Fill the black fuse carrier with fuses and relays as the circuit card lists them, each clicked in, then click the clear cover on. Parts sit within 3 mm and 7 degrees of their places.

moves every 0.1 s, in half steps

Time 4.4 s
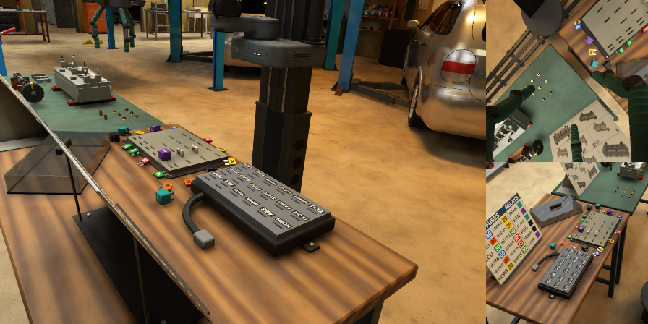C524 R395549589501600500561500420128e446451605

hold
B500503502
B500511508
B500521516
B500531523
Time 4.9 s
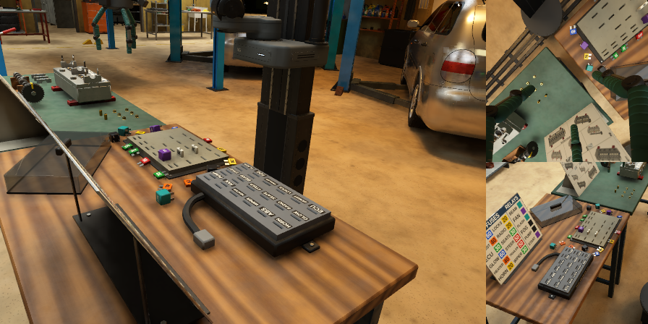C524 R400549580501600500563499422128e450451600

B500541530
B502550536
B504556541
B505560545
B508563547
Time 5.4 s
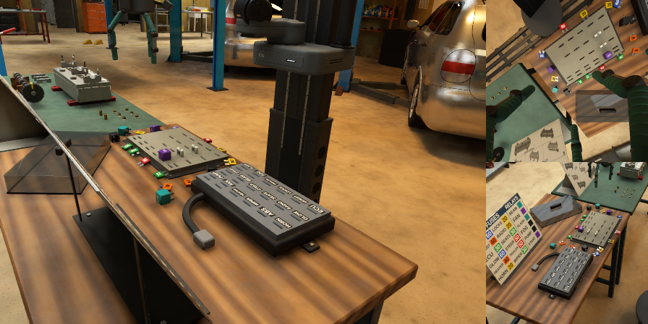C524 R429549536501600500574500433128e473451565

B511565548
B512564548
B514561546
B516556543
B516550539
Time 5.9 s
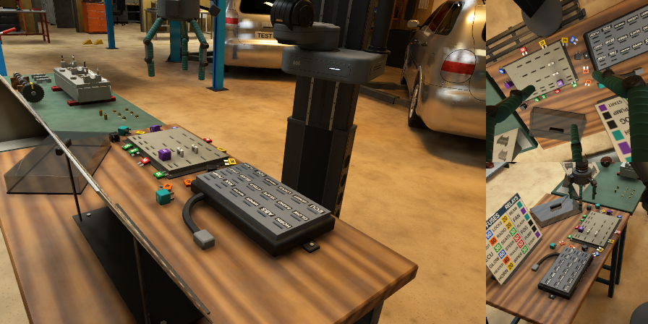C524 R463549491500600501584500446128e505451524

B515543534
B514535528
B511526521
B507516513
B503506506
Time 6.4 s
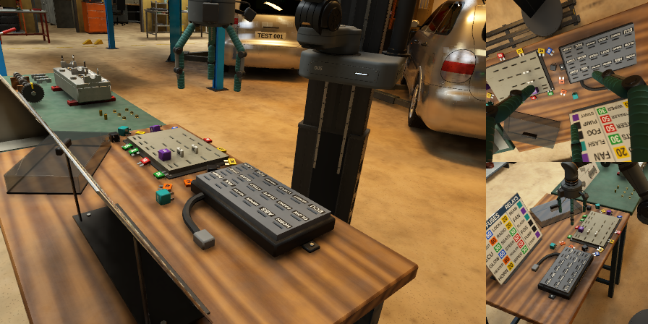C524 R485549465500600501589500454128e523451503

hold
hold
hold
hold
R501500498
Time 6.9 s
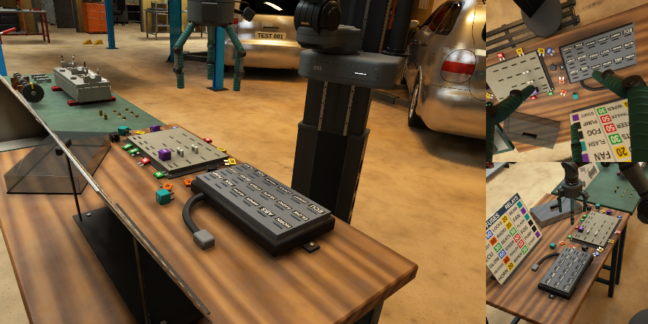C524 R485549466500600500589500454128e523451503

hold
Re502504501
Re503510504
R501498498e504512504
Re504514504
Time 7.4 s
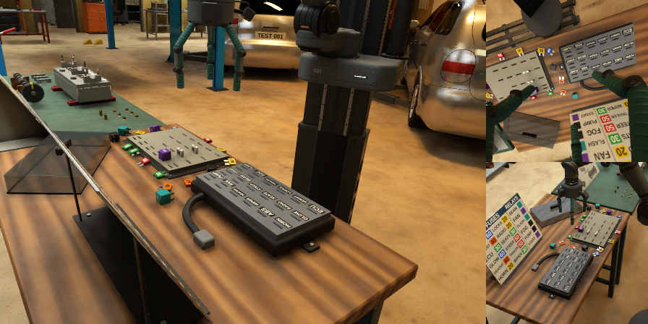C524 R484549466500600500589500454128e524453503

Re506518505
Re505524507
Re505526507
Re505530507
Re505532507
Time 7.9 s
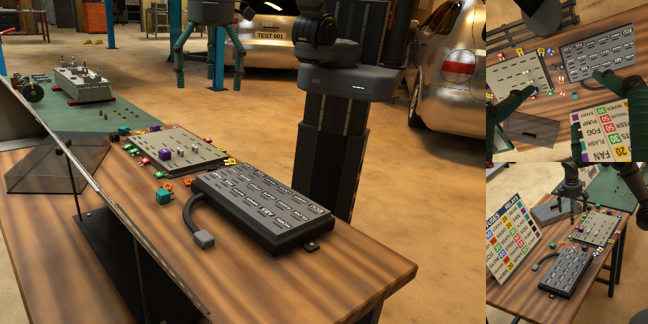C524 R485549466500600500589500454128e526459505

Re504534506
Re504536506
Re502538505
Re503538504
Re501538503
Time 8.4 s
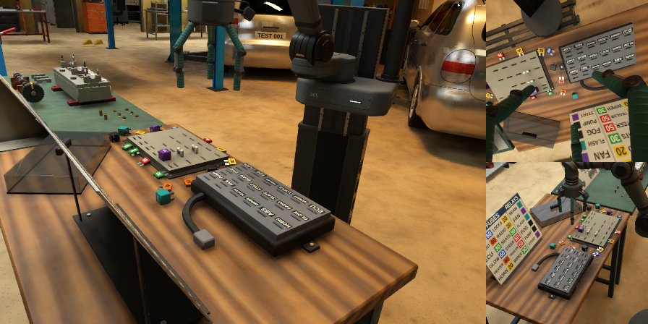C524 R484549466500600500589500454128e527469506

R502500501e499538502
Re499540502
Re496542500
Re494544499
Re493546496
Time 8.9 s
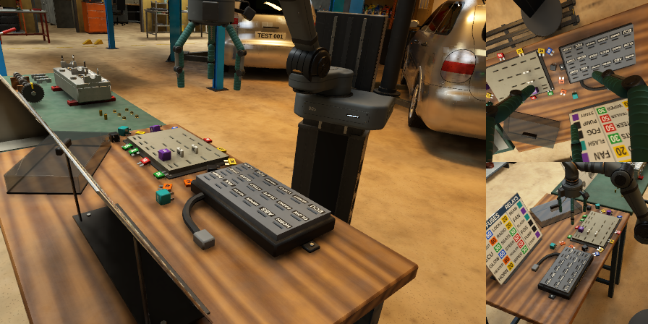C524 R485548466500600500589500454128e526480507

Re491546496
R500502500e491546496
Re490542493
Re490536493
Re492528494
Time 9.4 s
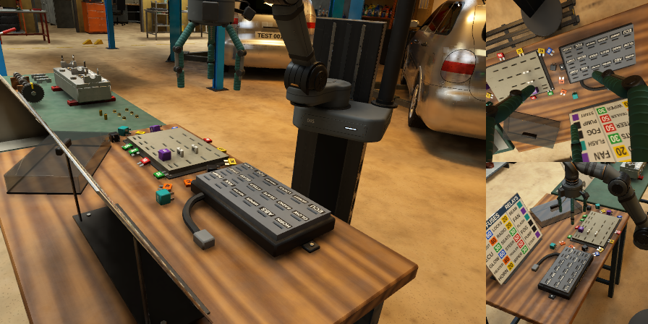C524 R485548466500600500589500454128e524492506

Re494522495
R500502500e493518496
Re495514497
hold
hold
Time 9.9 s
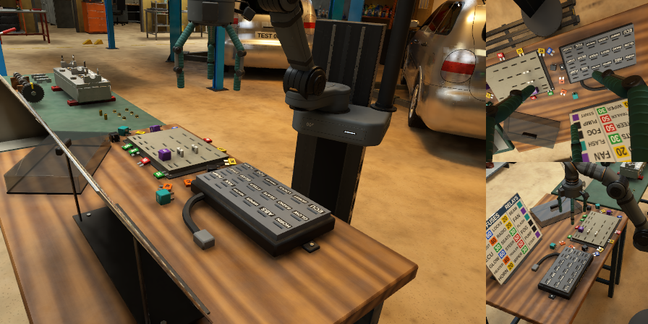C524 R485549466500600500589500454128e523496505

R501502503500500500460
R504502518500500500460
R509500536500500500460
R517502560500500500460
R521508580500504500460
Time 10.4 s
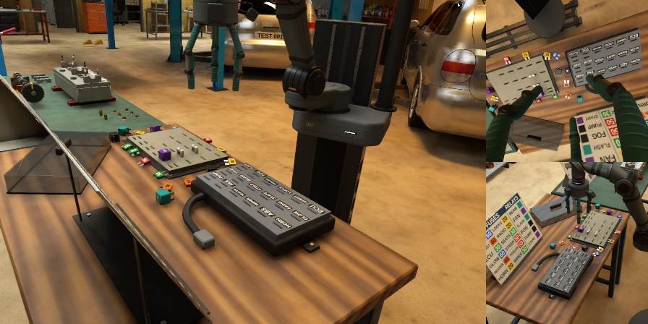C524 R487549476500600500589500454099e528491512

R522516589499524502460
R519524588498544504460
R513528563497562505461
R506530537496572507500
R501532516495576506500
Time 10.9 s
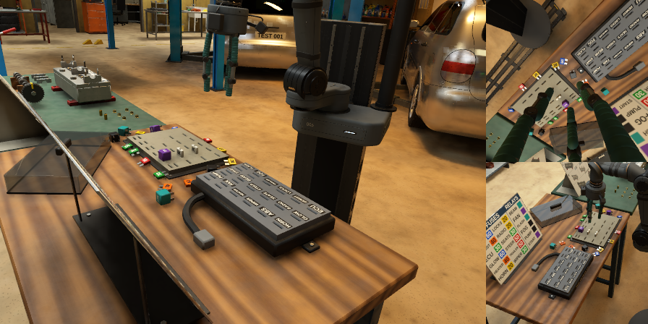C524 R490556493494600497554501416053e543485527

R496530504493576505500
R492532498491576504500
R489534490490576506500
R487534482488574505500
R486536475487572504500
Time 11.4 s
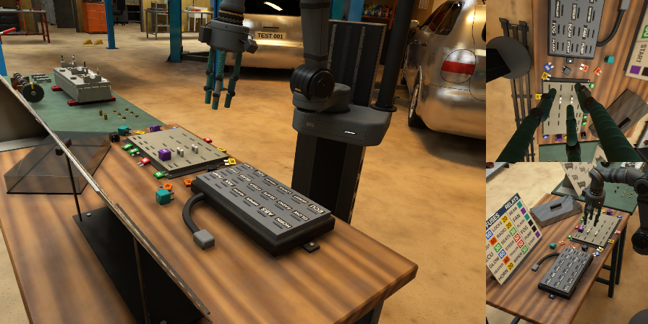C524 R487566491487599495485493401046e548485524

R483542471486572506500
R480546468486572506500
R479548461485568504500
R475554456483566503500
R470564454482564504500
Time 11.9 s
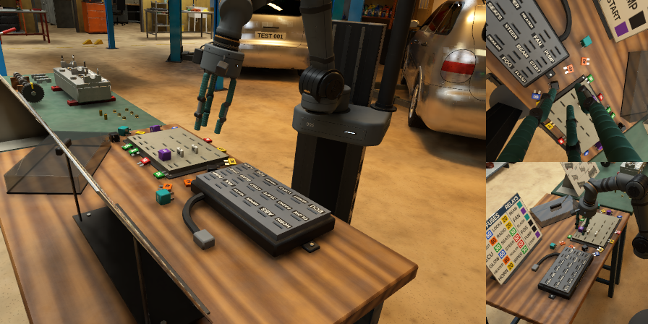C524 R481580480479598492428480433046e545487515

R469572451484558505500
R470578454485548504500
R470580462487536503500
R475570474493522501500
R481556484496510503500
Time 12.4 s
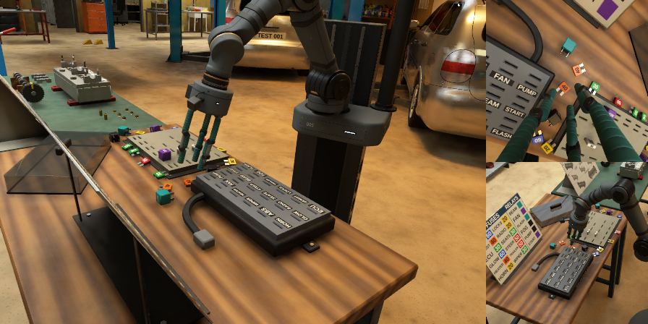C524 R474599471475597491410474464046e534495504

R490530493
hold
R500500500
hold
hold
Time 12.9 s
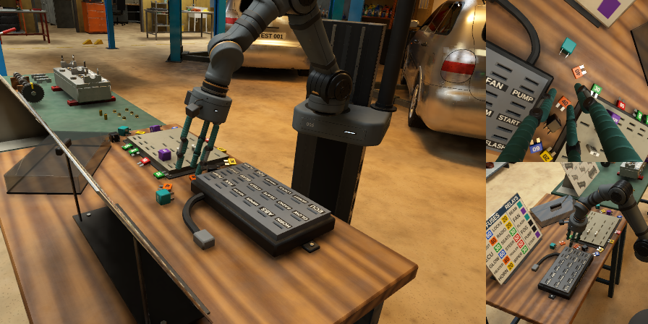C524 R473603470474596490410472465046e533497502

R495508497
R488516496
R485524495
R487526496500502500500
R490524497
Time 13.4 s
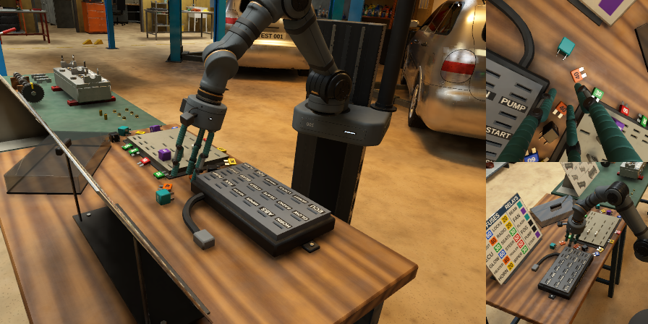C524 R470608469474596491410473466046e529500500

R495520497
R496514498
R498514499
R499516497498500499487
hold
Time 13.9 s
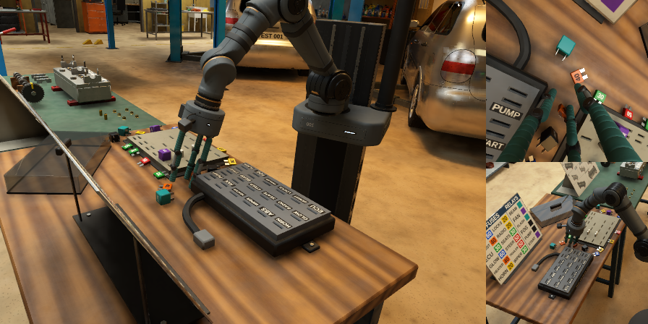C524 R470611468474596491410473466043e527502499

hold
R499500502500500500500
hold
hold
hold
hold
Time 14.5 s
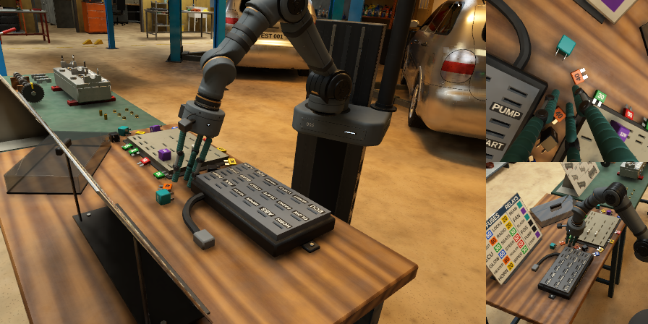C524 R469611468474596491410473466033e527502499

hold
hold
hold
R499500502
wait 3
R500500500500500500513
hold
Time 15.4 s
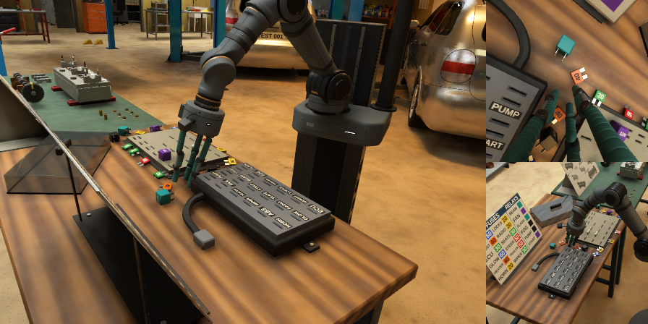C524 R469611469474596491410473466033e527502499

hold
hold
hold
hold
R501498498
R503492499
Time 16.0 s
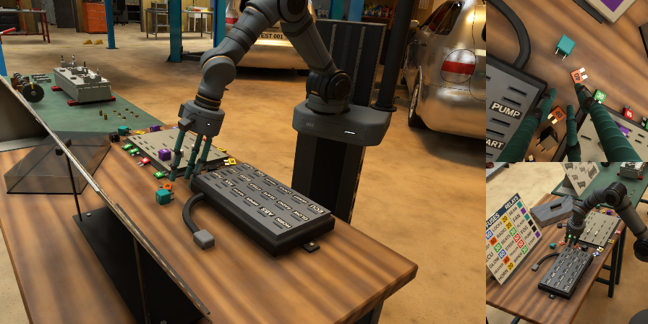C524 R469611468474596491410473466046e527502499

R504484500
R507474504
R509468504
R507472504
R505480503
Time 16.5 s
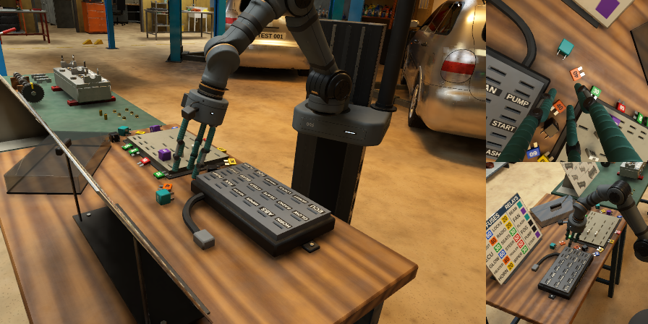C524 R471604469474596490410472466046e531498501

R504490502
hold
hold
hold
R494486508500498500500
R486472520499494502500
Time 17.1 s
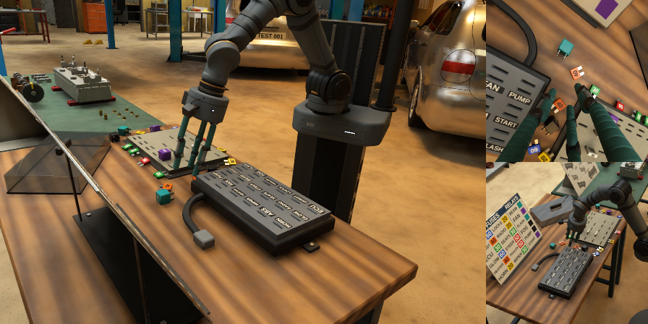C524 R472603470474596491410473466046e531497502

R474468538499488502500
R462472557499484502497
R454478571496480503500
R448486577496478503500
R450492573497478505500
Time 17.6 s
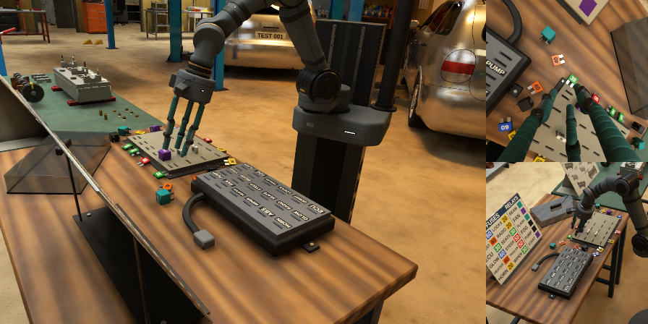C524 R462595484474595485417469454043e526493515

R455498563497480505500
R464504549500484504500
R473510536501488503500
R485508517
hold
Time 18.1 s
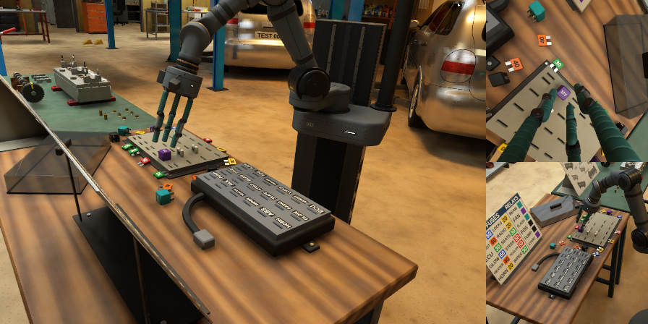C524 R451596497473594479426466442043e519493523

hold
hold
R500500500
R499504497
R498512495
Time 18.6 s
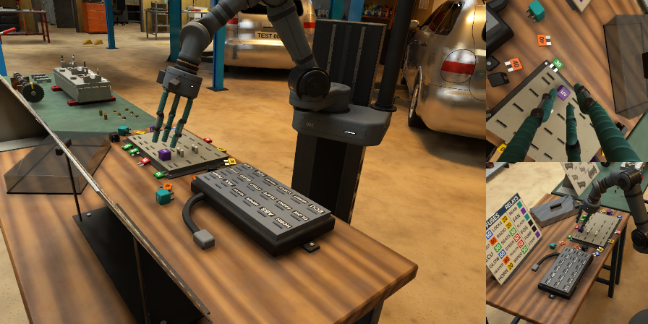C524 R451596497473594480426466442043e519494523

R496518494
R494522495
R496522496
R496520496
R496514496
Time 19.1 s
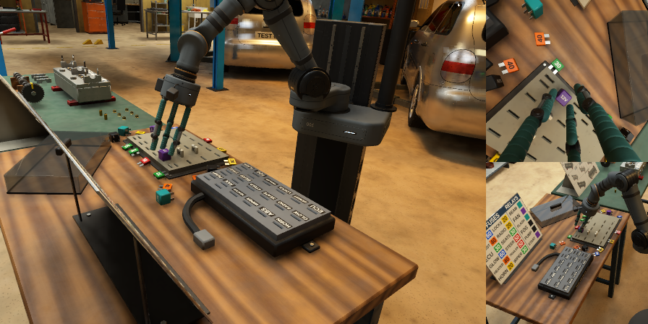C524 R450602496473594480426466442043e515496522

R497510496
R498506499
R500502500
hold
R500500500500500500489
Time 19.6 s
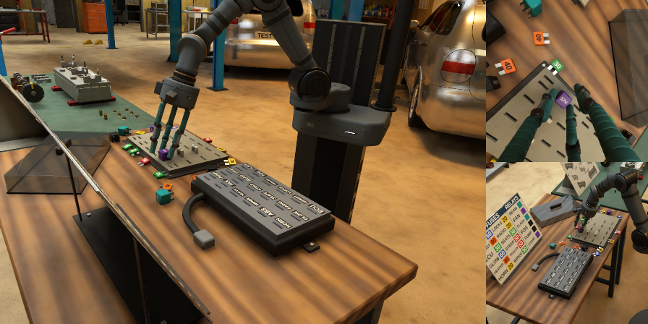C524 R449603495473594480426466442043e514497521

hold
hold
hold
hold
hold
R500478500
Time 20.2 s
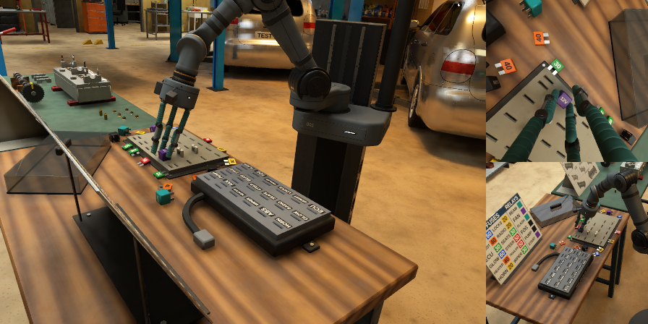C524 R449603495473594480426466442034e514497521

R504456496
R522446473
R545448446
R563458424
R573470411
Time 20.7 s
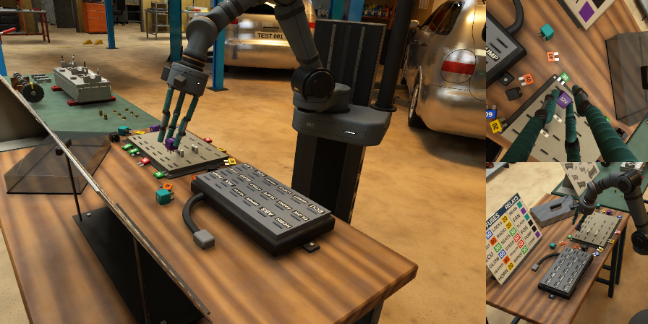C524 R456592487473594479426466442034e527492517

R578480407
R580488406
R581494404498500499500
R579498405
R572502413
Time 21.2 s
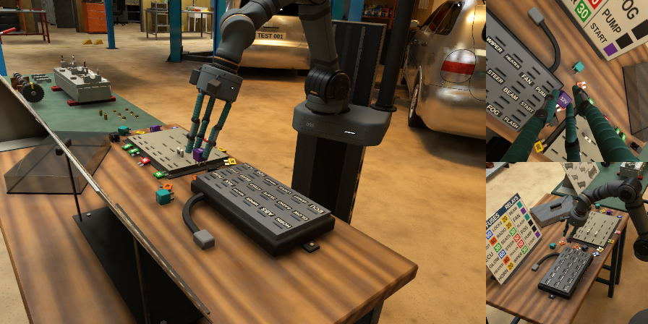C524 R481587459473594479426466443034e543491506

R565508423
R549516442
R534520459
R517514479
hold
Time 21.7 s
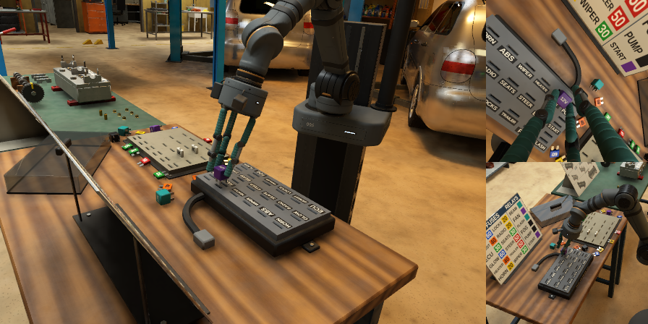C524 R493591445473594480426466443034e549493498

hold
hold
hold
R500500500500500500495
R500504500
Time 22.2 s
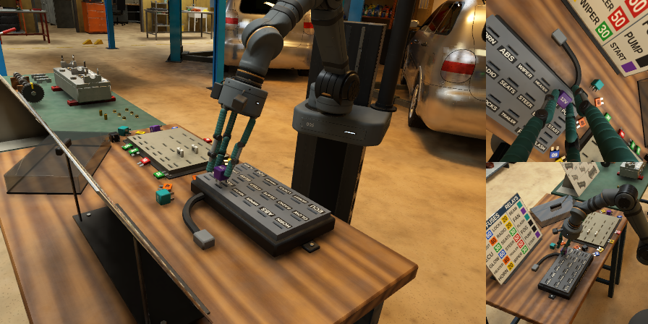C524 R493591446473594479426466443034e549493498

R499506502
R499508502
R499508502499500502505
R500508500
R502508501500500500500
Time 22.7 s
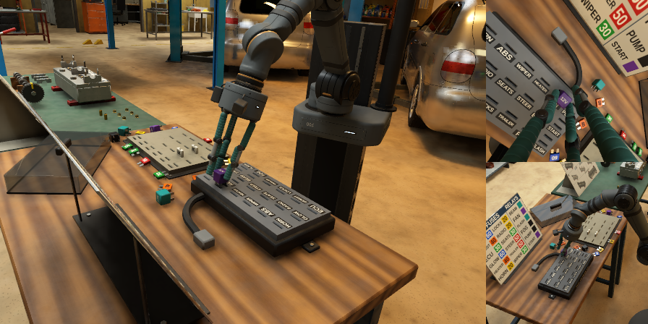C524 R493593446472594479426465443033e549493497

R500508500
R499510502
R500514500
R500516500
R499520502
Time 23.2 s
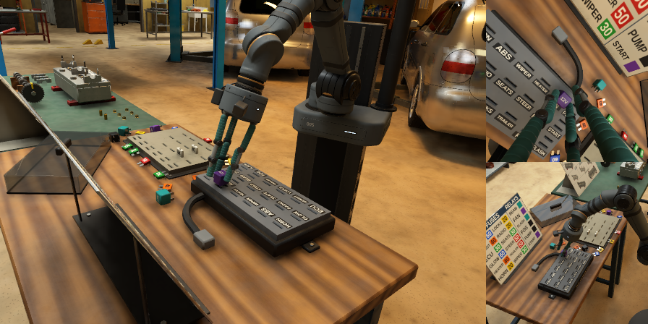C524 R493595446472594479426465443033e548494497

R499520502
R499524502
R499528502
R499530502
R499534502
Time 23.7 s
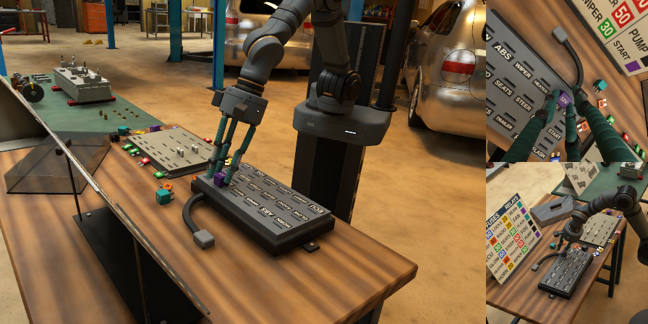C524 R493596446472593478426464443033e548494496

R499532502
R499534502
R499538502
R497502496501500498500
hold
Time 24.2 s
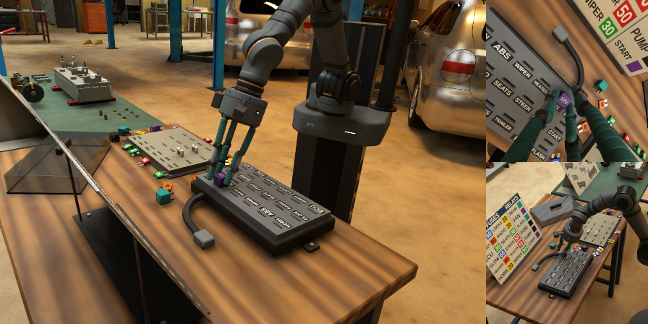C524 R493597446472594478426465443033e548494496

hold
hold
R497500496499500502500
hold
R500500500500500500500
hold
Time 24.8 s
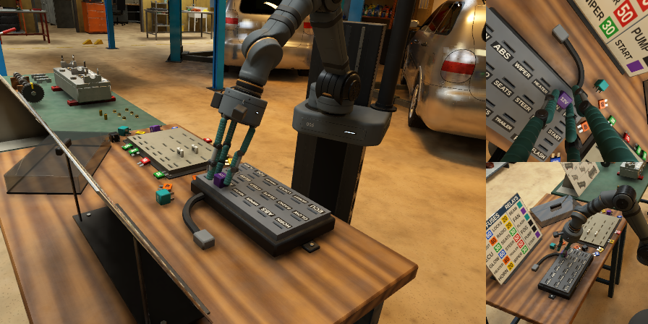C524 R493597446472594478426465443033e548494496

hold
hold
R500500500500500500510
R500500500500500500507
hold
hold
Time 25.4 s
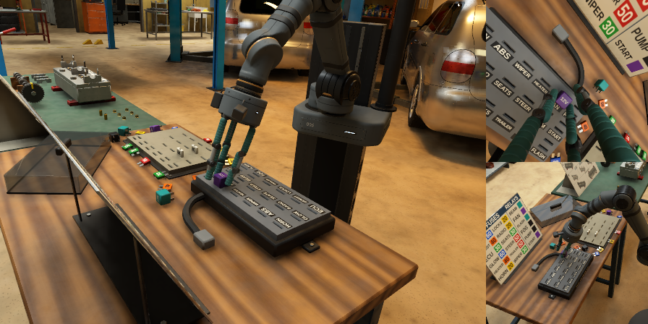C524 R493596446472594478426465443040e548494496

R498494499
R499476497499500502500
R498458504501494503500
R496456525508480502500
R492464547515464501506
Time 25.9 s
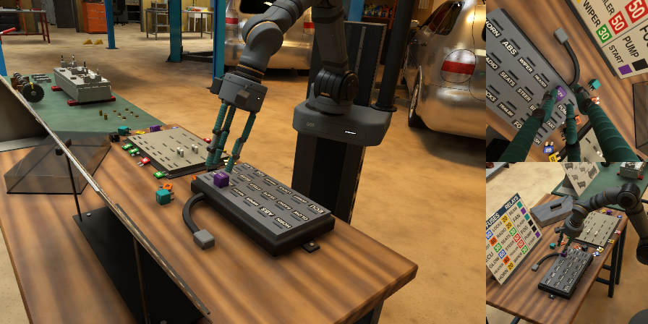C524 R492588449473594479433466434040e549492500

R489478562520450501500
R488490570522442500500
R488496574522438500500
R488500574521438499500
R488502574519438498500
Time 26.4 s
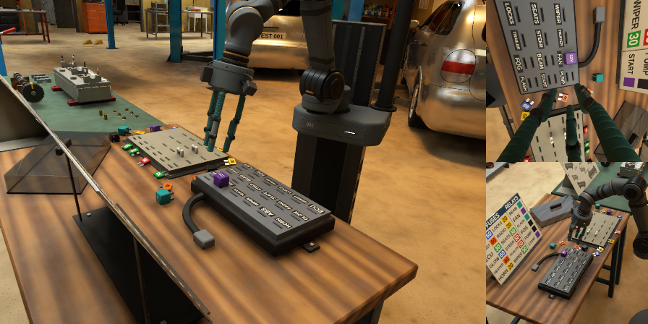C524 R488585469482597485480481404046e544488511

R488504577519436498500
R488504577519434498500
R487506576518434496500
R488508577516434495500
R487508576514434494500
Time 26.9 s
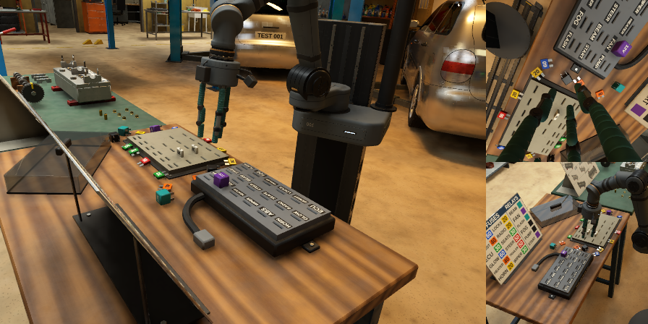C524 R485587488491599492535495407046e537487521

R488510577513434493500
R488512577511434492500
R488512579509432491500
R488512579509432491500
R488514579507432490500
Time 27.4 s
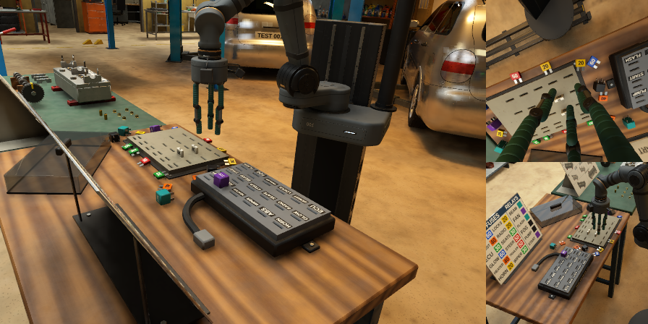C524 R481590512503600499588497452046e528487530

R488516579505432489500
R489518580504432487500
R489518580503432486500
R489520580501430485500
R489524580500432487500
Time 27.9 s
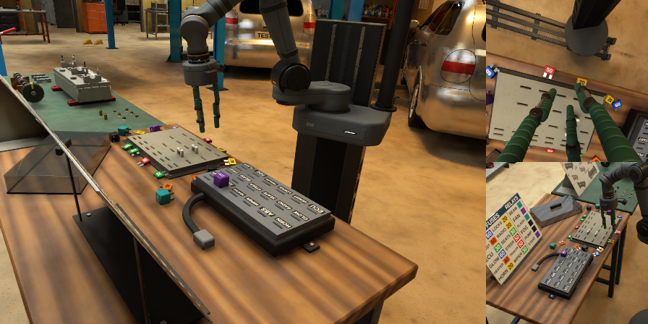C524 R478594531513599506599486509046e516489540

R492526574498438486500
R495528564497448487500
R496532547498460490500
R501530534499474493500
R501516516501488498500
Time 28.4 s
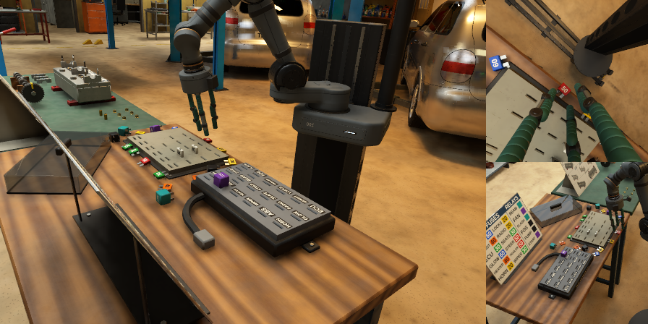C524 R476603547520597511583477550046e506493547

hold
hold
R500500500500500500500
hold
R500500500
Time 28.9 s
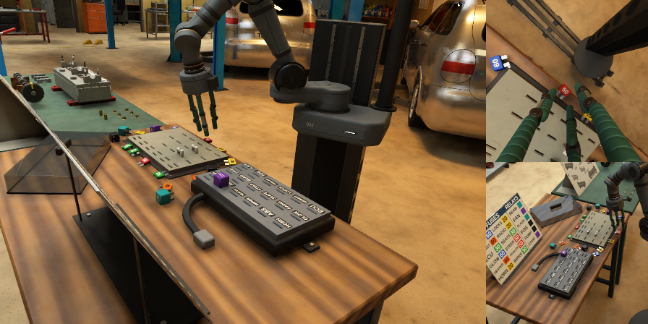C524 R476603548520597512582477552046e506493547

hold
hold
R501500498
hold
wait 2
R506508505497502505500
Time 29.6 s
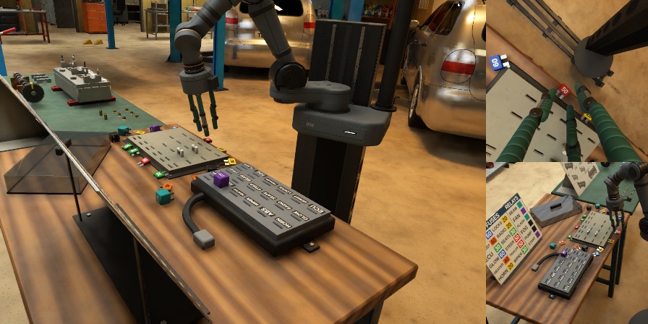C524 R477603547520597512582477552046e506493547

R514516512494504508500
R515520514494504508500
R512524513495502506500
R508524506
R505520503
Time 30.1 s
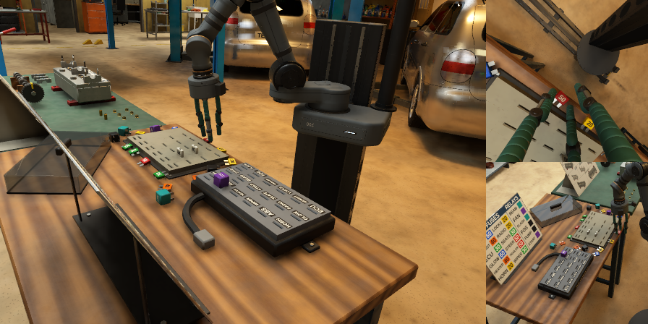C524 R480609550514599507585484551046e508492550

R502514501
R500510500
hold
hold
R501500498500500500487
hold
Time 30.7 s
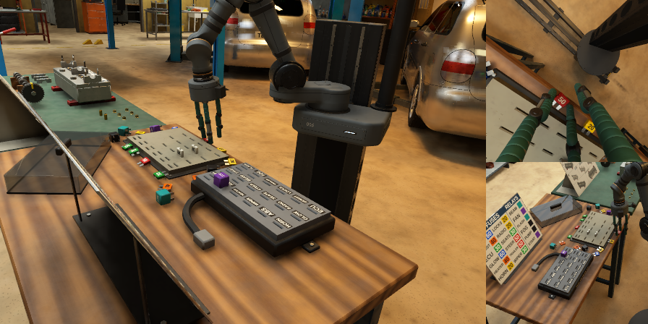C524 R480611550515599507585484551046e507492550

R500500500
hold
hold
hold
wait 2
R500480500
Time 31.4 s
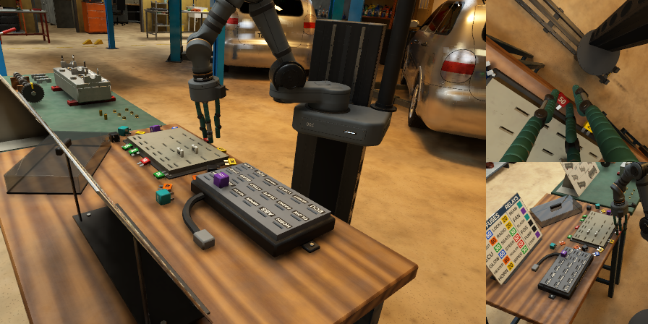C524 R480611550515599507585484551035e507492550

R502458496502504501500
R507442477504520502500
R512438453504536502500
R516446432507550504500
R520458420510562503500
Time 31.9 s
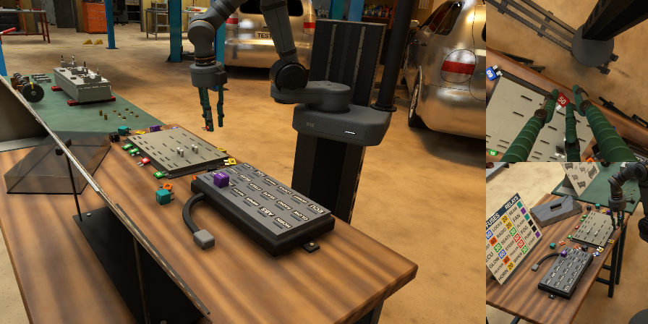C524 R483597541513599507595485528035e519488545

R520468416508566502500
R518474415507566504500
R520478416509566504500
R520480414509566504500
R520482414507566504500
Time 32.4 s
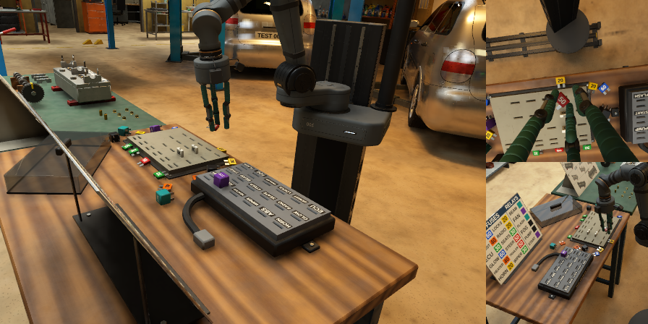C524 R488589518514599507593490465035e526487532

R519484418507566504500
R519488418504566506500
R519490418501564512500
R520490420495564515500
R521490423491564518500
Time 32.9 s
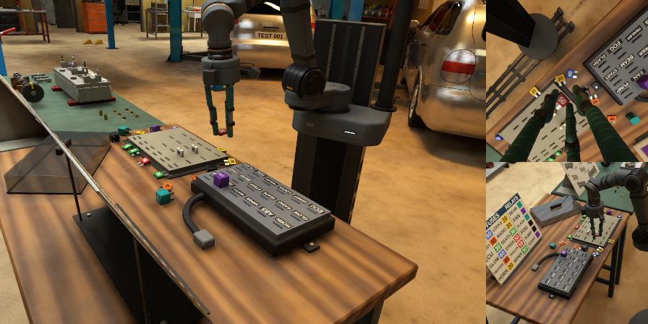C524 R494586495508600502555497417035e533487522

R520492425486562520500
R519494427480560521500
R520494429475558523500
R519494431472556524500
R519496436469552522500
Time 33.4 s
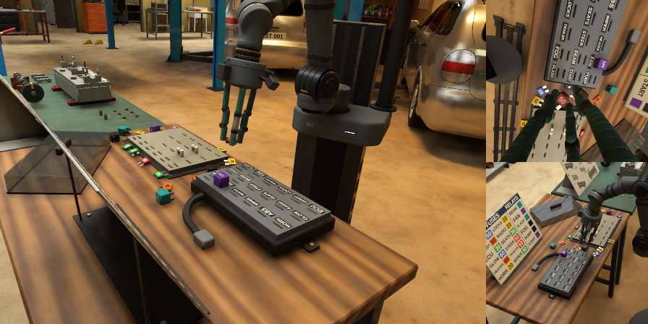C524 R500584475484598485503485401035e552485519

R518500437465550521500
R516500441463546520500
R516502445463542520500
R512502457468532515500
R511502465472524511500
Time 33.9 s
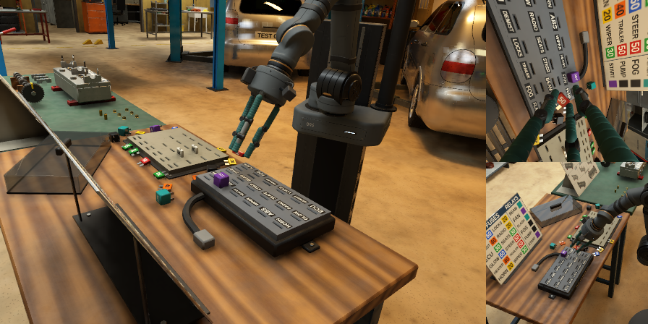C524 R504585460458584466470452418035e569485516

R508502470475520510500
R510502471475520510500
R509504473474520512500
R505506471469522513500
R503510468464524513500
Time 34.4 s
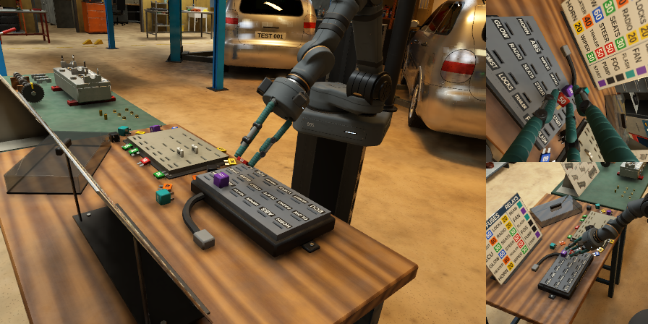C524 R507586452445571456462432437035e578490509

R506514465462520513500
R510514467465516512500
R508516475472512511500
R504518482480508508500
R501512489
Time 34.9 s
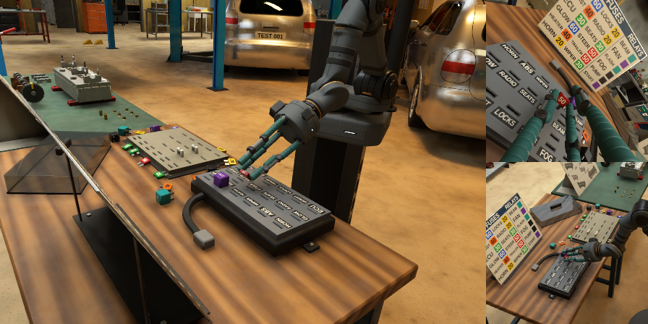C524 R509590443431549446462413470035e575500500

hold
hold
hold
hold
R503506499
R503514499
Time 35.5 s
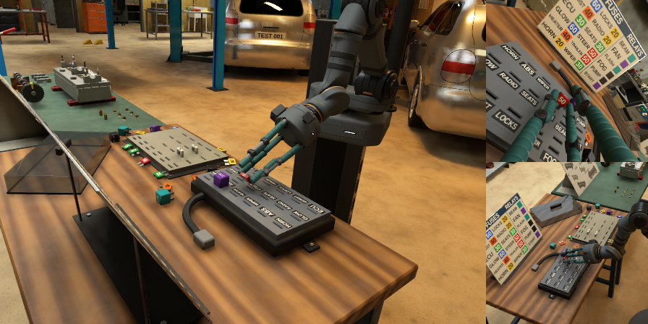C524 R510592443431548446462412470035e575501499

R502518501
R500518500
R500512500
R502510501
R503504504
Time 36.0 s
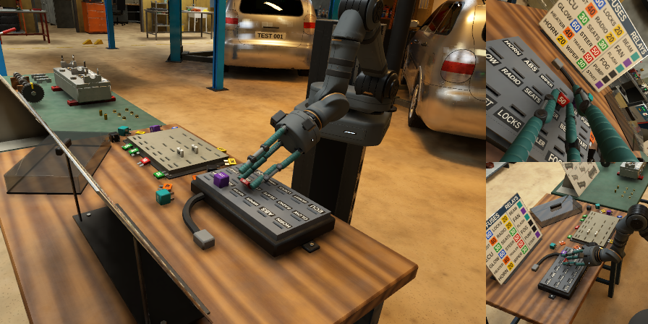C524 R510595443431548446463412471035e573504497

R508502506
R511500510
R513500511
R513502509
R513502509
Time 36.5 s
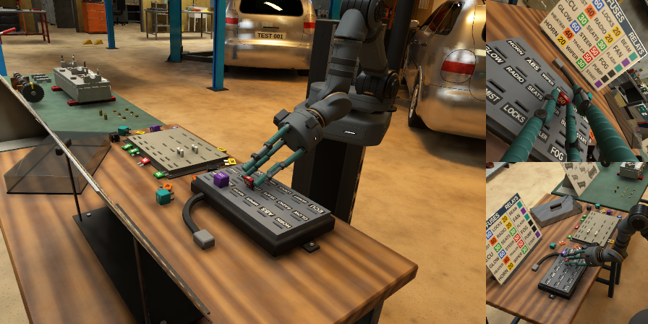C524 R512594445430547446463412471035e574503498

hold
hold
hold
R502504501500500500493
hold
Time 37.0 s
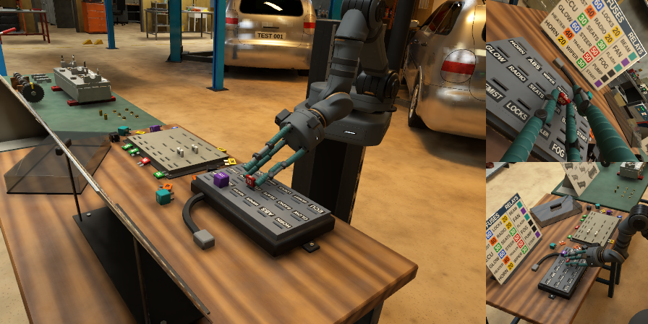C524 R513594445430547446463412471035e575503498

R502506501
R502510501
R502512501501500498504
R502516501
R502520501
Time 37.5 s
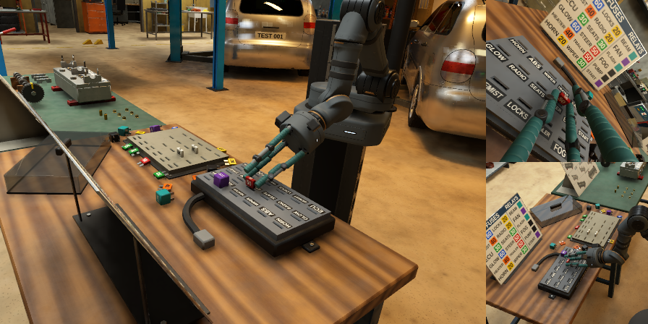C524 R513595445430546446464411472034e574504497

R502520501
R502524501
R502528501
R500532500
R500530500
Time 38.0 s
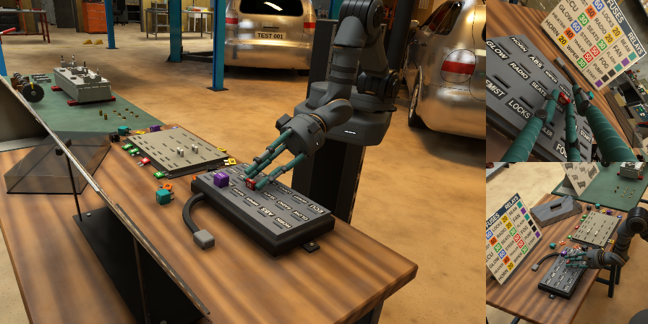C524 R513597445429544445465410473034e573507496

R499534502
R500538500
R500544500
R496504496501500498500
hold
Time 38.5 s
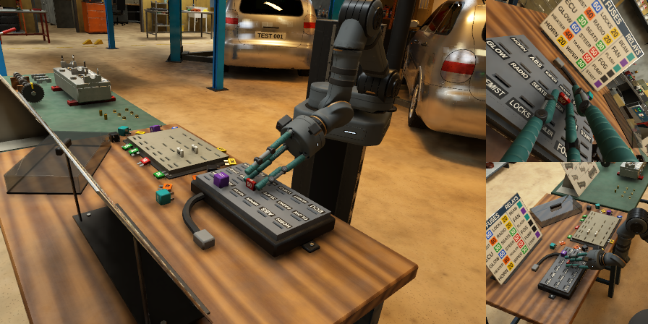C524 R513597445429543444466410474034e573508496

hold
hold
hold
hold
R498502499
hold
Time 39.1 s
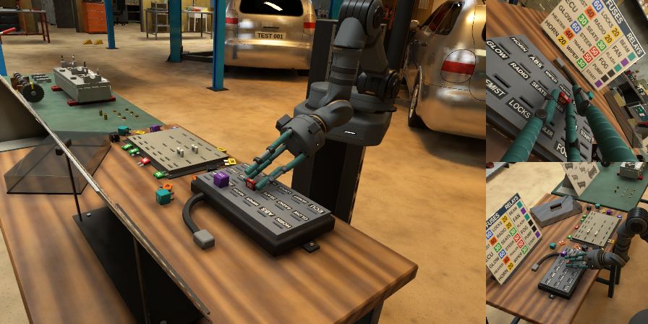C524 R513597445429544445466410473034e574507496

hold
hold
R500500500
hold
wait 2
R500500500500500500510
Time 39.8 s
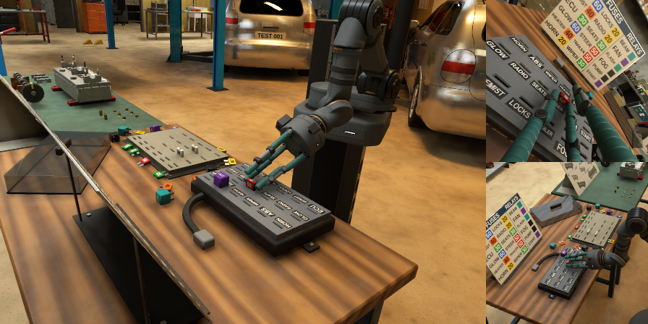C524 R513597445429544445466410473034e574507496

R500500500500500500507
hold
hold
R500498500
R499484497
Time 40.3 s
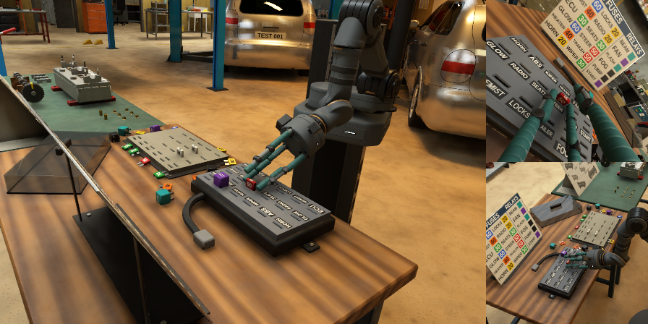C524 R513597445429544445466410473041e574507496

R495468497501500498500
R489468508504502488500e519462538
R480478521509504478500
R476486530511504470500
R472496533512506466503
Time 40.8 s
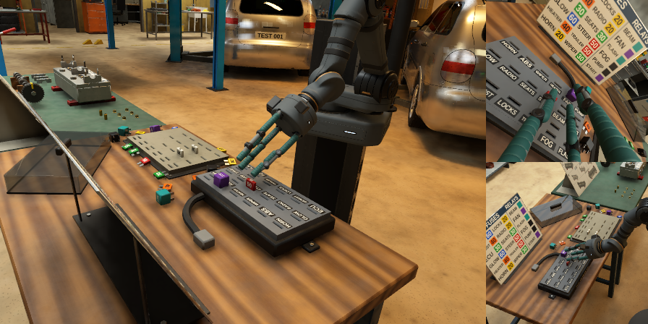C524 R508590450437559450449420469041e577496505

R471500537513508464500
R476502535513508464500
R479504530512506470500
R483504521509506478500
R487506518509506482500
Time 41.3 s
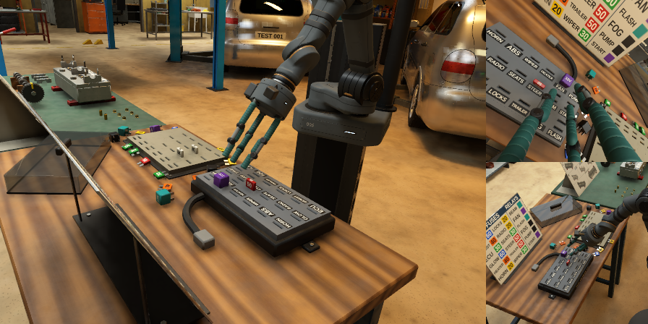C524 R502590457452579462428440465044e571489509

R487506516508504484500
R487504516505504485500
R484506519506504483500
R484508523511506479500
R482510527513508473500
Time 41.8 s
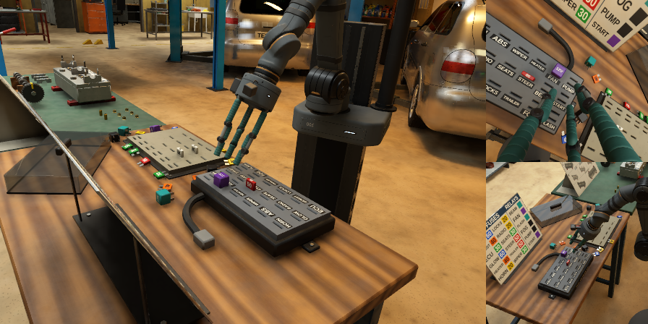C524 R497590463462588472419453465044e557485515

R475512532515510465500
R467514539521512459500
R462516546524514456500
R461516547527516455500
R466518546525516459500
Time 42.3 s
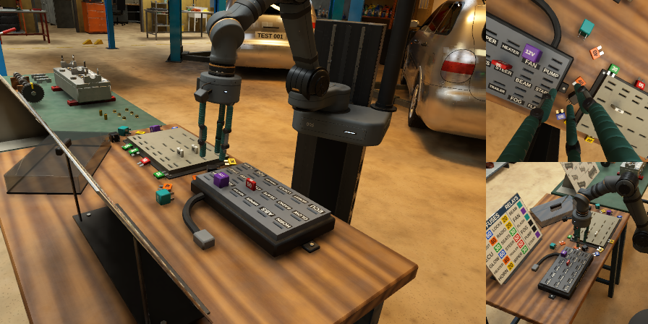C524 R487594476499600498404498472044e530491512

R470520543524516465500
R476522535521512472500
R485522526516510481500
R492514516509506491500
R497504505504502497500
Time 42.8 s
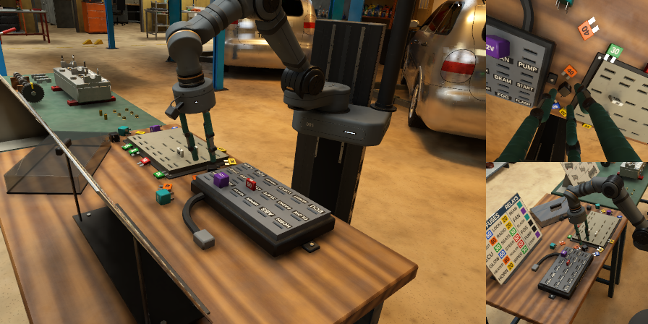C524 R482599483518598512404520482044e512502506

hold
hold
R499514502487500498500
R497528505478502496500
R494534508475502496500
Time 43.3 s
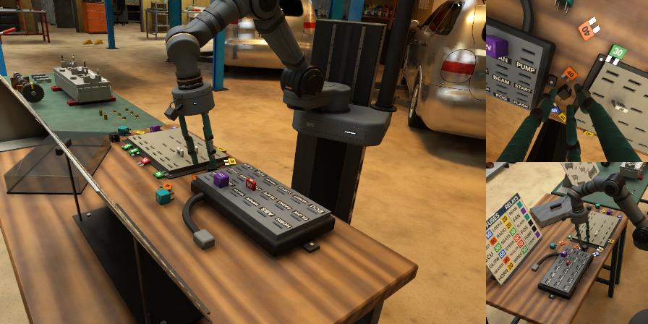C524 R481603483521598502404521481044e510501509

R497536505479502496500
R502532501489502499500
R505526498
R505518498
R503512499
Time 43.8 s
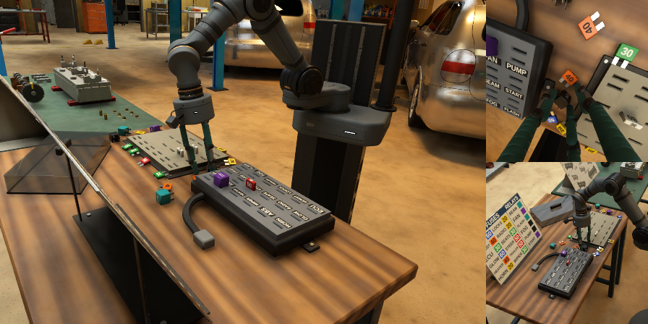C524 R482610484521598495404520480044e507502511

hold
hold
R500500500500500500488
hold
hold
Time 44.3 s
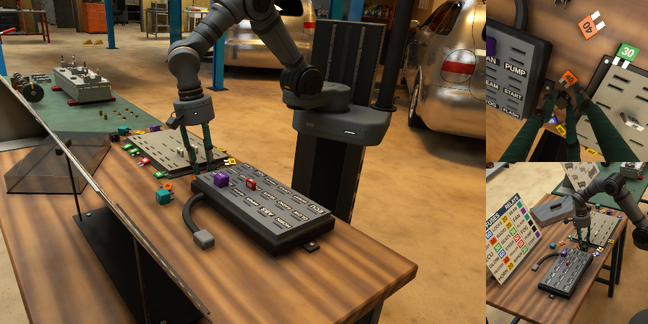C524 R482610484521598495404520480036e507503511

hold
hold
hold
R501480498498496499500
R504456497494490499500
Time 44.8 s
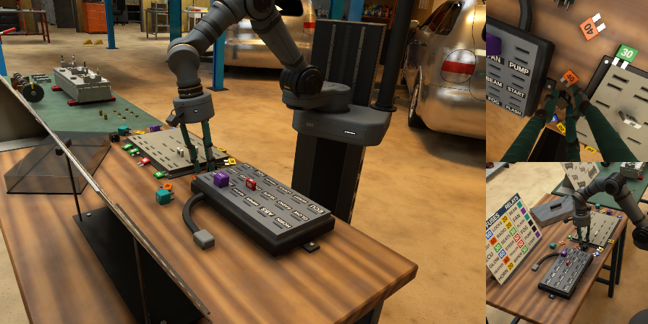C524 R482607483522597495405520478034e507502512

R513444493482478496500
R522446487472464493500
R530454481462452495500
R533462479457446496500
R533470479454446497500
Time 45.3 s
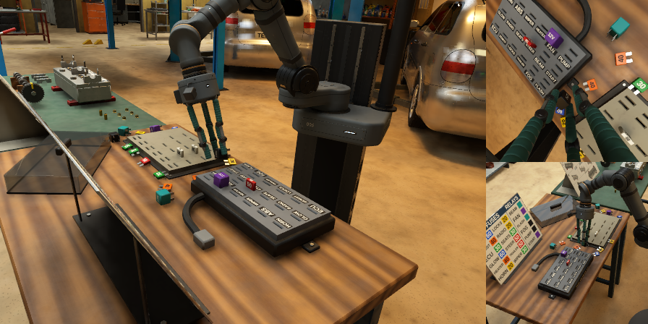C524 R489595480530593478420512442034e511496520

R533476479453448501500
R531482478449448504500
R531486478450450506500
R533488479449454508500
R533492479447456512500
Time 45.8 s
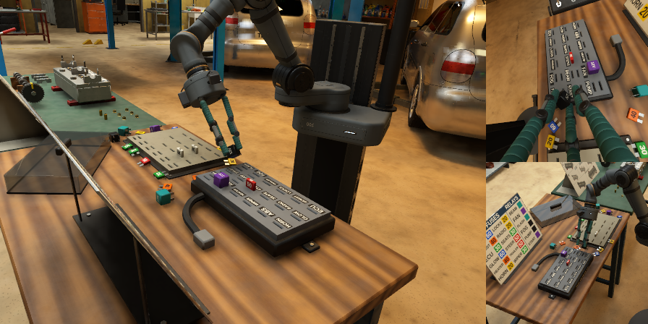C524 R499590473545576452460469414034e508496527

R532494480446458513500
R530494481447462516500
R530496479448466519500
R530498479447468521500
R530500479447470521500
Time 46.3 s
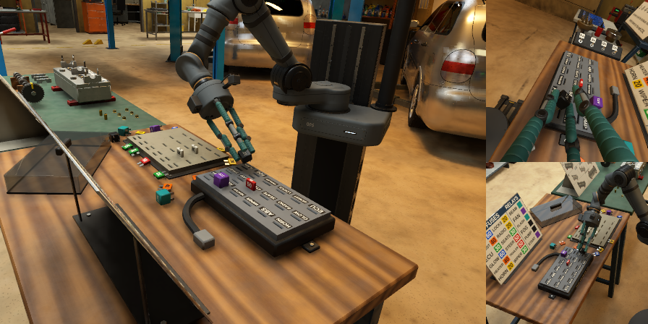C524 R506589468552557437492429430034e501500529

R528500480447472521500
R527502482451476522500
R523504485456482521500
R520508487467488517500
R513510491476492513500
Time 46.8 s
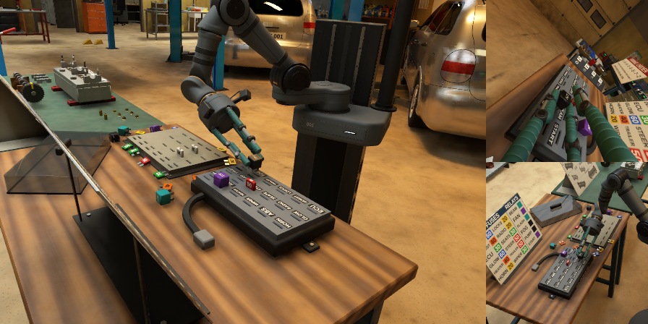C524 R514590463557536426519407469034e492508527

R509506496486494506500
hold
hold
hold
R496504503496500496500
R493510505489500490500
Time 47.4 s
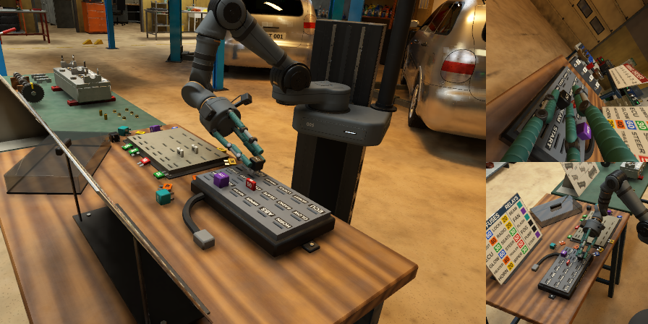C524 R514591463558532425520405475034e489511526

R490512506489500490500
R493512505492500494500
R499508502495500497500
R500506500
hold
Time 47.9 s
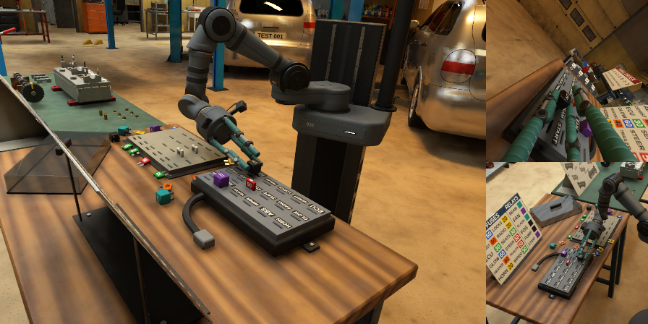C524 R513593464560524424515403481034e483519527

hold
R500500500502500501495
R500502500
R500504500500500500500
R500506500
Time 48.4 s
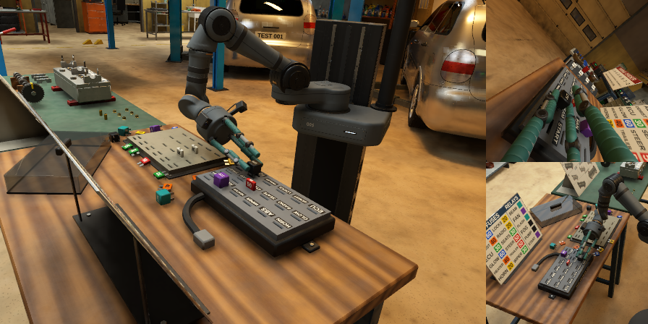C524 R513594464560524424515403481033e483519526

R499508502500500500505
R497510501
R497514501
R497516501
R496520503
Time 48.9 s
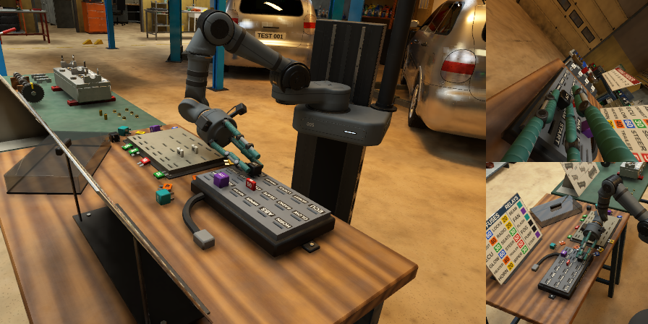C524 R513595463560522423514403483033e482521526

R496520503
R497522501
R497526501
R497526501
R497526501
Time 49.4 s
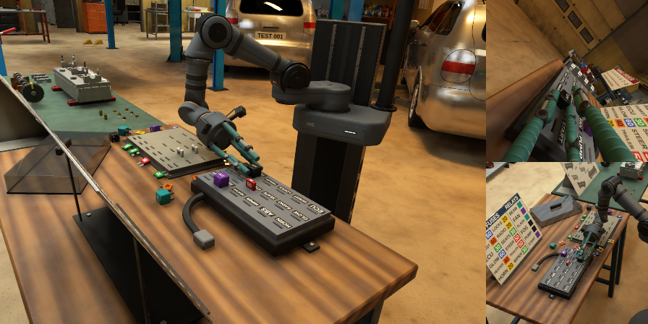C524 R513596464560521423513402484033e481524526

R497502496500500500500
hold
hold
hold
hold
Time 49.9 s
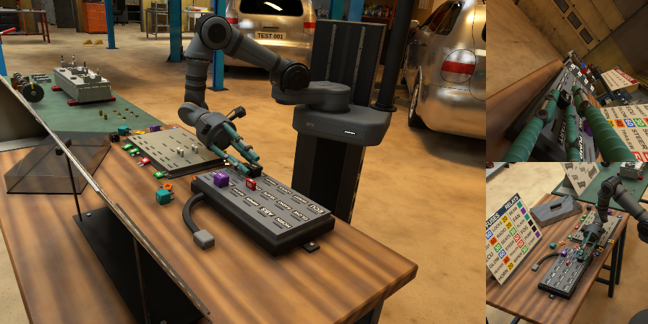C524 R513596464560520423512402484033e480524526

hold
R498500499500500500500
hold
hold
hold
R500500500
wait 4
R500500500500500500510
R500500500500500500507
hold
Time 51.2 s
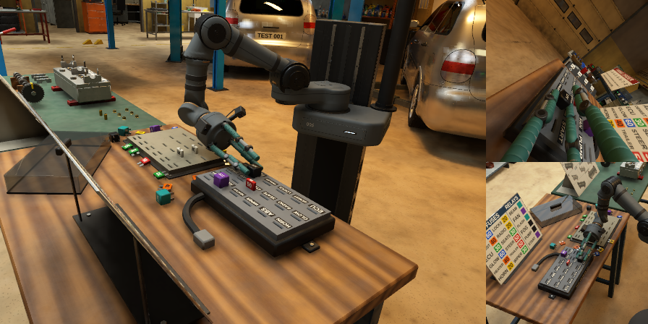C524 R513596464560520423512402484037e481524526

hold
R500490500
R499472497
R490458497504500509500
R474454498509496522500
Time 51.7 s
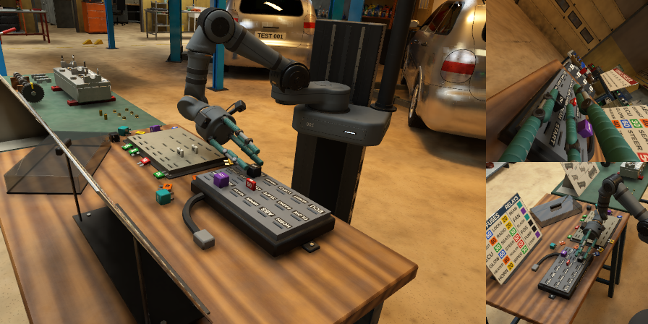C524 R512591463560523423515403483040e484517527

R452466498514492538500
R431490499522486558500
R419508497527480567506
R415518496530474566500
R413522495532470565500
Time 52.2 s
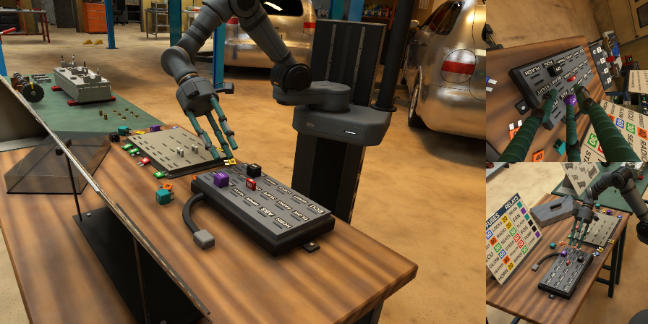C524 R496588463549561438559424472042e499502526

R415524496534468562500
R418528495536466558500
R420532494539464553500
R425532494537464547500
R433534496536466540500
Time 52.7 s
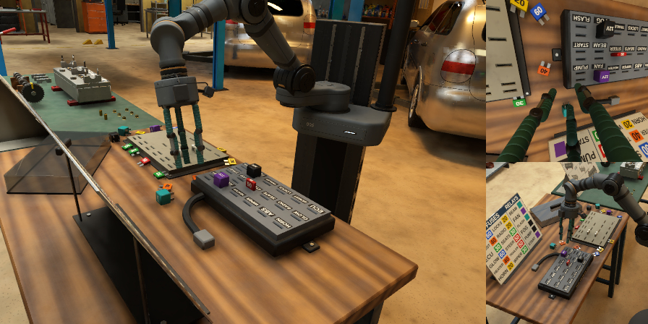C524 R471596461517597480597480486046e503506510

R445534497533472532500
R459536497526478524500
R475528501517486515500
R490514502
hold
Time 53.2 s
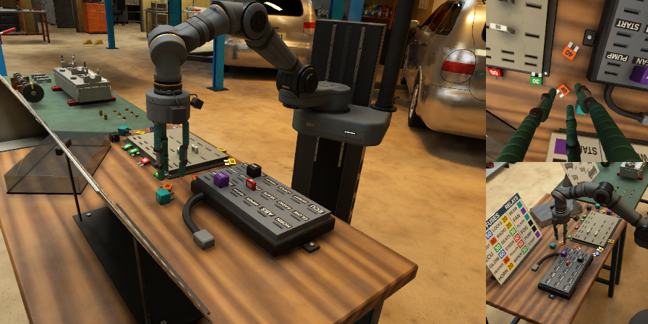C524 R461602460499600501600501501046e503513499

R502502501
hold
R504508502500498500500
R509516504500496500500
R511524505500496500500
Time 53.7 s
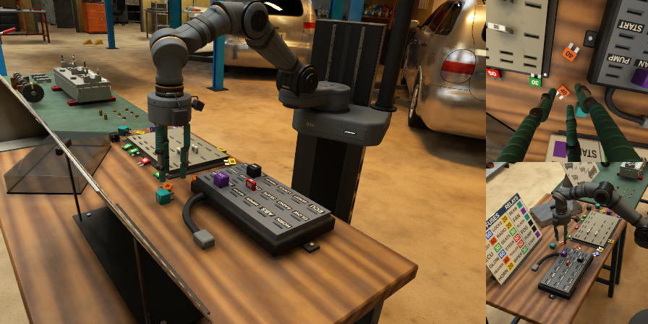C524 R462604461499600501600501502046e504513499

R511530505
R507530504500498500500
R504526502
R502520501
R500514500
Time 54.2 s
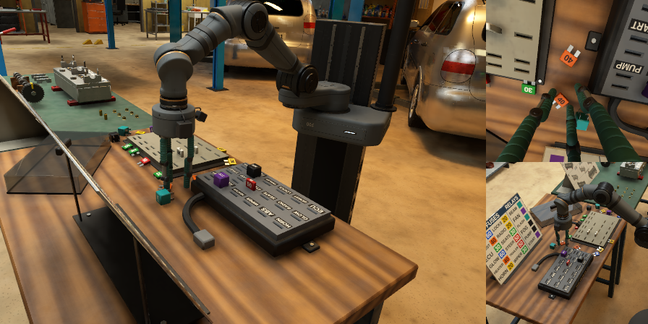C524 R464611462499600501600501504046e503514499

hold
R499502502
hold
R500500500500500500487
hold
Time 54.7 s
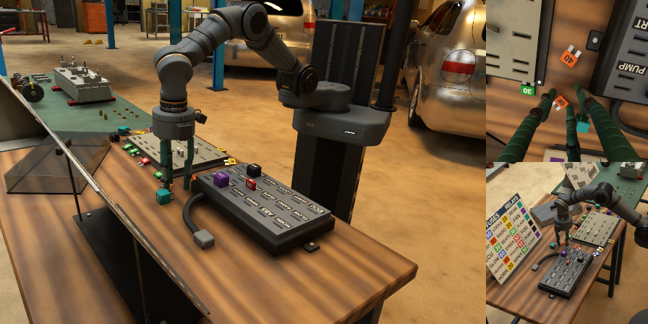C524 R464612462499600501600501504046e503514499

hold
hold
hold
hold
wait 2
R500478500500498500500
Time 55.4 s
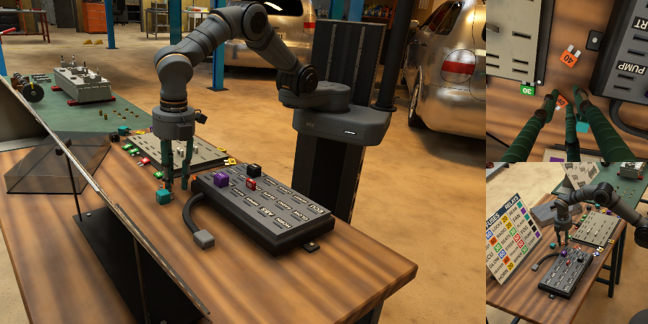C524 R464612462499600501600501504035e503514499

R504456497499492502500
R510438494496472507500
R517432488495450511500
R522438482495434515500
R526450479497424519500
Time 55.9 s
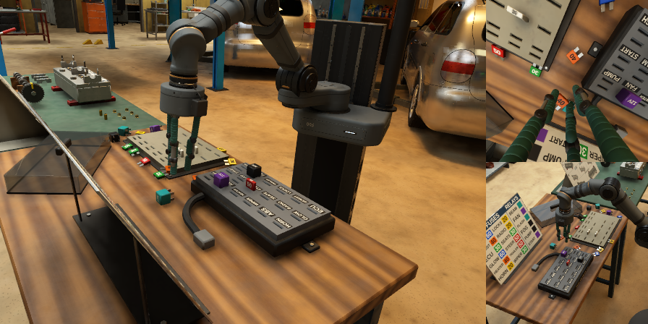C524 R467597459492600495592510538035e511504504

R529460477498418521500
R529468479501416525500
R526474479504418529500
R527478478505418530500
R529484477509418531500
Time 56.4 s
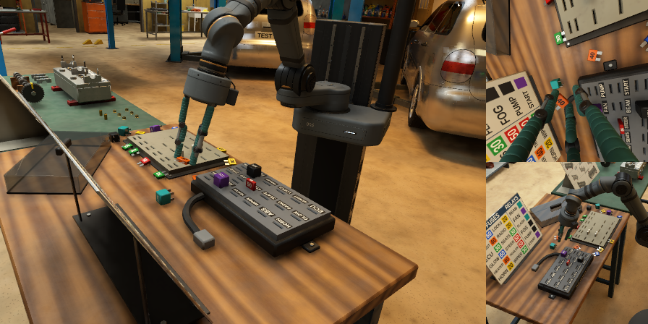C524 R475588453476595483533525591035e523494511

R529486479513420533500
R529488479514422534500
R529490479515424537500
R527492478519426538500
R527494478521428539500
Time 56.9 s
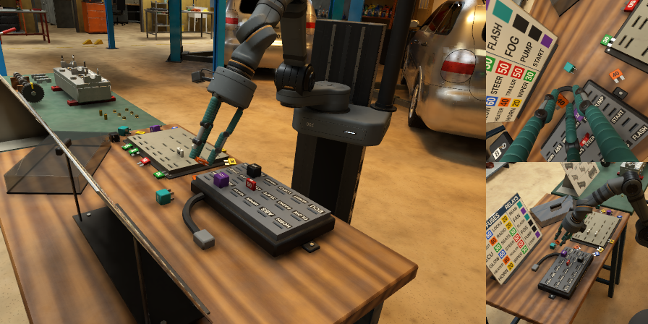C524 R483585448461587471454509588035e533490515

R526498479522434540500
R528500480522438540500
R525500481523442538500
R522500482525444539500
R521502481528444543500
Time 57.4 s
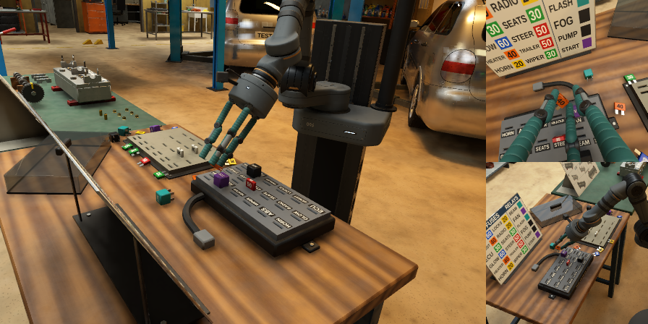C524 R490585442449577461416468544035e539489514

R523506480529444546500
R526508479531444549500
R524510479535446551500
R524514479534450548500
R523518480531456545500
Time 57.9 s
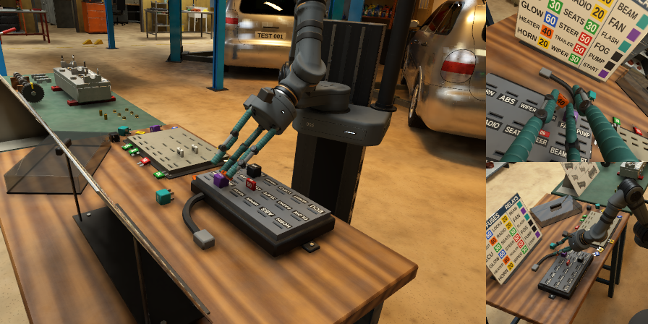C524 R496587437440565454430429491035e544492506

R518522487524466537500
R512524490519478525500
R505516494509490513500
hold
R499500502500500500500
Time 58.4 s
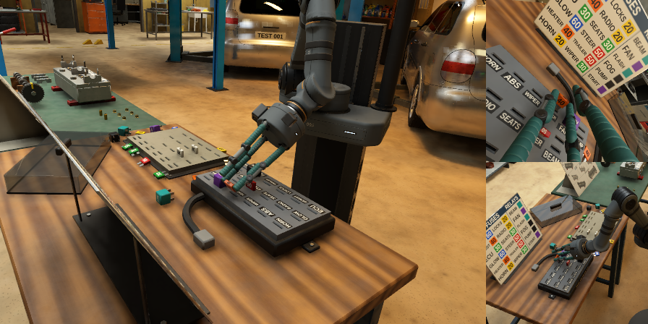C524 R500592434435557450455418465035e547496497

hold
R499500502
hold
R498504504
R496510504
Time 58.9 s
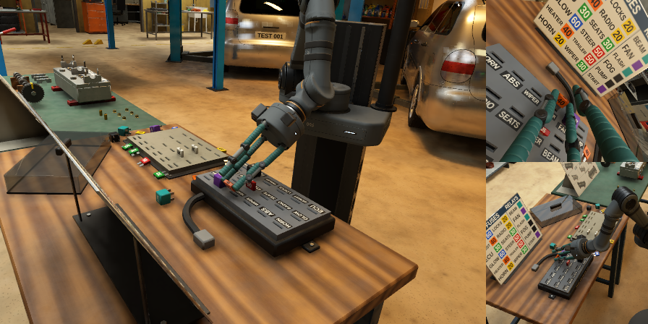C524 R499592435435557450455418465035e547496498

R496512504e493510501
R496512503
R498508504
R501508503
R504508504
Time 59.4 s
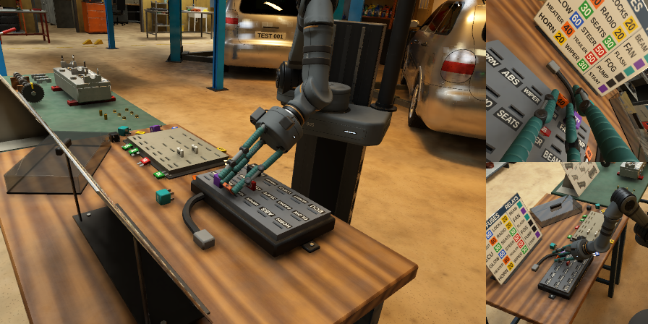C524 R499594435435557450455418465035e546498497

R505504507
R510502512
R513500513
R513502513
R512504513
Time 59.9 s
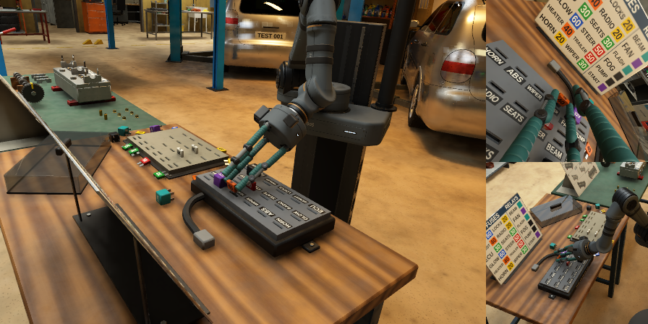C524 R501593437435556449456417466035e547498498

hold
hold
hold
R501506503504500497493
R501508503
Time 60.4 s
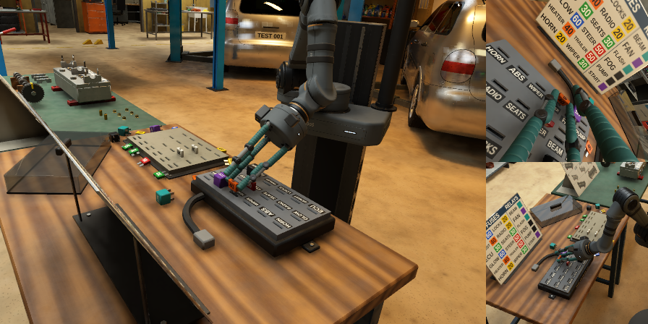C524 R502593438435557450455418465035e548497499

R503510504503500499500
R503512504
R503516504503500499504
R502520505504500497500
R500524504
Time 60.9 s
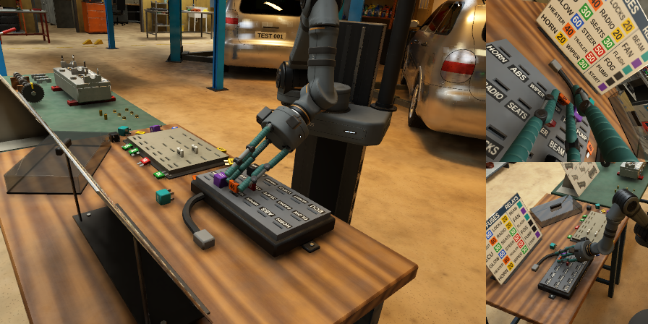C524 R502594438434555449457417466035e548498497

R498526504
R498520504
R498522504
R498524504
R498528504
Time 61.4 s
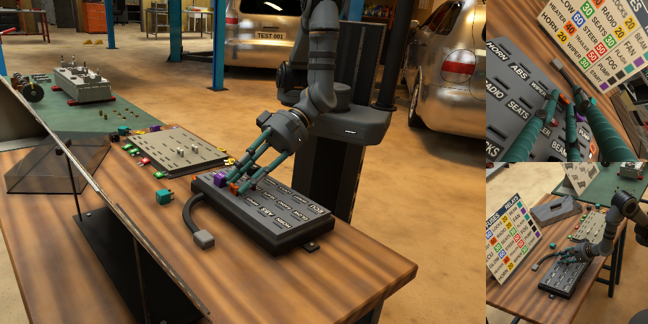C524 R502596438434555449457416467034e548500495

R498534504
R498538504
R497504496503500499500
hold
hold
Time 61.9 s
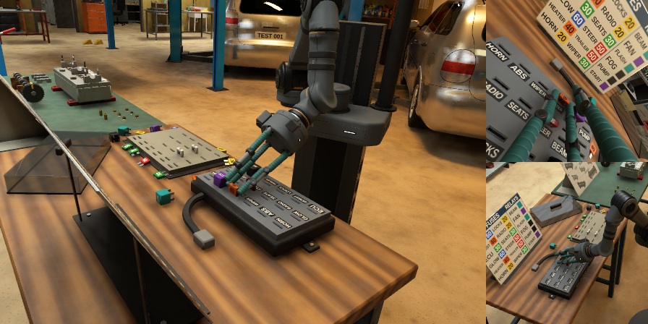C524 R502596437434555449456416467034e549500496

hold
R499504497500500500500
hold
R498502499
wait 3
R500500500
hold
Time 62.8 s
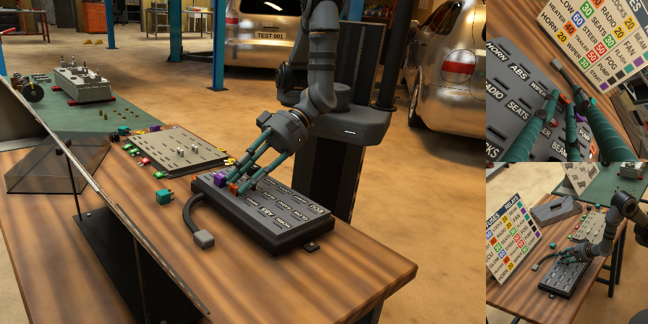C524 R502596437434555449456416467034e549500495

hold
hold
R500500500500500500510
R500500500500500500507
hold
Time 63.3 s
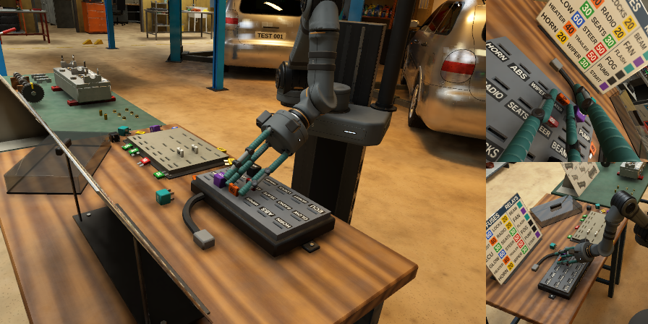C524 R502596437434555449456416467041e549500495

hold
hold
R498486499
R498466499e495480533
R492454507492508489500e487470554
R479450519480520477505e479466565
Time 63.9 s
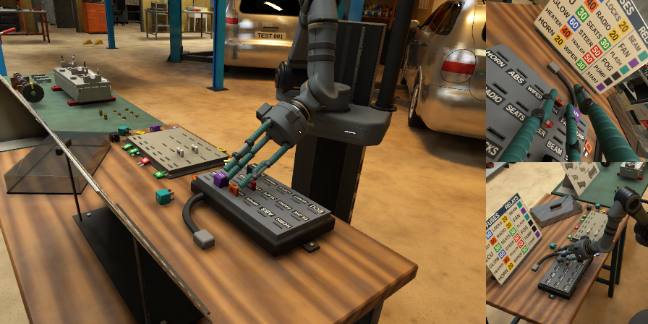C524 R501590438434556449453417470041e547496502

R468464529469534464500
R460482536461544454500
R455494540458550450500
R456498543459552448500
R457500541460554451500
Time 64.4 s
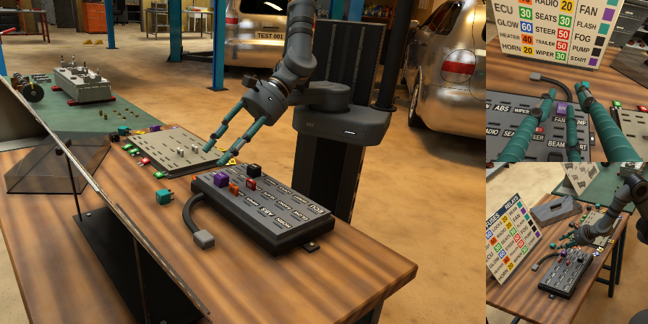C524 R492585447439565454422439517046e538490519

R454500542461556452500
R454504542463558453500
R456504543465560454500
R458506539468558457500
R459506538470558461500
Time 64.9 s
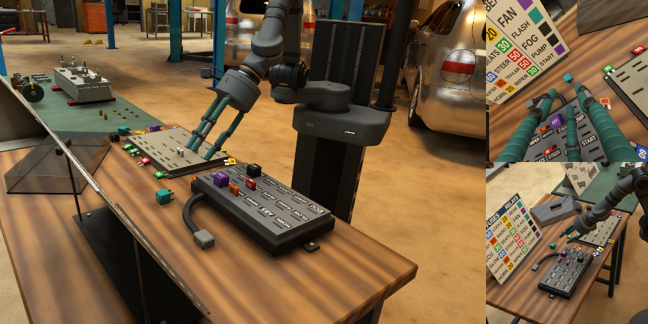C524 R479585458448576460432492573046e531488528

R462506537473556464500
R466506532477552466500
R465508534479552467500
R463508533478554469500
R462508537479560467500
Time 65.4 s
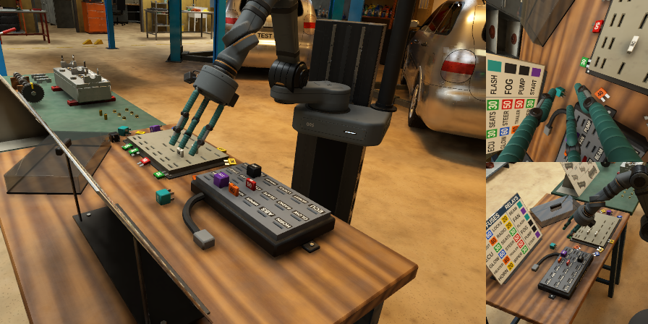C524 R468587468457584467488531594046e526489531

R460508540478566464500
R458512539478570464500
R457514541479572465500
R454514542481574466500
R454514542482576469500
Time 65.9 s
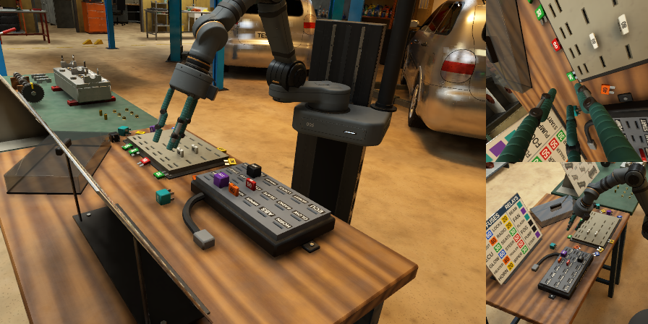C524 R457590478467591475553540575046e516492533

R454516542484578470500
R454518542486578470500
R454518542488578474500
R454520542492578476500
R457522537494572477500
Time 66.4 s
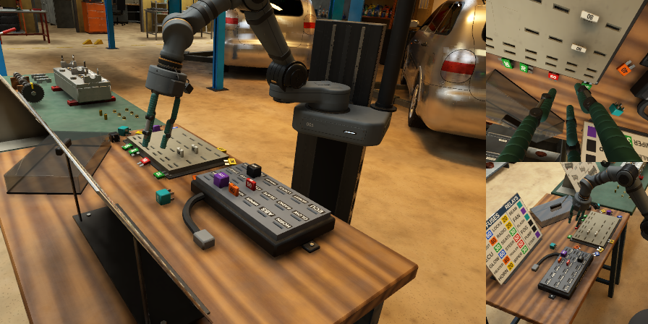C524 R444595490478596484597524510046e503498531

R462524532496564482500
R469526527497552487500
R477526520498538490500
R487518509498522495500
hold
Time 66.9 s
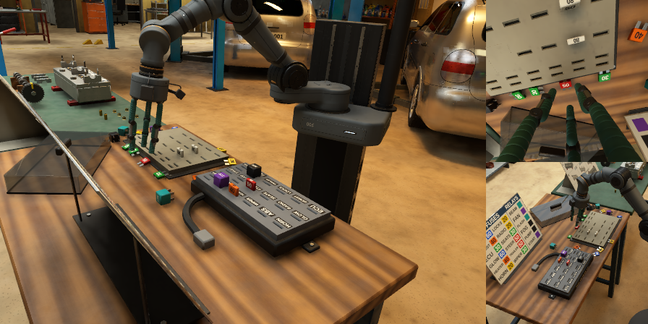C524 R435602497487599490591508460046e494506529

R500500500
hold
hold
R495508497501498498500
R492518494503494495500
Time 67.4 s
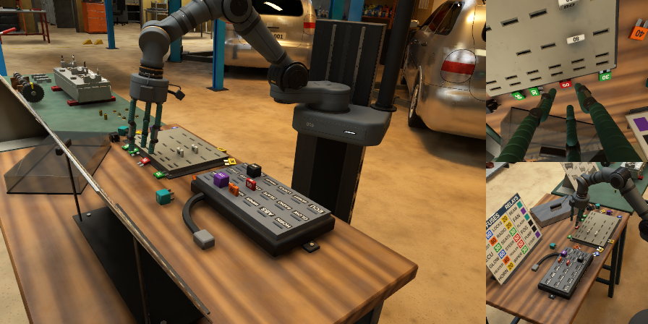C524 R435602497487599490591508460046e493507529

R491526491503494495500
R493532492503496495500
R496528496
R496524498500498500500
R498516499
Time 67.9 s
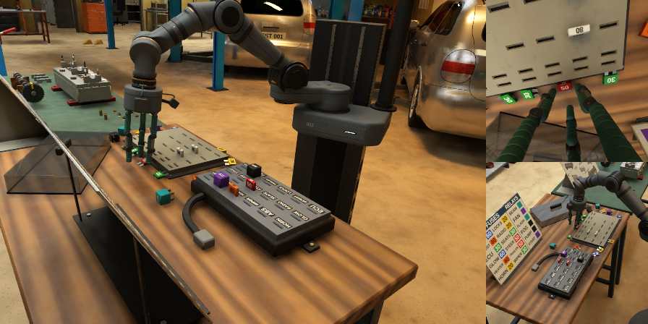C524 R433610495491599491593505464046e488513526

R498512499
hold
hold
R500500500500500500486
hold
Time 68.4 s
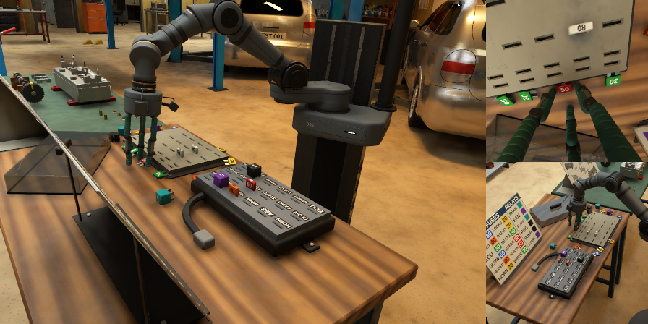C524 R433611495491599491593505464046e488514526

hold
hold
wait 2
R500500500500500500497
hold
hold
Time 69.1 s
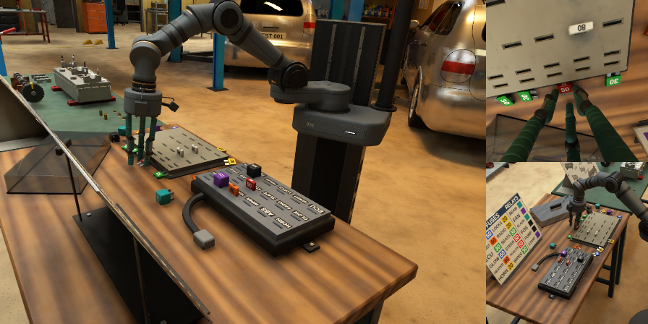C524 R433611495491599491593505464035e488514526

R502480501498504499500
R504462500499510497500
R511462501501532494500
R519476498503556490500
R524484496503570486500
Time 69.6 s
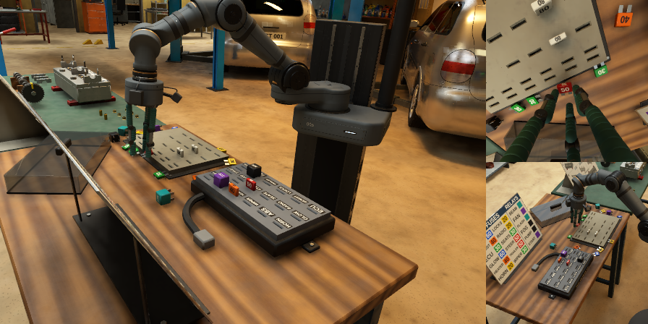C524 R435604495494600493582501443035e490511525

R526484497505578485500
R525486499507582486500
R528488498508582488500
R528490498510582489500
R528490498512584490500
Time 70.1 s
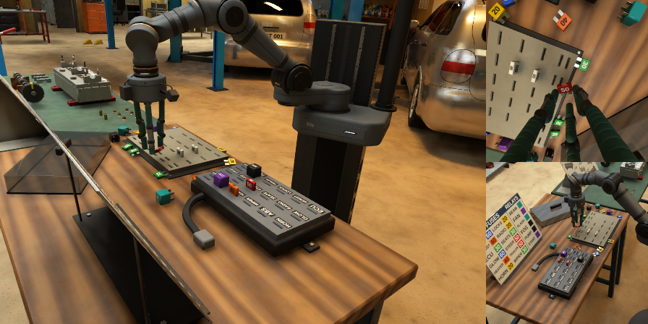C524 R443600494504600501518500402035e491512520

R528492498513584491500
R528494498514582494500
R528494498518582496500
R528494498520582496500
R528498498520582496500
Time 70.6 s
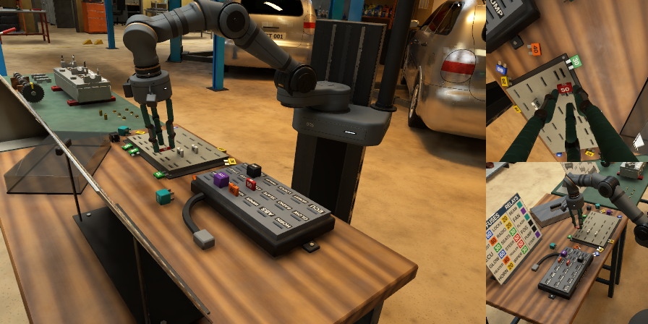C524 R451598494514598511437517425035e492515514

R527500500521582499500
R528500498522580500500
R528502498524580501500
R528506498528580503500
R526510497528578503500
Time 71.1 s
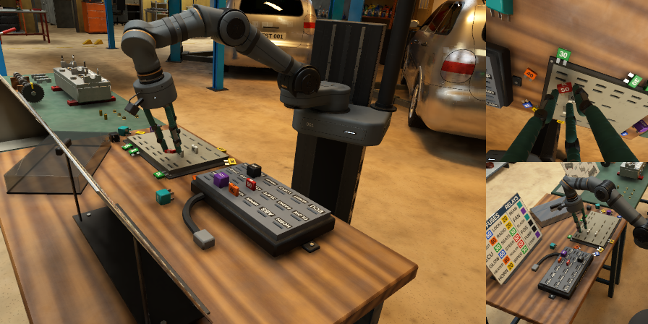C524 R458598494523596518404525487035e492519509

R523514498525568504500
R520518501522554504500e496512491
R513522500516540504500e495510493
R509524500510528503500
R505520498506514501500
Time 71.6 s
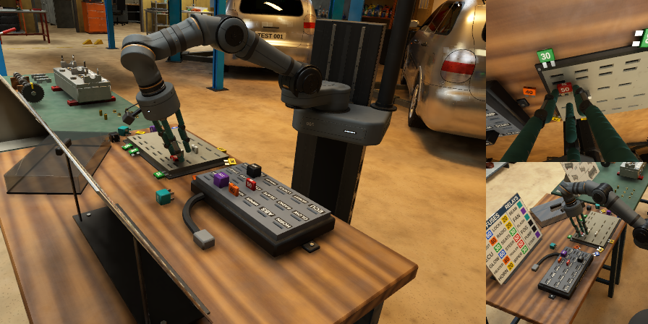C524 R463604494530593523410519539035e491523506

R503512499502504501500
R500506500500502500500
hold
hold
R499500502500500500508
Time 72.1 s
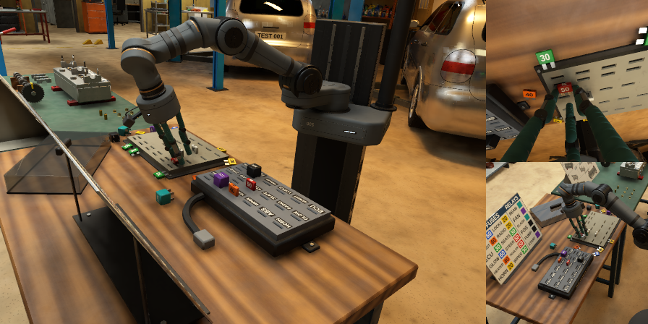C524 R463606493530593523410519540035e491524505

hold
hold
hold
R501496498500498500500
R499484497497492501500
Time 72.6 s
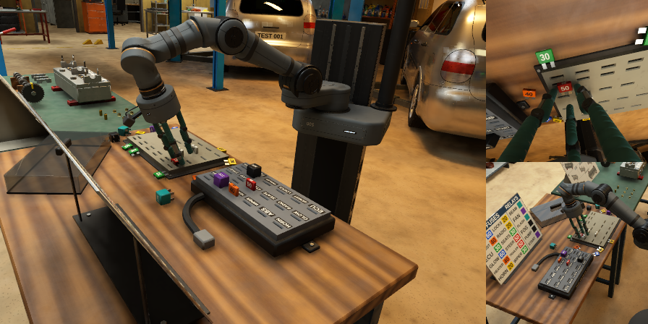C524 R463605494529593523410519539043e491524505

R496472498490482502500
R493472496480462504500
R489478495474444507500
R488484492470430512500
R487486489469422513503
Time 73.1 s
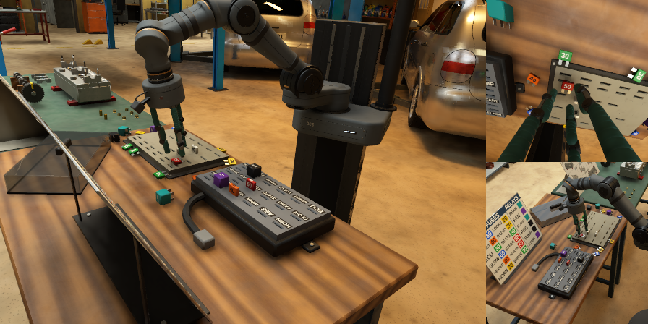C524 R460599492515598512402516487043e498511509

R487488491475426514500
R488492492479434514500
R490496493485448513500
R493498496490462511500
R496500498495478506500
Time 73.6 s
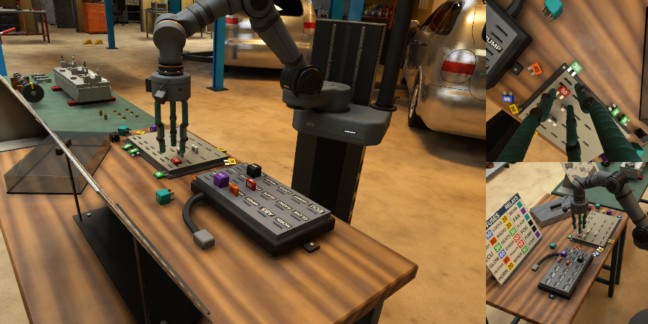C524 R458597490500600500421500439046e506501514

R498500499
hold
hold
R496510498500502500500
R495522497
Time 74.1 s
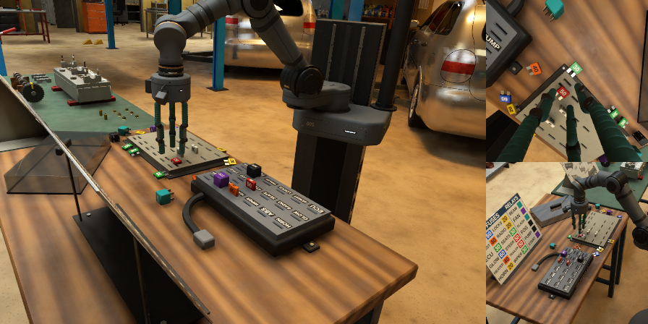C524 R457599490500600500421500439046e506501515

R496530496500504500500
R496530496
R499528497
R498522499
R500516500
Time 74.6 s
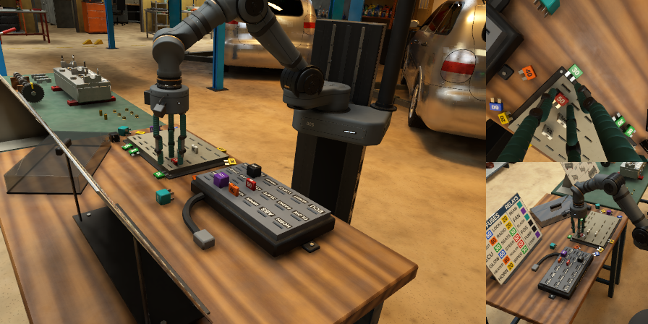C524 R457606489500600500420500440046e503504513

R500510500
hold
hold
R500500500500500500487
hold
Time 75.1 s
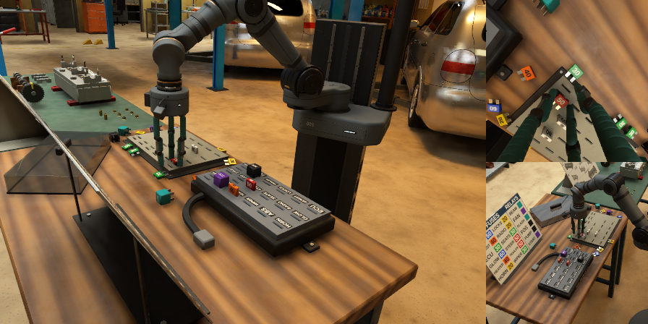C524 R457607489500600500420500440041e503505513

hold
hold
hold
hold
R503478499
R509454496498500504500
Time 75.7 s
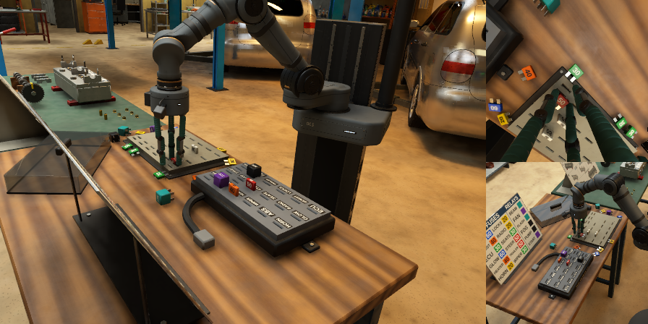C524 R457606489500600500420500440035e504504513

R526436484493500510500
R546430471487500516500
R568430458484500523500
R584438448479498528500
R591452443479498530500e637456526
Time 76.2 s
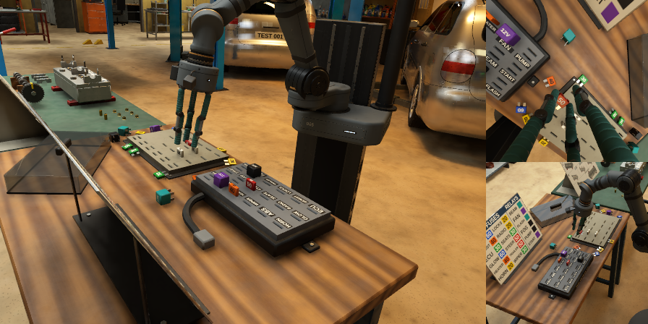C524 R471587480482597486423477441035e530489517

R592464441478500531500e634470527
R592474441476500530500
R591480443476500530500
R572488453483500525500
R555496462487498518500
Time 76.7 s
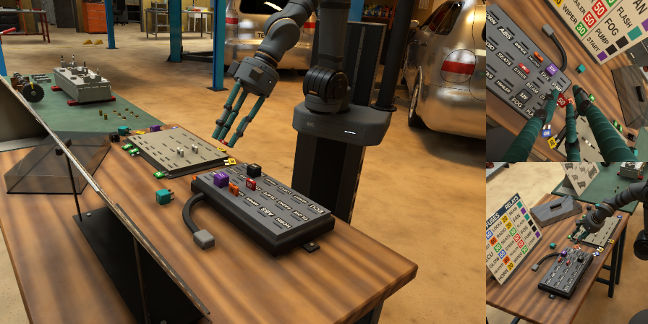C524 R495580465455582466434443450035e565484521

R545500469488498514500
R540502473490500515500
R541502476491500513500
R545506473490500515500
R548510470488500519500
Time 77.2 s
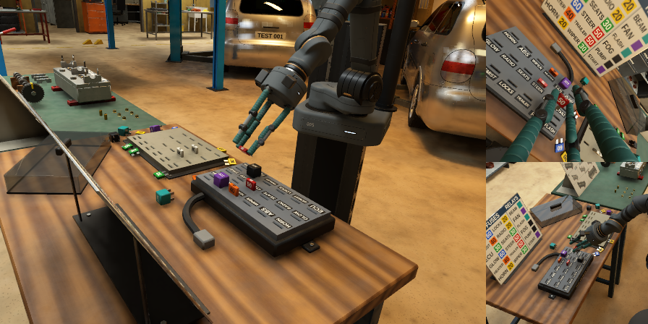C524 R508581457445571456443430457035e581486515

R548520475487502521500
R544530475488502519500e512528472
R532538476491500513500e504534470
R523538485496500509500
R513528493497500505500
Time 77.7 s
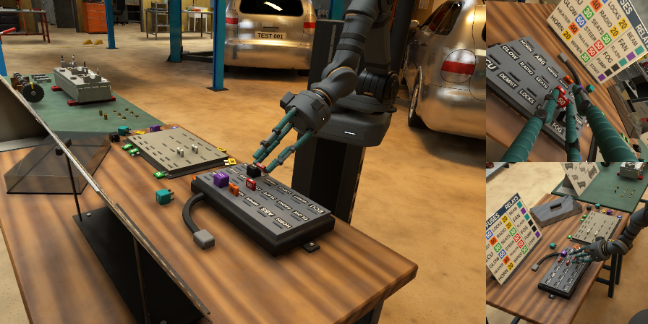C524 R519589451436558450454419464035e584494508

hold
R500502500
R500500500
hold
R501502498
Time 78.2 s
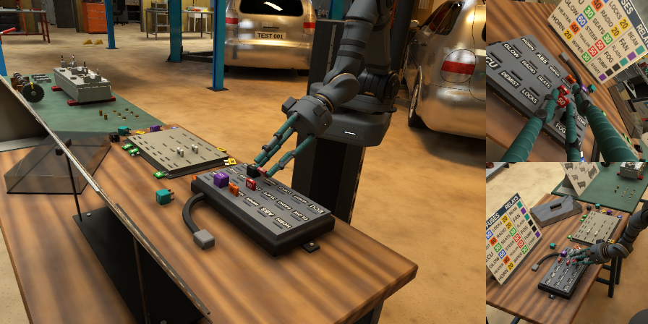C524 R519591451435557450455418465035e583495507

R501506498
R501512498
R501516498
R501514498
R500512500
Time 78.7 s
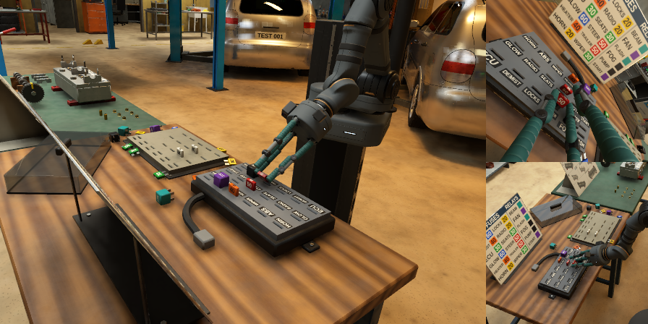C524 R519594450435557450455418465035e581497504

R500510500
R504506504
R508504506
R512502508
R514502512
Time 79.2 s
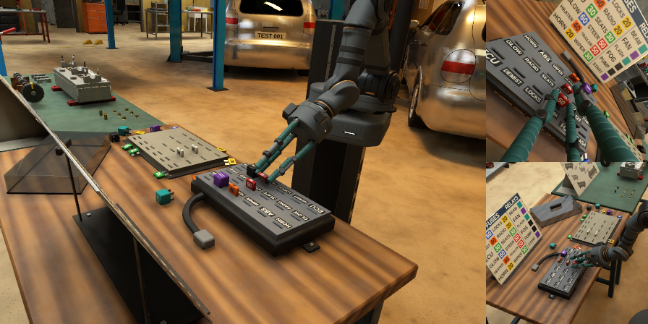C524 R520594451435556449456417465035e581497504

R514502512e519506525
R513504511
hold
R504504502
R502504501
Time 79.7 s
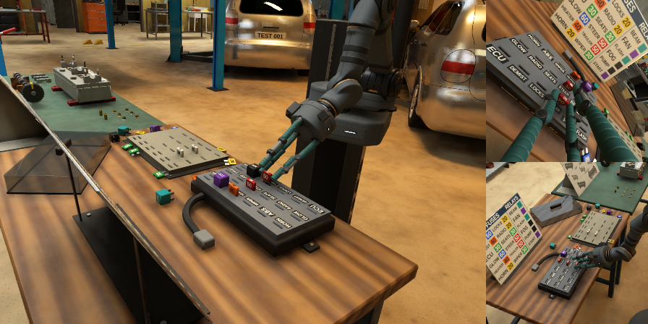C524 R522594452435557449455418465035e584498508

hold
R502504501501500498493
hold
R502506501
R502510501
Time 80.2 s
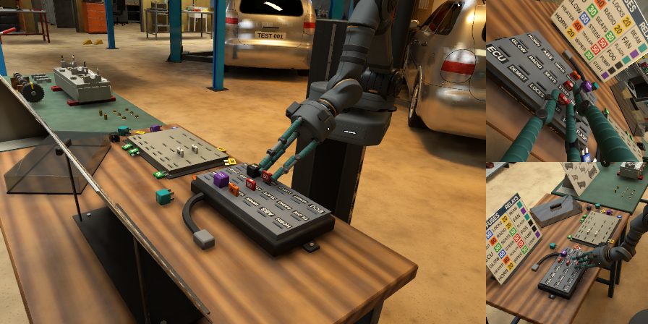C524 R522594452435557449455418465034e584498508

R502512501501500498504
R500516500
R500518500
R500520500
R500524500
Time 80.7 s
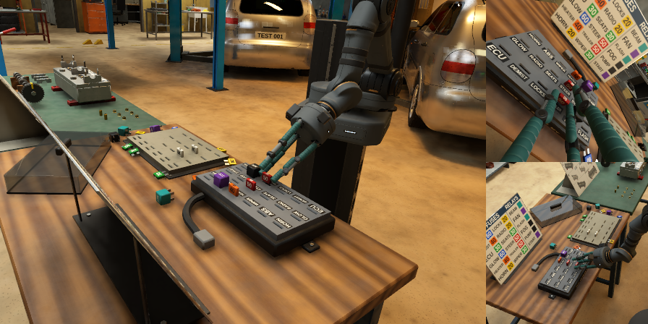C524 R522596453435556449456417466034e583499506

R500526500
R500526500
R500530500
R500536500
R500540500
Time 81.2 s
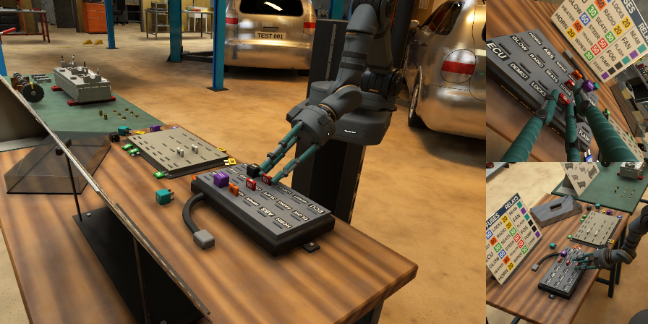C524 R522597453434555448457416466034e583501505

R497504496501500498500
R499504497504500496500
hold
hold
hold
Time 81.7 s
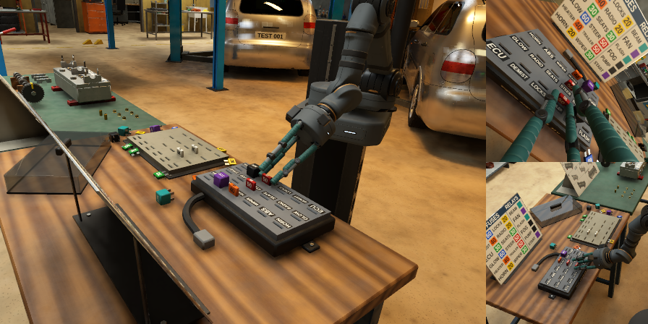C524 R522596452435556449456417466034e583500506

hold
R500500500500500500500
hold
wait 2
R500500500500500500510
R500500500500500500507
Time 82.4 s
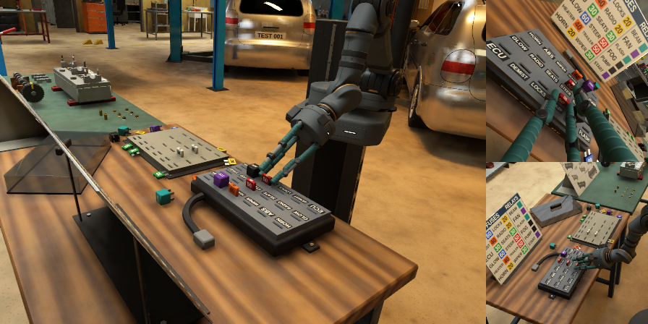C524 R522596452435556449456417466034e583500506

hold
hold
hold
R500494500501500498500
R500486500502500496500
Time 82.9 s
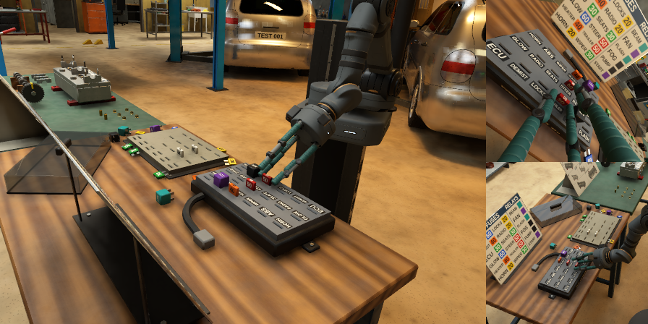C524 R522596452435556449456417466041e583499507

R502474501e521482526
R500462500e526482533
R500454500
R500456500
R498464499
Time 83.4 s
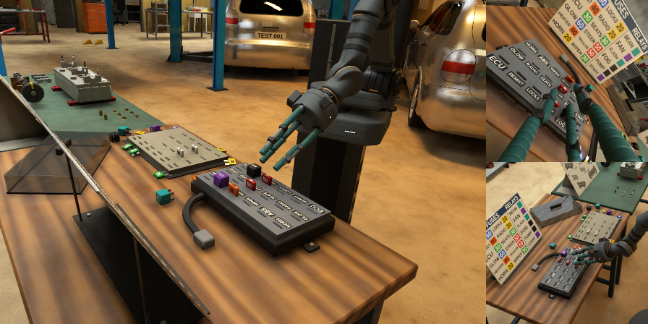C524 R522587453435557449455418465041e589493514

R499472497
R500484500
hold
hold
hold
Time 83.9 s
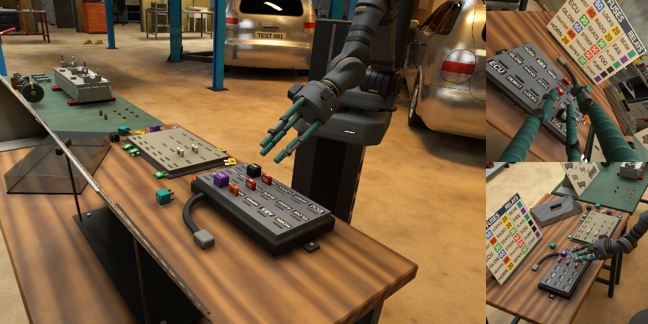C524 R522582452435557449455418465041e591491516

B499498500
B495489500
B488475500
B482462501
B478453501
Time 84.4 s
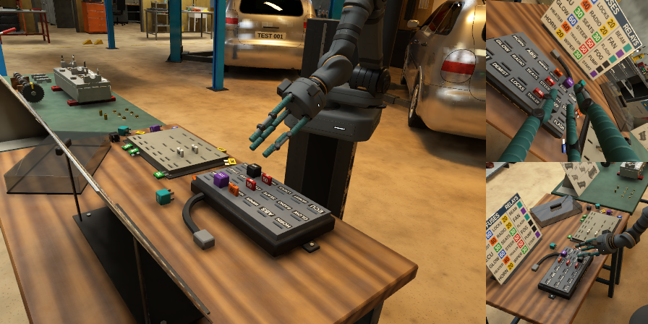C524 R514582463435557449455418465041e585492525

B477451501
B479455501
B483464501
B489477500
B495491500
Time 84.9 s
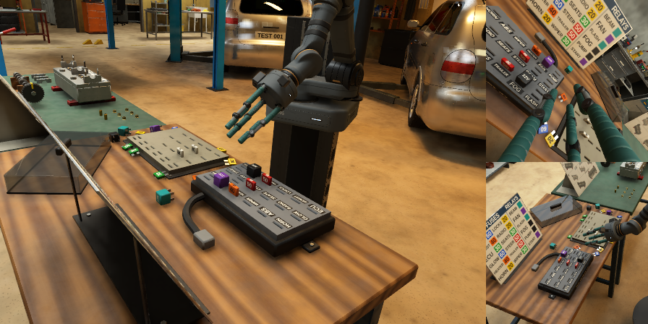C524 R501582481436557449455418465041e570492544

hold
hold
hold
hold
hold
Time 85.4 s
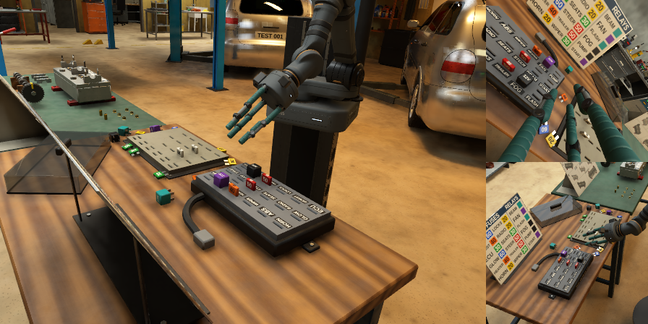C524 R501582480436557449455418465041e570492544

hold
R499482502501500498500
R493464505500500496500
R481464515502502487500
R468474524504504478500
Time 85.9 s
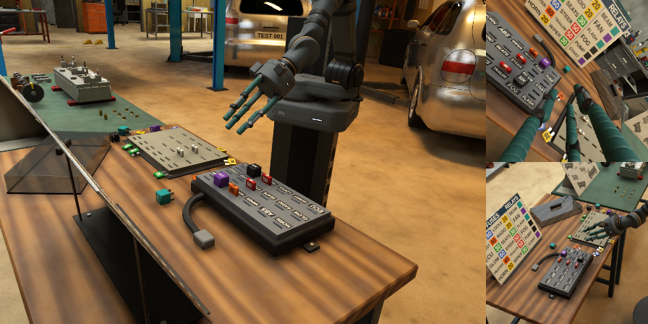C524 R500576482438560450451420465041e572488548

R457482532505506471500
R448488546509508469509
R445492553508510466500
R440496553507512463500
R431500553508514462500
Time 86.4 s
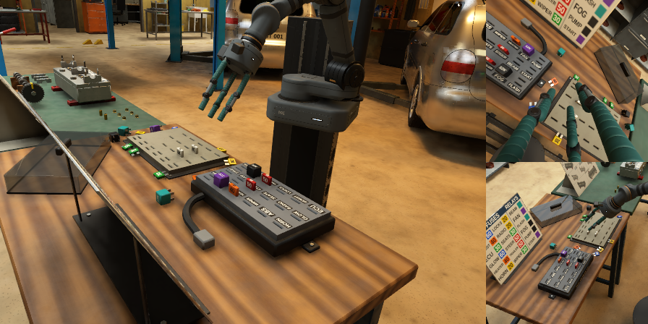C524 R483573495458582461424445465050e564491552

R428504556510514462500
R425506565510516462500
R420510570507520463500
R414514569508522466500
R411516572509522469500
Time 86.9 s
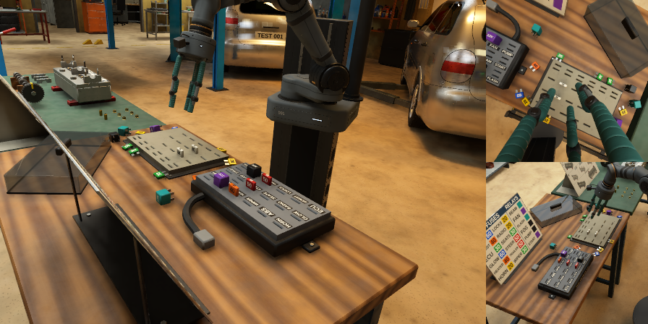C524 R460575513483595475406477476050e533497544

R408518577506524474500
R408520581504526479500
R408522581501526485500
R406524581498528490500
R403528581498528495500
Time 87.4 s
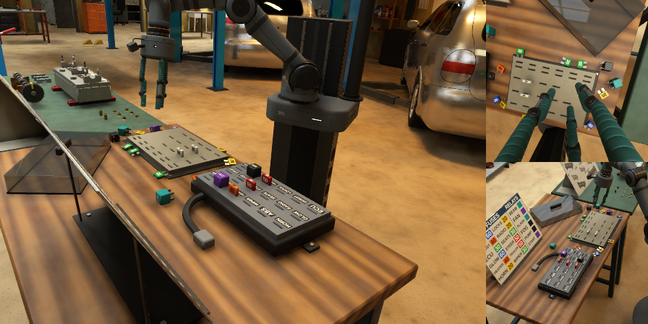C524 R434581535495598480400494500050e500507549

R403530581497526496500
R405534578497526496500
R408540577497528496500
R415544567498526499500
R426546555497520501500
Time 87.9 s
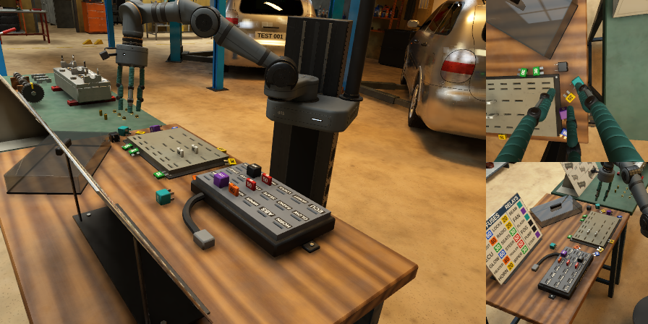C524 R409592554495598480403500524050e473520562

R446546536497514501500
R465542521499510502500e470542516
R484524505
R496506500
hold
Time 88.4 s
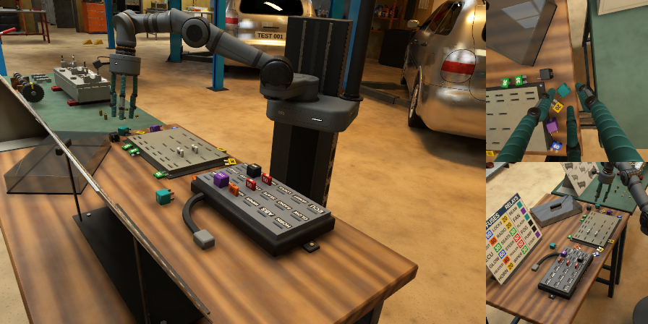C524 R403599558494598480404500530050e466528567

R500500500
R499504497503500499495
R496514491513502496500
R491524487524502492500
R489534486526500493500
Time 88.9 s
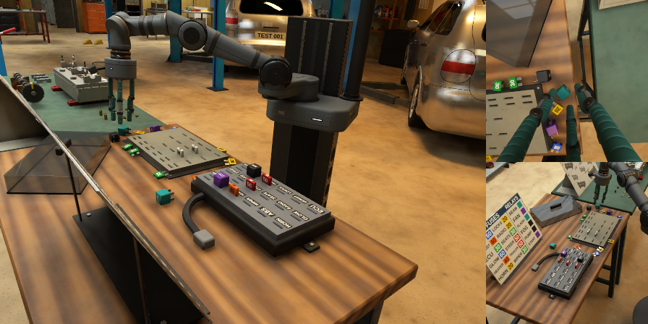C524 R401603556497600492405500530045e463530563

R491538491521500495500
R496532496511502496500
R498528499
R498520499
R500512500
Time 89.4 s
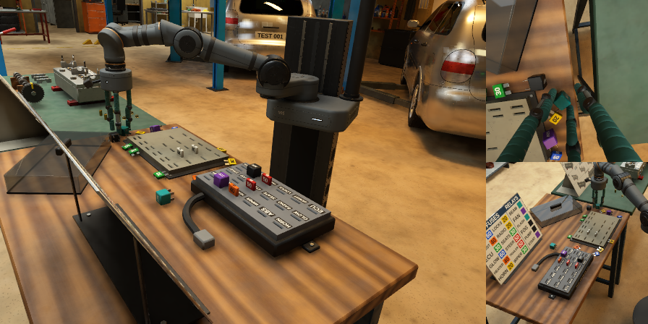C524 R401610555500600499405500531045e460536559

hold
hold
R498500499
R498500499500500500487
R500500500
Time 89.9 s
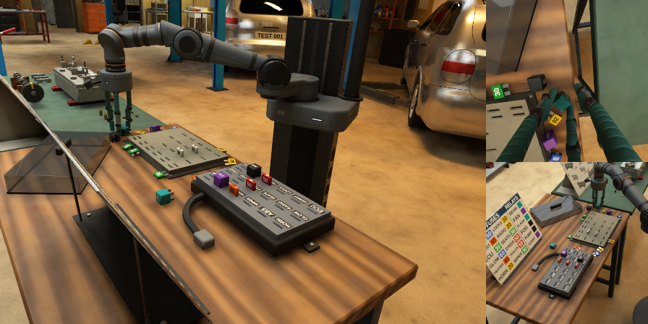C524 R400611555499600499405500531044e460536559

hold
hold
hold
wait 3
R500478500
R504452496500496500500
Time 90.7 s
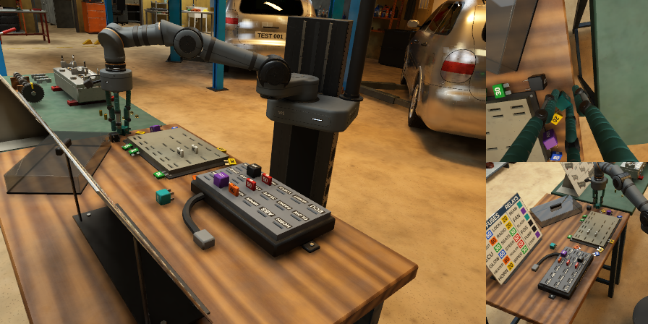C524 R401610555500600499405500531034e460535559

R518432482496486496500
R536424464488474492500
R555430444480460490500
R572442431473450487500
R580454421469444487500
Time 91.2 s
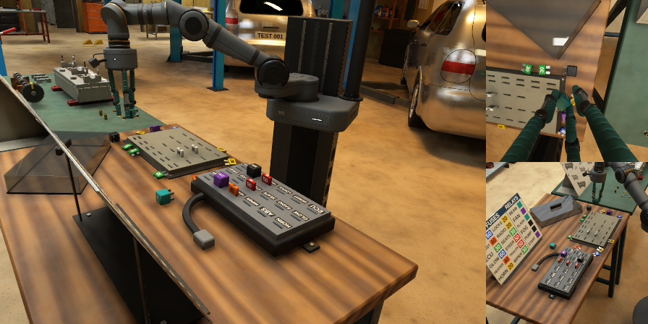C524 R410592546506599489400507507034e465521559

R580464419467442490500
R584472417463444493500
R585478415461444494500
R585482415459444497500
R582486416457446501500
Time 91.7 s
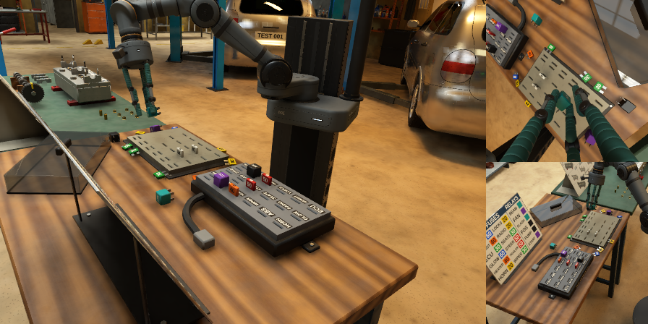C524 R435583522527589463415504447034e473511555

R584488417455448505500e526490479
R584492417453450505500e526496479
R582494416451454509500e524496479
R580496417450456511500
R580498419449458513500
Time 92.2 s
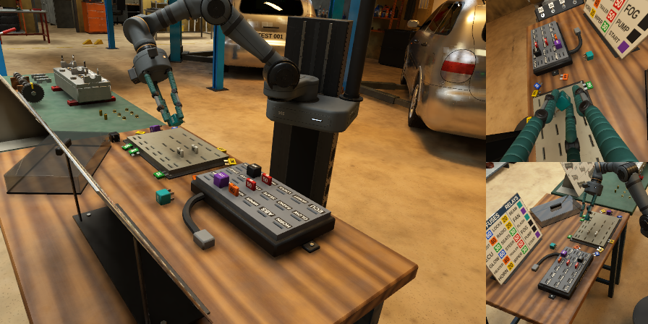C524 R458580499543570443448467421034e481509549

R580502419448462514500
R580504421447466516500
R579504423446470518500
R577506422447472521500
R576510424446474522500
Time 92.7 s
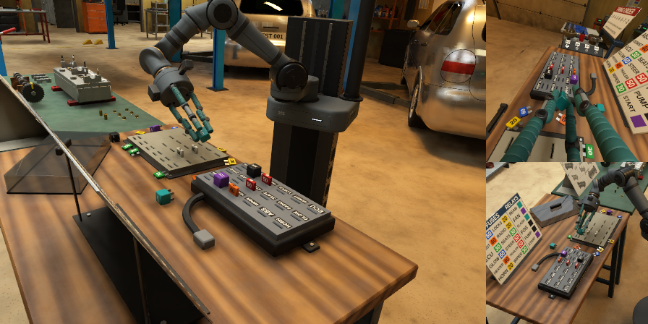C524 R481581477554544429480424438034e485512541

R576514424446478522500
R572516427447482521500
R564520434452486521500
R555524443457490519500
R543530459469494513500e510548467
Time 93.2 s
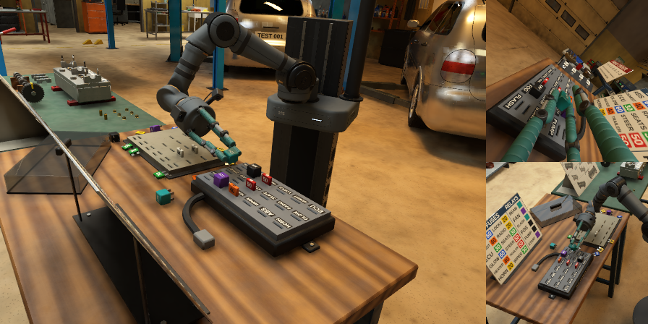C524 R500586459560519423504402479034e486524528

R529530472479498510500
R516518486488498505500
hold
hold
R499500502
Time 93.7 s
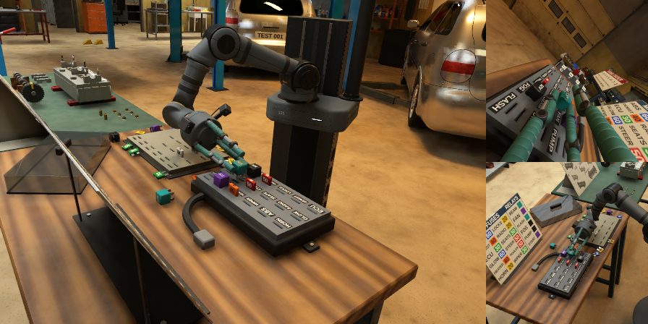C524 R504590455561513422508401489034e487530525

hold
R500502500
R500506500
R501512503
R499514502
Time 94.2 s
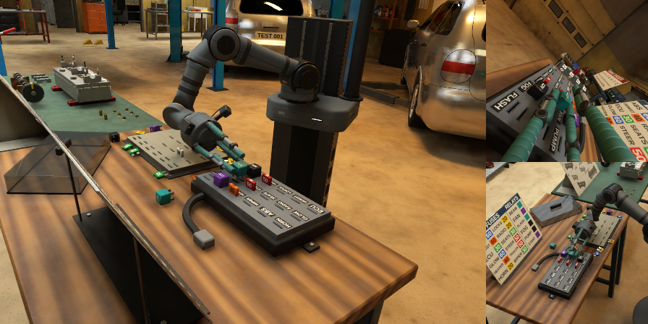C524 R504592455561514422508401489034e486531525

R499512502
R500510500
R500508500
R498506504
R496502504
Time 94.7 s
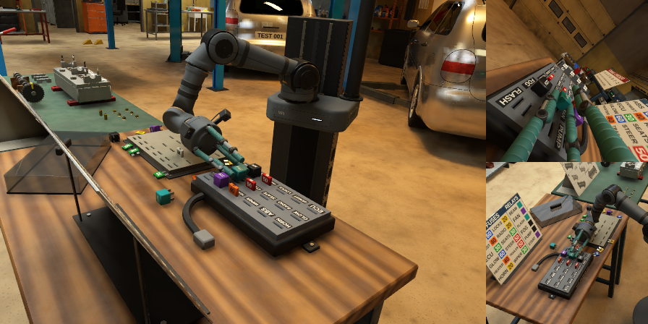C524 R504594455561513422508401489034e485533525

R495502506
R495502506
R495502506
hold
hold
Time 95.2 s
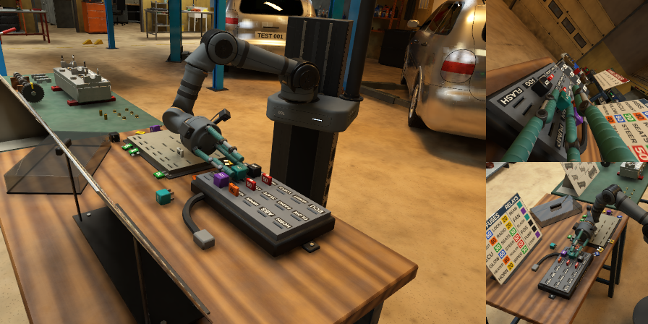C524 R503594456561513422508401490034e485534525

R496504504502500501495
R496504503
R499506502
R500508500
R497510501
R497512501
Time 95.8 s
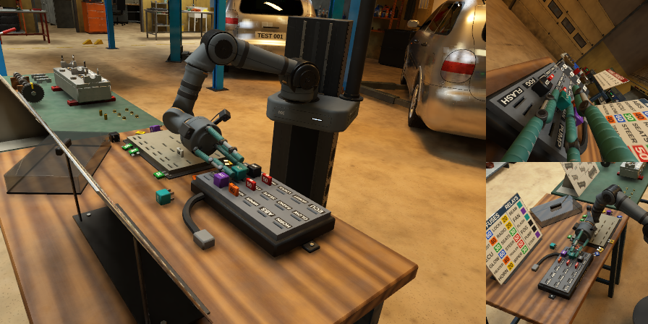C524 R504594456561513422507401490033e485534525

R497516501
R497520501
R497522501503500504506
R497526501
R497526501
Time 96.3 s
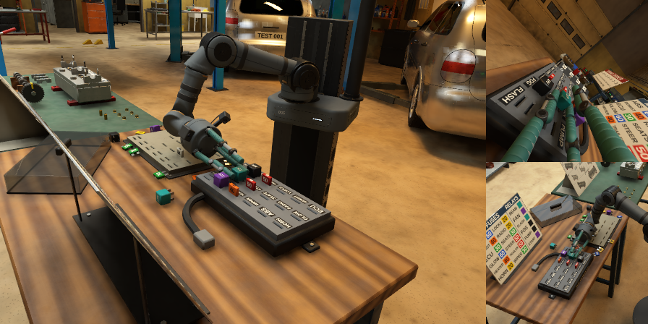C524 R504595455561511422507401491033e484536524

R497530501
R497532501
R497534501
R497504496500500500500
hold
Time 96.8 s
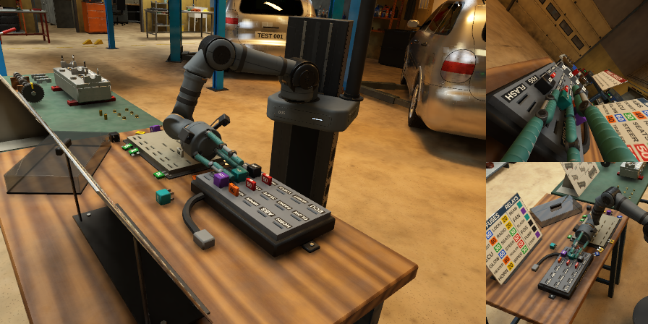C524 R504597456561509421506400493033e483538524

hold
hold
hold
hold
R500502500500500500500
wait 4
R500500500
hold
hold
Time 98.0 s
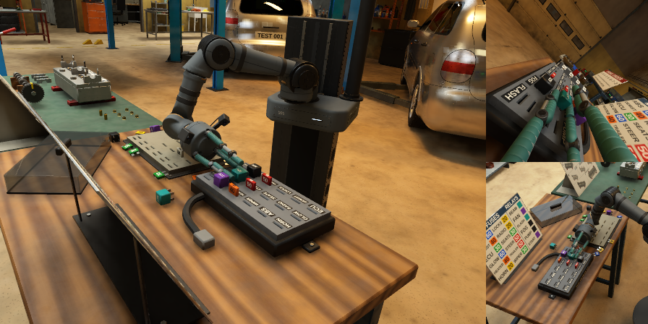C524 R504597456561510422506400492033e483537525

hold
R500500500500500500510
R500500500500500500508
hold
hold
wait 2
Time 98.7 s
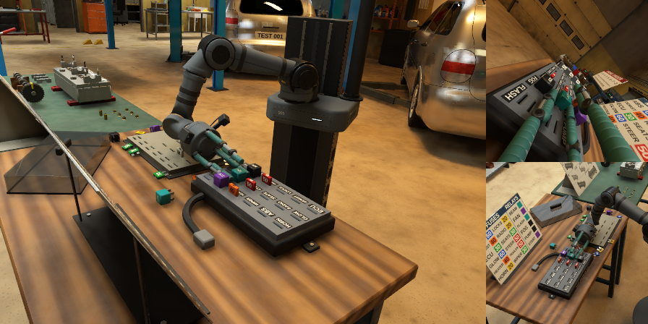C524 R504597456561510422506400492041e483537525

R498498499502500501500
R495494497504502504500
R496492500504502504500
R496494503504500504500
hold
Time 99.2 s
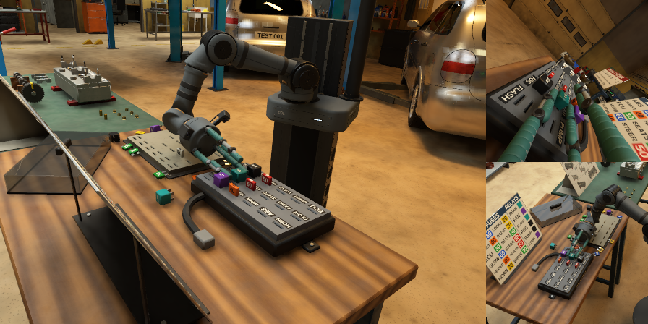C524 R503595455561514422509401489041e485534525

hold
hold
R500500500500500500491
hold
hold
R496498498
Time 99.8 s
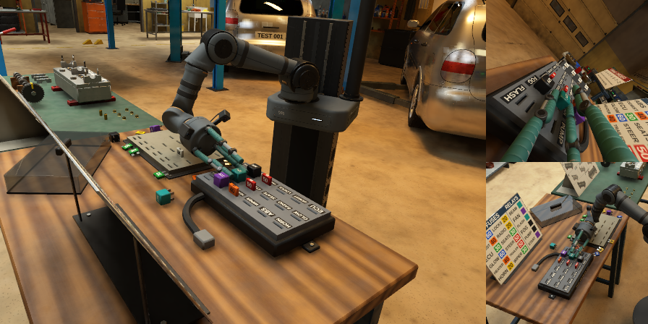C524 R503596456561515422509401488034e485534525

hold
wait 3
R495496497498502499495
R495498497
R495500497
hold
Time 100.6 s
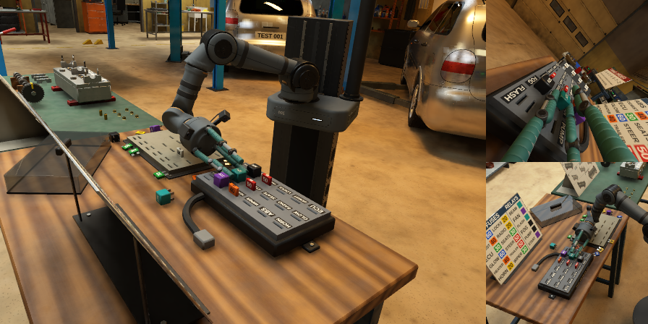C524 R503596456561515422509401488033e485534525

R495502497498502499505
R495504497
R495506497
R495508497
R495510497
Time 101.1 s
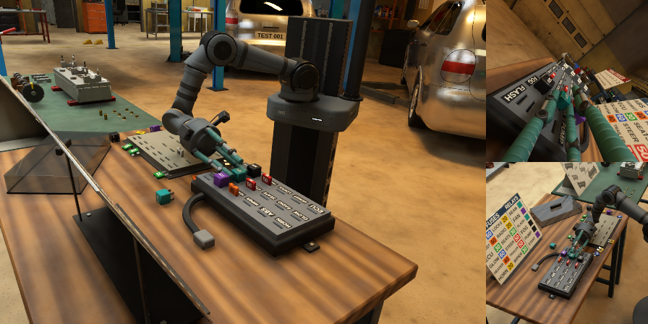C524 R503596456561513422508401489033e484535525

R495512497
R496514496
R496516496503502504500
R496518496
R496520496
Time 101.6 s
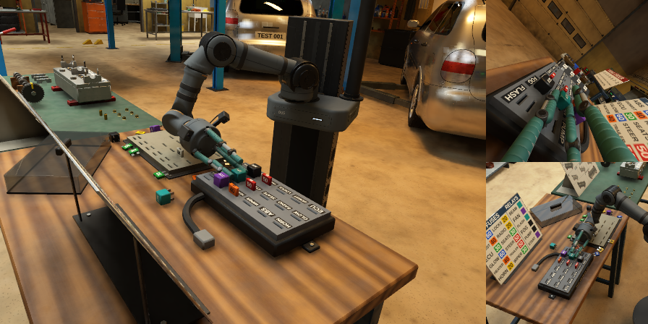C524 R503596456561512422507401490033e484536525

R496522496
R496524496
R496526496
R496528496
R496530496
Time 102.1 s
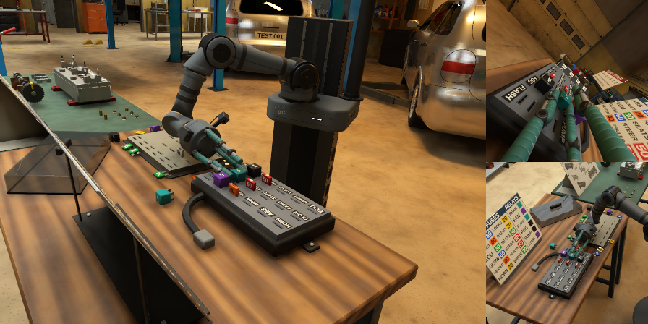C524 R503596456561511422506401491033e483537525

R496532496
R498534495
R496534494
R496506494501500498500
hold
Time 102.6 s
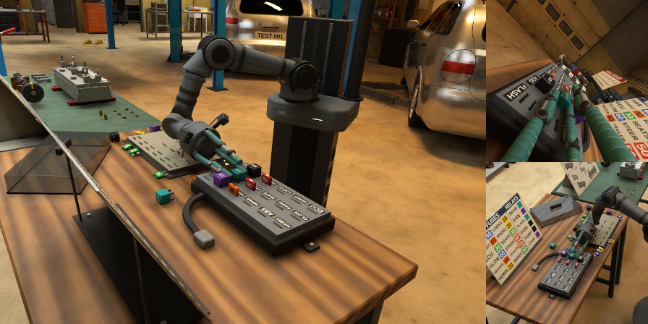C524 R503596456561509422504400492033e483538525

R496504494502500501500
hold
hold
hold
R499502497500500500500
hold
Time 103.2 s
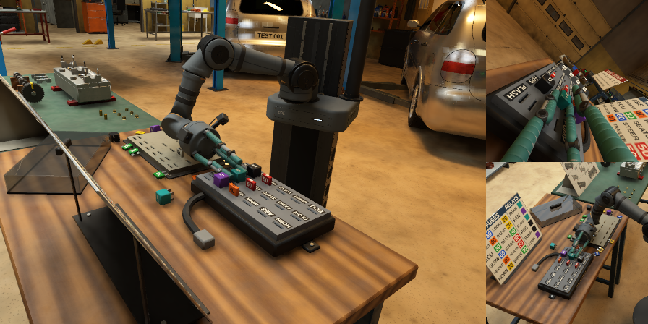C524 R503596456562509422504400491033e483538525

hold
hold
R500500500
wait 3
R500500500500500500510
R500500500500500500507
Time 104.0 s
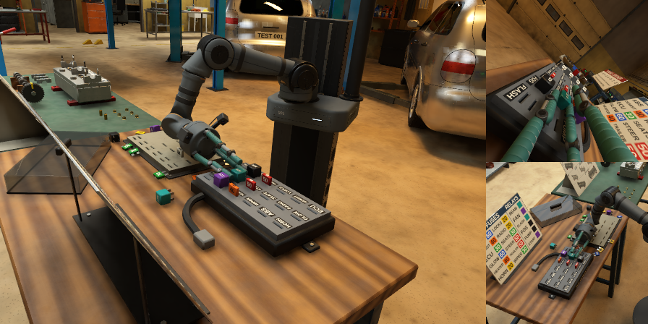C524 R503596456562509422504400491033e483537525

hold
hold
hold
R499486497501500503500
R497464496
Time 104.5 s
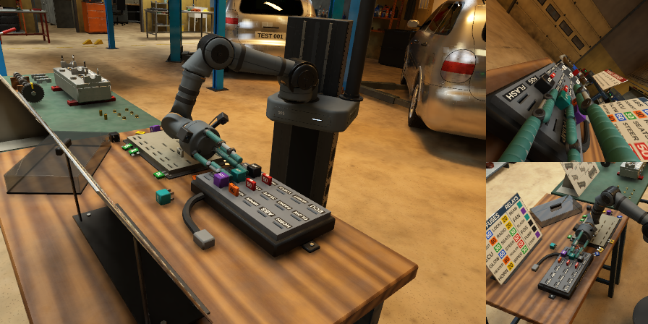C524 R503596456562510422504400491040e483536525

R483452516510502498500
R465450543521502493505
R445460571534502490500
R433476585542502487500
R429488594545504487500
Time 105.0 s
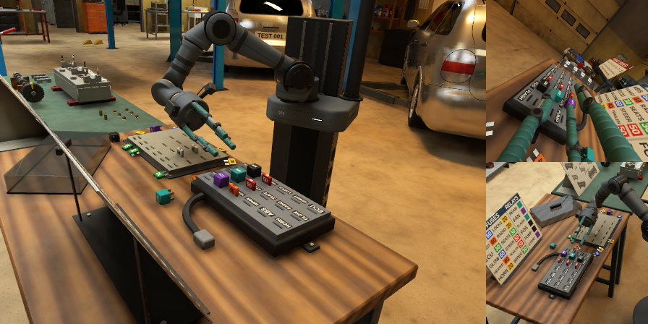C524 R493584467561523424500404471045e483520536

R428494596546506487500
R427496598546508487500
R425498597548510488500
R424504598547512490500
R427506598547514490500
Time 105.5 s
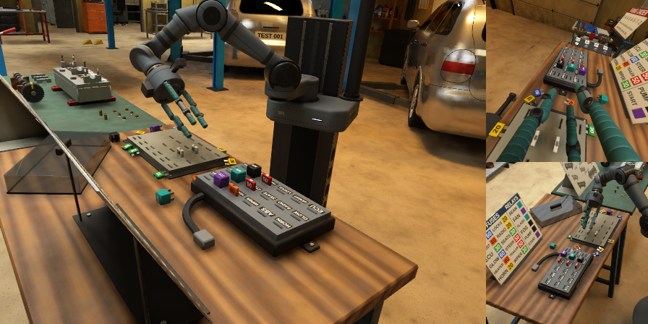C524 R473583493559549436487427433045e477514549

R427506598547516490500
R424508598548518493500
R424512598547520495500
R426514599547520496500
R426514599547522499500
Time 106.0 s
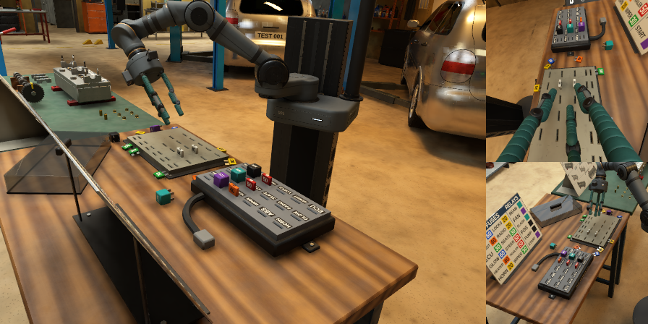C524 R449586523552573457468470410045e467516560

R426516599547524499500
R429520598547526501500
R429526598545526504500
R435528590540524504500
R444530581536524504500
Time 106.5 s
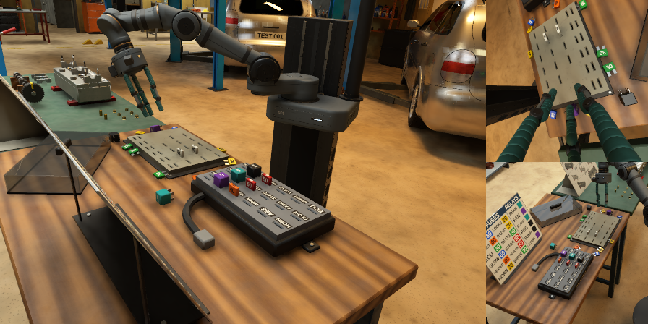C524 R429591550543588481447508416045e456525569

R461534561529518505500e479538510
R479534538520512505500e491528496
R489524517512506504500
hold
R499502502
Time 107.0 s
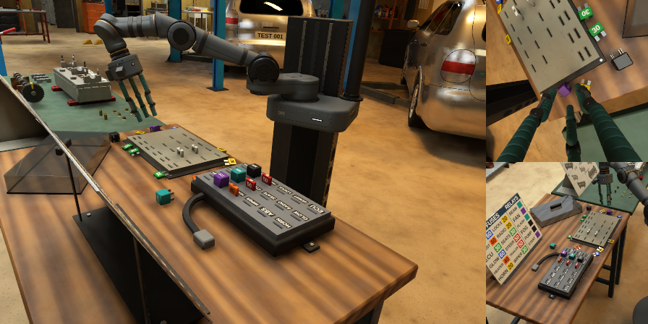C524 R423598560539592491437519424045e453532570

hold
hold
R505510498489502508500e525476499
R509522500479506516500e544458506
R515528496478510518500e547466508
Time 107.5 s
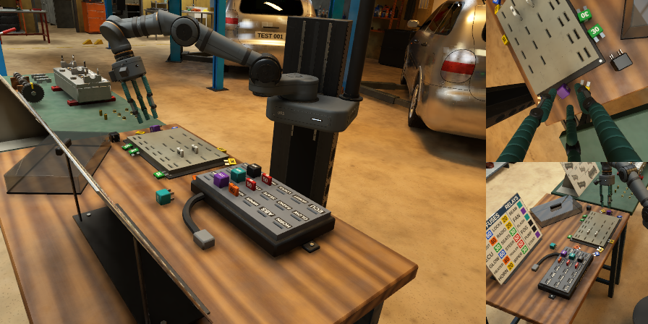C524 R424601560533593483435509424045e458527571

R513532496481510515500
R510532494488504510500
R507528495
R504520496
R502512496
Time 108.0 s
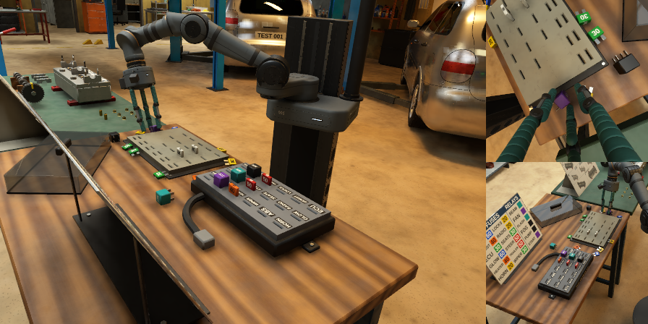C524 R427608559526593473432497427045e464526571

R501506498
hold
hold
R500500500500500500487
hold
hold
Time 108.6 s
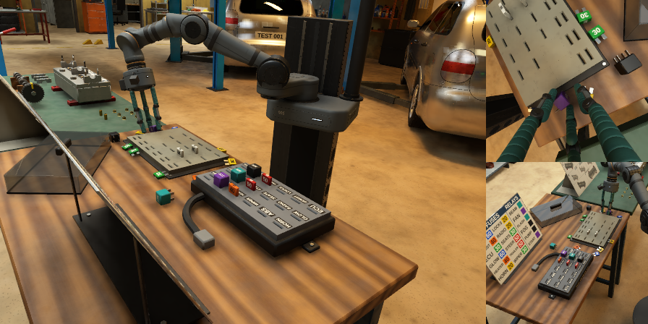C524 R427609558526593473432497427041e464526571

hold
hold
hold
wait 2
R504480497498500499500
R508460488496496500500
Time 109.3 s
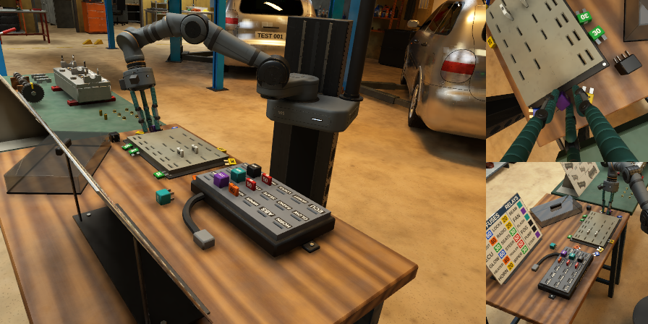C524 R427609558526593473432497427034e465525571

R522446469489488499500
R541442445479480496500
R554448424470472496500
R563456411465466498500
R568464404461466498500
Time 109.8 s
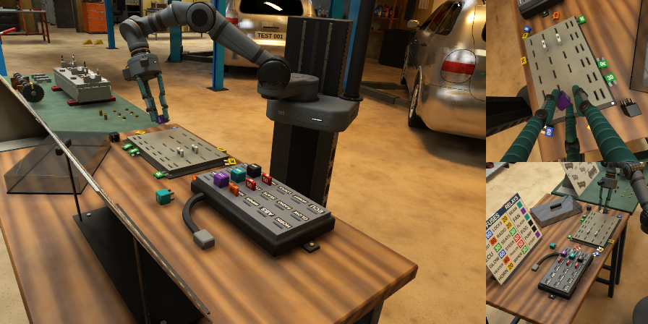C524 R437595545533586462446484418034e470516567

R570470401458466499500
R570476401456468503500
R569480402455470505500
R569484402455472505500
R569488402454472506500e518508464
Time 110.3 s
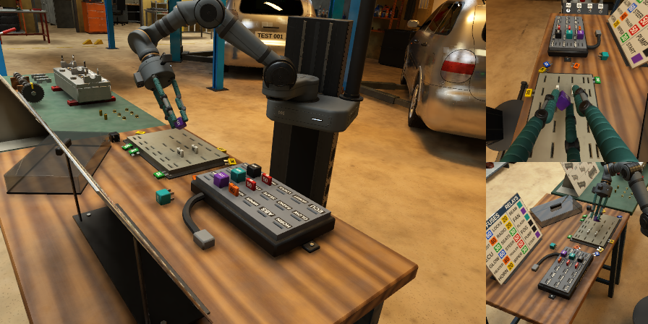C524 R456587518546568442472449418034e477513558

R569492402453474508500e517516462
R570492401453478508500
R569496402453480510500
R566498403454482513500
R565502405454484513500
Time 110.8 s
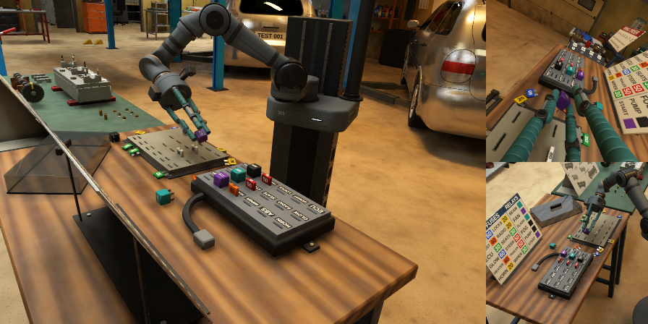C524 R478585488556540428496414449034e481517547

R566506408454488513500
R561512414456490512500
R552516428463492511500
R538524445473496509500
R525526463481498506500
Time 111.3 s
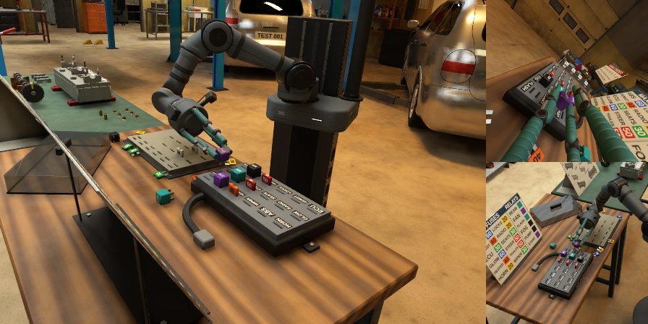C524 R493589467560518422508402484034e482528534

R513516482489500504500
hold
hold
hold
hold
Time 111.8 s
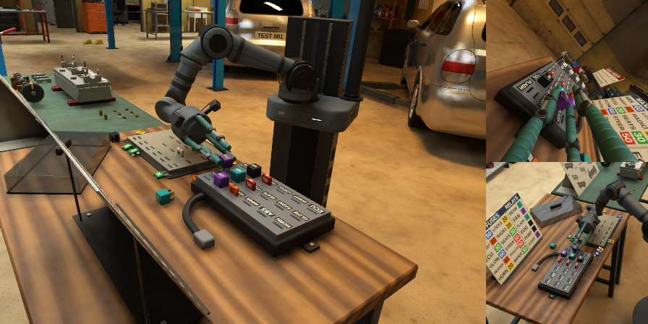C524 R495591465560515421510401489034e482531533

R499506502498500499500
R501510503497500496500
R501510503497500496500
R501510503496500498500
R501508503
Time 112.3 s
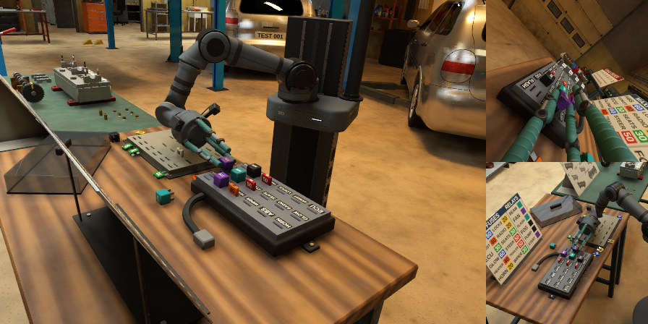C524 R495593465560512421507401491034e480534533

R499506502
R496504503
R496504504
R496504504
R496504504
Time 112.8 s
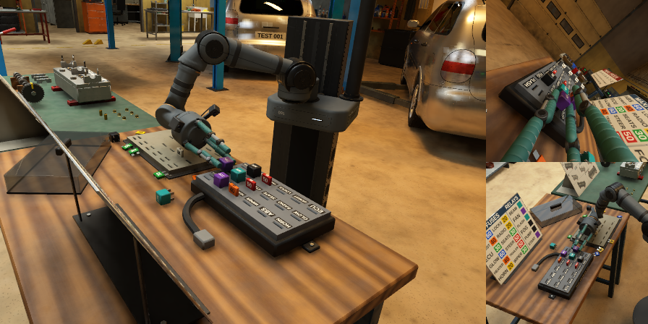C524 R495594466560511421507401492034e479535533

hold
hold
R497504501502500501495
R500506500
R501508498
R501510498
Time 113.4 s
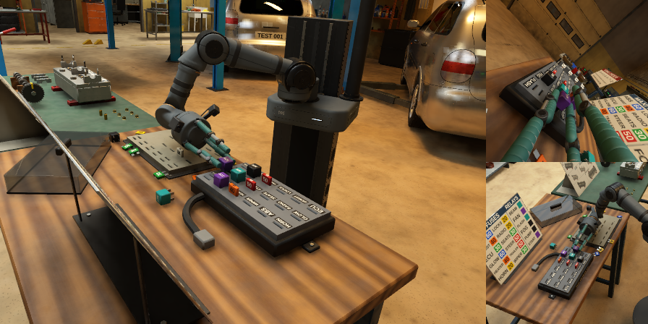C524 R495594466560511421507401492033e479535533

R501512498502500501505
R501516498
R501520498
R498524499
R497526501
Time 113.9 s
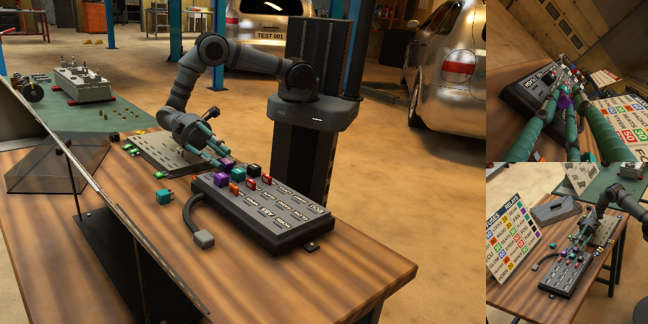C524 R496594466560509421506400493033e479537533

R496528503
R496530504
R492530507504498504500
R492532507
R492536507
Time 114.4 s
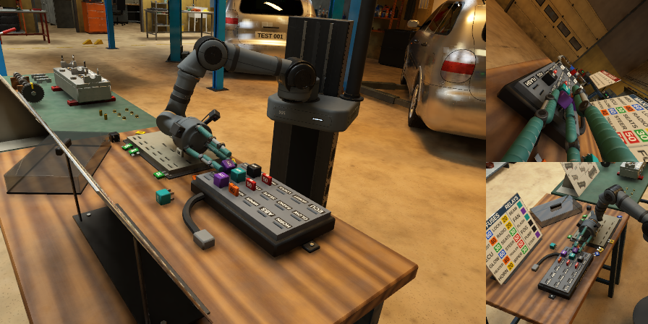C524 R496596465560507421504400495033e478540532

R496502496502500501500
hold
hold
hold
hold
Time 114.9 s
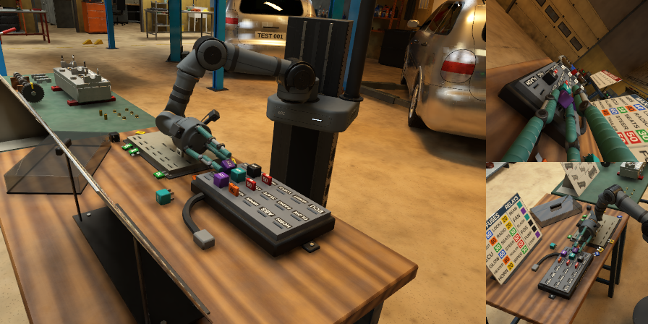C524 R496596465561507421504400494033e478539532

hold
R495496497
R495490497
R495482497
R496478498
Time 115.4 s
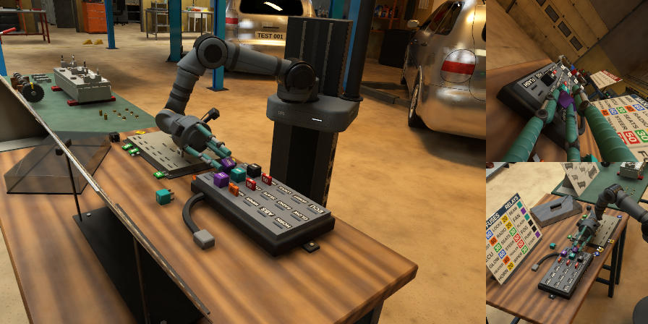C524 R496595465561508421504400494033e479537532

R498480499
R500486500
hold
hold
R500500500
hold
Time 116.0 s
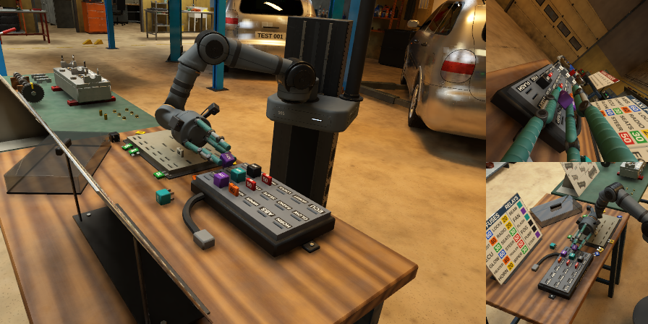C524 R495591465560507421505400494033e480535532

R499498502
R492488507505500503500
R482480513512500508500
R467486530524500519500
R449498544536500527500
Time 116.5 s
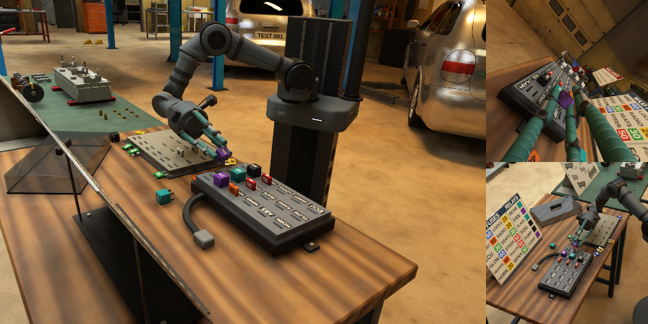C524 R493588467560516421509401488033e482527535

R436506553546500534500
R428516558551500537500
R423524560554500540500
R426532559552500539500
R436538548546500534500
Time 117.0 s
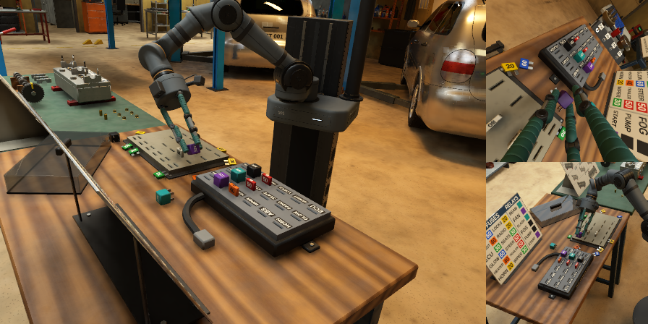C524 R471593484543571444543429444033e489512538

R447542539538500528500
R465542525526500520500
R481538515514500512500
R494528508508500506500
R499516502
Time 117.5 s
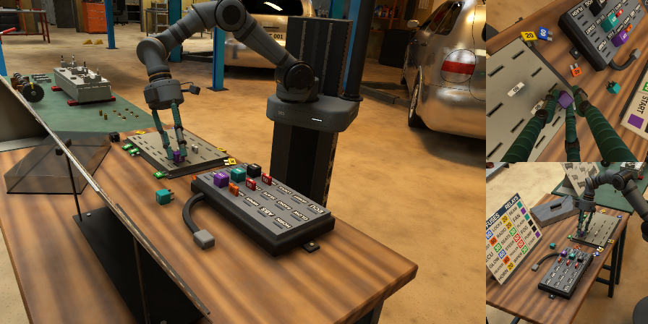C524 R463603490530587460553450431033e491512535

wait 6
R500502500
hold
hold
R500502500500500500510
R500502500500500500509
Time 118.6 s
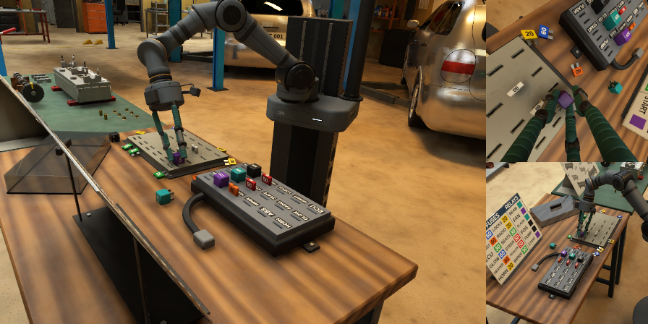C524 R463604490529587461553451431034e491512535

hold
hold
R500490500
R500472500
R503462499508500506500
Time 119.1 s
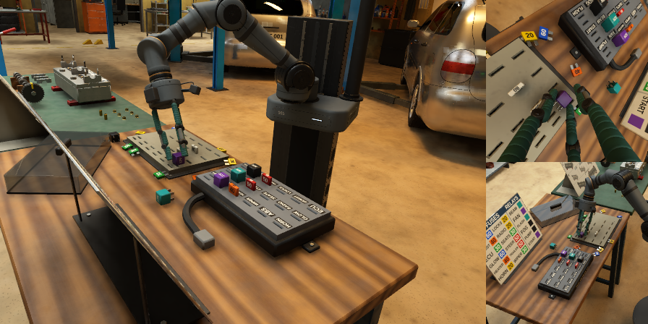C524 R463601490529587461553451431042e491511535

R504462496523500516500
R507468490537500525500
R508478488546500534500
R505488489549500536503
R505492489546500534500
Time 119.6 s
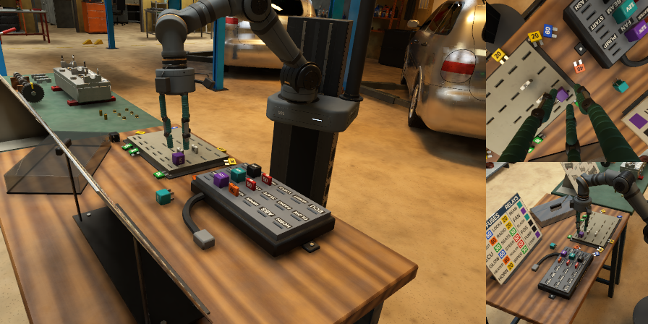C524 R464594489506600493560491421043e508504524

R503496490538500528500
R501498494531500522500
R501500498520500514500
R501502498508498506500
hold
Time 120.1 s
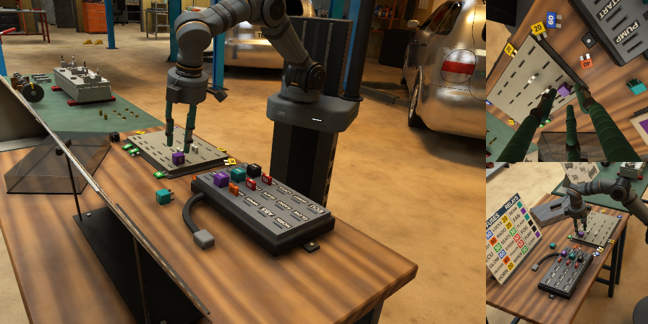C524 R465594487488598516560520422045e515506514

R500500500500500500500
hold
R501508498
R503522499500502500500e504514493
R502534501
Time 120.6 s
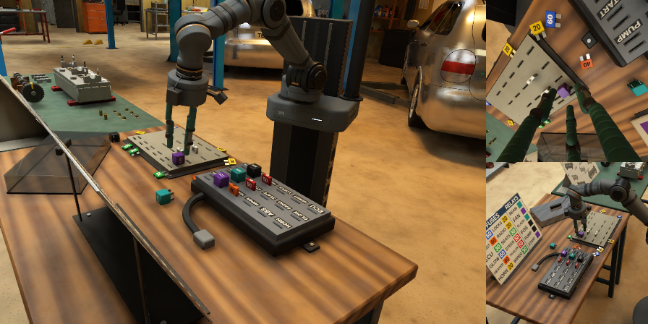C524 R465595487488598516559520422045e516508514

R502538501500502500500
R498538504
R496532503
R498526504
R498516504
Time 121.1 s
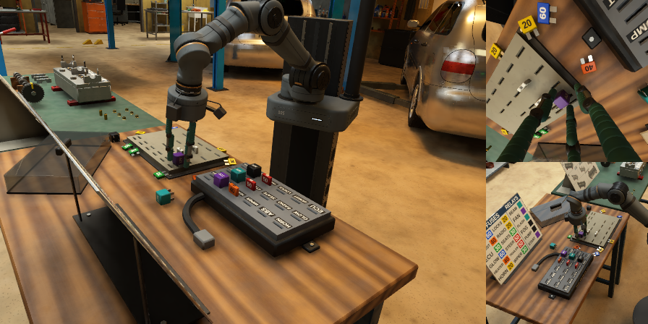C524 R464605488488598516558520421045e514511512

R499508502
hold
R500502500
R500500500500500500487
hold
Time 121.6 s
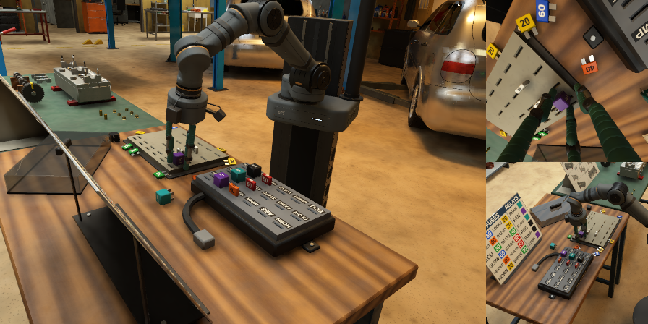C524 R464606488488598516558520421044e514512512

hold
hold
hold
hold
R504480497496500498500
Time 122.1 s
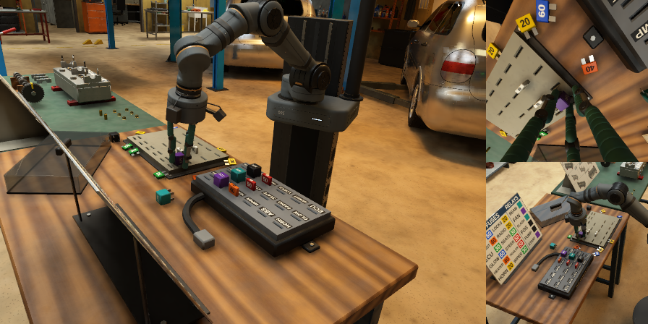C524 R464606488488598516558520421034e514512512

R510462494490500493500
R523454485476500481500
R535456475462500472500
R546462467451500464500
R554468460443498458500
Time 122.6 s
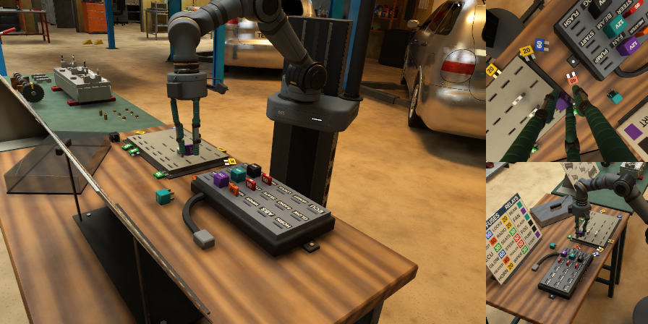C524 R472595483508599490559487420034e513504522

R555472456439498456500
R555478456440498454500
R555482456440498454500
R555486456439500456500
R550492458445500459500e446552513
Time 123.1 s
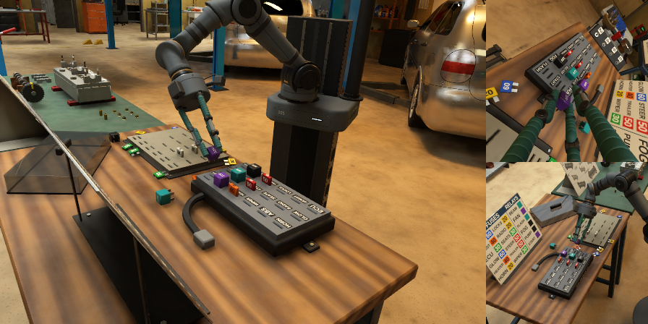C524 R488589471545568442541426446034e501507532

R546496462451500464500e451560505
R538504470461500471500e456558498
R526508479472500479500e469550496
R513506491486500488500e481528497
Re494510499
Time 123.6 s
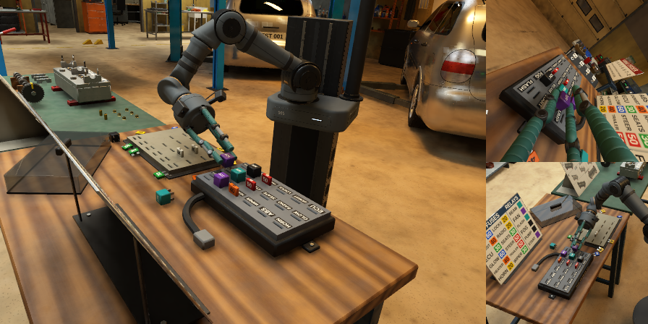C524 R496590464557534425521406473034e491520531

hold
R502500501500500500500
R500500500
hold
hold
R501506503494500495500
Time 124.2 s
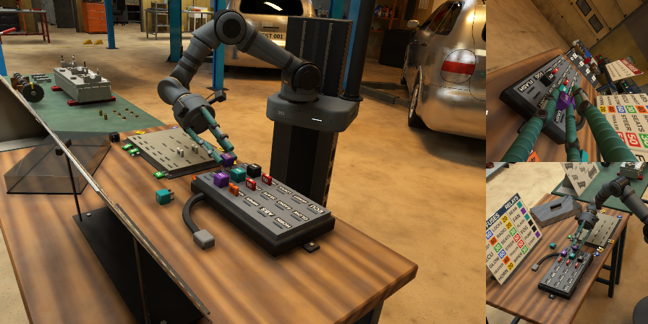C524 R496590464557534425521406473034e491520531

R500512504488500492500
R496516504488500492500
R496514503492500494500
R499510502
R502508501498500499500
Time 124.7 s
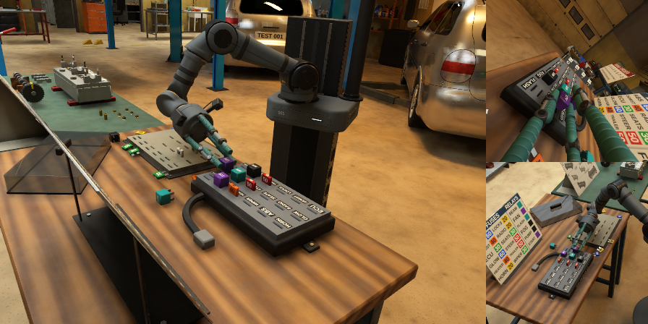C524 R496593465559524423515403481034e485528532

hold
hold
hold
R500504500502500501495
hold
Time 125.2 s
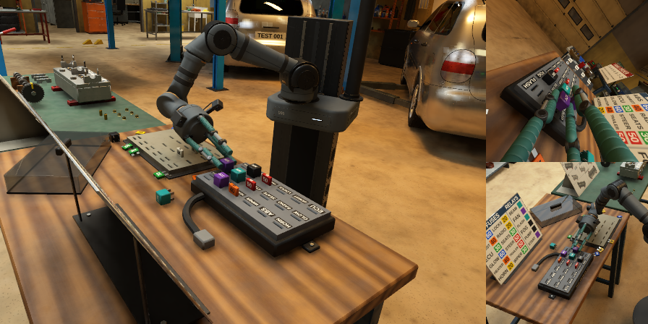C524 R496594465559523423514403482033e485528532

R500508500
R500510500
R500512500502500501505
R500514500
R500516500
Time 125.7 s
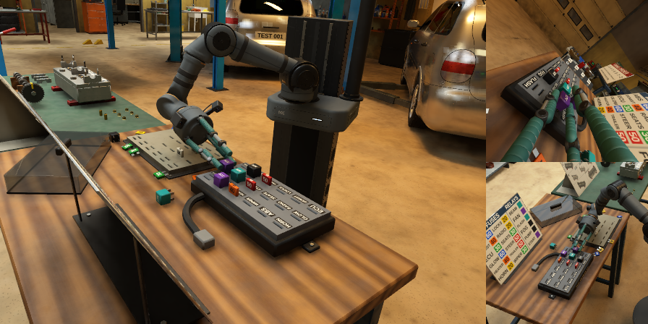C524 R496594465559522423514403482033e484529532

R500520500
R501522498
R501526498
R501528498
R501526498
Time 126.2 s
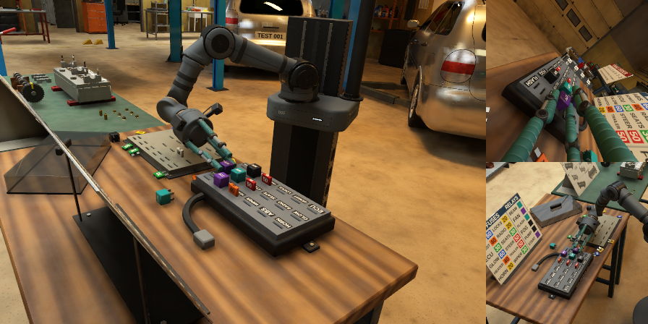C524 R496596465559521422513402483033e483531532

R501530498
R501534498
R498504495500500500500
hold
hold
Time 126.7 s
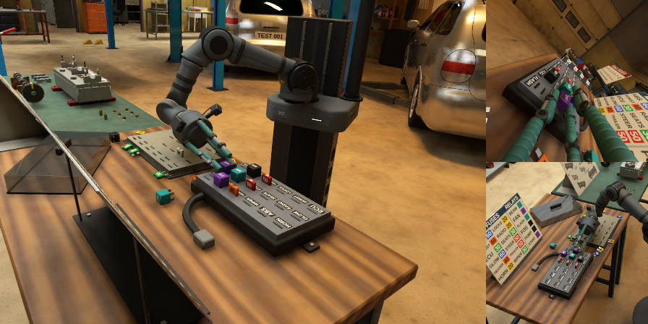C524 R496596465560519422511402484033e483532532

hold
hold
hold
R499502497500500500500
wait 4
R500500500
hold
hold
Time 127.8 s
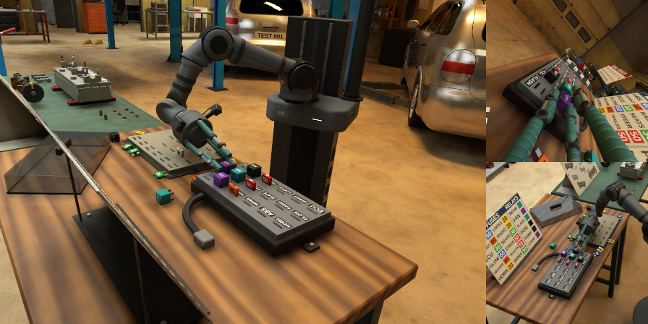C524 R496596465560520422512402484033e483532532

hold
R500500500500500500510
R500500500500500500507
hold
hold
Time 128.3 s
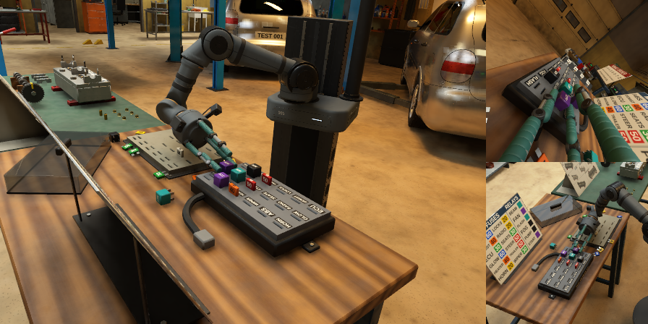C524 R496596465560519422512402484040e483532532

R499494497
R499476497502500501500
R495462493507502499500
R482468491522508496500
R469482487538512490500
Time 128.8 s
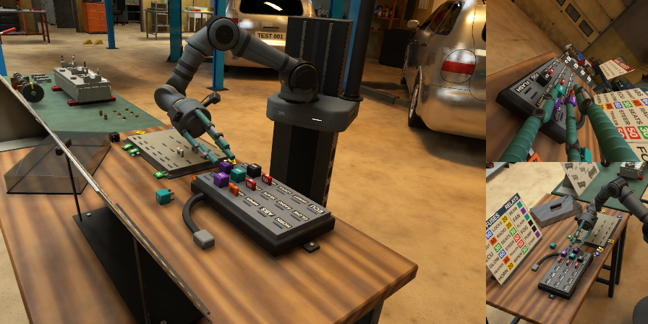C524 R493589464557528423509404472040e486525532

R461494485549516487500
R457500483554522487511
R458504481554526487500
R458506481554530487500
R455508482550532489500
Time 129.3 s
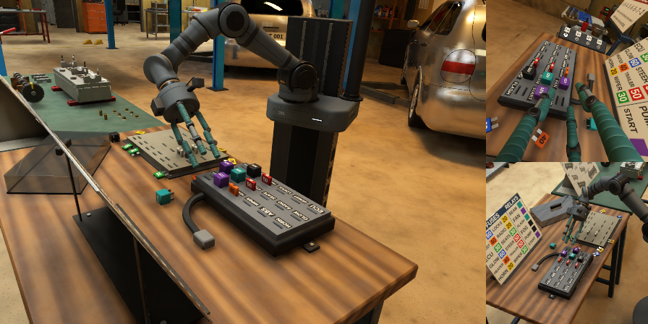C524 R483590459548556433490427432051e492515528

R455508482549536491500
R458508481548538493500
R459510479545540495500
R459512479544544497500
R458512481543546499500
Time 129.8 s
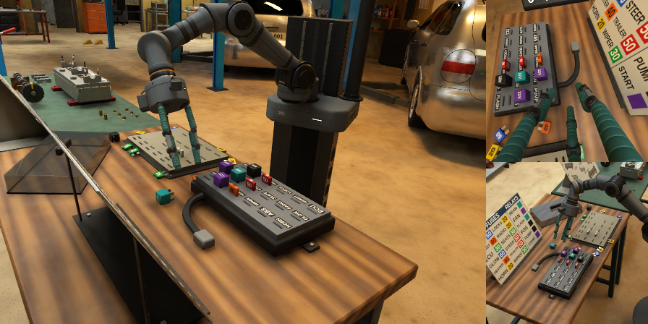C524 R471592454531581450459464416051e496514521

R456514480539548502500
R459516479537548503500
R461518480533548505500
R465520480530544508500
R474520485521536508500
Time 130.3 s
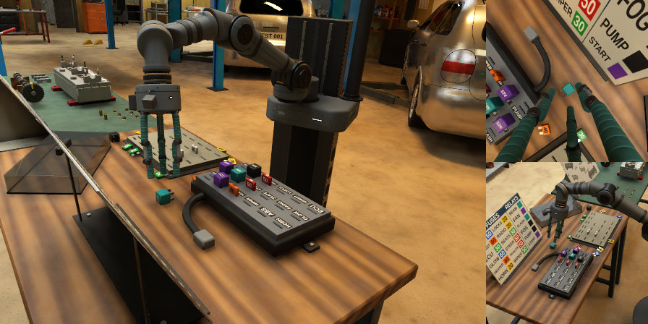C524 R460597448509596472426488434051e496522509

R481518488513526506500
R489508495507512504500
R496502498
hold
hold
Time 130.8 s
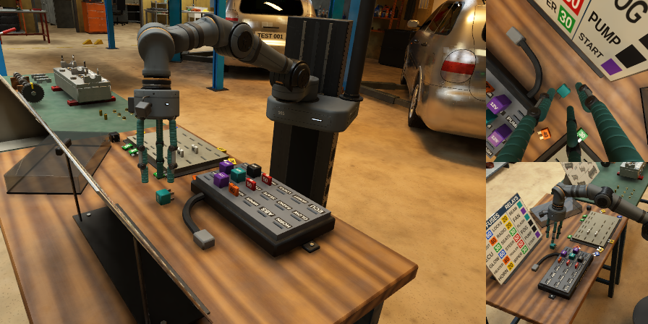C524 R458599447504597478419490442051e495526506

R500512496
R497524492
R498534490500502500500
R498536490
R500532491500500500500
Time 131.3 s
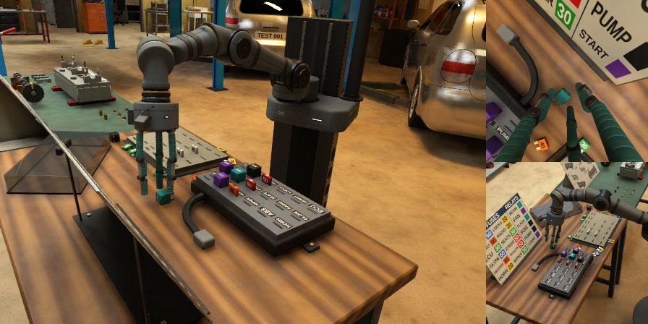C524 R457607445504597478419490442051e495530504

R499526493
R500518496
R502510496
R501506498
hold
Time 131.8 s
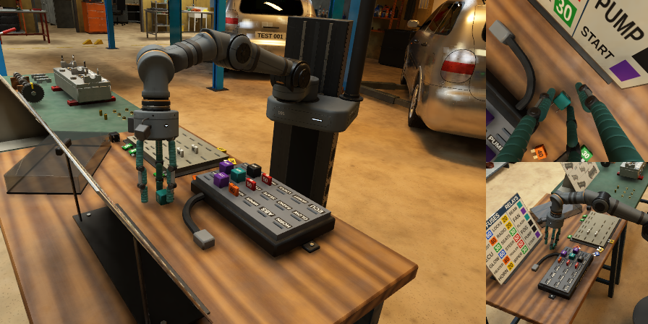C524 R457610444504597478419490442051e495533503

hold
R500498500500500500480
hold
hold
hold
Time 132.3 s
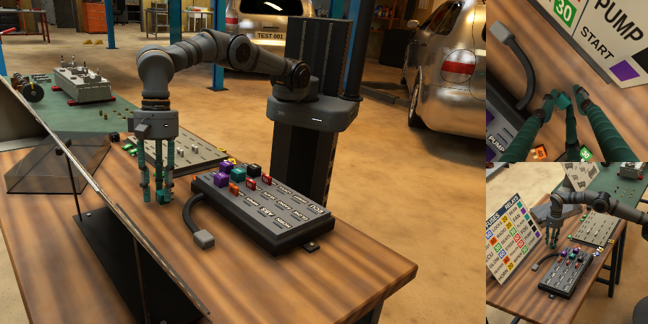C524 R457610444504597478419490442038e495533503

hold
hold
hold
hold
R504482502498496499500
R509460504495490497500
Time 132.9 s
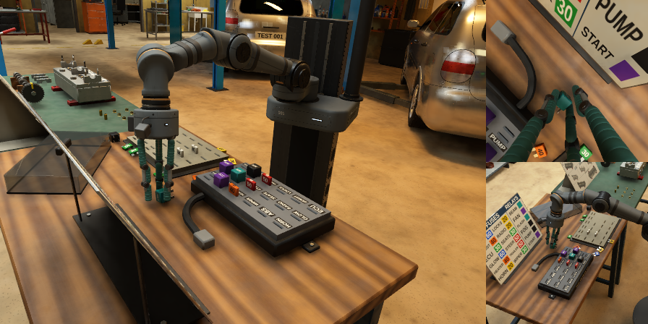C524 R458609444504597478420490441033e495532504

R522444513487480496500
R536440522477468493500e517436542
R547442528470458492500e517438551
R552448530466454492500e512446553
R552456530464454496500
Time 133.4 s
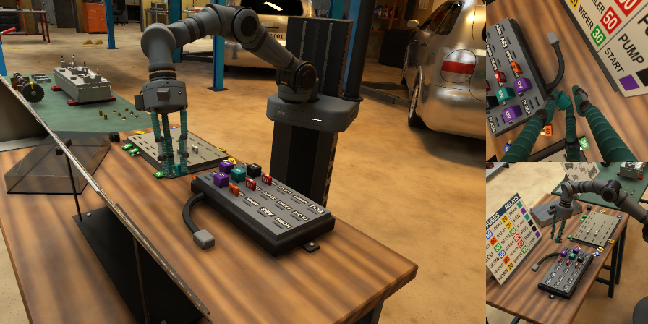C524 R468593450520589459440478423033e499516515

R550462529462456496500
R552466530461456498500
R550472529460458500500
R551476528456462503500
R551478528455464505500
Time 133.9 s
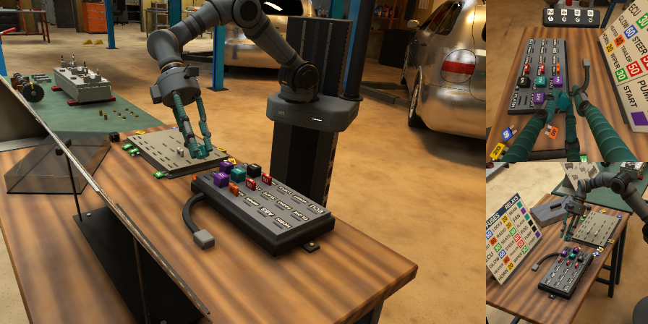C524 R481584458539569439472446421033e500508527

R550480529454466506500
R550484529454470506500
R551490528452472507500
R552496526451474509500
R549502527451476509500
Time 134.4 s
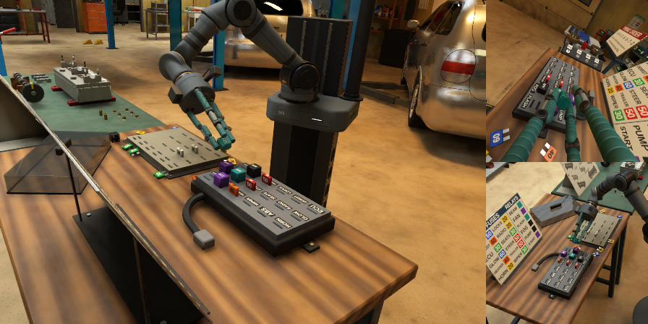C524 R494580465551545427494417445033e497509534

R549510527451480509500
R542522523455484509500
R537532521462488510500
R526542515474492507500
R516544508485496504500
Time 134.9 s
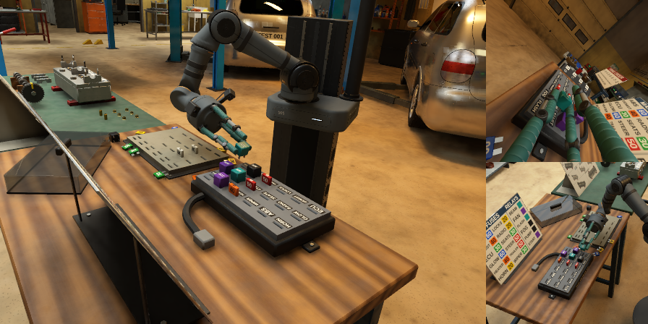C524 R505587472560516421508401485033e487522537

R507530504
R502510501499498502500
hold
hold
hold
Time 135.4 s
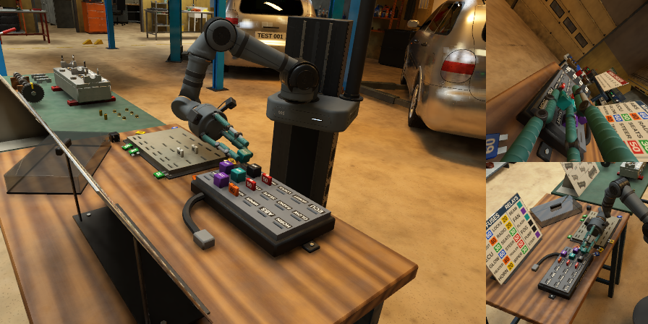C524 R506591472560515422509401489033e485526536

hold
R499500502
hold
R497500501
hold
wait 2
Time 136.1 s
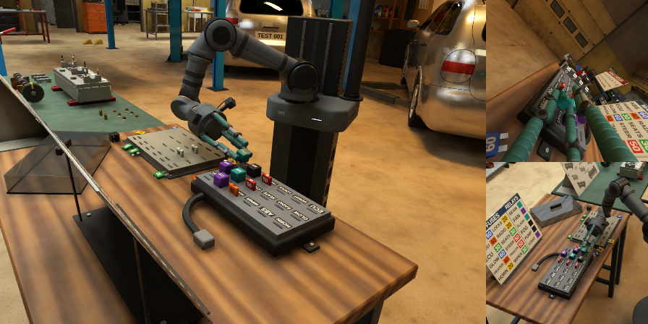C524 R506591473560515422509401489033e485526536

R499506502499500497500
R499512502496500496500
R497514501
R497512501496500498500
R499510502
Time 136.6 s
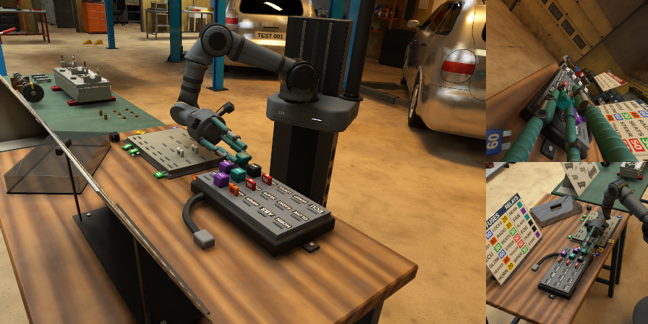C524 R505593473561511421507401491033e482531537

R499508502
R496504503
R496502504
R496502504
R496504504
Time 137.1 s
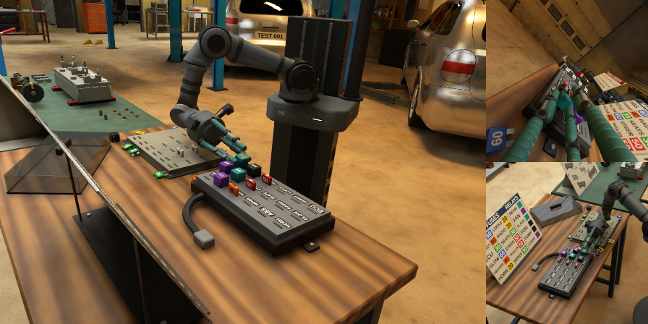C524 R505594474561511421506401492033e481532537

hold
hold
hold
R500504500502500501495
R501504498
R502506496
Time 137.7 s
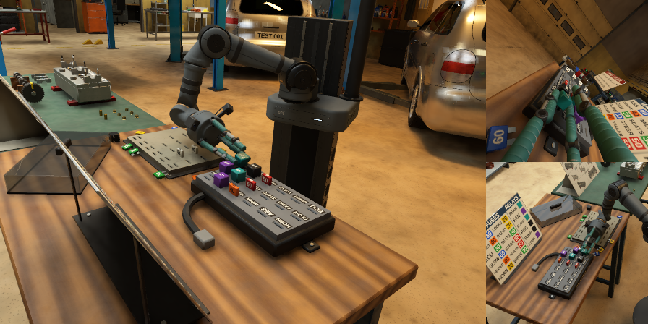C524 R505595474561511421506401491033e481532537

R502510496
R502512496
R501516498499500502505
R500518500
R500520500
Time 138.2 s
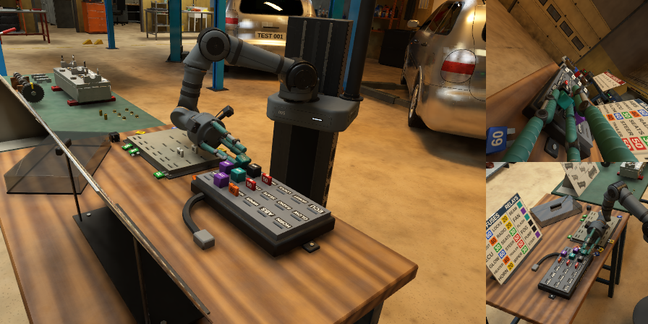C524 R505595473561509421506400493033e480534537

R499522502
R496524503
R496526503
R496530503
R496534503
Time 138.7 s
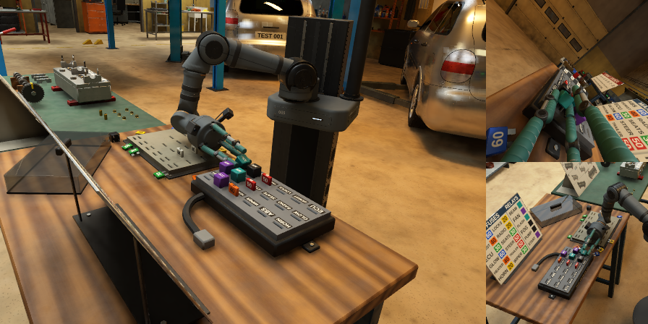C524 R505596473561507421504400495034e479536536

R496504496500500500500
hold
hold
hold
hold
hold
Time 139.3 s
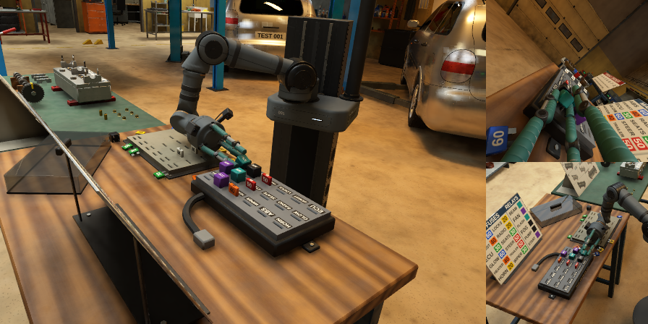C524 R505597473561507421504400494033e479536536

R496494496
R496490496
R496482498
R496478498
R498482499
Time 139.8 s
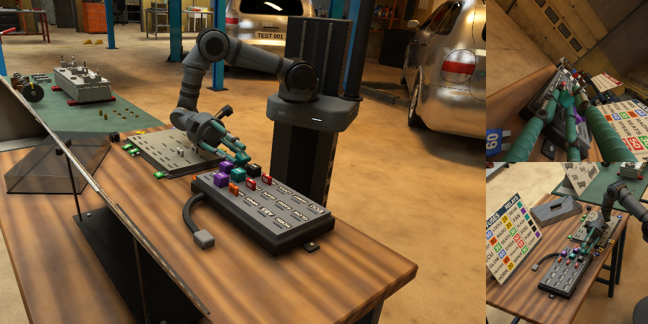C524 R505593473561507421504400495033e480533536

R500486500
hold
hold
hold
R496490507507500504500
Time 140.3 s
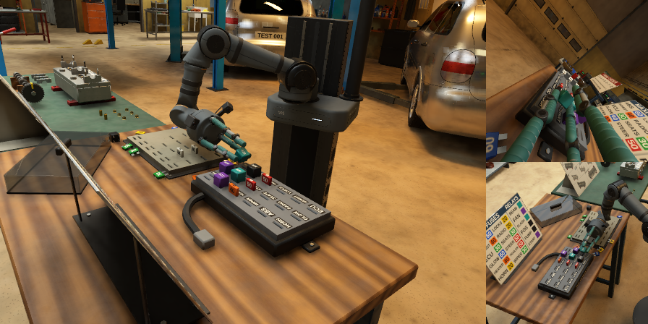C524 R505592473561506421504400495033e481532537

R490480520513500509500
R481484542524500519500
R471496562538498528500
R462506575547498535500
R459516582552498539500
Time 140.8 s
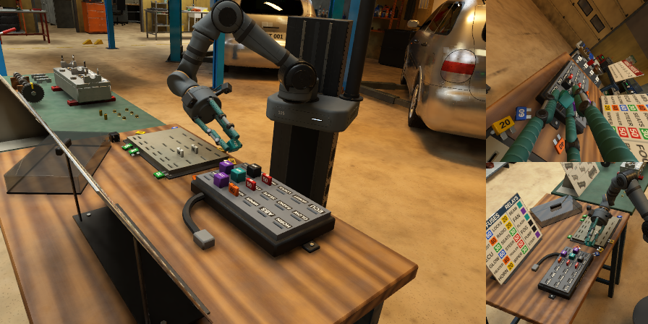C524 R500589483557535426521406472033e491511544

R458526584555500541500
R457534581555500541500
R462540571547500535500
R470542556539500529500
R480540539529500519500
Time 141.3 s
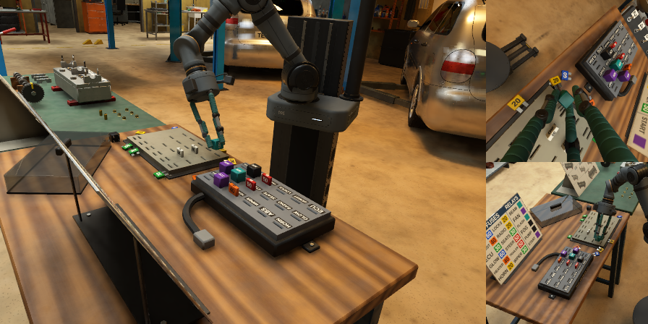C524 R488599506533583456550445434033e507498545

R489534521517498511500
R496526509506498505500
R498516504
hold
R500502500502500501500
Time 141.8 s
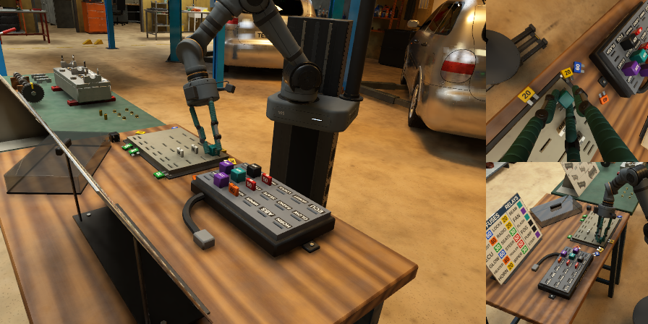C524 R486604509529588462554452430033e507499544

R501500498
hold
hold
hold
R500500500500500500510
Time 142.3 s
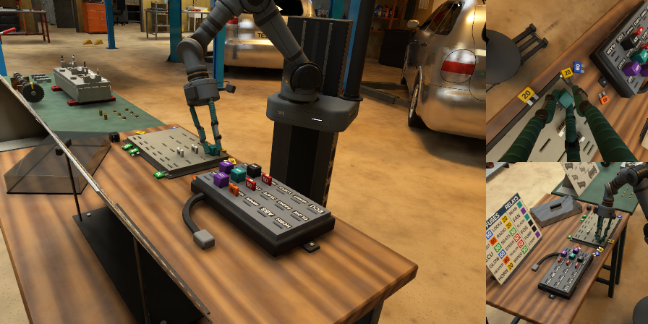C524 R486605509528588463554453430033e508499543

R500500500500500500509
hold
hold
R500488500
R500468500
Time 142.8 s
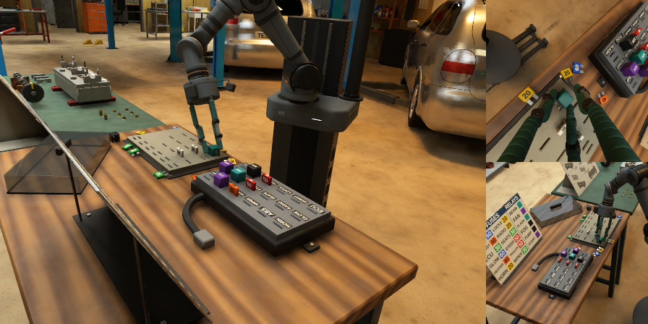C524 R486603509528588463554453430042e508499543

R501458498508500506500
R504462496525500517500
R506472492538500526500
R508480488544500533500
R505486489544500533503
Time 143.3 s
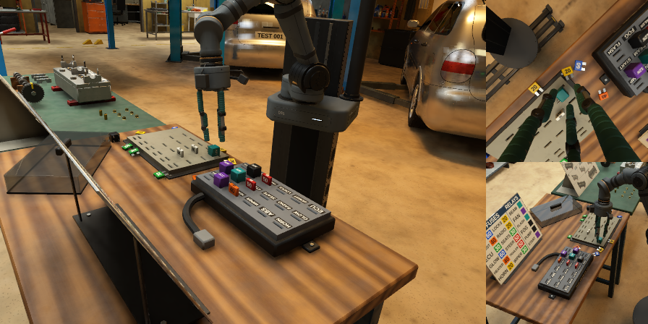C524 R488594507508599490560488421042e526492537

R504490491540500531500
R502496492534500526500
R502500492528500521500
R503500495520500514500
R501500498
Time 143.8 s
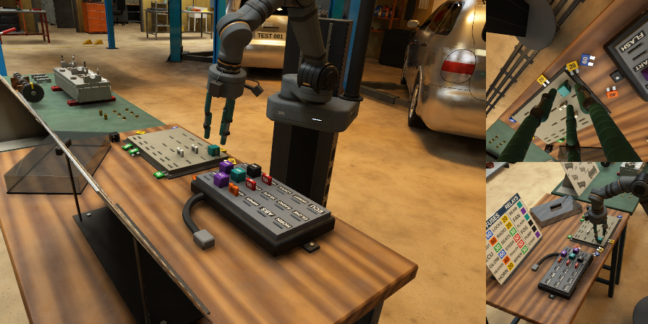C524 R488593505488598516560520422045e537493528

hold
hold
hold
R503514499
R503528499
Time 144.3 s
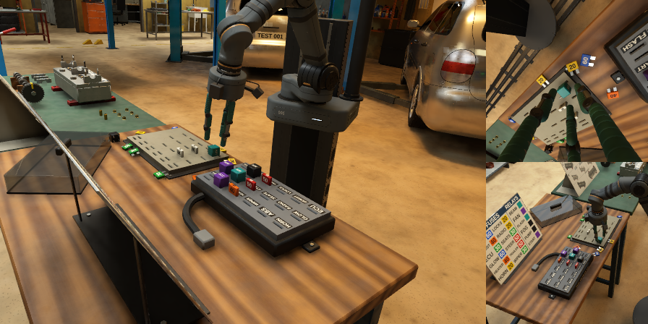C524 R488595505488598516560520422045e537493527

R502538501
R501540503
R498536504
R498530504
R498520504
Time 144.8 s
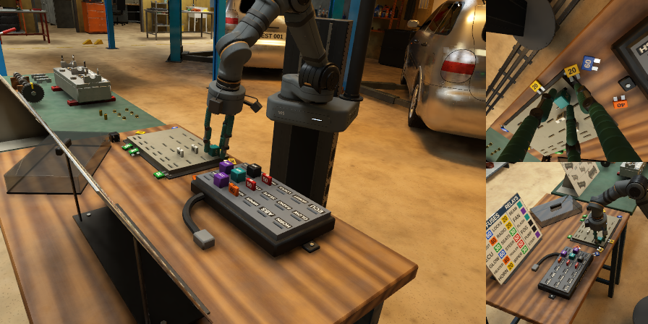C524 R488605506488598516560520422045e533497524

R499512502
hold
hold
R500500500500500500487
hold
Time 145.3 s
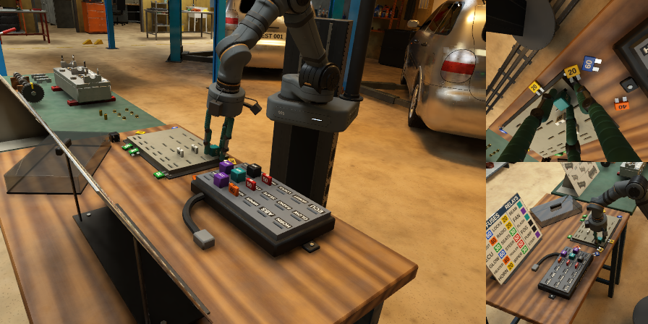C524 R488606506488598516560520422041e533497524

hold
hold
hold
hold
R502482496497500496500
R504462491490500493500
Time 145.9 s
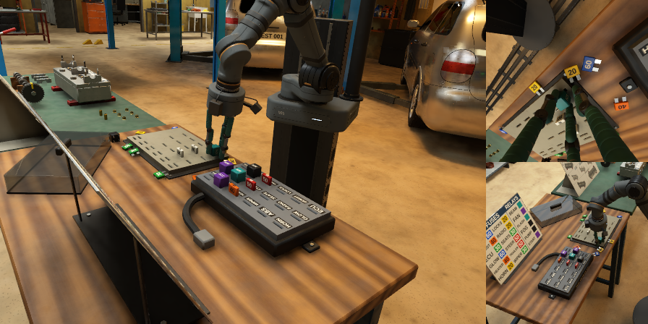C524 R488606506488598516560520422034e533497525

R511456479477500484500
R519460467466500474500
R523464453455498464500
R526468444446498460500e457502532
R528474440443500458500
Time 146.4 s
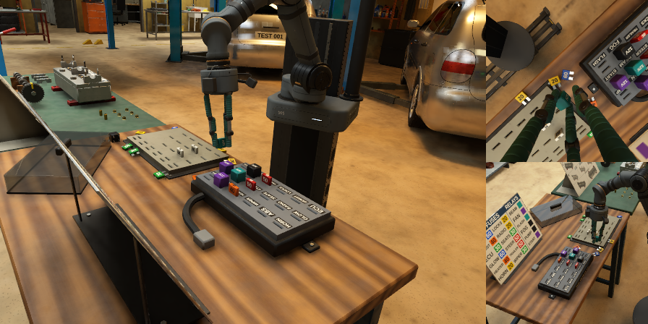C524 R494594496515597482560476423034e528493534

R531478437439500456500
R530484435438500454500
R529488436438502454500
R529490441441502457500
R527494446447502462500
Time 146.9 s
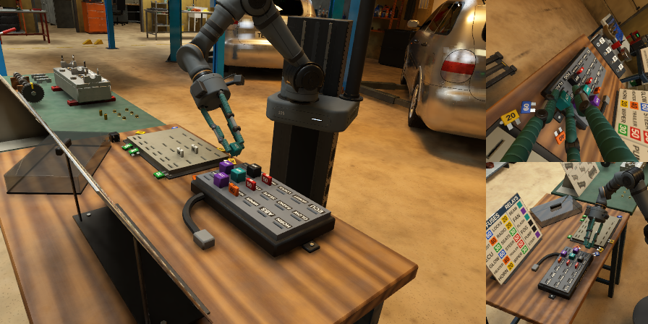C524 R503589479549559436536419453034e505503537

R522502455459500471500
R516508468470500479500
R509506482484502487500
hold
hold
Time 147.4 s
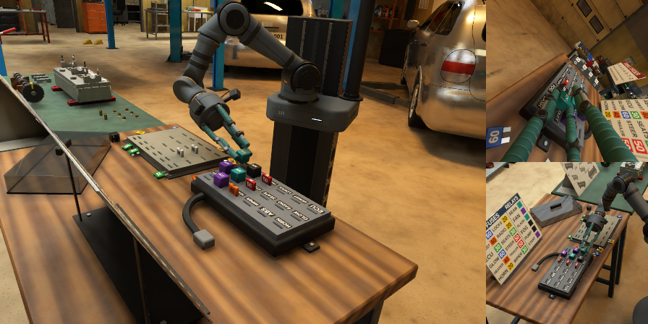C524 R506590472557534425521406473034e494515535

R502502501500500500500
hold
hold
R498506504494500495500
R496512507488500492500
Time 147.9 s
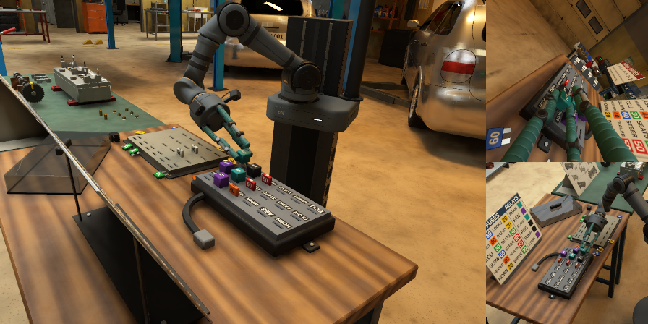C524 R507590472557533425520406474034e492516536

R496514504488500492500
R498514504492500494500
R501512503
R502508501
hold
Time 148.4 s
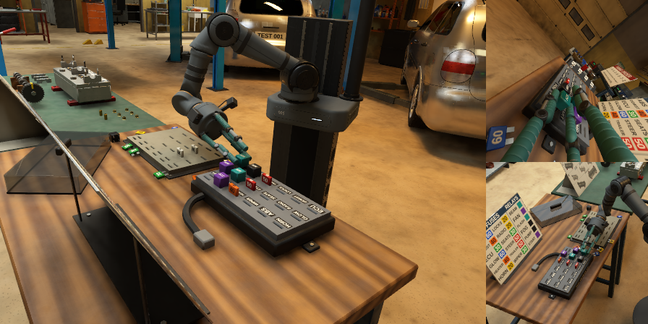C524 R506594473559524423514403481034e487523536

hold
R500504500500498500495
hold
R500506500
R501508498
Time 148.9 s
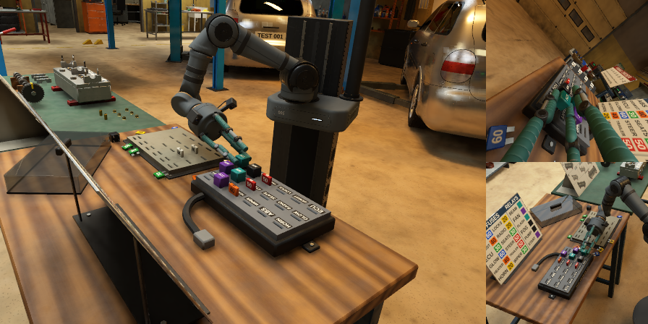C524 R506594473559523423514403482033e486524536

R501510498502500501505
R501514498
R501518498
R500518500
R500520500
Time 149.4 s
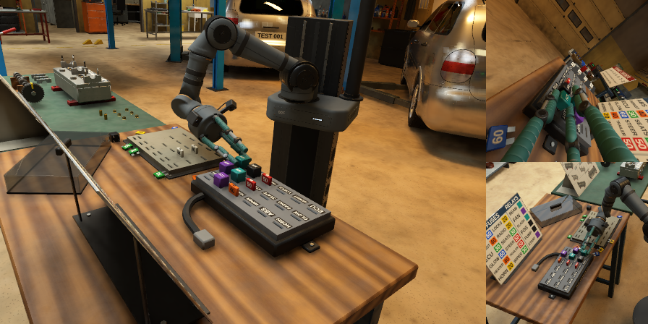C524 R506595473559521422513402483033e485525536

R500524500
R501528498
R501530498
R501530498
R501532498
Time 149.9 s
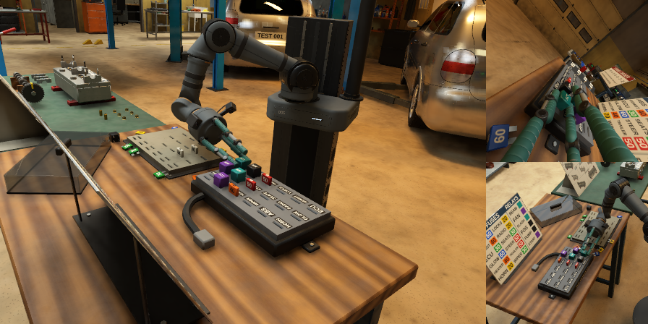C524 R506596473560520422512402484033e484527536

R501534498
R496504494500500500500
hold
hold
hold
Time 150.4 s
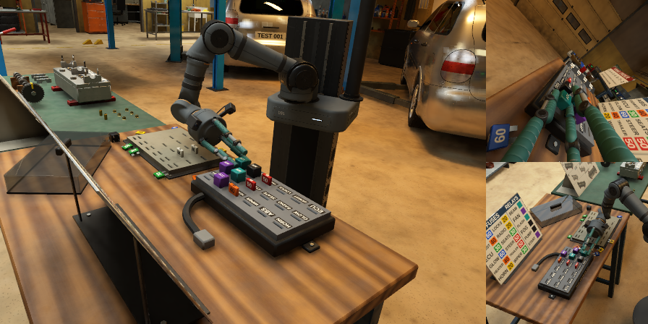C524 R506597473560519422511402485033e483528536

hold
hold
R499502497500500500500
hold
hold
hold
R500500500
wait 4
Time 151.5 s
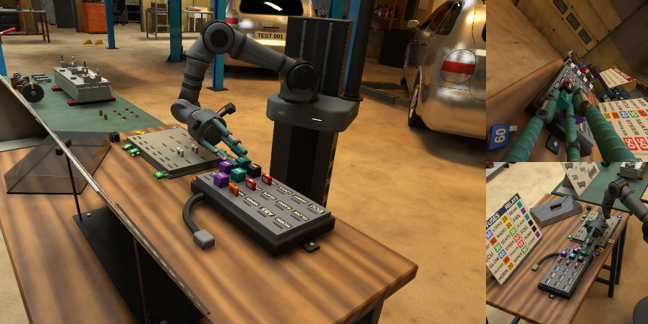C524 R506597473560519422511402485033e483528536

R500500500500500500510
R500500500500500500507
hold
hold
R499496497
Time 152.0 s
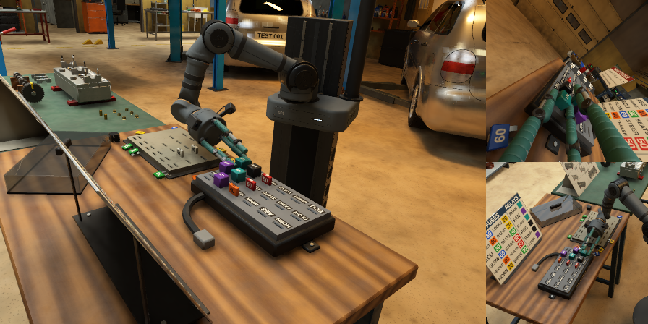C524 R506596473560519422511402485040e483528536

R497488496
R499476497502502501500
R501464498
R501456498
R500454500
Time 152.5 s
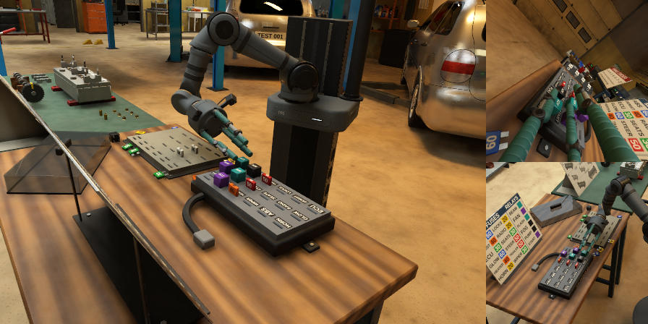C524 R506589472559520422512402484040e487521537

R500460500
R500470500
R500482500
hold
hold
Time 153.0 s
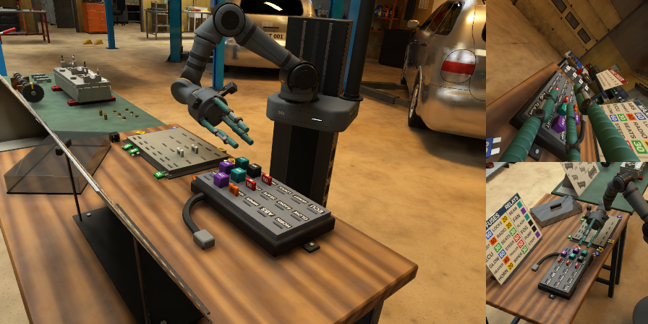C524 R506582472559520422512402484040e490516537

R500500500
hold
B498496500
B493485500
B488473500
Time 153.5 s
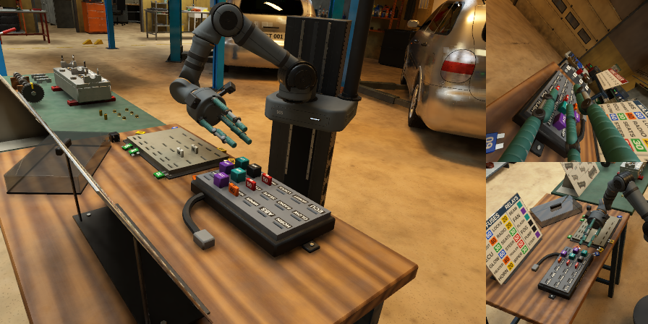C524 R503582475559520422512402484040e488516539

B485468500
B488475500
B494488500
hold
hold
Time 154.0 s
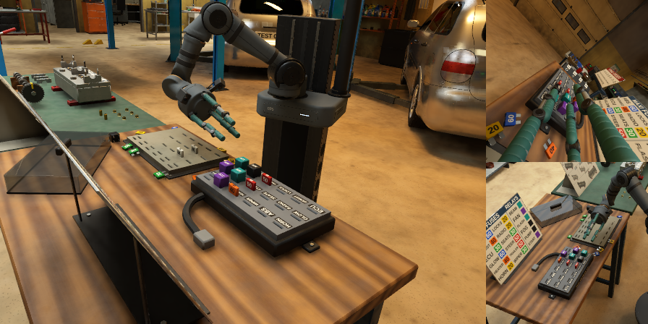C524 R497582484559520422511402484040e481516549

hold
hold
hold
hold
R499496511502498514500
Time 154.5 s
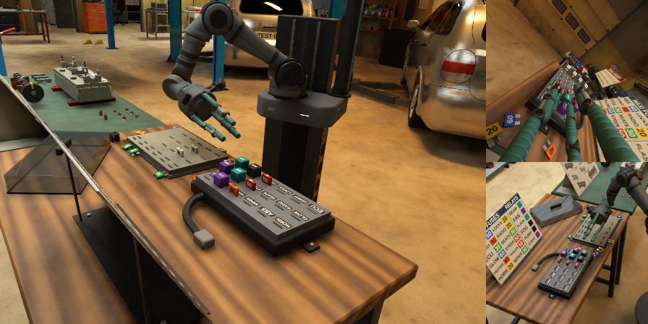C524 R497582483559520422511402484040e482516548

R497494523504494529500
R496496538505488545500
R495504547508480560500
R492512556511472568500
R494518562513466573506
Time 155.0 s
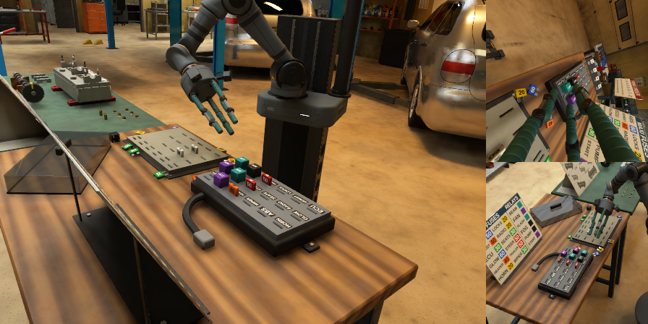C524 R495582495554550432557419485040e495502553

R493520564515458572500
R495522564519452570500
R493528564523448565500
R493530564525444562500
R494532562529438555500
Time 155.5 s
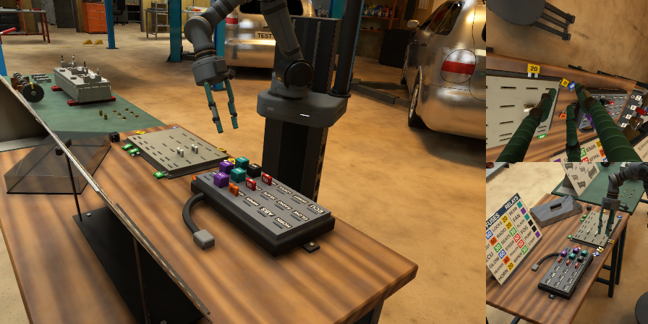C524 R493590514528590468595477518046e517491553

R496536563534438548500
R496540556533442541500
R496540549530448533500
R497540537525460521500
R499538524520472514500
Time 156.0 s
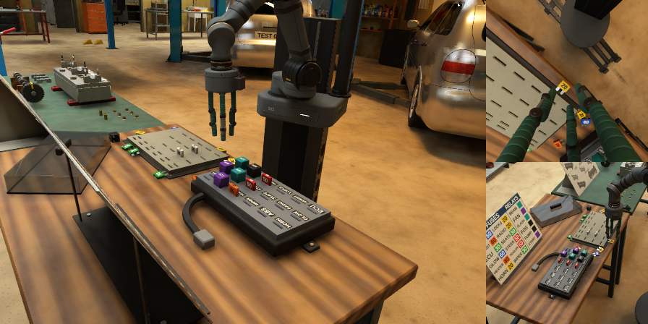C524 R491600527505600500581496558046e528489549

R500524513513486506500
hold
R502500501500500500500
hold
hold
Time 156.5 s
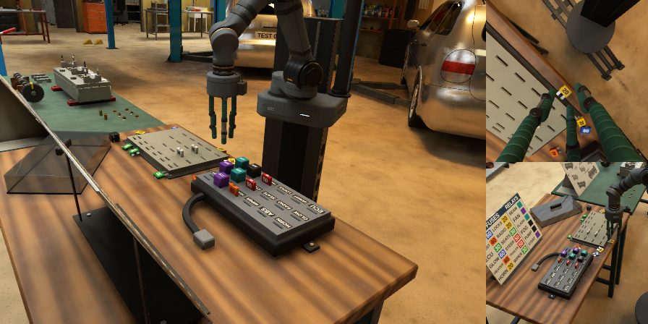C524 R491602529503600504579495561046e528490547

hold
hold
R505512503499502502500
R511522505496502503500
R513528506
R509530504497502501500
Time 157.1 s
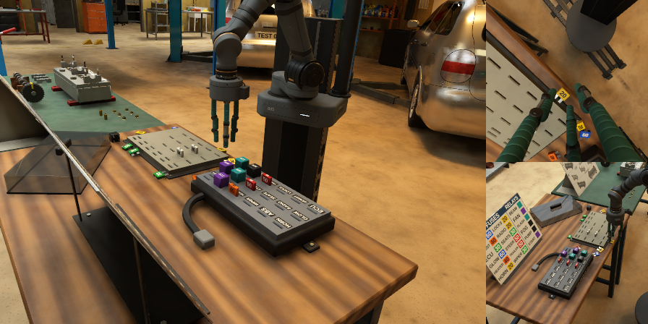C524 R493606529502600502580497560046e528491547

R504530502
R502524501
R500516500
R500510500
hold
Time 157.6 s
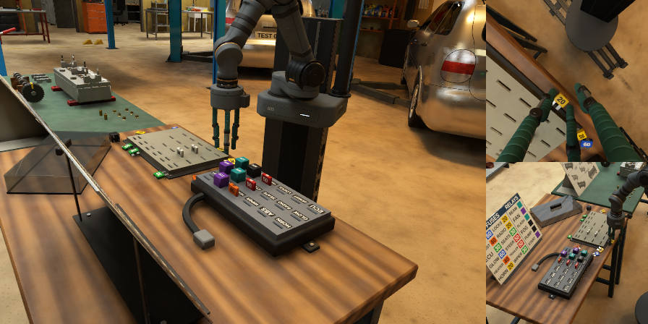C524 R494612530502600501580498560046e525492546

hold
R500500500500500500487
hold
hold
hold
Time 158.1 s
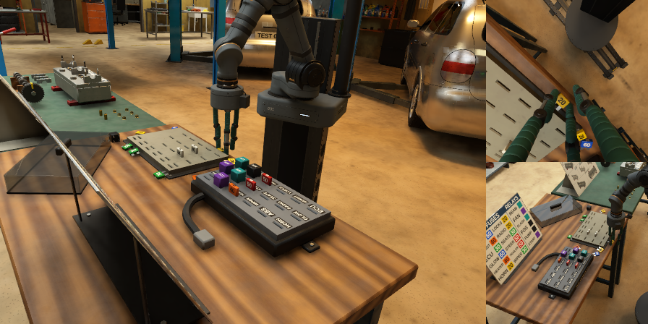C524 R494612530502600501580498560036e525492546

hold
hold
R500480500
R500456496499496502500
R505440476495482506500
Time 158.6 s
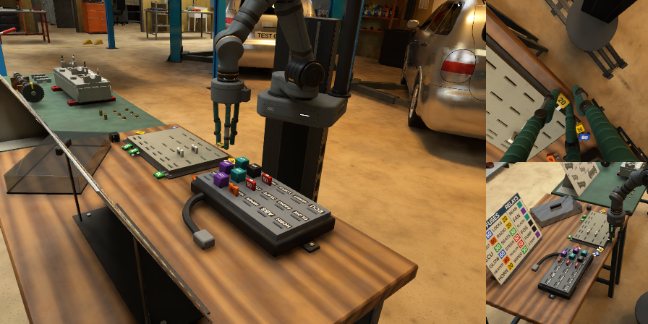C524 R494606529501600500578499562035e528490547

R512436453493464510500
R519442427492448516500
R520452410491436522500
R521462403493430528500
R521468403495430529500
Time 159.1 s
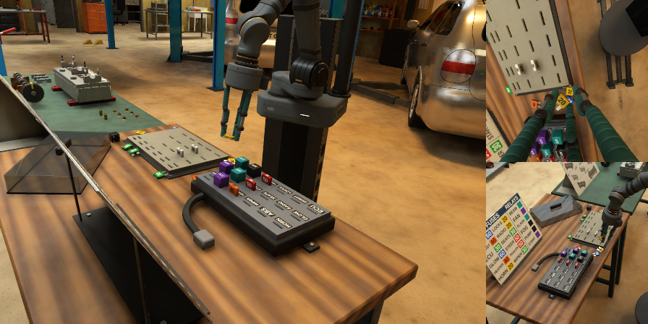C524 R499592507484598489532516594035e545486549

R522474402496432530500e544504488
R522478402499432533500
R524480402502432537500
R521484403504434538500
R520488405506438537500
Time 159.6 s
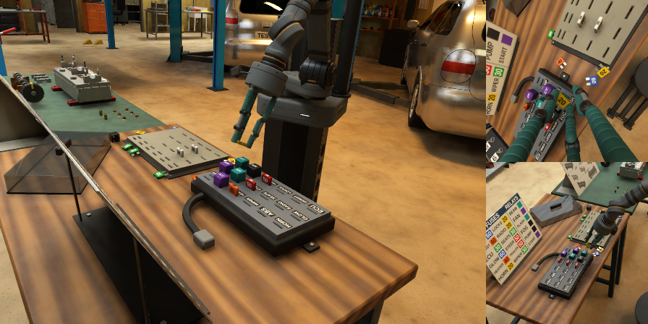C524 R505587483466591475470514594035e555488544

R522488406510440538500
R521490408511442541500
R519492409513444542500
R520494407515446546500
R518496406519448547500
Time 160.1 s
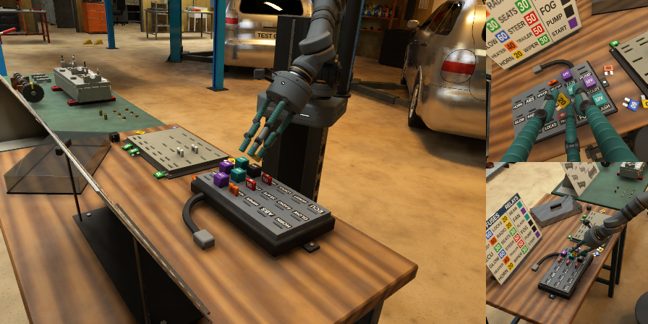C524 R512585454449577461422478559035e562495532

R518496406520450550500
R519498404523450552500
R520500402524452555500e529558441
R517502403526456555500e526562439
R518506406528458556500e521568435
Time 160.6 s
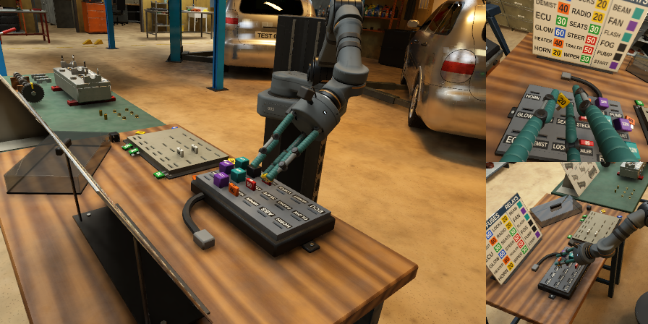C524 R519585428435558450429430511035e569508516

R516510405530462557500e521574436
R512514412528468552500
R512518426524474546500
R505524445518482536500
R503526463512488526500
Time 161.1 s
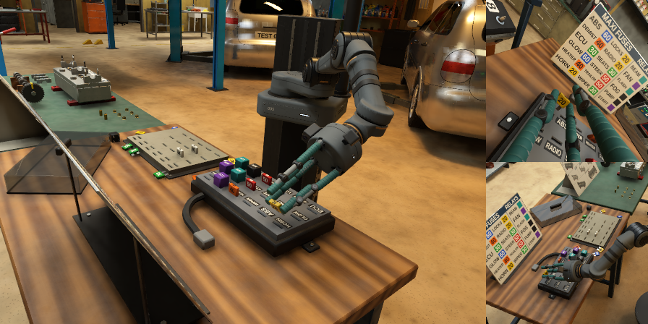C524 R524590407428541444465409478035e573528500

R497518483506494514500
R496506496
R497500501500498500500
hold
hold
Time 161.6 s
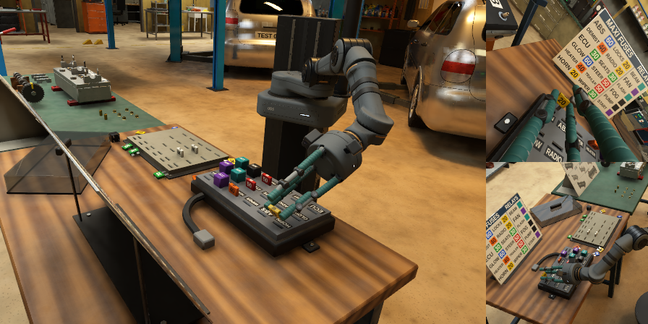C524 R523591406427539443469408476035e573532499

R500506500
R500512500
R500514500
R500514500
R500510500
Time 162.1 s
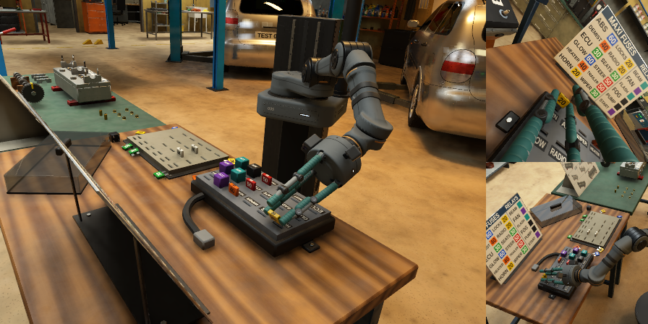C524 R523594406427539443469408476035e573534498

R502508501
R504504502
R507502504
R510500507
R512500508
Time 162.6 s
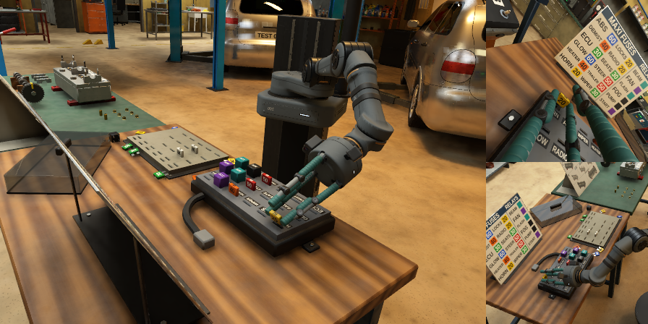C524 R524594407427538443470408477035e574534498

R513500509
R512502508
R508504506
hold
hold
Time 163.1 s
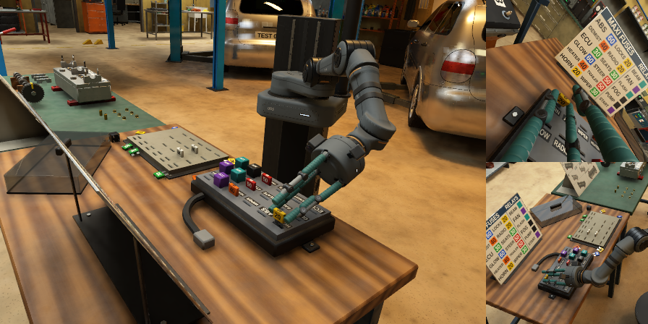C524 R526594408427538443470408477035e575533499

hold
R504504502501500498494
R504506502
R504508502
R504512502
R504516502503500499504
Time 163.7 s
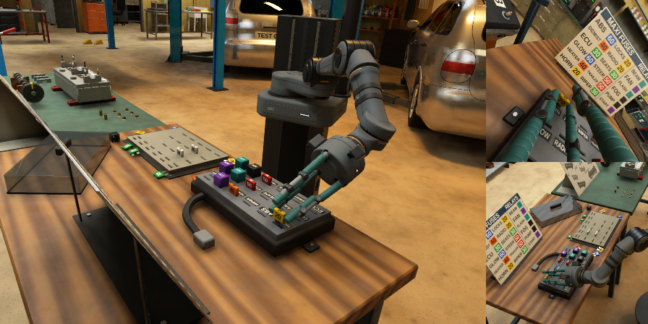C524 R526594408427538443470407477034e575533499

R504520502
R504526502
R504522502
R504524502
R504528502
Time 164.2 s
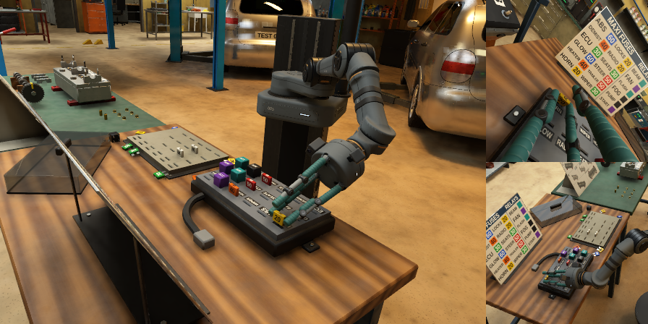C524 R526596408427537443471407478034e576535498

R504532502504500496500
R502536501
R502540501
R504538502
R504542502
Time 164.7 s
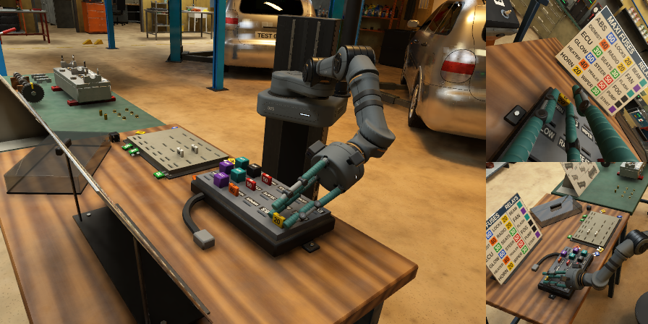C524 R526597408426536443471407479034e576537498

R504548502
R504550502
R499506493503500499500
R499506493503500499500
hold
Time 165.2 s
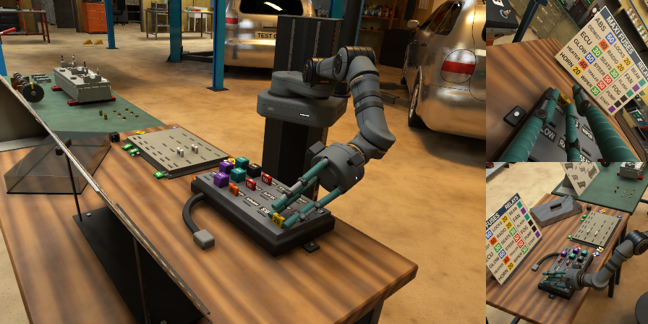C524 R526597408426535443471406479034e576537498

hold
hold
hold
R499502497500500500500
hold
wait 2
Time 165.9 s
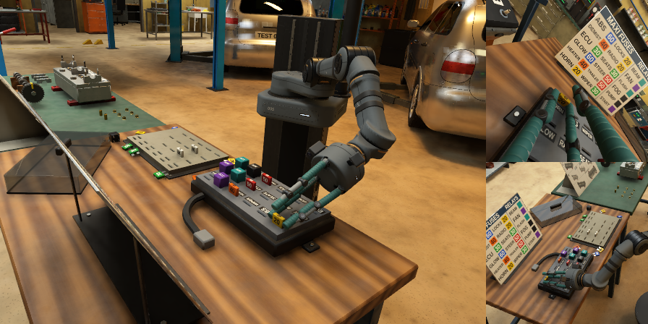C524 R526597408426535443471406479034e576536498

R500500500
hold
hold
hold
R500500500500500500510
R500500500500500500507
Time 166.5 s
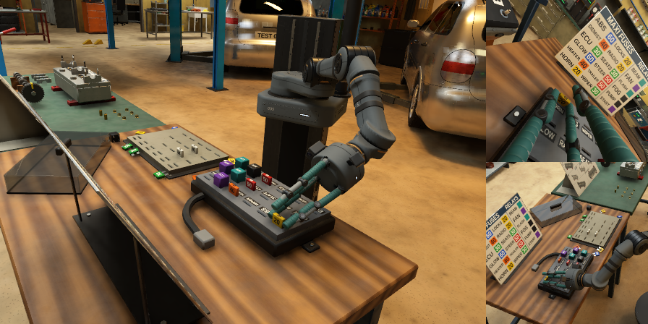C524 R526597408426535443471406479036e576536498

hold
hold
R500500500
R501484498
R500464500497500496500
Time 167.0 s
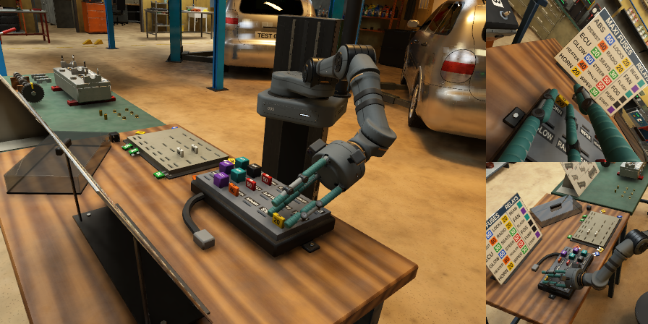C524 R526594408426535443471406479041e576535498

R493458523491508478500
R485460553483520458505
R480468575479530443500
R478480585477536435500
R476488589477542435500
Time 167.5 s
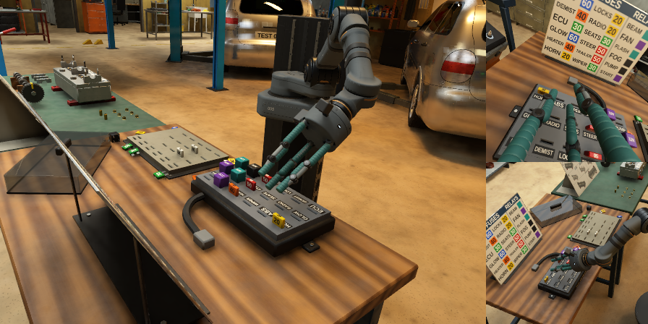C524 R521586425435559451430429507041e570513509

R476492589479548438500
R477496587485552441500
R476500584487554442500
R475504586489558445500
R476506589493562447500
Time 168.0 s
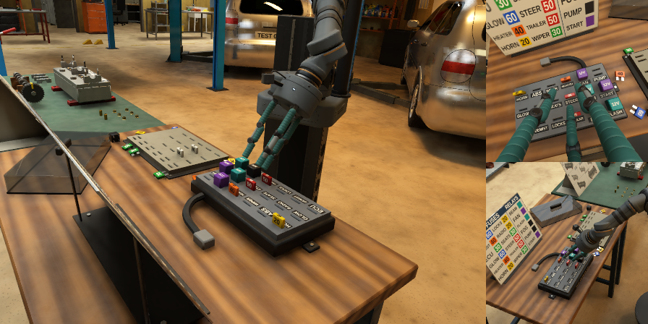C524 R515585449454583470420476555046e559498522

R477508591496566449500e455482527
R477512591500568451500
R477516591503572454500
R473520594507574459500
R474526597512576462500
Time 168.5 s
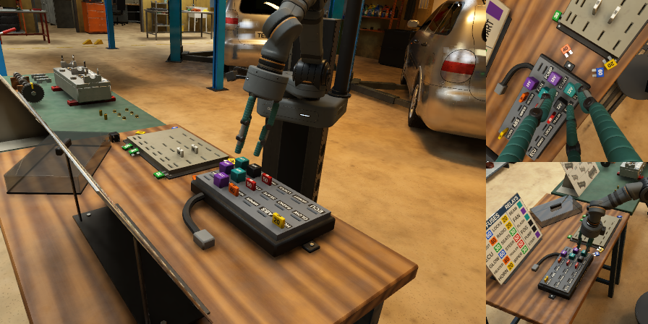C524 R508589474480598493468500595046e546494528

R478532594517576466500
R480542586518568473500
R482548576518558478500
R489552557514542485500
R494548535511524492500
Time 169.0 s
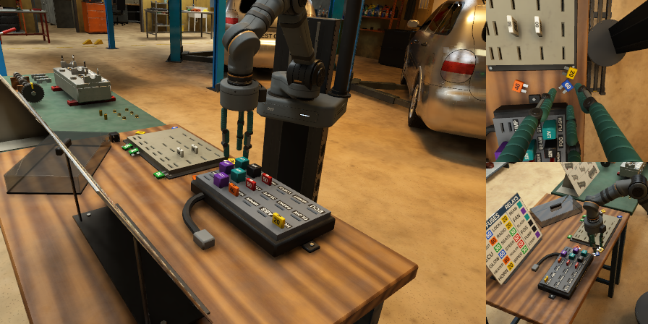C524 R503601493503599512519487597046e532498527

R498530517505510498500
R499510506502504501500
hold
R500500500
hold
R502508505
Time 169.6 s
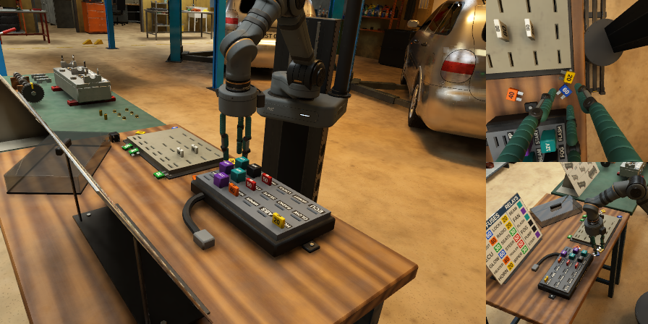C524 R503603495503599514523486596046e530499525

R503516513500502500500
R504522515
R504526513
R504524509
R502520505e502510496
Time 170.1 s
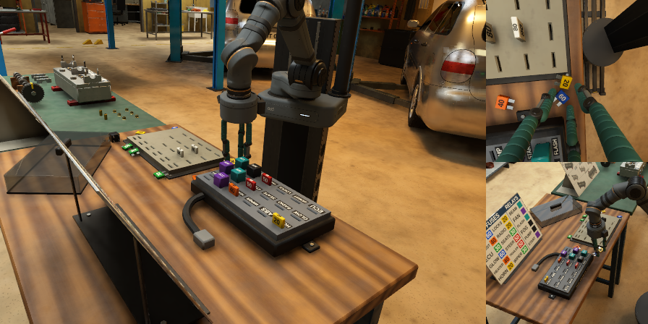C524 R504609498503599514524486596046e529500525

R499514502e502510496
R500508500
R500504500
hold
hold
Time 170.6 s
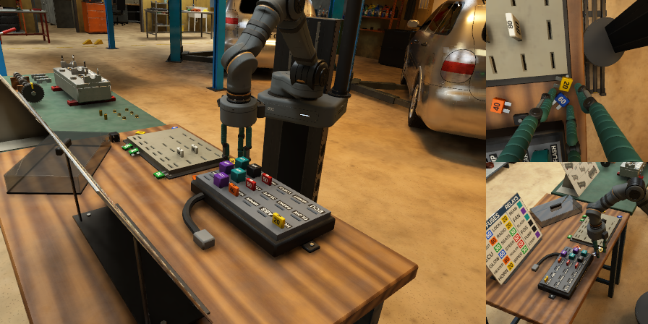C524 R504611498503599514524486596046e530502525

R500500500500500500487
hold
hold
hold
hold
hold
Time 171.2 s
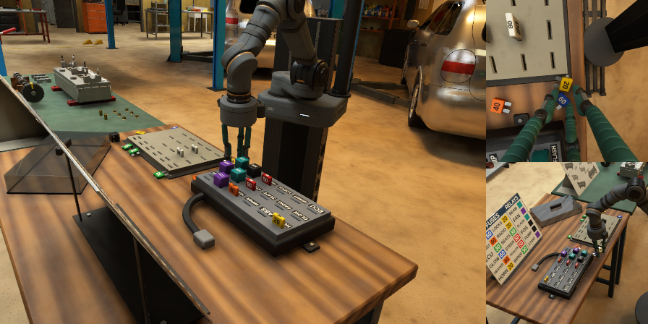C524 R504611498503599514524486596035e530502525

R500480500
R501456498
R503432490496492503500
R507420477493480505500
R516428454487460512500
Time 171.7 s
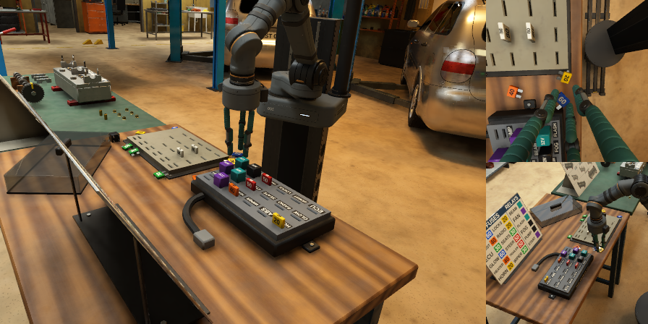C524 R505598496500599511517489598035e534496530

R525444432484442519500
R531458419486432524500
R530470417488430528500
R529478416489430530500
R529482416492430534500
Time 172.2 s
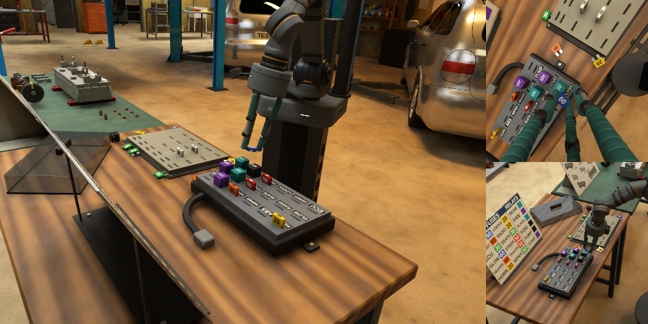C524 R511587477479598493463499593035e549492532

R530486417495432538500e554508491
R529492419498434539500
R529494420503438544500
R527496419506442546500
R527500419508444547500
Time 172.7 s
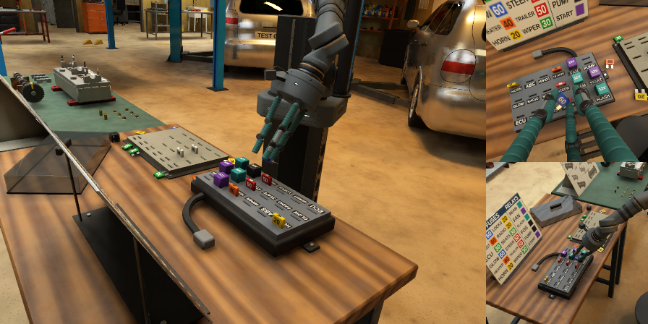C524 R521584453454583470417472549035e562496527

R526502421510446547500
R526502421513450551500
R525506423513454554500
R526510421516456557500
R526512421520458559500
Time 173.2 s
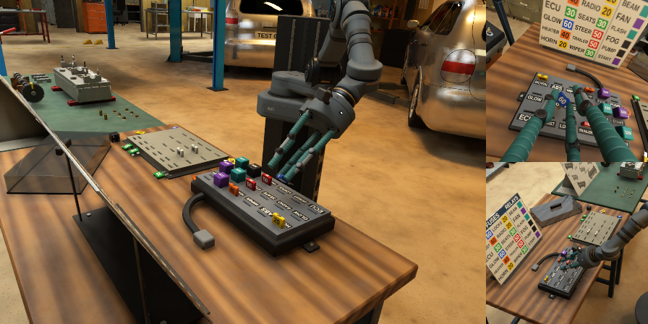C524 R528586431437561453429429503035e573508515

R522514424519464556500
R518518433517470551500e531578455
R514522449513480540500
R510524467510486530500
R502516483505492516500
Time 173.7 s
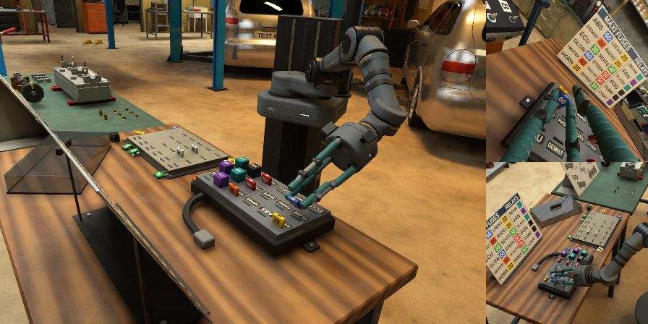C524 R534591415428540444467409476035e581526504

hold
hold
hold
hold
R496508500
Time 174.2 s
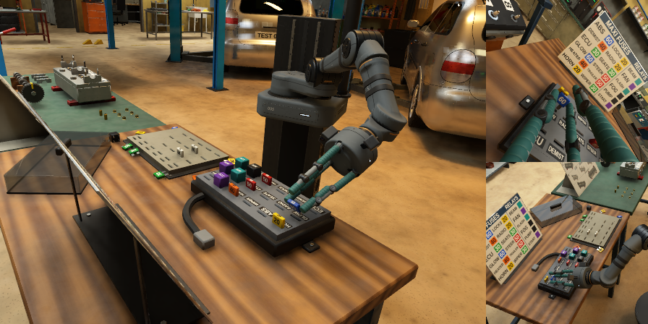C524 R534591414428539443469408476035e581527503

R495512502
R496514503
R499516502
R499514502
R500508500
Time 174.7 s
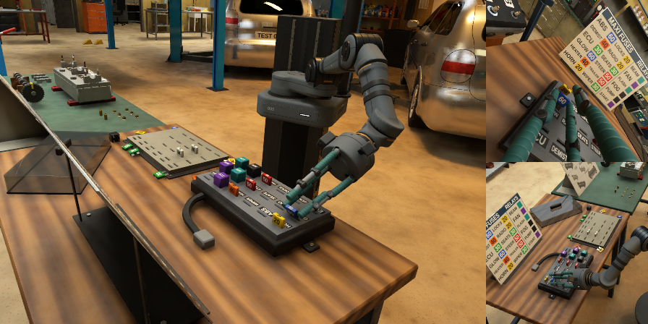C524 R534595415428539443469408476035e580529502

R503504504
R506504505
R510504507
R511502510
R511504510
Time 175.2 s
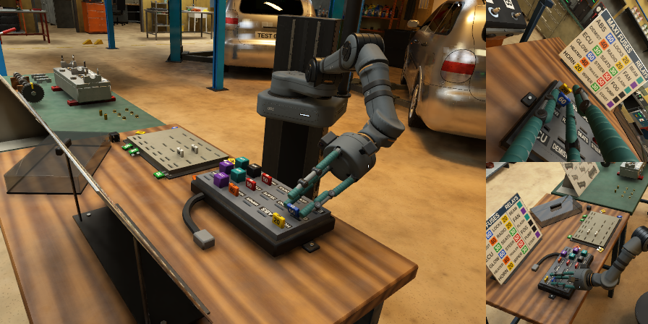C524 R535594415428538443470408477035e581529503

R509506509
R508506506
hold
hold
hold
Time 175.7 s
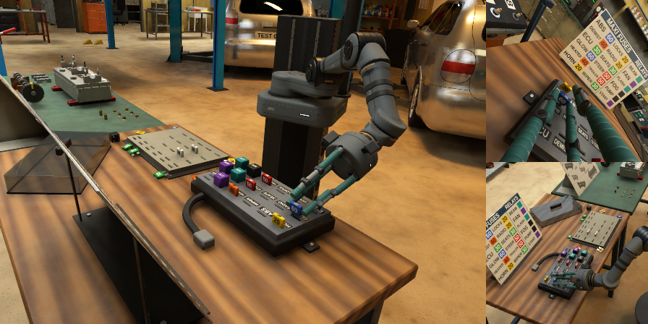C524 R536594416428538443470408477035e582528503

R503506504503500499493
R503508504
R503510504
R503514504
R503518504502500496504
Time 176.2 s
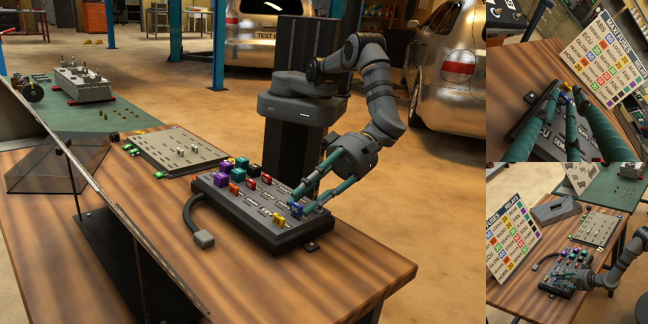C524 R536594416427538442470407477034e582529503

R503522504
R502528501
R502532501
R501536503
R499530502
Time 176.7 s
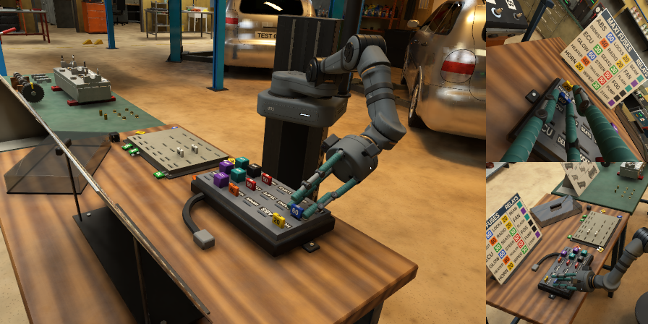C524 R536596417428537442470407478034e583530503

R499534502505500498500
R499538502
R499536502
R499542502
R497546501
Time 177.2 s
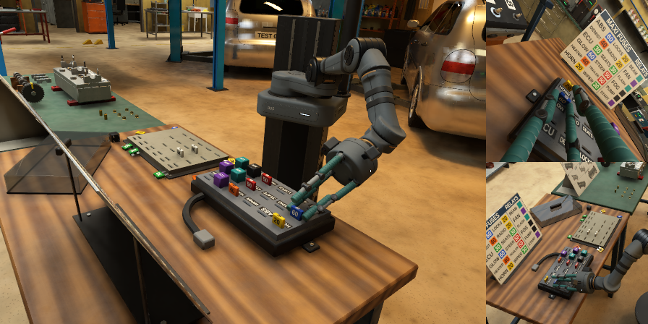C524 R536597417427536442471407479034e583532502

R499506493500500500500
hold
hold
hold
hold
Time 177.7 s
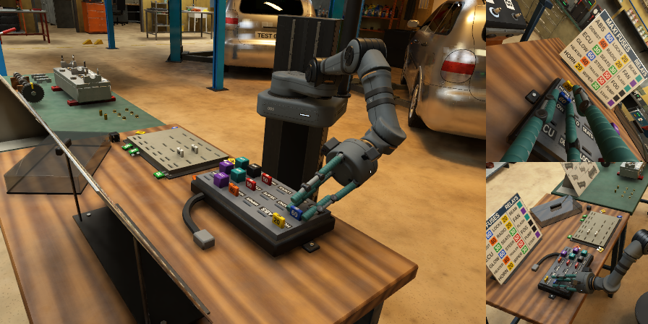C524 R536597416427535442471406479034e583532502

hold
R499502497500500500500
hold
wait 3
R500500500
hold
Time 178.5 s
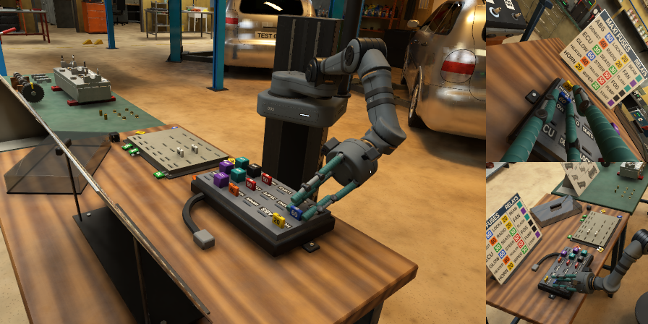C524 R536597416427535442471406479034e583531502

hold
hold
R500500500500500500510
R500500500500500500507
hold
hold
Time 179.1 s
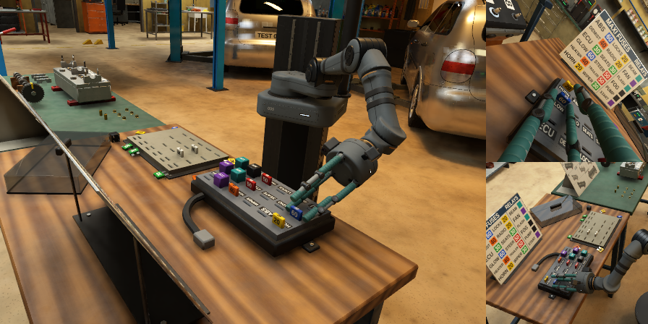C524 R536597416427535442471406479041e583531502

R500496500
R501478498501500498500
R496460504496502494500
R479450525487508482500
R462452546478516469505
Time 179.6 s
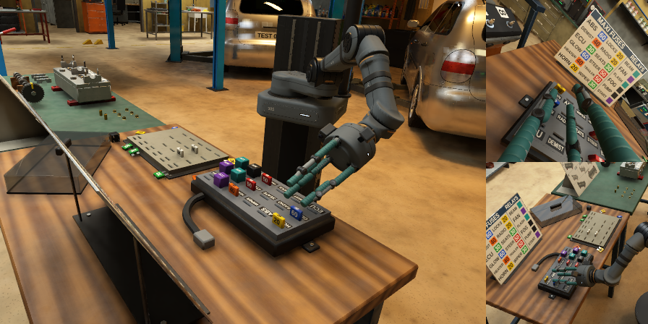C524 R533588420428539443461409487041e581524506

R446462563470522458500
R440474571466528452500
R438482574465532449500
R437486576465534449500
R435490577465538449500
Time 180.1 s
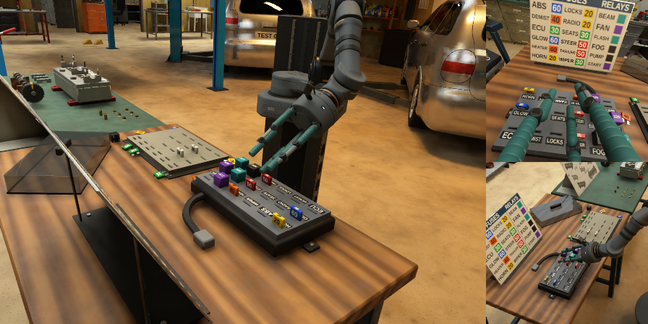C524 R518582437434552446429434524046e570504521

R435494577467540450500e463462555
R432496578467544450500e463466555
R433496581469546451500e462468553
R433500581470546452500
R433502581470548452500
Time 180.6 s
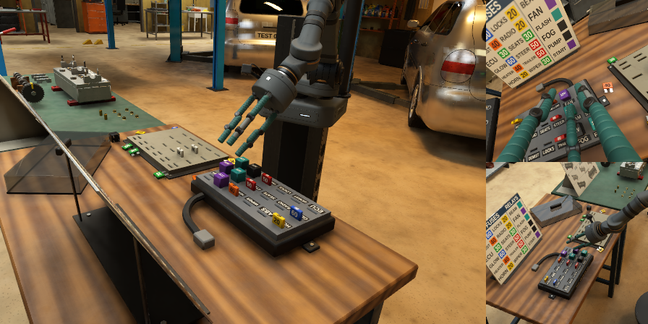C524 R498581461443568454431491572046e560495536

R435502577473548455500
R437504572476548459500
R442506567479546461500
R445506564482544464500
R445506564483544467500
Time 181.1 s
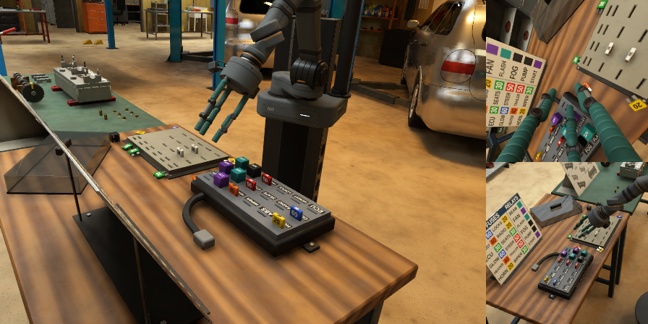C524 R481581480452579462473528592046e546487545

R445508564484546465500
R443510570484550465500
R438512574485552463500
R437510576485556463500
R436510580485562463500
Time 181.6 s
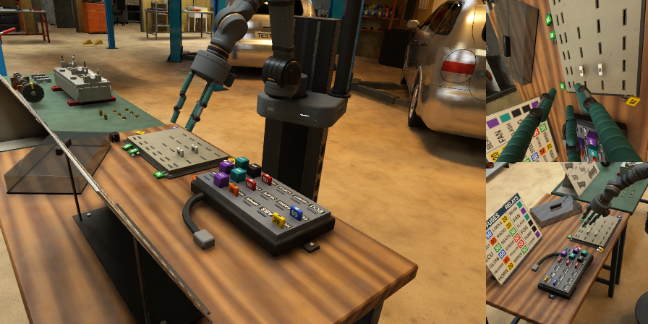C524 R464583500463588471533541585046e528485554

R434512579487564464500e438502512
R433514581488566465500
R433514581491566469500
R432516582493568470500
R432518582495570470500
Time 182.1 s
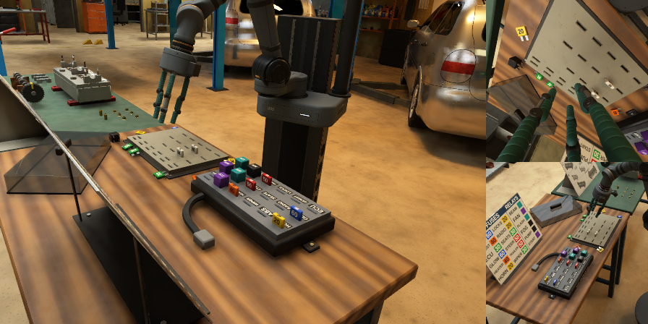C524 R447587520476595481583530546046e510487557

R433518581497568474500
R433520581500568478500
R433522581502570479500
R434526579504570479500
R435530577504568482500
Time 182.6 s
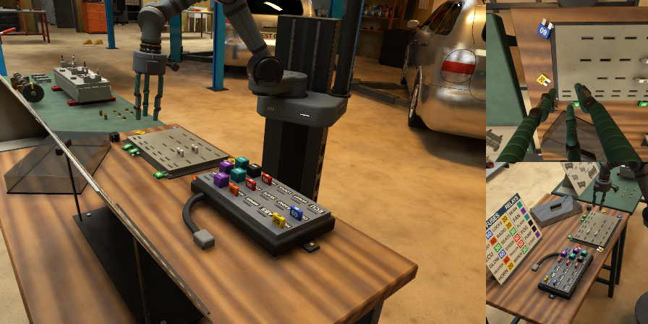C524 R426593544493600494597506476046e486494561

R441534569505562485500
R451536558505552489500
R464540540505536494500
R479536525504522497500
R490520511503510499500
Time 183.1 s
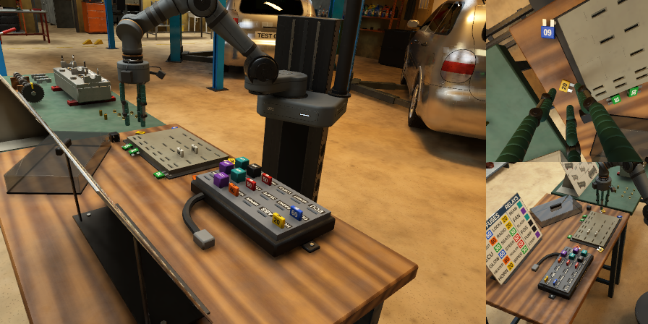C524 R416603556501600500581500442046e469505565

hold
hold
hold
hold
R507508513
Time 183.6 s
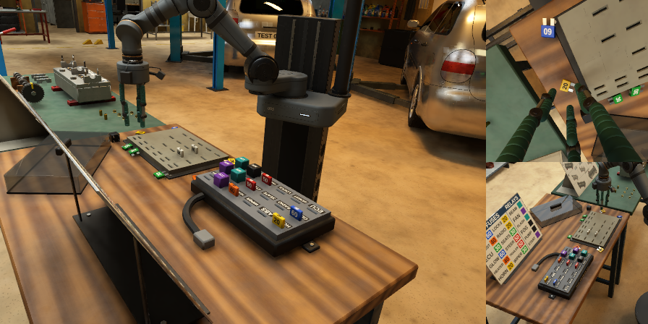C524 R415603556500600501581500442046e468506565

R514518525500502500500
R513524527
R511528519
R506526510
R503520504
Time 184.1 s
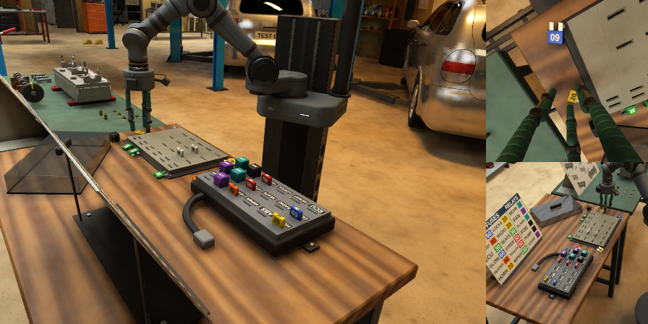C524 R418610561500600501581500441046e469506567

R500514500
R500510500
hold
hold
R500500500500500500488
hold
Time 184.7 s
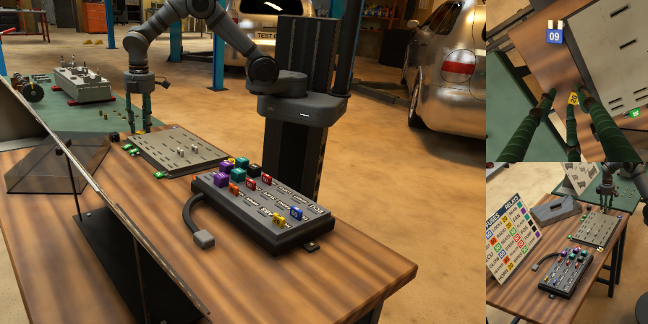C524 R418612561500600501581500441046e468507567

hold
hold
R500500500500500500497
hold
hold
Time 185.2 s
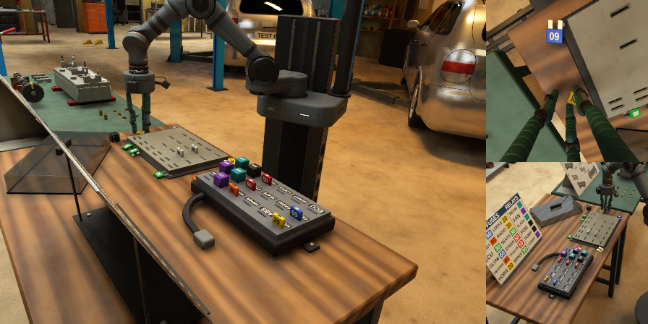C524 R418612561500600501581500441035e468507567

R504478497500498500500
R508454488499494502500
R522438469497486505500
R540434446494474508500
R557438426492464512500
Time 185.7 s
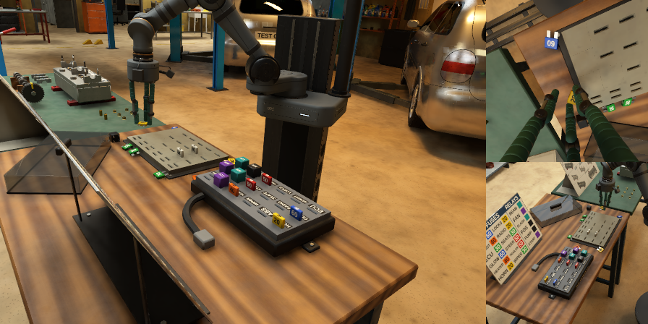C524 R423600555496600498587502451035e478499565

R568448413493458514500
R572458404494456517500
R574464401495454520500
R574470401495452520500
R574474401497452519500
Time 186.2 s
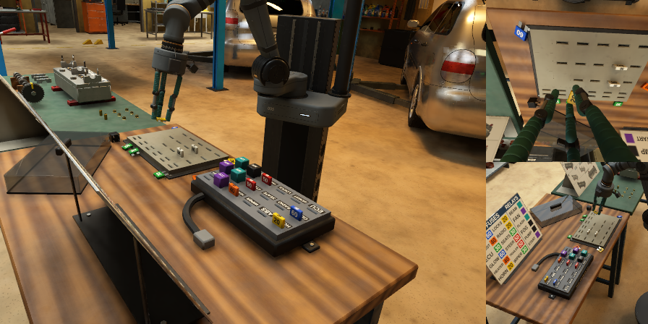C524 R444588529482597487598517491035e505488558

R575478399498454521500
R577480400500456522500e585490478
R578482398502454523500e579494477
R577486400503454526500
R574490401503456526500
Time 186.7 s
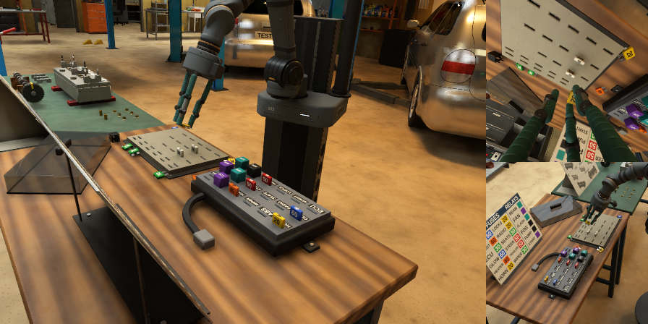C524 R465583501468592476586539534035e528485552

R575490399504458527500
R574492401506458528500
R573494402505460530500
R571496408505462530500
R571496408508464529500
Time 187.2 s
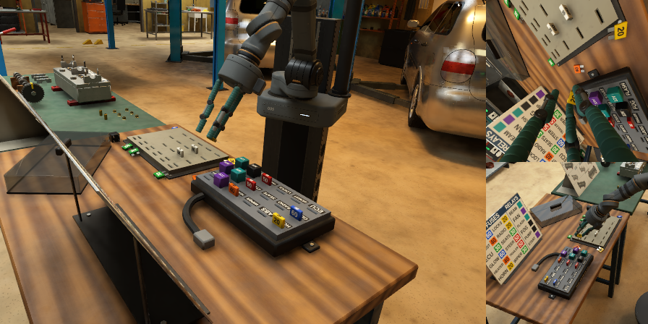C524 R486581475456583465553555564035e544487542

R571498408510464530500
R570502405511464532500
R571504403512464535500
R573504402513466538500
R574508401514466538500
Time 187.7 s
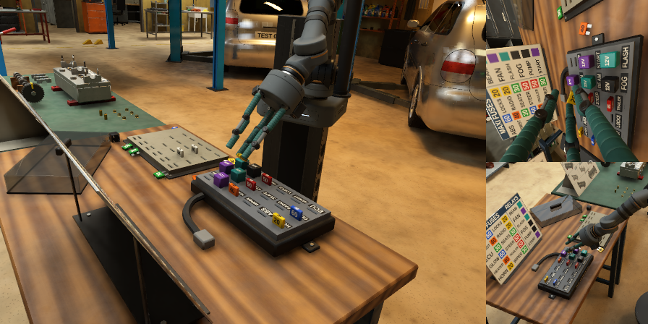C524 R506582449445572457510557582035e559496528

R572514400514468538500
R566520408515472537500
R557526421513476531500
R540532442509482522500
R523532462505488516500
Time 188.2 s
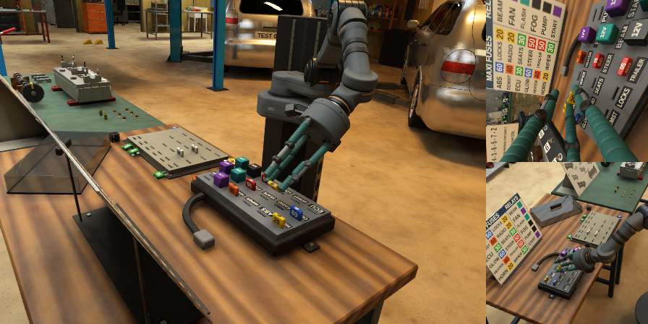C524 R524588426437560451473543586035e570511511

R509520482503494508500
hold
R497500501
hold
hold
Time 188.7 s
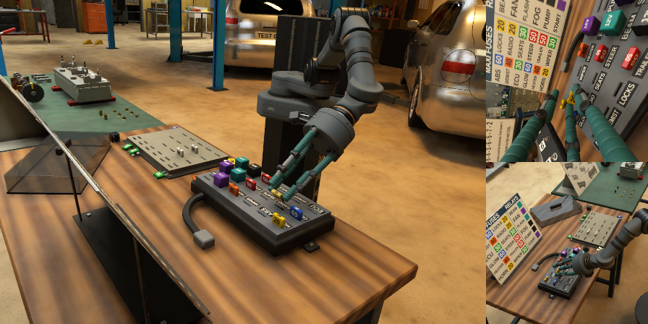C524 R526591424436558450470541586035e572514509

R497508501
R496514500
R494516499
R496514498
R497512501e504514500
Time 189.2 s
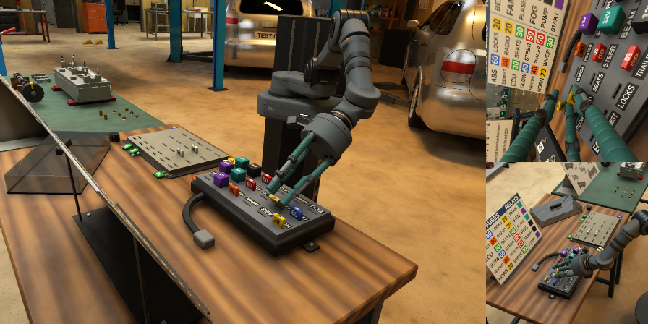C524 R525594423436558450470541586035e571516508

R500510500e504512500
R504506504
R508502506
R509500509502500501500
R511500510
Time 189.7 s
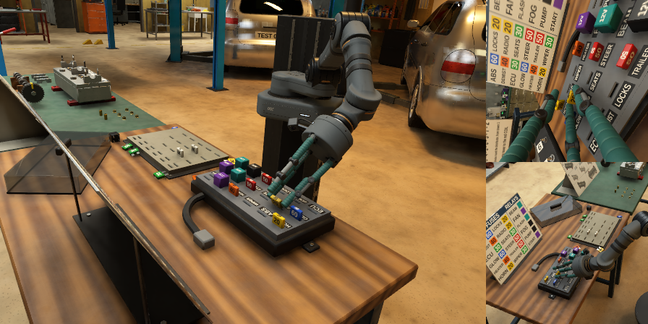C524 R526595424436557449469541586036e573516509

R509500509
R507502508
hold
R504502504
hold
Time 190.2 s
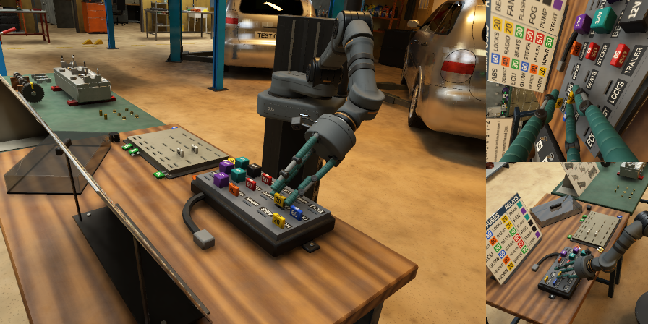C524 R527595425436557449469541586035e574516509

hold
R501502503501500498490
R501504503501500498490
R499506502502500501490
R499510502502500501500
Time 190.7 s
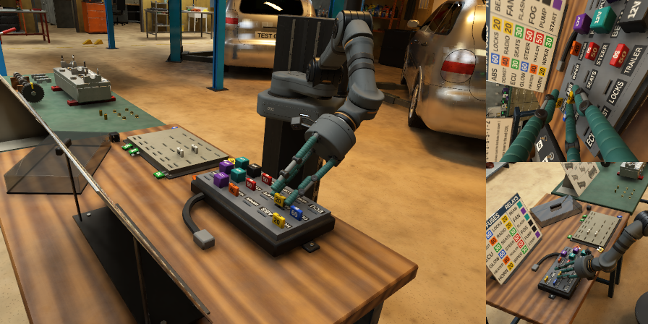C524 R528595426436557449469541586034e574516509

R500514500
R500518500
R500520500
R500524500
R500528500
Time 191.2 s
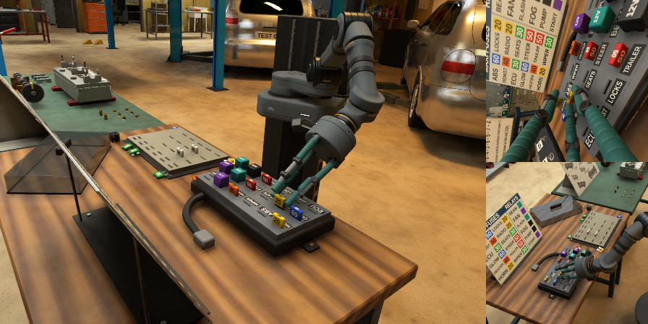C524 R528595426435556449469542585034e574517509

R500532500
R500530500
R500536500
R500540500
R497544501
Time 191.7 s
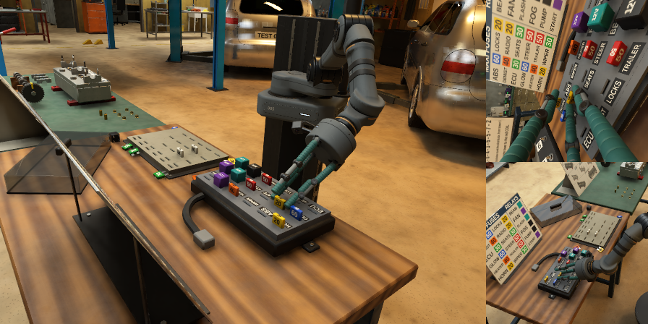C524 R528596426434555448468542585034e575518508

R499506493501500498500
R499506493503500499500
hold
hold
hold
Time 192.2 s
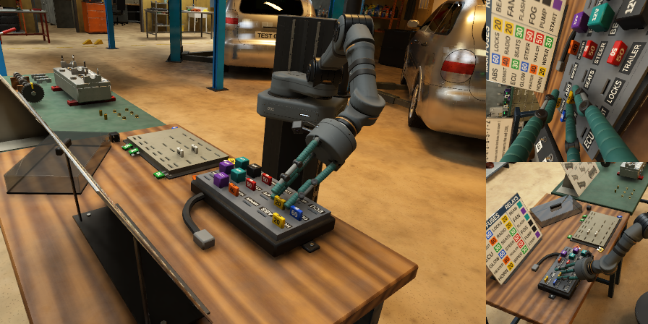C524 R528596425434555449469542585034e575518508

hold
R499502497500500500500
hold
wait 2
R500500500
hold
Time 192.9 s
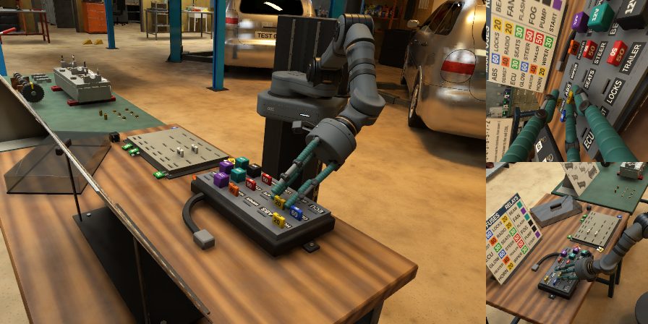C524 R528596425434555449469542585034e575518509

hold
hold
R500500500500500500510
R500500500500500500507
hold
hold
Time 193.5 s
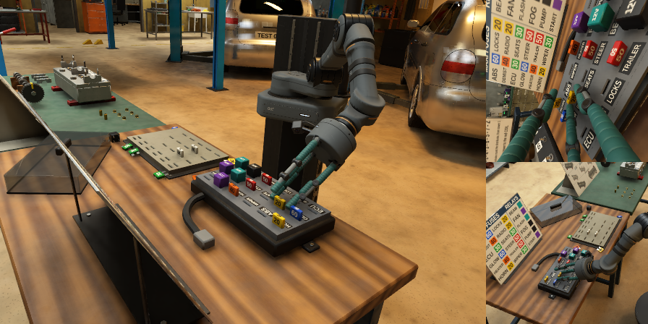C524 R528596426434555449469542585041e575518509

hold
R499486497
R499468497
R481454515496504494500
R458448539495508484504
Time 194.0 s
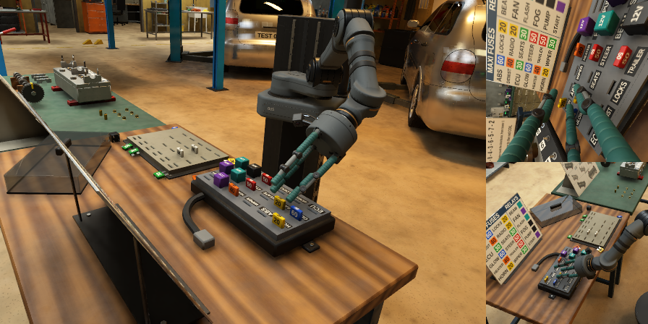C524 R526590426435556449470543585041e573513511

R431452562495512475500
R417466577495516470500
R408478586494520468500
R408486586494522468500
R409490584496524469500
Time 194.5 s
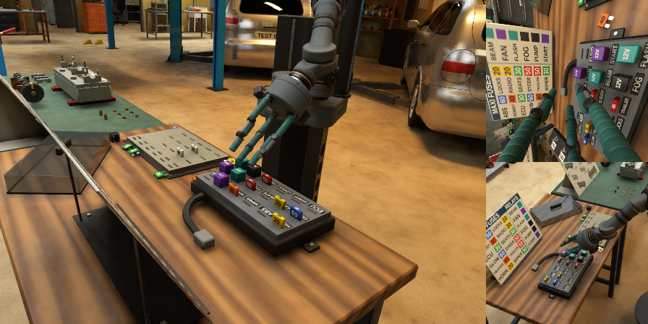C524 R504581447444570455497553585045e558496527

R412494581496524469500
R414498578496522471500
R414500578498522472500
R415502581498524472500
R412504581499524470500
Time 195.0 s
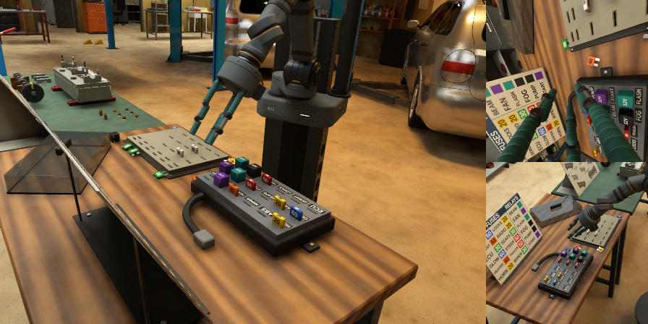C524 R480580468456582463530552580045e538489539

R412506583501526471500
R409508584501526471500
R408508586501528471500e418504526
R408508586501528471500
R408510586502528474500
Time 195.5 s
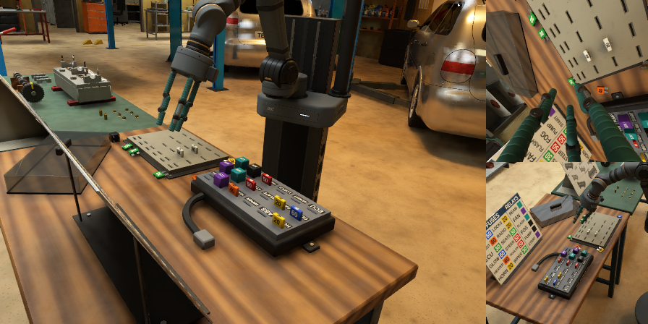C524 R455582491471592474562539568045e515488547

R405512587504530475500
R407514588505530476500
R410516587507530477500
R411518585509530478500
R409520584508532479500
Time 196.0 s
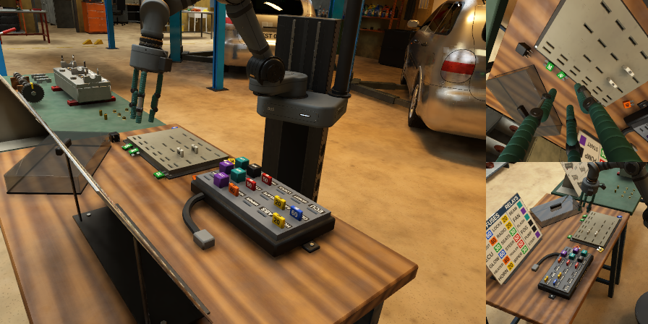C524 R432585512486598484584520550045e487496552

R412524583507532481500
R415526581509530482500
R422530571510526485500
R431532562509524487500
R450534547507518490500
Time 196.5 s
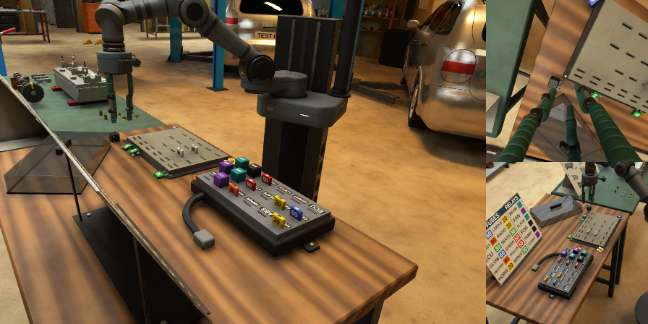C524 R407593535503600496597498524045e460515559

R467536530504512496500
R482526513501506498500
R492510503500502500500
R497500501
hold
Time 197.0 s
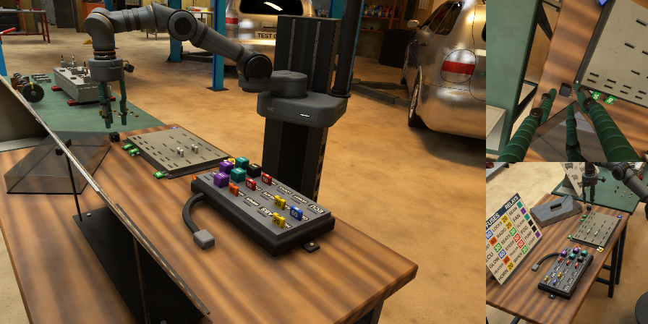C524 R402599540506600498598495518045e453523561

hold
hold
R491512504503500504500
R485526508505500507500
R487536509505500507500
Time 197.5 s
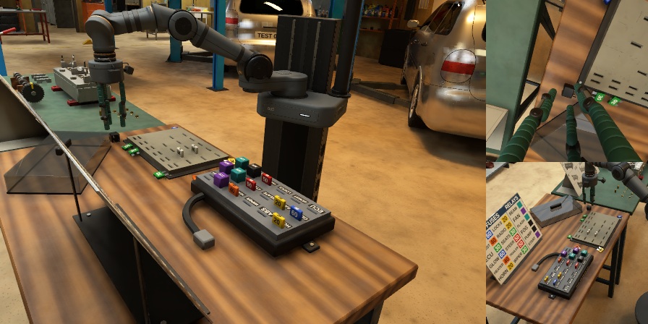C524 R400602540503600500598497518045e453523560

R487536507
R493532505501500503500
R497528501
R501520498
R500512500
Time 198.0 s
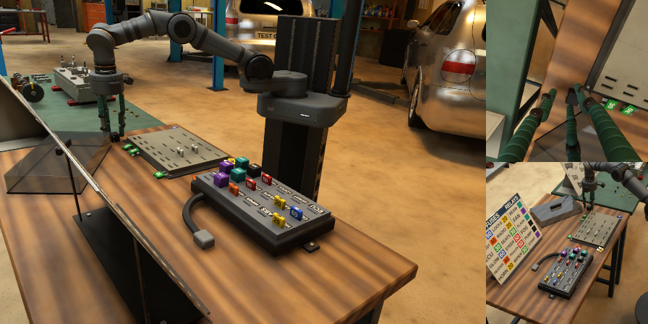C524 R399610541501600501598499518045e453525559

R499506502
hold
hold
R501500498500500500487
hold
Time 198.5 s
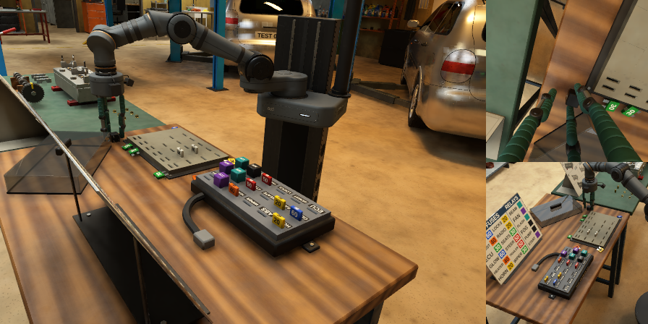C524 R399611541501600501598499518044e453525559

hold
hold
hold
hold
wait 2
R500478500
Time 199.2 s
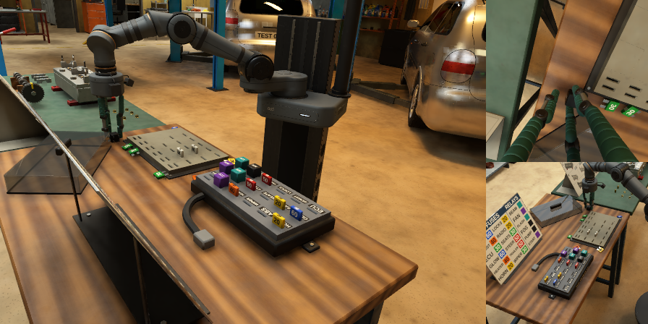C524 R399611541501600501598499518034e453525559

R504456497500504500500
R518442482494520495500
R535440466487538489500
R549446451484552483500
R563456442483562476500
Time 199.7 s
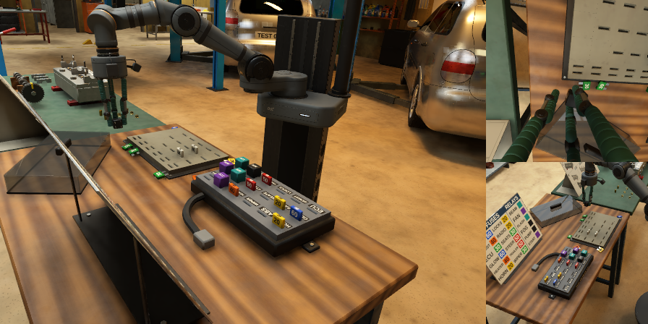C524 R406596535507599492599492492034e456520560

R564466438483568471500
R565474436485568468500
R565478436487566464500
R565480436488564461500e521494490
R566484435492564458500e521498486
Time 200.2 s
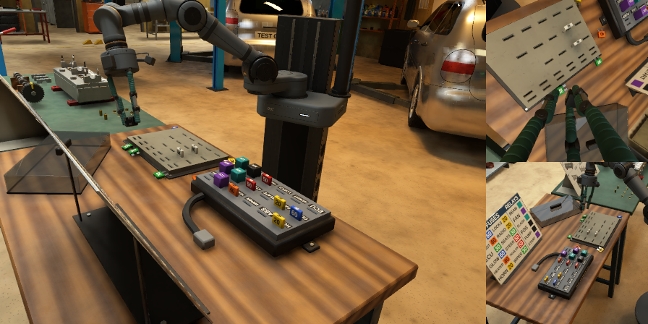C524 R426588516527590467562458434034e461516558

R566486435495562457500e521496484
R565488436496558453500
R567488437498556450500
R565492436500556446500
R566492435503552445500
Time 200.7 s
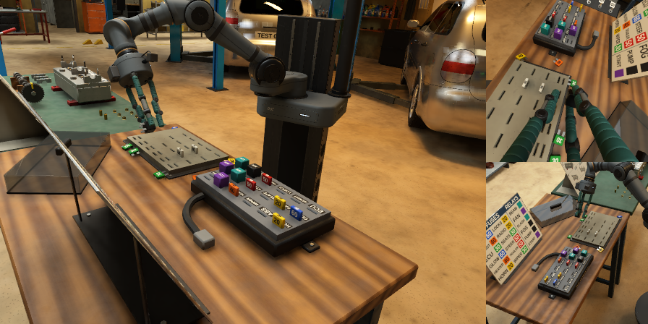C524 R443585500541576449502443418034e467515553

R566494435504548442500
R566496435506546438500
R565498436507544436500
R566498435510540436500
R566500435511536434500
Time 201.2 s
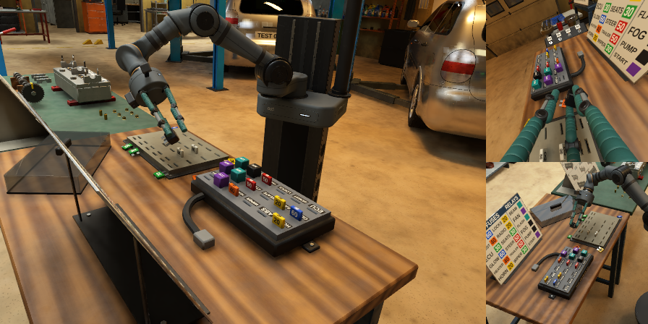C524 R463584480554549432435474429034e471518547

R567502433512532432500
R567506433512528430500
R566508435514524431500
R561512441515520434500
R553516448513514442500
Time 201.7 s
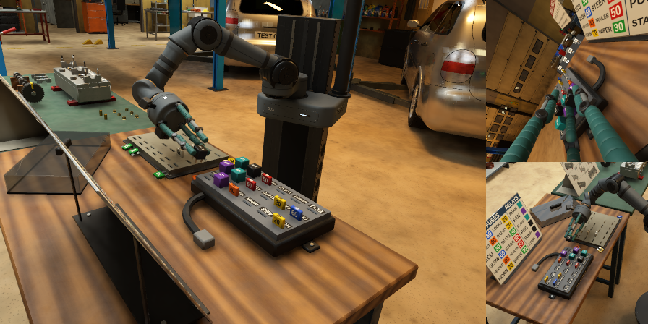C524 R481587462560522423421532447034e473526538

R540522460509510455500
R529526472506506470500
R515516487503504486500
hold
R499500502500500500500
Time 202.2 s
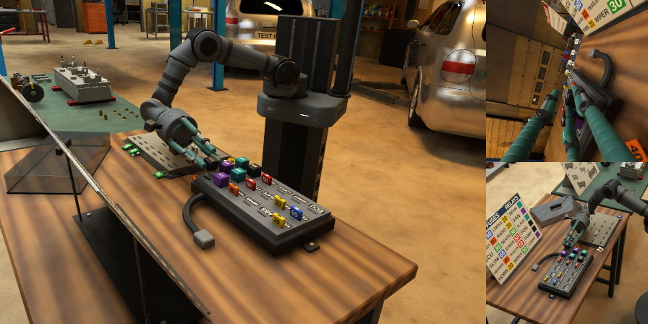C524 R487590457561513422427549452034e473534532

hold
hold
R499506502498500499500
R498512504496500498500
R496516504496500498500
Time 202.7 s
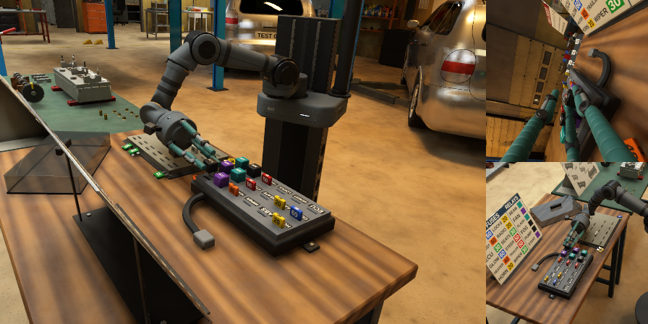C524 R486592458561512422428549451034e472536532

R496514503496500498500
R499512502
R499508502
R499506502
R499506502
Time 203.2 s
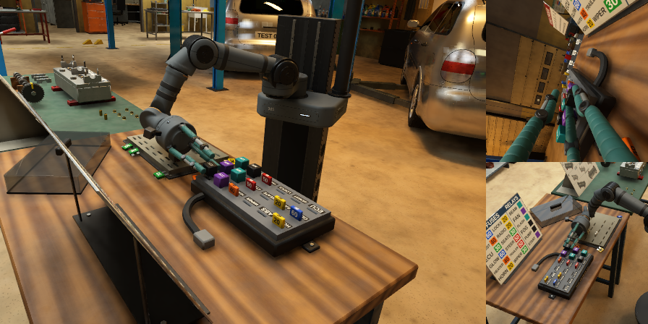C524 R486594458561510421428549451034e471539532

R499506502
R498506504
hold
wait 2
R496500504
R497494505
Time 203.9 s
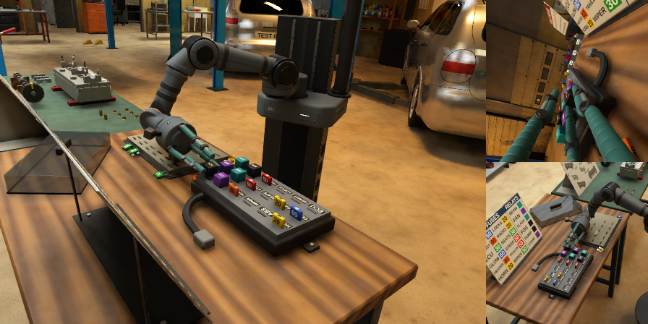C524 R486594458561510421428549450034e471539532

R497486505
R499480502
R501482498
R501488498
R500494500
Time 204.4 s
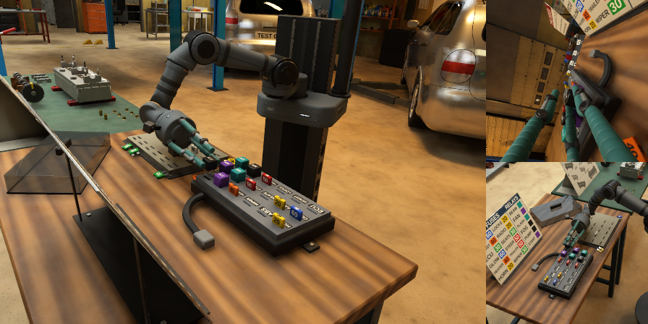C524 R486591458561510421428549451034e472535533

hold
R500498500
hold
R500500500
R499508502502500501500
R496514503504500502500
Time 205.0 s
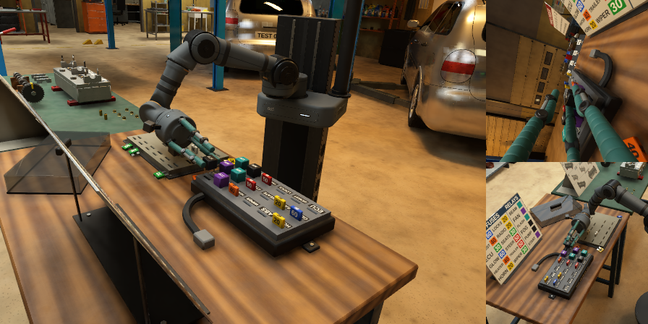C524 R486591459561511422428549451034e472535533

R496516503504500502500
R499516502
R499512502
R500508500
R500506500
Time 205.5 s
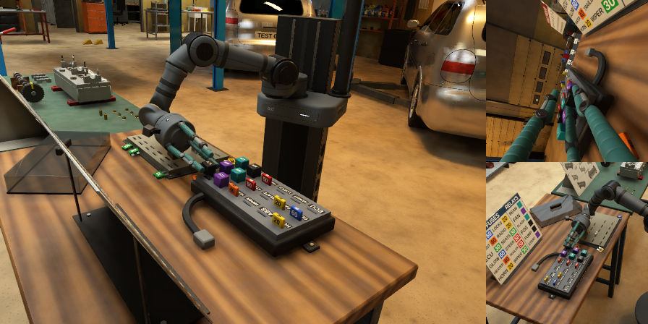C524 R485594459561512422428550452034e471537533

hold
R500504500
hold
R500504500502500501492
hold
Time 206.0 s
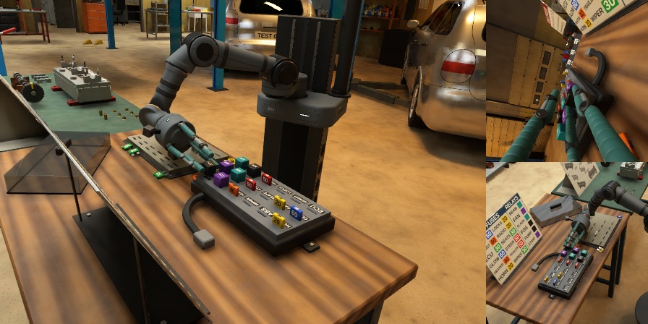C524 R485594459561512422428550452034e471537533

R500506500
R500508500
R500512500502500501504
R500516500
R500520500
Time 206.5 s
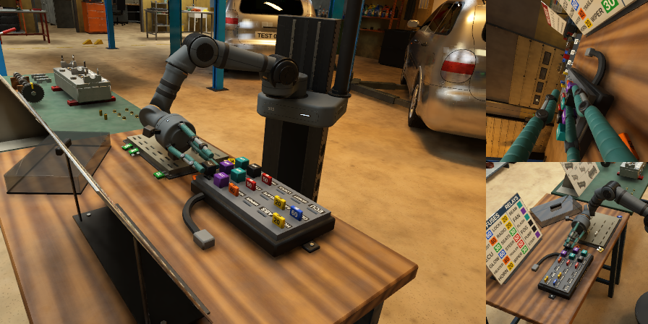C524 R485594459561512421428550452033e471538533

R500524500
R500526500
R499530502
R498532504
R497534505
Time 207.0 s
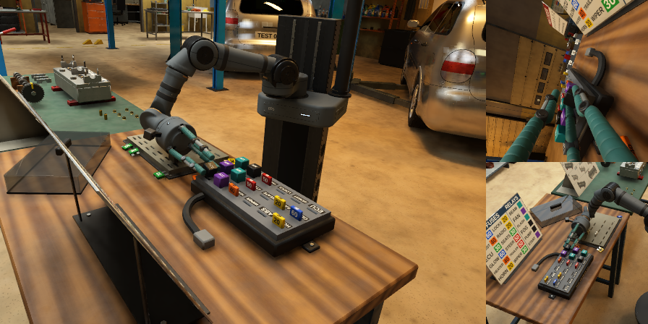C524 R486595458561510421428550451033e470540532

R495534506
R495534506
R495538506506498505500
R495542506
R496504496500500500500
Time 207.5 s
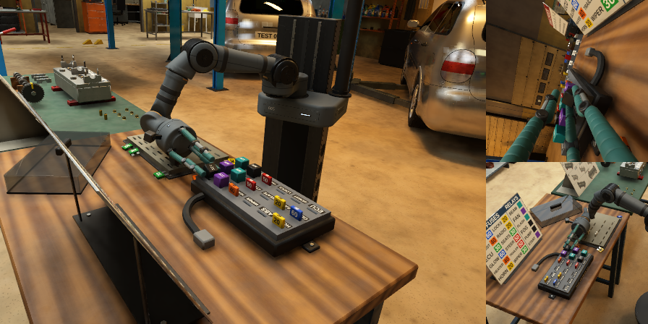C524 R486596458561509421428550451033e470542532

R495506493501500498500
hold
R495506497
hold
hold
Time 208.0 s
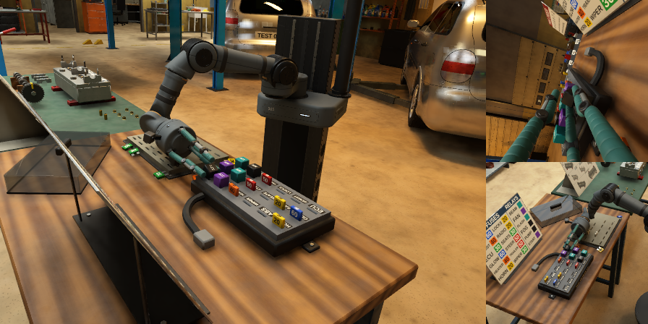C524 R486597458561509421429551451033e470541532

R495500497
R495496497
R495486497
R495478497
R496480498
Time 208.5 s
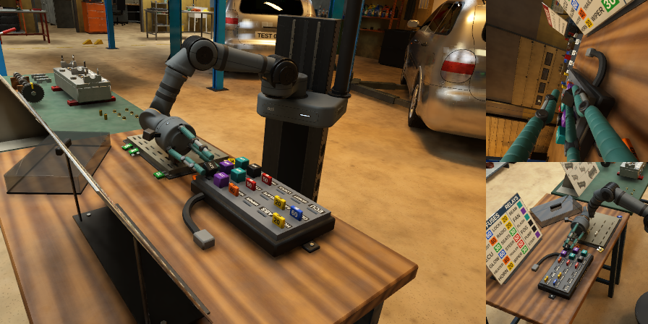C524 R485594457561510421429551451033e471539532

R500486500
hold
hold
hold
R494488508504500504500
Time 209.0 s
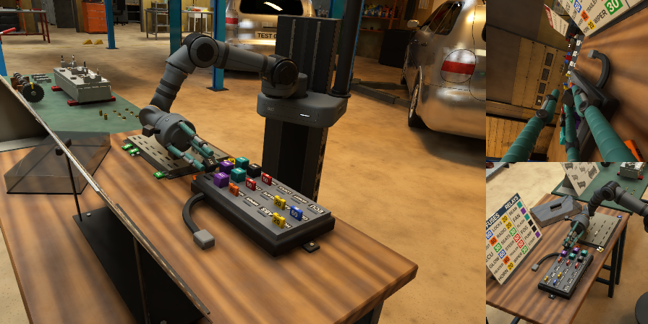C524 R485592457561509421429550451033e471538532

R486478520514500512500
R476484539530500521500
R466496555543500530500
R458508566552498539500
R452516574557498542500
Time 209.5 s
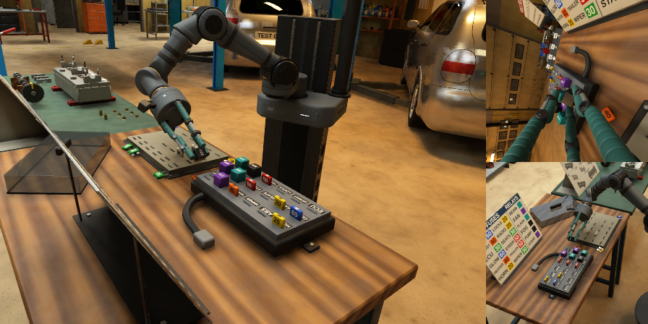C524 R478590469554546430417545466033e478517539

R449524575561500544500
R450530573560500546500
R455536563554498540500
R463540551544498533500
R473542536530500524500
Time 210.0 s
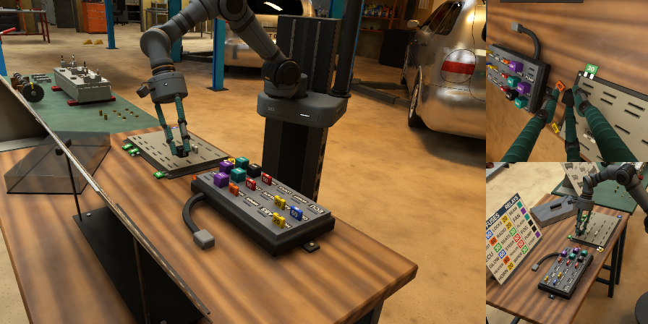C524 R465598487527590465404522483033e491505539

R485538521520500514500
R493528510
R496516503504500502500
R499506502
R502502501
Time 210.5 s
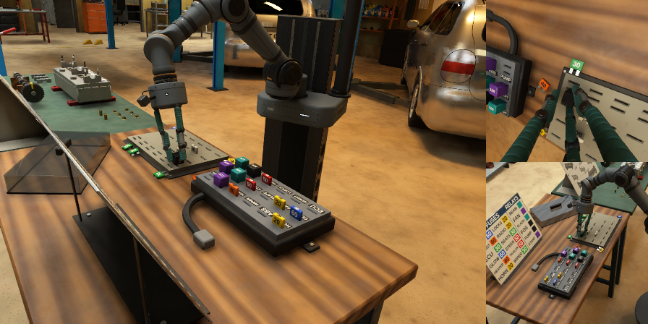C524 R462604490521594473403517485033e492506537

hold
hold
R500500500500500500510
R500500500500500500509
hold
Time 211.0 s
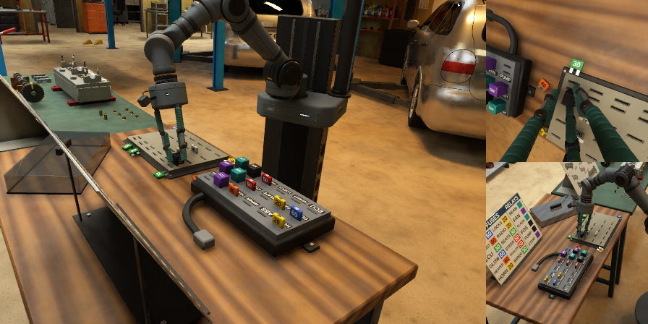C524 R463605490521594473403517485038e492506537

hold
R500496500
R500480500
R500464500501496503500
R503464499501476512500
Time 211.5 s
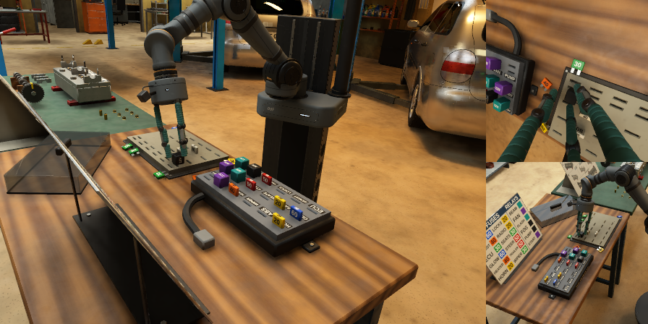C524 R462602490520594473403517484042e493505537

R504472497502452519500
R503482495504436524500
R503488495504428527500
R502492496507424526500
R502492496511424523500
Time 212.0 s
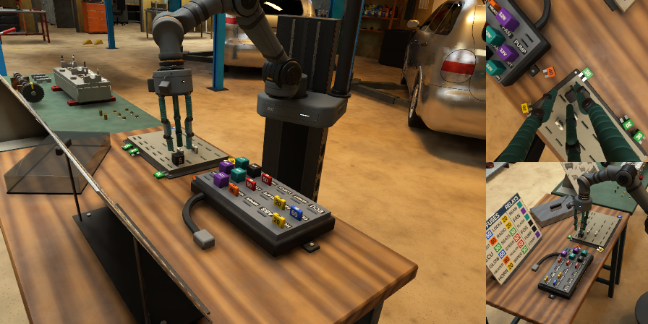C524 R463595489511598486428498431042e499501534

R503494495512424521500
R504496496512424517500
R504496496515422514500
R503496495516422513500
R503498495517424511500
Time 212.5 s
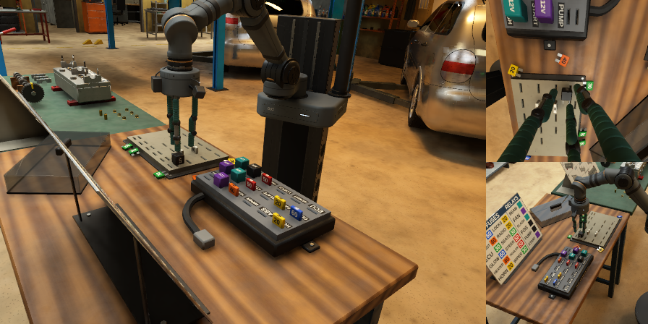C524 R464594488500600500487500401042e503502528

R502496496518426509503
R502498496520432505500
R502500496519438503500
R502500496515450501500
R501500498513464502500
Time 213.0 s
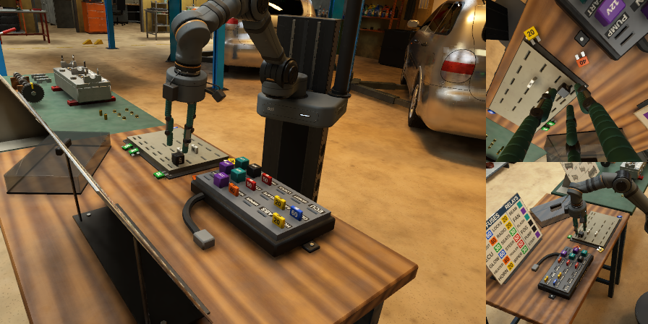C524 R465593487489598514553518417045e505504523

R500500500506482501500
hold
hold
R502516501500502500500
R502530501500504500500
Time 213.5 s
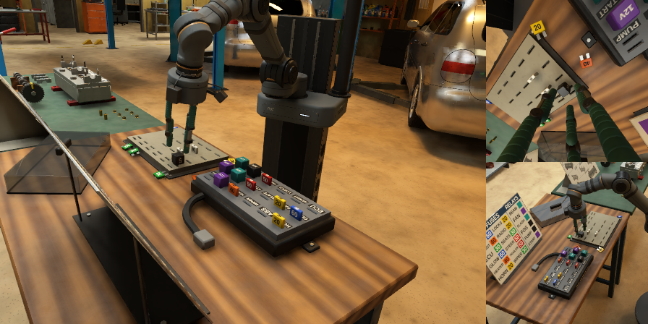C524 R465594487487598516559521422045e505504522

R499538502500504500500
R496540503500504500500
R497538505
R497530505
R498520504
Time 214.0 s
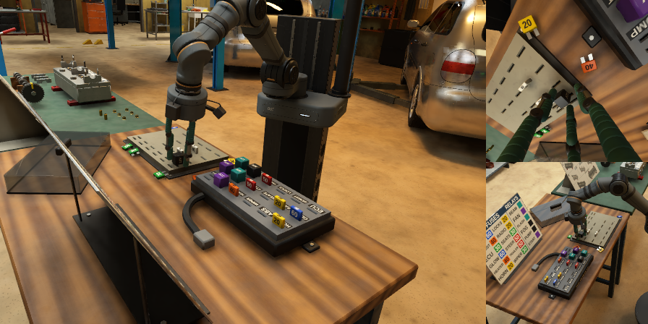C524 R464604488488598517557521421045e503507520

R499512502
R499506502
hold
hold
R500500500500500500487
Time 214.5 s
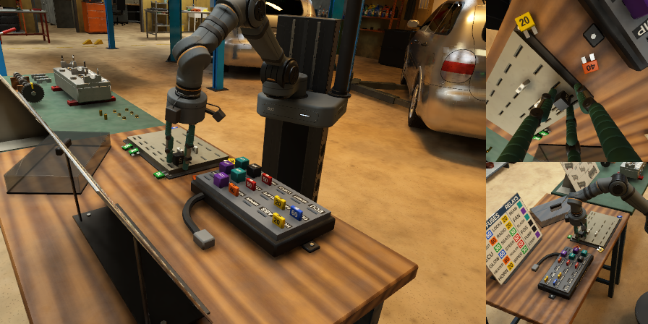C524 R464606489488598517557521421045e503508520

hold
hold
hold
hold
hold
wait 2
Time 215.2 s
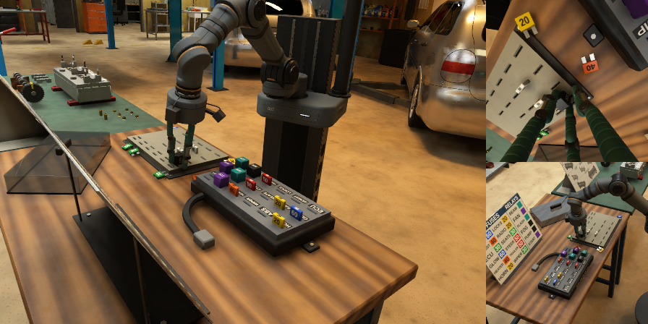C524 R464606489488598517557521421034e503508520

R503480495496500496500
R508460488489500490500
R516454477474500480500
R528456462459498471500
R532462453449498463500
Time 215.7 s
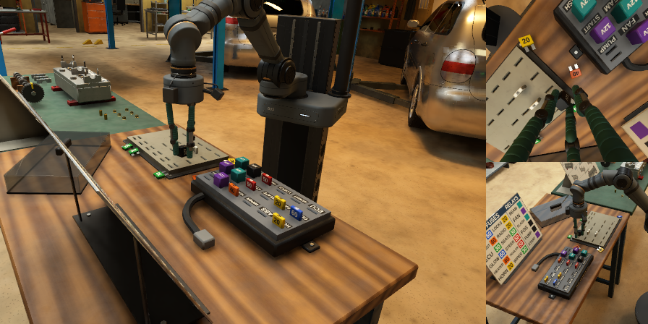C524 R469596482506600494559492420034e501502527

R535468448445498459500e467488548
R537476445441498457500
R540480442441498457500
R538484443441500457500
R537488445441500457500
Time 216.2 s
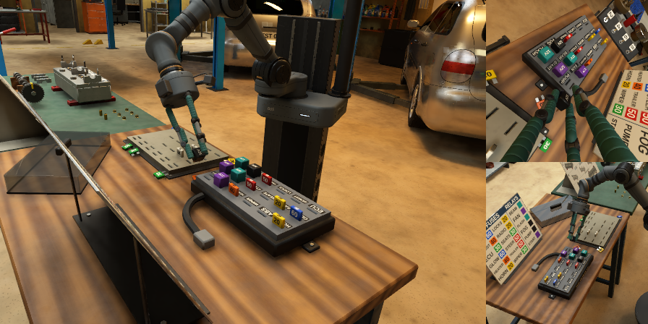C524 R479591468539577450546436438034e489503537

R535494448444500461500
R530498453450500466500
R523504462462500474500
R518508473472500479500
R511506487484500487500
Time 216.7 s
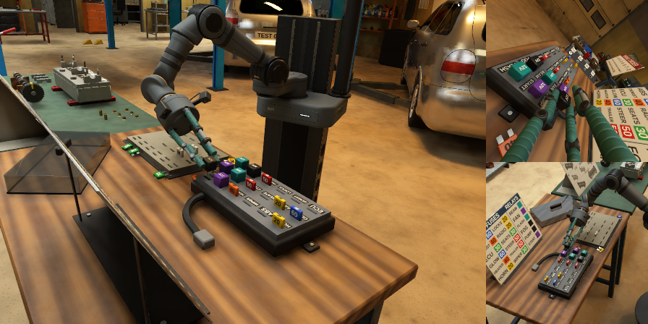C524 R487591457557535426522407472034e476518533

hold
R502500501
hold
hold
hold
hold
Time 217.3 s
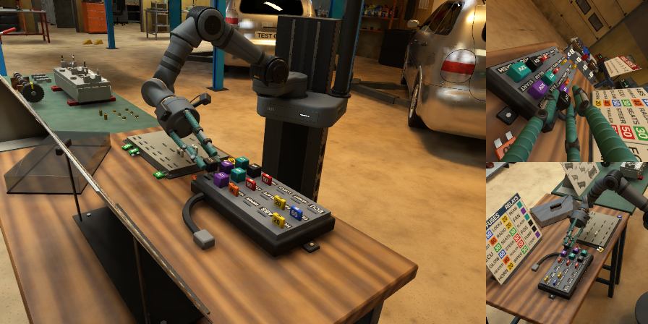C524 R487591457557534426521406473034e475519533

R499506502494500495500
R498512504488500492500
R496514504488500492500
R498512504492500494500
R499510502496500496500
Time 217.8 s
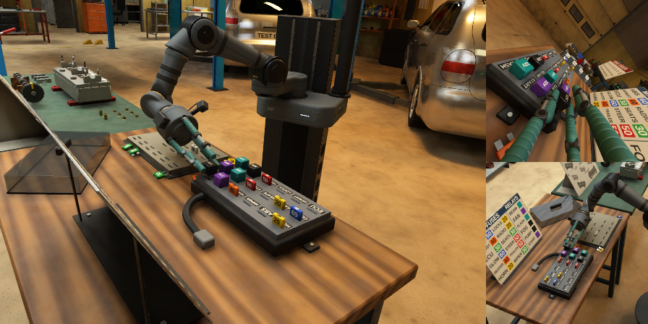C524 R486593457559525423516403480034e470526533

R500506500
R500504500
hold
hold
R500504500501500503495
R500506500
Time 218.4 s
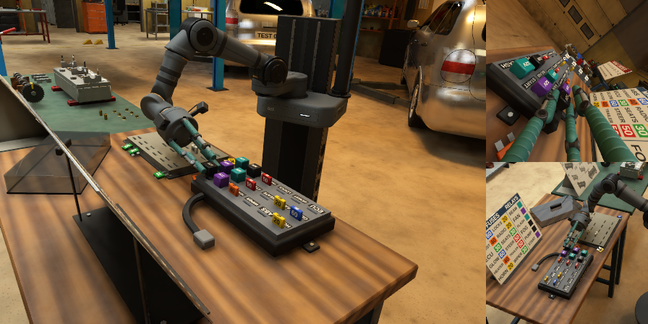C524 R487594457559524423515403481033e470527533

R498508499500500500500
R498510499
R498512499502500501505
R500514500
R500518500
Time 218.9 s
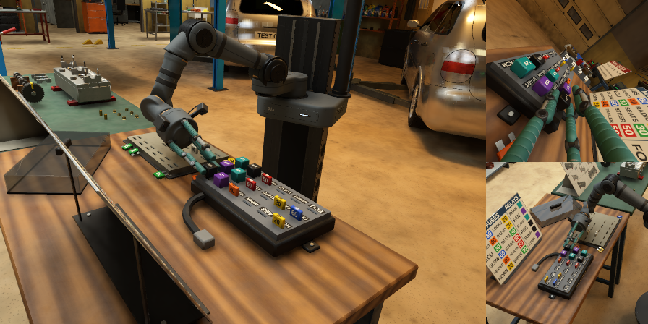C524 R486595457559523423514403482033e469528532

R500520500
R501522498
R501526498
R501530498
R501532498
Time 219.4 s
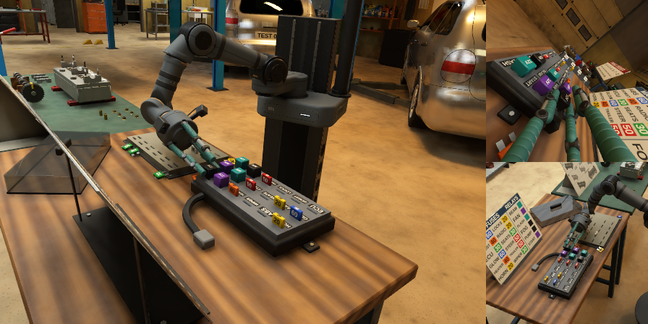C524 R486596457560521423513402483033e468530532

R499534497
R499534497
R499538497
R499542497
R496506494502500501500
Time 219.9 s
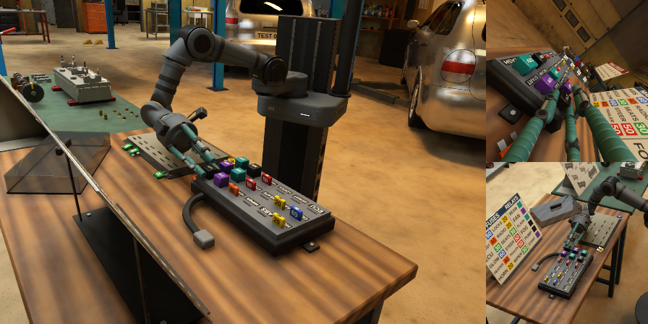C524 R486596458560519422512402485033e467533532

R497504492502500501500
hold
hold
hold
hold
R499502497500500500500
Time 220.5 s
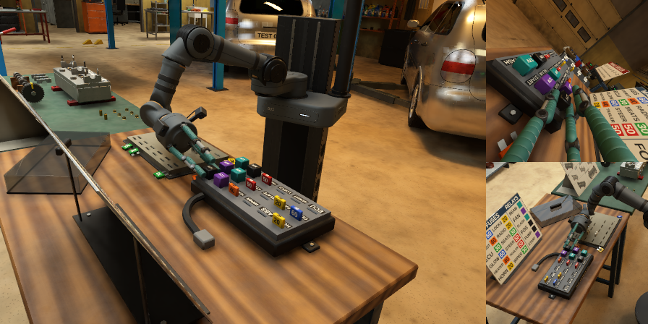C524 R486596458560520423512402484033e467532532

hold
hold
hold
R500500500
hold
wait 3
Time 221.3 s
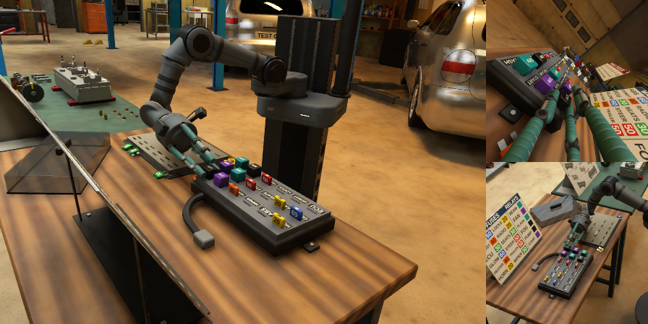C524 R486596458560520423512402484033e467532532

R500500500500500500510
R500500500500500500507
hold
hold
R499490497
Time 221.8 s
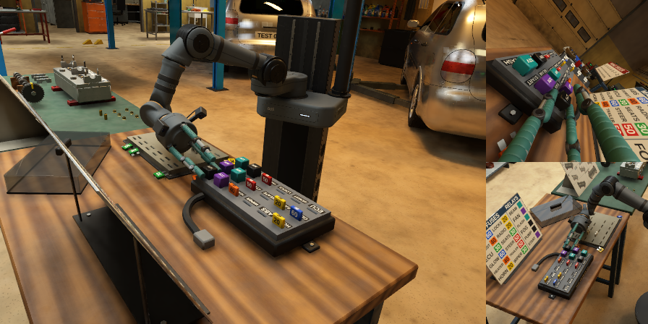C524 R486596458560520423512402484040e467532532

R498470495502502501500
R495458497498498513500
R486458506496494531500
R475472514492488552500
R471490521489478571500
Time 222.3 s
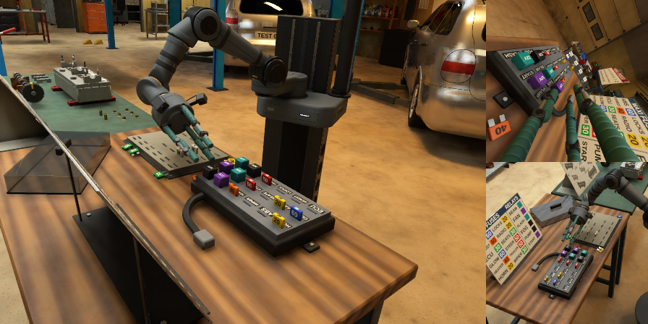C524 R483588459558531424535407489040e472520535

R467504521489470580506
R464508522491466581500
R464510522494460580500
R464512522495456578500
R467514521497450572500
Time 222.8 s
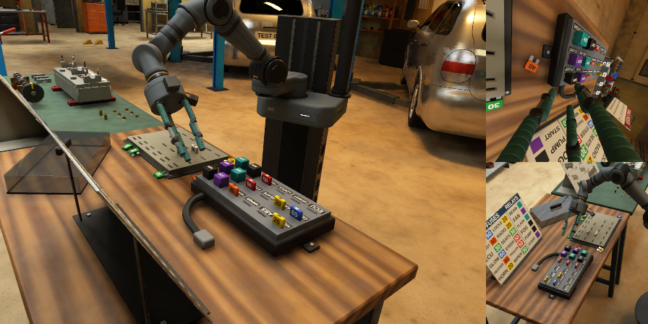C524 R473590465546564438588457520046e480509538

R467514521501446570500
R464514522505444567500
R465516521506440563500
R465516521509436558500
R467518521513434555500
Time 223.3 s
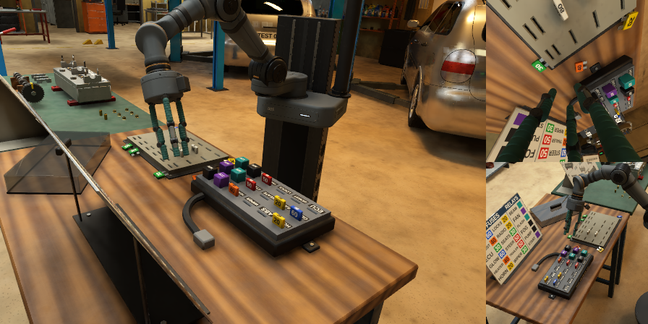C524 R463594471524590464567512574046e485506535

R467520521517432551500
R467520521522428546500
R468522520522432540500
R470522519523438534500
R476522517522446527500
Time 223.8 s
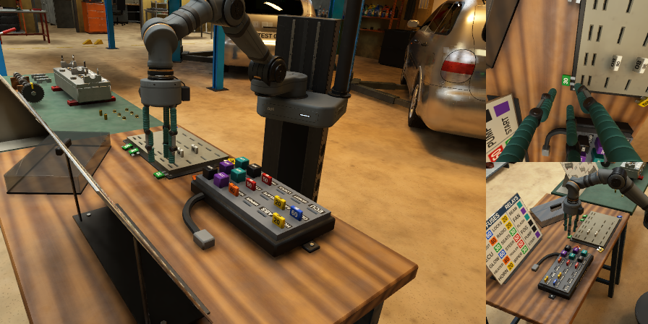C524 R454600477501599490502510599046e489508528

R481522511519458521500
R487518507512474513500
hold
R501502503502498501500
R502500501
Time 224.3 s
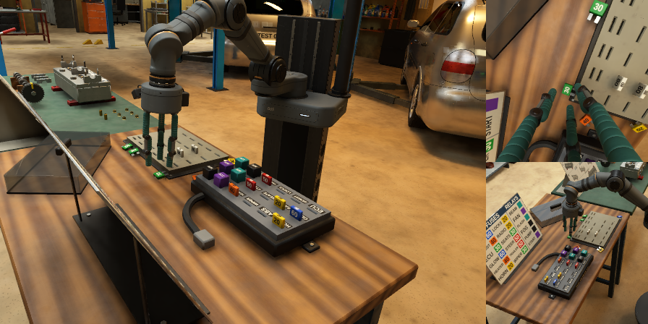C524 R451603478494600497485502599046e490510525

hold
R497506496499500502500
R489514495496500504500
R487520491494500508500
R487526491496500509500
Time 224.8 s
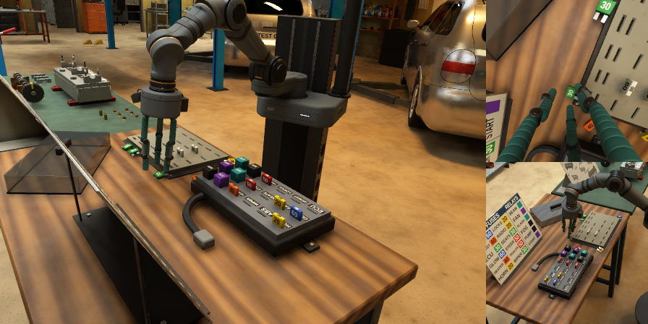C524 R450605477491599495485504599046e490511525

R492526494497500505500
R495524497
R496516498
R498512499
hold
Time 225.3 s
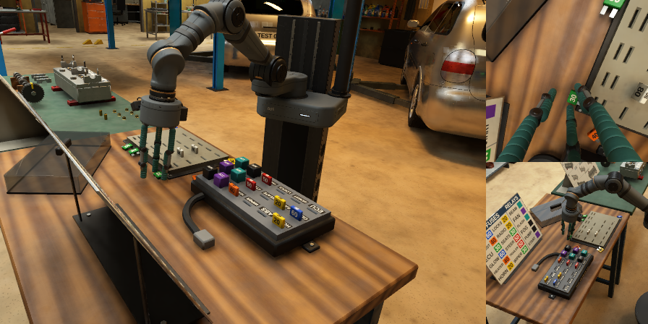C524 R448611476488599493484505599046e489513523

hold
R499500502
R499500502500500500488
hold
hold
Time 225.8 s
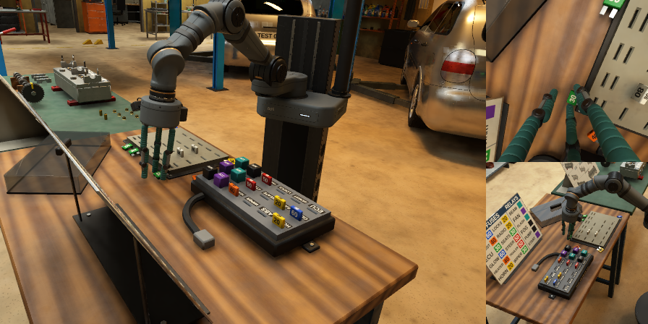C524 R448611476488599493484505599037e489513523

hold
hold
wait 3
R501478498
R506454496499500502500
R522432487495500506500
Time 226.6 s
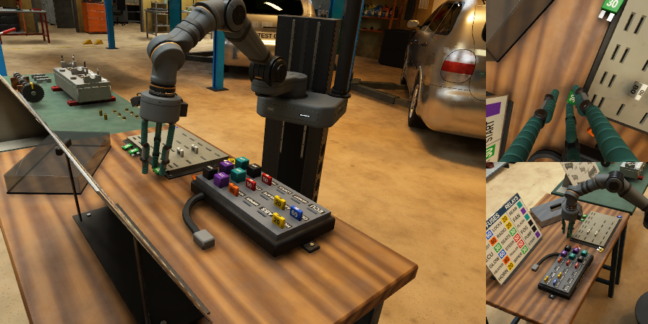C524 R448608476488599493485505599035e491510524

R545422473492500512500
R571428457487500518500
R591442447485500521500
R598456442484500523500e609460501
R597468441481500524500
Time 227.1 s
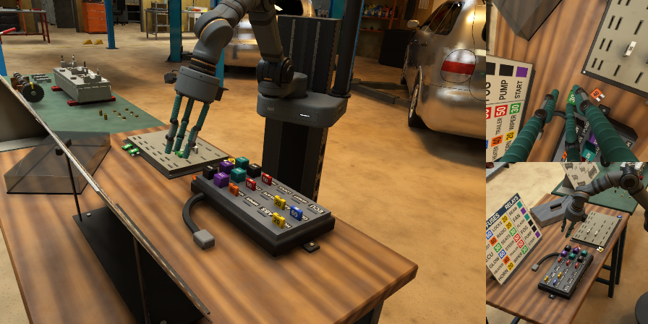C524 R466590466474595481483514597035e514497528

R596476443482502522500
R591482447484502523500
R587488447485500521500
R587492447483500521500
R586496449483502521500
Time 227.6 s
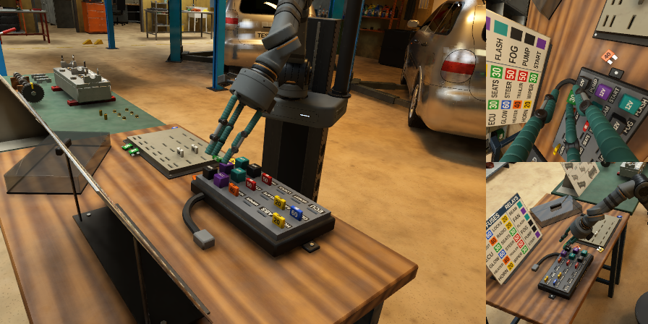C524 R494584449453581465478528593035e539494525

R589496448482502522500
R596500443481502524500
R600502438480500526500
R605506434479500528500
R607510433477500529500
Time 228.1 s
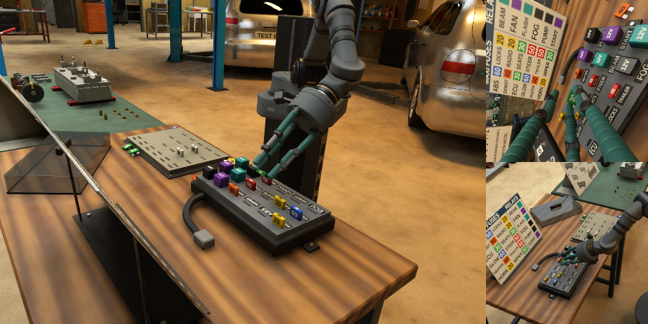C524 R521585434437561452470538588035e563502515

R600516438478500527500
R585522446482500522500
R562528461485500517500
R541530476490500511500
R520518487496500504500
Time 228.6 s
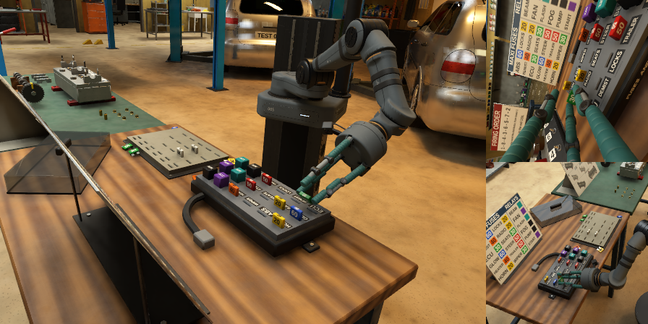C524 R542591421427540445463545581035e583521503

R504506496
hold
R497500501500498500500
R500500500
hold
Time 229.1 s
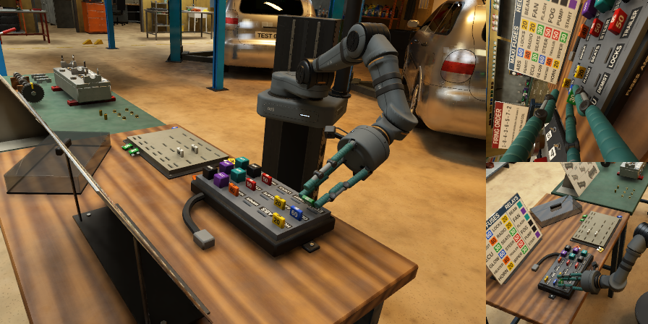C524 R543592421427539444462546580035e583522503

hold
R501506503497500505500
R502512505494500508500
R504512504494500508500
R503512504
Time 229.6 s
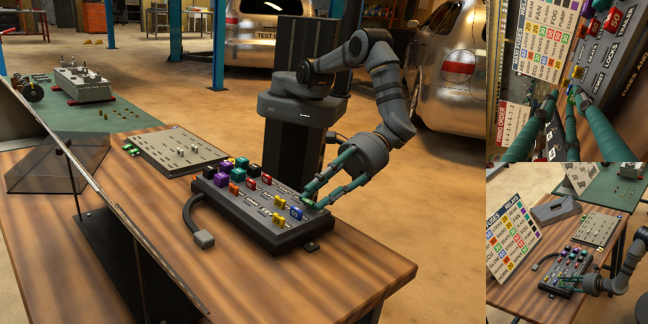C524 R543594422425533442460547579035e585525502

R502510501498500504500
R502506501
R505502503500500500500
R508502506
R512500508
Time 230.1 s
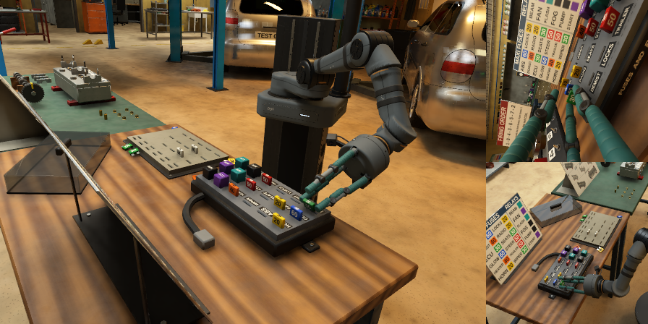C524 R544595422425532442459547578036e586527502

R513500509
R513502509
R512502508
hold
hold
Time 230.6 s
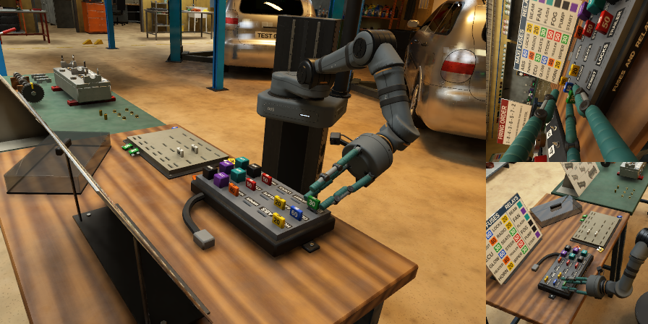C524 R546595424425532442459547579035e588526503

hold
R500502500500500500490
R500504500500500500490
R500506500501500498490
R500508500
R500512500
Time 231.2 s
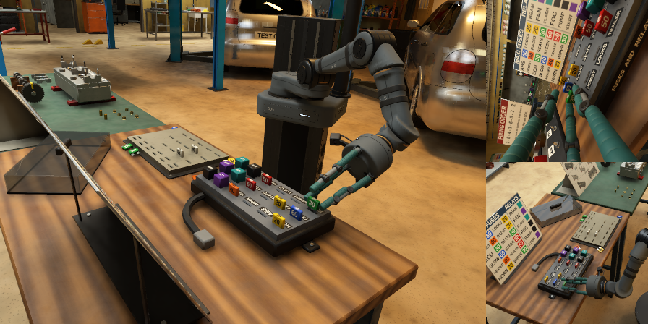C524 R546595424425532442460547578034e588527502

R502514501
R500516500
R500520500
R500522500503500499500
R500522500
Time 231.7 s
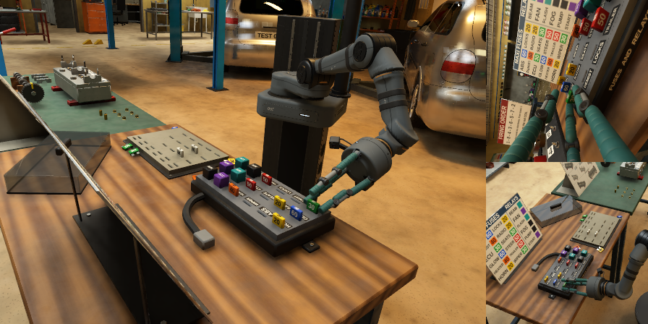C524 R547597424425531442459548578034e588529502

R500526500
R500530500
R500536500
R500540500
R501506494503500499500
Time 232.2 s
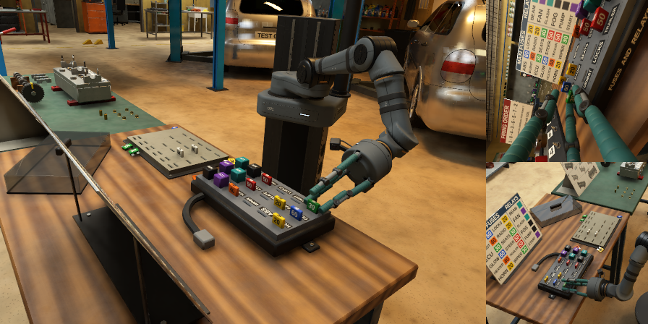C524 R547597424424528441458548577034e589531501

hold
hold
R500506496
hold
hold
R501502498500500500500
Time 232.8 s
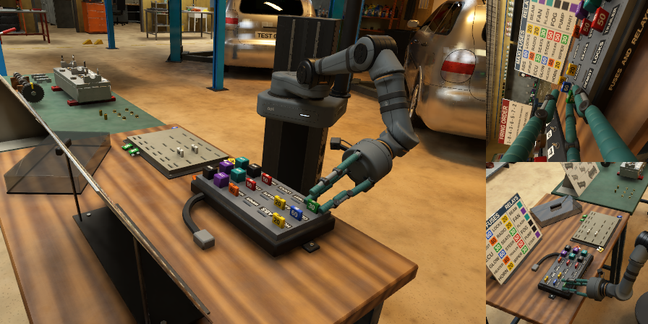C524 R547597424424529442459548578034e589530501

hold
hold
hold
R500500500
hold
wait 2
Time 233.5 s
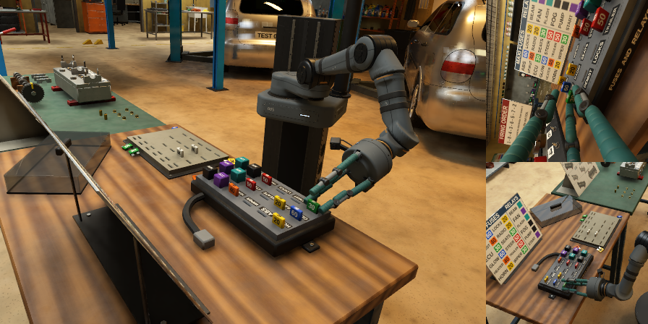C524 R547597424424529442459548578034e589529502

R500500500500500500510
R500500500500500500507
hold
hold
R500498500
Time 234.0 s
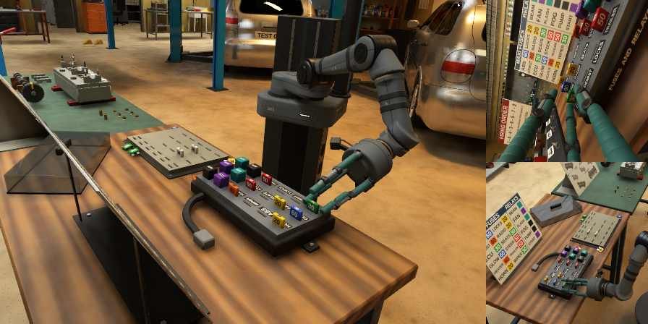C524 R547597424424530442459548578041e589529502

R499482497
R496464500501500498500
R473454518504502487500
R446452540509504473505
R424460558512506462500
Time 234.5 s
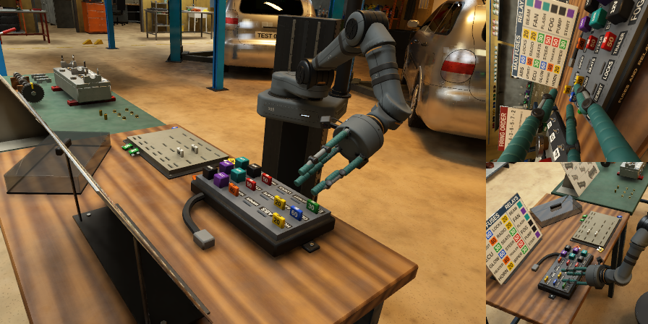C524 R541588428427539444465549580042e582515507

R412472570516508454500
R408482573519510453500
R412488570520510456500
R419492564519510458500
R424496558517510462500
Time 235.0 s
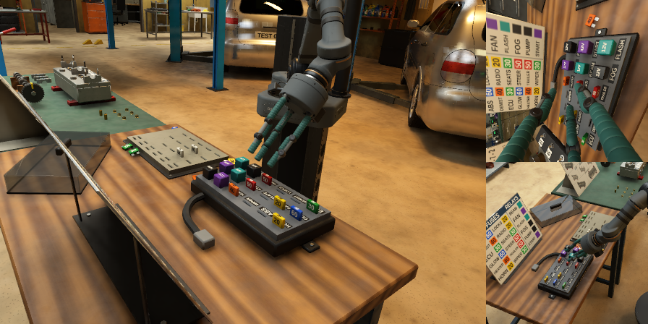C524 R517582447446574459491543590046e556494525

R426500555516510463500
R426504555518512464500
R421510559521512463500
R418518562521512462500
R414528564522514460500
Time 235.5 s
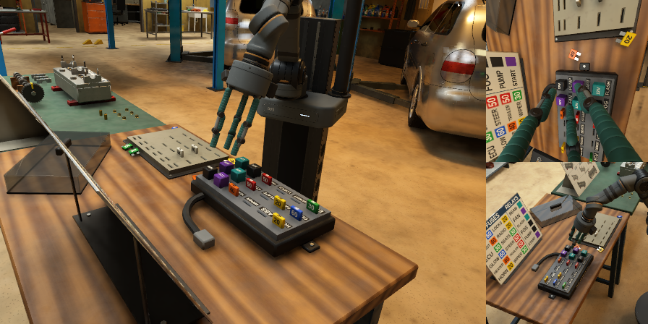C524 R493585464474595482516523596046e532492530

R413538566523514458500
R422554557522512464500
R436566548518512473500
R460566531511508483500
R480556517506504492500
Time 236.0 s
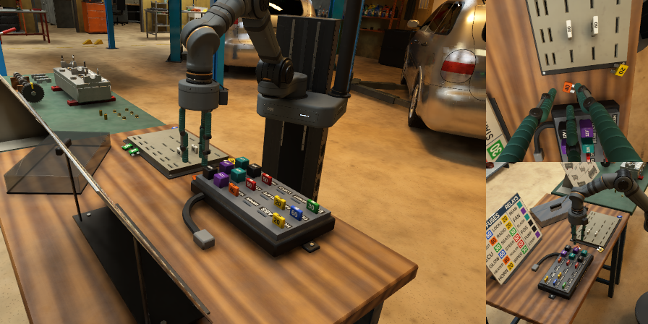C524 R476600477500600499529501596046e506502524

R495534506
R498510499500500500500
R500500500
hold
hold
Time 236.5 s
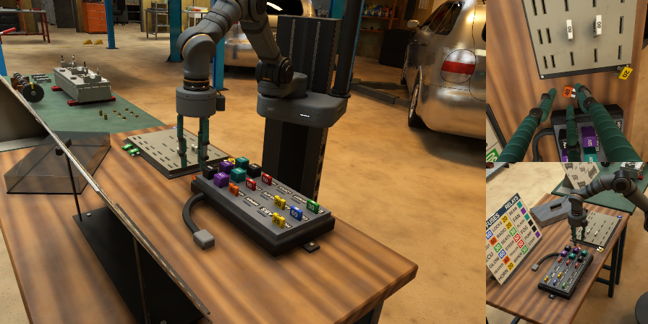C524 R476603477500600500529500596046e504504523

R496508496
R488518492500498500500
R484526492500496500500
R486528493499496502500
R493526496
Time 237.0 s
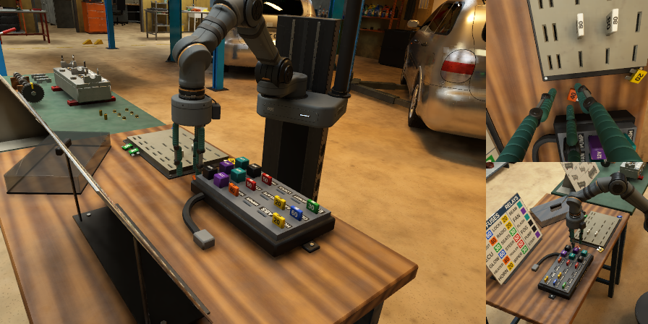C524 R473609476500600500527500596046e501508520

R500522500
R500514500
R498510499
hold
hold
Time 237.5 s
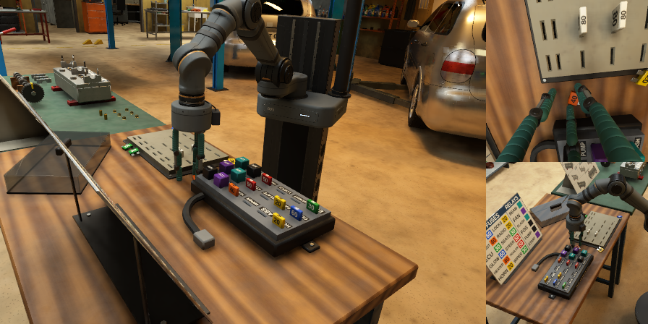C524 R473612475499600500527500596046e500509519

R500500500500500500488
hold
hold
hold
R500500500500500500497
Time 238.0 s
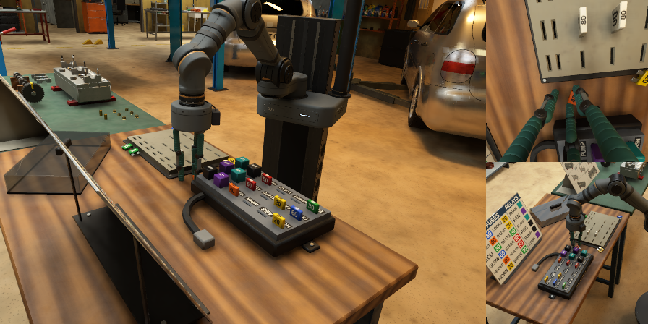C524 R473612475499600500527500596035e500509519

hold
hold
R502478501
R503452499
R507426495499498502500
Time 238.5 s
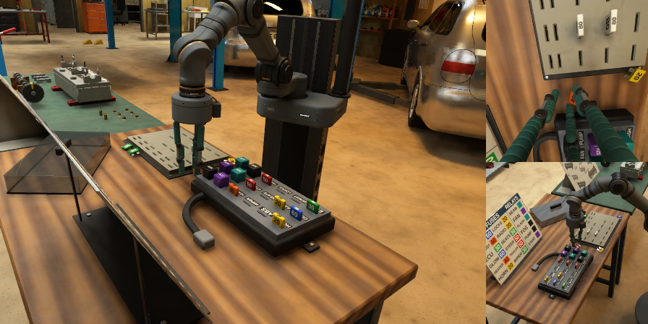C524 R473607475499600500527500596035e501507521

R517410488495496506500
R545410469489492517500
R572422449485486526500
R590444436481484533500e611460515
R593464430480484535500e614470510
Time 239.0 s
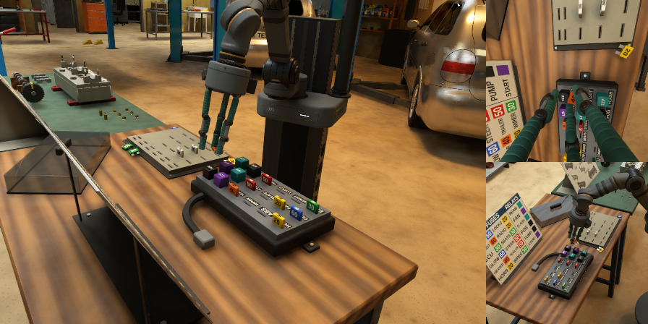C524 R487586465482597486516517597035e521495527

R592480432479484537500
R589490433482484536500
R588498436483484534500
R585504437483486534500
R584510439485488535500
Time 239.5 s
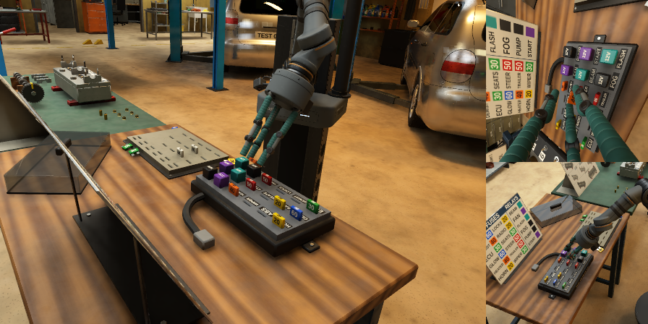C524 R514583446453580463490537593035e548494525

R583516441487488536500
R578520443487488536500
R570524445488490534500
R555528458489494526500
R538528470491496518500
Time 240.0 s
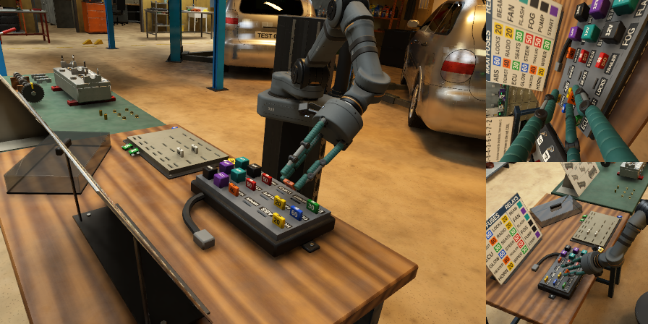C524 R533589433438561451472541587035e569505513

R516518486496498509500
hold
R497502501
hold
hold
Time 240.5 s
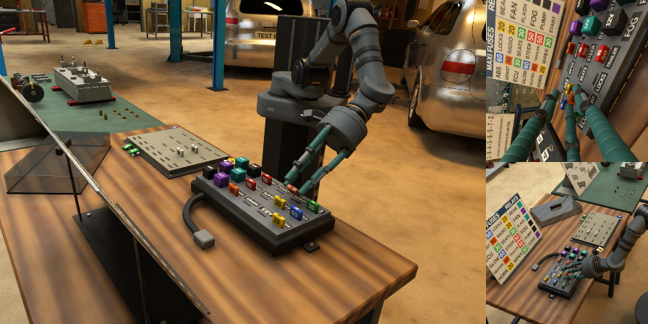C524 R535591431436557449469541586035e572508510

R498506499
R496512498
R496514498
R498514499
R499512502
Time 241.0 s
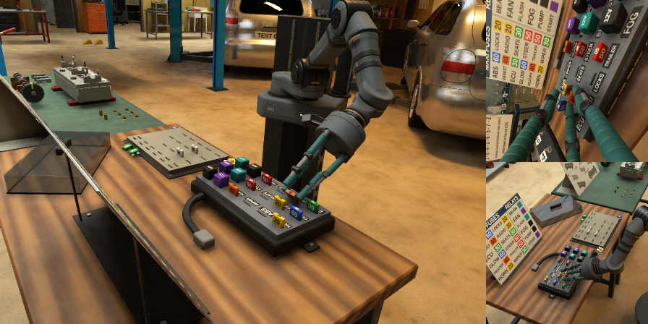C524 R534594431436557449469541586035e572510509

R499508502
R503506504
R506504505
R512502508
R514502512
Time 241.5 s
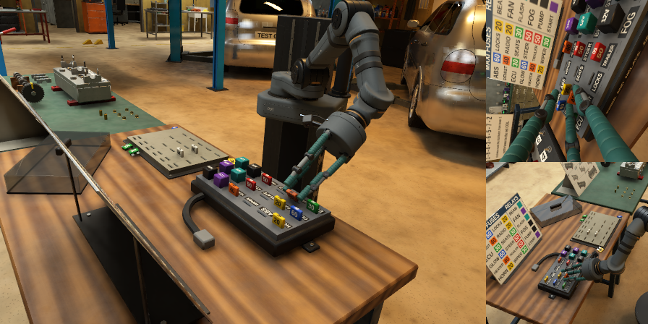C524 R535594431435557449469542585035e573510509

R514502512
R513504509
R508504506
hold
hold
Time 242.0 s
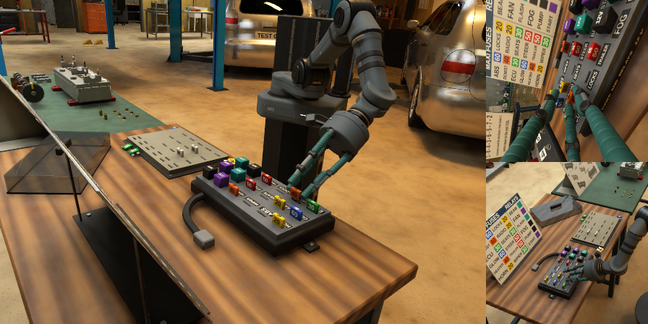C524 R537594433435557449469542585035e574509510

hold
R502504501503500499490
R502506501503500499490
R502508501502500501490
R502512501
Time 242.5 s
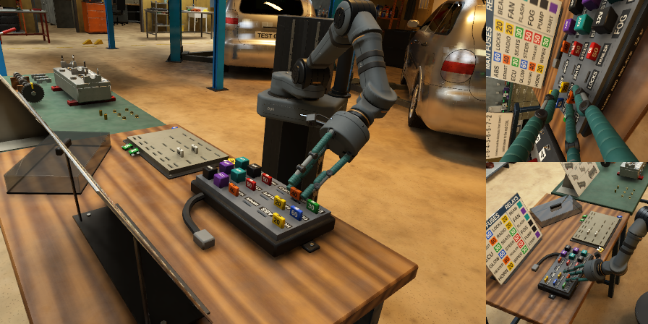C524 R537594433435557449469541586034e574509509

R502514501501500498500
R502516501
R502520501
R500522500
R500526500
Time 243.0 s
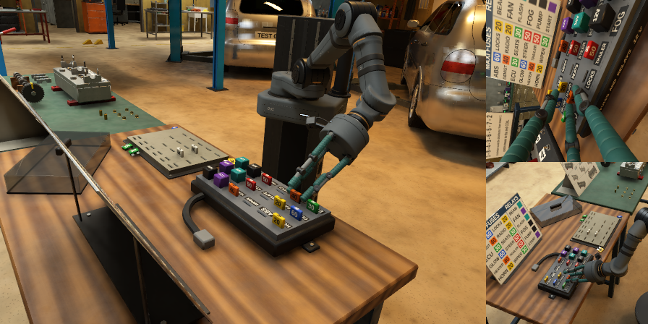C524 R537596433435556449469542585034e575510508

R500528500
R500528500
R500534500
R500538500
R499506493500500500500
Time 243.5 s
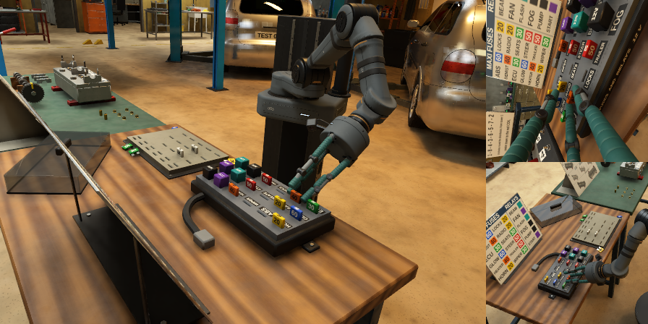C524 R538596433434554448468543584034e575512507

hold
hold
hold
hold
hold
R499502497
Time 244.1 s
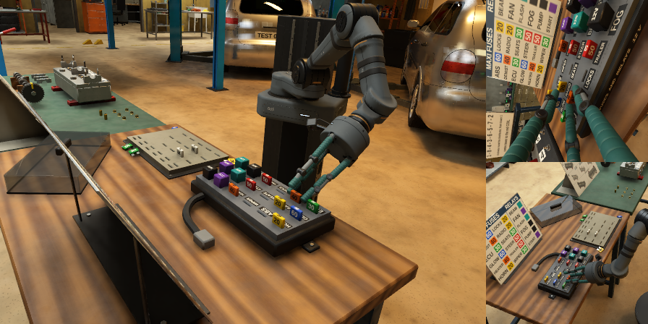C524 R538596433434554448469543585034e575511508

hold
hold
hold
hold
R500500500
hold
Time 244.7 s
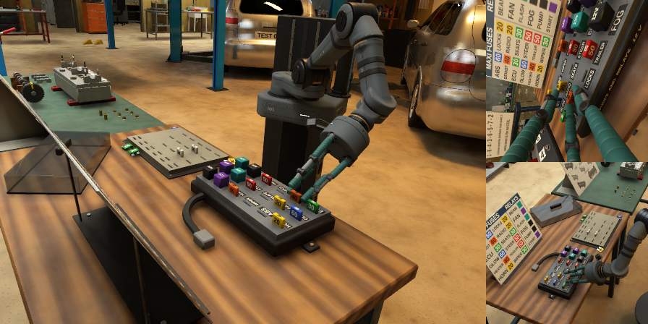C524 R538596433434554448468543585034e575511508

hold
hold
R500502500500500500510
R500502500500500500507
hold
hold
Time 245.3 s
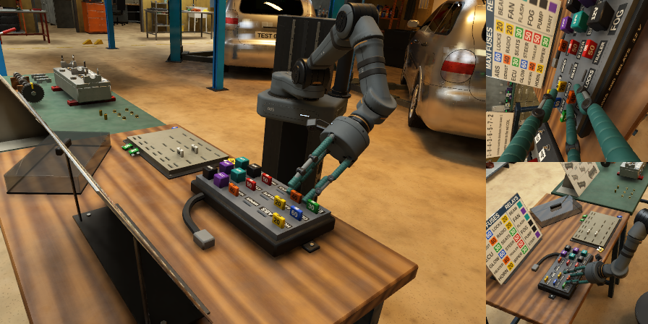C524 R538597433434554448468543585041e575511508

R498494499
R499476497
R496464504501504494500
R484462532499514479500
R470468561495524466503
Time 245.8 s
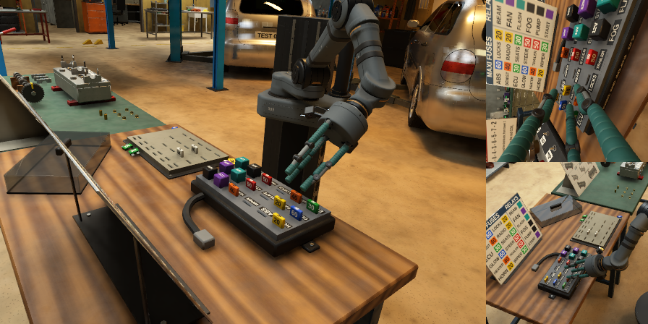C524 R535589438437561452479546586041e572505513

R460478581495532457500
R457490590497538452500
R456498592499542453500
R456504592500546455500
R456508592503548459500
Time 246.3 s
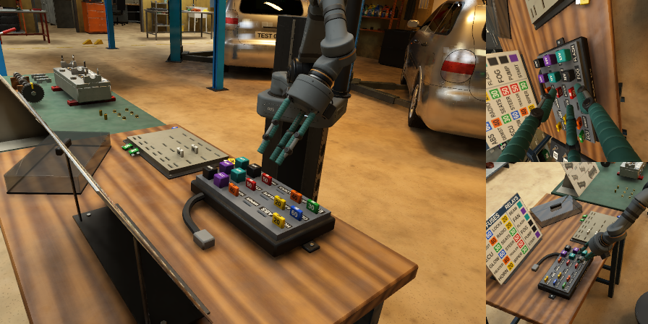C524 R523587462453583471532546583044e557492529

R455510594504552460500
R454514596508554462500
R454520598512554463500
R454526598512556466500
R454532596515556470500
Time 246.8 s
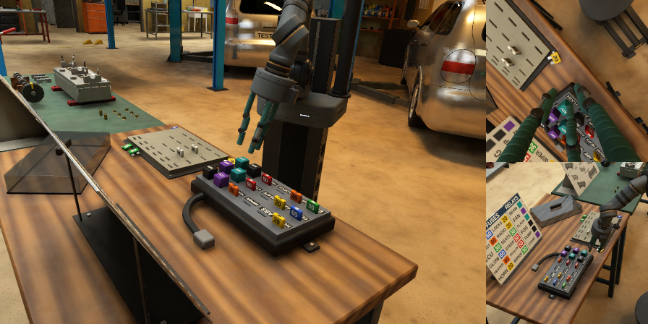C524 R512591485473596495577524559044e542488537

R459536587516550477500
R466540572515542483500
R477542551512528490500
R485536530507516495500
R493520514
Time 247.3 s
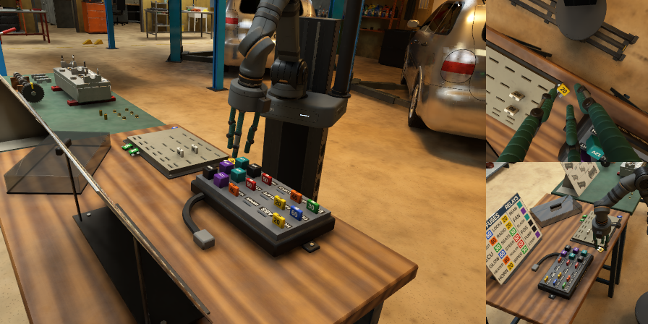C524 R503602502489599513595506531044e530491534

hold
R500498500500500500500
hold
hold
R499498497500490500500
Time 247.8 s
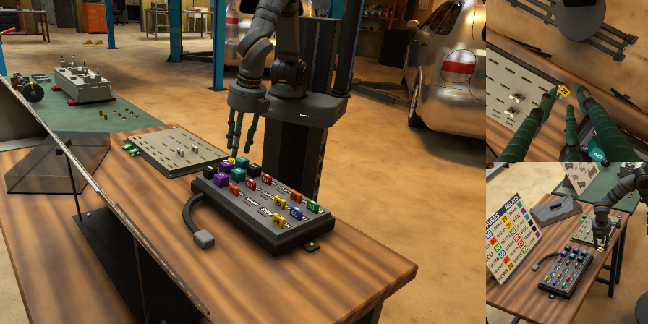C524 R503602503489599513595506532044e529491534

R498496495499480497500
R495498493500468496500
R491498491501460494504
R492498489501456494500
R494500490499456493500
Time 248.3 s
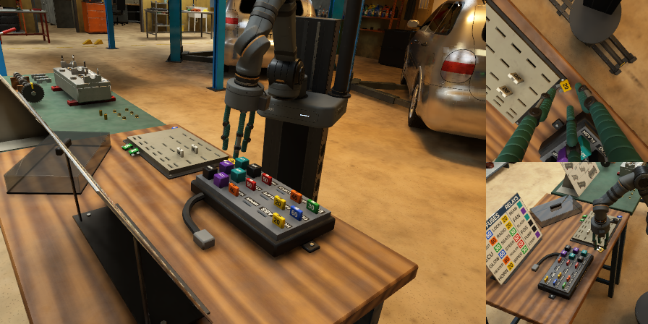C524 R501601500490599510578501562048e527491535

R495502493498462495500
R494502495499472497500
R497500496501484498500
hold
hold
hold
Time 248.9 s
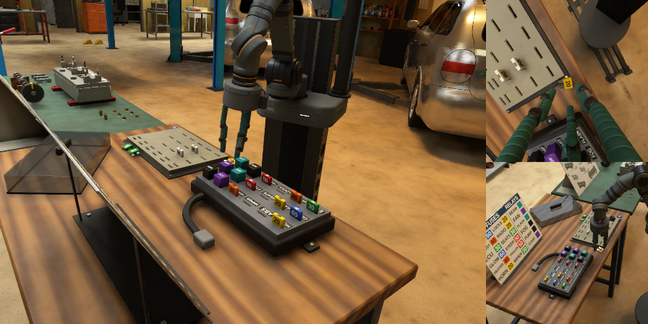C524 R500602499491599508566500575048e525491535

R500510500491502500505
R499520497483502498500
R498526499483504498500
R498530499487504500500
R499528497491500500500
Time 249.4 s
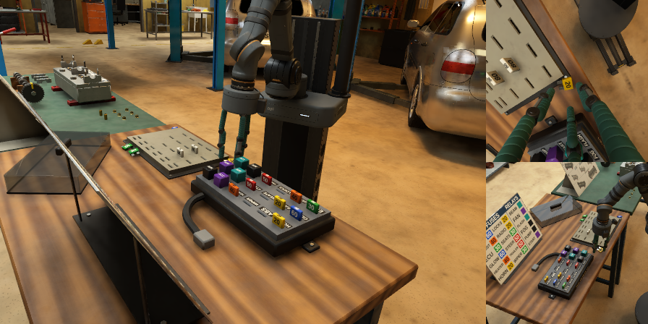C524 R500606499492600498568507573053e524490537

R499522497
R498516499
R498510499
hold
hold
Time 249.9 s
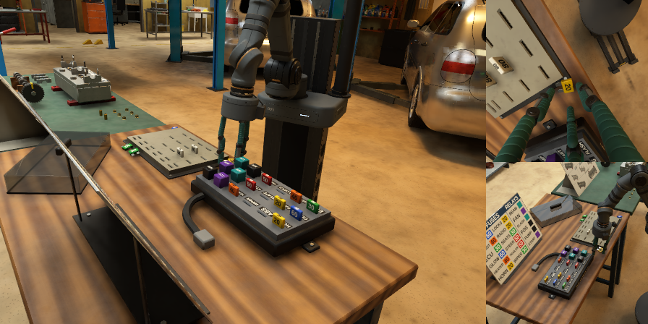C524 R500611498492600495567509573053e522491535

R500500500500500500485
hold
hold
hold
hold
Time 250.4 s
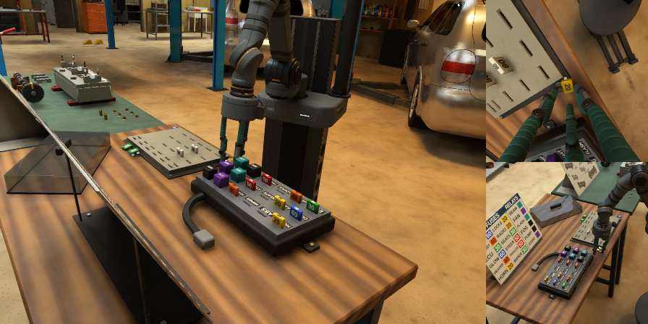C524 R500611498492600495567509573041e522491535

hold
R500500500500500500497
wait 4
R502482501
R499466502
R484462510494500495500
R466470519486500488500
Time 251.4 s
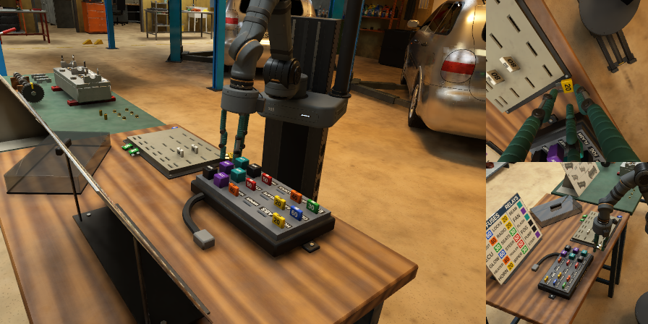C524 R500606499493600494567509574040e523489540

R455478527480500486500
R453486528479498485500e454494551
R462496523482498487500e454498538
R470506519487500489500
R479514512490500493500
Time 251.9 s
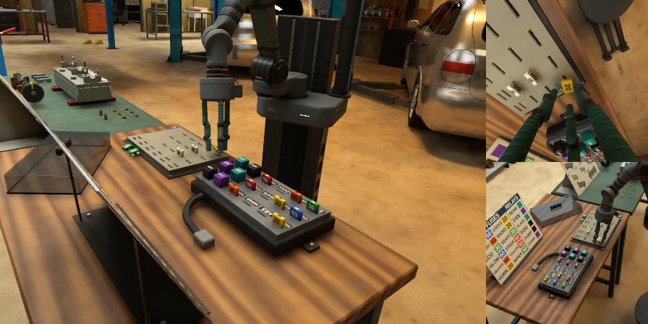C524 R488603505506597477568513572040e510488552

R487516507
R496514504498500499500
R499510502
hold
hold
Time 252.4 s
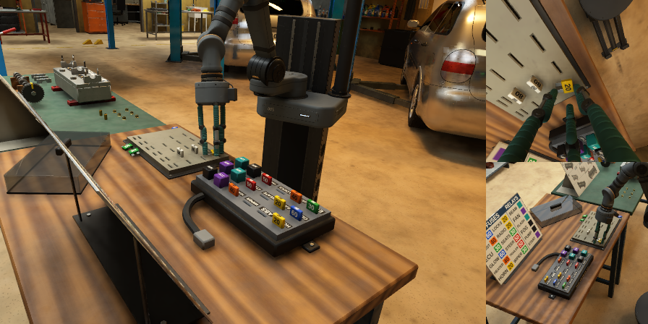C524 R486606506508596474569513571040e506489552

R500500500
hold
R500500500500500500508
hold
R500500500
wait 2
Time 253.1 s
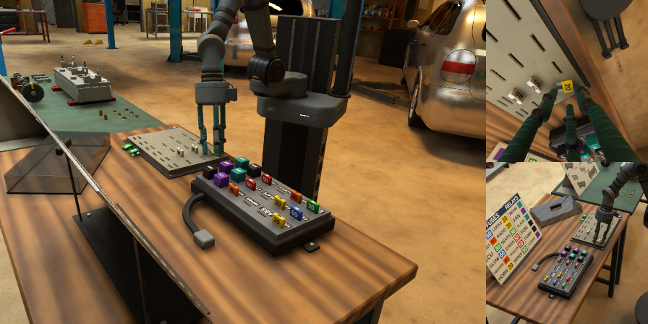C524 R486606506508596474569513571044e506489552

hold
R500498500
R502486501502502501500
R501474503504506502500
R504472504508516502500
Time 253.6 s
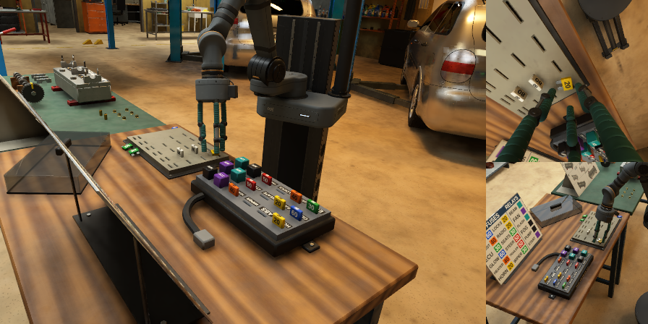C524 R486603507507597475570513570049e509488553

R509478509512528504500
R510484512516536508500
R511486514518540509500
R511490514517542511500
R510494512514538512500
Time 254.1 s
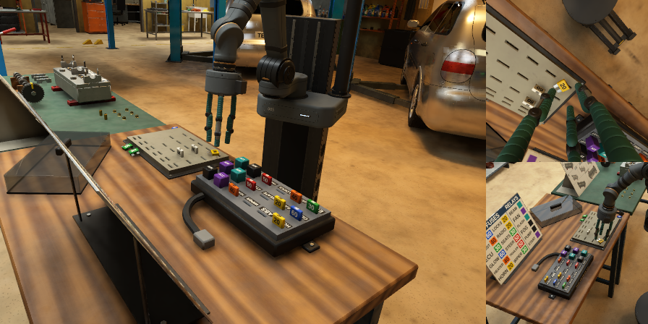C524 R489598510494599488589511545049e522486552

R509496509511530510500
R505498507508522506500
R502500505504512504500
hold
hold
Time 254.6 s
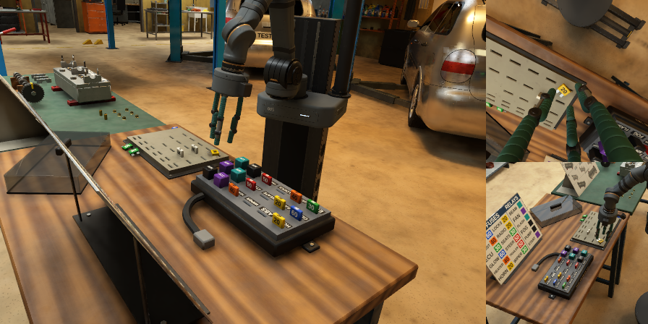C524 R490598512487599496595514530049e528486550

R505512503
R508524506501502498500
R506530505
R503532504
R499528502
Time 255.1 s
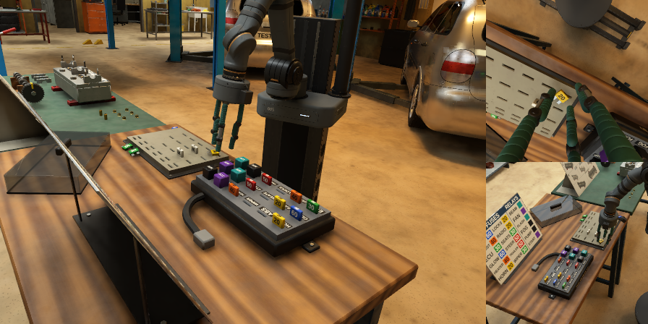C524 R491603513487599497595513529049e525487547

R498522499
R498516499
R498510499499500502500
hold
hold
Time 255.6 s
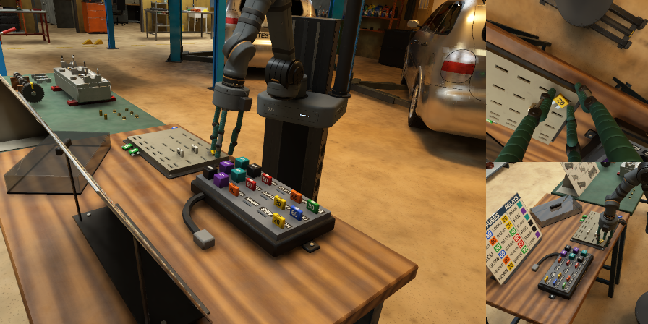C524 R491608513487599496595514529049e523488544

R500500500
R500500500500500500485
hold
hold
hold
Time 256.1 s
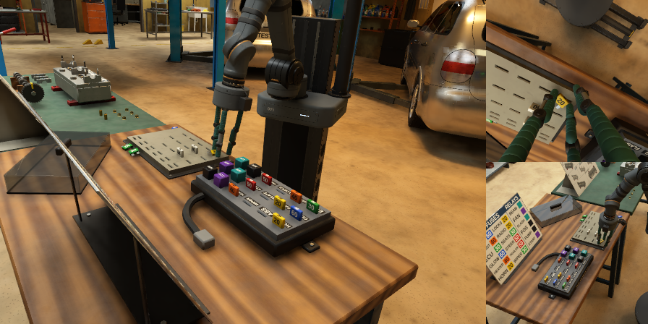C524 R491608513487599496595514529038e523488544

hold
hold
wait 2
R502482496500496500500
R504462491501486503500
R512454477501466507500
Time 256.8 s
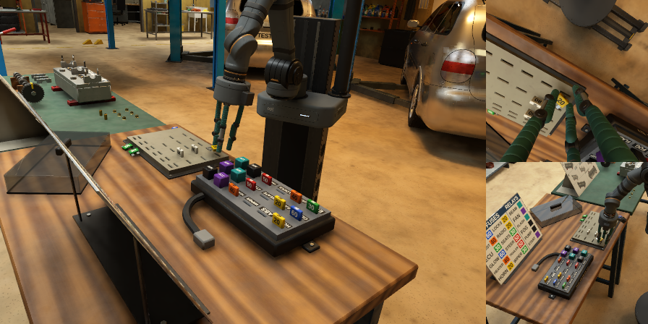C524 R491604512486599496593515533035e526487547

R520454461501448512500
R526458448503432517500
R529464443505424521500
R529470443509420522500
R529474441511420523500
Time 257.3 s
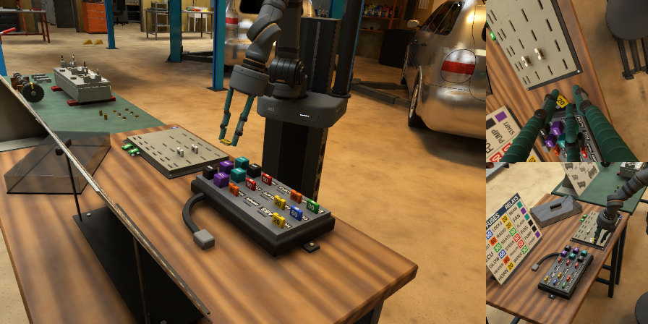C524 R498593498475596487551524583035e535485551

R530478439512422526500
R529482441513422527500
R529484441514422530500
R529484441516424530500
R529486441518426531500
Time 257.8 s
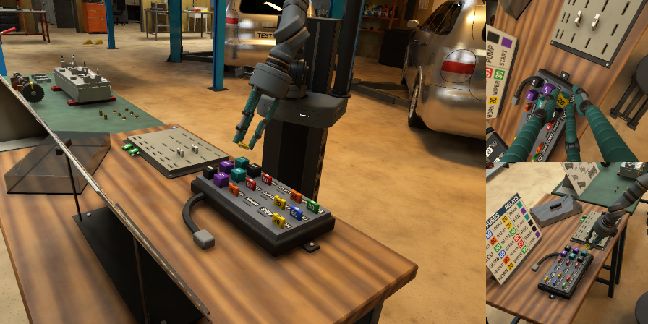C524 R507587480463590476467512594035e541486546

R529488441519428534500e529506470
R529490438521428535500e532508467
R529492441524430537500e529510465
R529494443525432539500e525512463
R528494440526434542500
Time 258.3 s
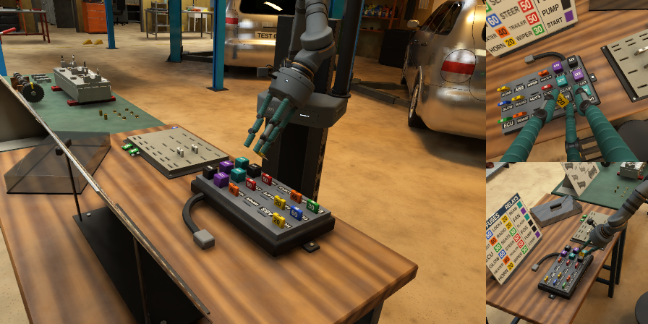C524 R515585466453582467420477556035e548488537

R529496441528434543500
R529500441530436542500
R528504440531438545500
R529506443531440545500
R526510448530446542500
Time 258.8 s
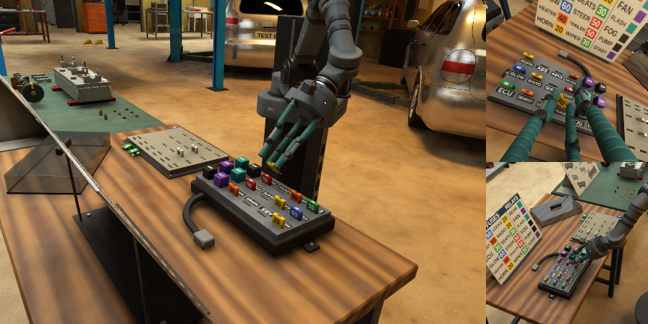C524 R524586448443570457428433485035e557494524

R523516453526454538500
R518524464521466530500
R512528477514478521500
R506518487506488510500
R502506496501496503500
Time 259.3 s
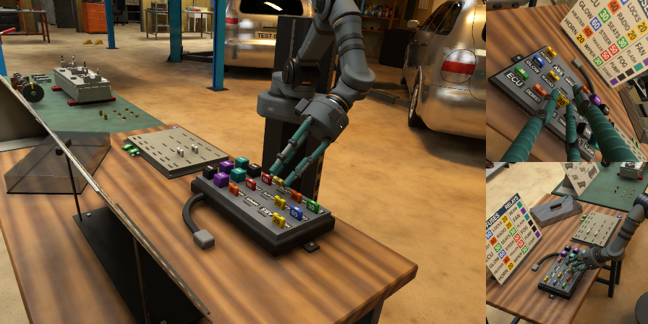C524 R527591440440564453450424460035e562501515

R499500502
hold
hold
R497504501
R496510500
R496512500
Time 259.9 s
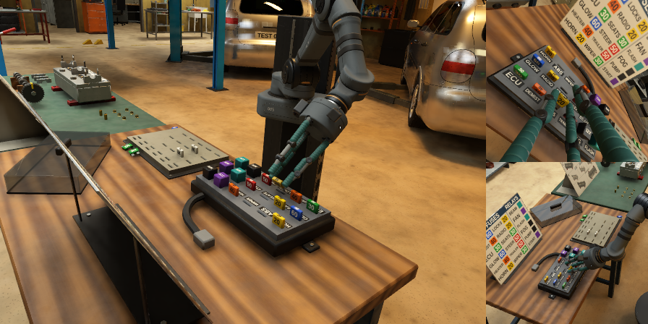C524 R527592441440564453449424460035e562501515

R497512501
R499510502
R502506501
R504502502
R508502506
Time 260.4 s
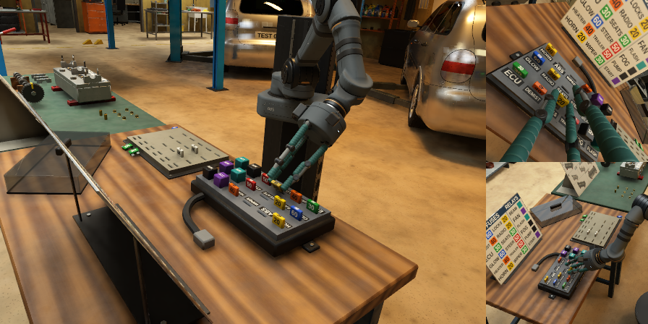C524 R527594441440564453449423460035e562502514

R512500508
R513500511
R511502510
R510504507
R508504506
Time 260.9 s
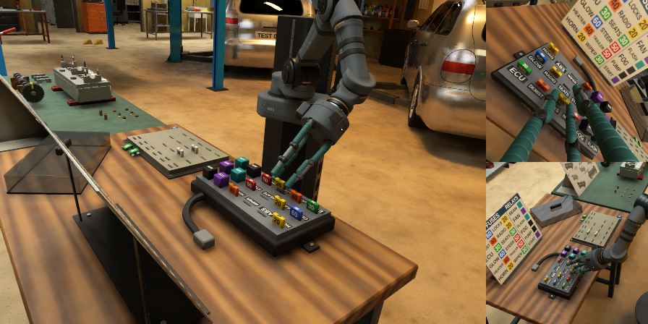C524 R529593443440564452450423461035e563501515

hold
hold
R500504500
R500504500503500499493
hold
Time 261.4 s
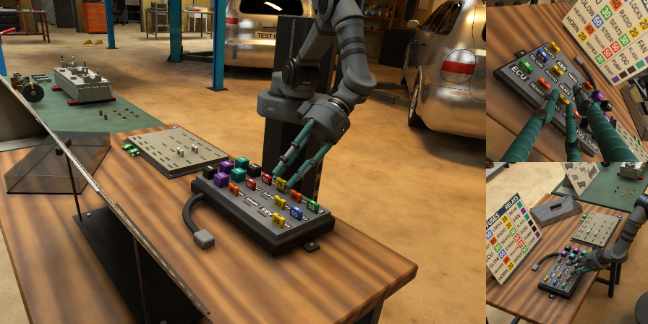C524 R529593443440564453449423460035e564501515

R500506500500500500500
R500508500
R499512502
R497516501
R497518501
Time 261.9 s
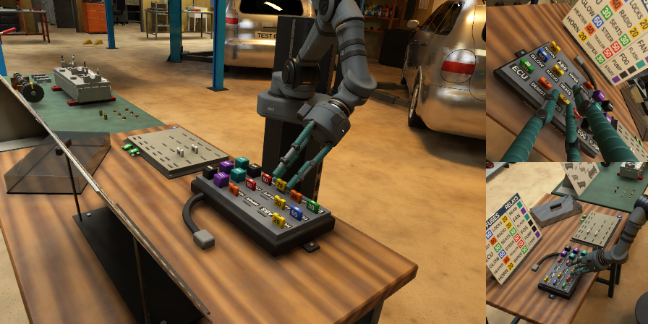C524 R530595443439564452450423461034e564502515

R497518501
R497522501503500499504
R497526501
R497530501
R498532499
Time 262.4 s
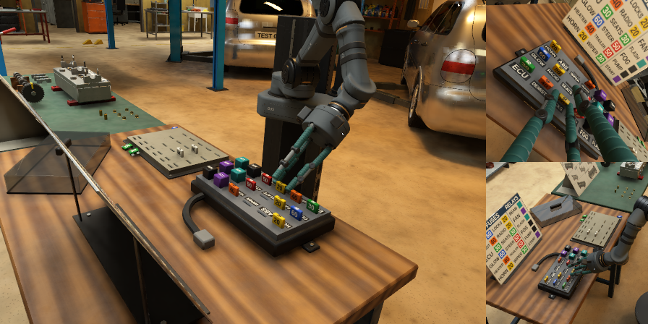C524 R530596443439563452450422462034e565503513

R497532501
R497536501
R498506495500500500500
hold
R498506495503500499500
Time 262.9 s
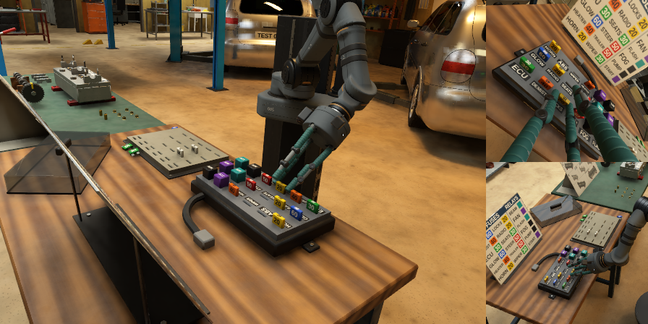C524 R530596443438562451451421462034e565503513

hold
hold
hold
R499502497
hold
hold
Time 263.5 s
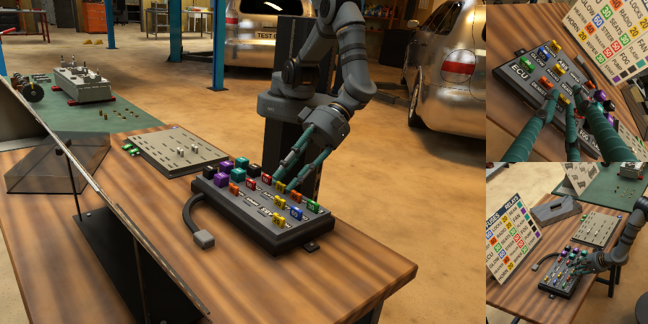C524 R530596443439563452450422462034e565503513

hold
hold
R500500500
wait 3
R500500500500500500510
R500500500500500500507
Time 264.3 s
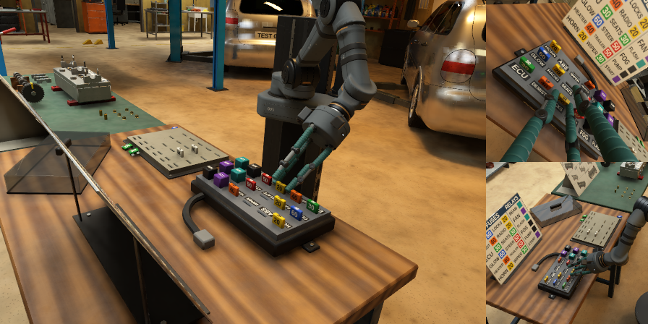C524 R530596443439563452451422462035e565503513

hold
hold
R499494497
R499476497
R494460508496506494500
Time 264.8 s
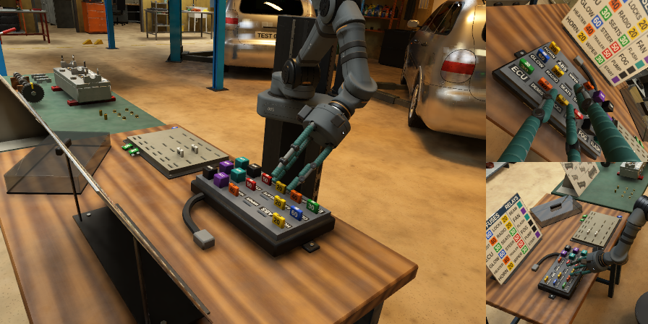C524 R529595443439563452451422462041e564502515

R479454532487522480500
R462458553479538467512
R452470570473548460500
R447480579472558457500
R446488582472562457500
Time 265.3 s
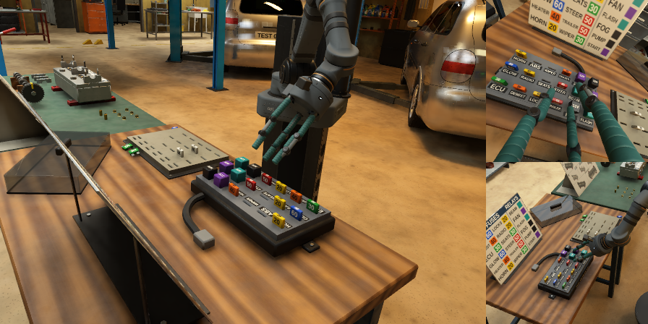C524 R519584457443572460421438500054e554491530

R446494582474564458500
R444498581475568461500
R446500582476570463500
R445502584479570465500
R445504584480572468500
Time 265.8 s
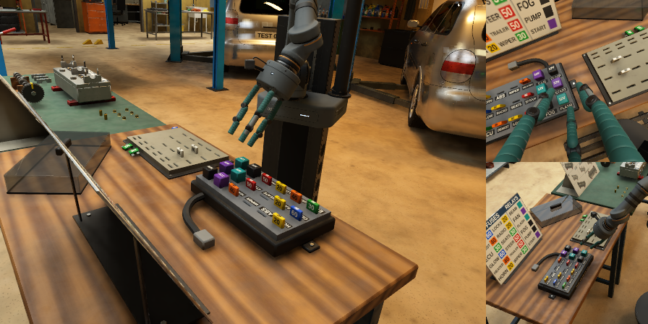C524 R504583480452584475426476563053e543486546

R446506582481574470500
R446506582484574474500
R446506582485574477500
R445508584486576479500
R445510584488578483500
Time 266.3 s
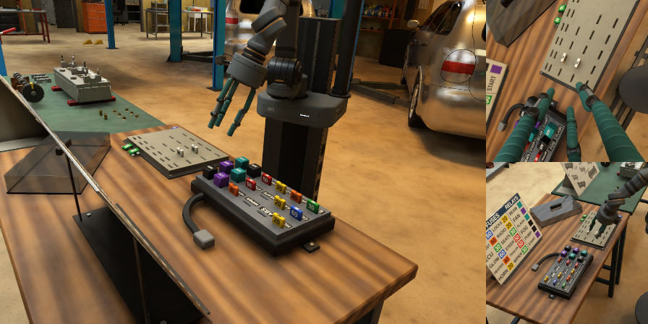C524 R489584503462592492485503599053e535485555

R446510582492578485500
R446512582493578487500
R445514584494578490500e471502495
R445512584496578494500e467504490
R447514583499578497500
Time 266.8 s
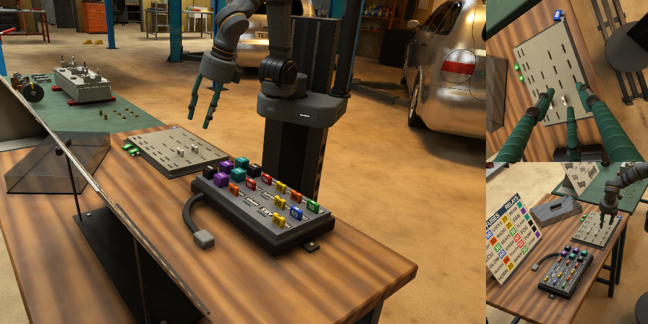C524 R473588526474596509558508581053e526485556

R445516584500578500500
R445518584501578503500
R447520583504578506500
R449522584505576507500
R449524584506574510500
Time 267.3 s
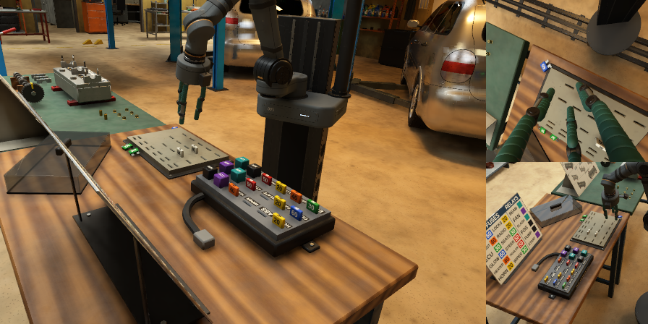C524 R458593549486595527598509520053e509488554

R449526580507570513500
R454530573509562513500
R463532564509550513500
R473532549506534510500
R484526532504520506500
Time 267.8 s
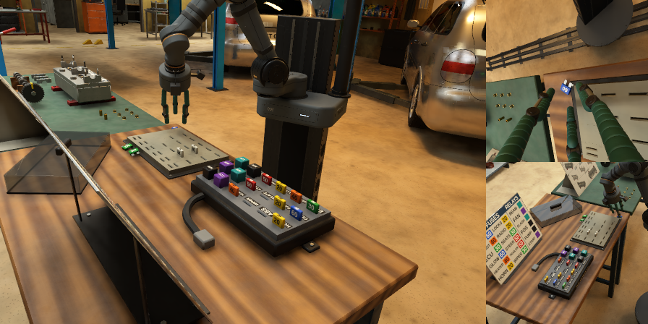C524 R447601567494592539593520468053e492494555

R493514514503508504500
hold
hold
hold
R503506513494500499500
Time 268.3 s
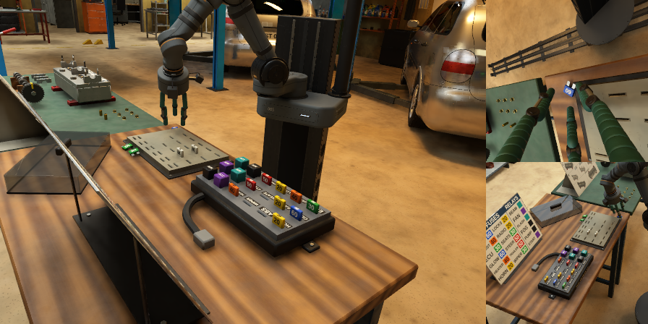C524 R446603569494591540591522465053e491495555

R503512526487502498500
R503516530487502498500
R503520526490500497500
R501522516494500499500
R500520509
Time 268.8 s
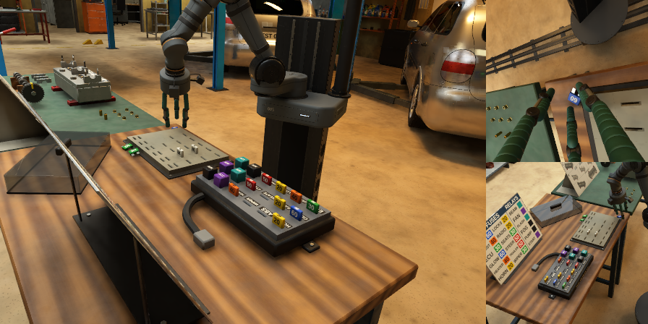C524 R446608576496595531591517462053e488494561

R500514504
R501508503
R499504502
hold
hold
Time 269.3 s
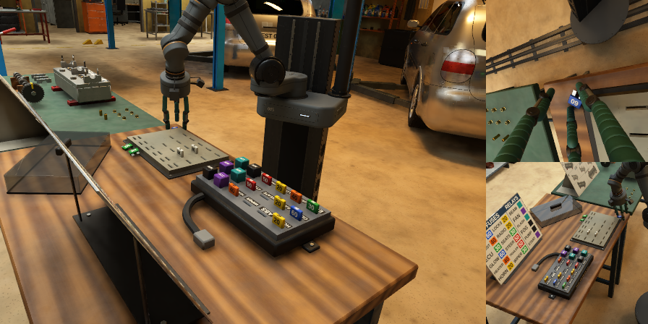C524 R446610577496595531591517462053e487495561

R500500500500500500485
hold
hold
hold
hold
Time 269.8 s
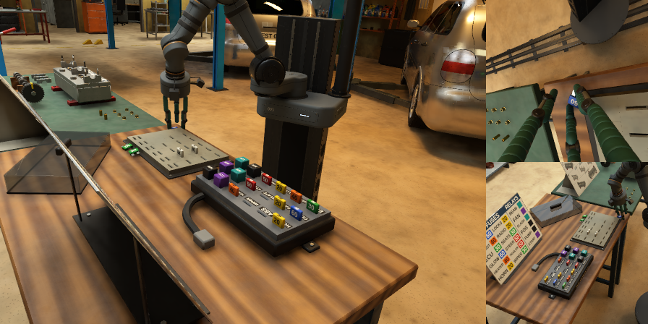C524 R446610577496595531591517462040e487495561

hold
hold
R500500500500500500497
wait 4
R501480498
R503462495
R509458469509500500500
R513466442516500499500
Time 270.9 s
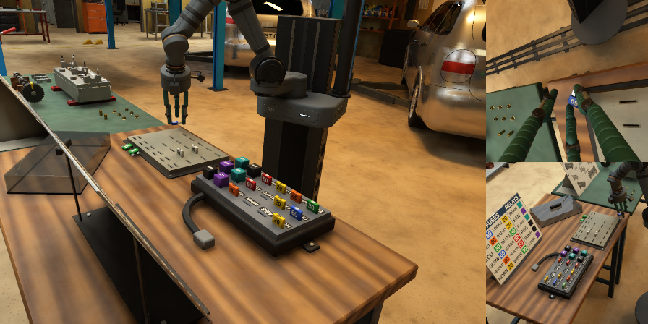C524 R447604574496594533591518462040e491493560

R515480425520498501500
R516494428518500500500
R512508448513500500500
R507520468509500500500
R504520484
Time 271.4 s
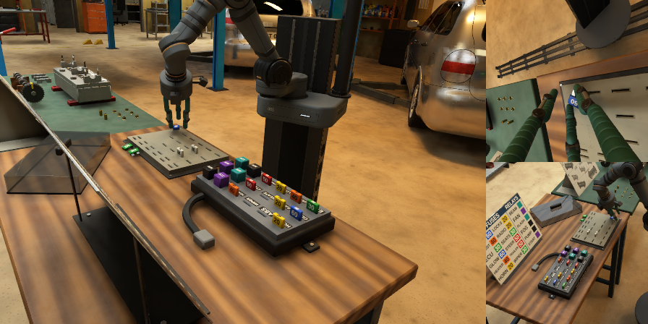C524 R451603558495588547591523466040e492498545

R500512496
hold
R500502500
hold
hold
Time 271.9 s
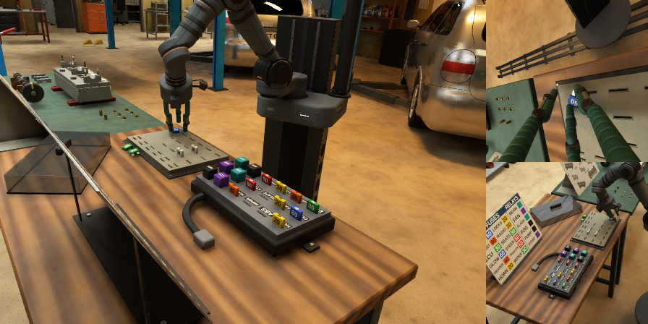C524 R451605557495588547591523466040e491499544

R500500500500500500508
hold
hold
hold
R500498500
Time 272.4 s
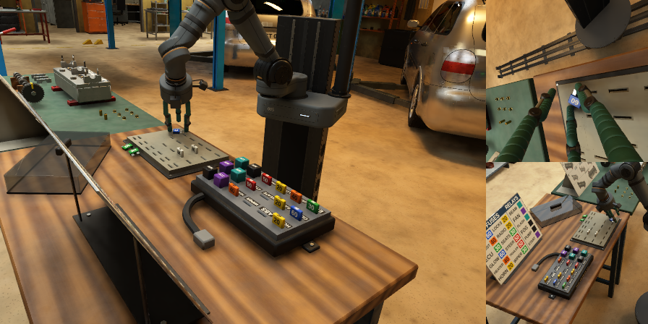C524 R451605557495588547591523466048e491499544

R500486500499494497500
R500476500495486493500
R500478500491472487500
R499486497488458479500
R498490495486446475500
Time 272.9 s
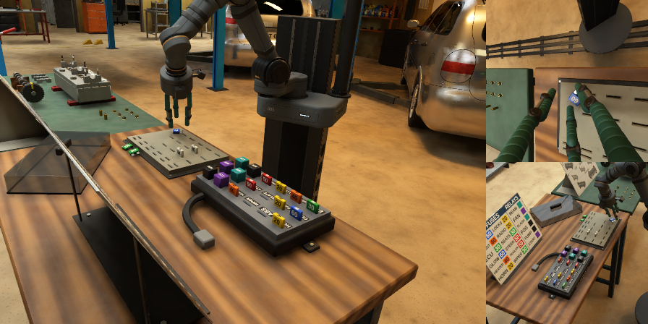C524 R451600557495592539599509490048e494495549

R497492496483442476500
R499492497482438478500
R499494497482438478500
R497494496483438480500
R497496496481436484500
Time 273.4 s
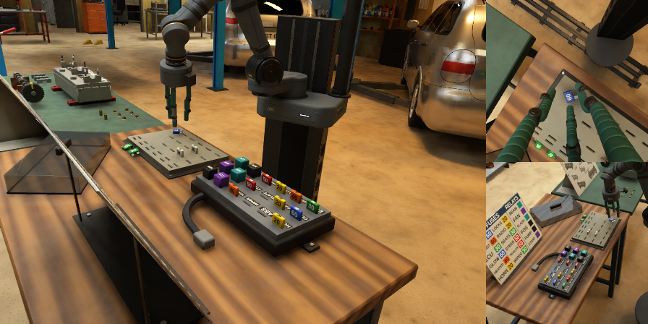C524 R450598556497598520588493547048e495490559

R500496496480436486500
R499496497481438488500
R497496496484442492500
R497498496485448495500
R499500497487458496500
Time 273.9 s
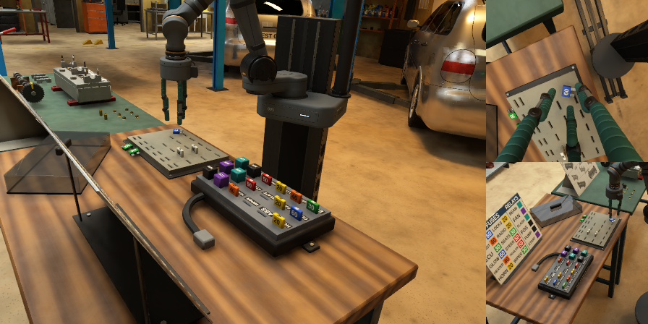C524 R450598555500600504550497587049e495488568

R498500499490468497500
R498500499496484500500
R501500498
R503500499500500500500
hold
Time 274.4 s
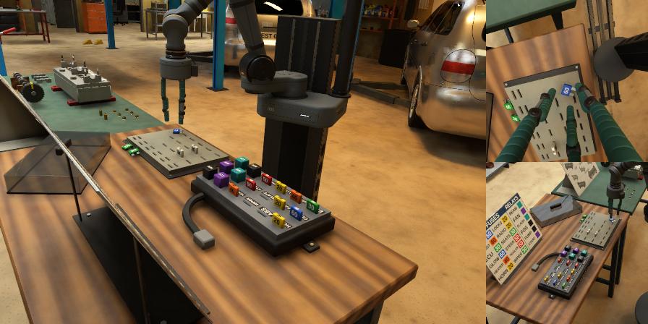C524 R450597555500600500540500592049e495488570

R497502501
R490510497
R485520495
R483526494
R487530496
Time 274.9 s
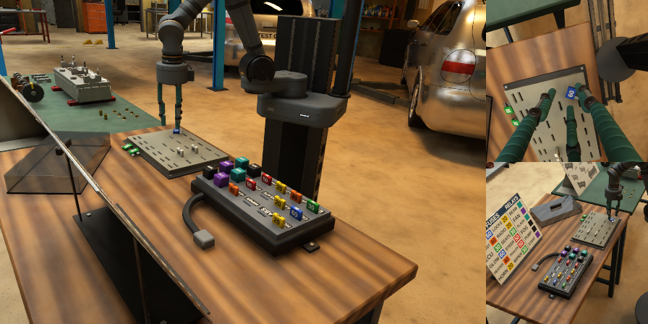C524 R447602554500600500540499592049e490490569

R492526498
R498522499
R500516500
R500510500
hold
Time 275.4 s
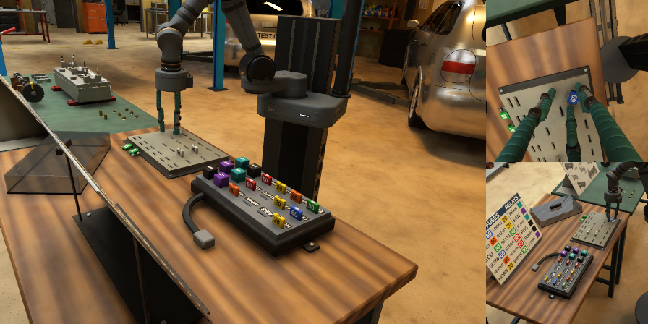C524 R446607553500600500540500592048e486492567

hold
R500500500499500502486
R500500500
R500500500500500500500
hold
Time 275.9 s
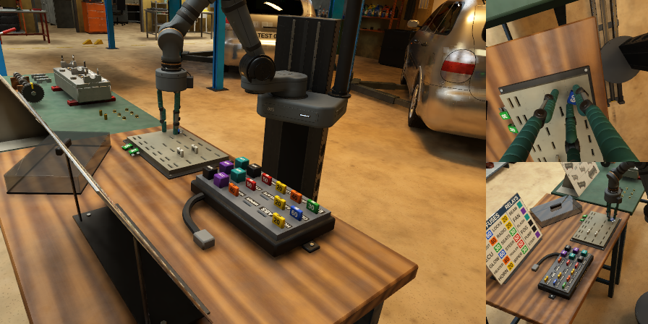C524 R446607553500600500540500592036e486491567

R500500500
R500500500500500500497
hold
hold
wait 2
R502478496
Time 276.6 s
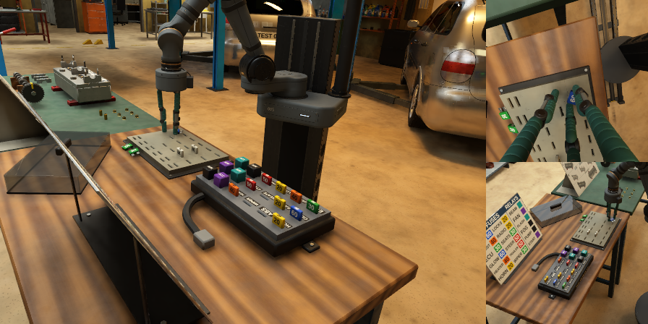C524 R446607553500600500540500592035e486491567

R507456486499498502500
R520444461495496506500
R533442434493492510500e576480487
R546446409490490515500e587482478
R552454392489488517500
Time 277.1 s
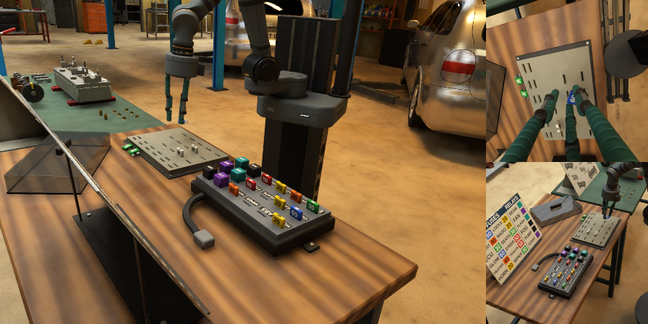C524 R455592536490599493534510594035e503486566

R554462386488486519500
R555470385487486518500
R558476384488486519500
R556480383487488521500
R556484383487488521500
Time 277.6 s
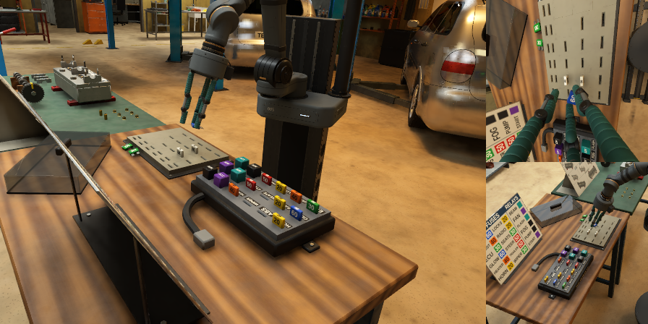C524 R471584505473594480518525595035e523485559

R555486385490486520500
R555488385490488520500
R554490386489488521500
R556492387489488521500
R555494389489490521500
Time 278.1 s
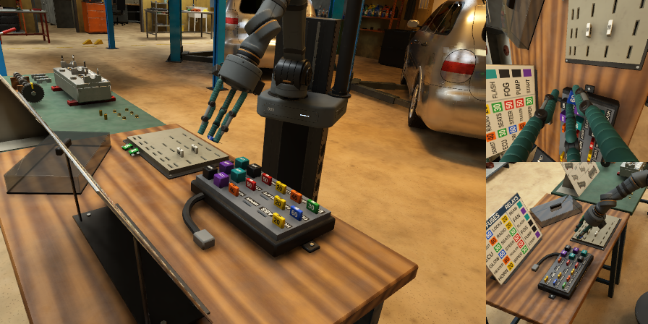C524 R487582473459585468501536593035e537487544

R554498388491490522500
R554500388493490523500
R553500385492490525500
R551502385490490524500e556548428
R554508384492490525500e555556425
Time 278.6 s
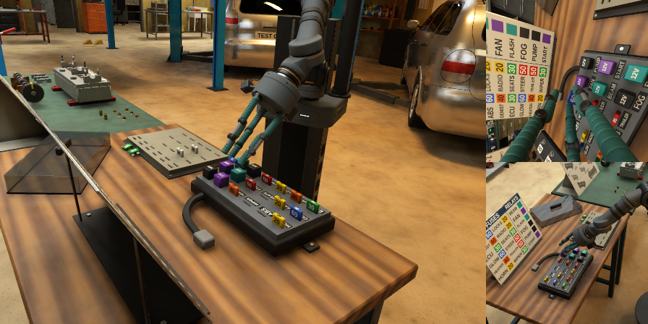C524 R503583442446572457484541590035e552496524

R553512385491490527500
R547518392492492525500
R539522408494494521500
R527528433495496515500
R517532457496496512500
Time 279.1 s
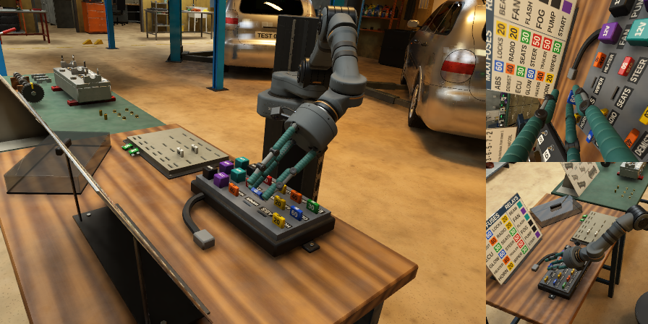C524 R515588419437560451471541587035e562514506

R506520479
R498506495
hold
hold
R498500499
hold
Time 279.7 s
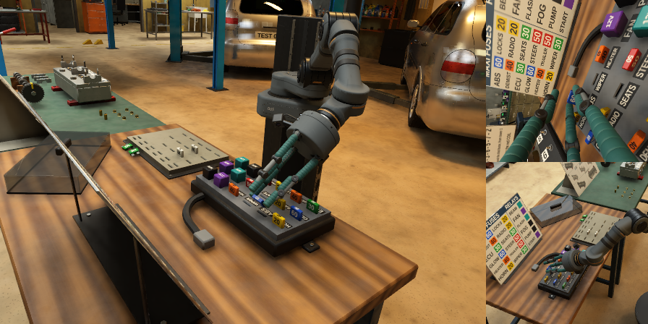C524 R516591416436557450469541586035e563517503

R498504499
R498510499
R496514498
R496516498
R498516499
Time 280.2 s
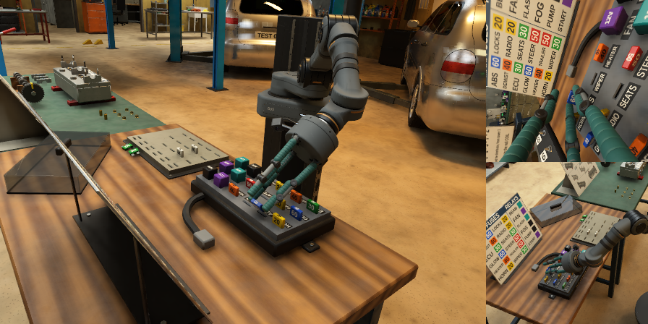C524 R515593416435557450469541586035e563519502

R500512500
R504506502
R506502505
R510502507
R513500509
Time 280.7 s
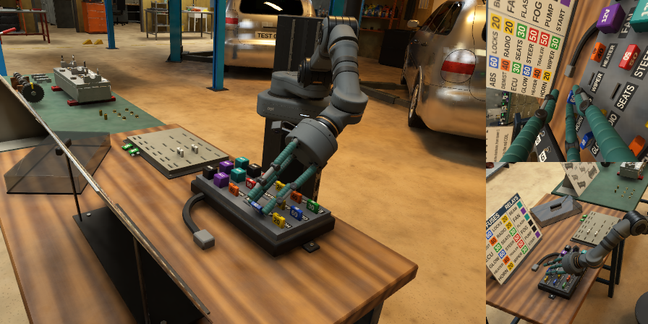C524 R515595416435557449469541586035e563519502

R515500510
R513500509
R510502507
hold
R504502502
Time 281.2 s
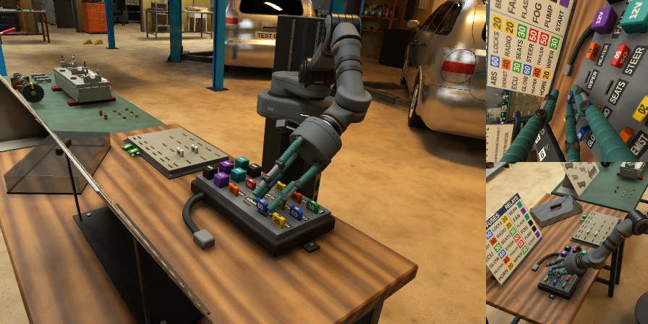C524 R518594418435557449469541586035e565518503

hold
hold
R502504501501500498490
R504504502501500498490
R504506502500500500490
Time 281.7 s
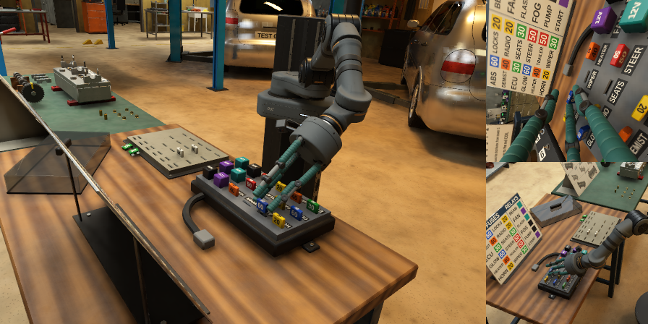C524 R518594418435557449469541586035e565518503

R504510502
R504512502
R502514501
R502516501
R502520501
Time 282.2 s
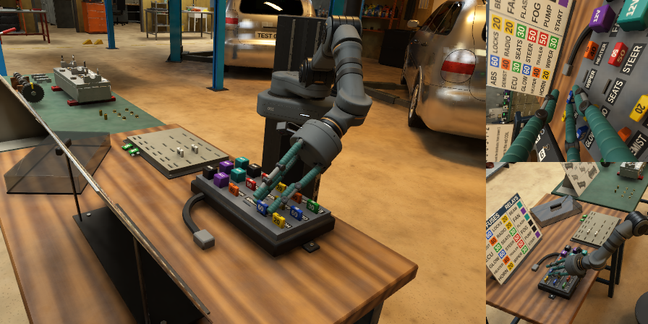C524 R518595418435556449469542585034e566519503

R502524501
R502524501
R502526501
R502530501
R502536501
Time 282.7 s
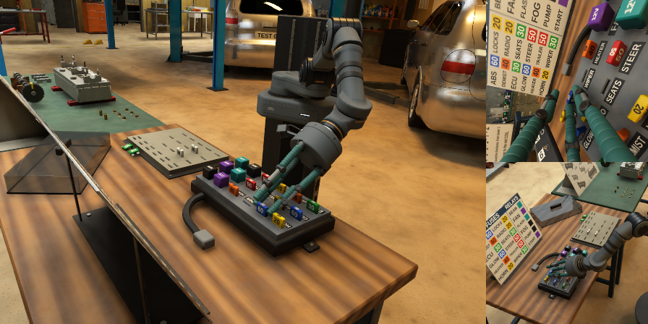C524 R518597418434555448468542585034e566521502

R500540500
R500546500
R499506493500500500500
hold
hold
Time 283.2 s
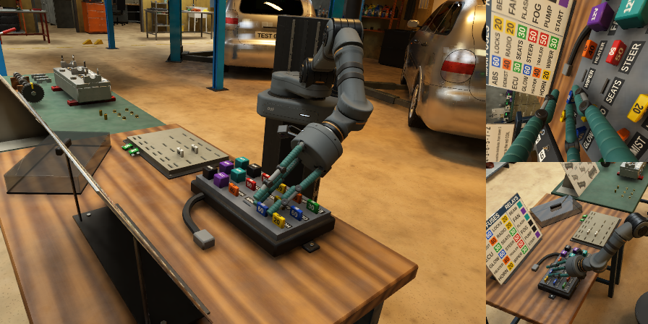C524 R518597418434554449468542585034e566520502

hold
hold
hold
R499502497500500500500
hold
hold
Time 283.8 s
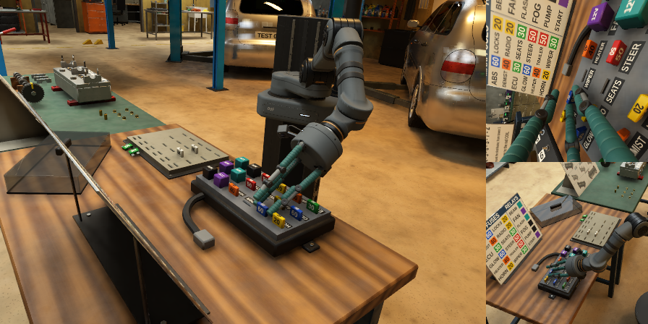C524 R518597418434554449468542585034e566520502

hold
R500502500
hold
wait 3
R501502498500500500510
R500502500500500500507
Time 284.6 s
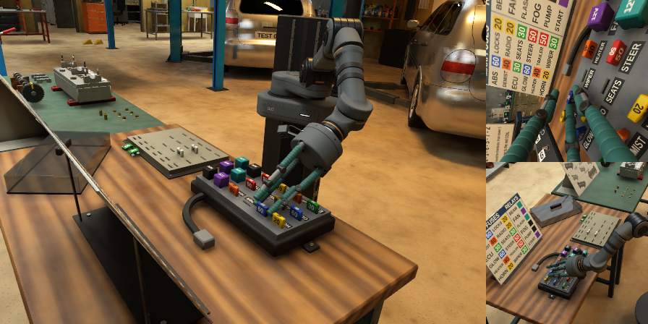C524 R518597418434554448468542585034e566520502

hold
R498498499
R499490497
R499474497
R487460509502500496500
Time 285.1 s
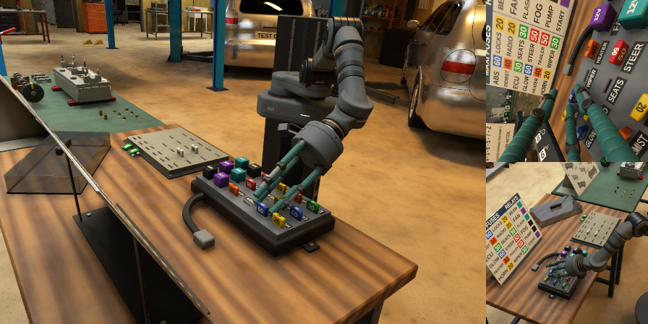C524 R518594417434554448468542585041e566519503

R464454536506500492500
R440460562510502489507
R425472579512504486500
R417484590513504484500
R415494594515504483500
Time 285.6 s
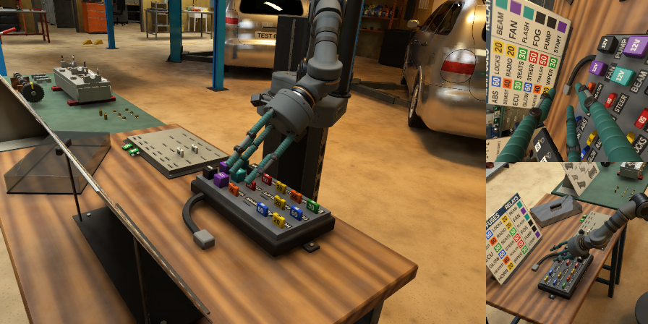C524 R502585434439565454474538589048e554503515

R412500595515506483500
R414504591515506483500
R416506592514504485500
R418508589514504485500
R418510589514506485500
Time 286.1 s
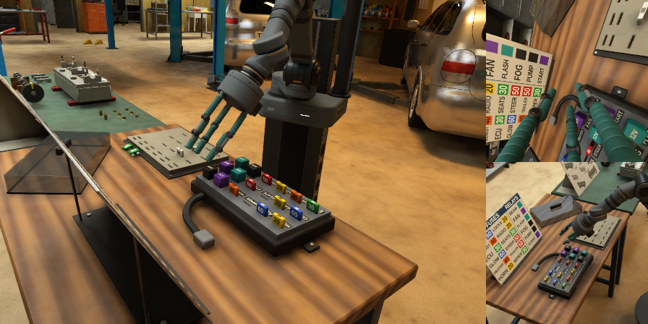C524 R481585457447577465482530594048e536494528

R420512585513504484500
R419512587513504484500
R419514587514504485500
R419518587514504485500
R418520584514504485500
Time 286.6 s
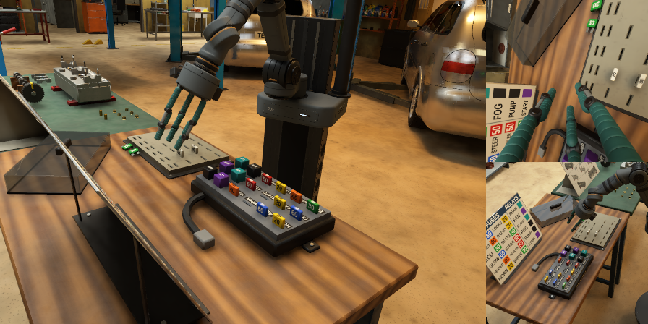C524 R456589483459589479490518598048e515491538

R416522588514504485500
R416526588513504487500
R419530582513504487500e426522514
R425532574513504488500
R439534559509504491500
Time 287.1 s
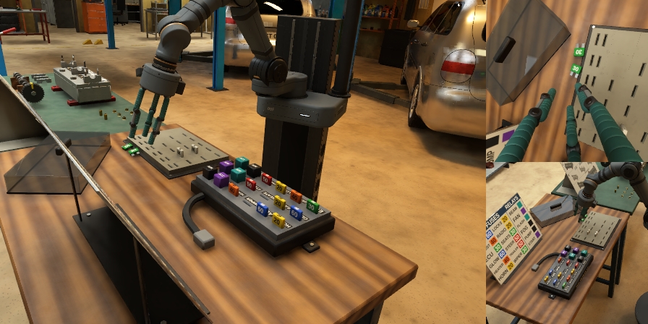C524 R433597505471595493496506600048e494496543

R454536542507502495500
R471528523
R487514507502500501500
hold
hold
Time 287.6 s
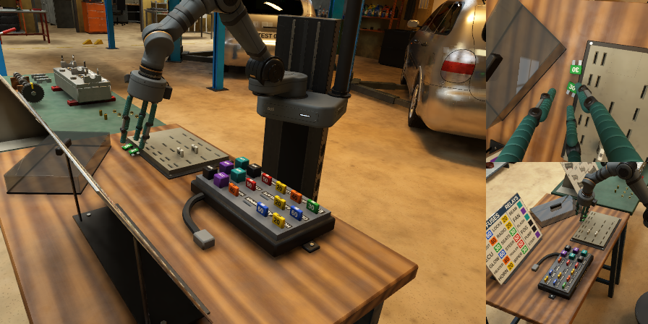C524 R426603511474596496497503600048e486500544

hold
R500500500
R498504499504500497500
R493510501509502491500
R488520501513502487500
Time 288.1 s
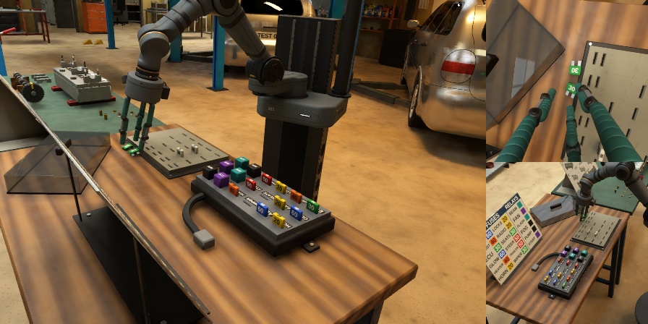C524 R425603511476597500498500600048e484502542

R487526500513502488500
R489526499508502493500
R493522501
R496516503
R499512502500500500500
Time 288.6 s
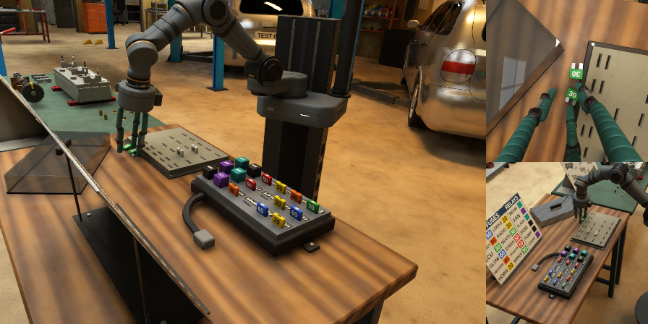C524 R423610511482598507499493600048e477510538

R498506499
R498502499
hold
hold
R500500500500500500489
hold
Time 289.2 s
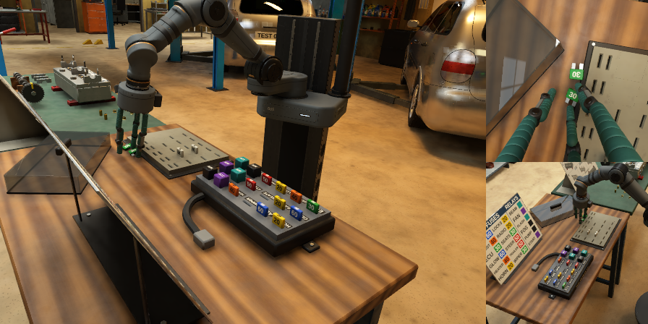C524 R422610511482598507499493600048e477510538

hold
hold
hold
hold
R500482500500500500497
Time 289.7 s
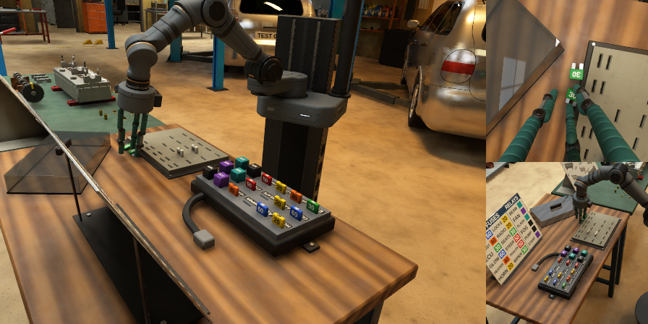C524 R422610511483598507499493600039e477510538

R504464500499500502500
R525460499491500504500
R547468499485498508500
R563476500480498513500
R570486499477498515500
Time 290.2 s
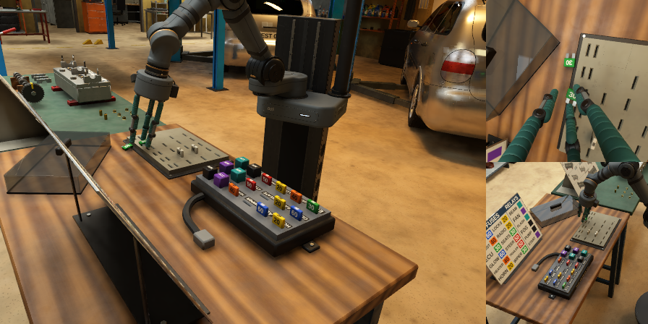C524 R433601511474596494498506600039e488498544

R564498498479498512500
R552508499483498507500
R534516499488500505500
R521518499494500504500
R511516501
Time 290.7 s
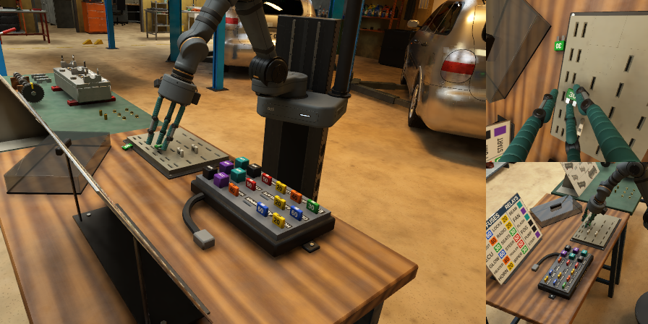C524 R444604511468593481496519598039e499492549

R504512500
hold
hold
hold
R499500502500500500509
hold
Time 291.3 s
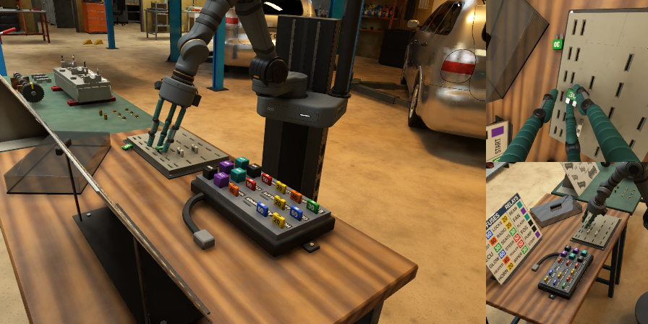C524 R444605511468593481496518598039e499492548

R500500500
hold
R500498500
R500488500499506497500
R500476500496516494500
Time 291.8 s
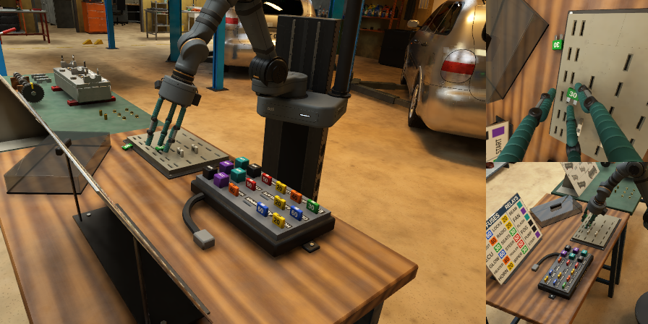C524 R444604511468593482498519598048e499492549

R502478501494536486500
R502484501490552479500
R500490500490564475500
R499490502491572473500
R499492502493576474500
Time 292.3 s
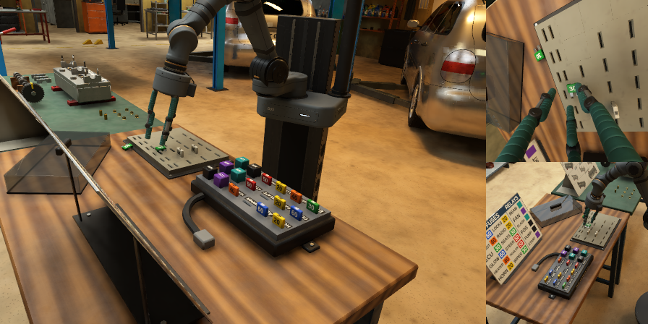C524 R444600512479597488550521584048e498493548

R501494503496576478500
R502496501497574479500
R502496501499574479500
R499496502502568483500
R499496502504562484500
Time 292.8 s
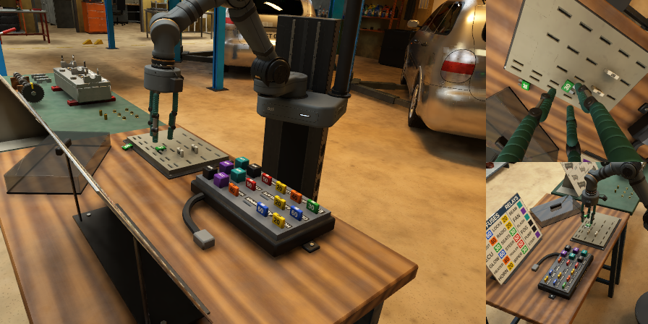C524 R444598512494600497595507529048e492497544

R502498501504550488500
R502500501504536493500
R500500500502518496500
hold
R500500500500500500500
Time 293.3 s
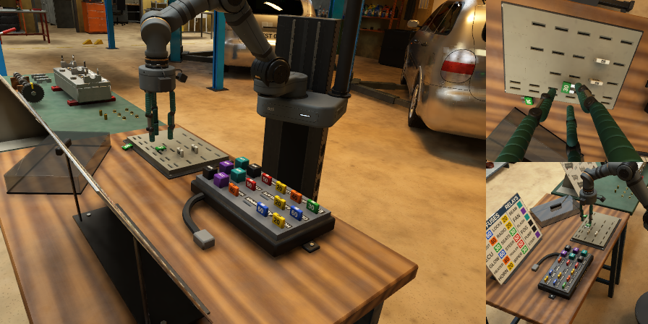C524 R444598512500600500600500501048e489500542

hold
R499502502
R496510512500496500500
R492520521500492500500
R489526521500492500500
R494530517500494500500
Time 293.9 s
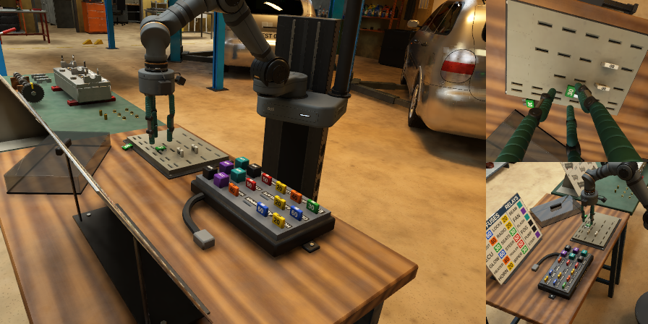C524 R443601516500600500600500505048e487501543

R497528510
R498522504
R500514500
R500510500
hold
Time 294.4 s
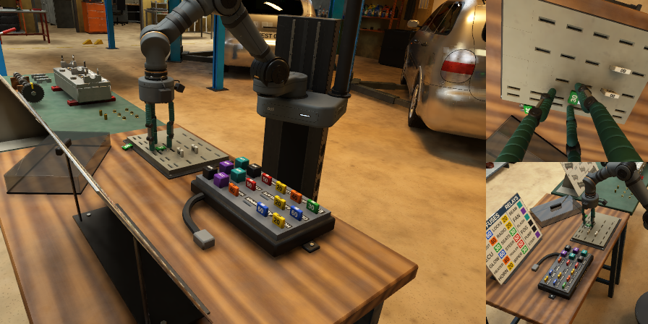C524 R443607517500600500600500507048e485502543

hold
hold
R500500500500500500486
hold
hold
hold
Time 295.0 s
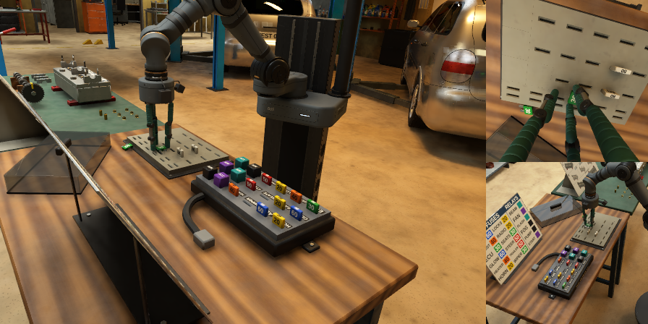C524 R443607517500600500600500506036e485502543

hold
hold
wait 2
R503478495499496502500
R509456487498492504500
R524442465496484509500
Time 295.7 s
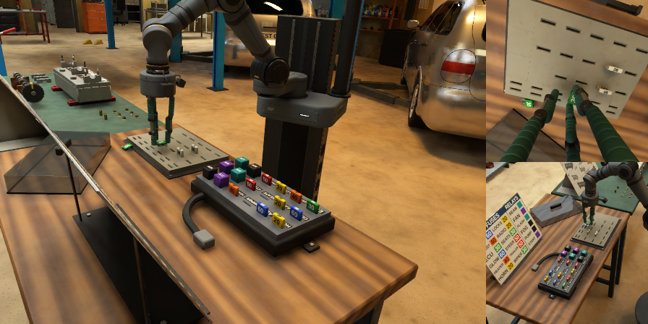C524 R444601515498600499599502511035e488500544

R539440444491472513500
R554442422490460520500
R563448409490454524500e596470487
R569456402491452527500
R569464402492452530500
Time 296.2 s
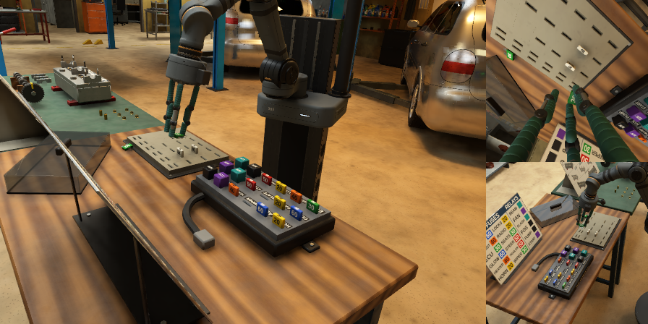C524 R459587494482597487587522544035e511491542

R567470402493452532500
R567474402496452534500
R571478399498454535500
R570482401500456536500
R566486403502458537500
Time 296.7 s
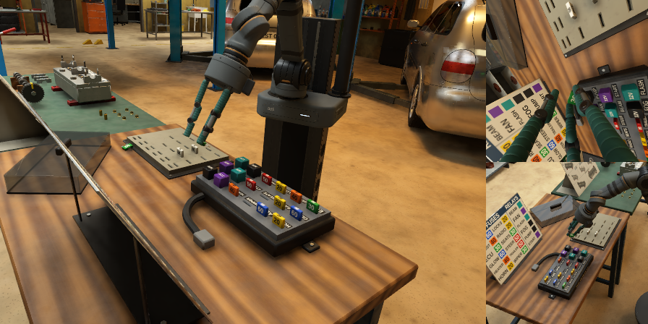C524 R480580465459586469543548576035e531490536

R564490407504460538500
R563496411505462538500
R561500410507464539500
R561506410508466542500
R558514411508470542500
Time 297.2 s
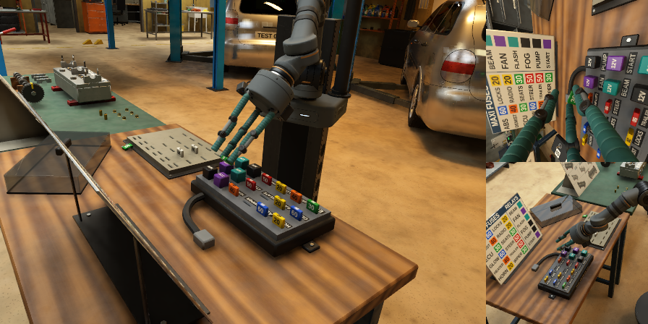C524 R498581440444570456494550587035e548496523

R554524418507474539500
R545534428507478535500
R529542450505484525500
R515544474504490515500
R502528492
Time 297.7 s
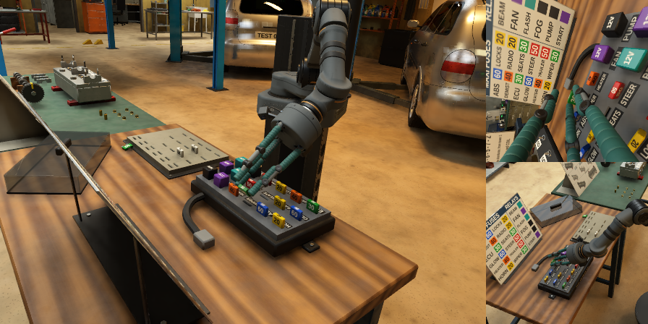C524 R508591426436558450469540586035e558510509

hold
R497500501
hold
hold
R497506501
R496512500
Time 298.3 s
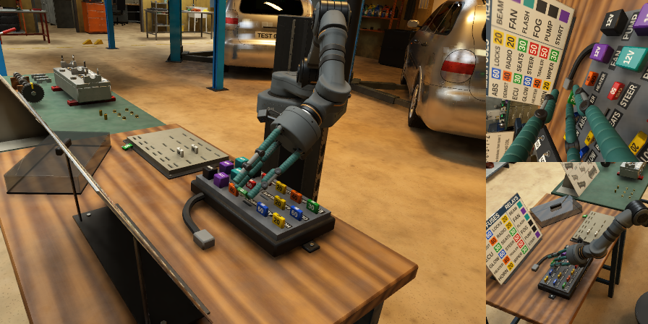C524 R507592426436558450469541586035e558511508

R496514500
R498514499
R500512500
R502508501
R503504504
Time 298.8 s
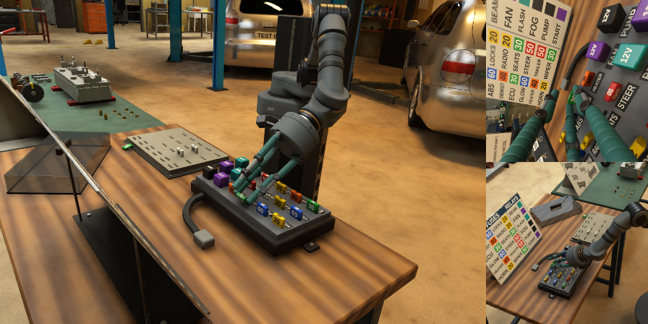C524 R507595425436558450469541586035e558513507

R508500506
R509498509
R509498509
R509500509500500500497
R508500506
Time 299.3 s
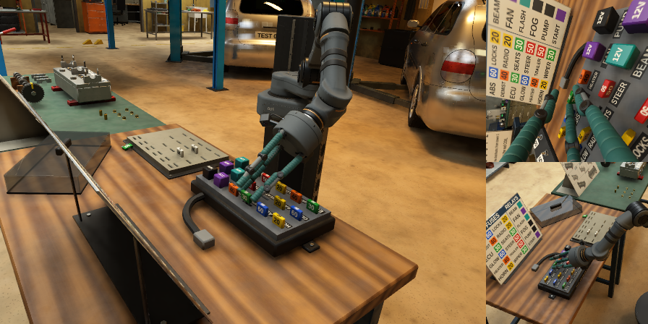C524 R510594427436557449469541586035e560511508

R506500505
hold
hold
hold
hold
R502502501500500500490
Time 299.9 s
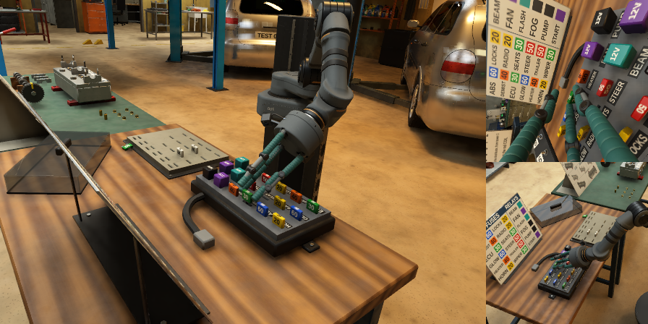C524 R510594428436557449469541586035e560511508

R500502500500500500490
R500506500501500498490
R500508500
R500512500
R500516500
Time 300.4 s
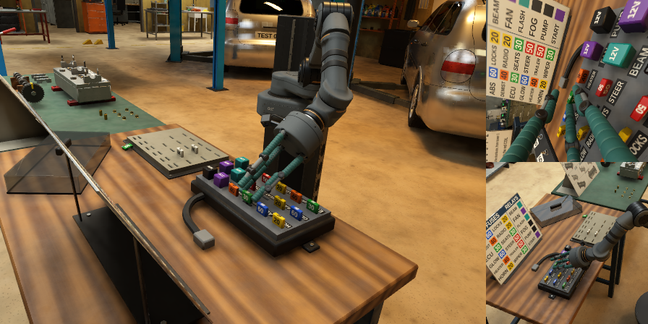C524 R510595428436557449469542586034e560511508

R500520500e505514498
R500522500503500499500e506516496
R500524500e500514491
R500524500
R500528500
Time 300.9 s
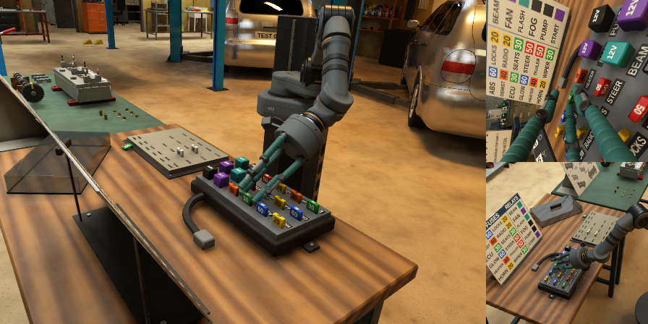C524 R510596428435556449469542585034e561513507

R500534500
R500538500
R498544499
R498506495501500498500
R499506497504500497500
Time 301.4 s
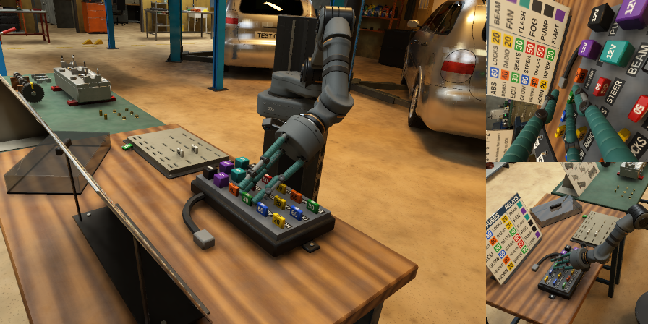C524 R510596428435556449469542585034e562514507

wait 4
R501502498500500500500
hold
hold
hold
R500500500
hold
hold
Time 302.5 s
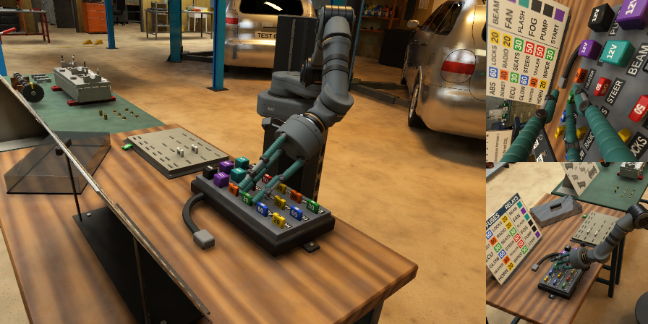C524 R510596428435556449469542585034e561513508

hold
hold
R500500500500500500510
R500500500500500500507
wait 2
R500492500503500499500
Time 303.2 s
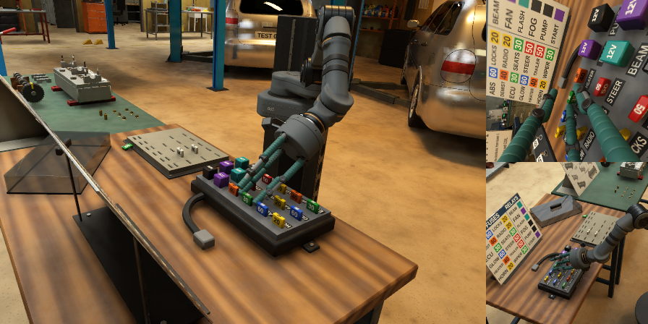C524 R510596428435556449469542585041e561513508

R500478500504500497500
R489464513499504493500
R466454537491512482500
R443456561485520472510
R425470579479526465500
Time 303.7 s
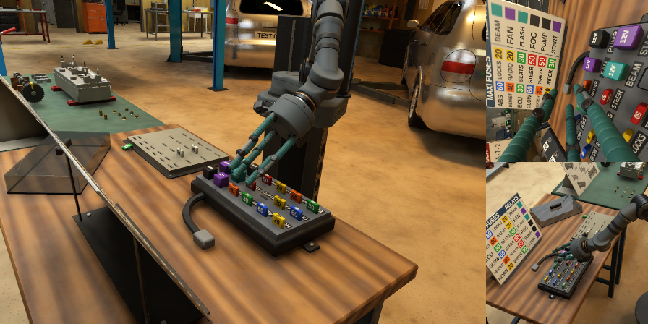C524 R504586435438562451482549585042e556503516

R418484589478530460500
R417492590480534459500
R417498590482536460500
R419502587481534462500
R420504583482534464500
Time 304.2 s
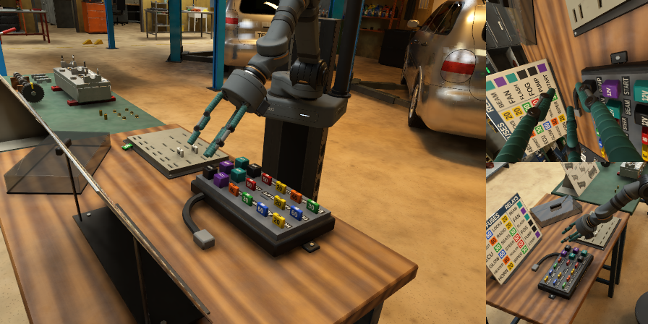C524 R483584456448573455524563574051e541493532

R425506579486534466500
R430508573489532468500
R431510571491530469500
R431512575489532468500
R429514579489534468500
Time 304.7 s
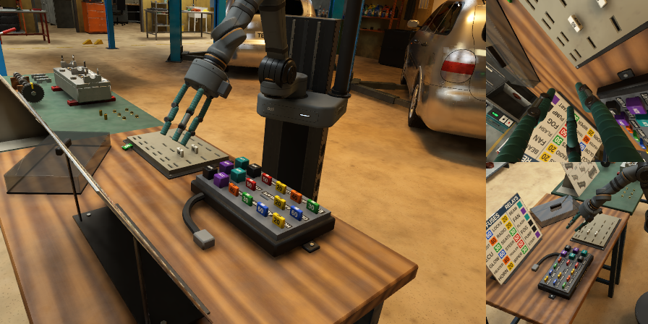C524 R463585477458582460563557552051e517488547

R428516582490536466500
R424518585491540464500
R421518586493542465500
R420520585493542465500
R417524586493544465500
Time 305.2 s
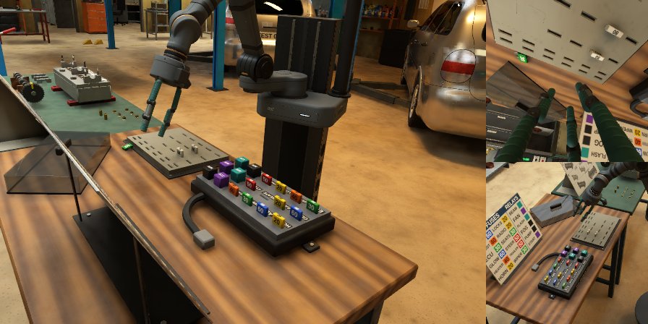C524 R439589502473591468594532513051e493490561

R414526587495544466500
R419530582497544470500
R427534571499540475500
R438536556501534480500
R454538538500524487500
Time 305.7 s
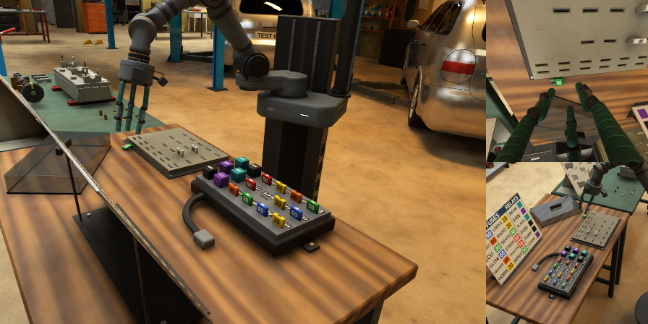C524 R418598522488596473597505475051e472499567

R472532520500514491500
R488516505501506498500
hold
R503498499
hold
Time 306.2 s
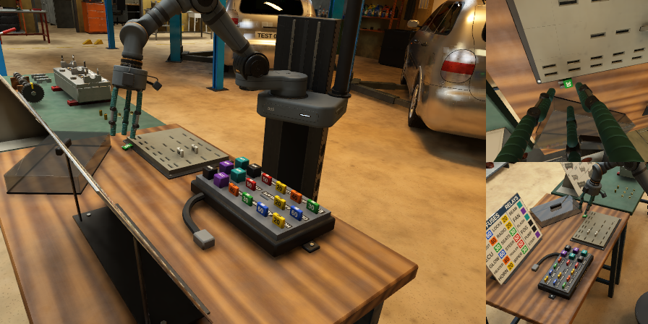C524 R414602524489596474595502468051e468502567

hold
R499508497501500498500
R500518496504500497500
R498524495504498496500
R498526495504498497500
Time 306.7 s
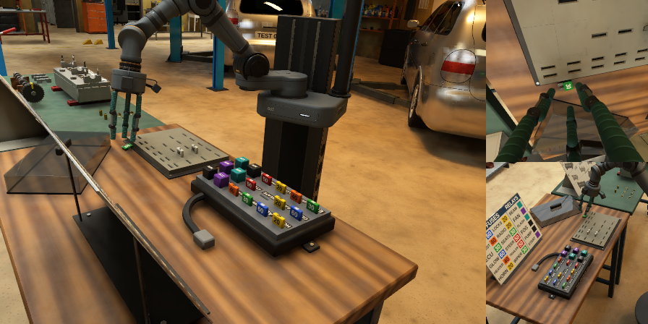C524 R414605524491597476595501469051e466505565

R498524495
R500518496
R500512496
R499508497
hold
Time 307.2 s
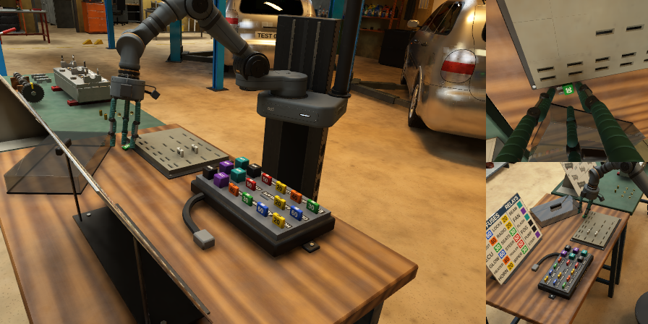C524 R413610523492597477595501469051e464507563

hold
R500500500500500500486
hold
hold
hold
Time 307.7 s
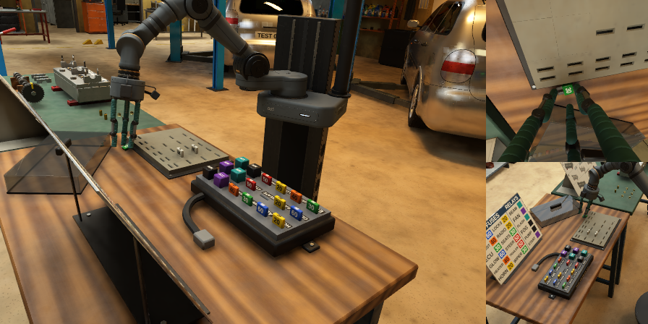C524 R413610522492597477595501469041e464507563

hold
hold
R500482500
R504464500502502501500
R522462500501512507500
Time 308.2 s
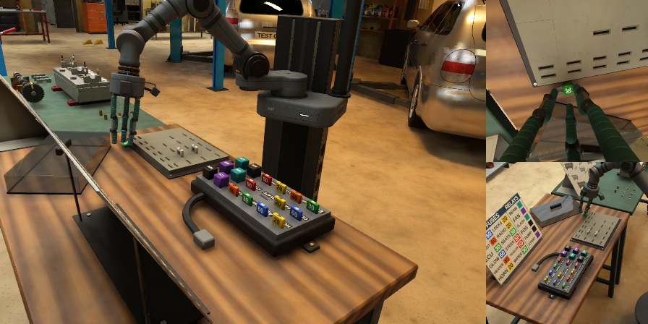C524 R414606523491597477595501469039e466505564

R540470500501524516500
R551478501501530521500
R552484499499530520500
R547492501500528518500
R542498501499526515500
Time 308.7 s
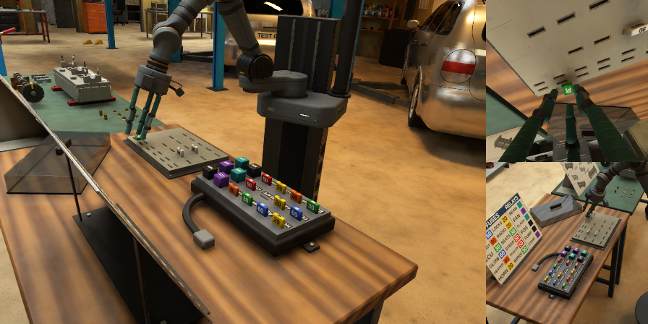C524 R425601523471594481584515448039e486493561

R538504499497522514500
R532508498498518513500
R525510499500512509500
R517512502500508504500
R507512504501506503500
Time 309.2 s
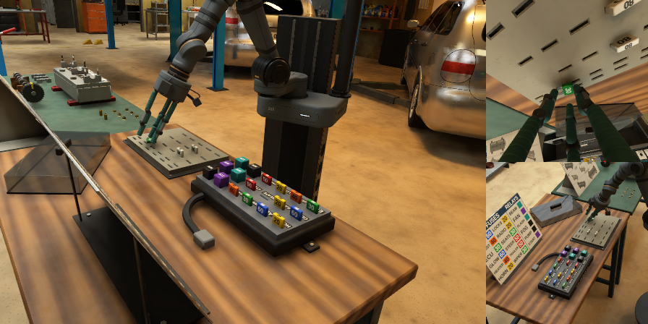C524 R434603523457589484572522434039e499492552

R501512503501504503500
R502510501
R502504501
R499502502
hold
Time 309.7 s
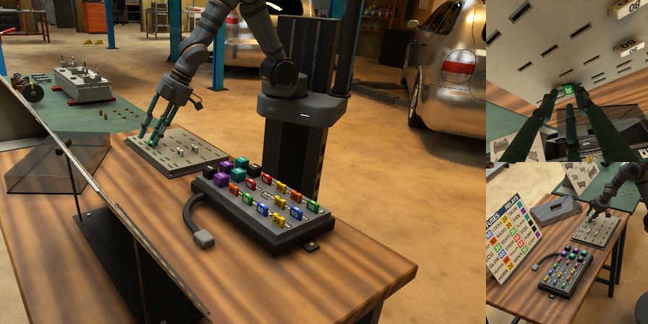C524 R435605523456589485570523433039e501493549

hold
hold
R500500500500500500509
hold
hold
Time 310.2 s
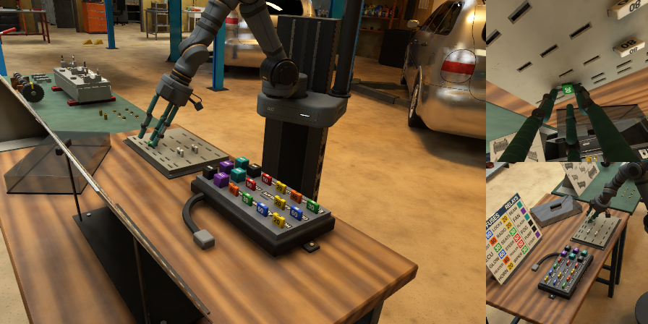C524 R435605523456589485570523433044e501494549

hold
R499498502
R500488500500502500500
R501480498499502497500
R501480498499506493500
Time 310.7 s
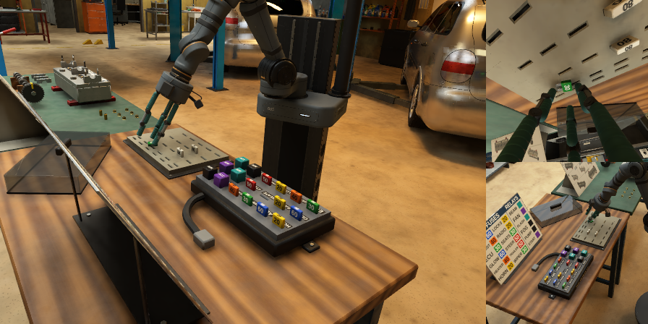C524 R435603523456589485570523433048e501492551

R500486500498512486500
R502488496498522477500
R505488494498530468500
R509490491498534463500
R509492491500534464500
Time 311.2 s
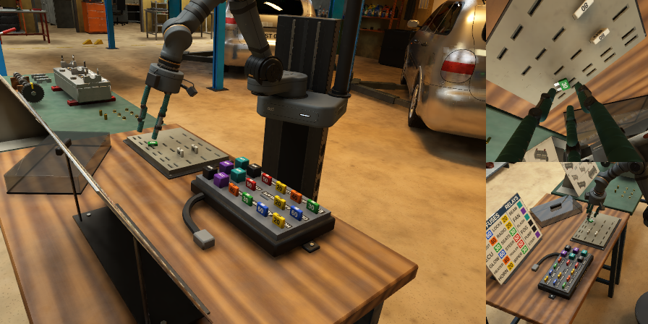C524 R436599522476597493556508418048e493492554

R506492492503532468500
R505496494503530472500
R506498496504524478500
R504500497504518484500
R503500499502510492500
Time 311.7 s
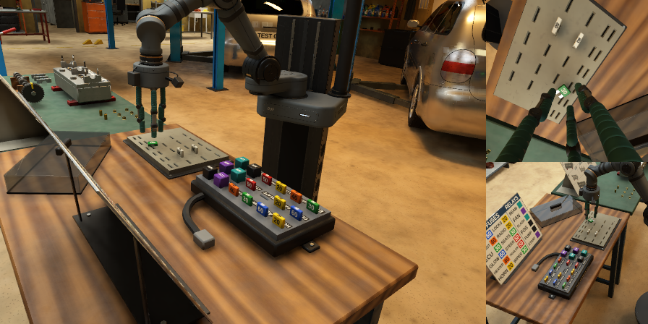C524 R437597520498600500536501407048e483499550

hold
R500500500500500500500
hold
hold
R500510496500504500500
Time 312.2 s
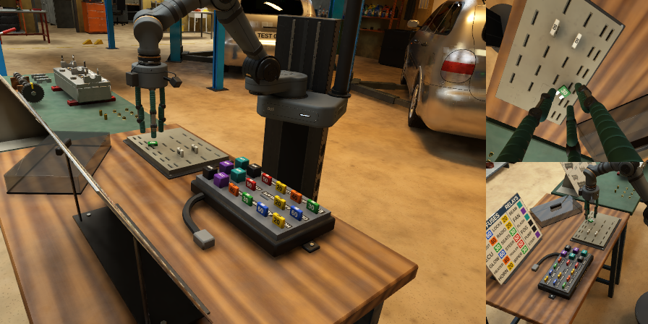C524 R437597520500600500533500406048e482499550

R502522492500508500500
R500530491500508500500
R498532495
R499528497500502500500
R501522498
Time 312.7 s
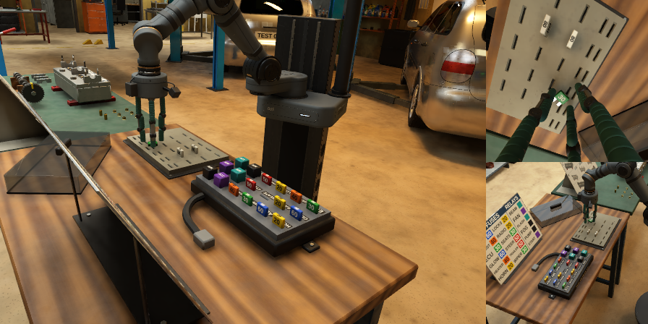C524 R438605519501600501528500404048e480502547

R500514500
R500510500
hold
hold
R502500501500500500485
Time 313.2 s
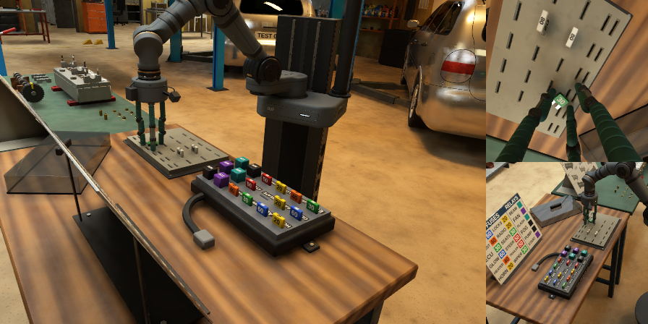C524 R437607519500600501528500404048e479503546

hold
R500500500
hold
hold
hold
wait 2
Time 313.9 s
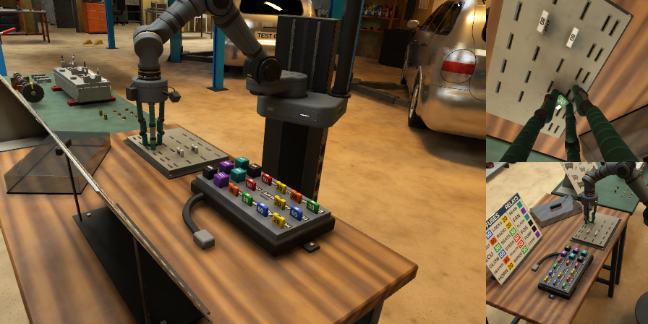C524 R438607519500600501528500404035e479503546

R504480496499494502500
R509458491498484504500
R520450479497464505500
R530454466496444509500
R540460455496428513500
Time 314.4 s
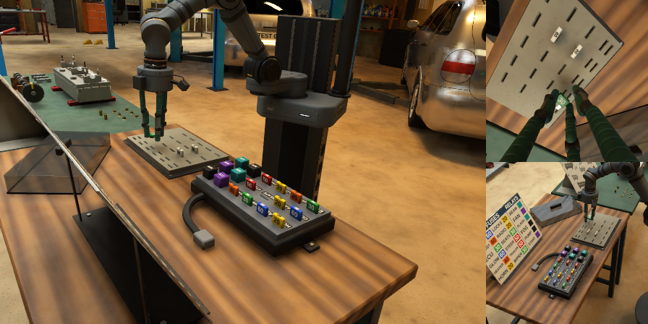C524 R442598514496600497552500415035e487497548

R545464451496418516500
R546470449500414518500
R546476449502414519500
R546478447504414520500
R548480448504414522500
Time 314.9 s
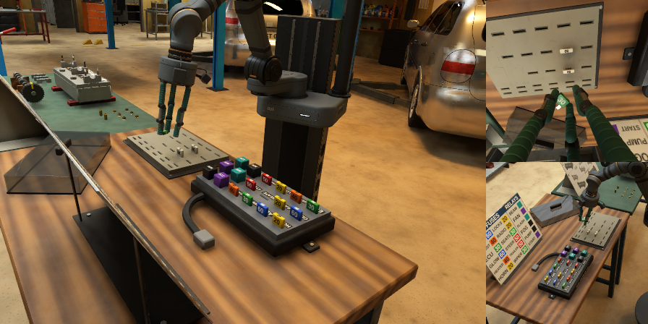C524 R455589500484598488597514480035e501491549

R547482450507416526500
R547484450509416527500
R548486448513416529500
R546488447514418530500
R547488445516418530500
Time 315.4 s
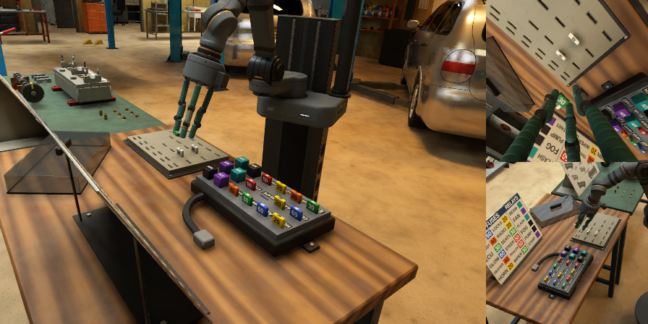C524 R468585486471593479574536557035e512488548

R548490448517420533500
R548492448521422535500
R548492448522422536500
R546492447524422537500
R546494447525424539500
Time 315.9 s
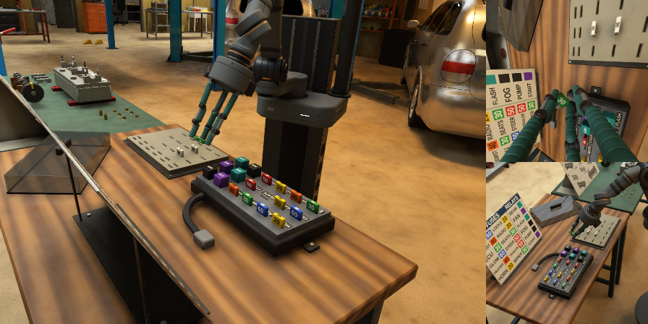C524 R480583473461588471507534594035e521488544

R548496448526426542500
R548496448529428541500
R548498448530430542500
R546500449531432545500
R546500447534432548500
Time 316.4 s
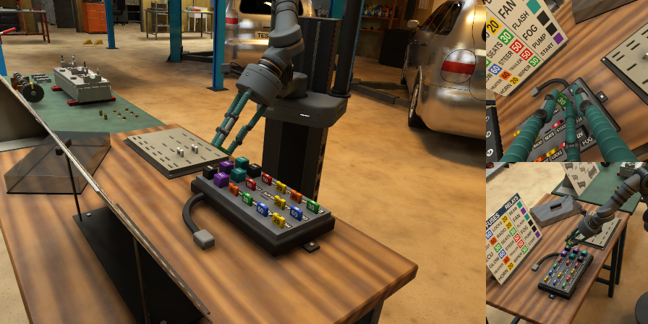C524 R495582458450578462431492572035e531490534

R548500448536434549500
R547504450537438547500
R546506449539438548500
R546510449539440551500
R545514451539444551500
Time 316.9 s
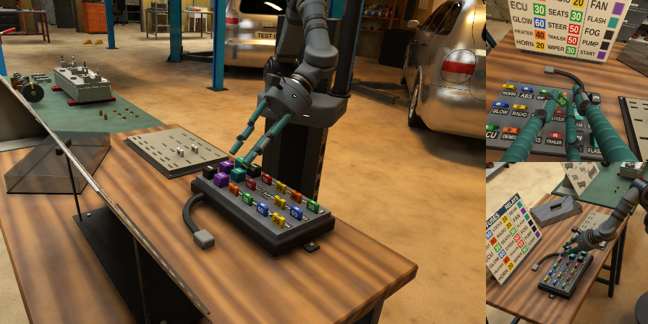C524 R508583443441567455422438510035e543496522

R541518453537450547500
R536522460533458541500
R526528470526468533500
R519532480518478522500
R510520489510488512500
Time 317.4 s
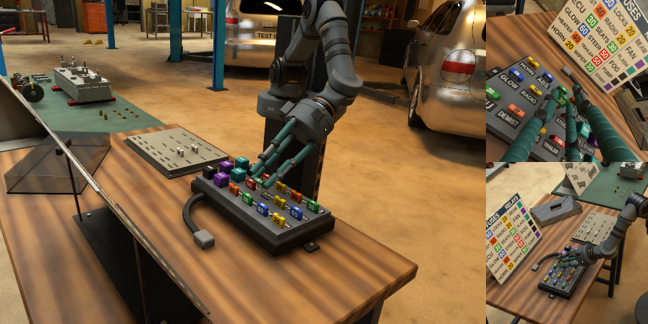C524 R517590434436558450453419466035e553505511

hold
hold
hold
hold
R500508500
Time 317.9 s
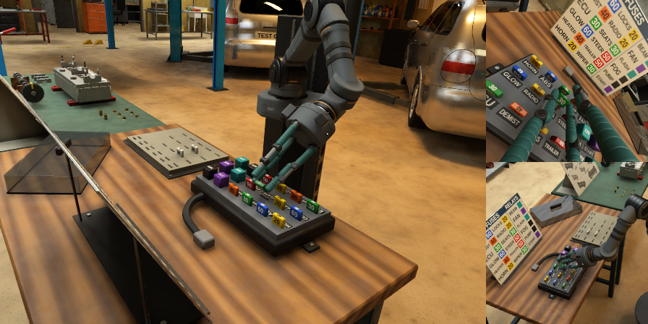C524 R517591433436558450455418464035e554506511

R500514500
R498514499
R498514499
R500512500
R502508501
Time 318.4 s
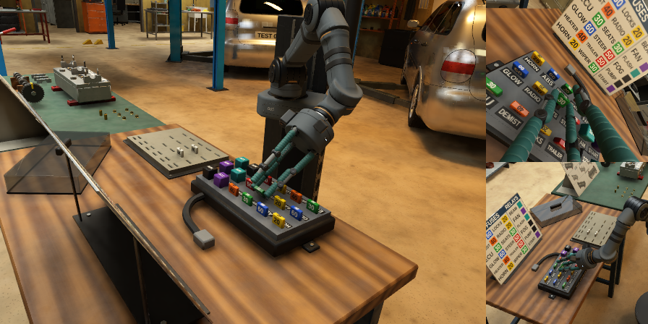C524 R517594433436558450455418464035e554508509

R505506503
R508504506500500500500
R512502508
R515502510
R515502510
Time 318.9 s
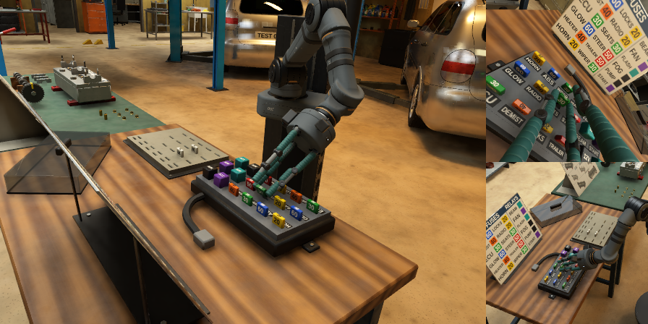C524 R518594434435557449455418465035e555508509

R513504509
R510504507
hold
hold
hold
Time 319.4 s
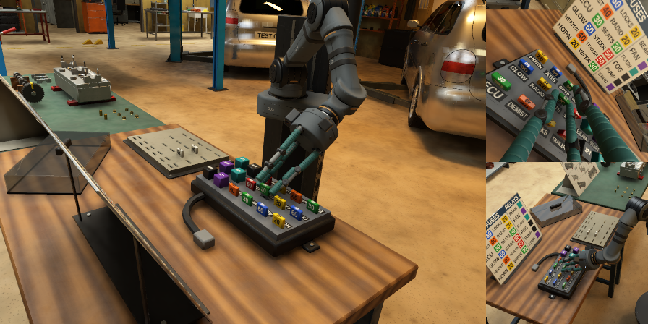C524 R520594436435557449455418465035e556507510

R502504501501500498494
R502506501
R502508501
R502512501
R502516501503500499504
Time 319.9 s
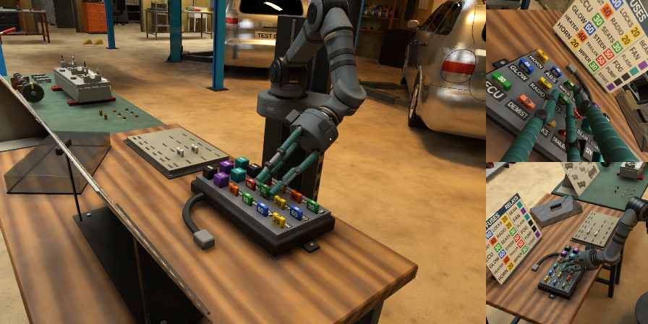C524 R520595436435557449455418465034e556508510

R502518501
R502518501
R500522500
R500526500
R500530500
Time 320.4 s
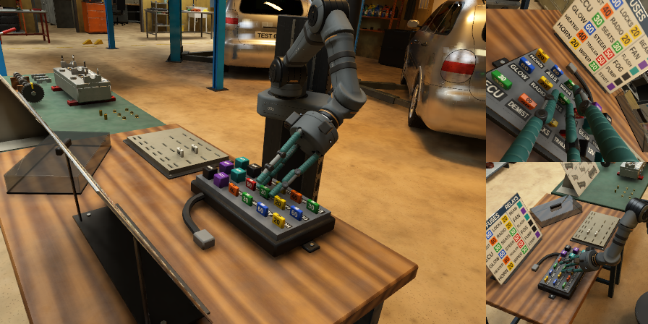C524 R520596436435556449455417466034e557509509

R500534500
R502532501
R500536500
R500542500
R499506493502500501500
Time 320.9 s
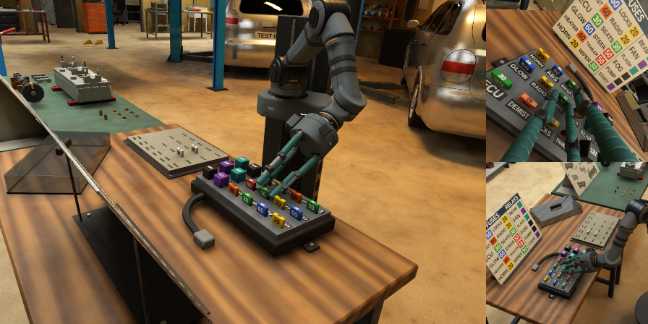C524 R520597436434554448456416468034e557510508

hold
hold
hold
hold
hold
R499502497500500500500
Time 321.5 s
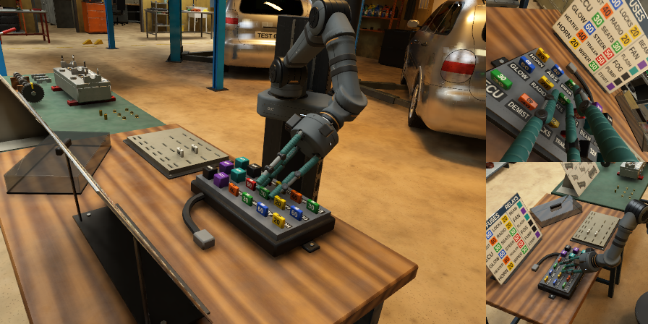C524 R520597435434555449456416467034e557510508

hold
hold
hold
R500500500
hold
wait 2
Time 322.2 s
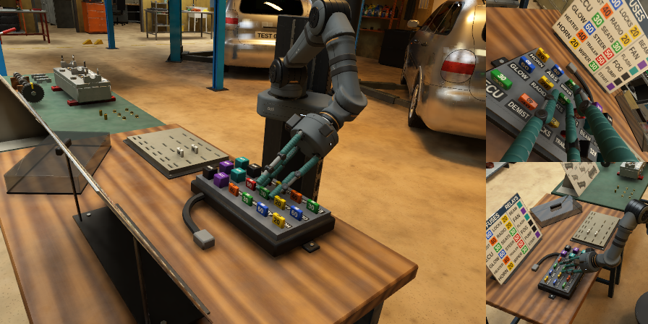C524 R520597435434555449456416467034e557510508

R500500500500500500510
R500500500500500500507
hold
hold
hold
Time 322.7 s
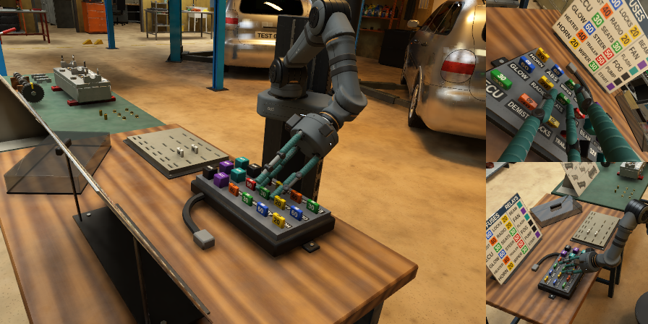C524 R520597435434555449456416467041e557510508

R499482497
R497462496499500497500
R481444506495506493500
R455434518487516487540
R424446531479530476540
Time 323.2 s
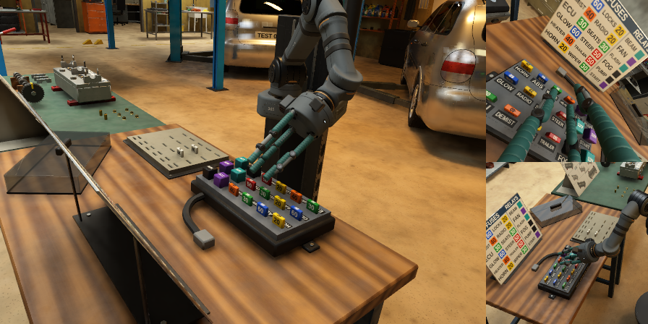C524 R513583437434557450447418477045e553502515

R402464540472538471540
R390478546469544469540
R387484547467546468540
R389490547468546471540
R387494547467546472538
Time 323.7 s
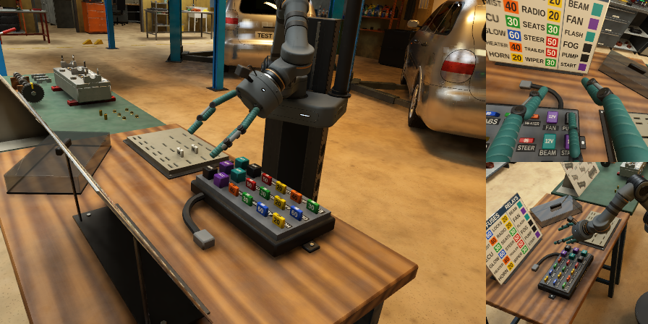C524 R486579448434563460426436522083e534495525

R387496547469548473500
R387498547468548475500
R388500545467550477500
R387502547469550478500
R387504547468550479500
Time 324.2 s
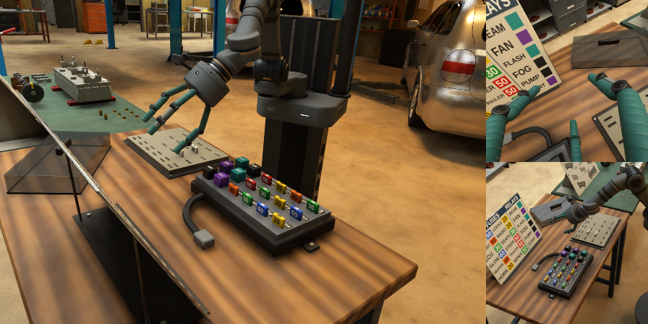C524 R451579462433569472440472575112e517495530

R387504547467550481500
R388506545468550484500
R386508546469550487500
R386510544469550487500
R386512544468550488500
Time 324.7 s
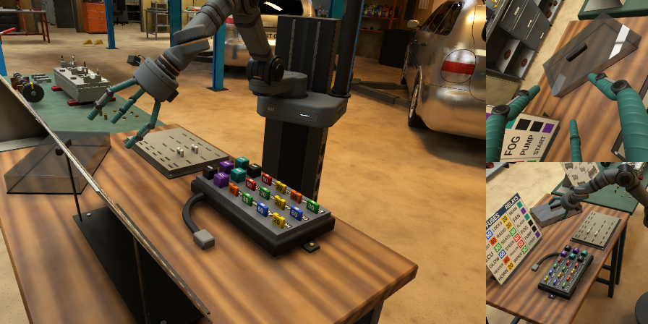C524 R423581473434573483478503597112e499500531

R386514544469550491500
R387516542470548492500
R394520537474542494500
R407522530479536496500
R427524522485528499500
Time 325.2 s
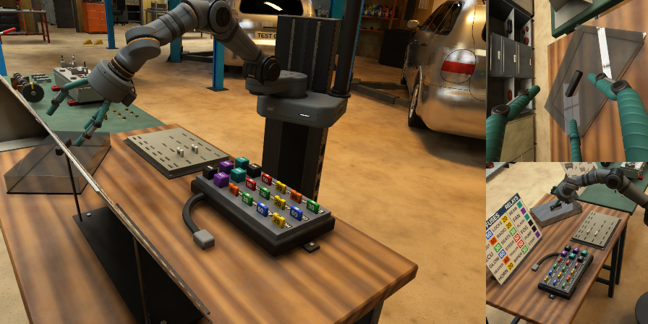C524 R391587484435575493525530592112e480514530

R447522512488516501500
R471514504495506502500
R491504500
hold
hold
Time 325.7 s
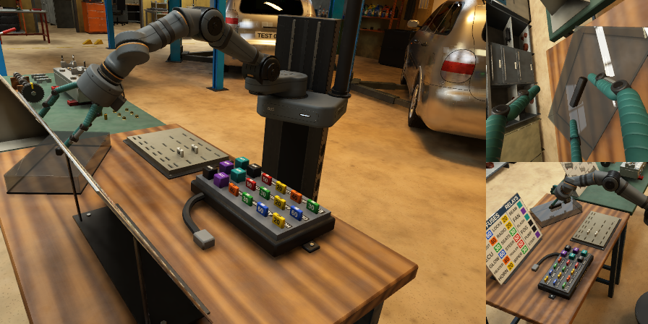C524 R386589485434575494529533590112e475520530

R500500500500500500500
R500500500
R497504501
R493510501
R486516502
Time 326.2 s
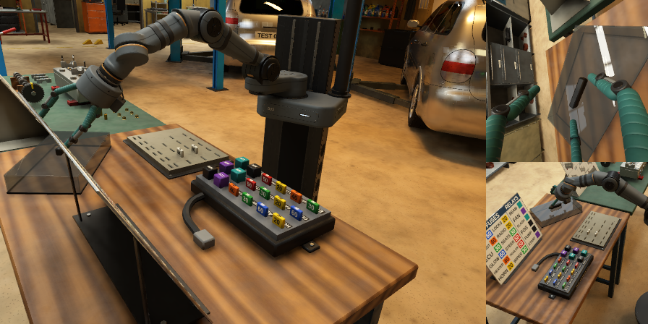C524 R385591485434575494530533590112e474520530

R483520503
R481520502
R484518501
R488514501
R491508500
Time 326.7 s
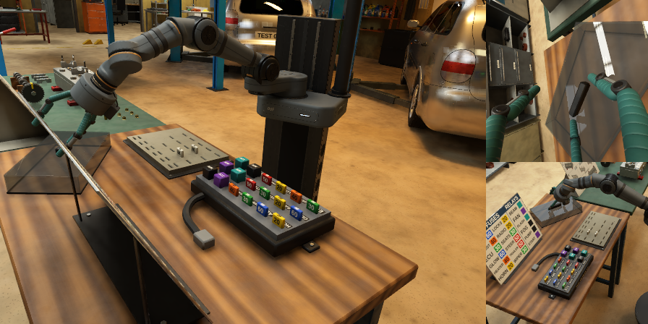C524 R381595485434575494530533590112e471526529

R494504499
hold
R500500500
R500500500500500500475
hold
hold
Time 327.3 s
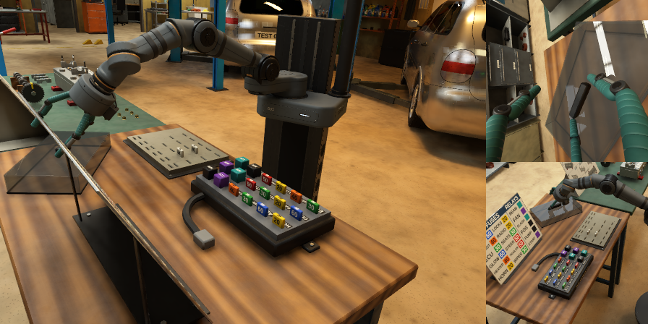C524 R380596485434575494530533590106e470527529

hold
hold
hold
hold
hold
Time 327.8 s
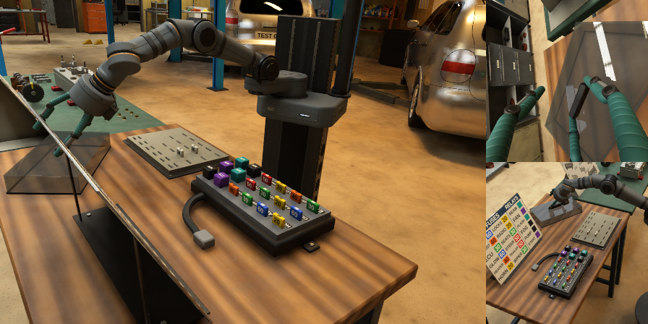C524 R380596485434575494530533590094e470527529

R500500500500500500490
hold
hold
hold
hold
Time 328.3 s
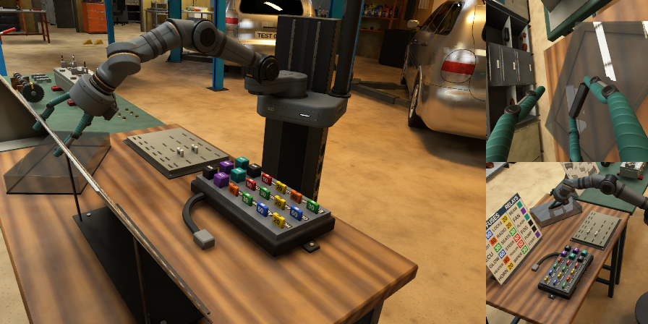C524 R380596485434575494530533590093e470527529

R502480501
R508460502
R525444508500498500500
R547440514500496500500
R569442519501492498500
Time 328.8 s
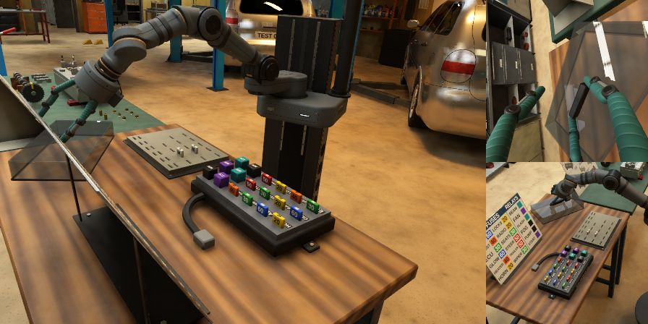C524 R383587486434575493528533590093e475516532

R588450521501492498500
R598458518502492496500
R604464512502490496500
R606470506502490496500
R607474504502490496500
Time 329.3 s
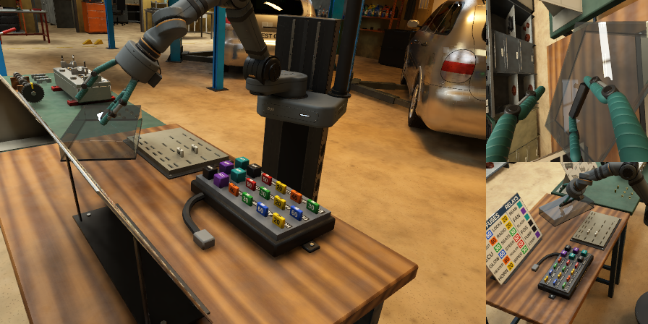C524 R408575491436575487520533592093e495496543

R609476496502490496500
R610480490502490496500
R611482484501488498500
R611484479501486498500
R609486474501488498500
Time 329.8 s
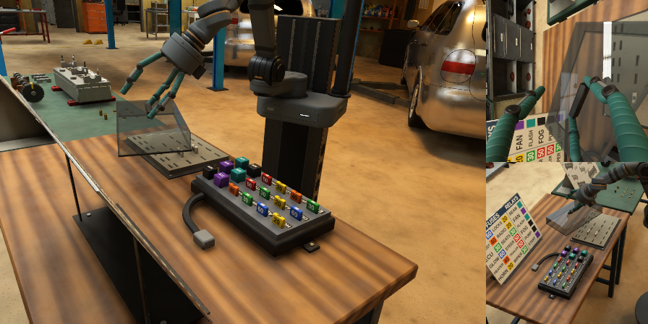C524 R441568489439576479508533594093e514487551

R608488467501488498500
R606492459501486498500
R604492453501486498500
R602494448500486500500
R600496443500488500500
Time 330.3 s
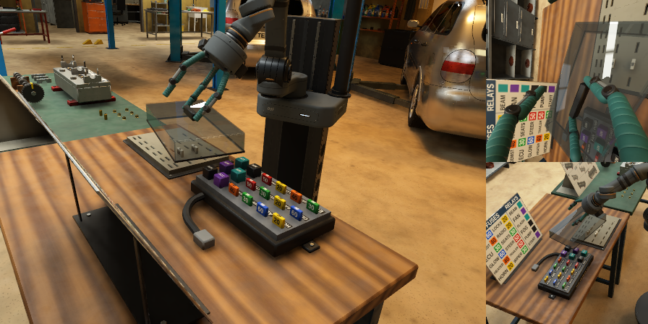C524 R470566478442576472497532595093e527485552

R597498439500488500500
R591500434500486500500
R587500429497486501500
R584504426497488501500
R580508421497488501500
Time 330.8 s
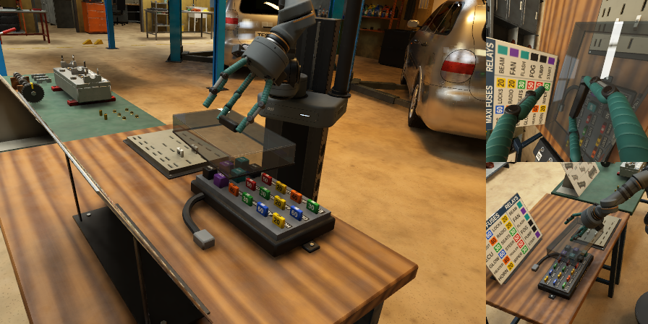C524 R495566460445576465486533593093e537487541

R574510419499486502500
R563514422499488502500
R551518429497490501500
R534522445
R521522463498494499500
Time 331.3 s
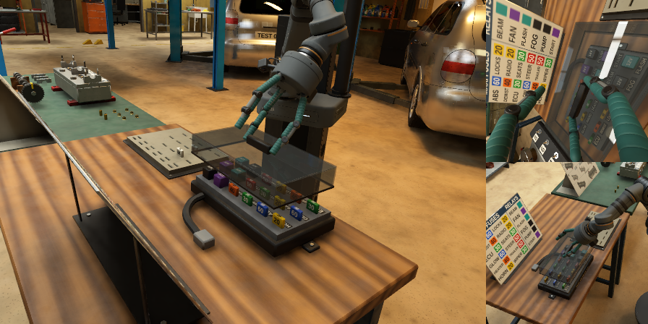C524 R512571441447575460477533592093e545494525

R508514484
R502504496
hold
hold
R499508502
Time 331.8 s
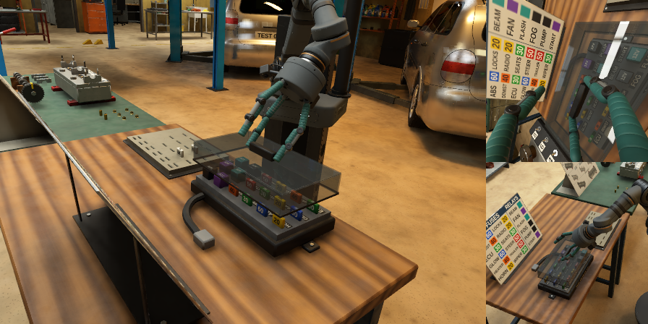C524 R513573438448575459476533591093e545495523

R497518501
R497526501
R500528500
R500526500500502500500
R500518500
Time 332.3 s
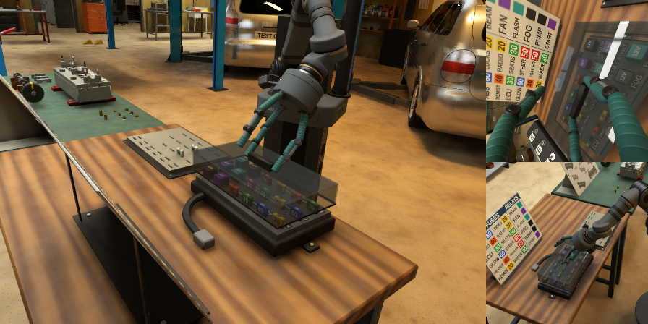C524 R513580438448575459476534591093e545497520

R502512501
R501508503
hold
R500500500
hold
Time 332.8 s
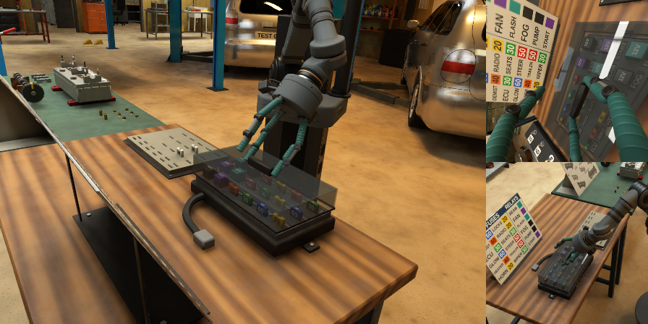C524 R513582438448575459477534591093e545497520

hold
hold
R502500501
R503504499
R503508499498498499500
R500510500
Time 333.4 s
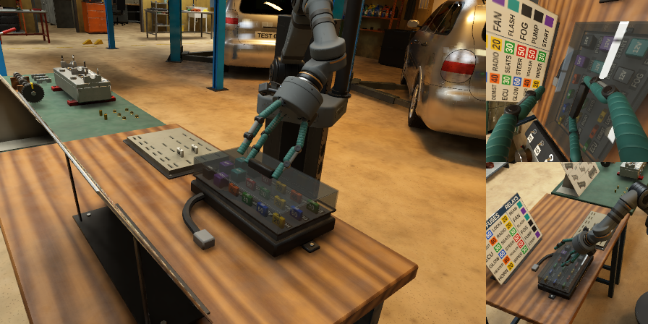C524 R513583438448575458476534591093e545498519

R499510502500500500500
R500510500
R502510501
R502510501
R499510502
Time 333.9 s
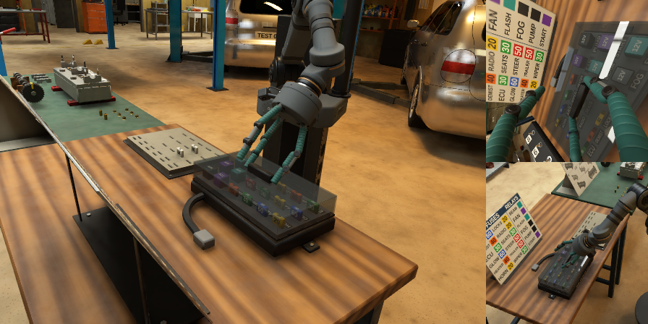C524 R513586438448575458476534591093e545499518

R500510500
R500514500
R500516500
R500522500
R500526500
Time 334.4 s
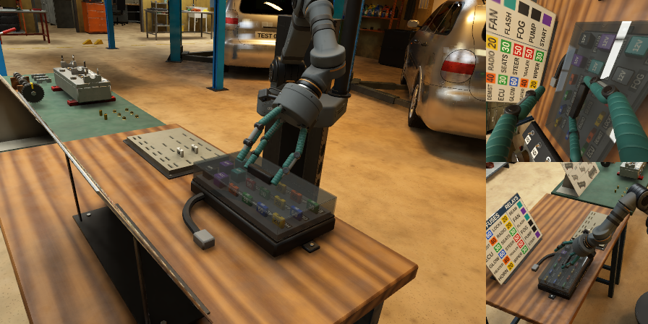C524 R513587438447574458475534591093e546499517

R500530500
R499534502
R499540502
R498504495501500498500
hold
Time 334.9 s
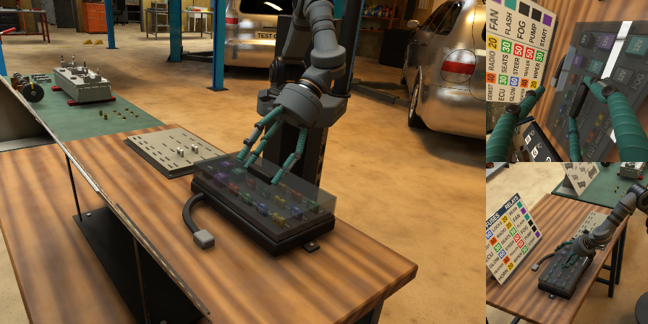C524 R513587438447574459475533591093e546499517

hold
R500504496499500502500
hold
hold
R501500498500500500500
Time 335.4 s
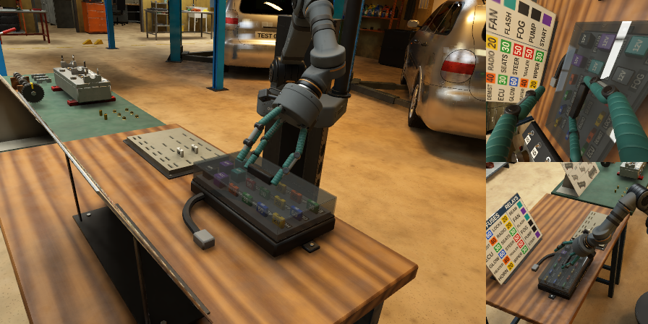C524 R513587438447574459475533591093e546499517

hold
hold
hold
R500500500
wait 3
R500500500500500500515
hold
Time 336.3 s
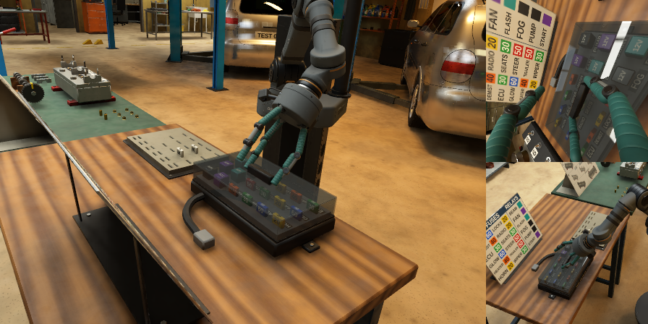C524 R513587438447574459475533591096e546499517

hold
hold
hold
hold
R500498500
R504488500
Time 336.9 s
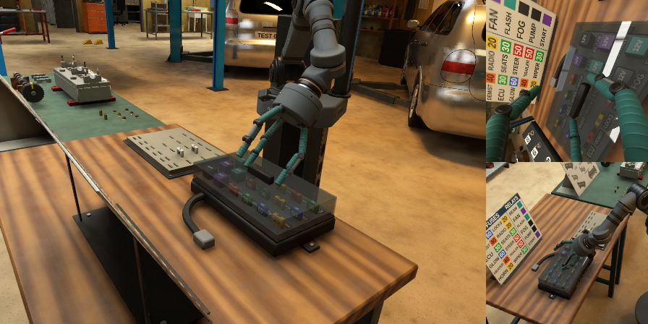C524 R513586438447574459476533591108e546499518

R510476503
R513456509
R518442513
R520434514
R520438514
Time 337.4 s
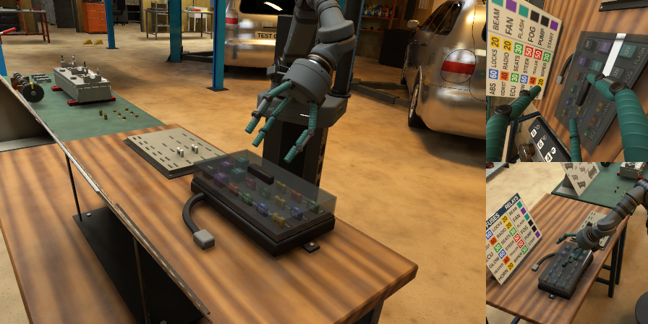C524 R518572441448574458475534591108e548494524

R516450513
R510464507
R505482503
hold
R500500500499500502500
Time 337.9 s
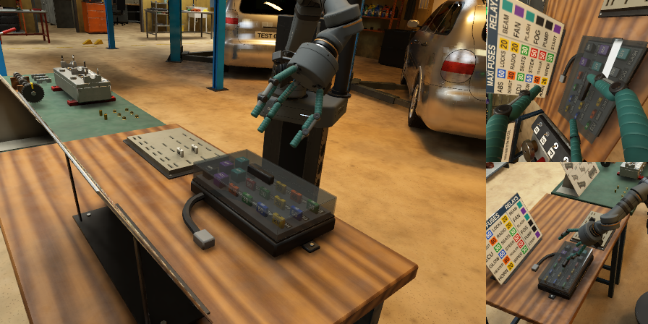C524 R520565442447574459475533591108e549492528

hold
hold
hold
hold
hold
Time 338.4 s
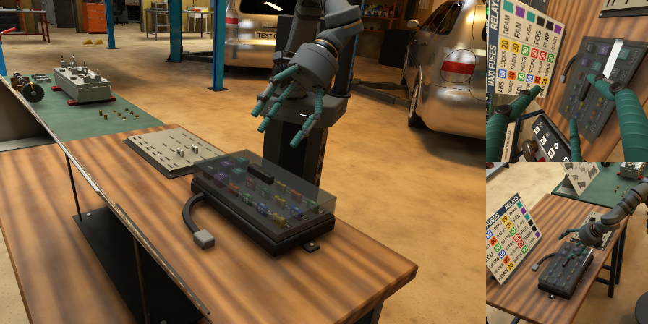C524 R520565443447574458475534591108e549492529

hold
hold
hold
hold
hold
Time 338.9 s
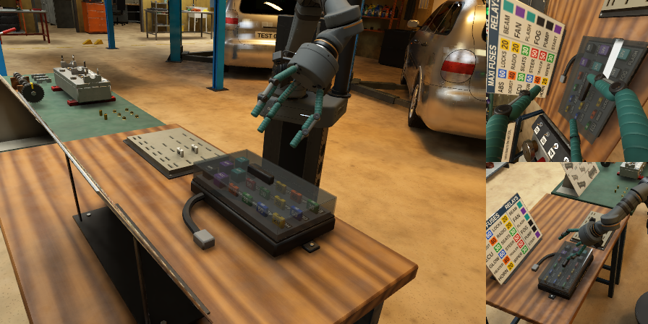C524 R520565443447574458475534591108e549492529

done
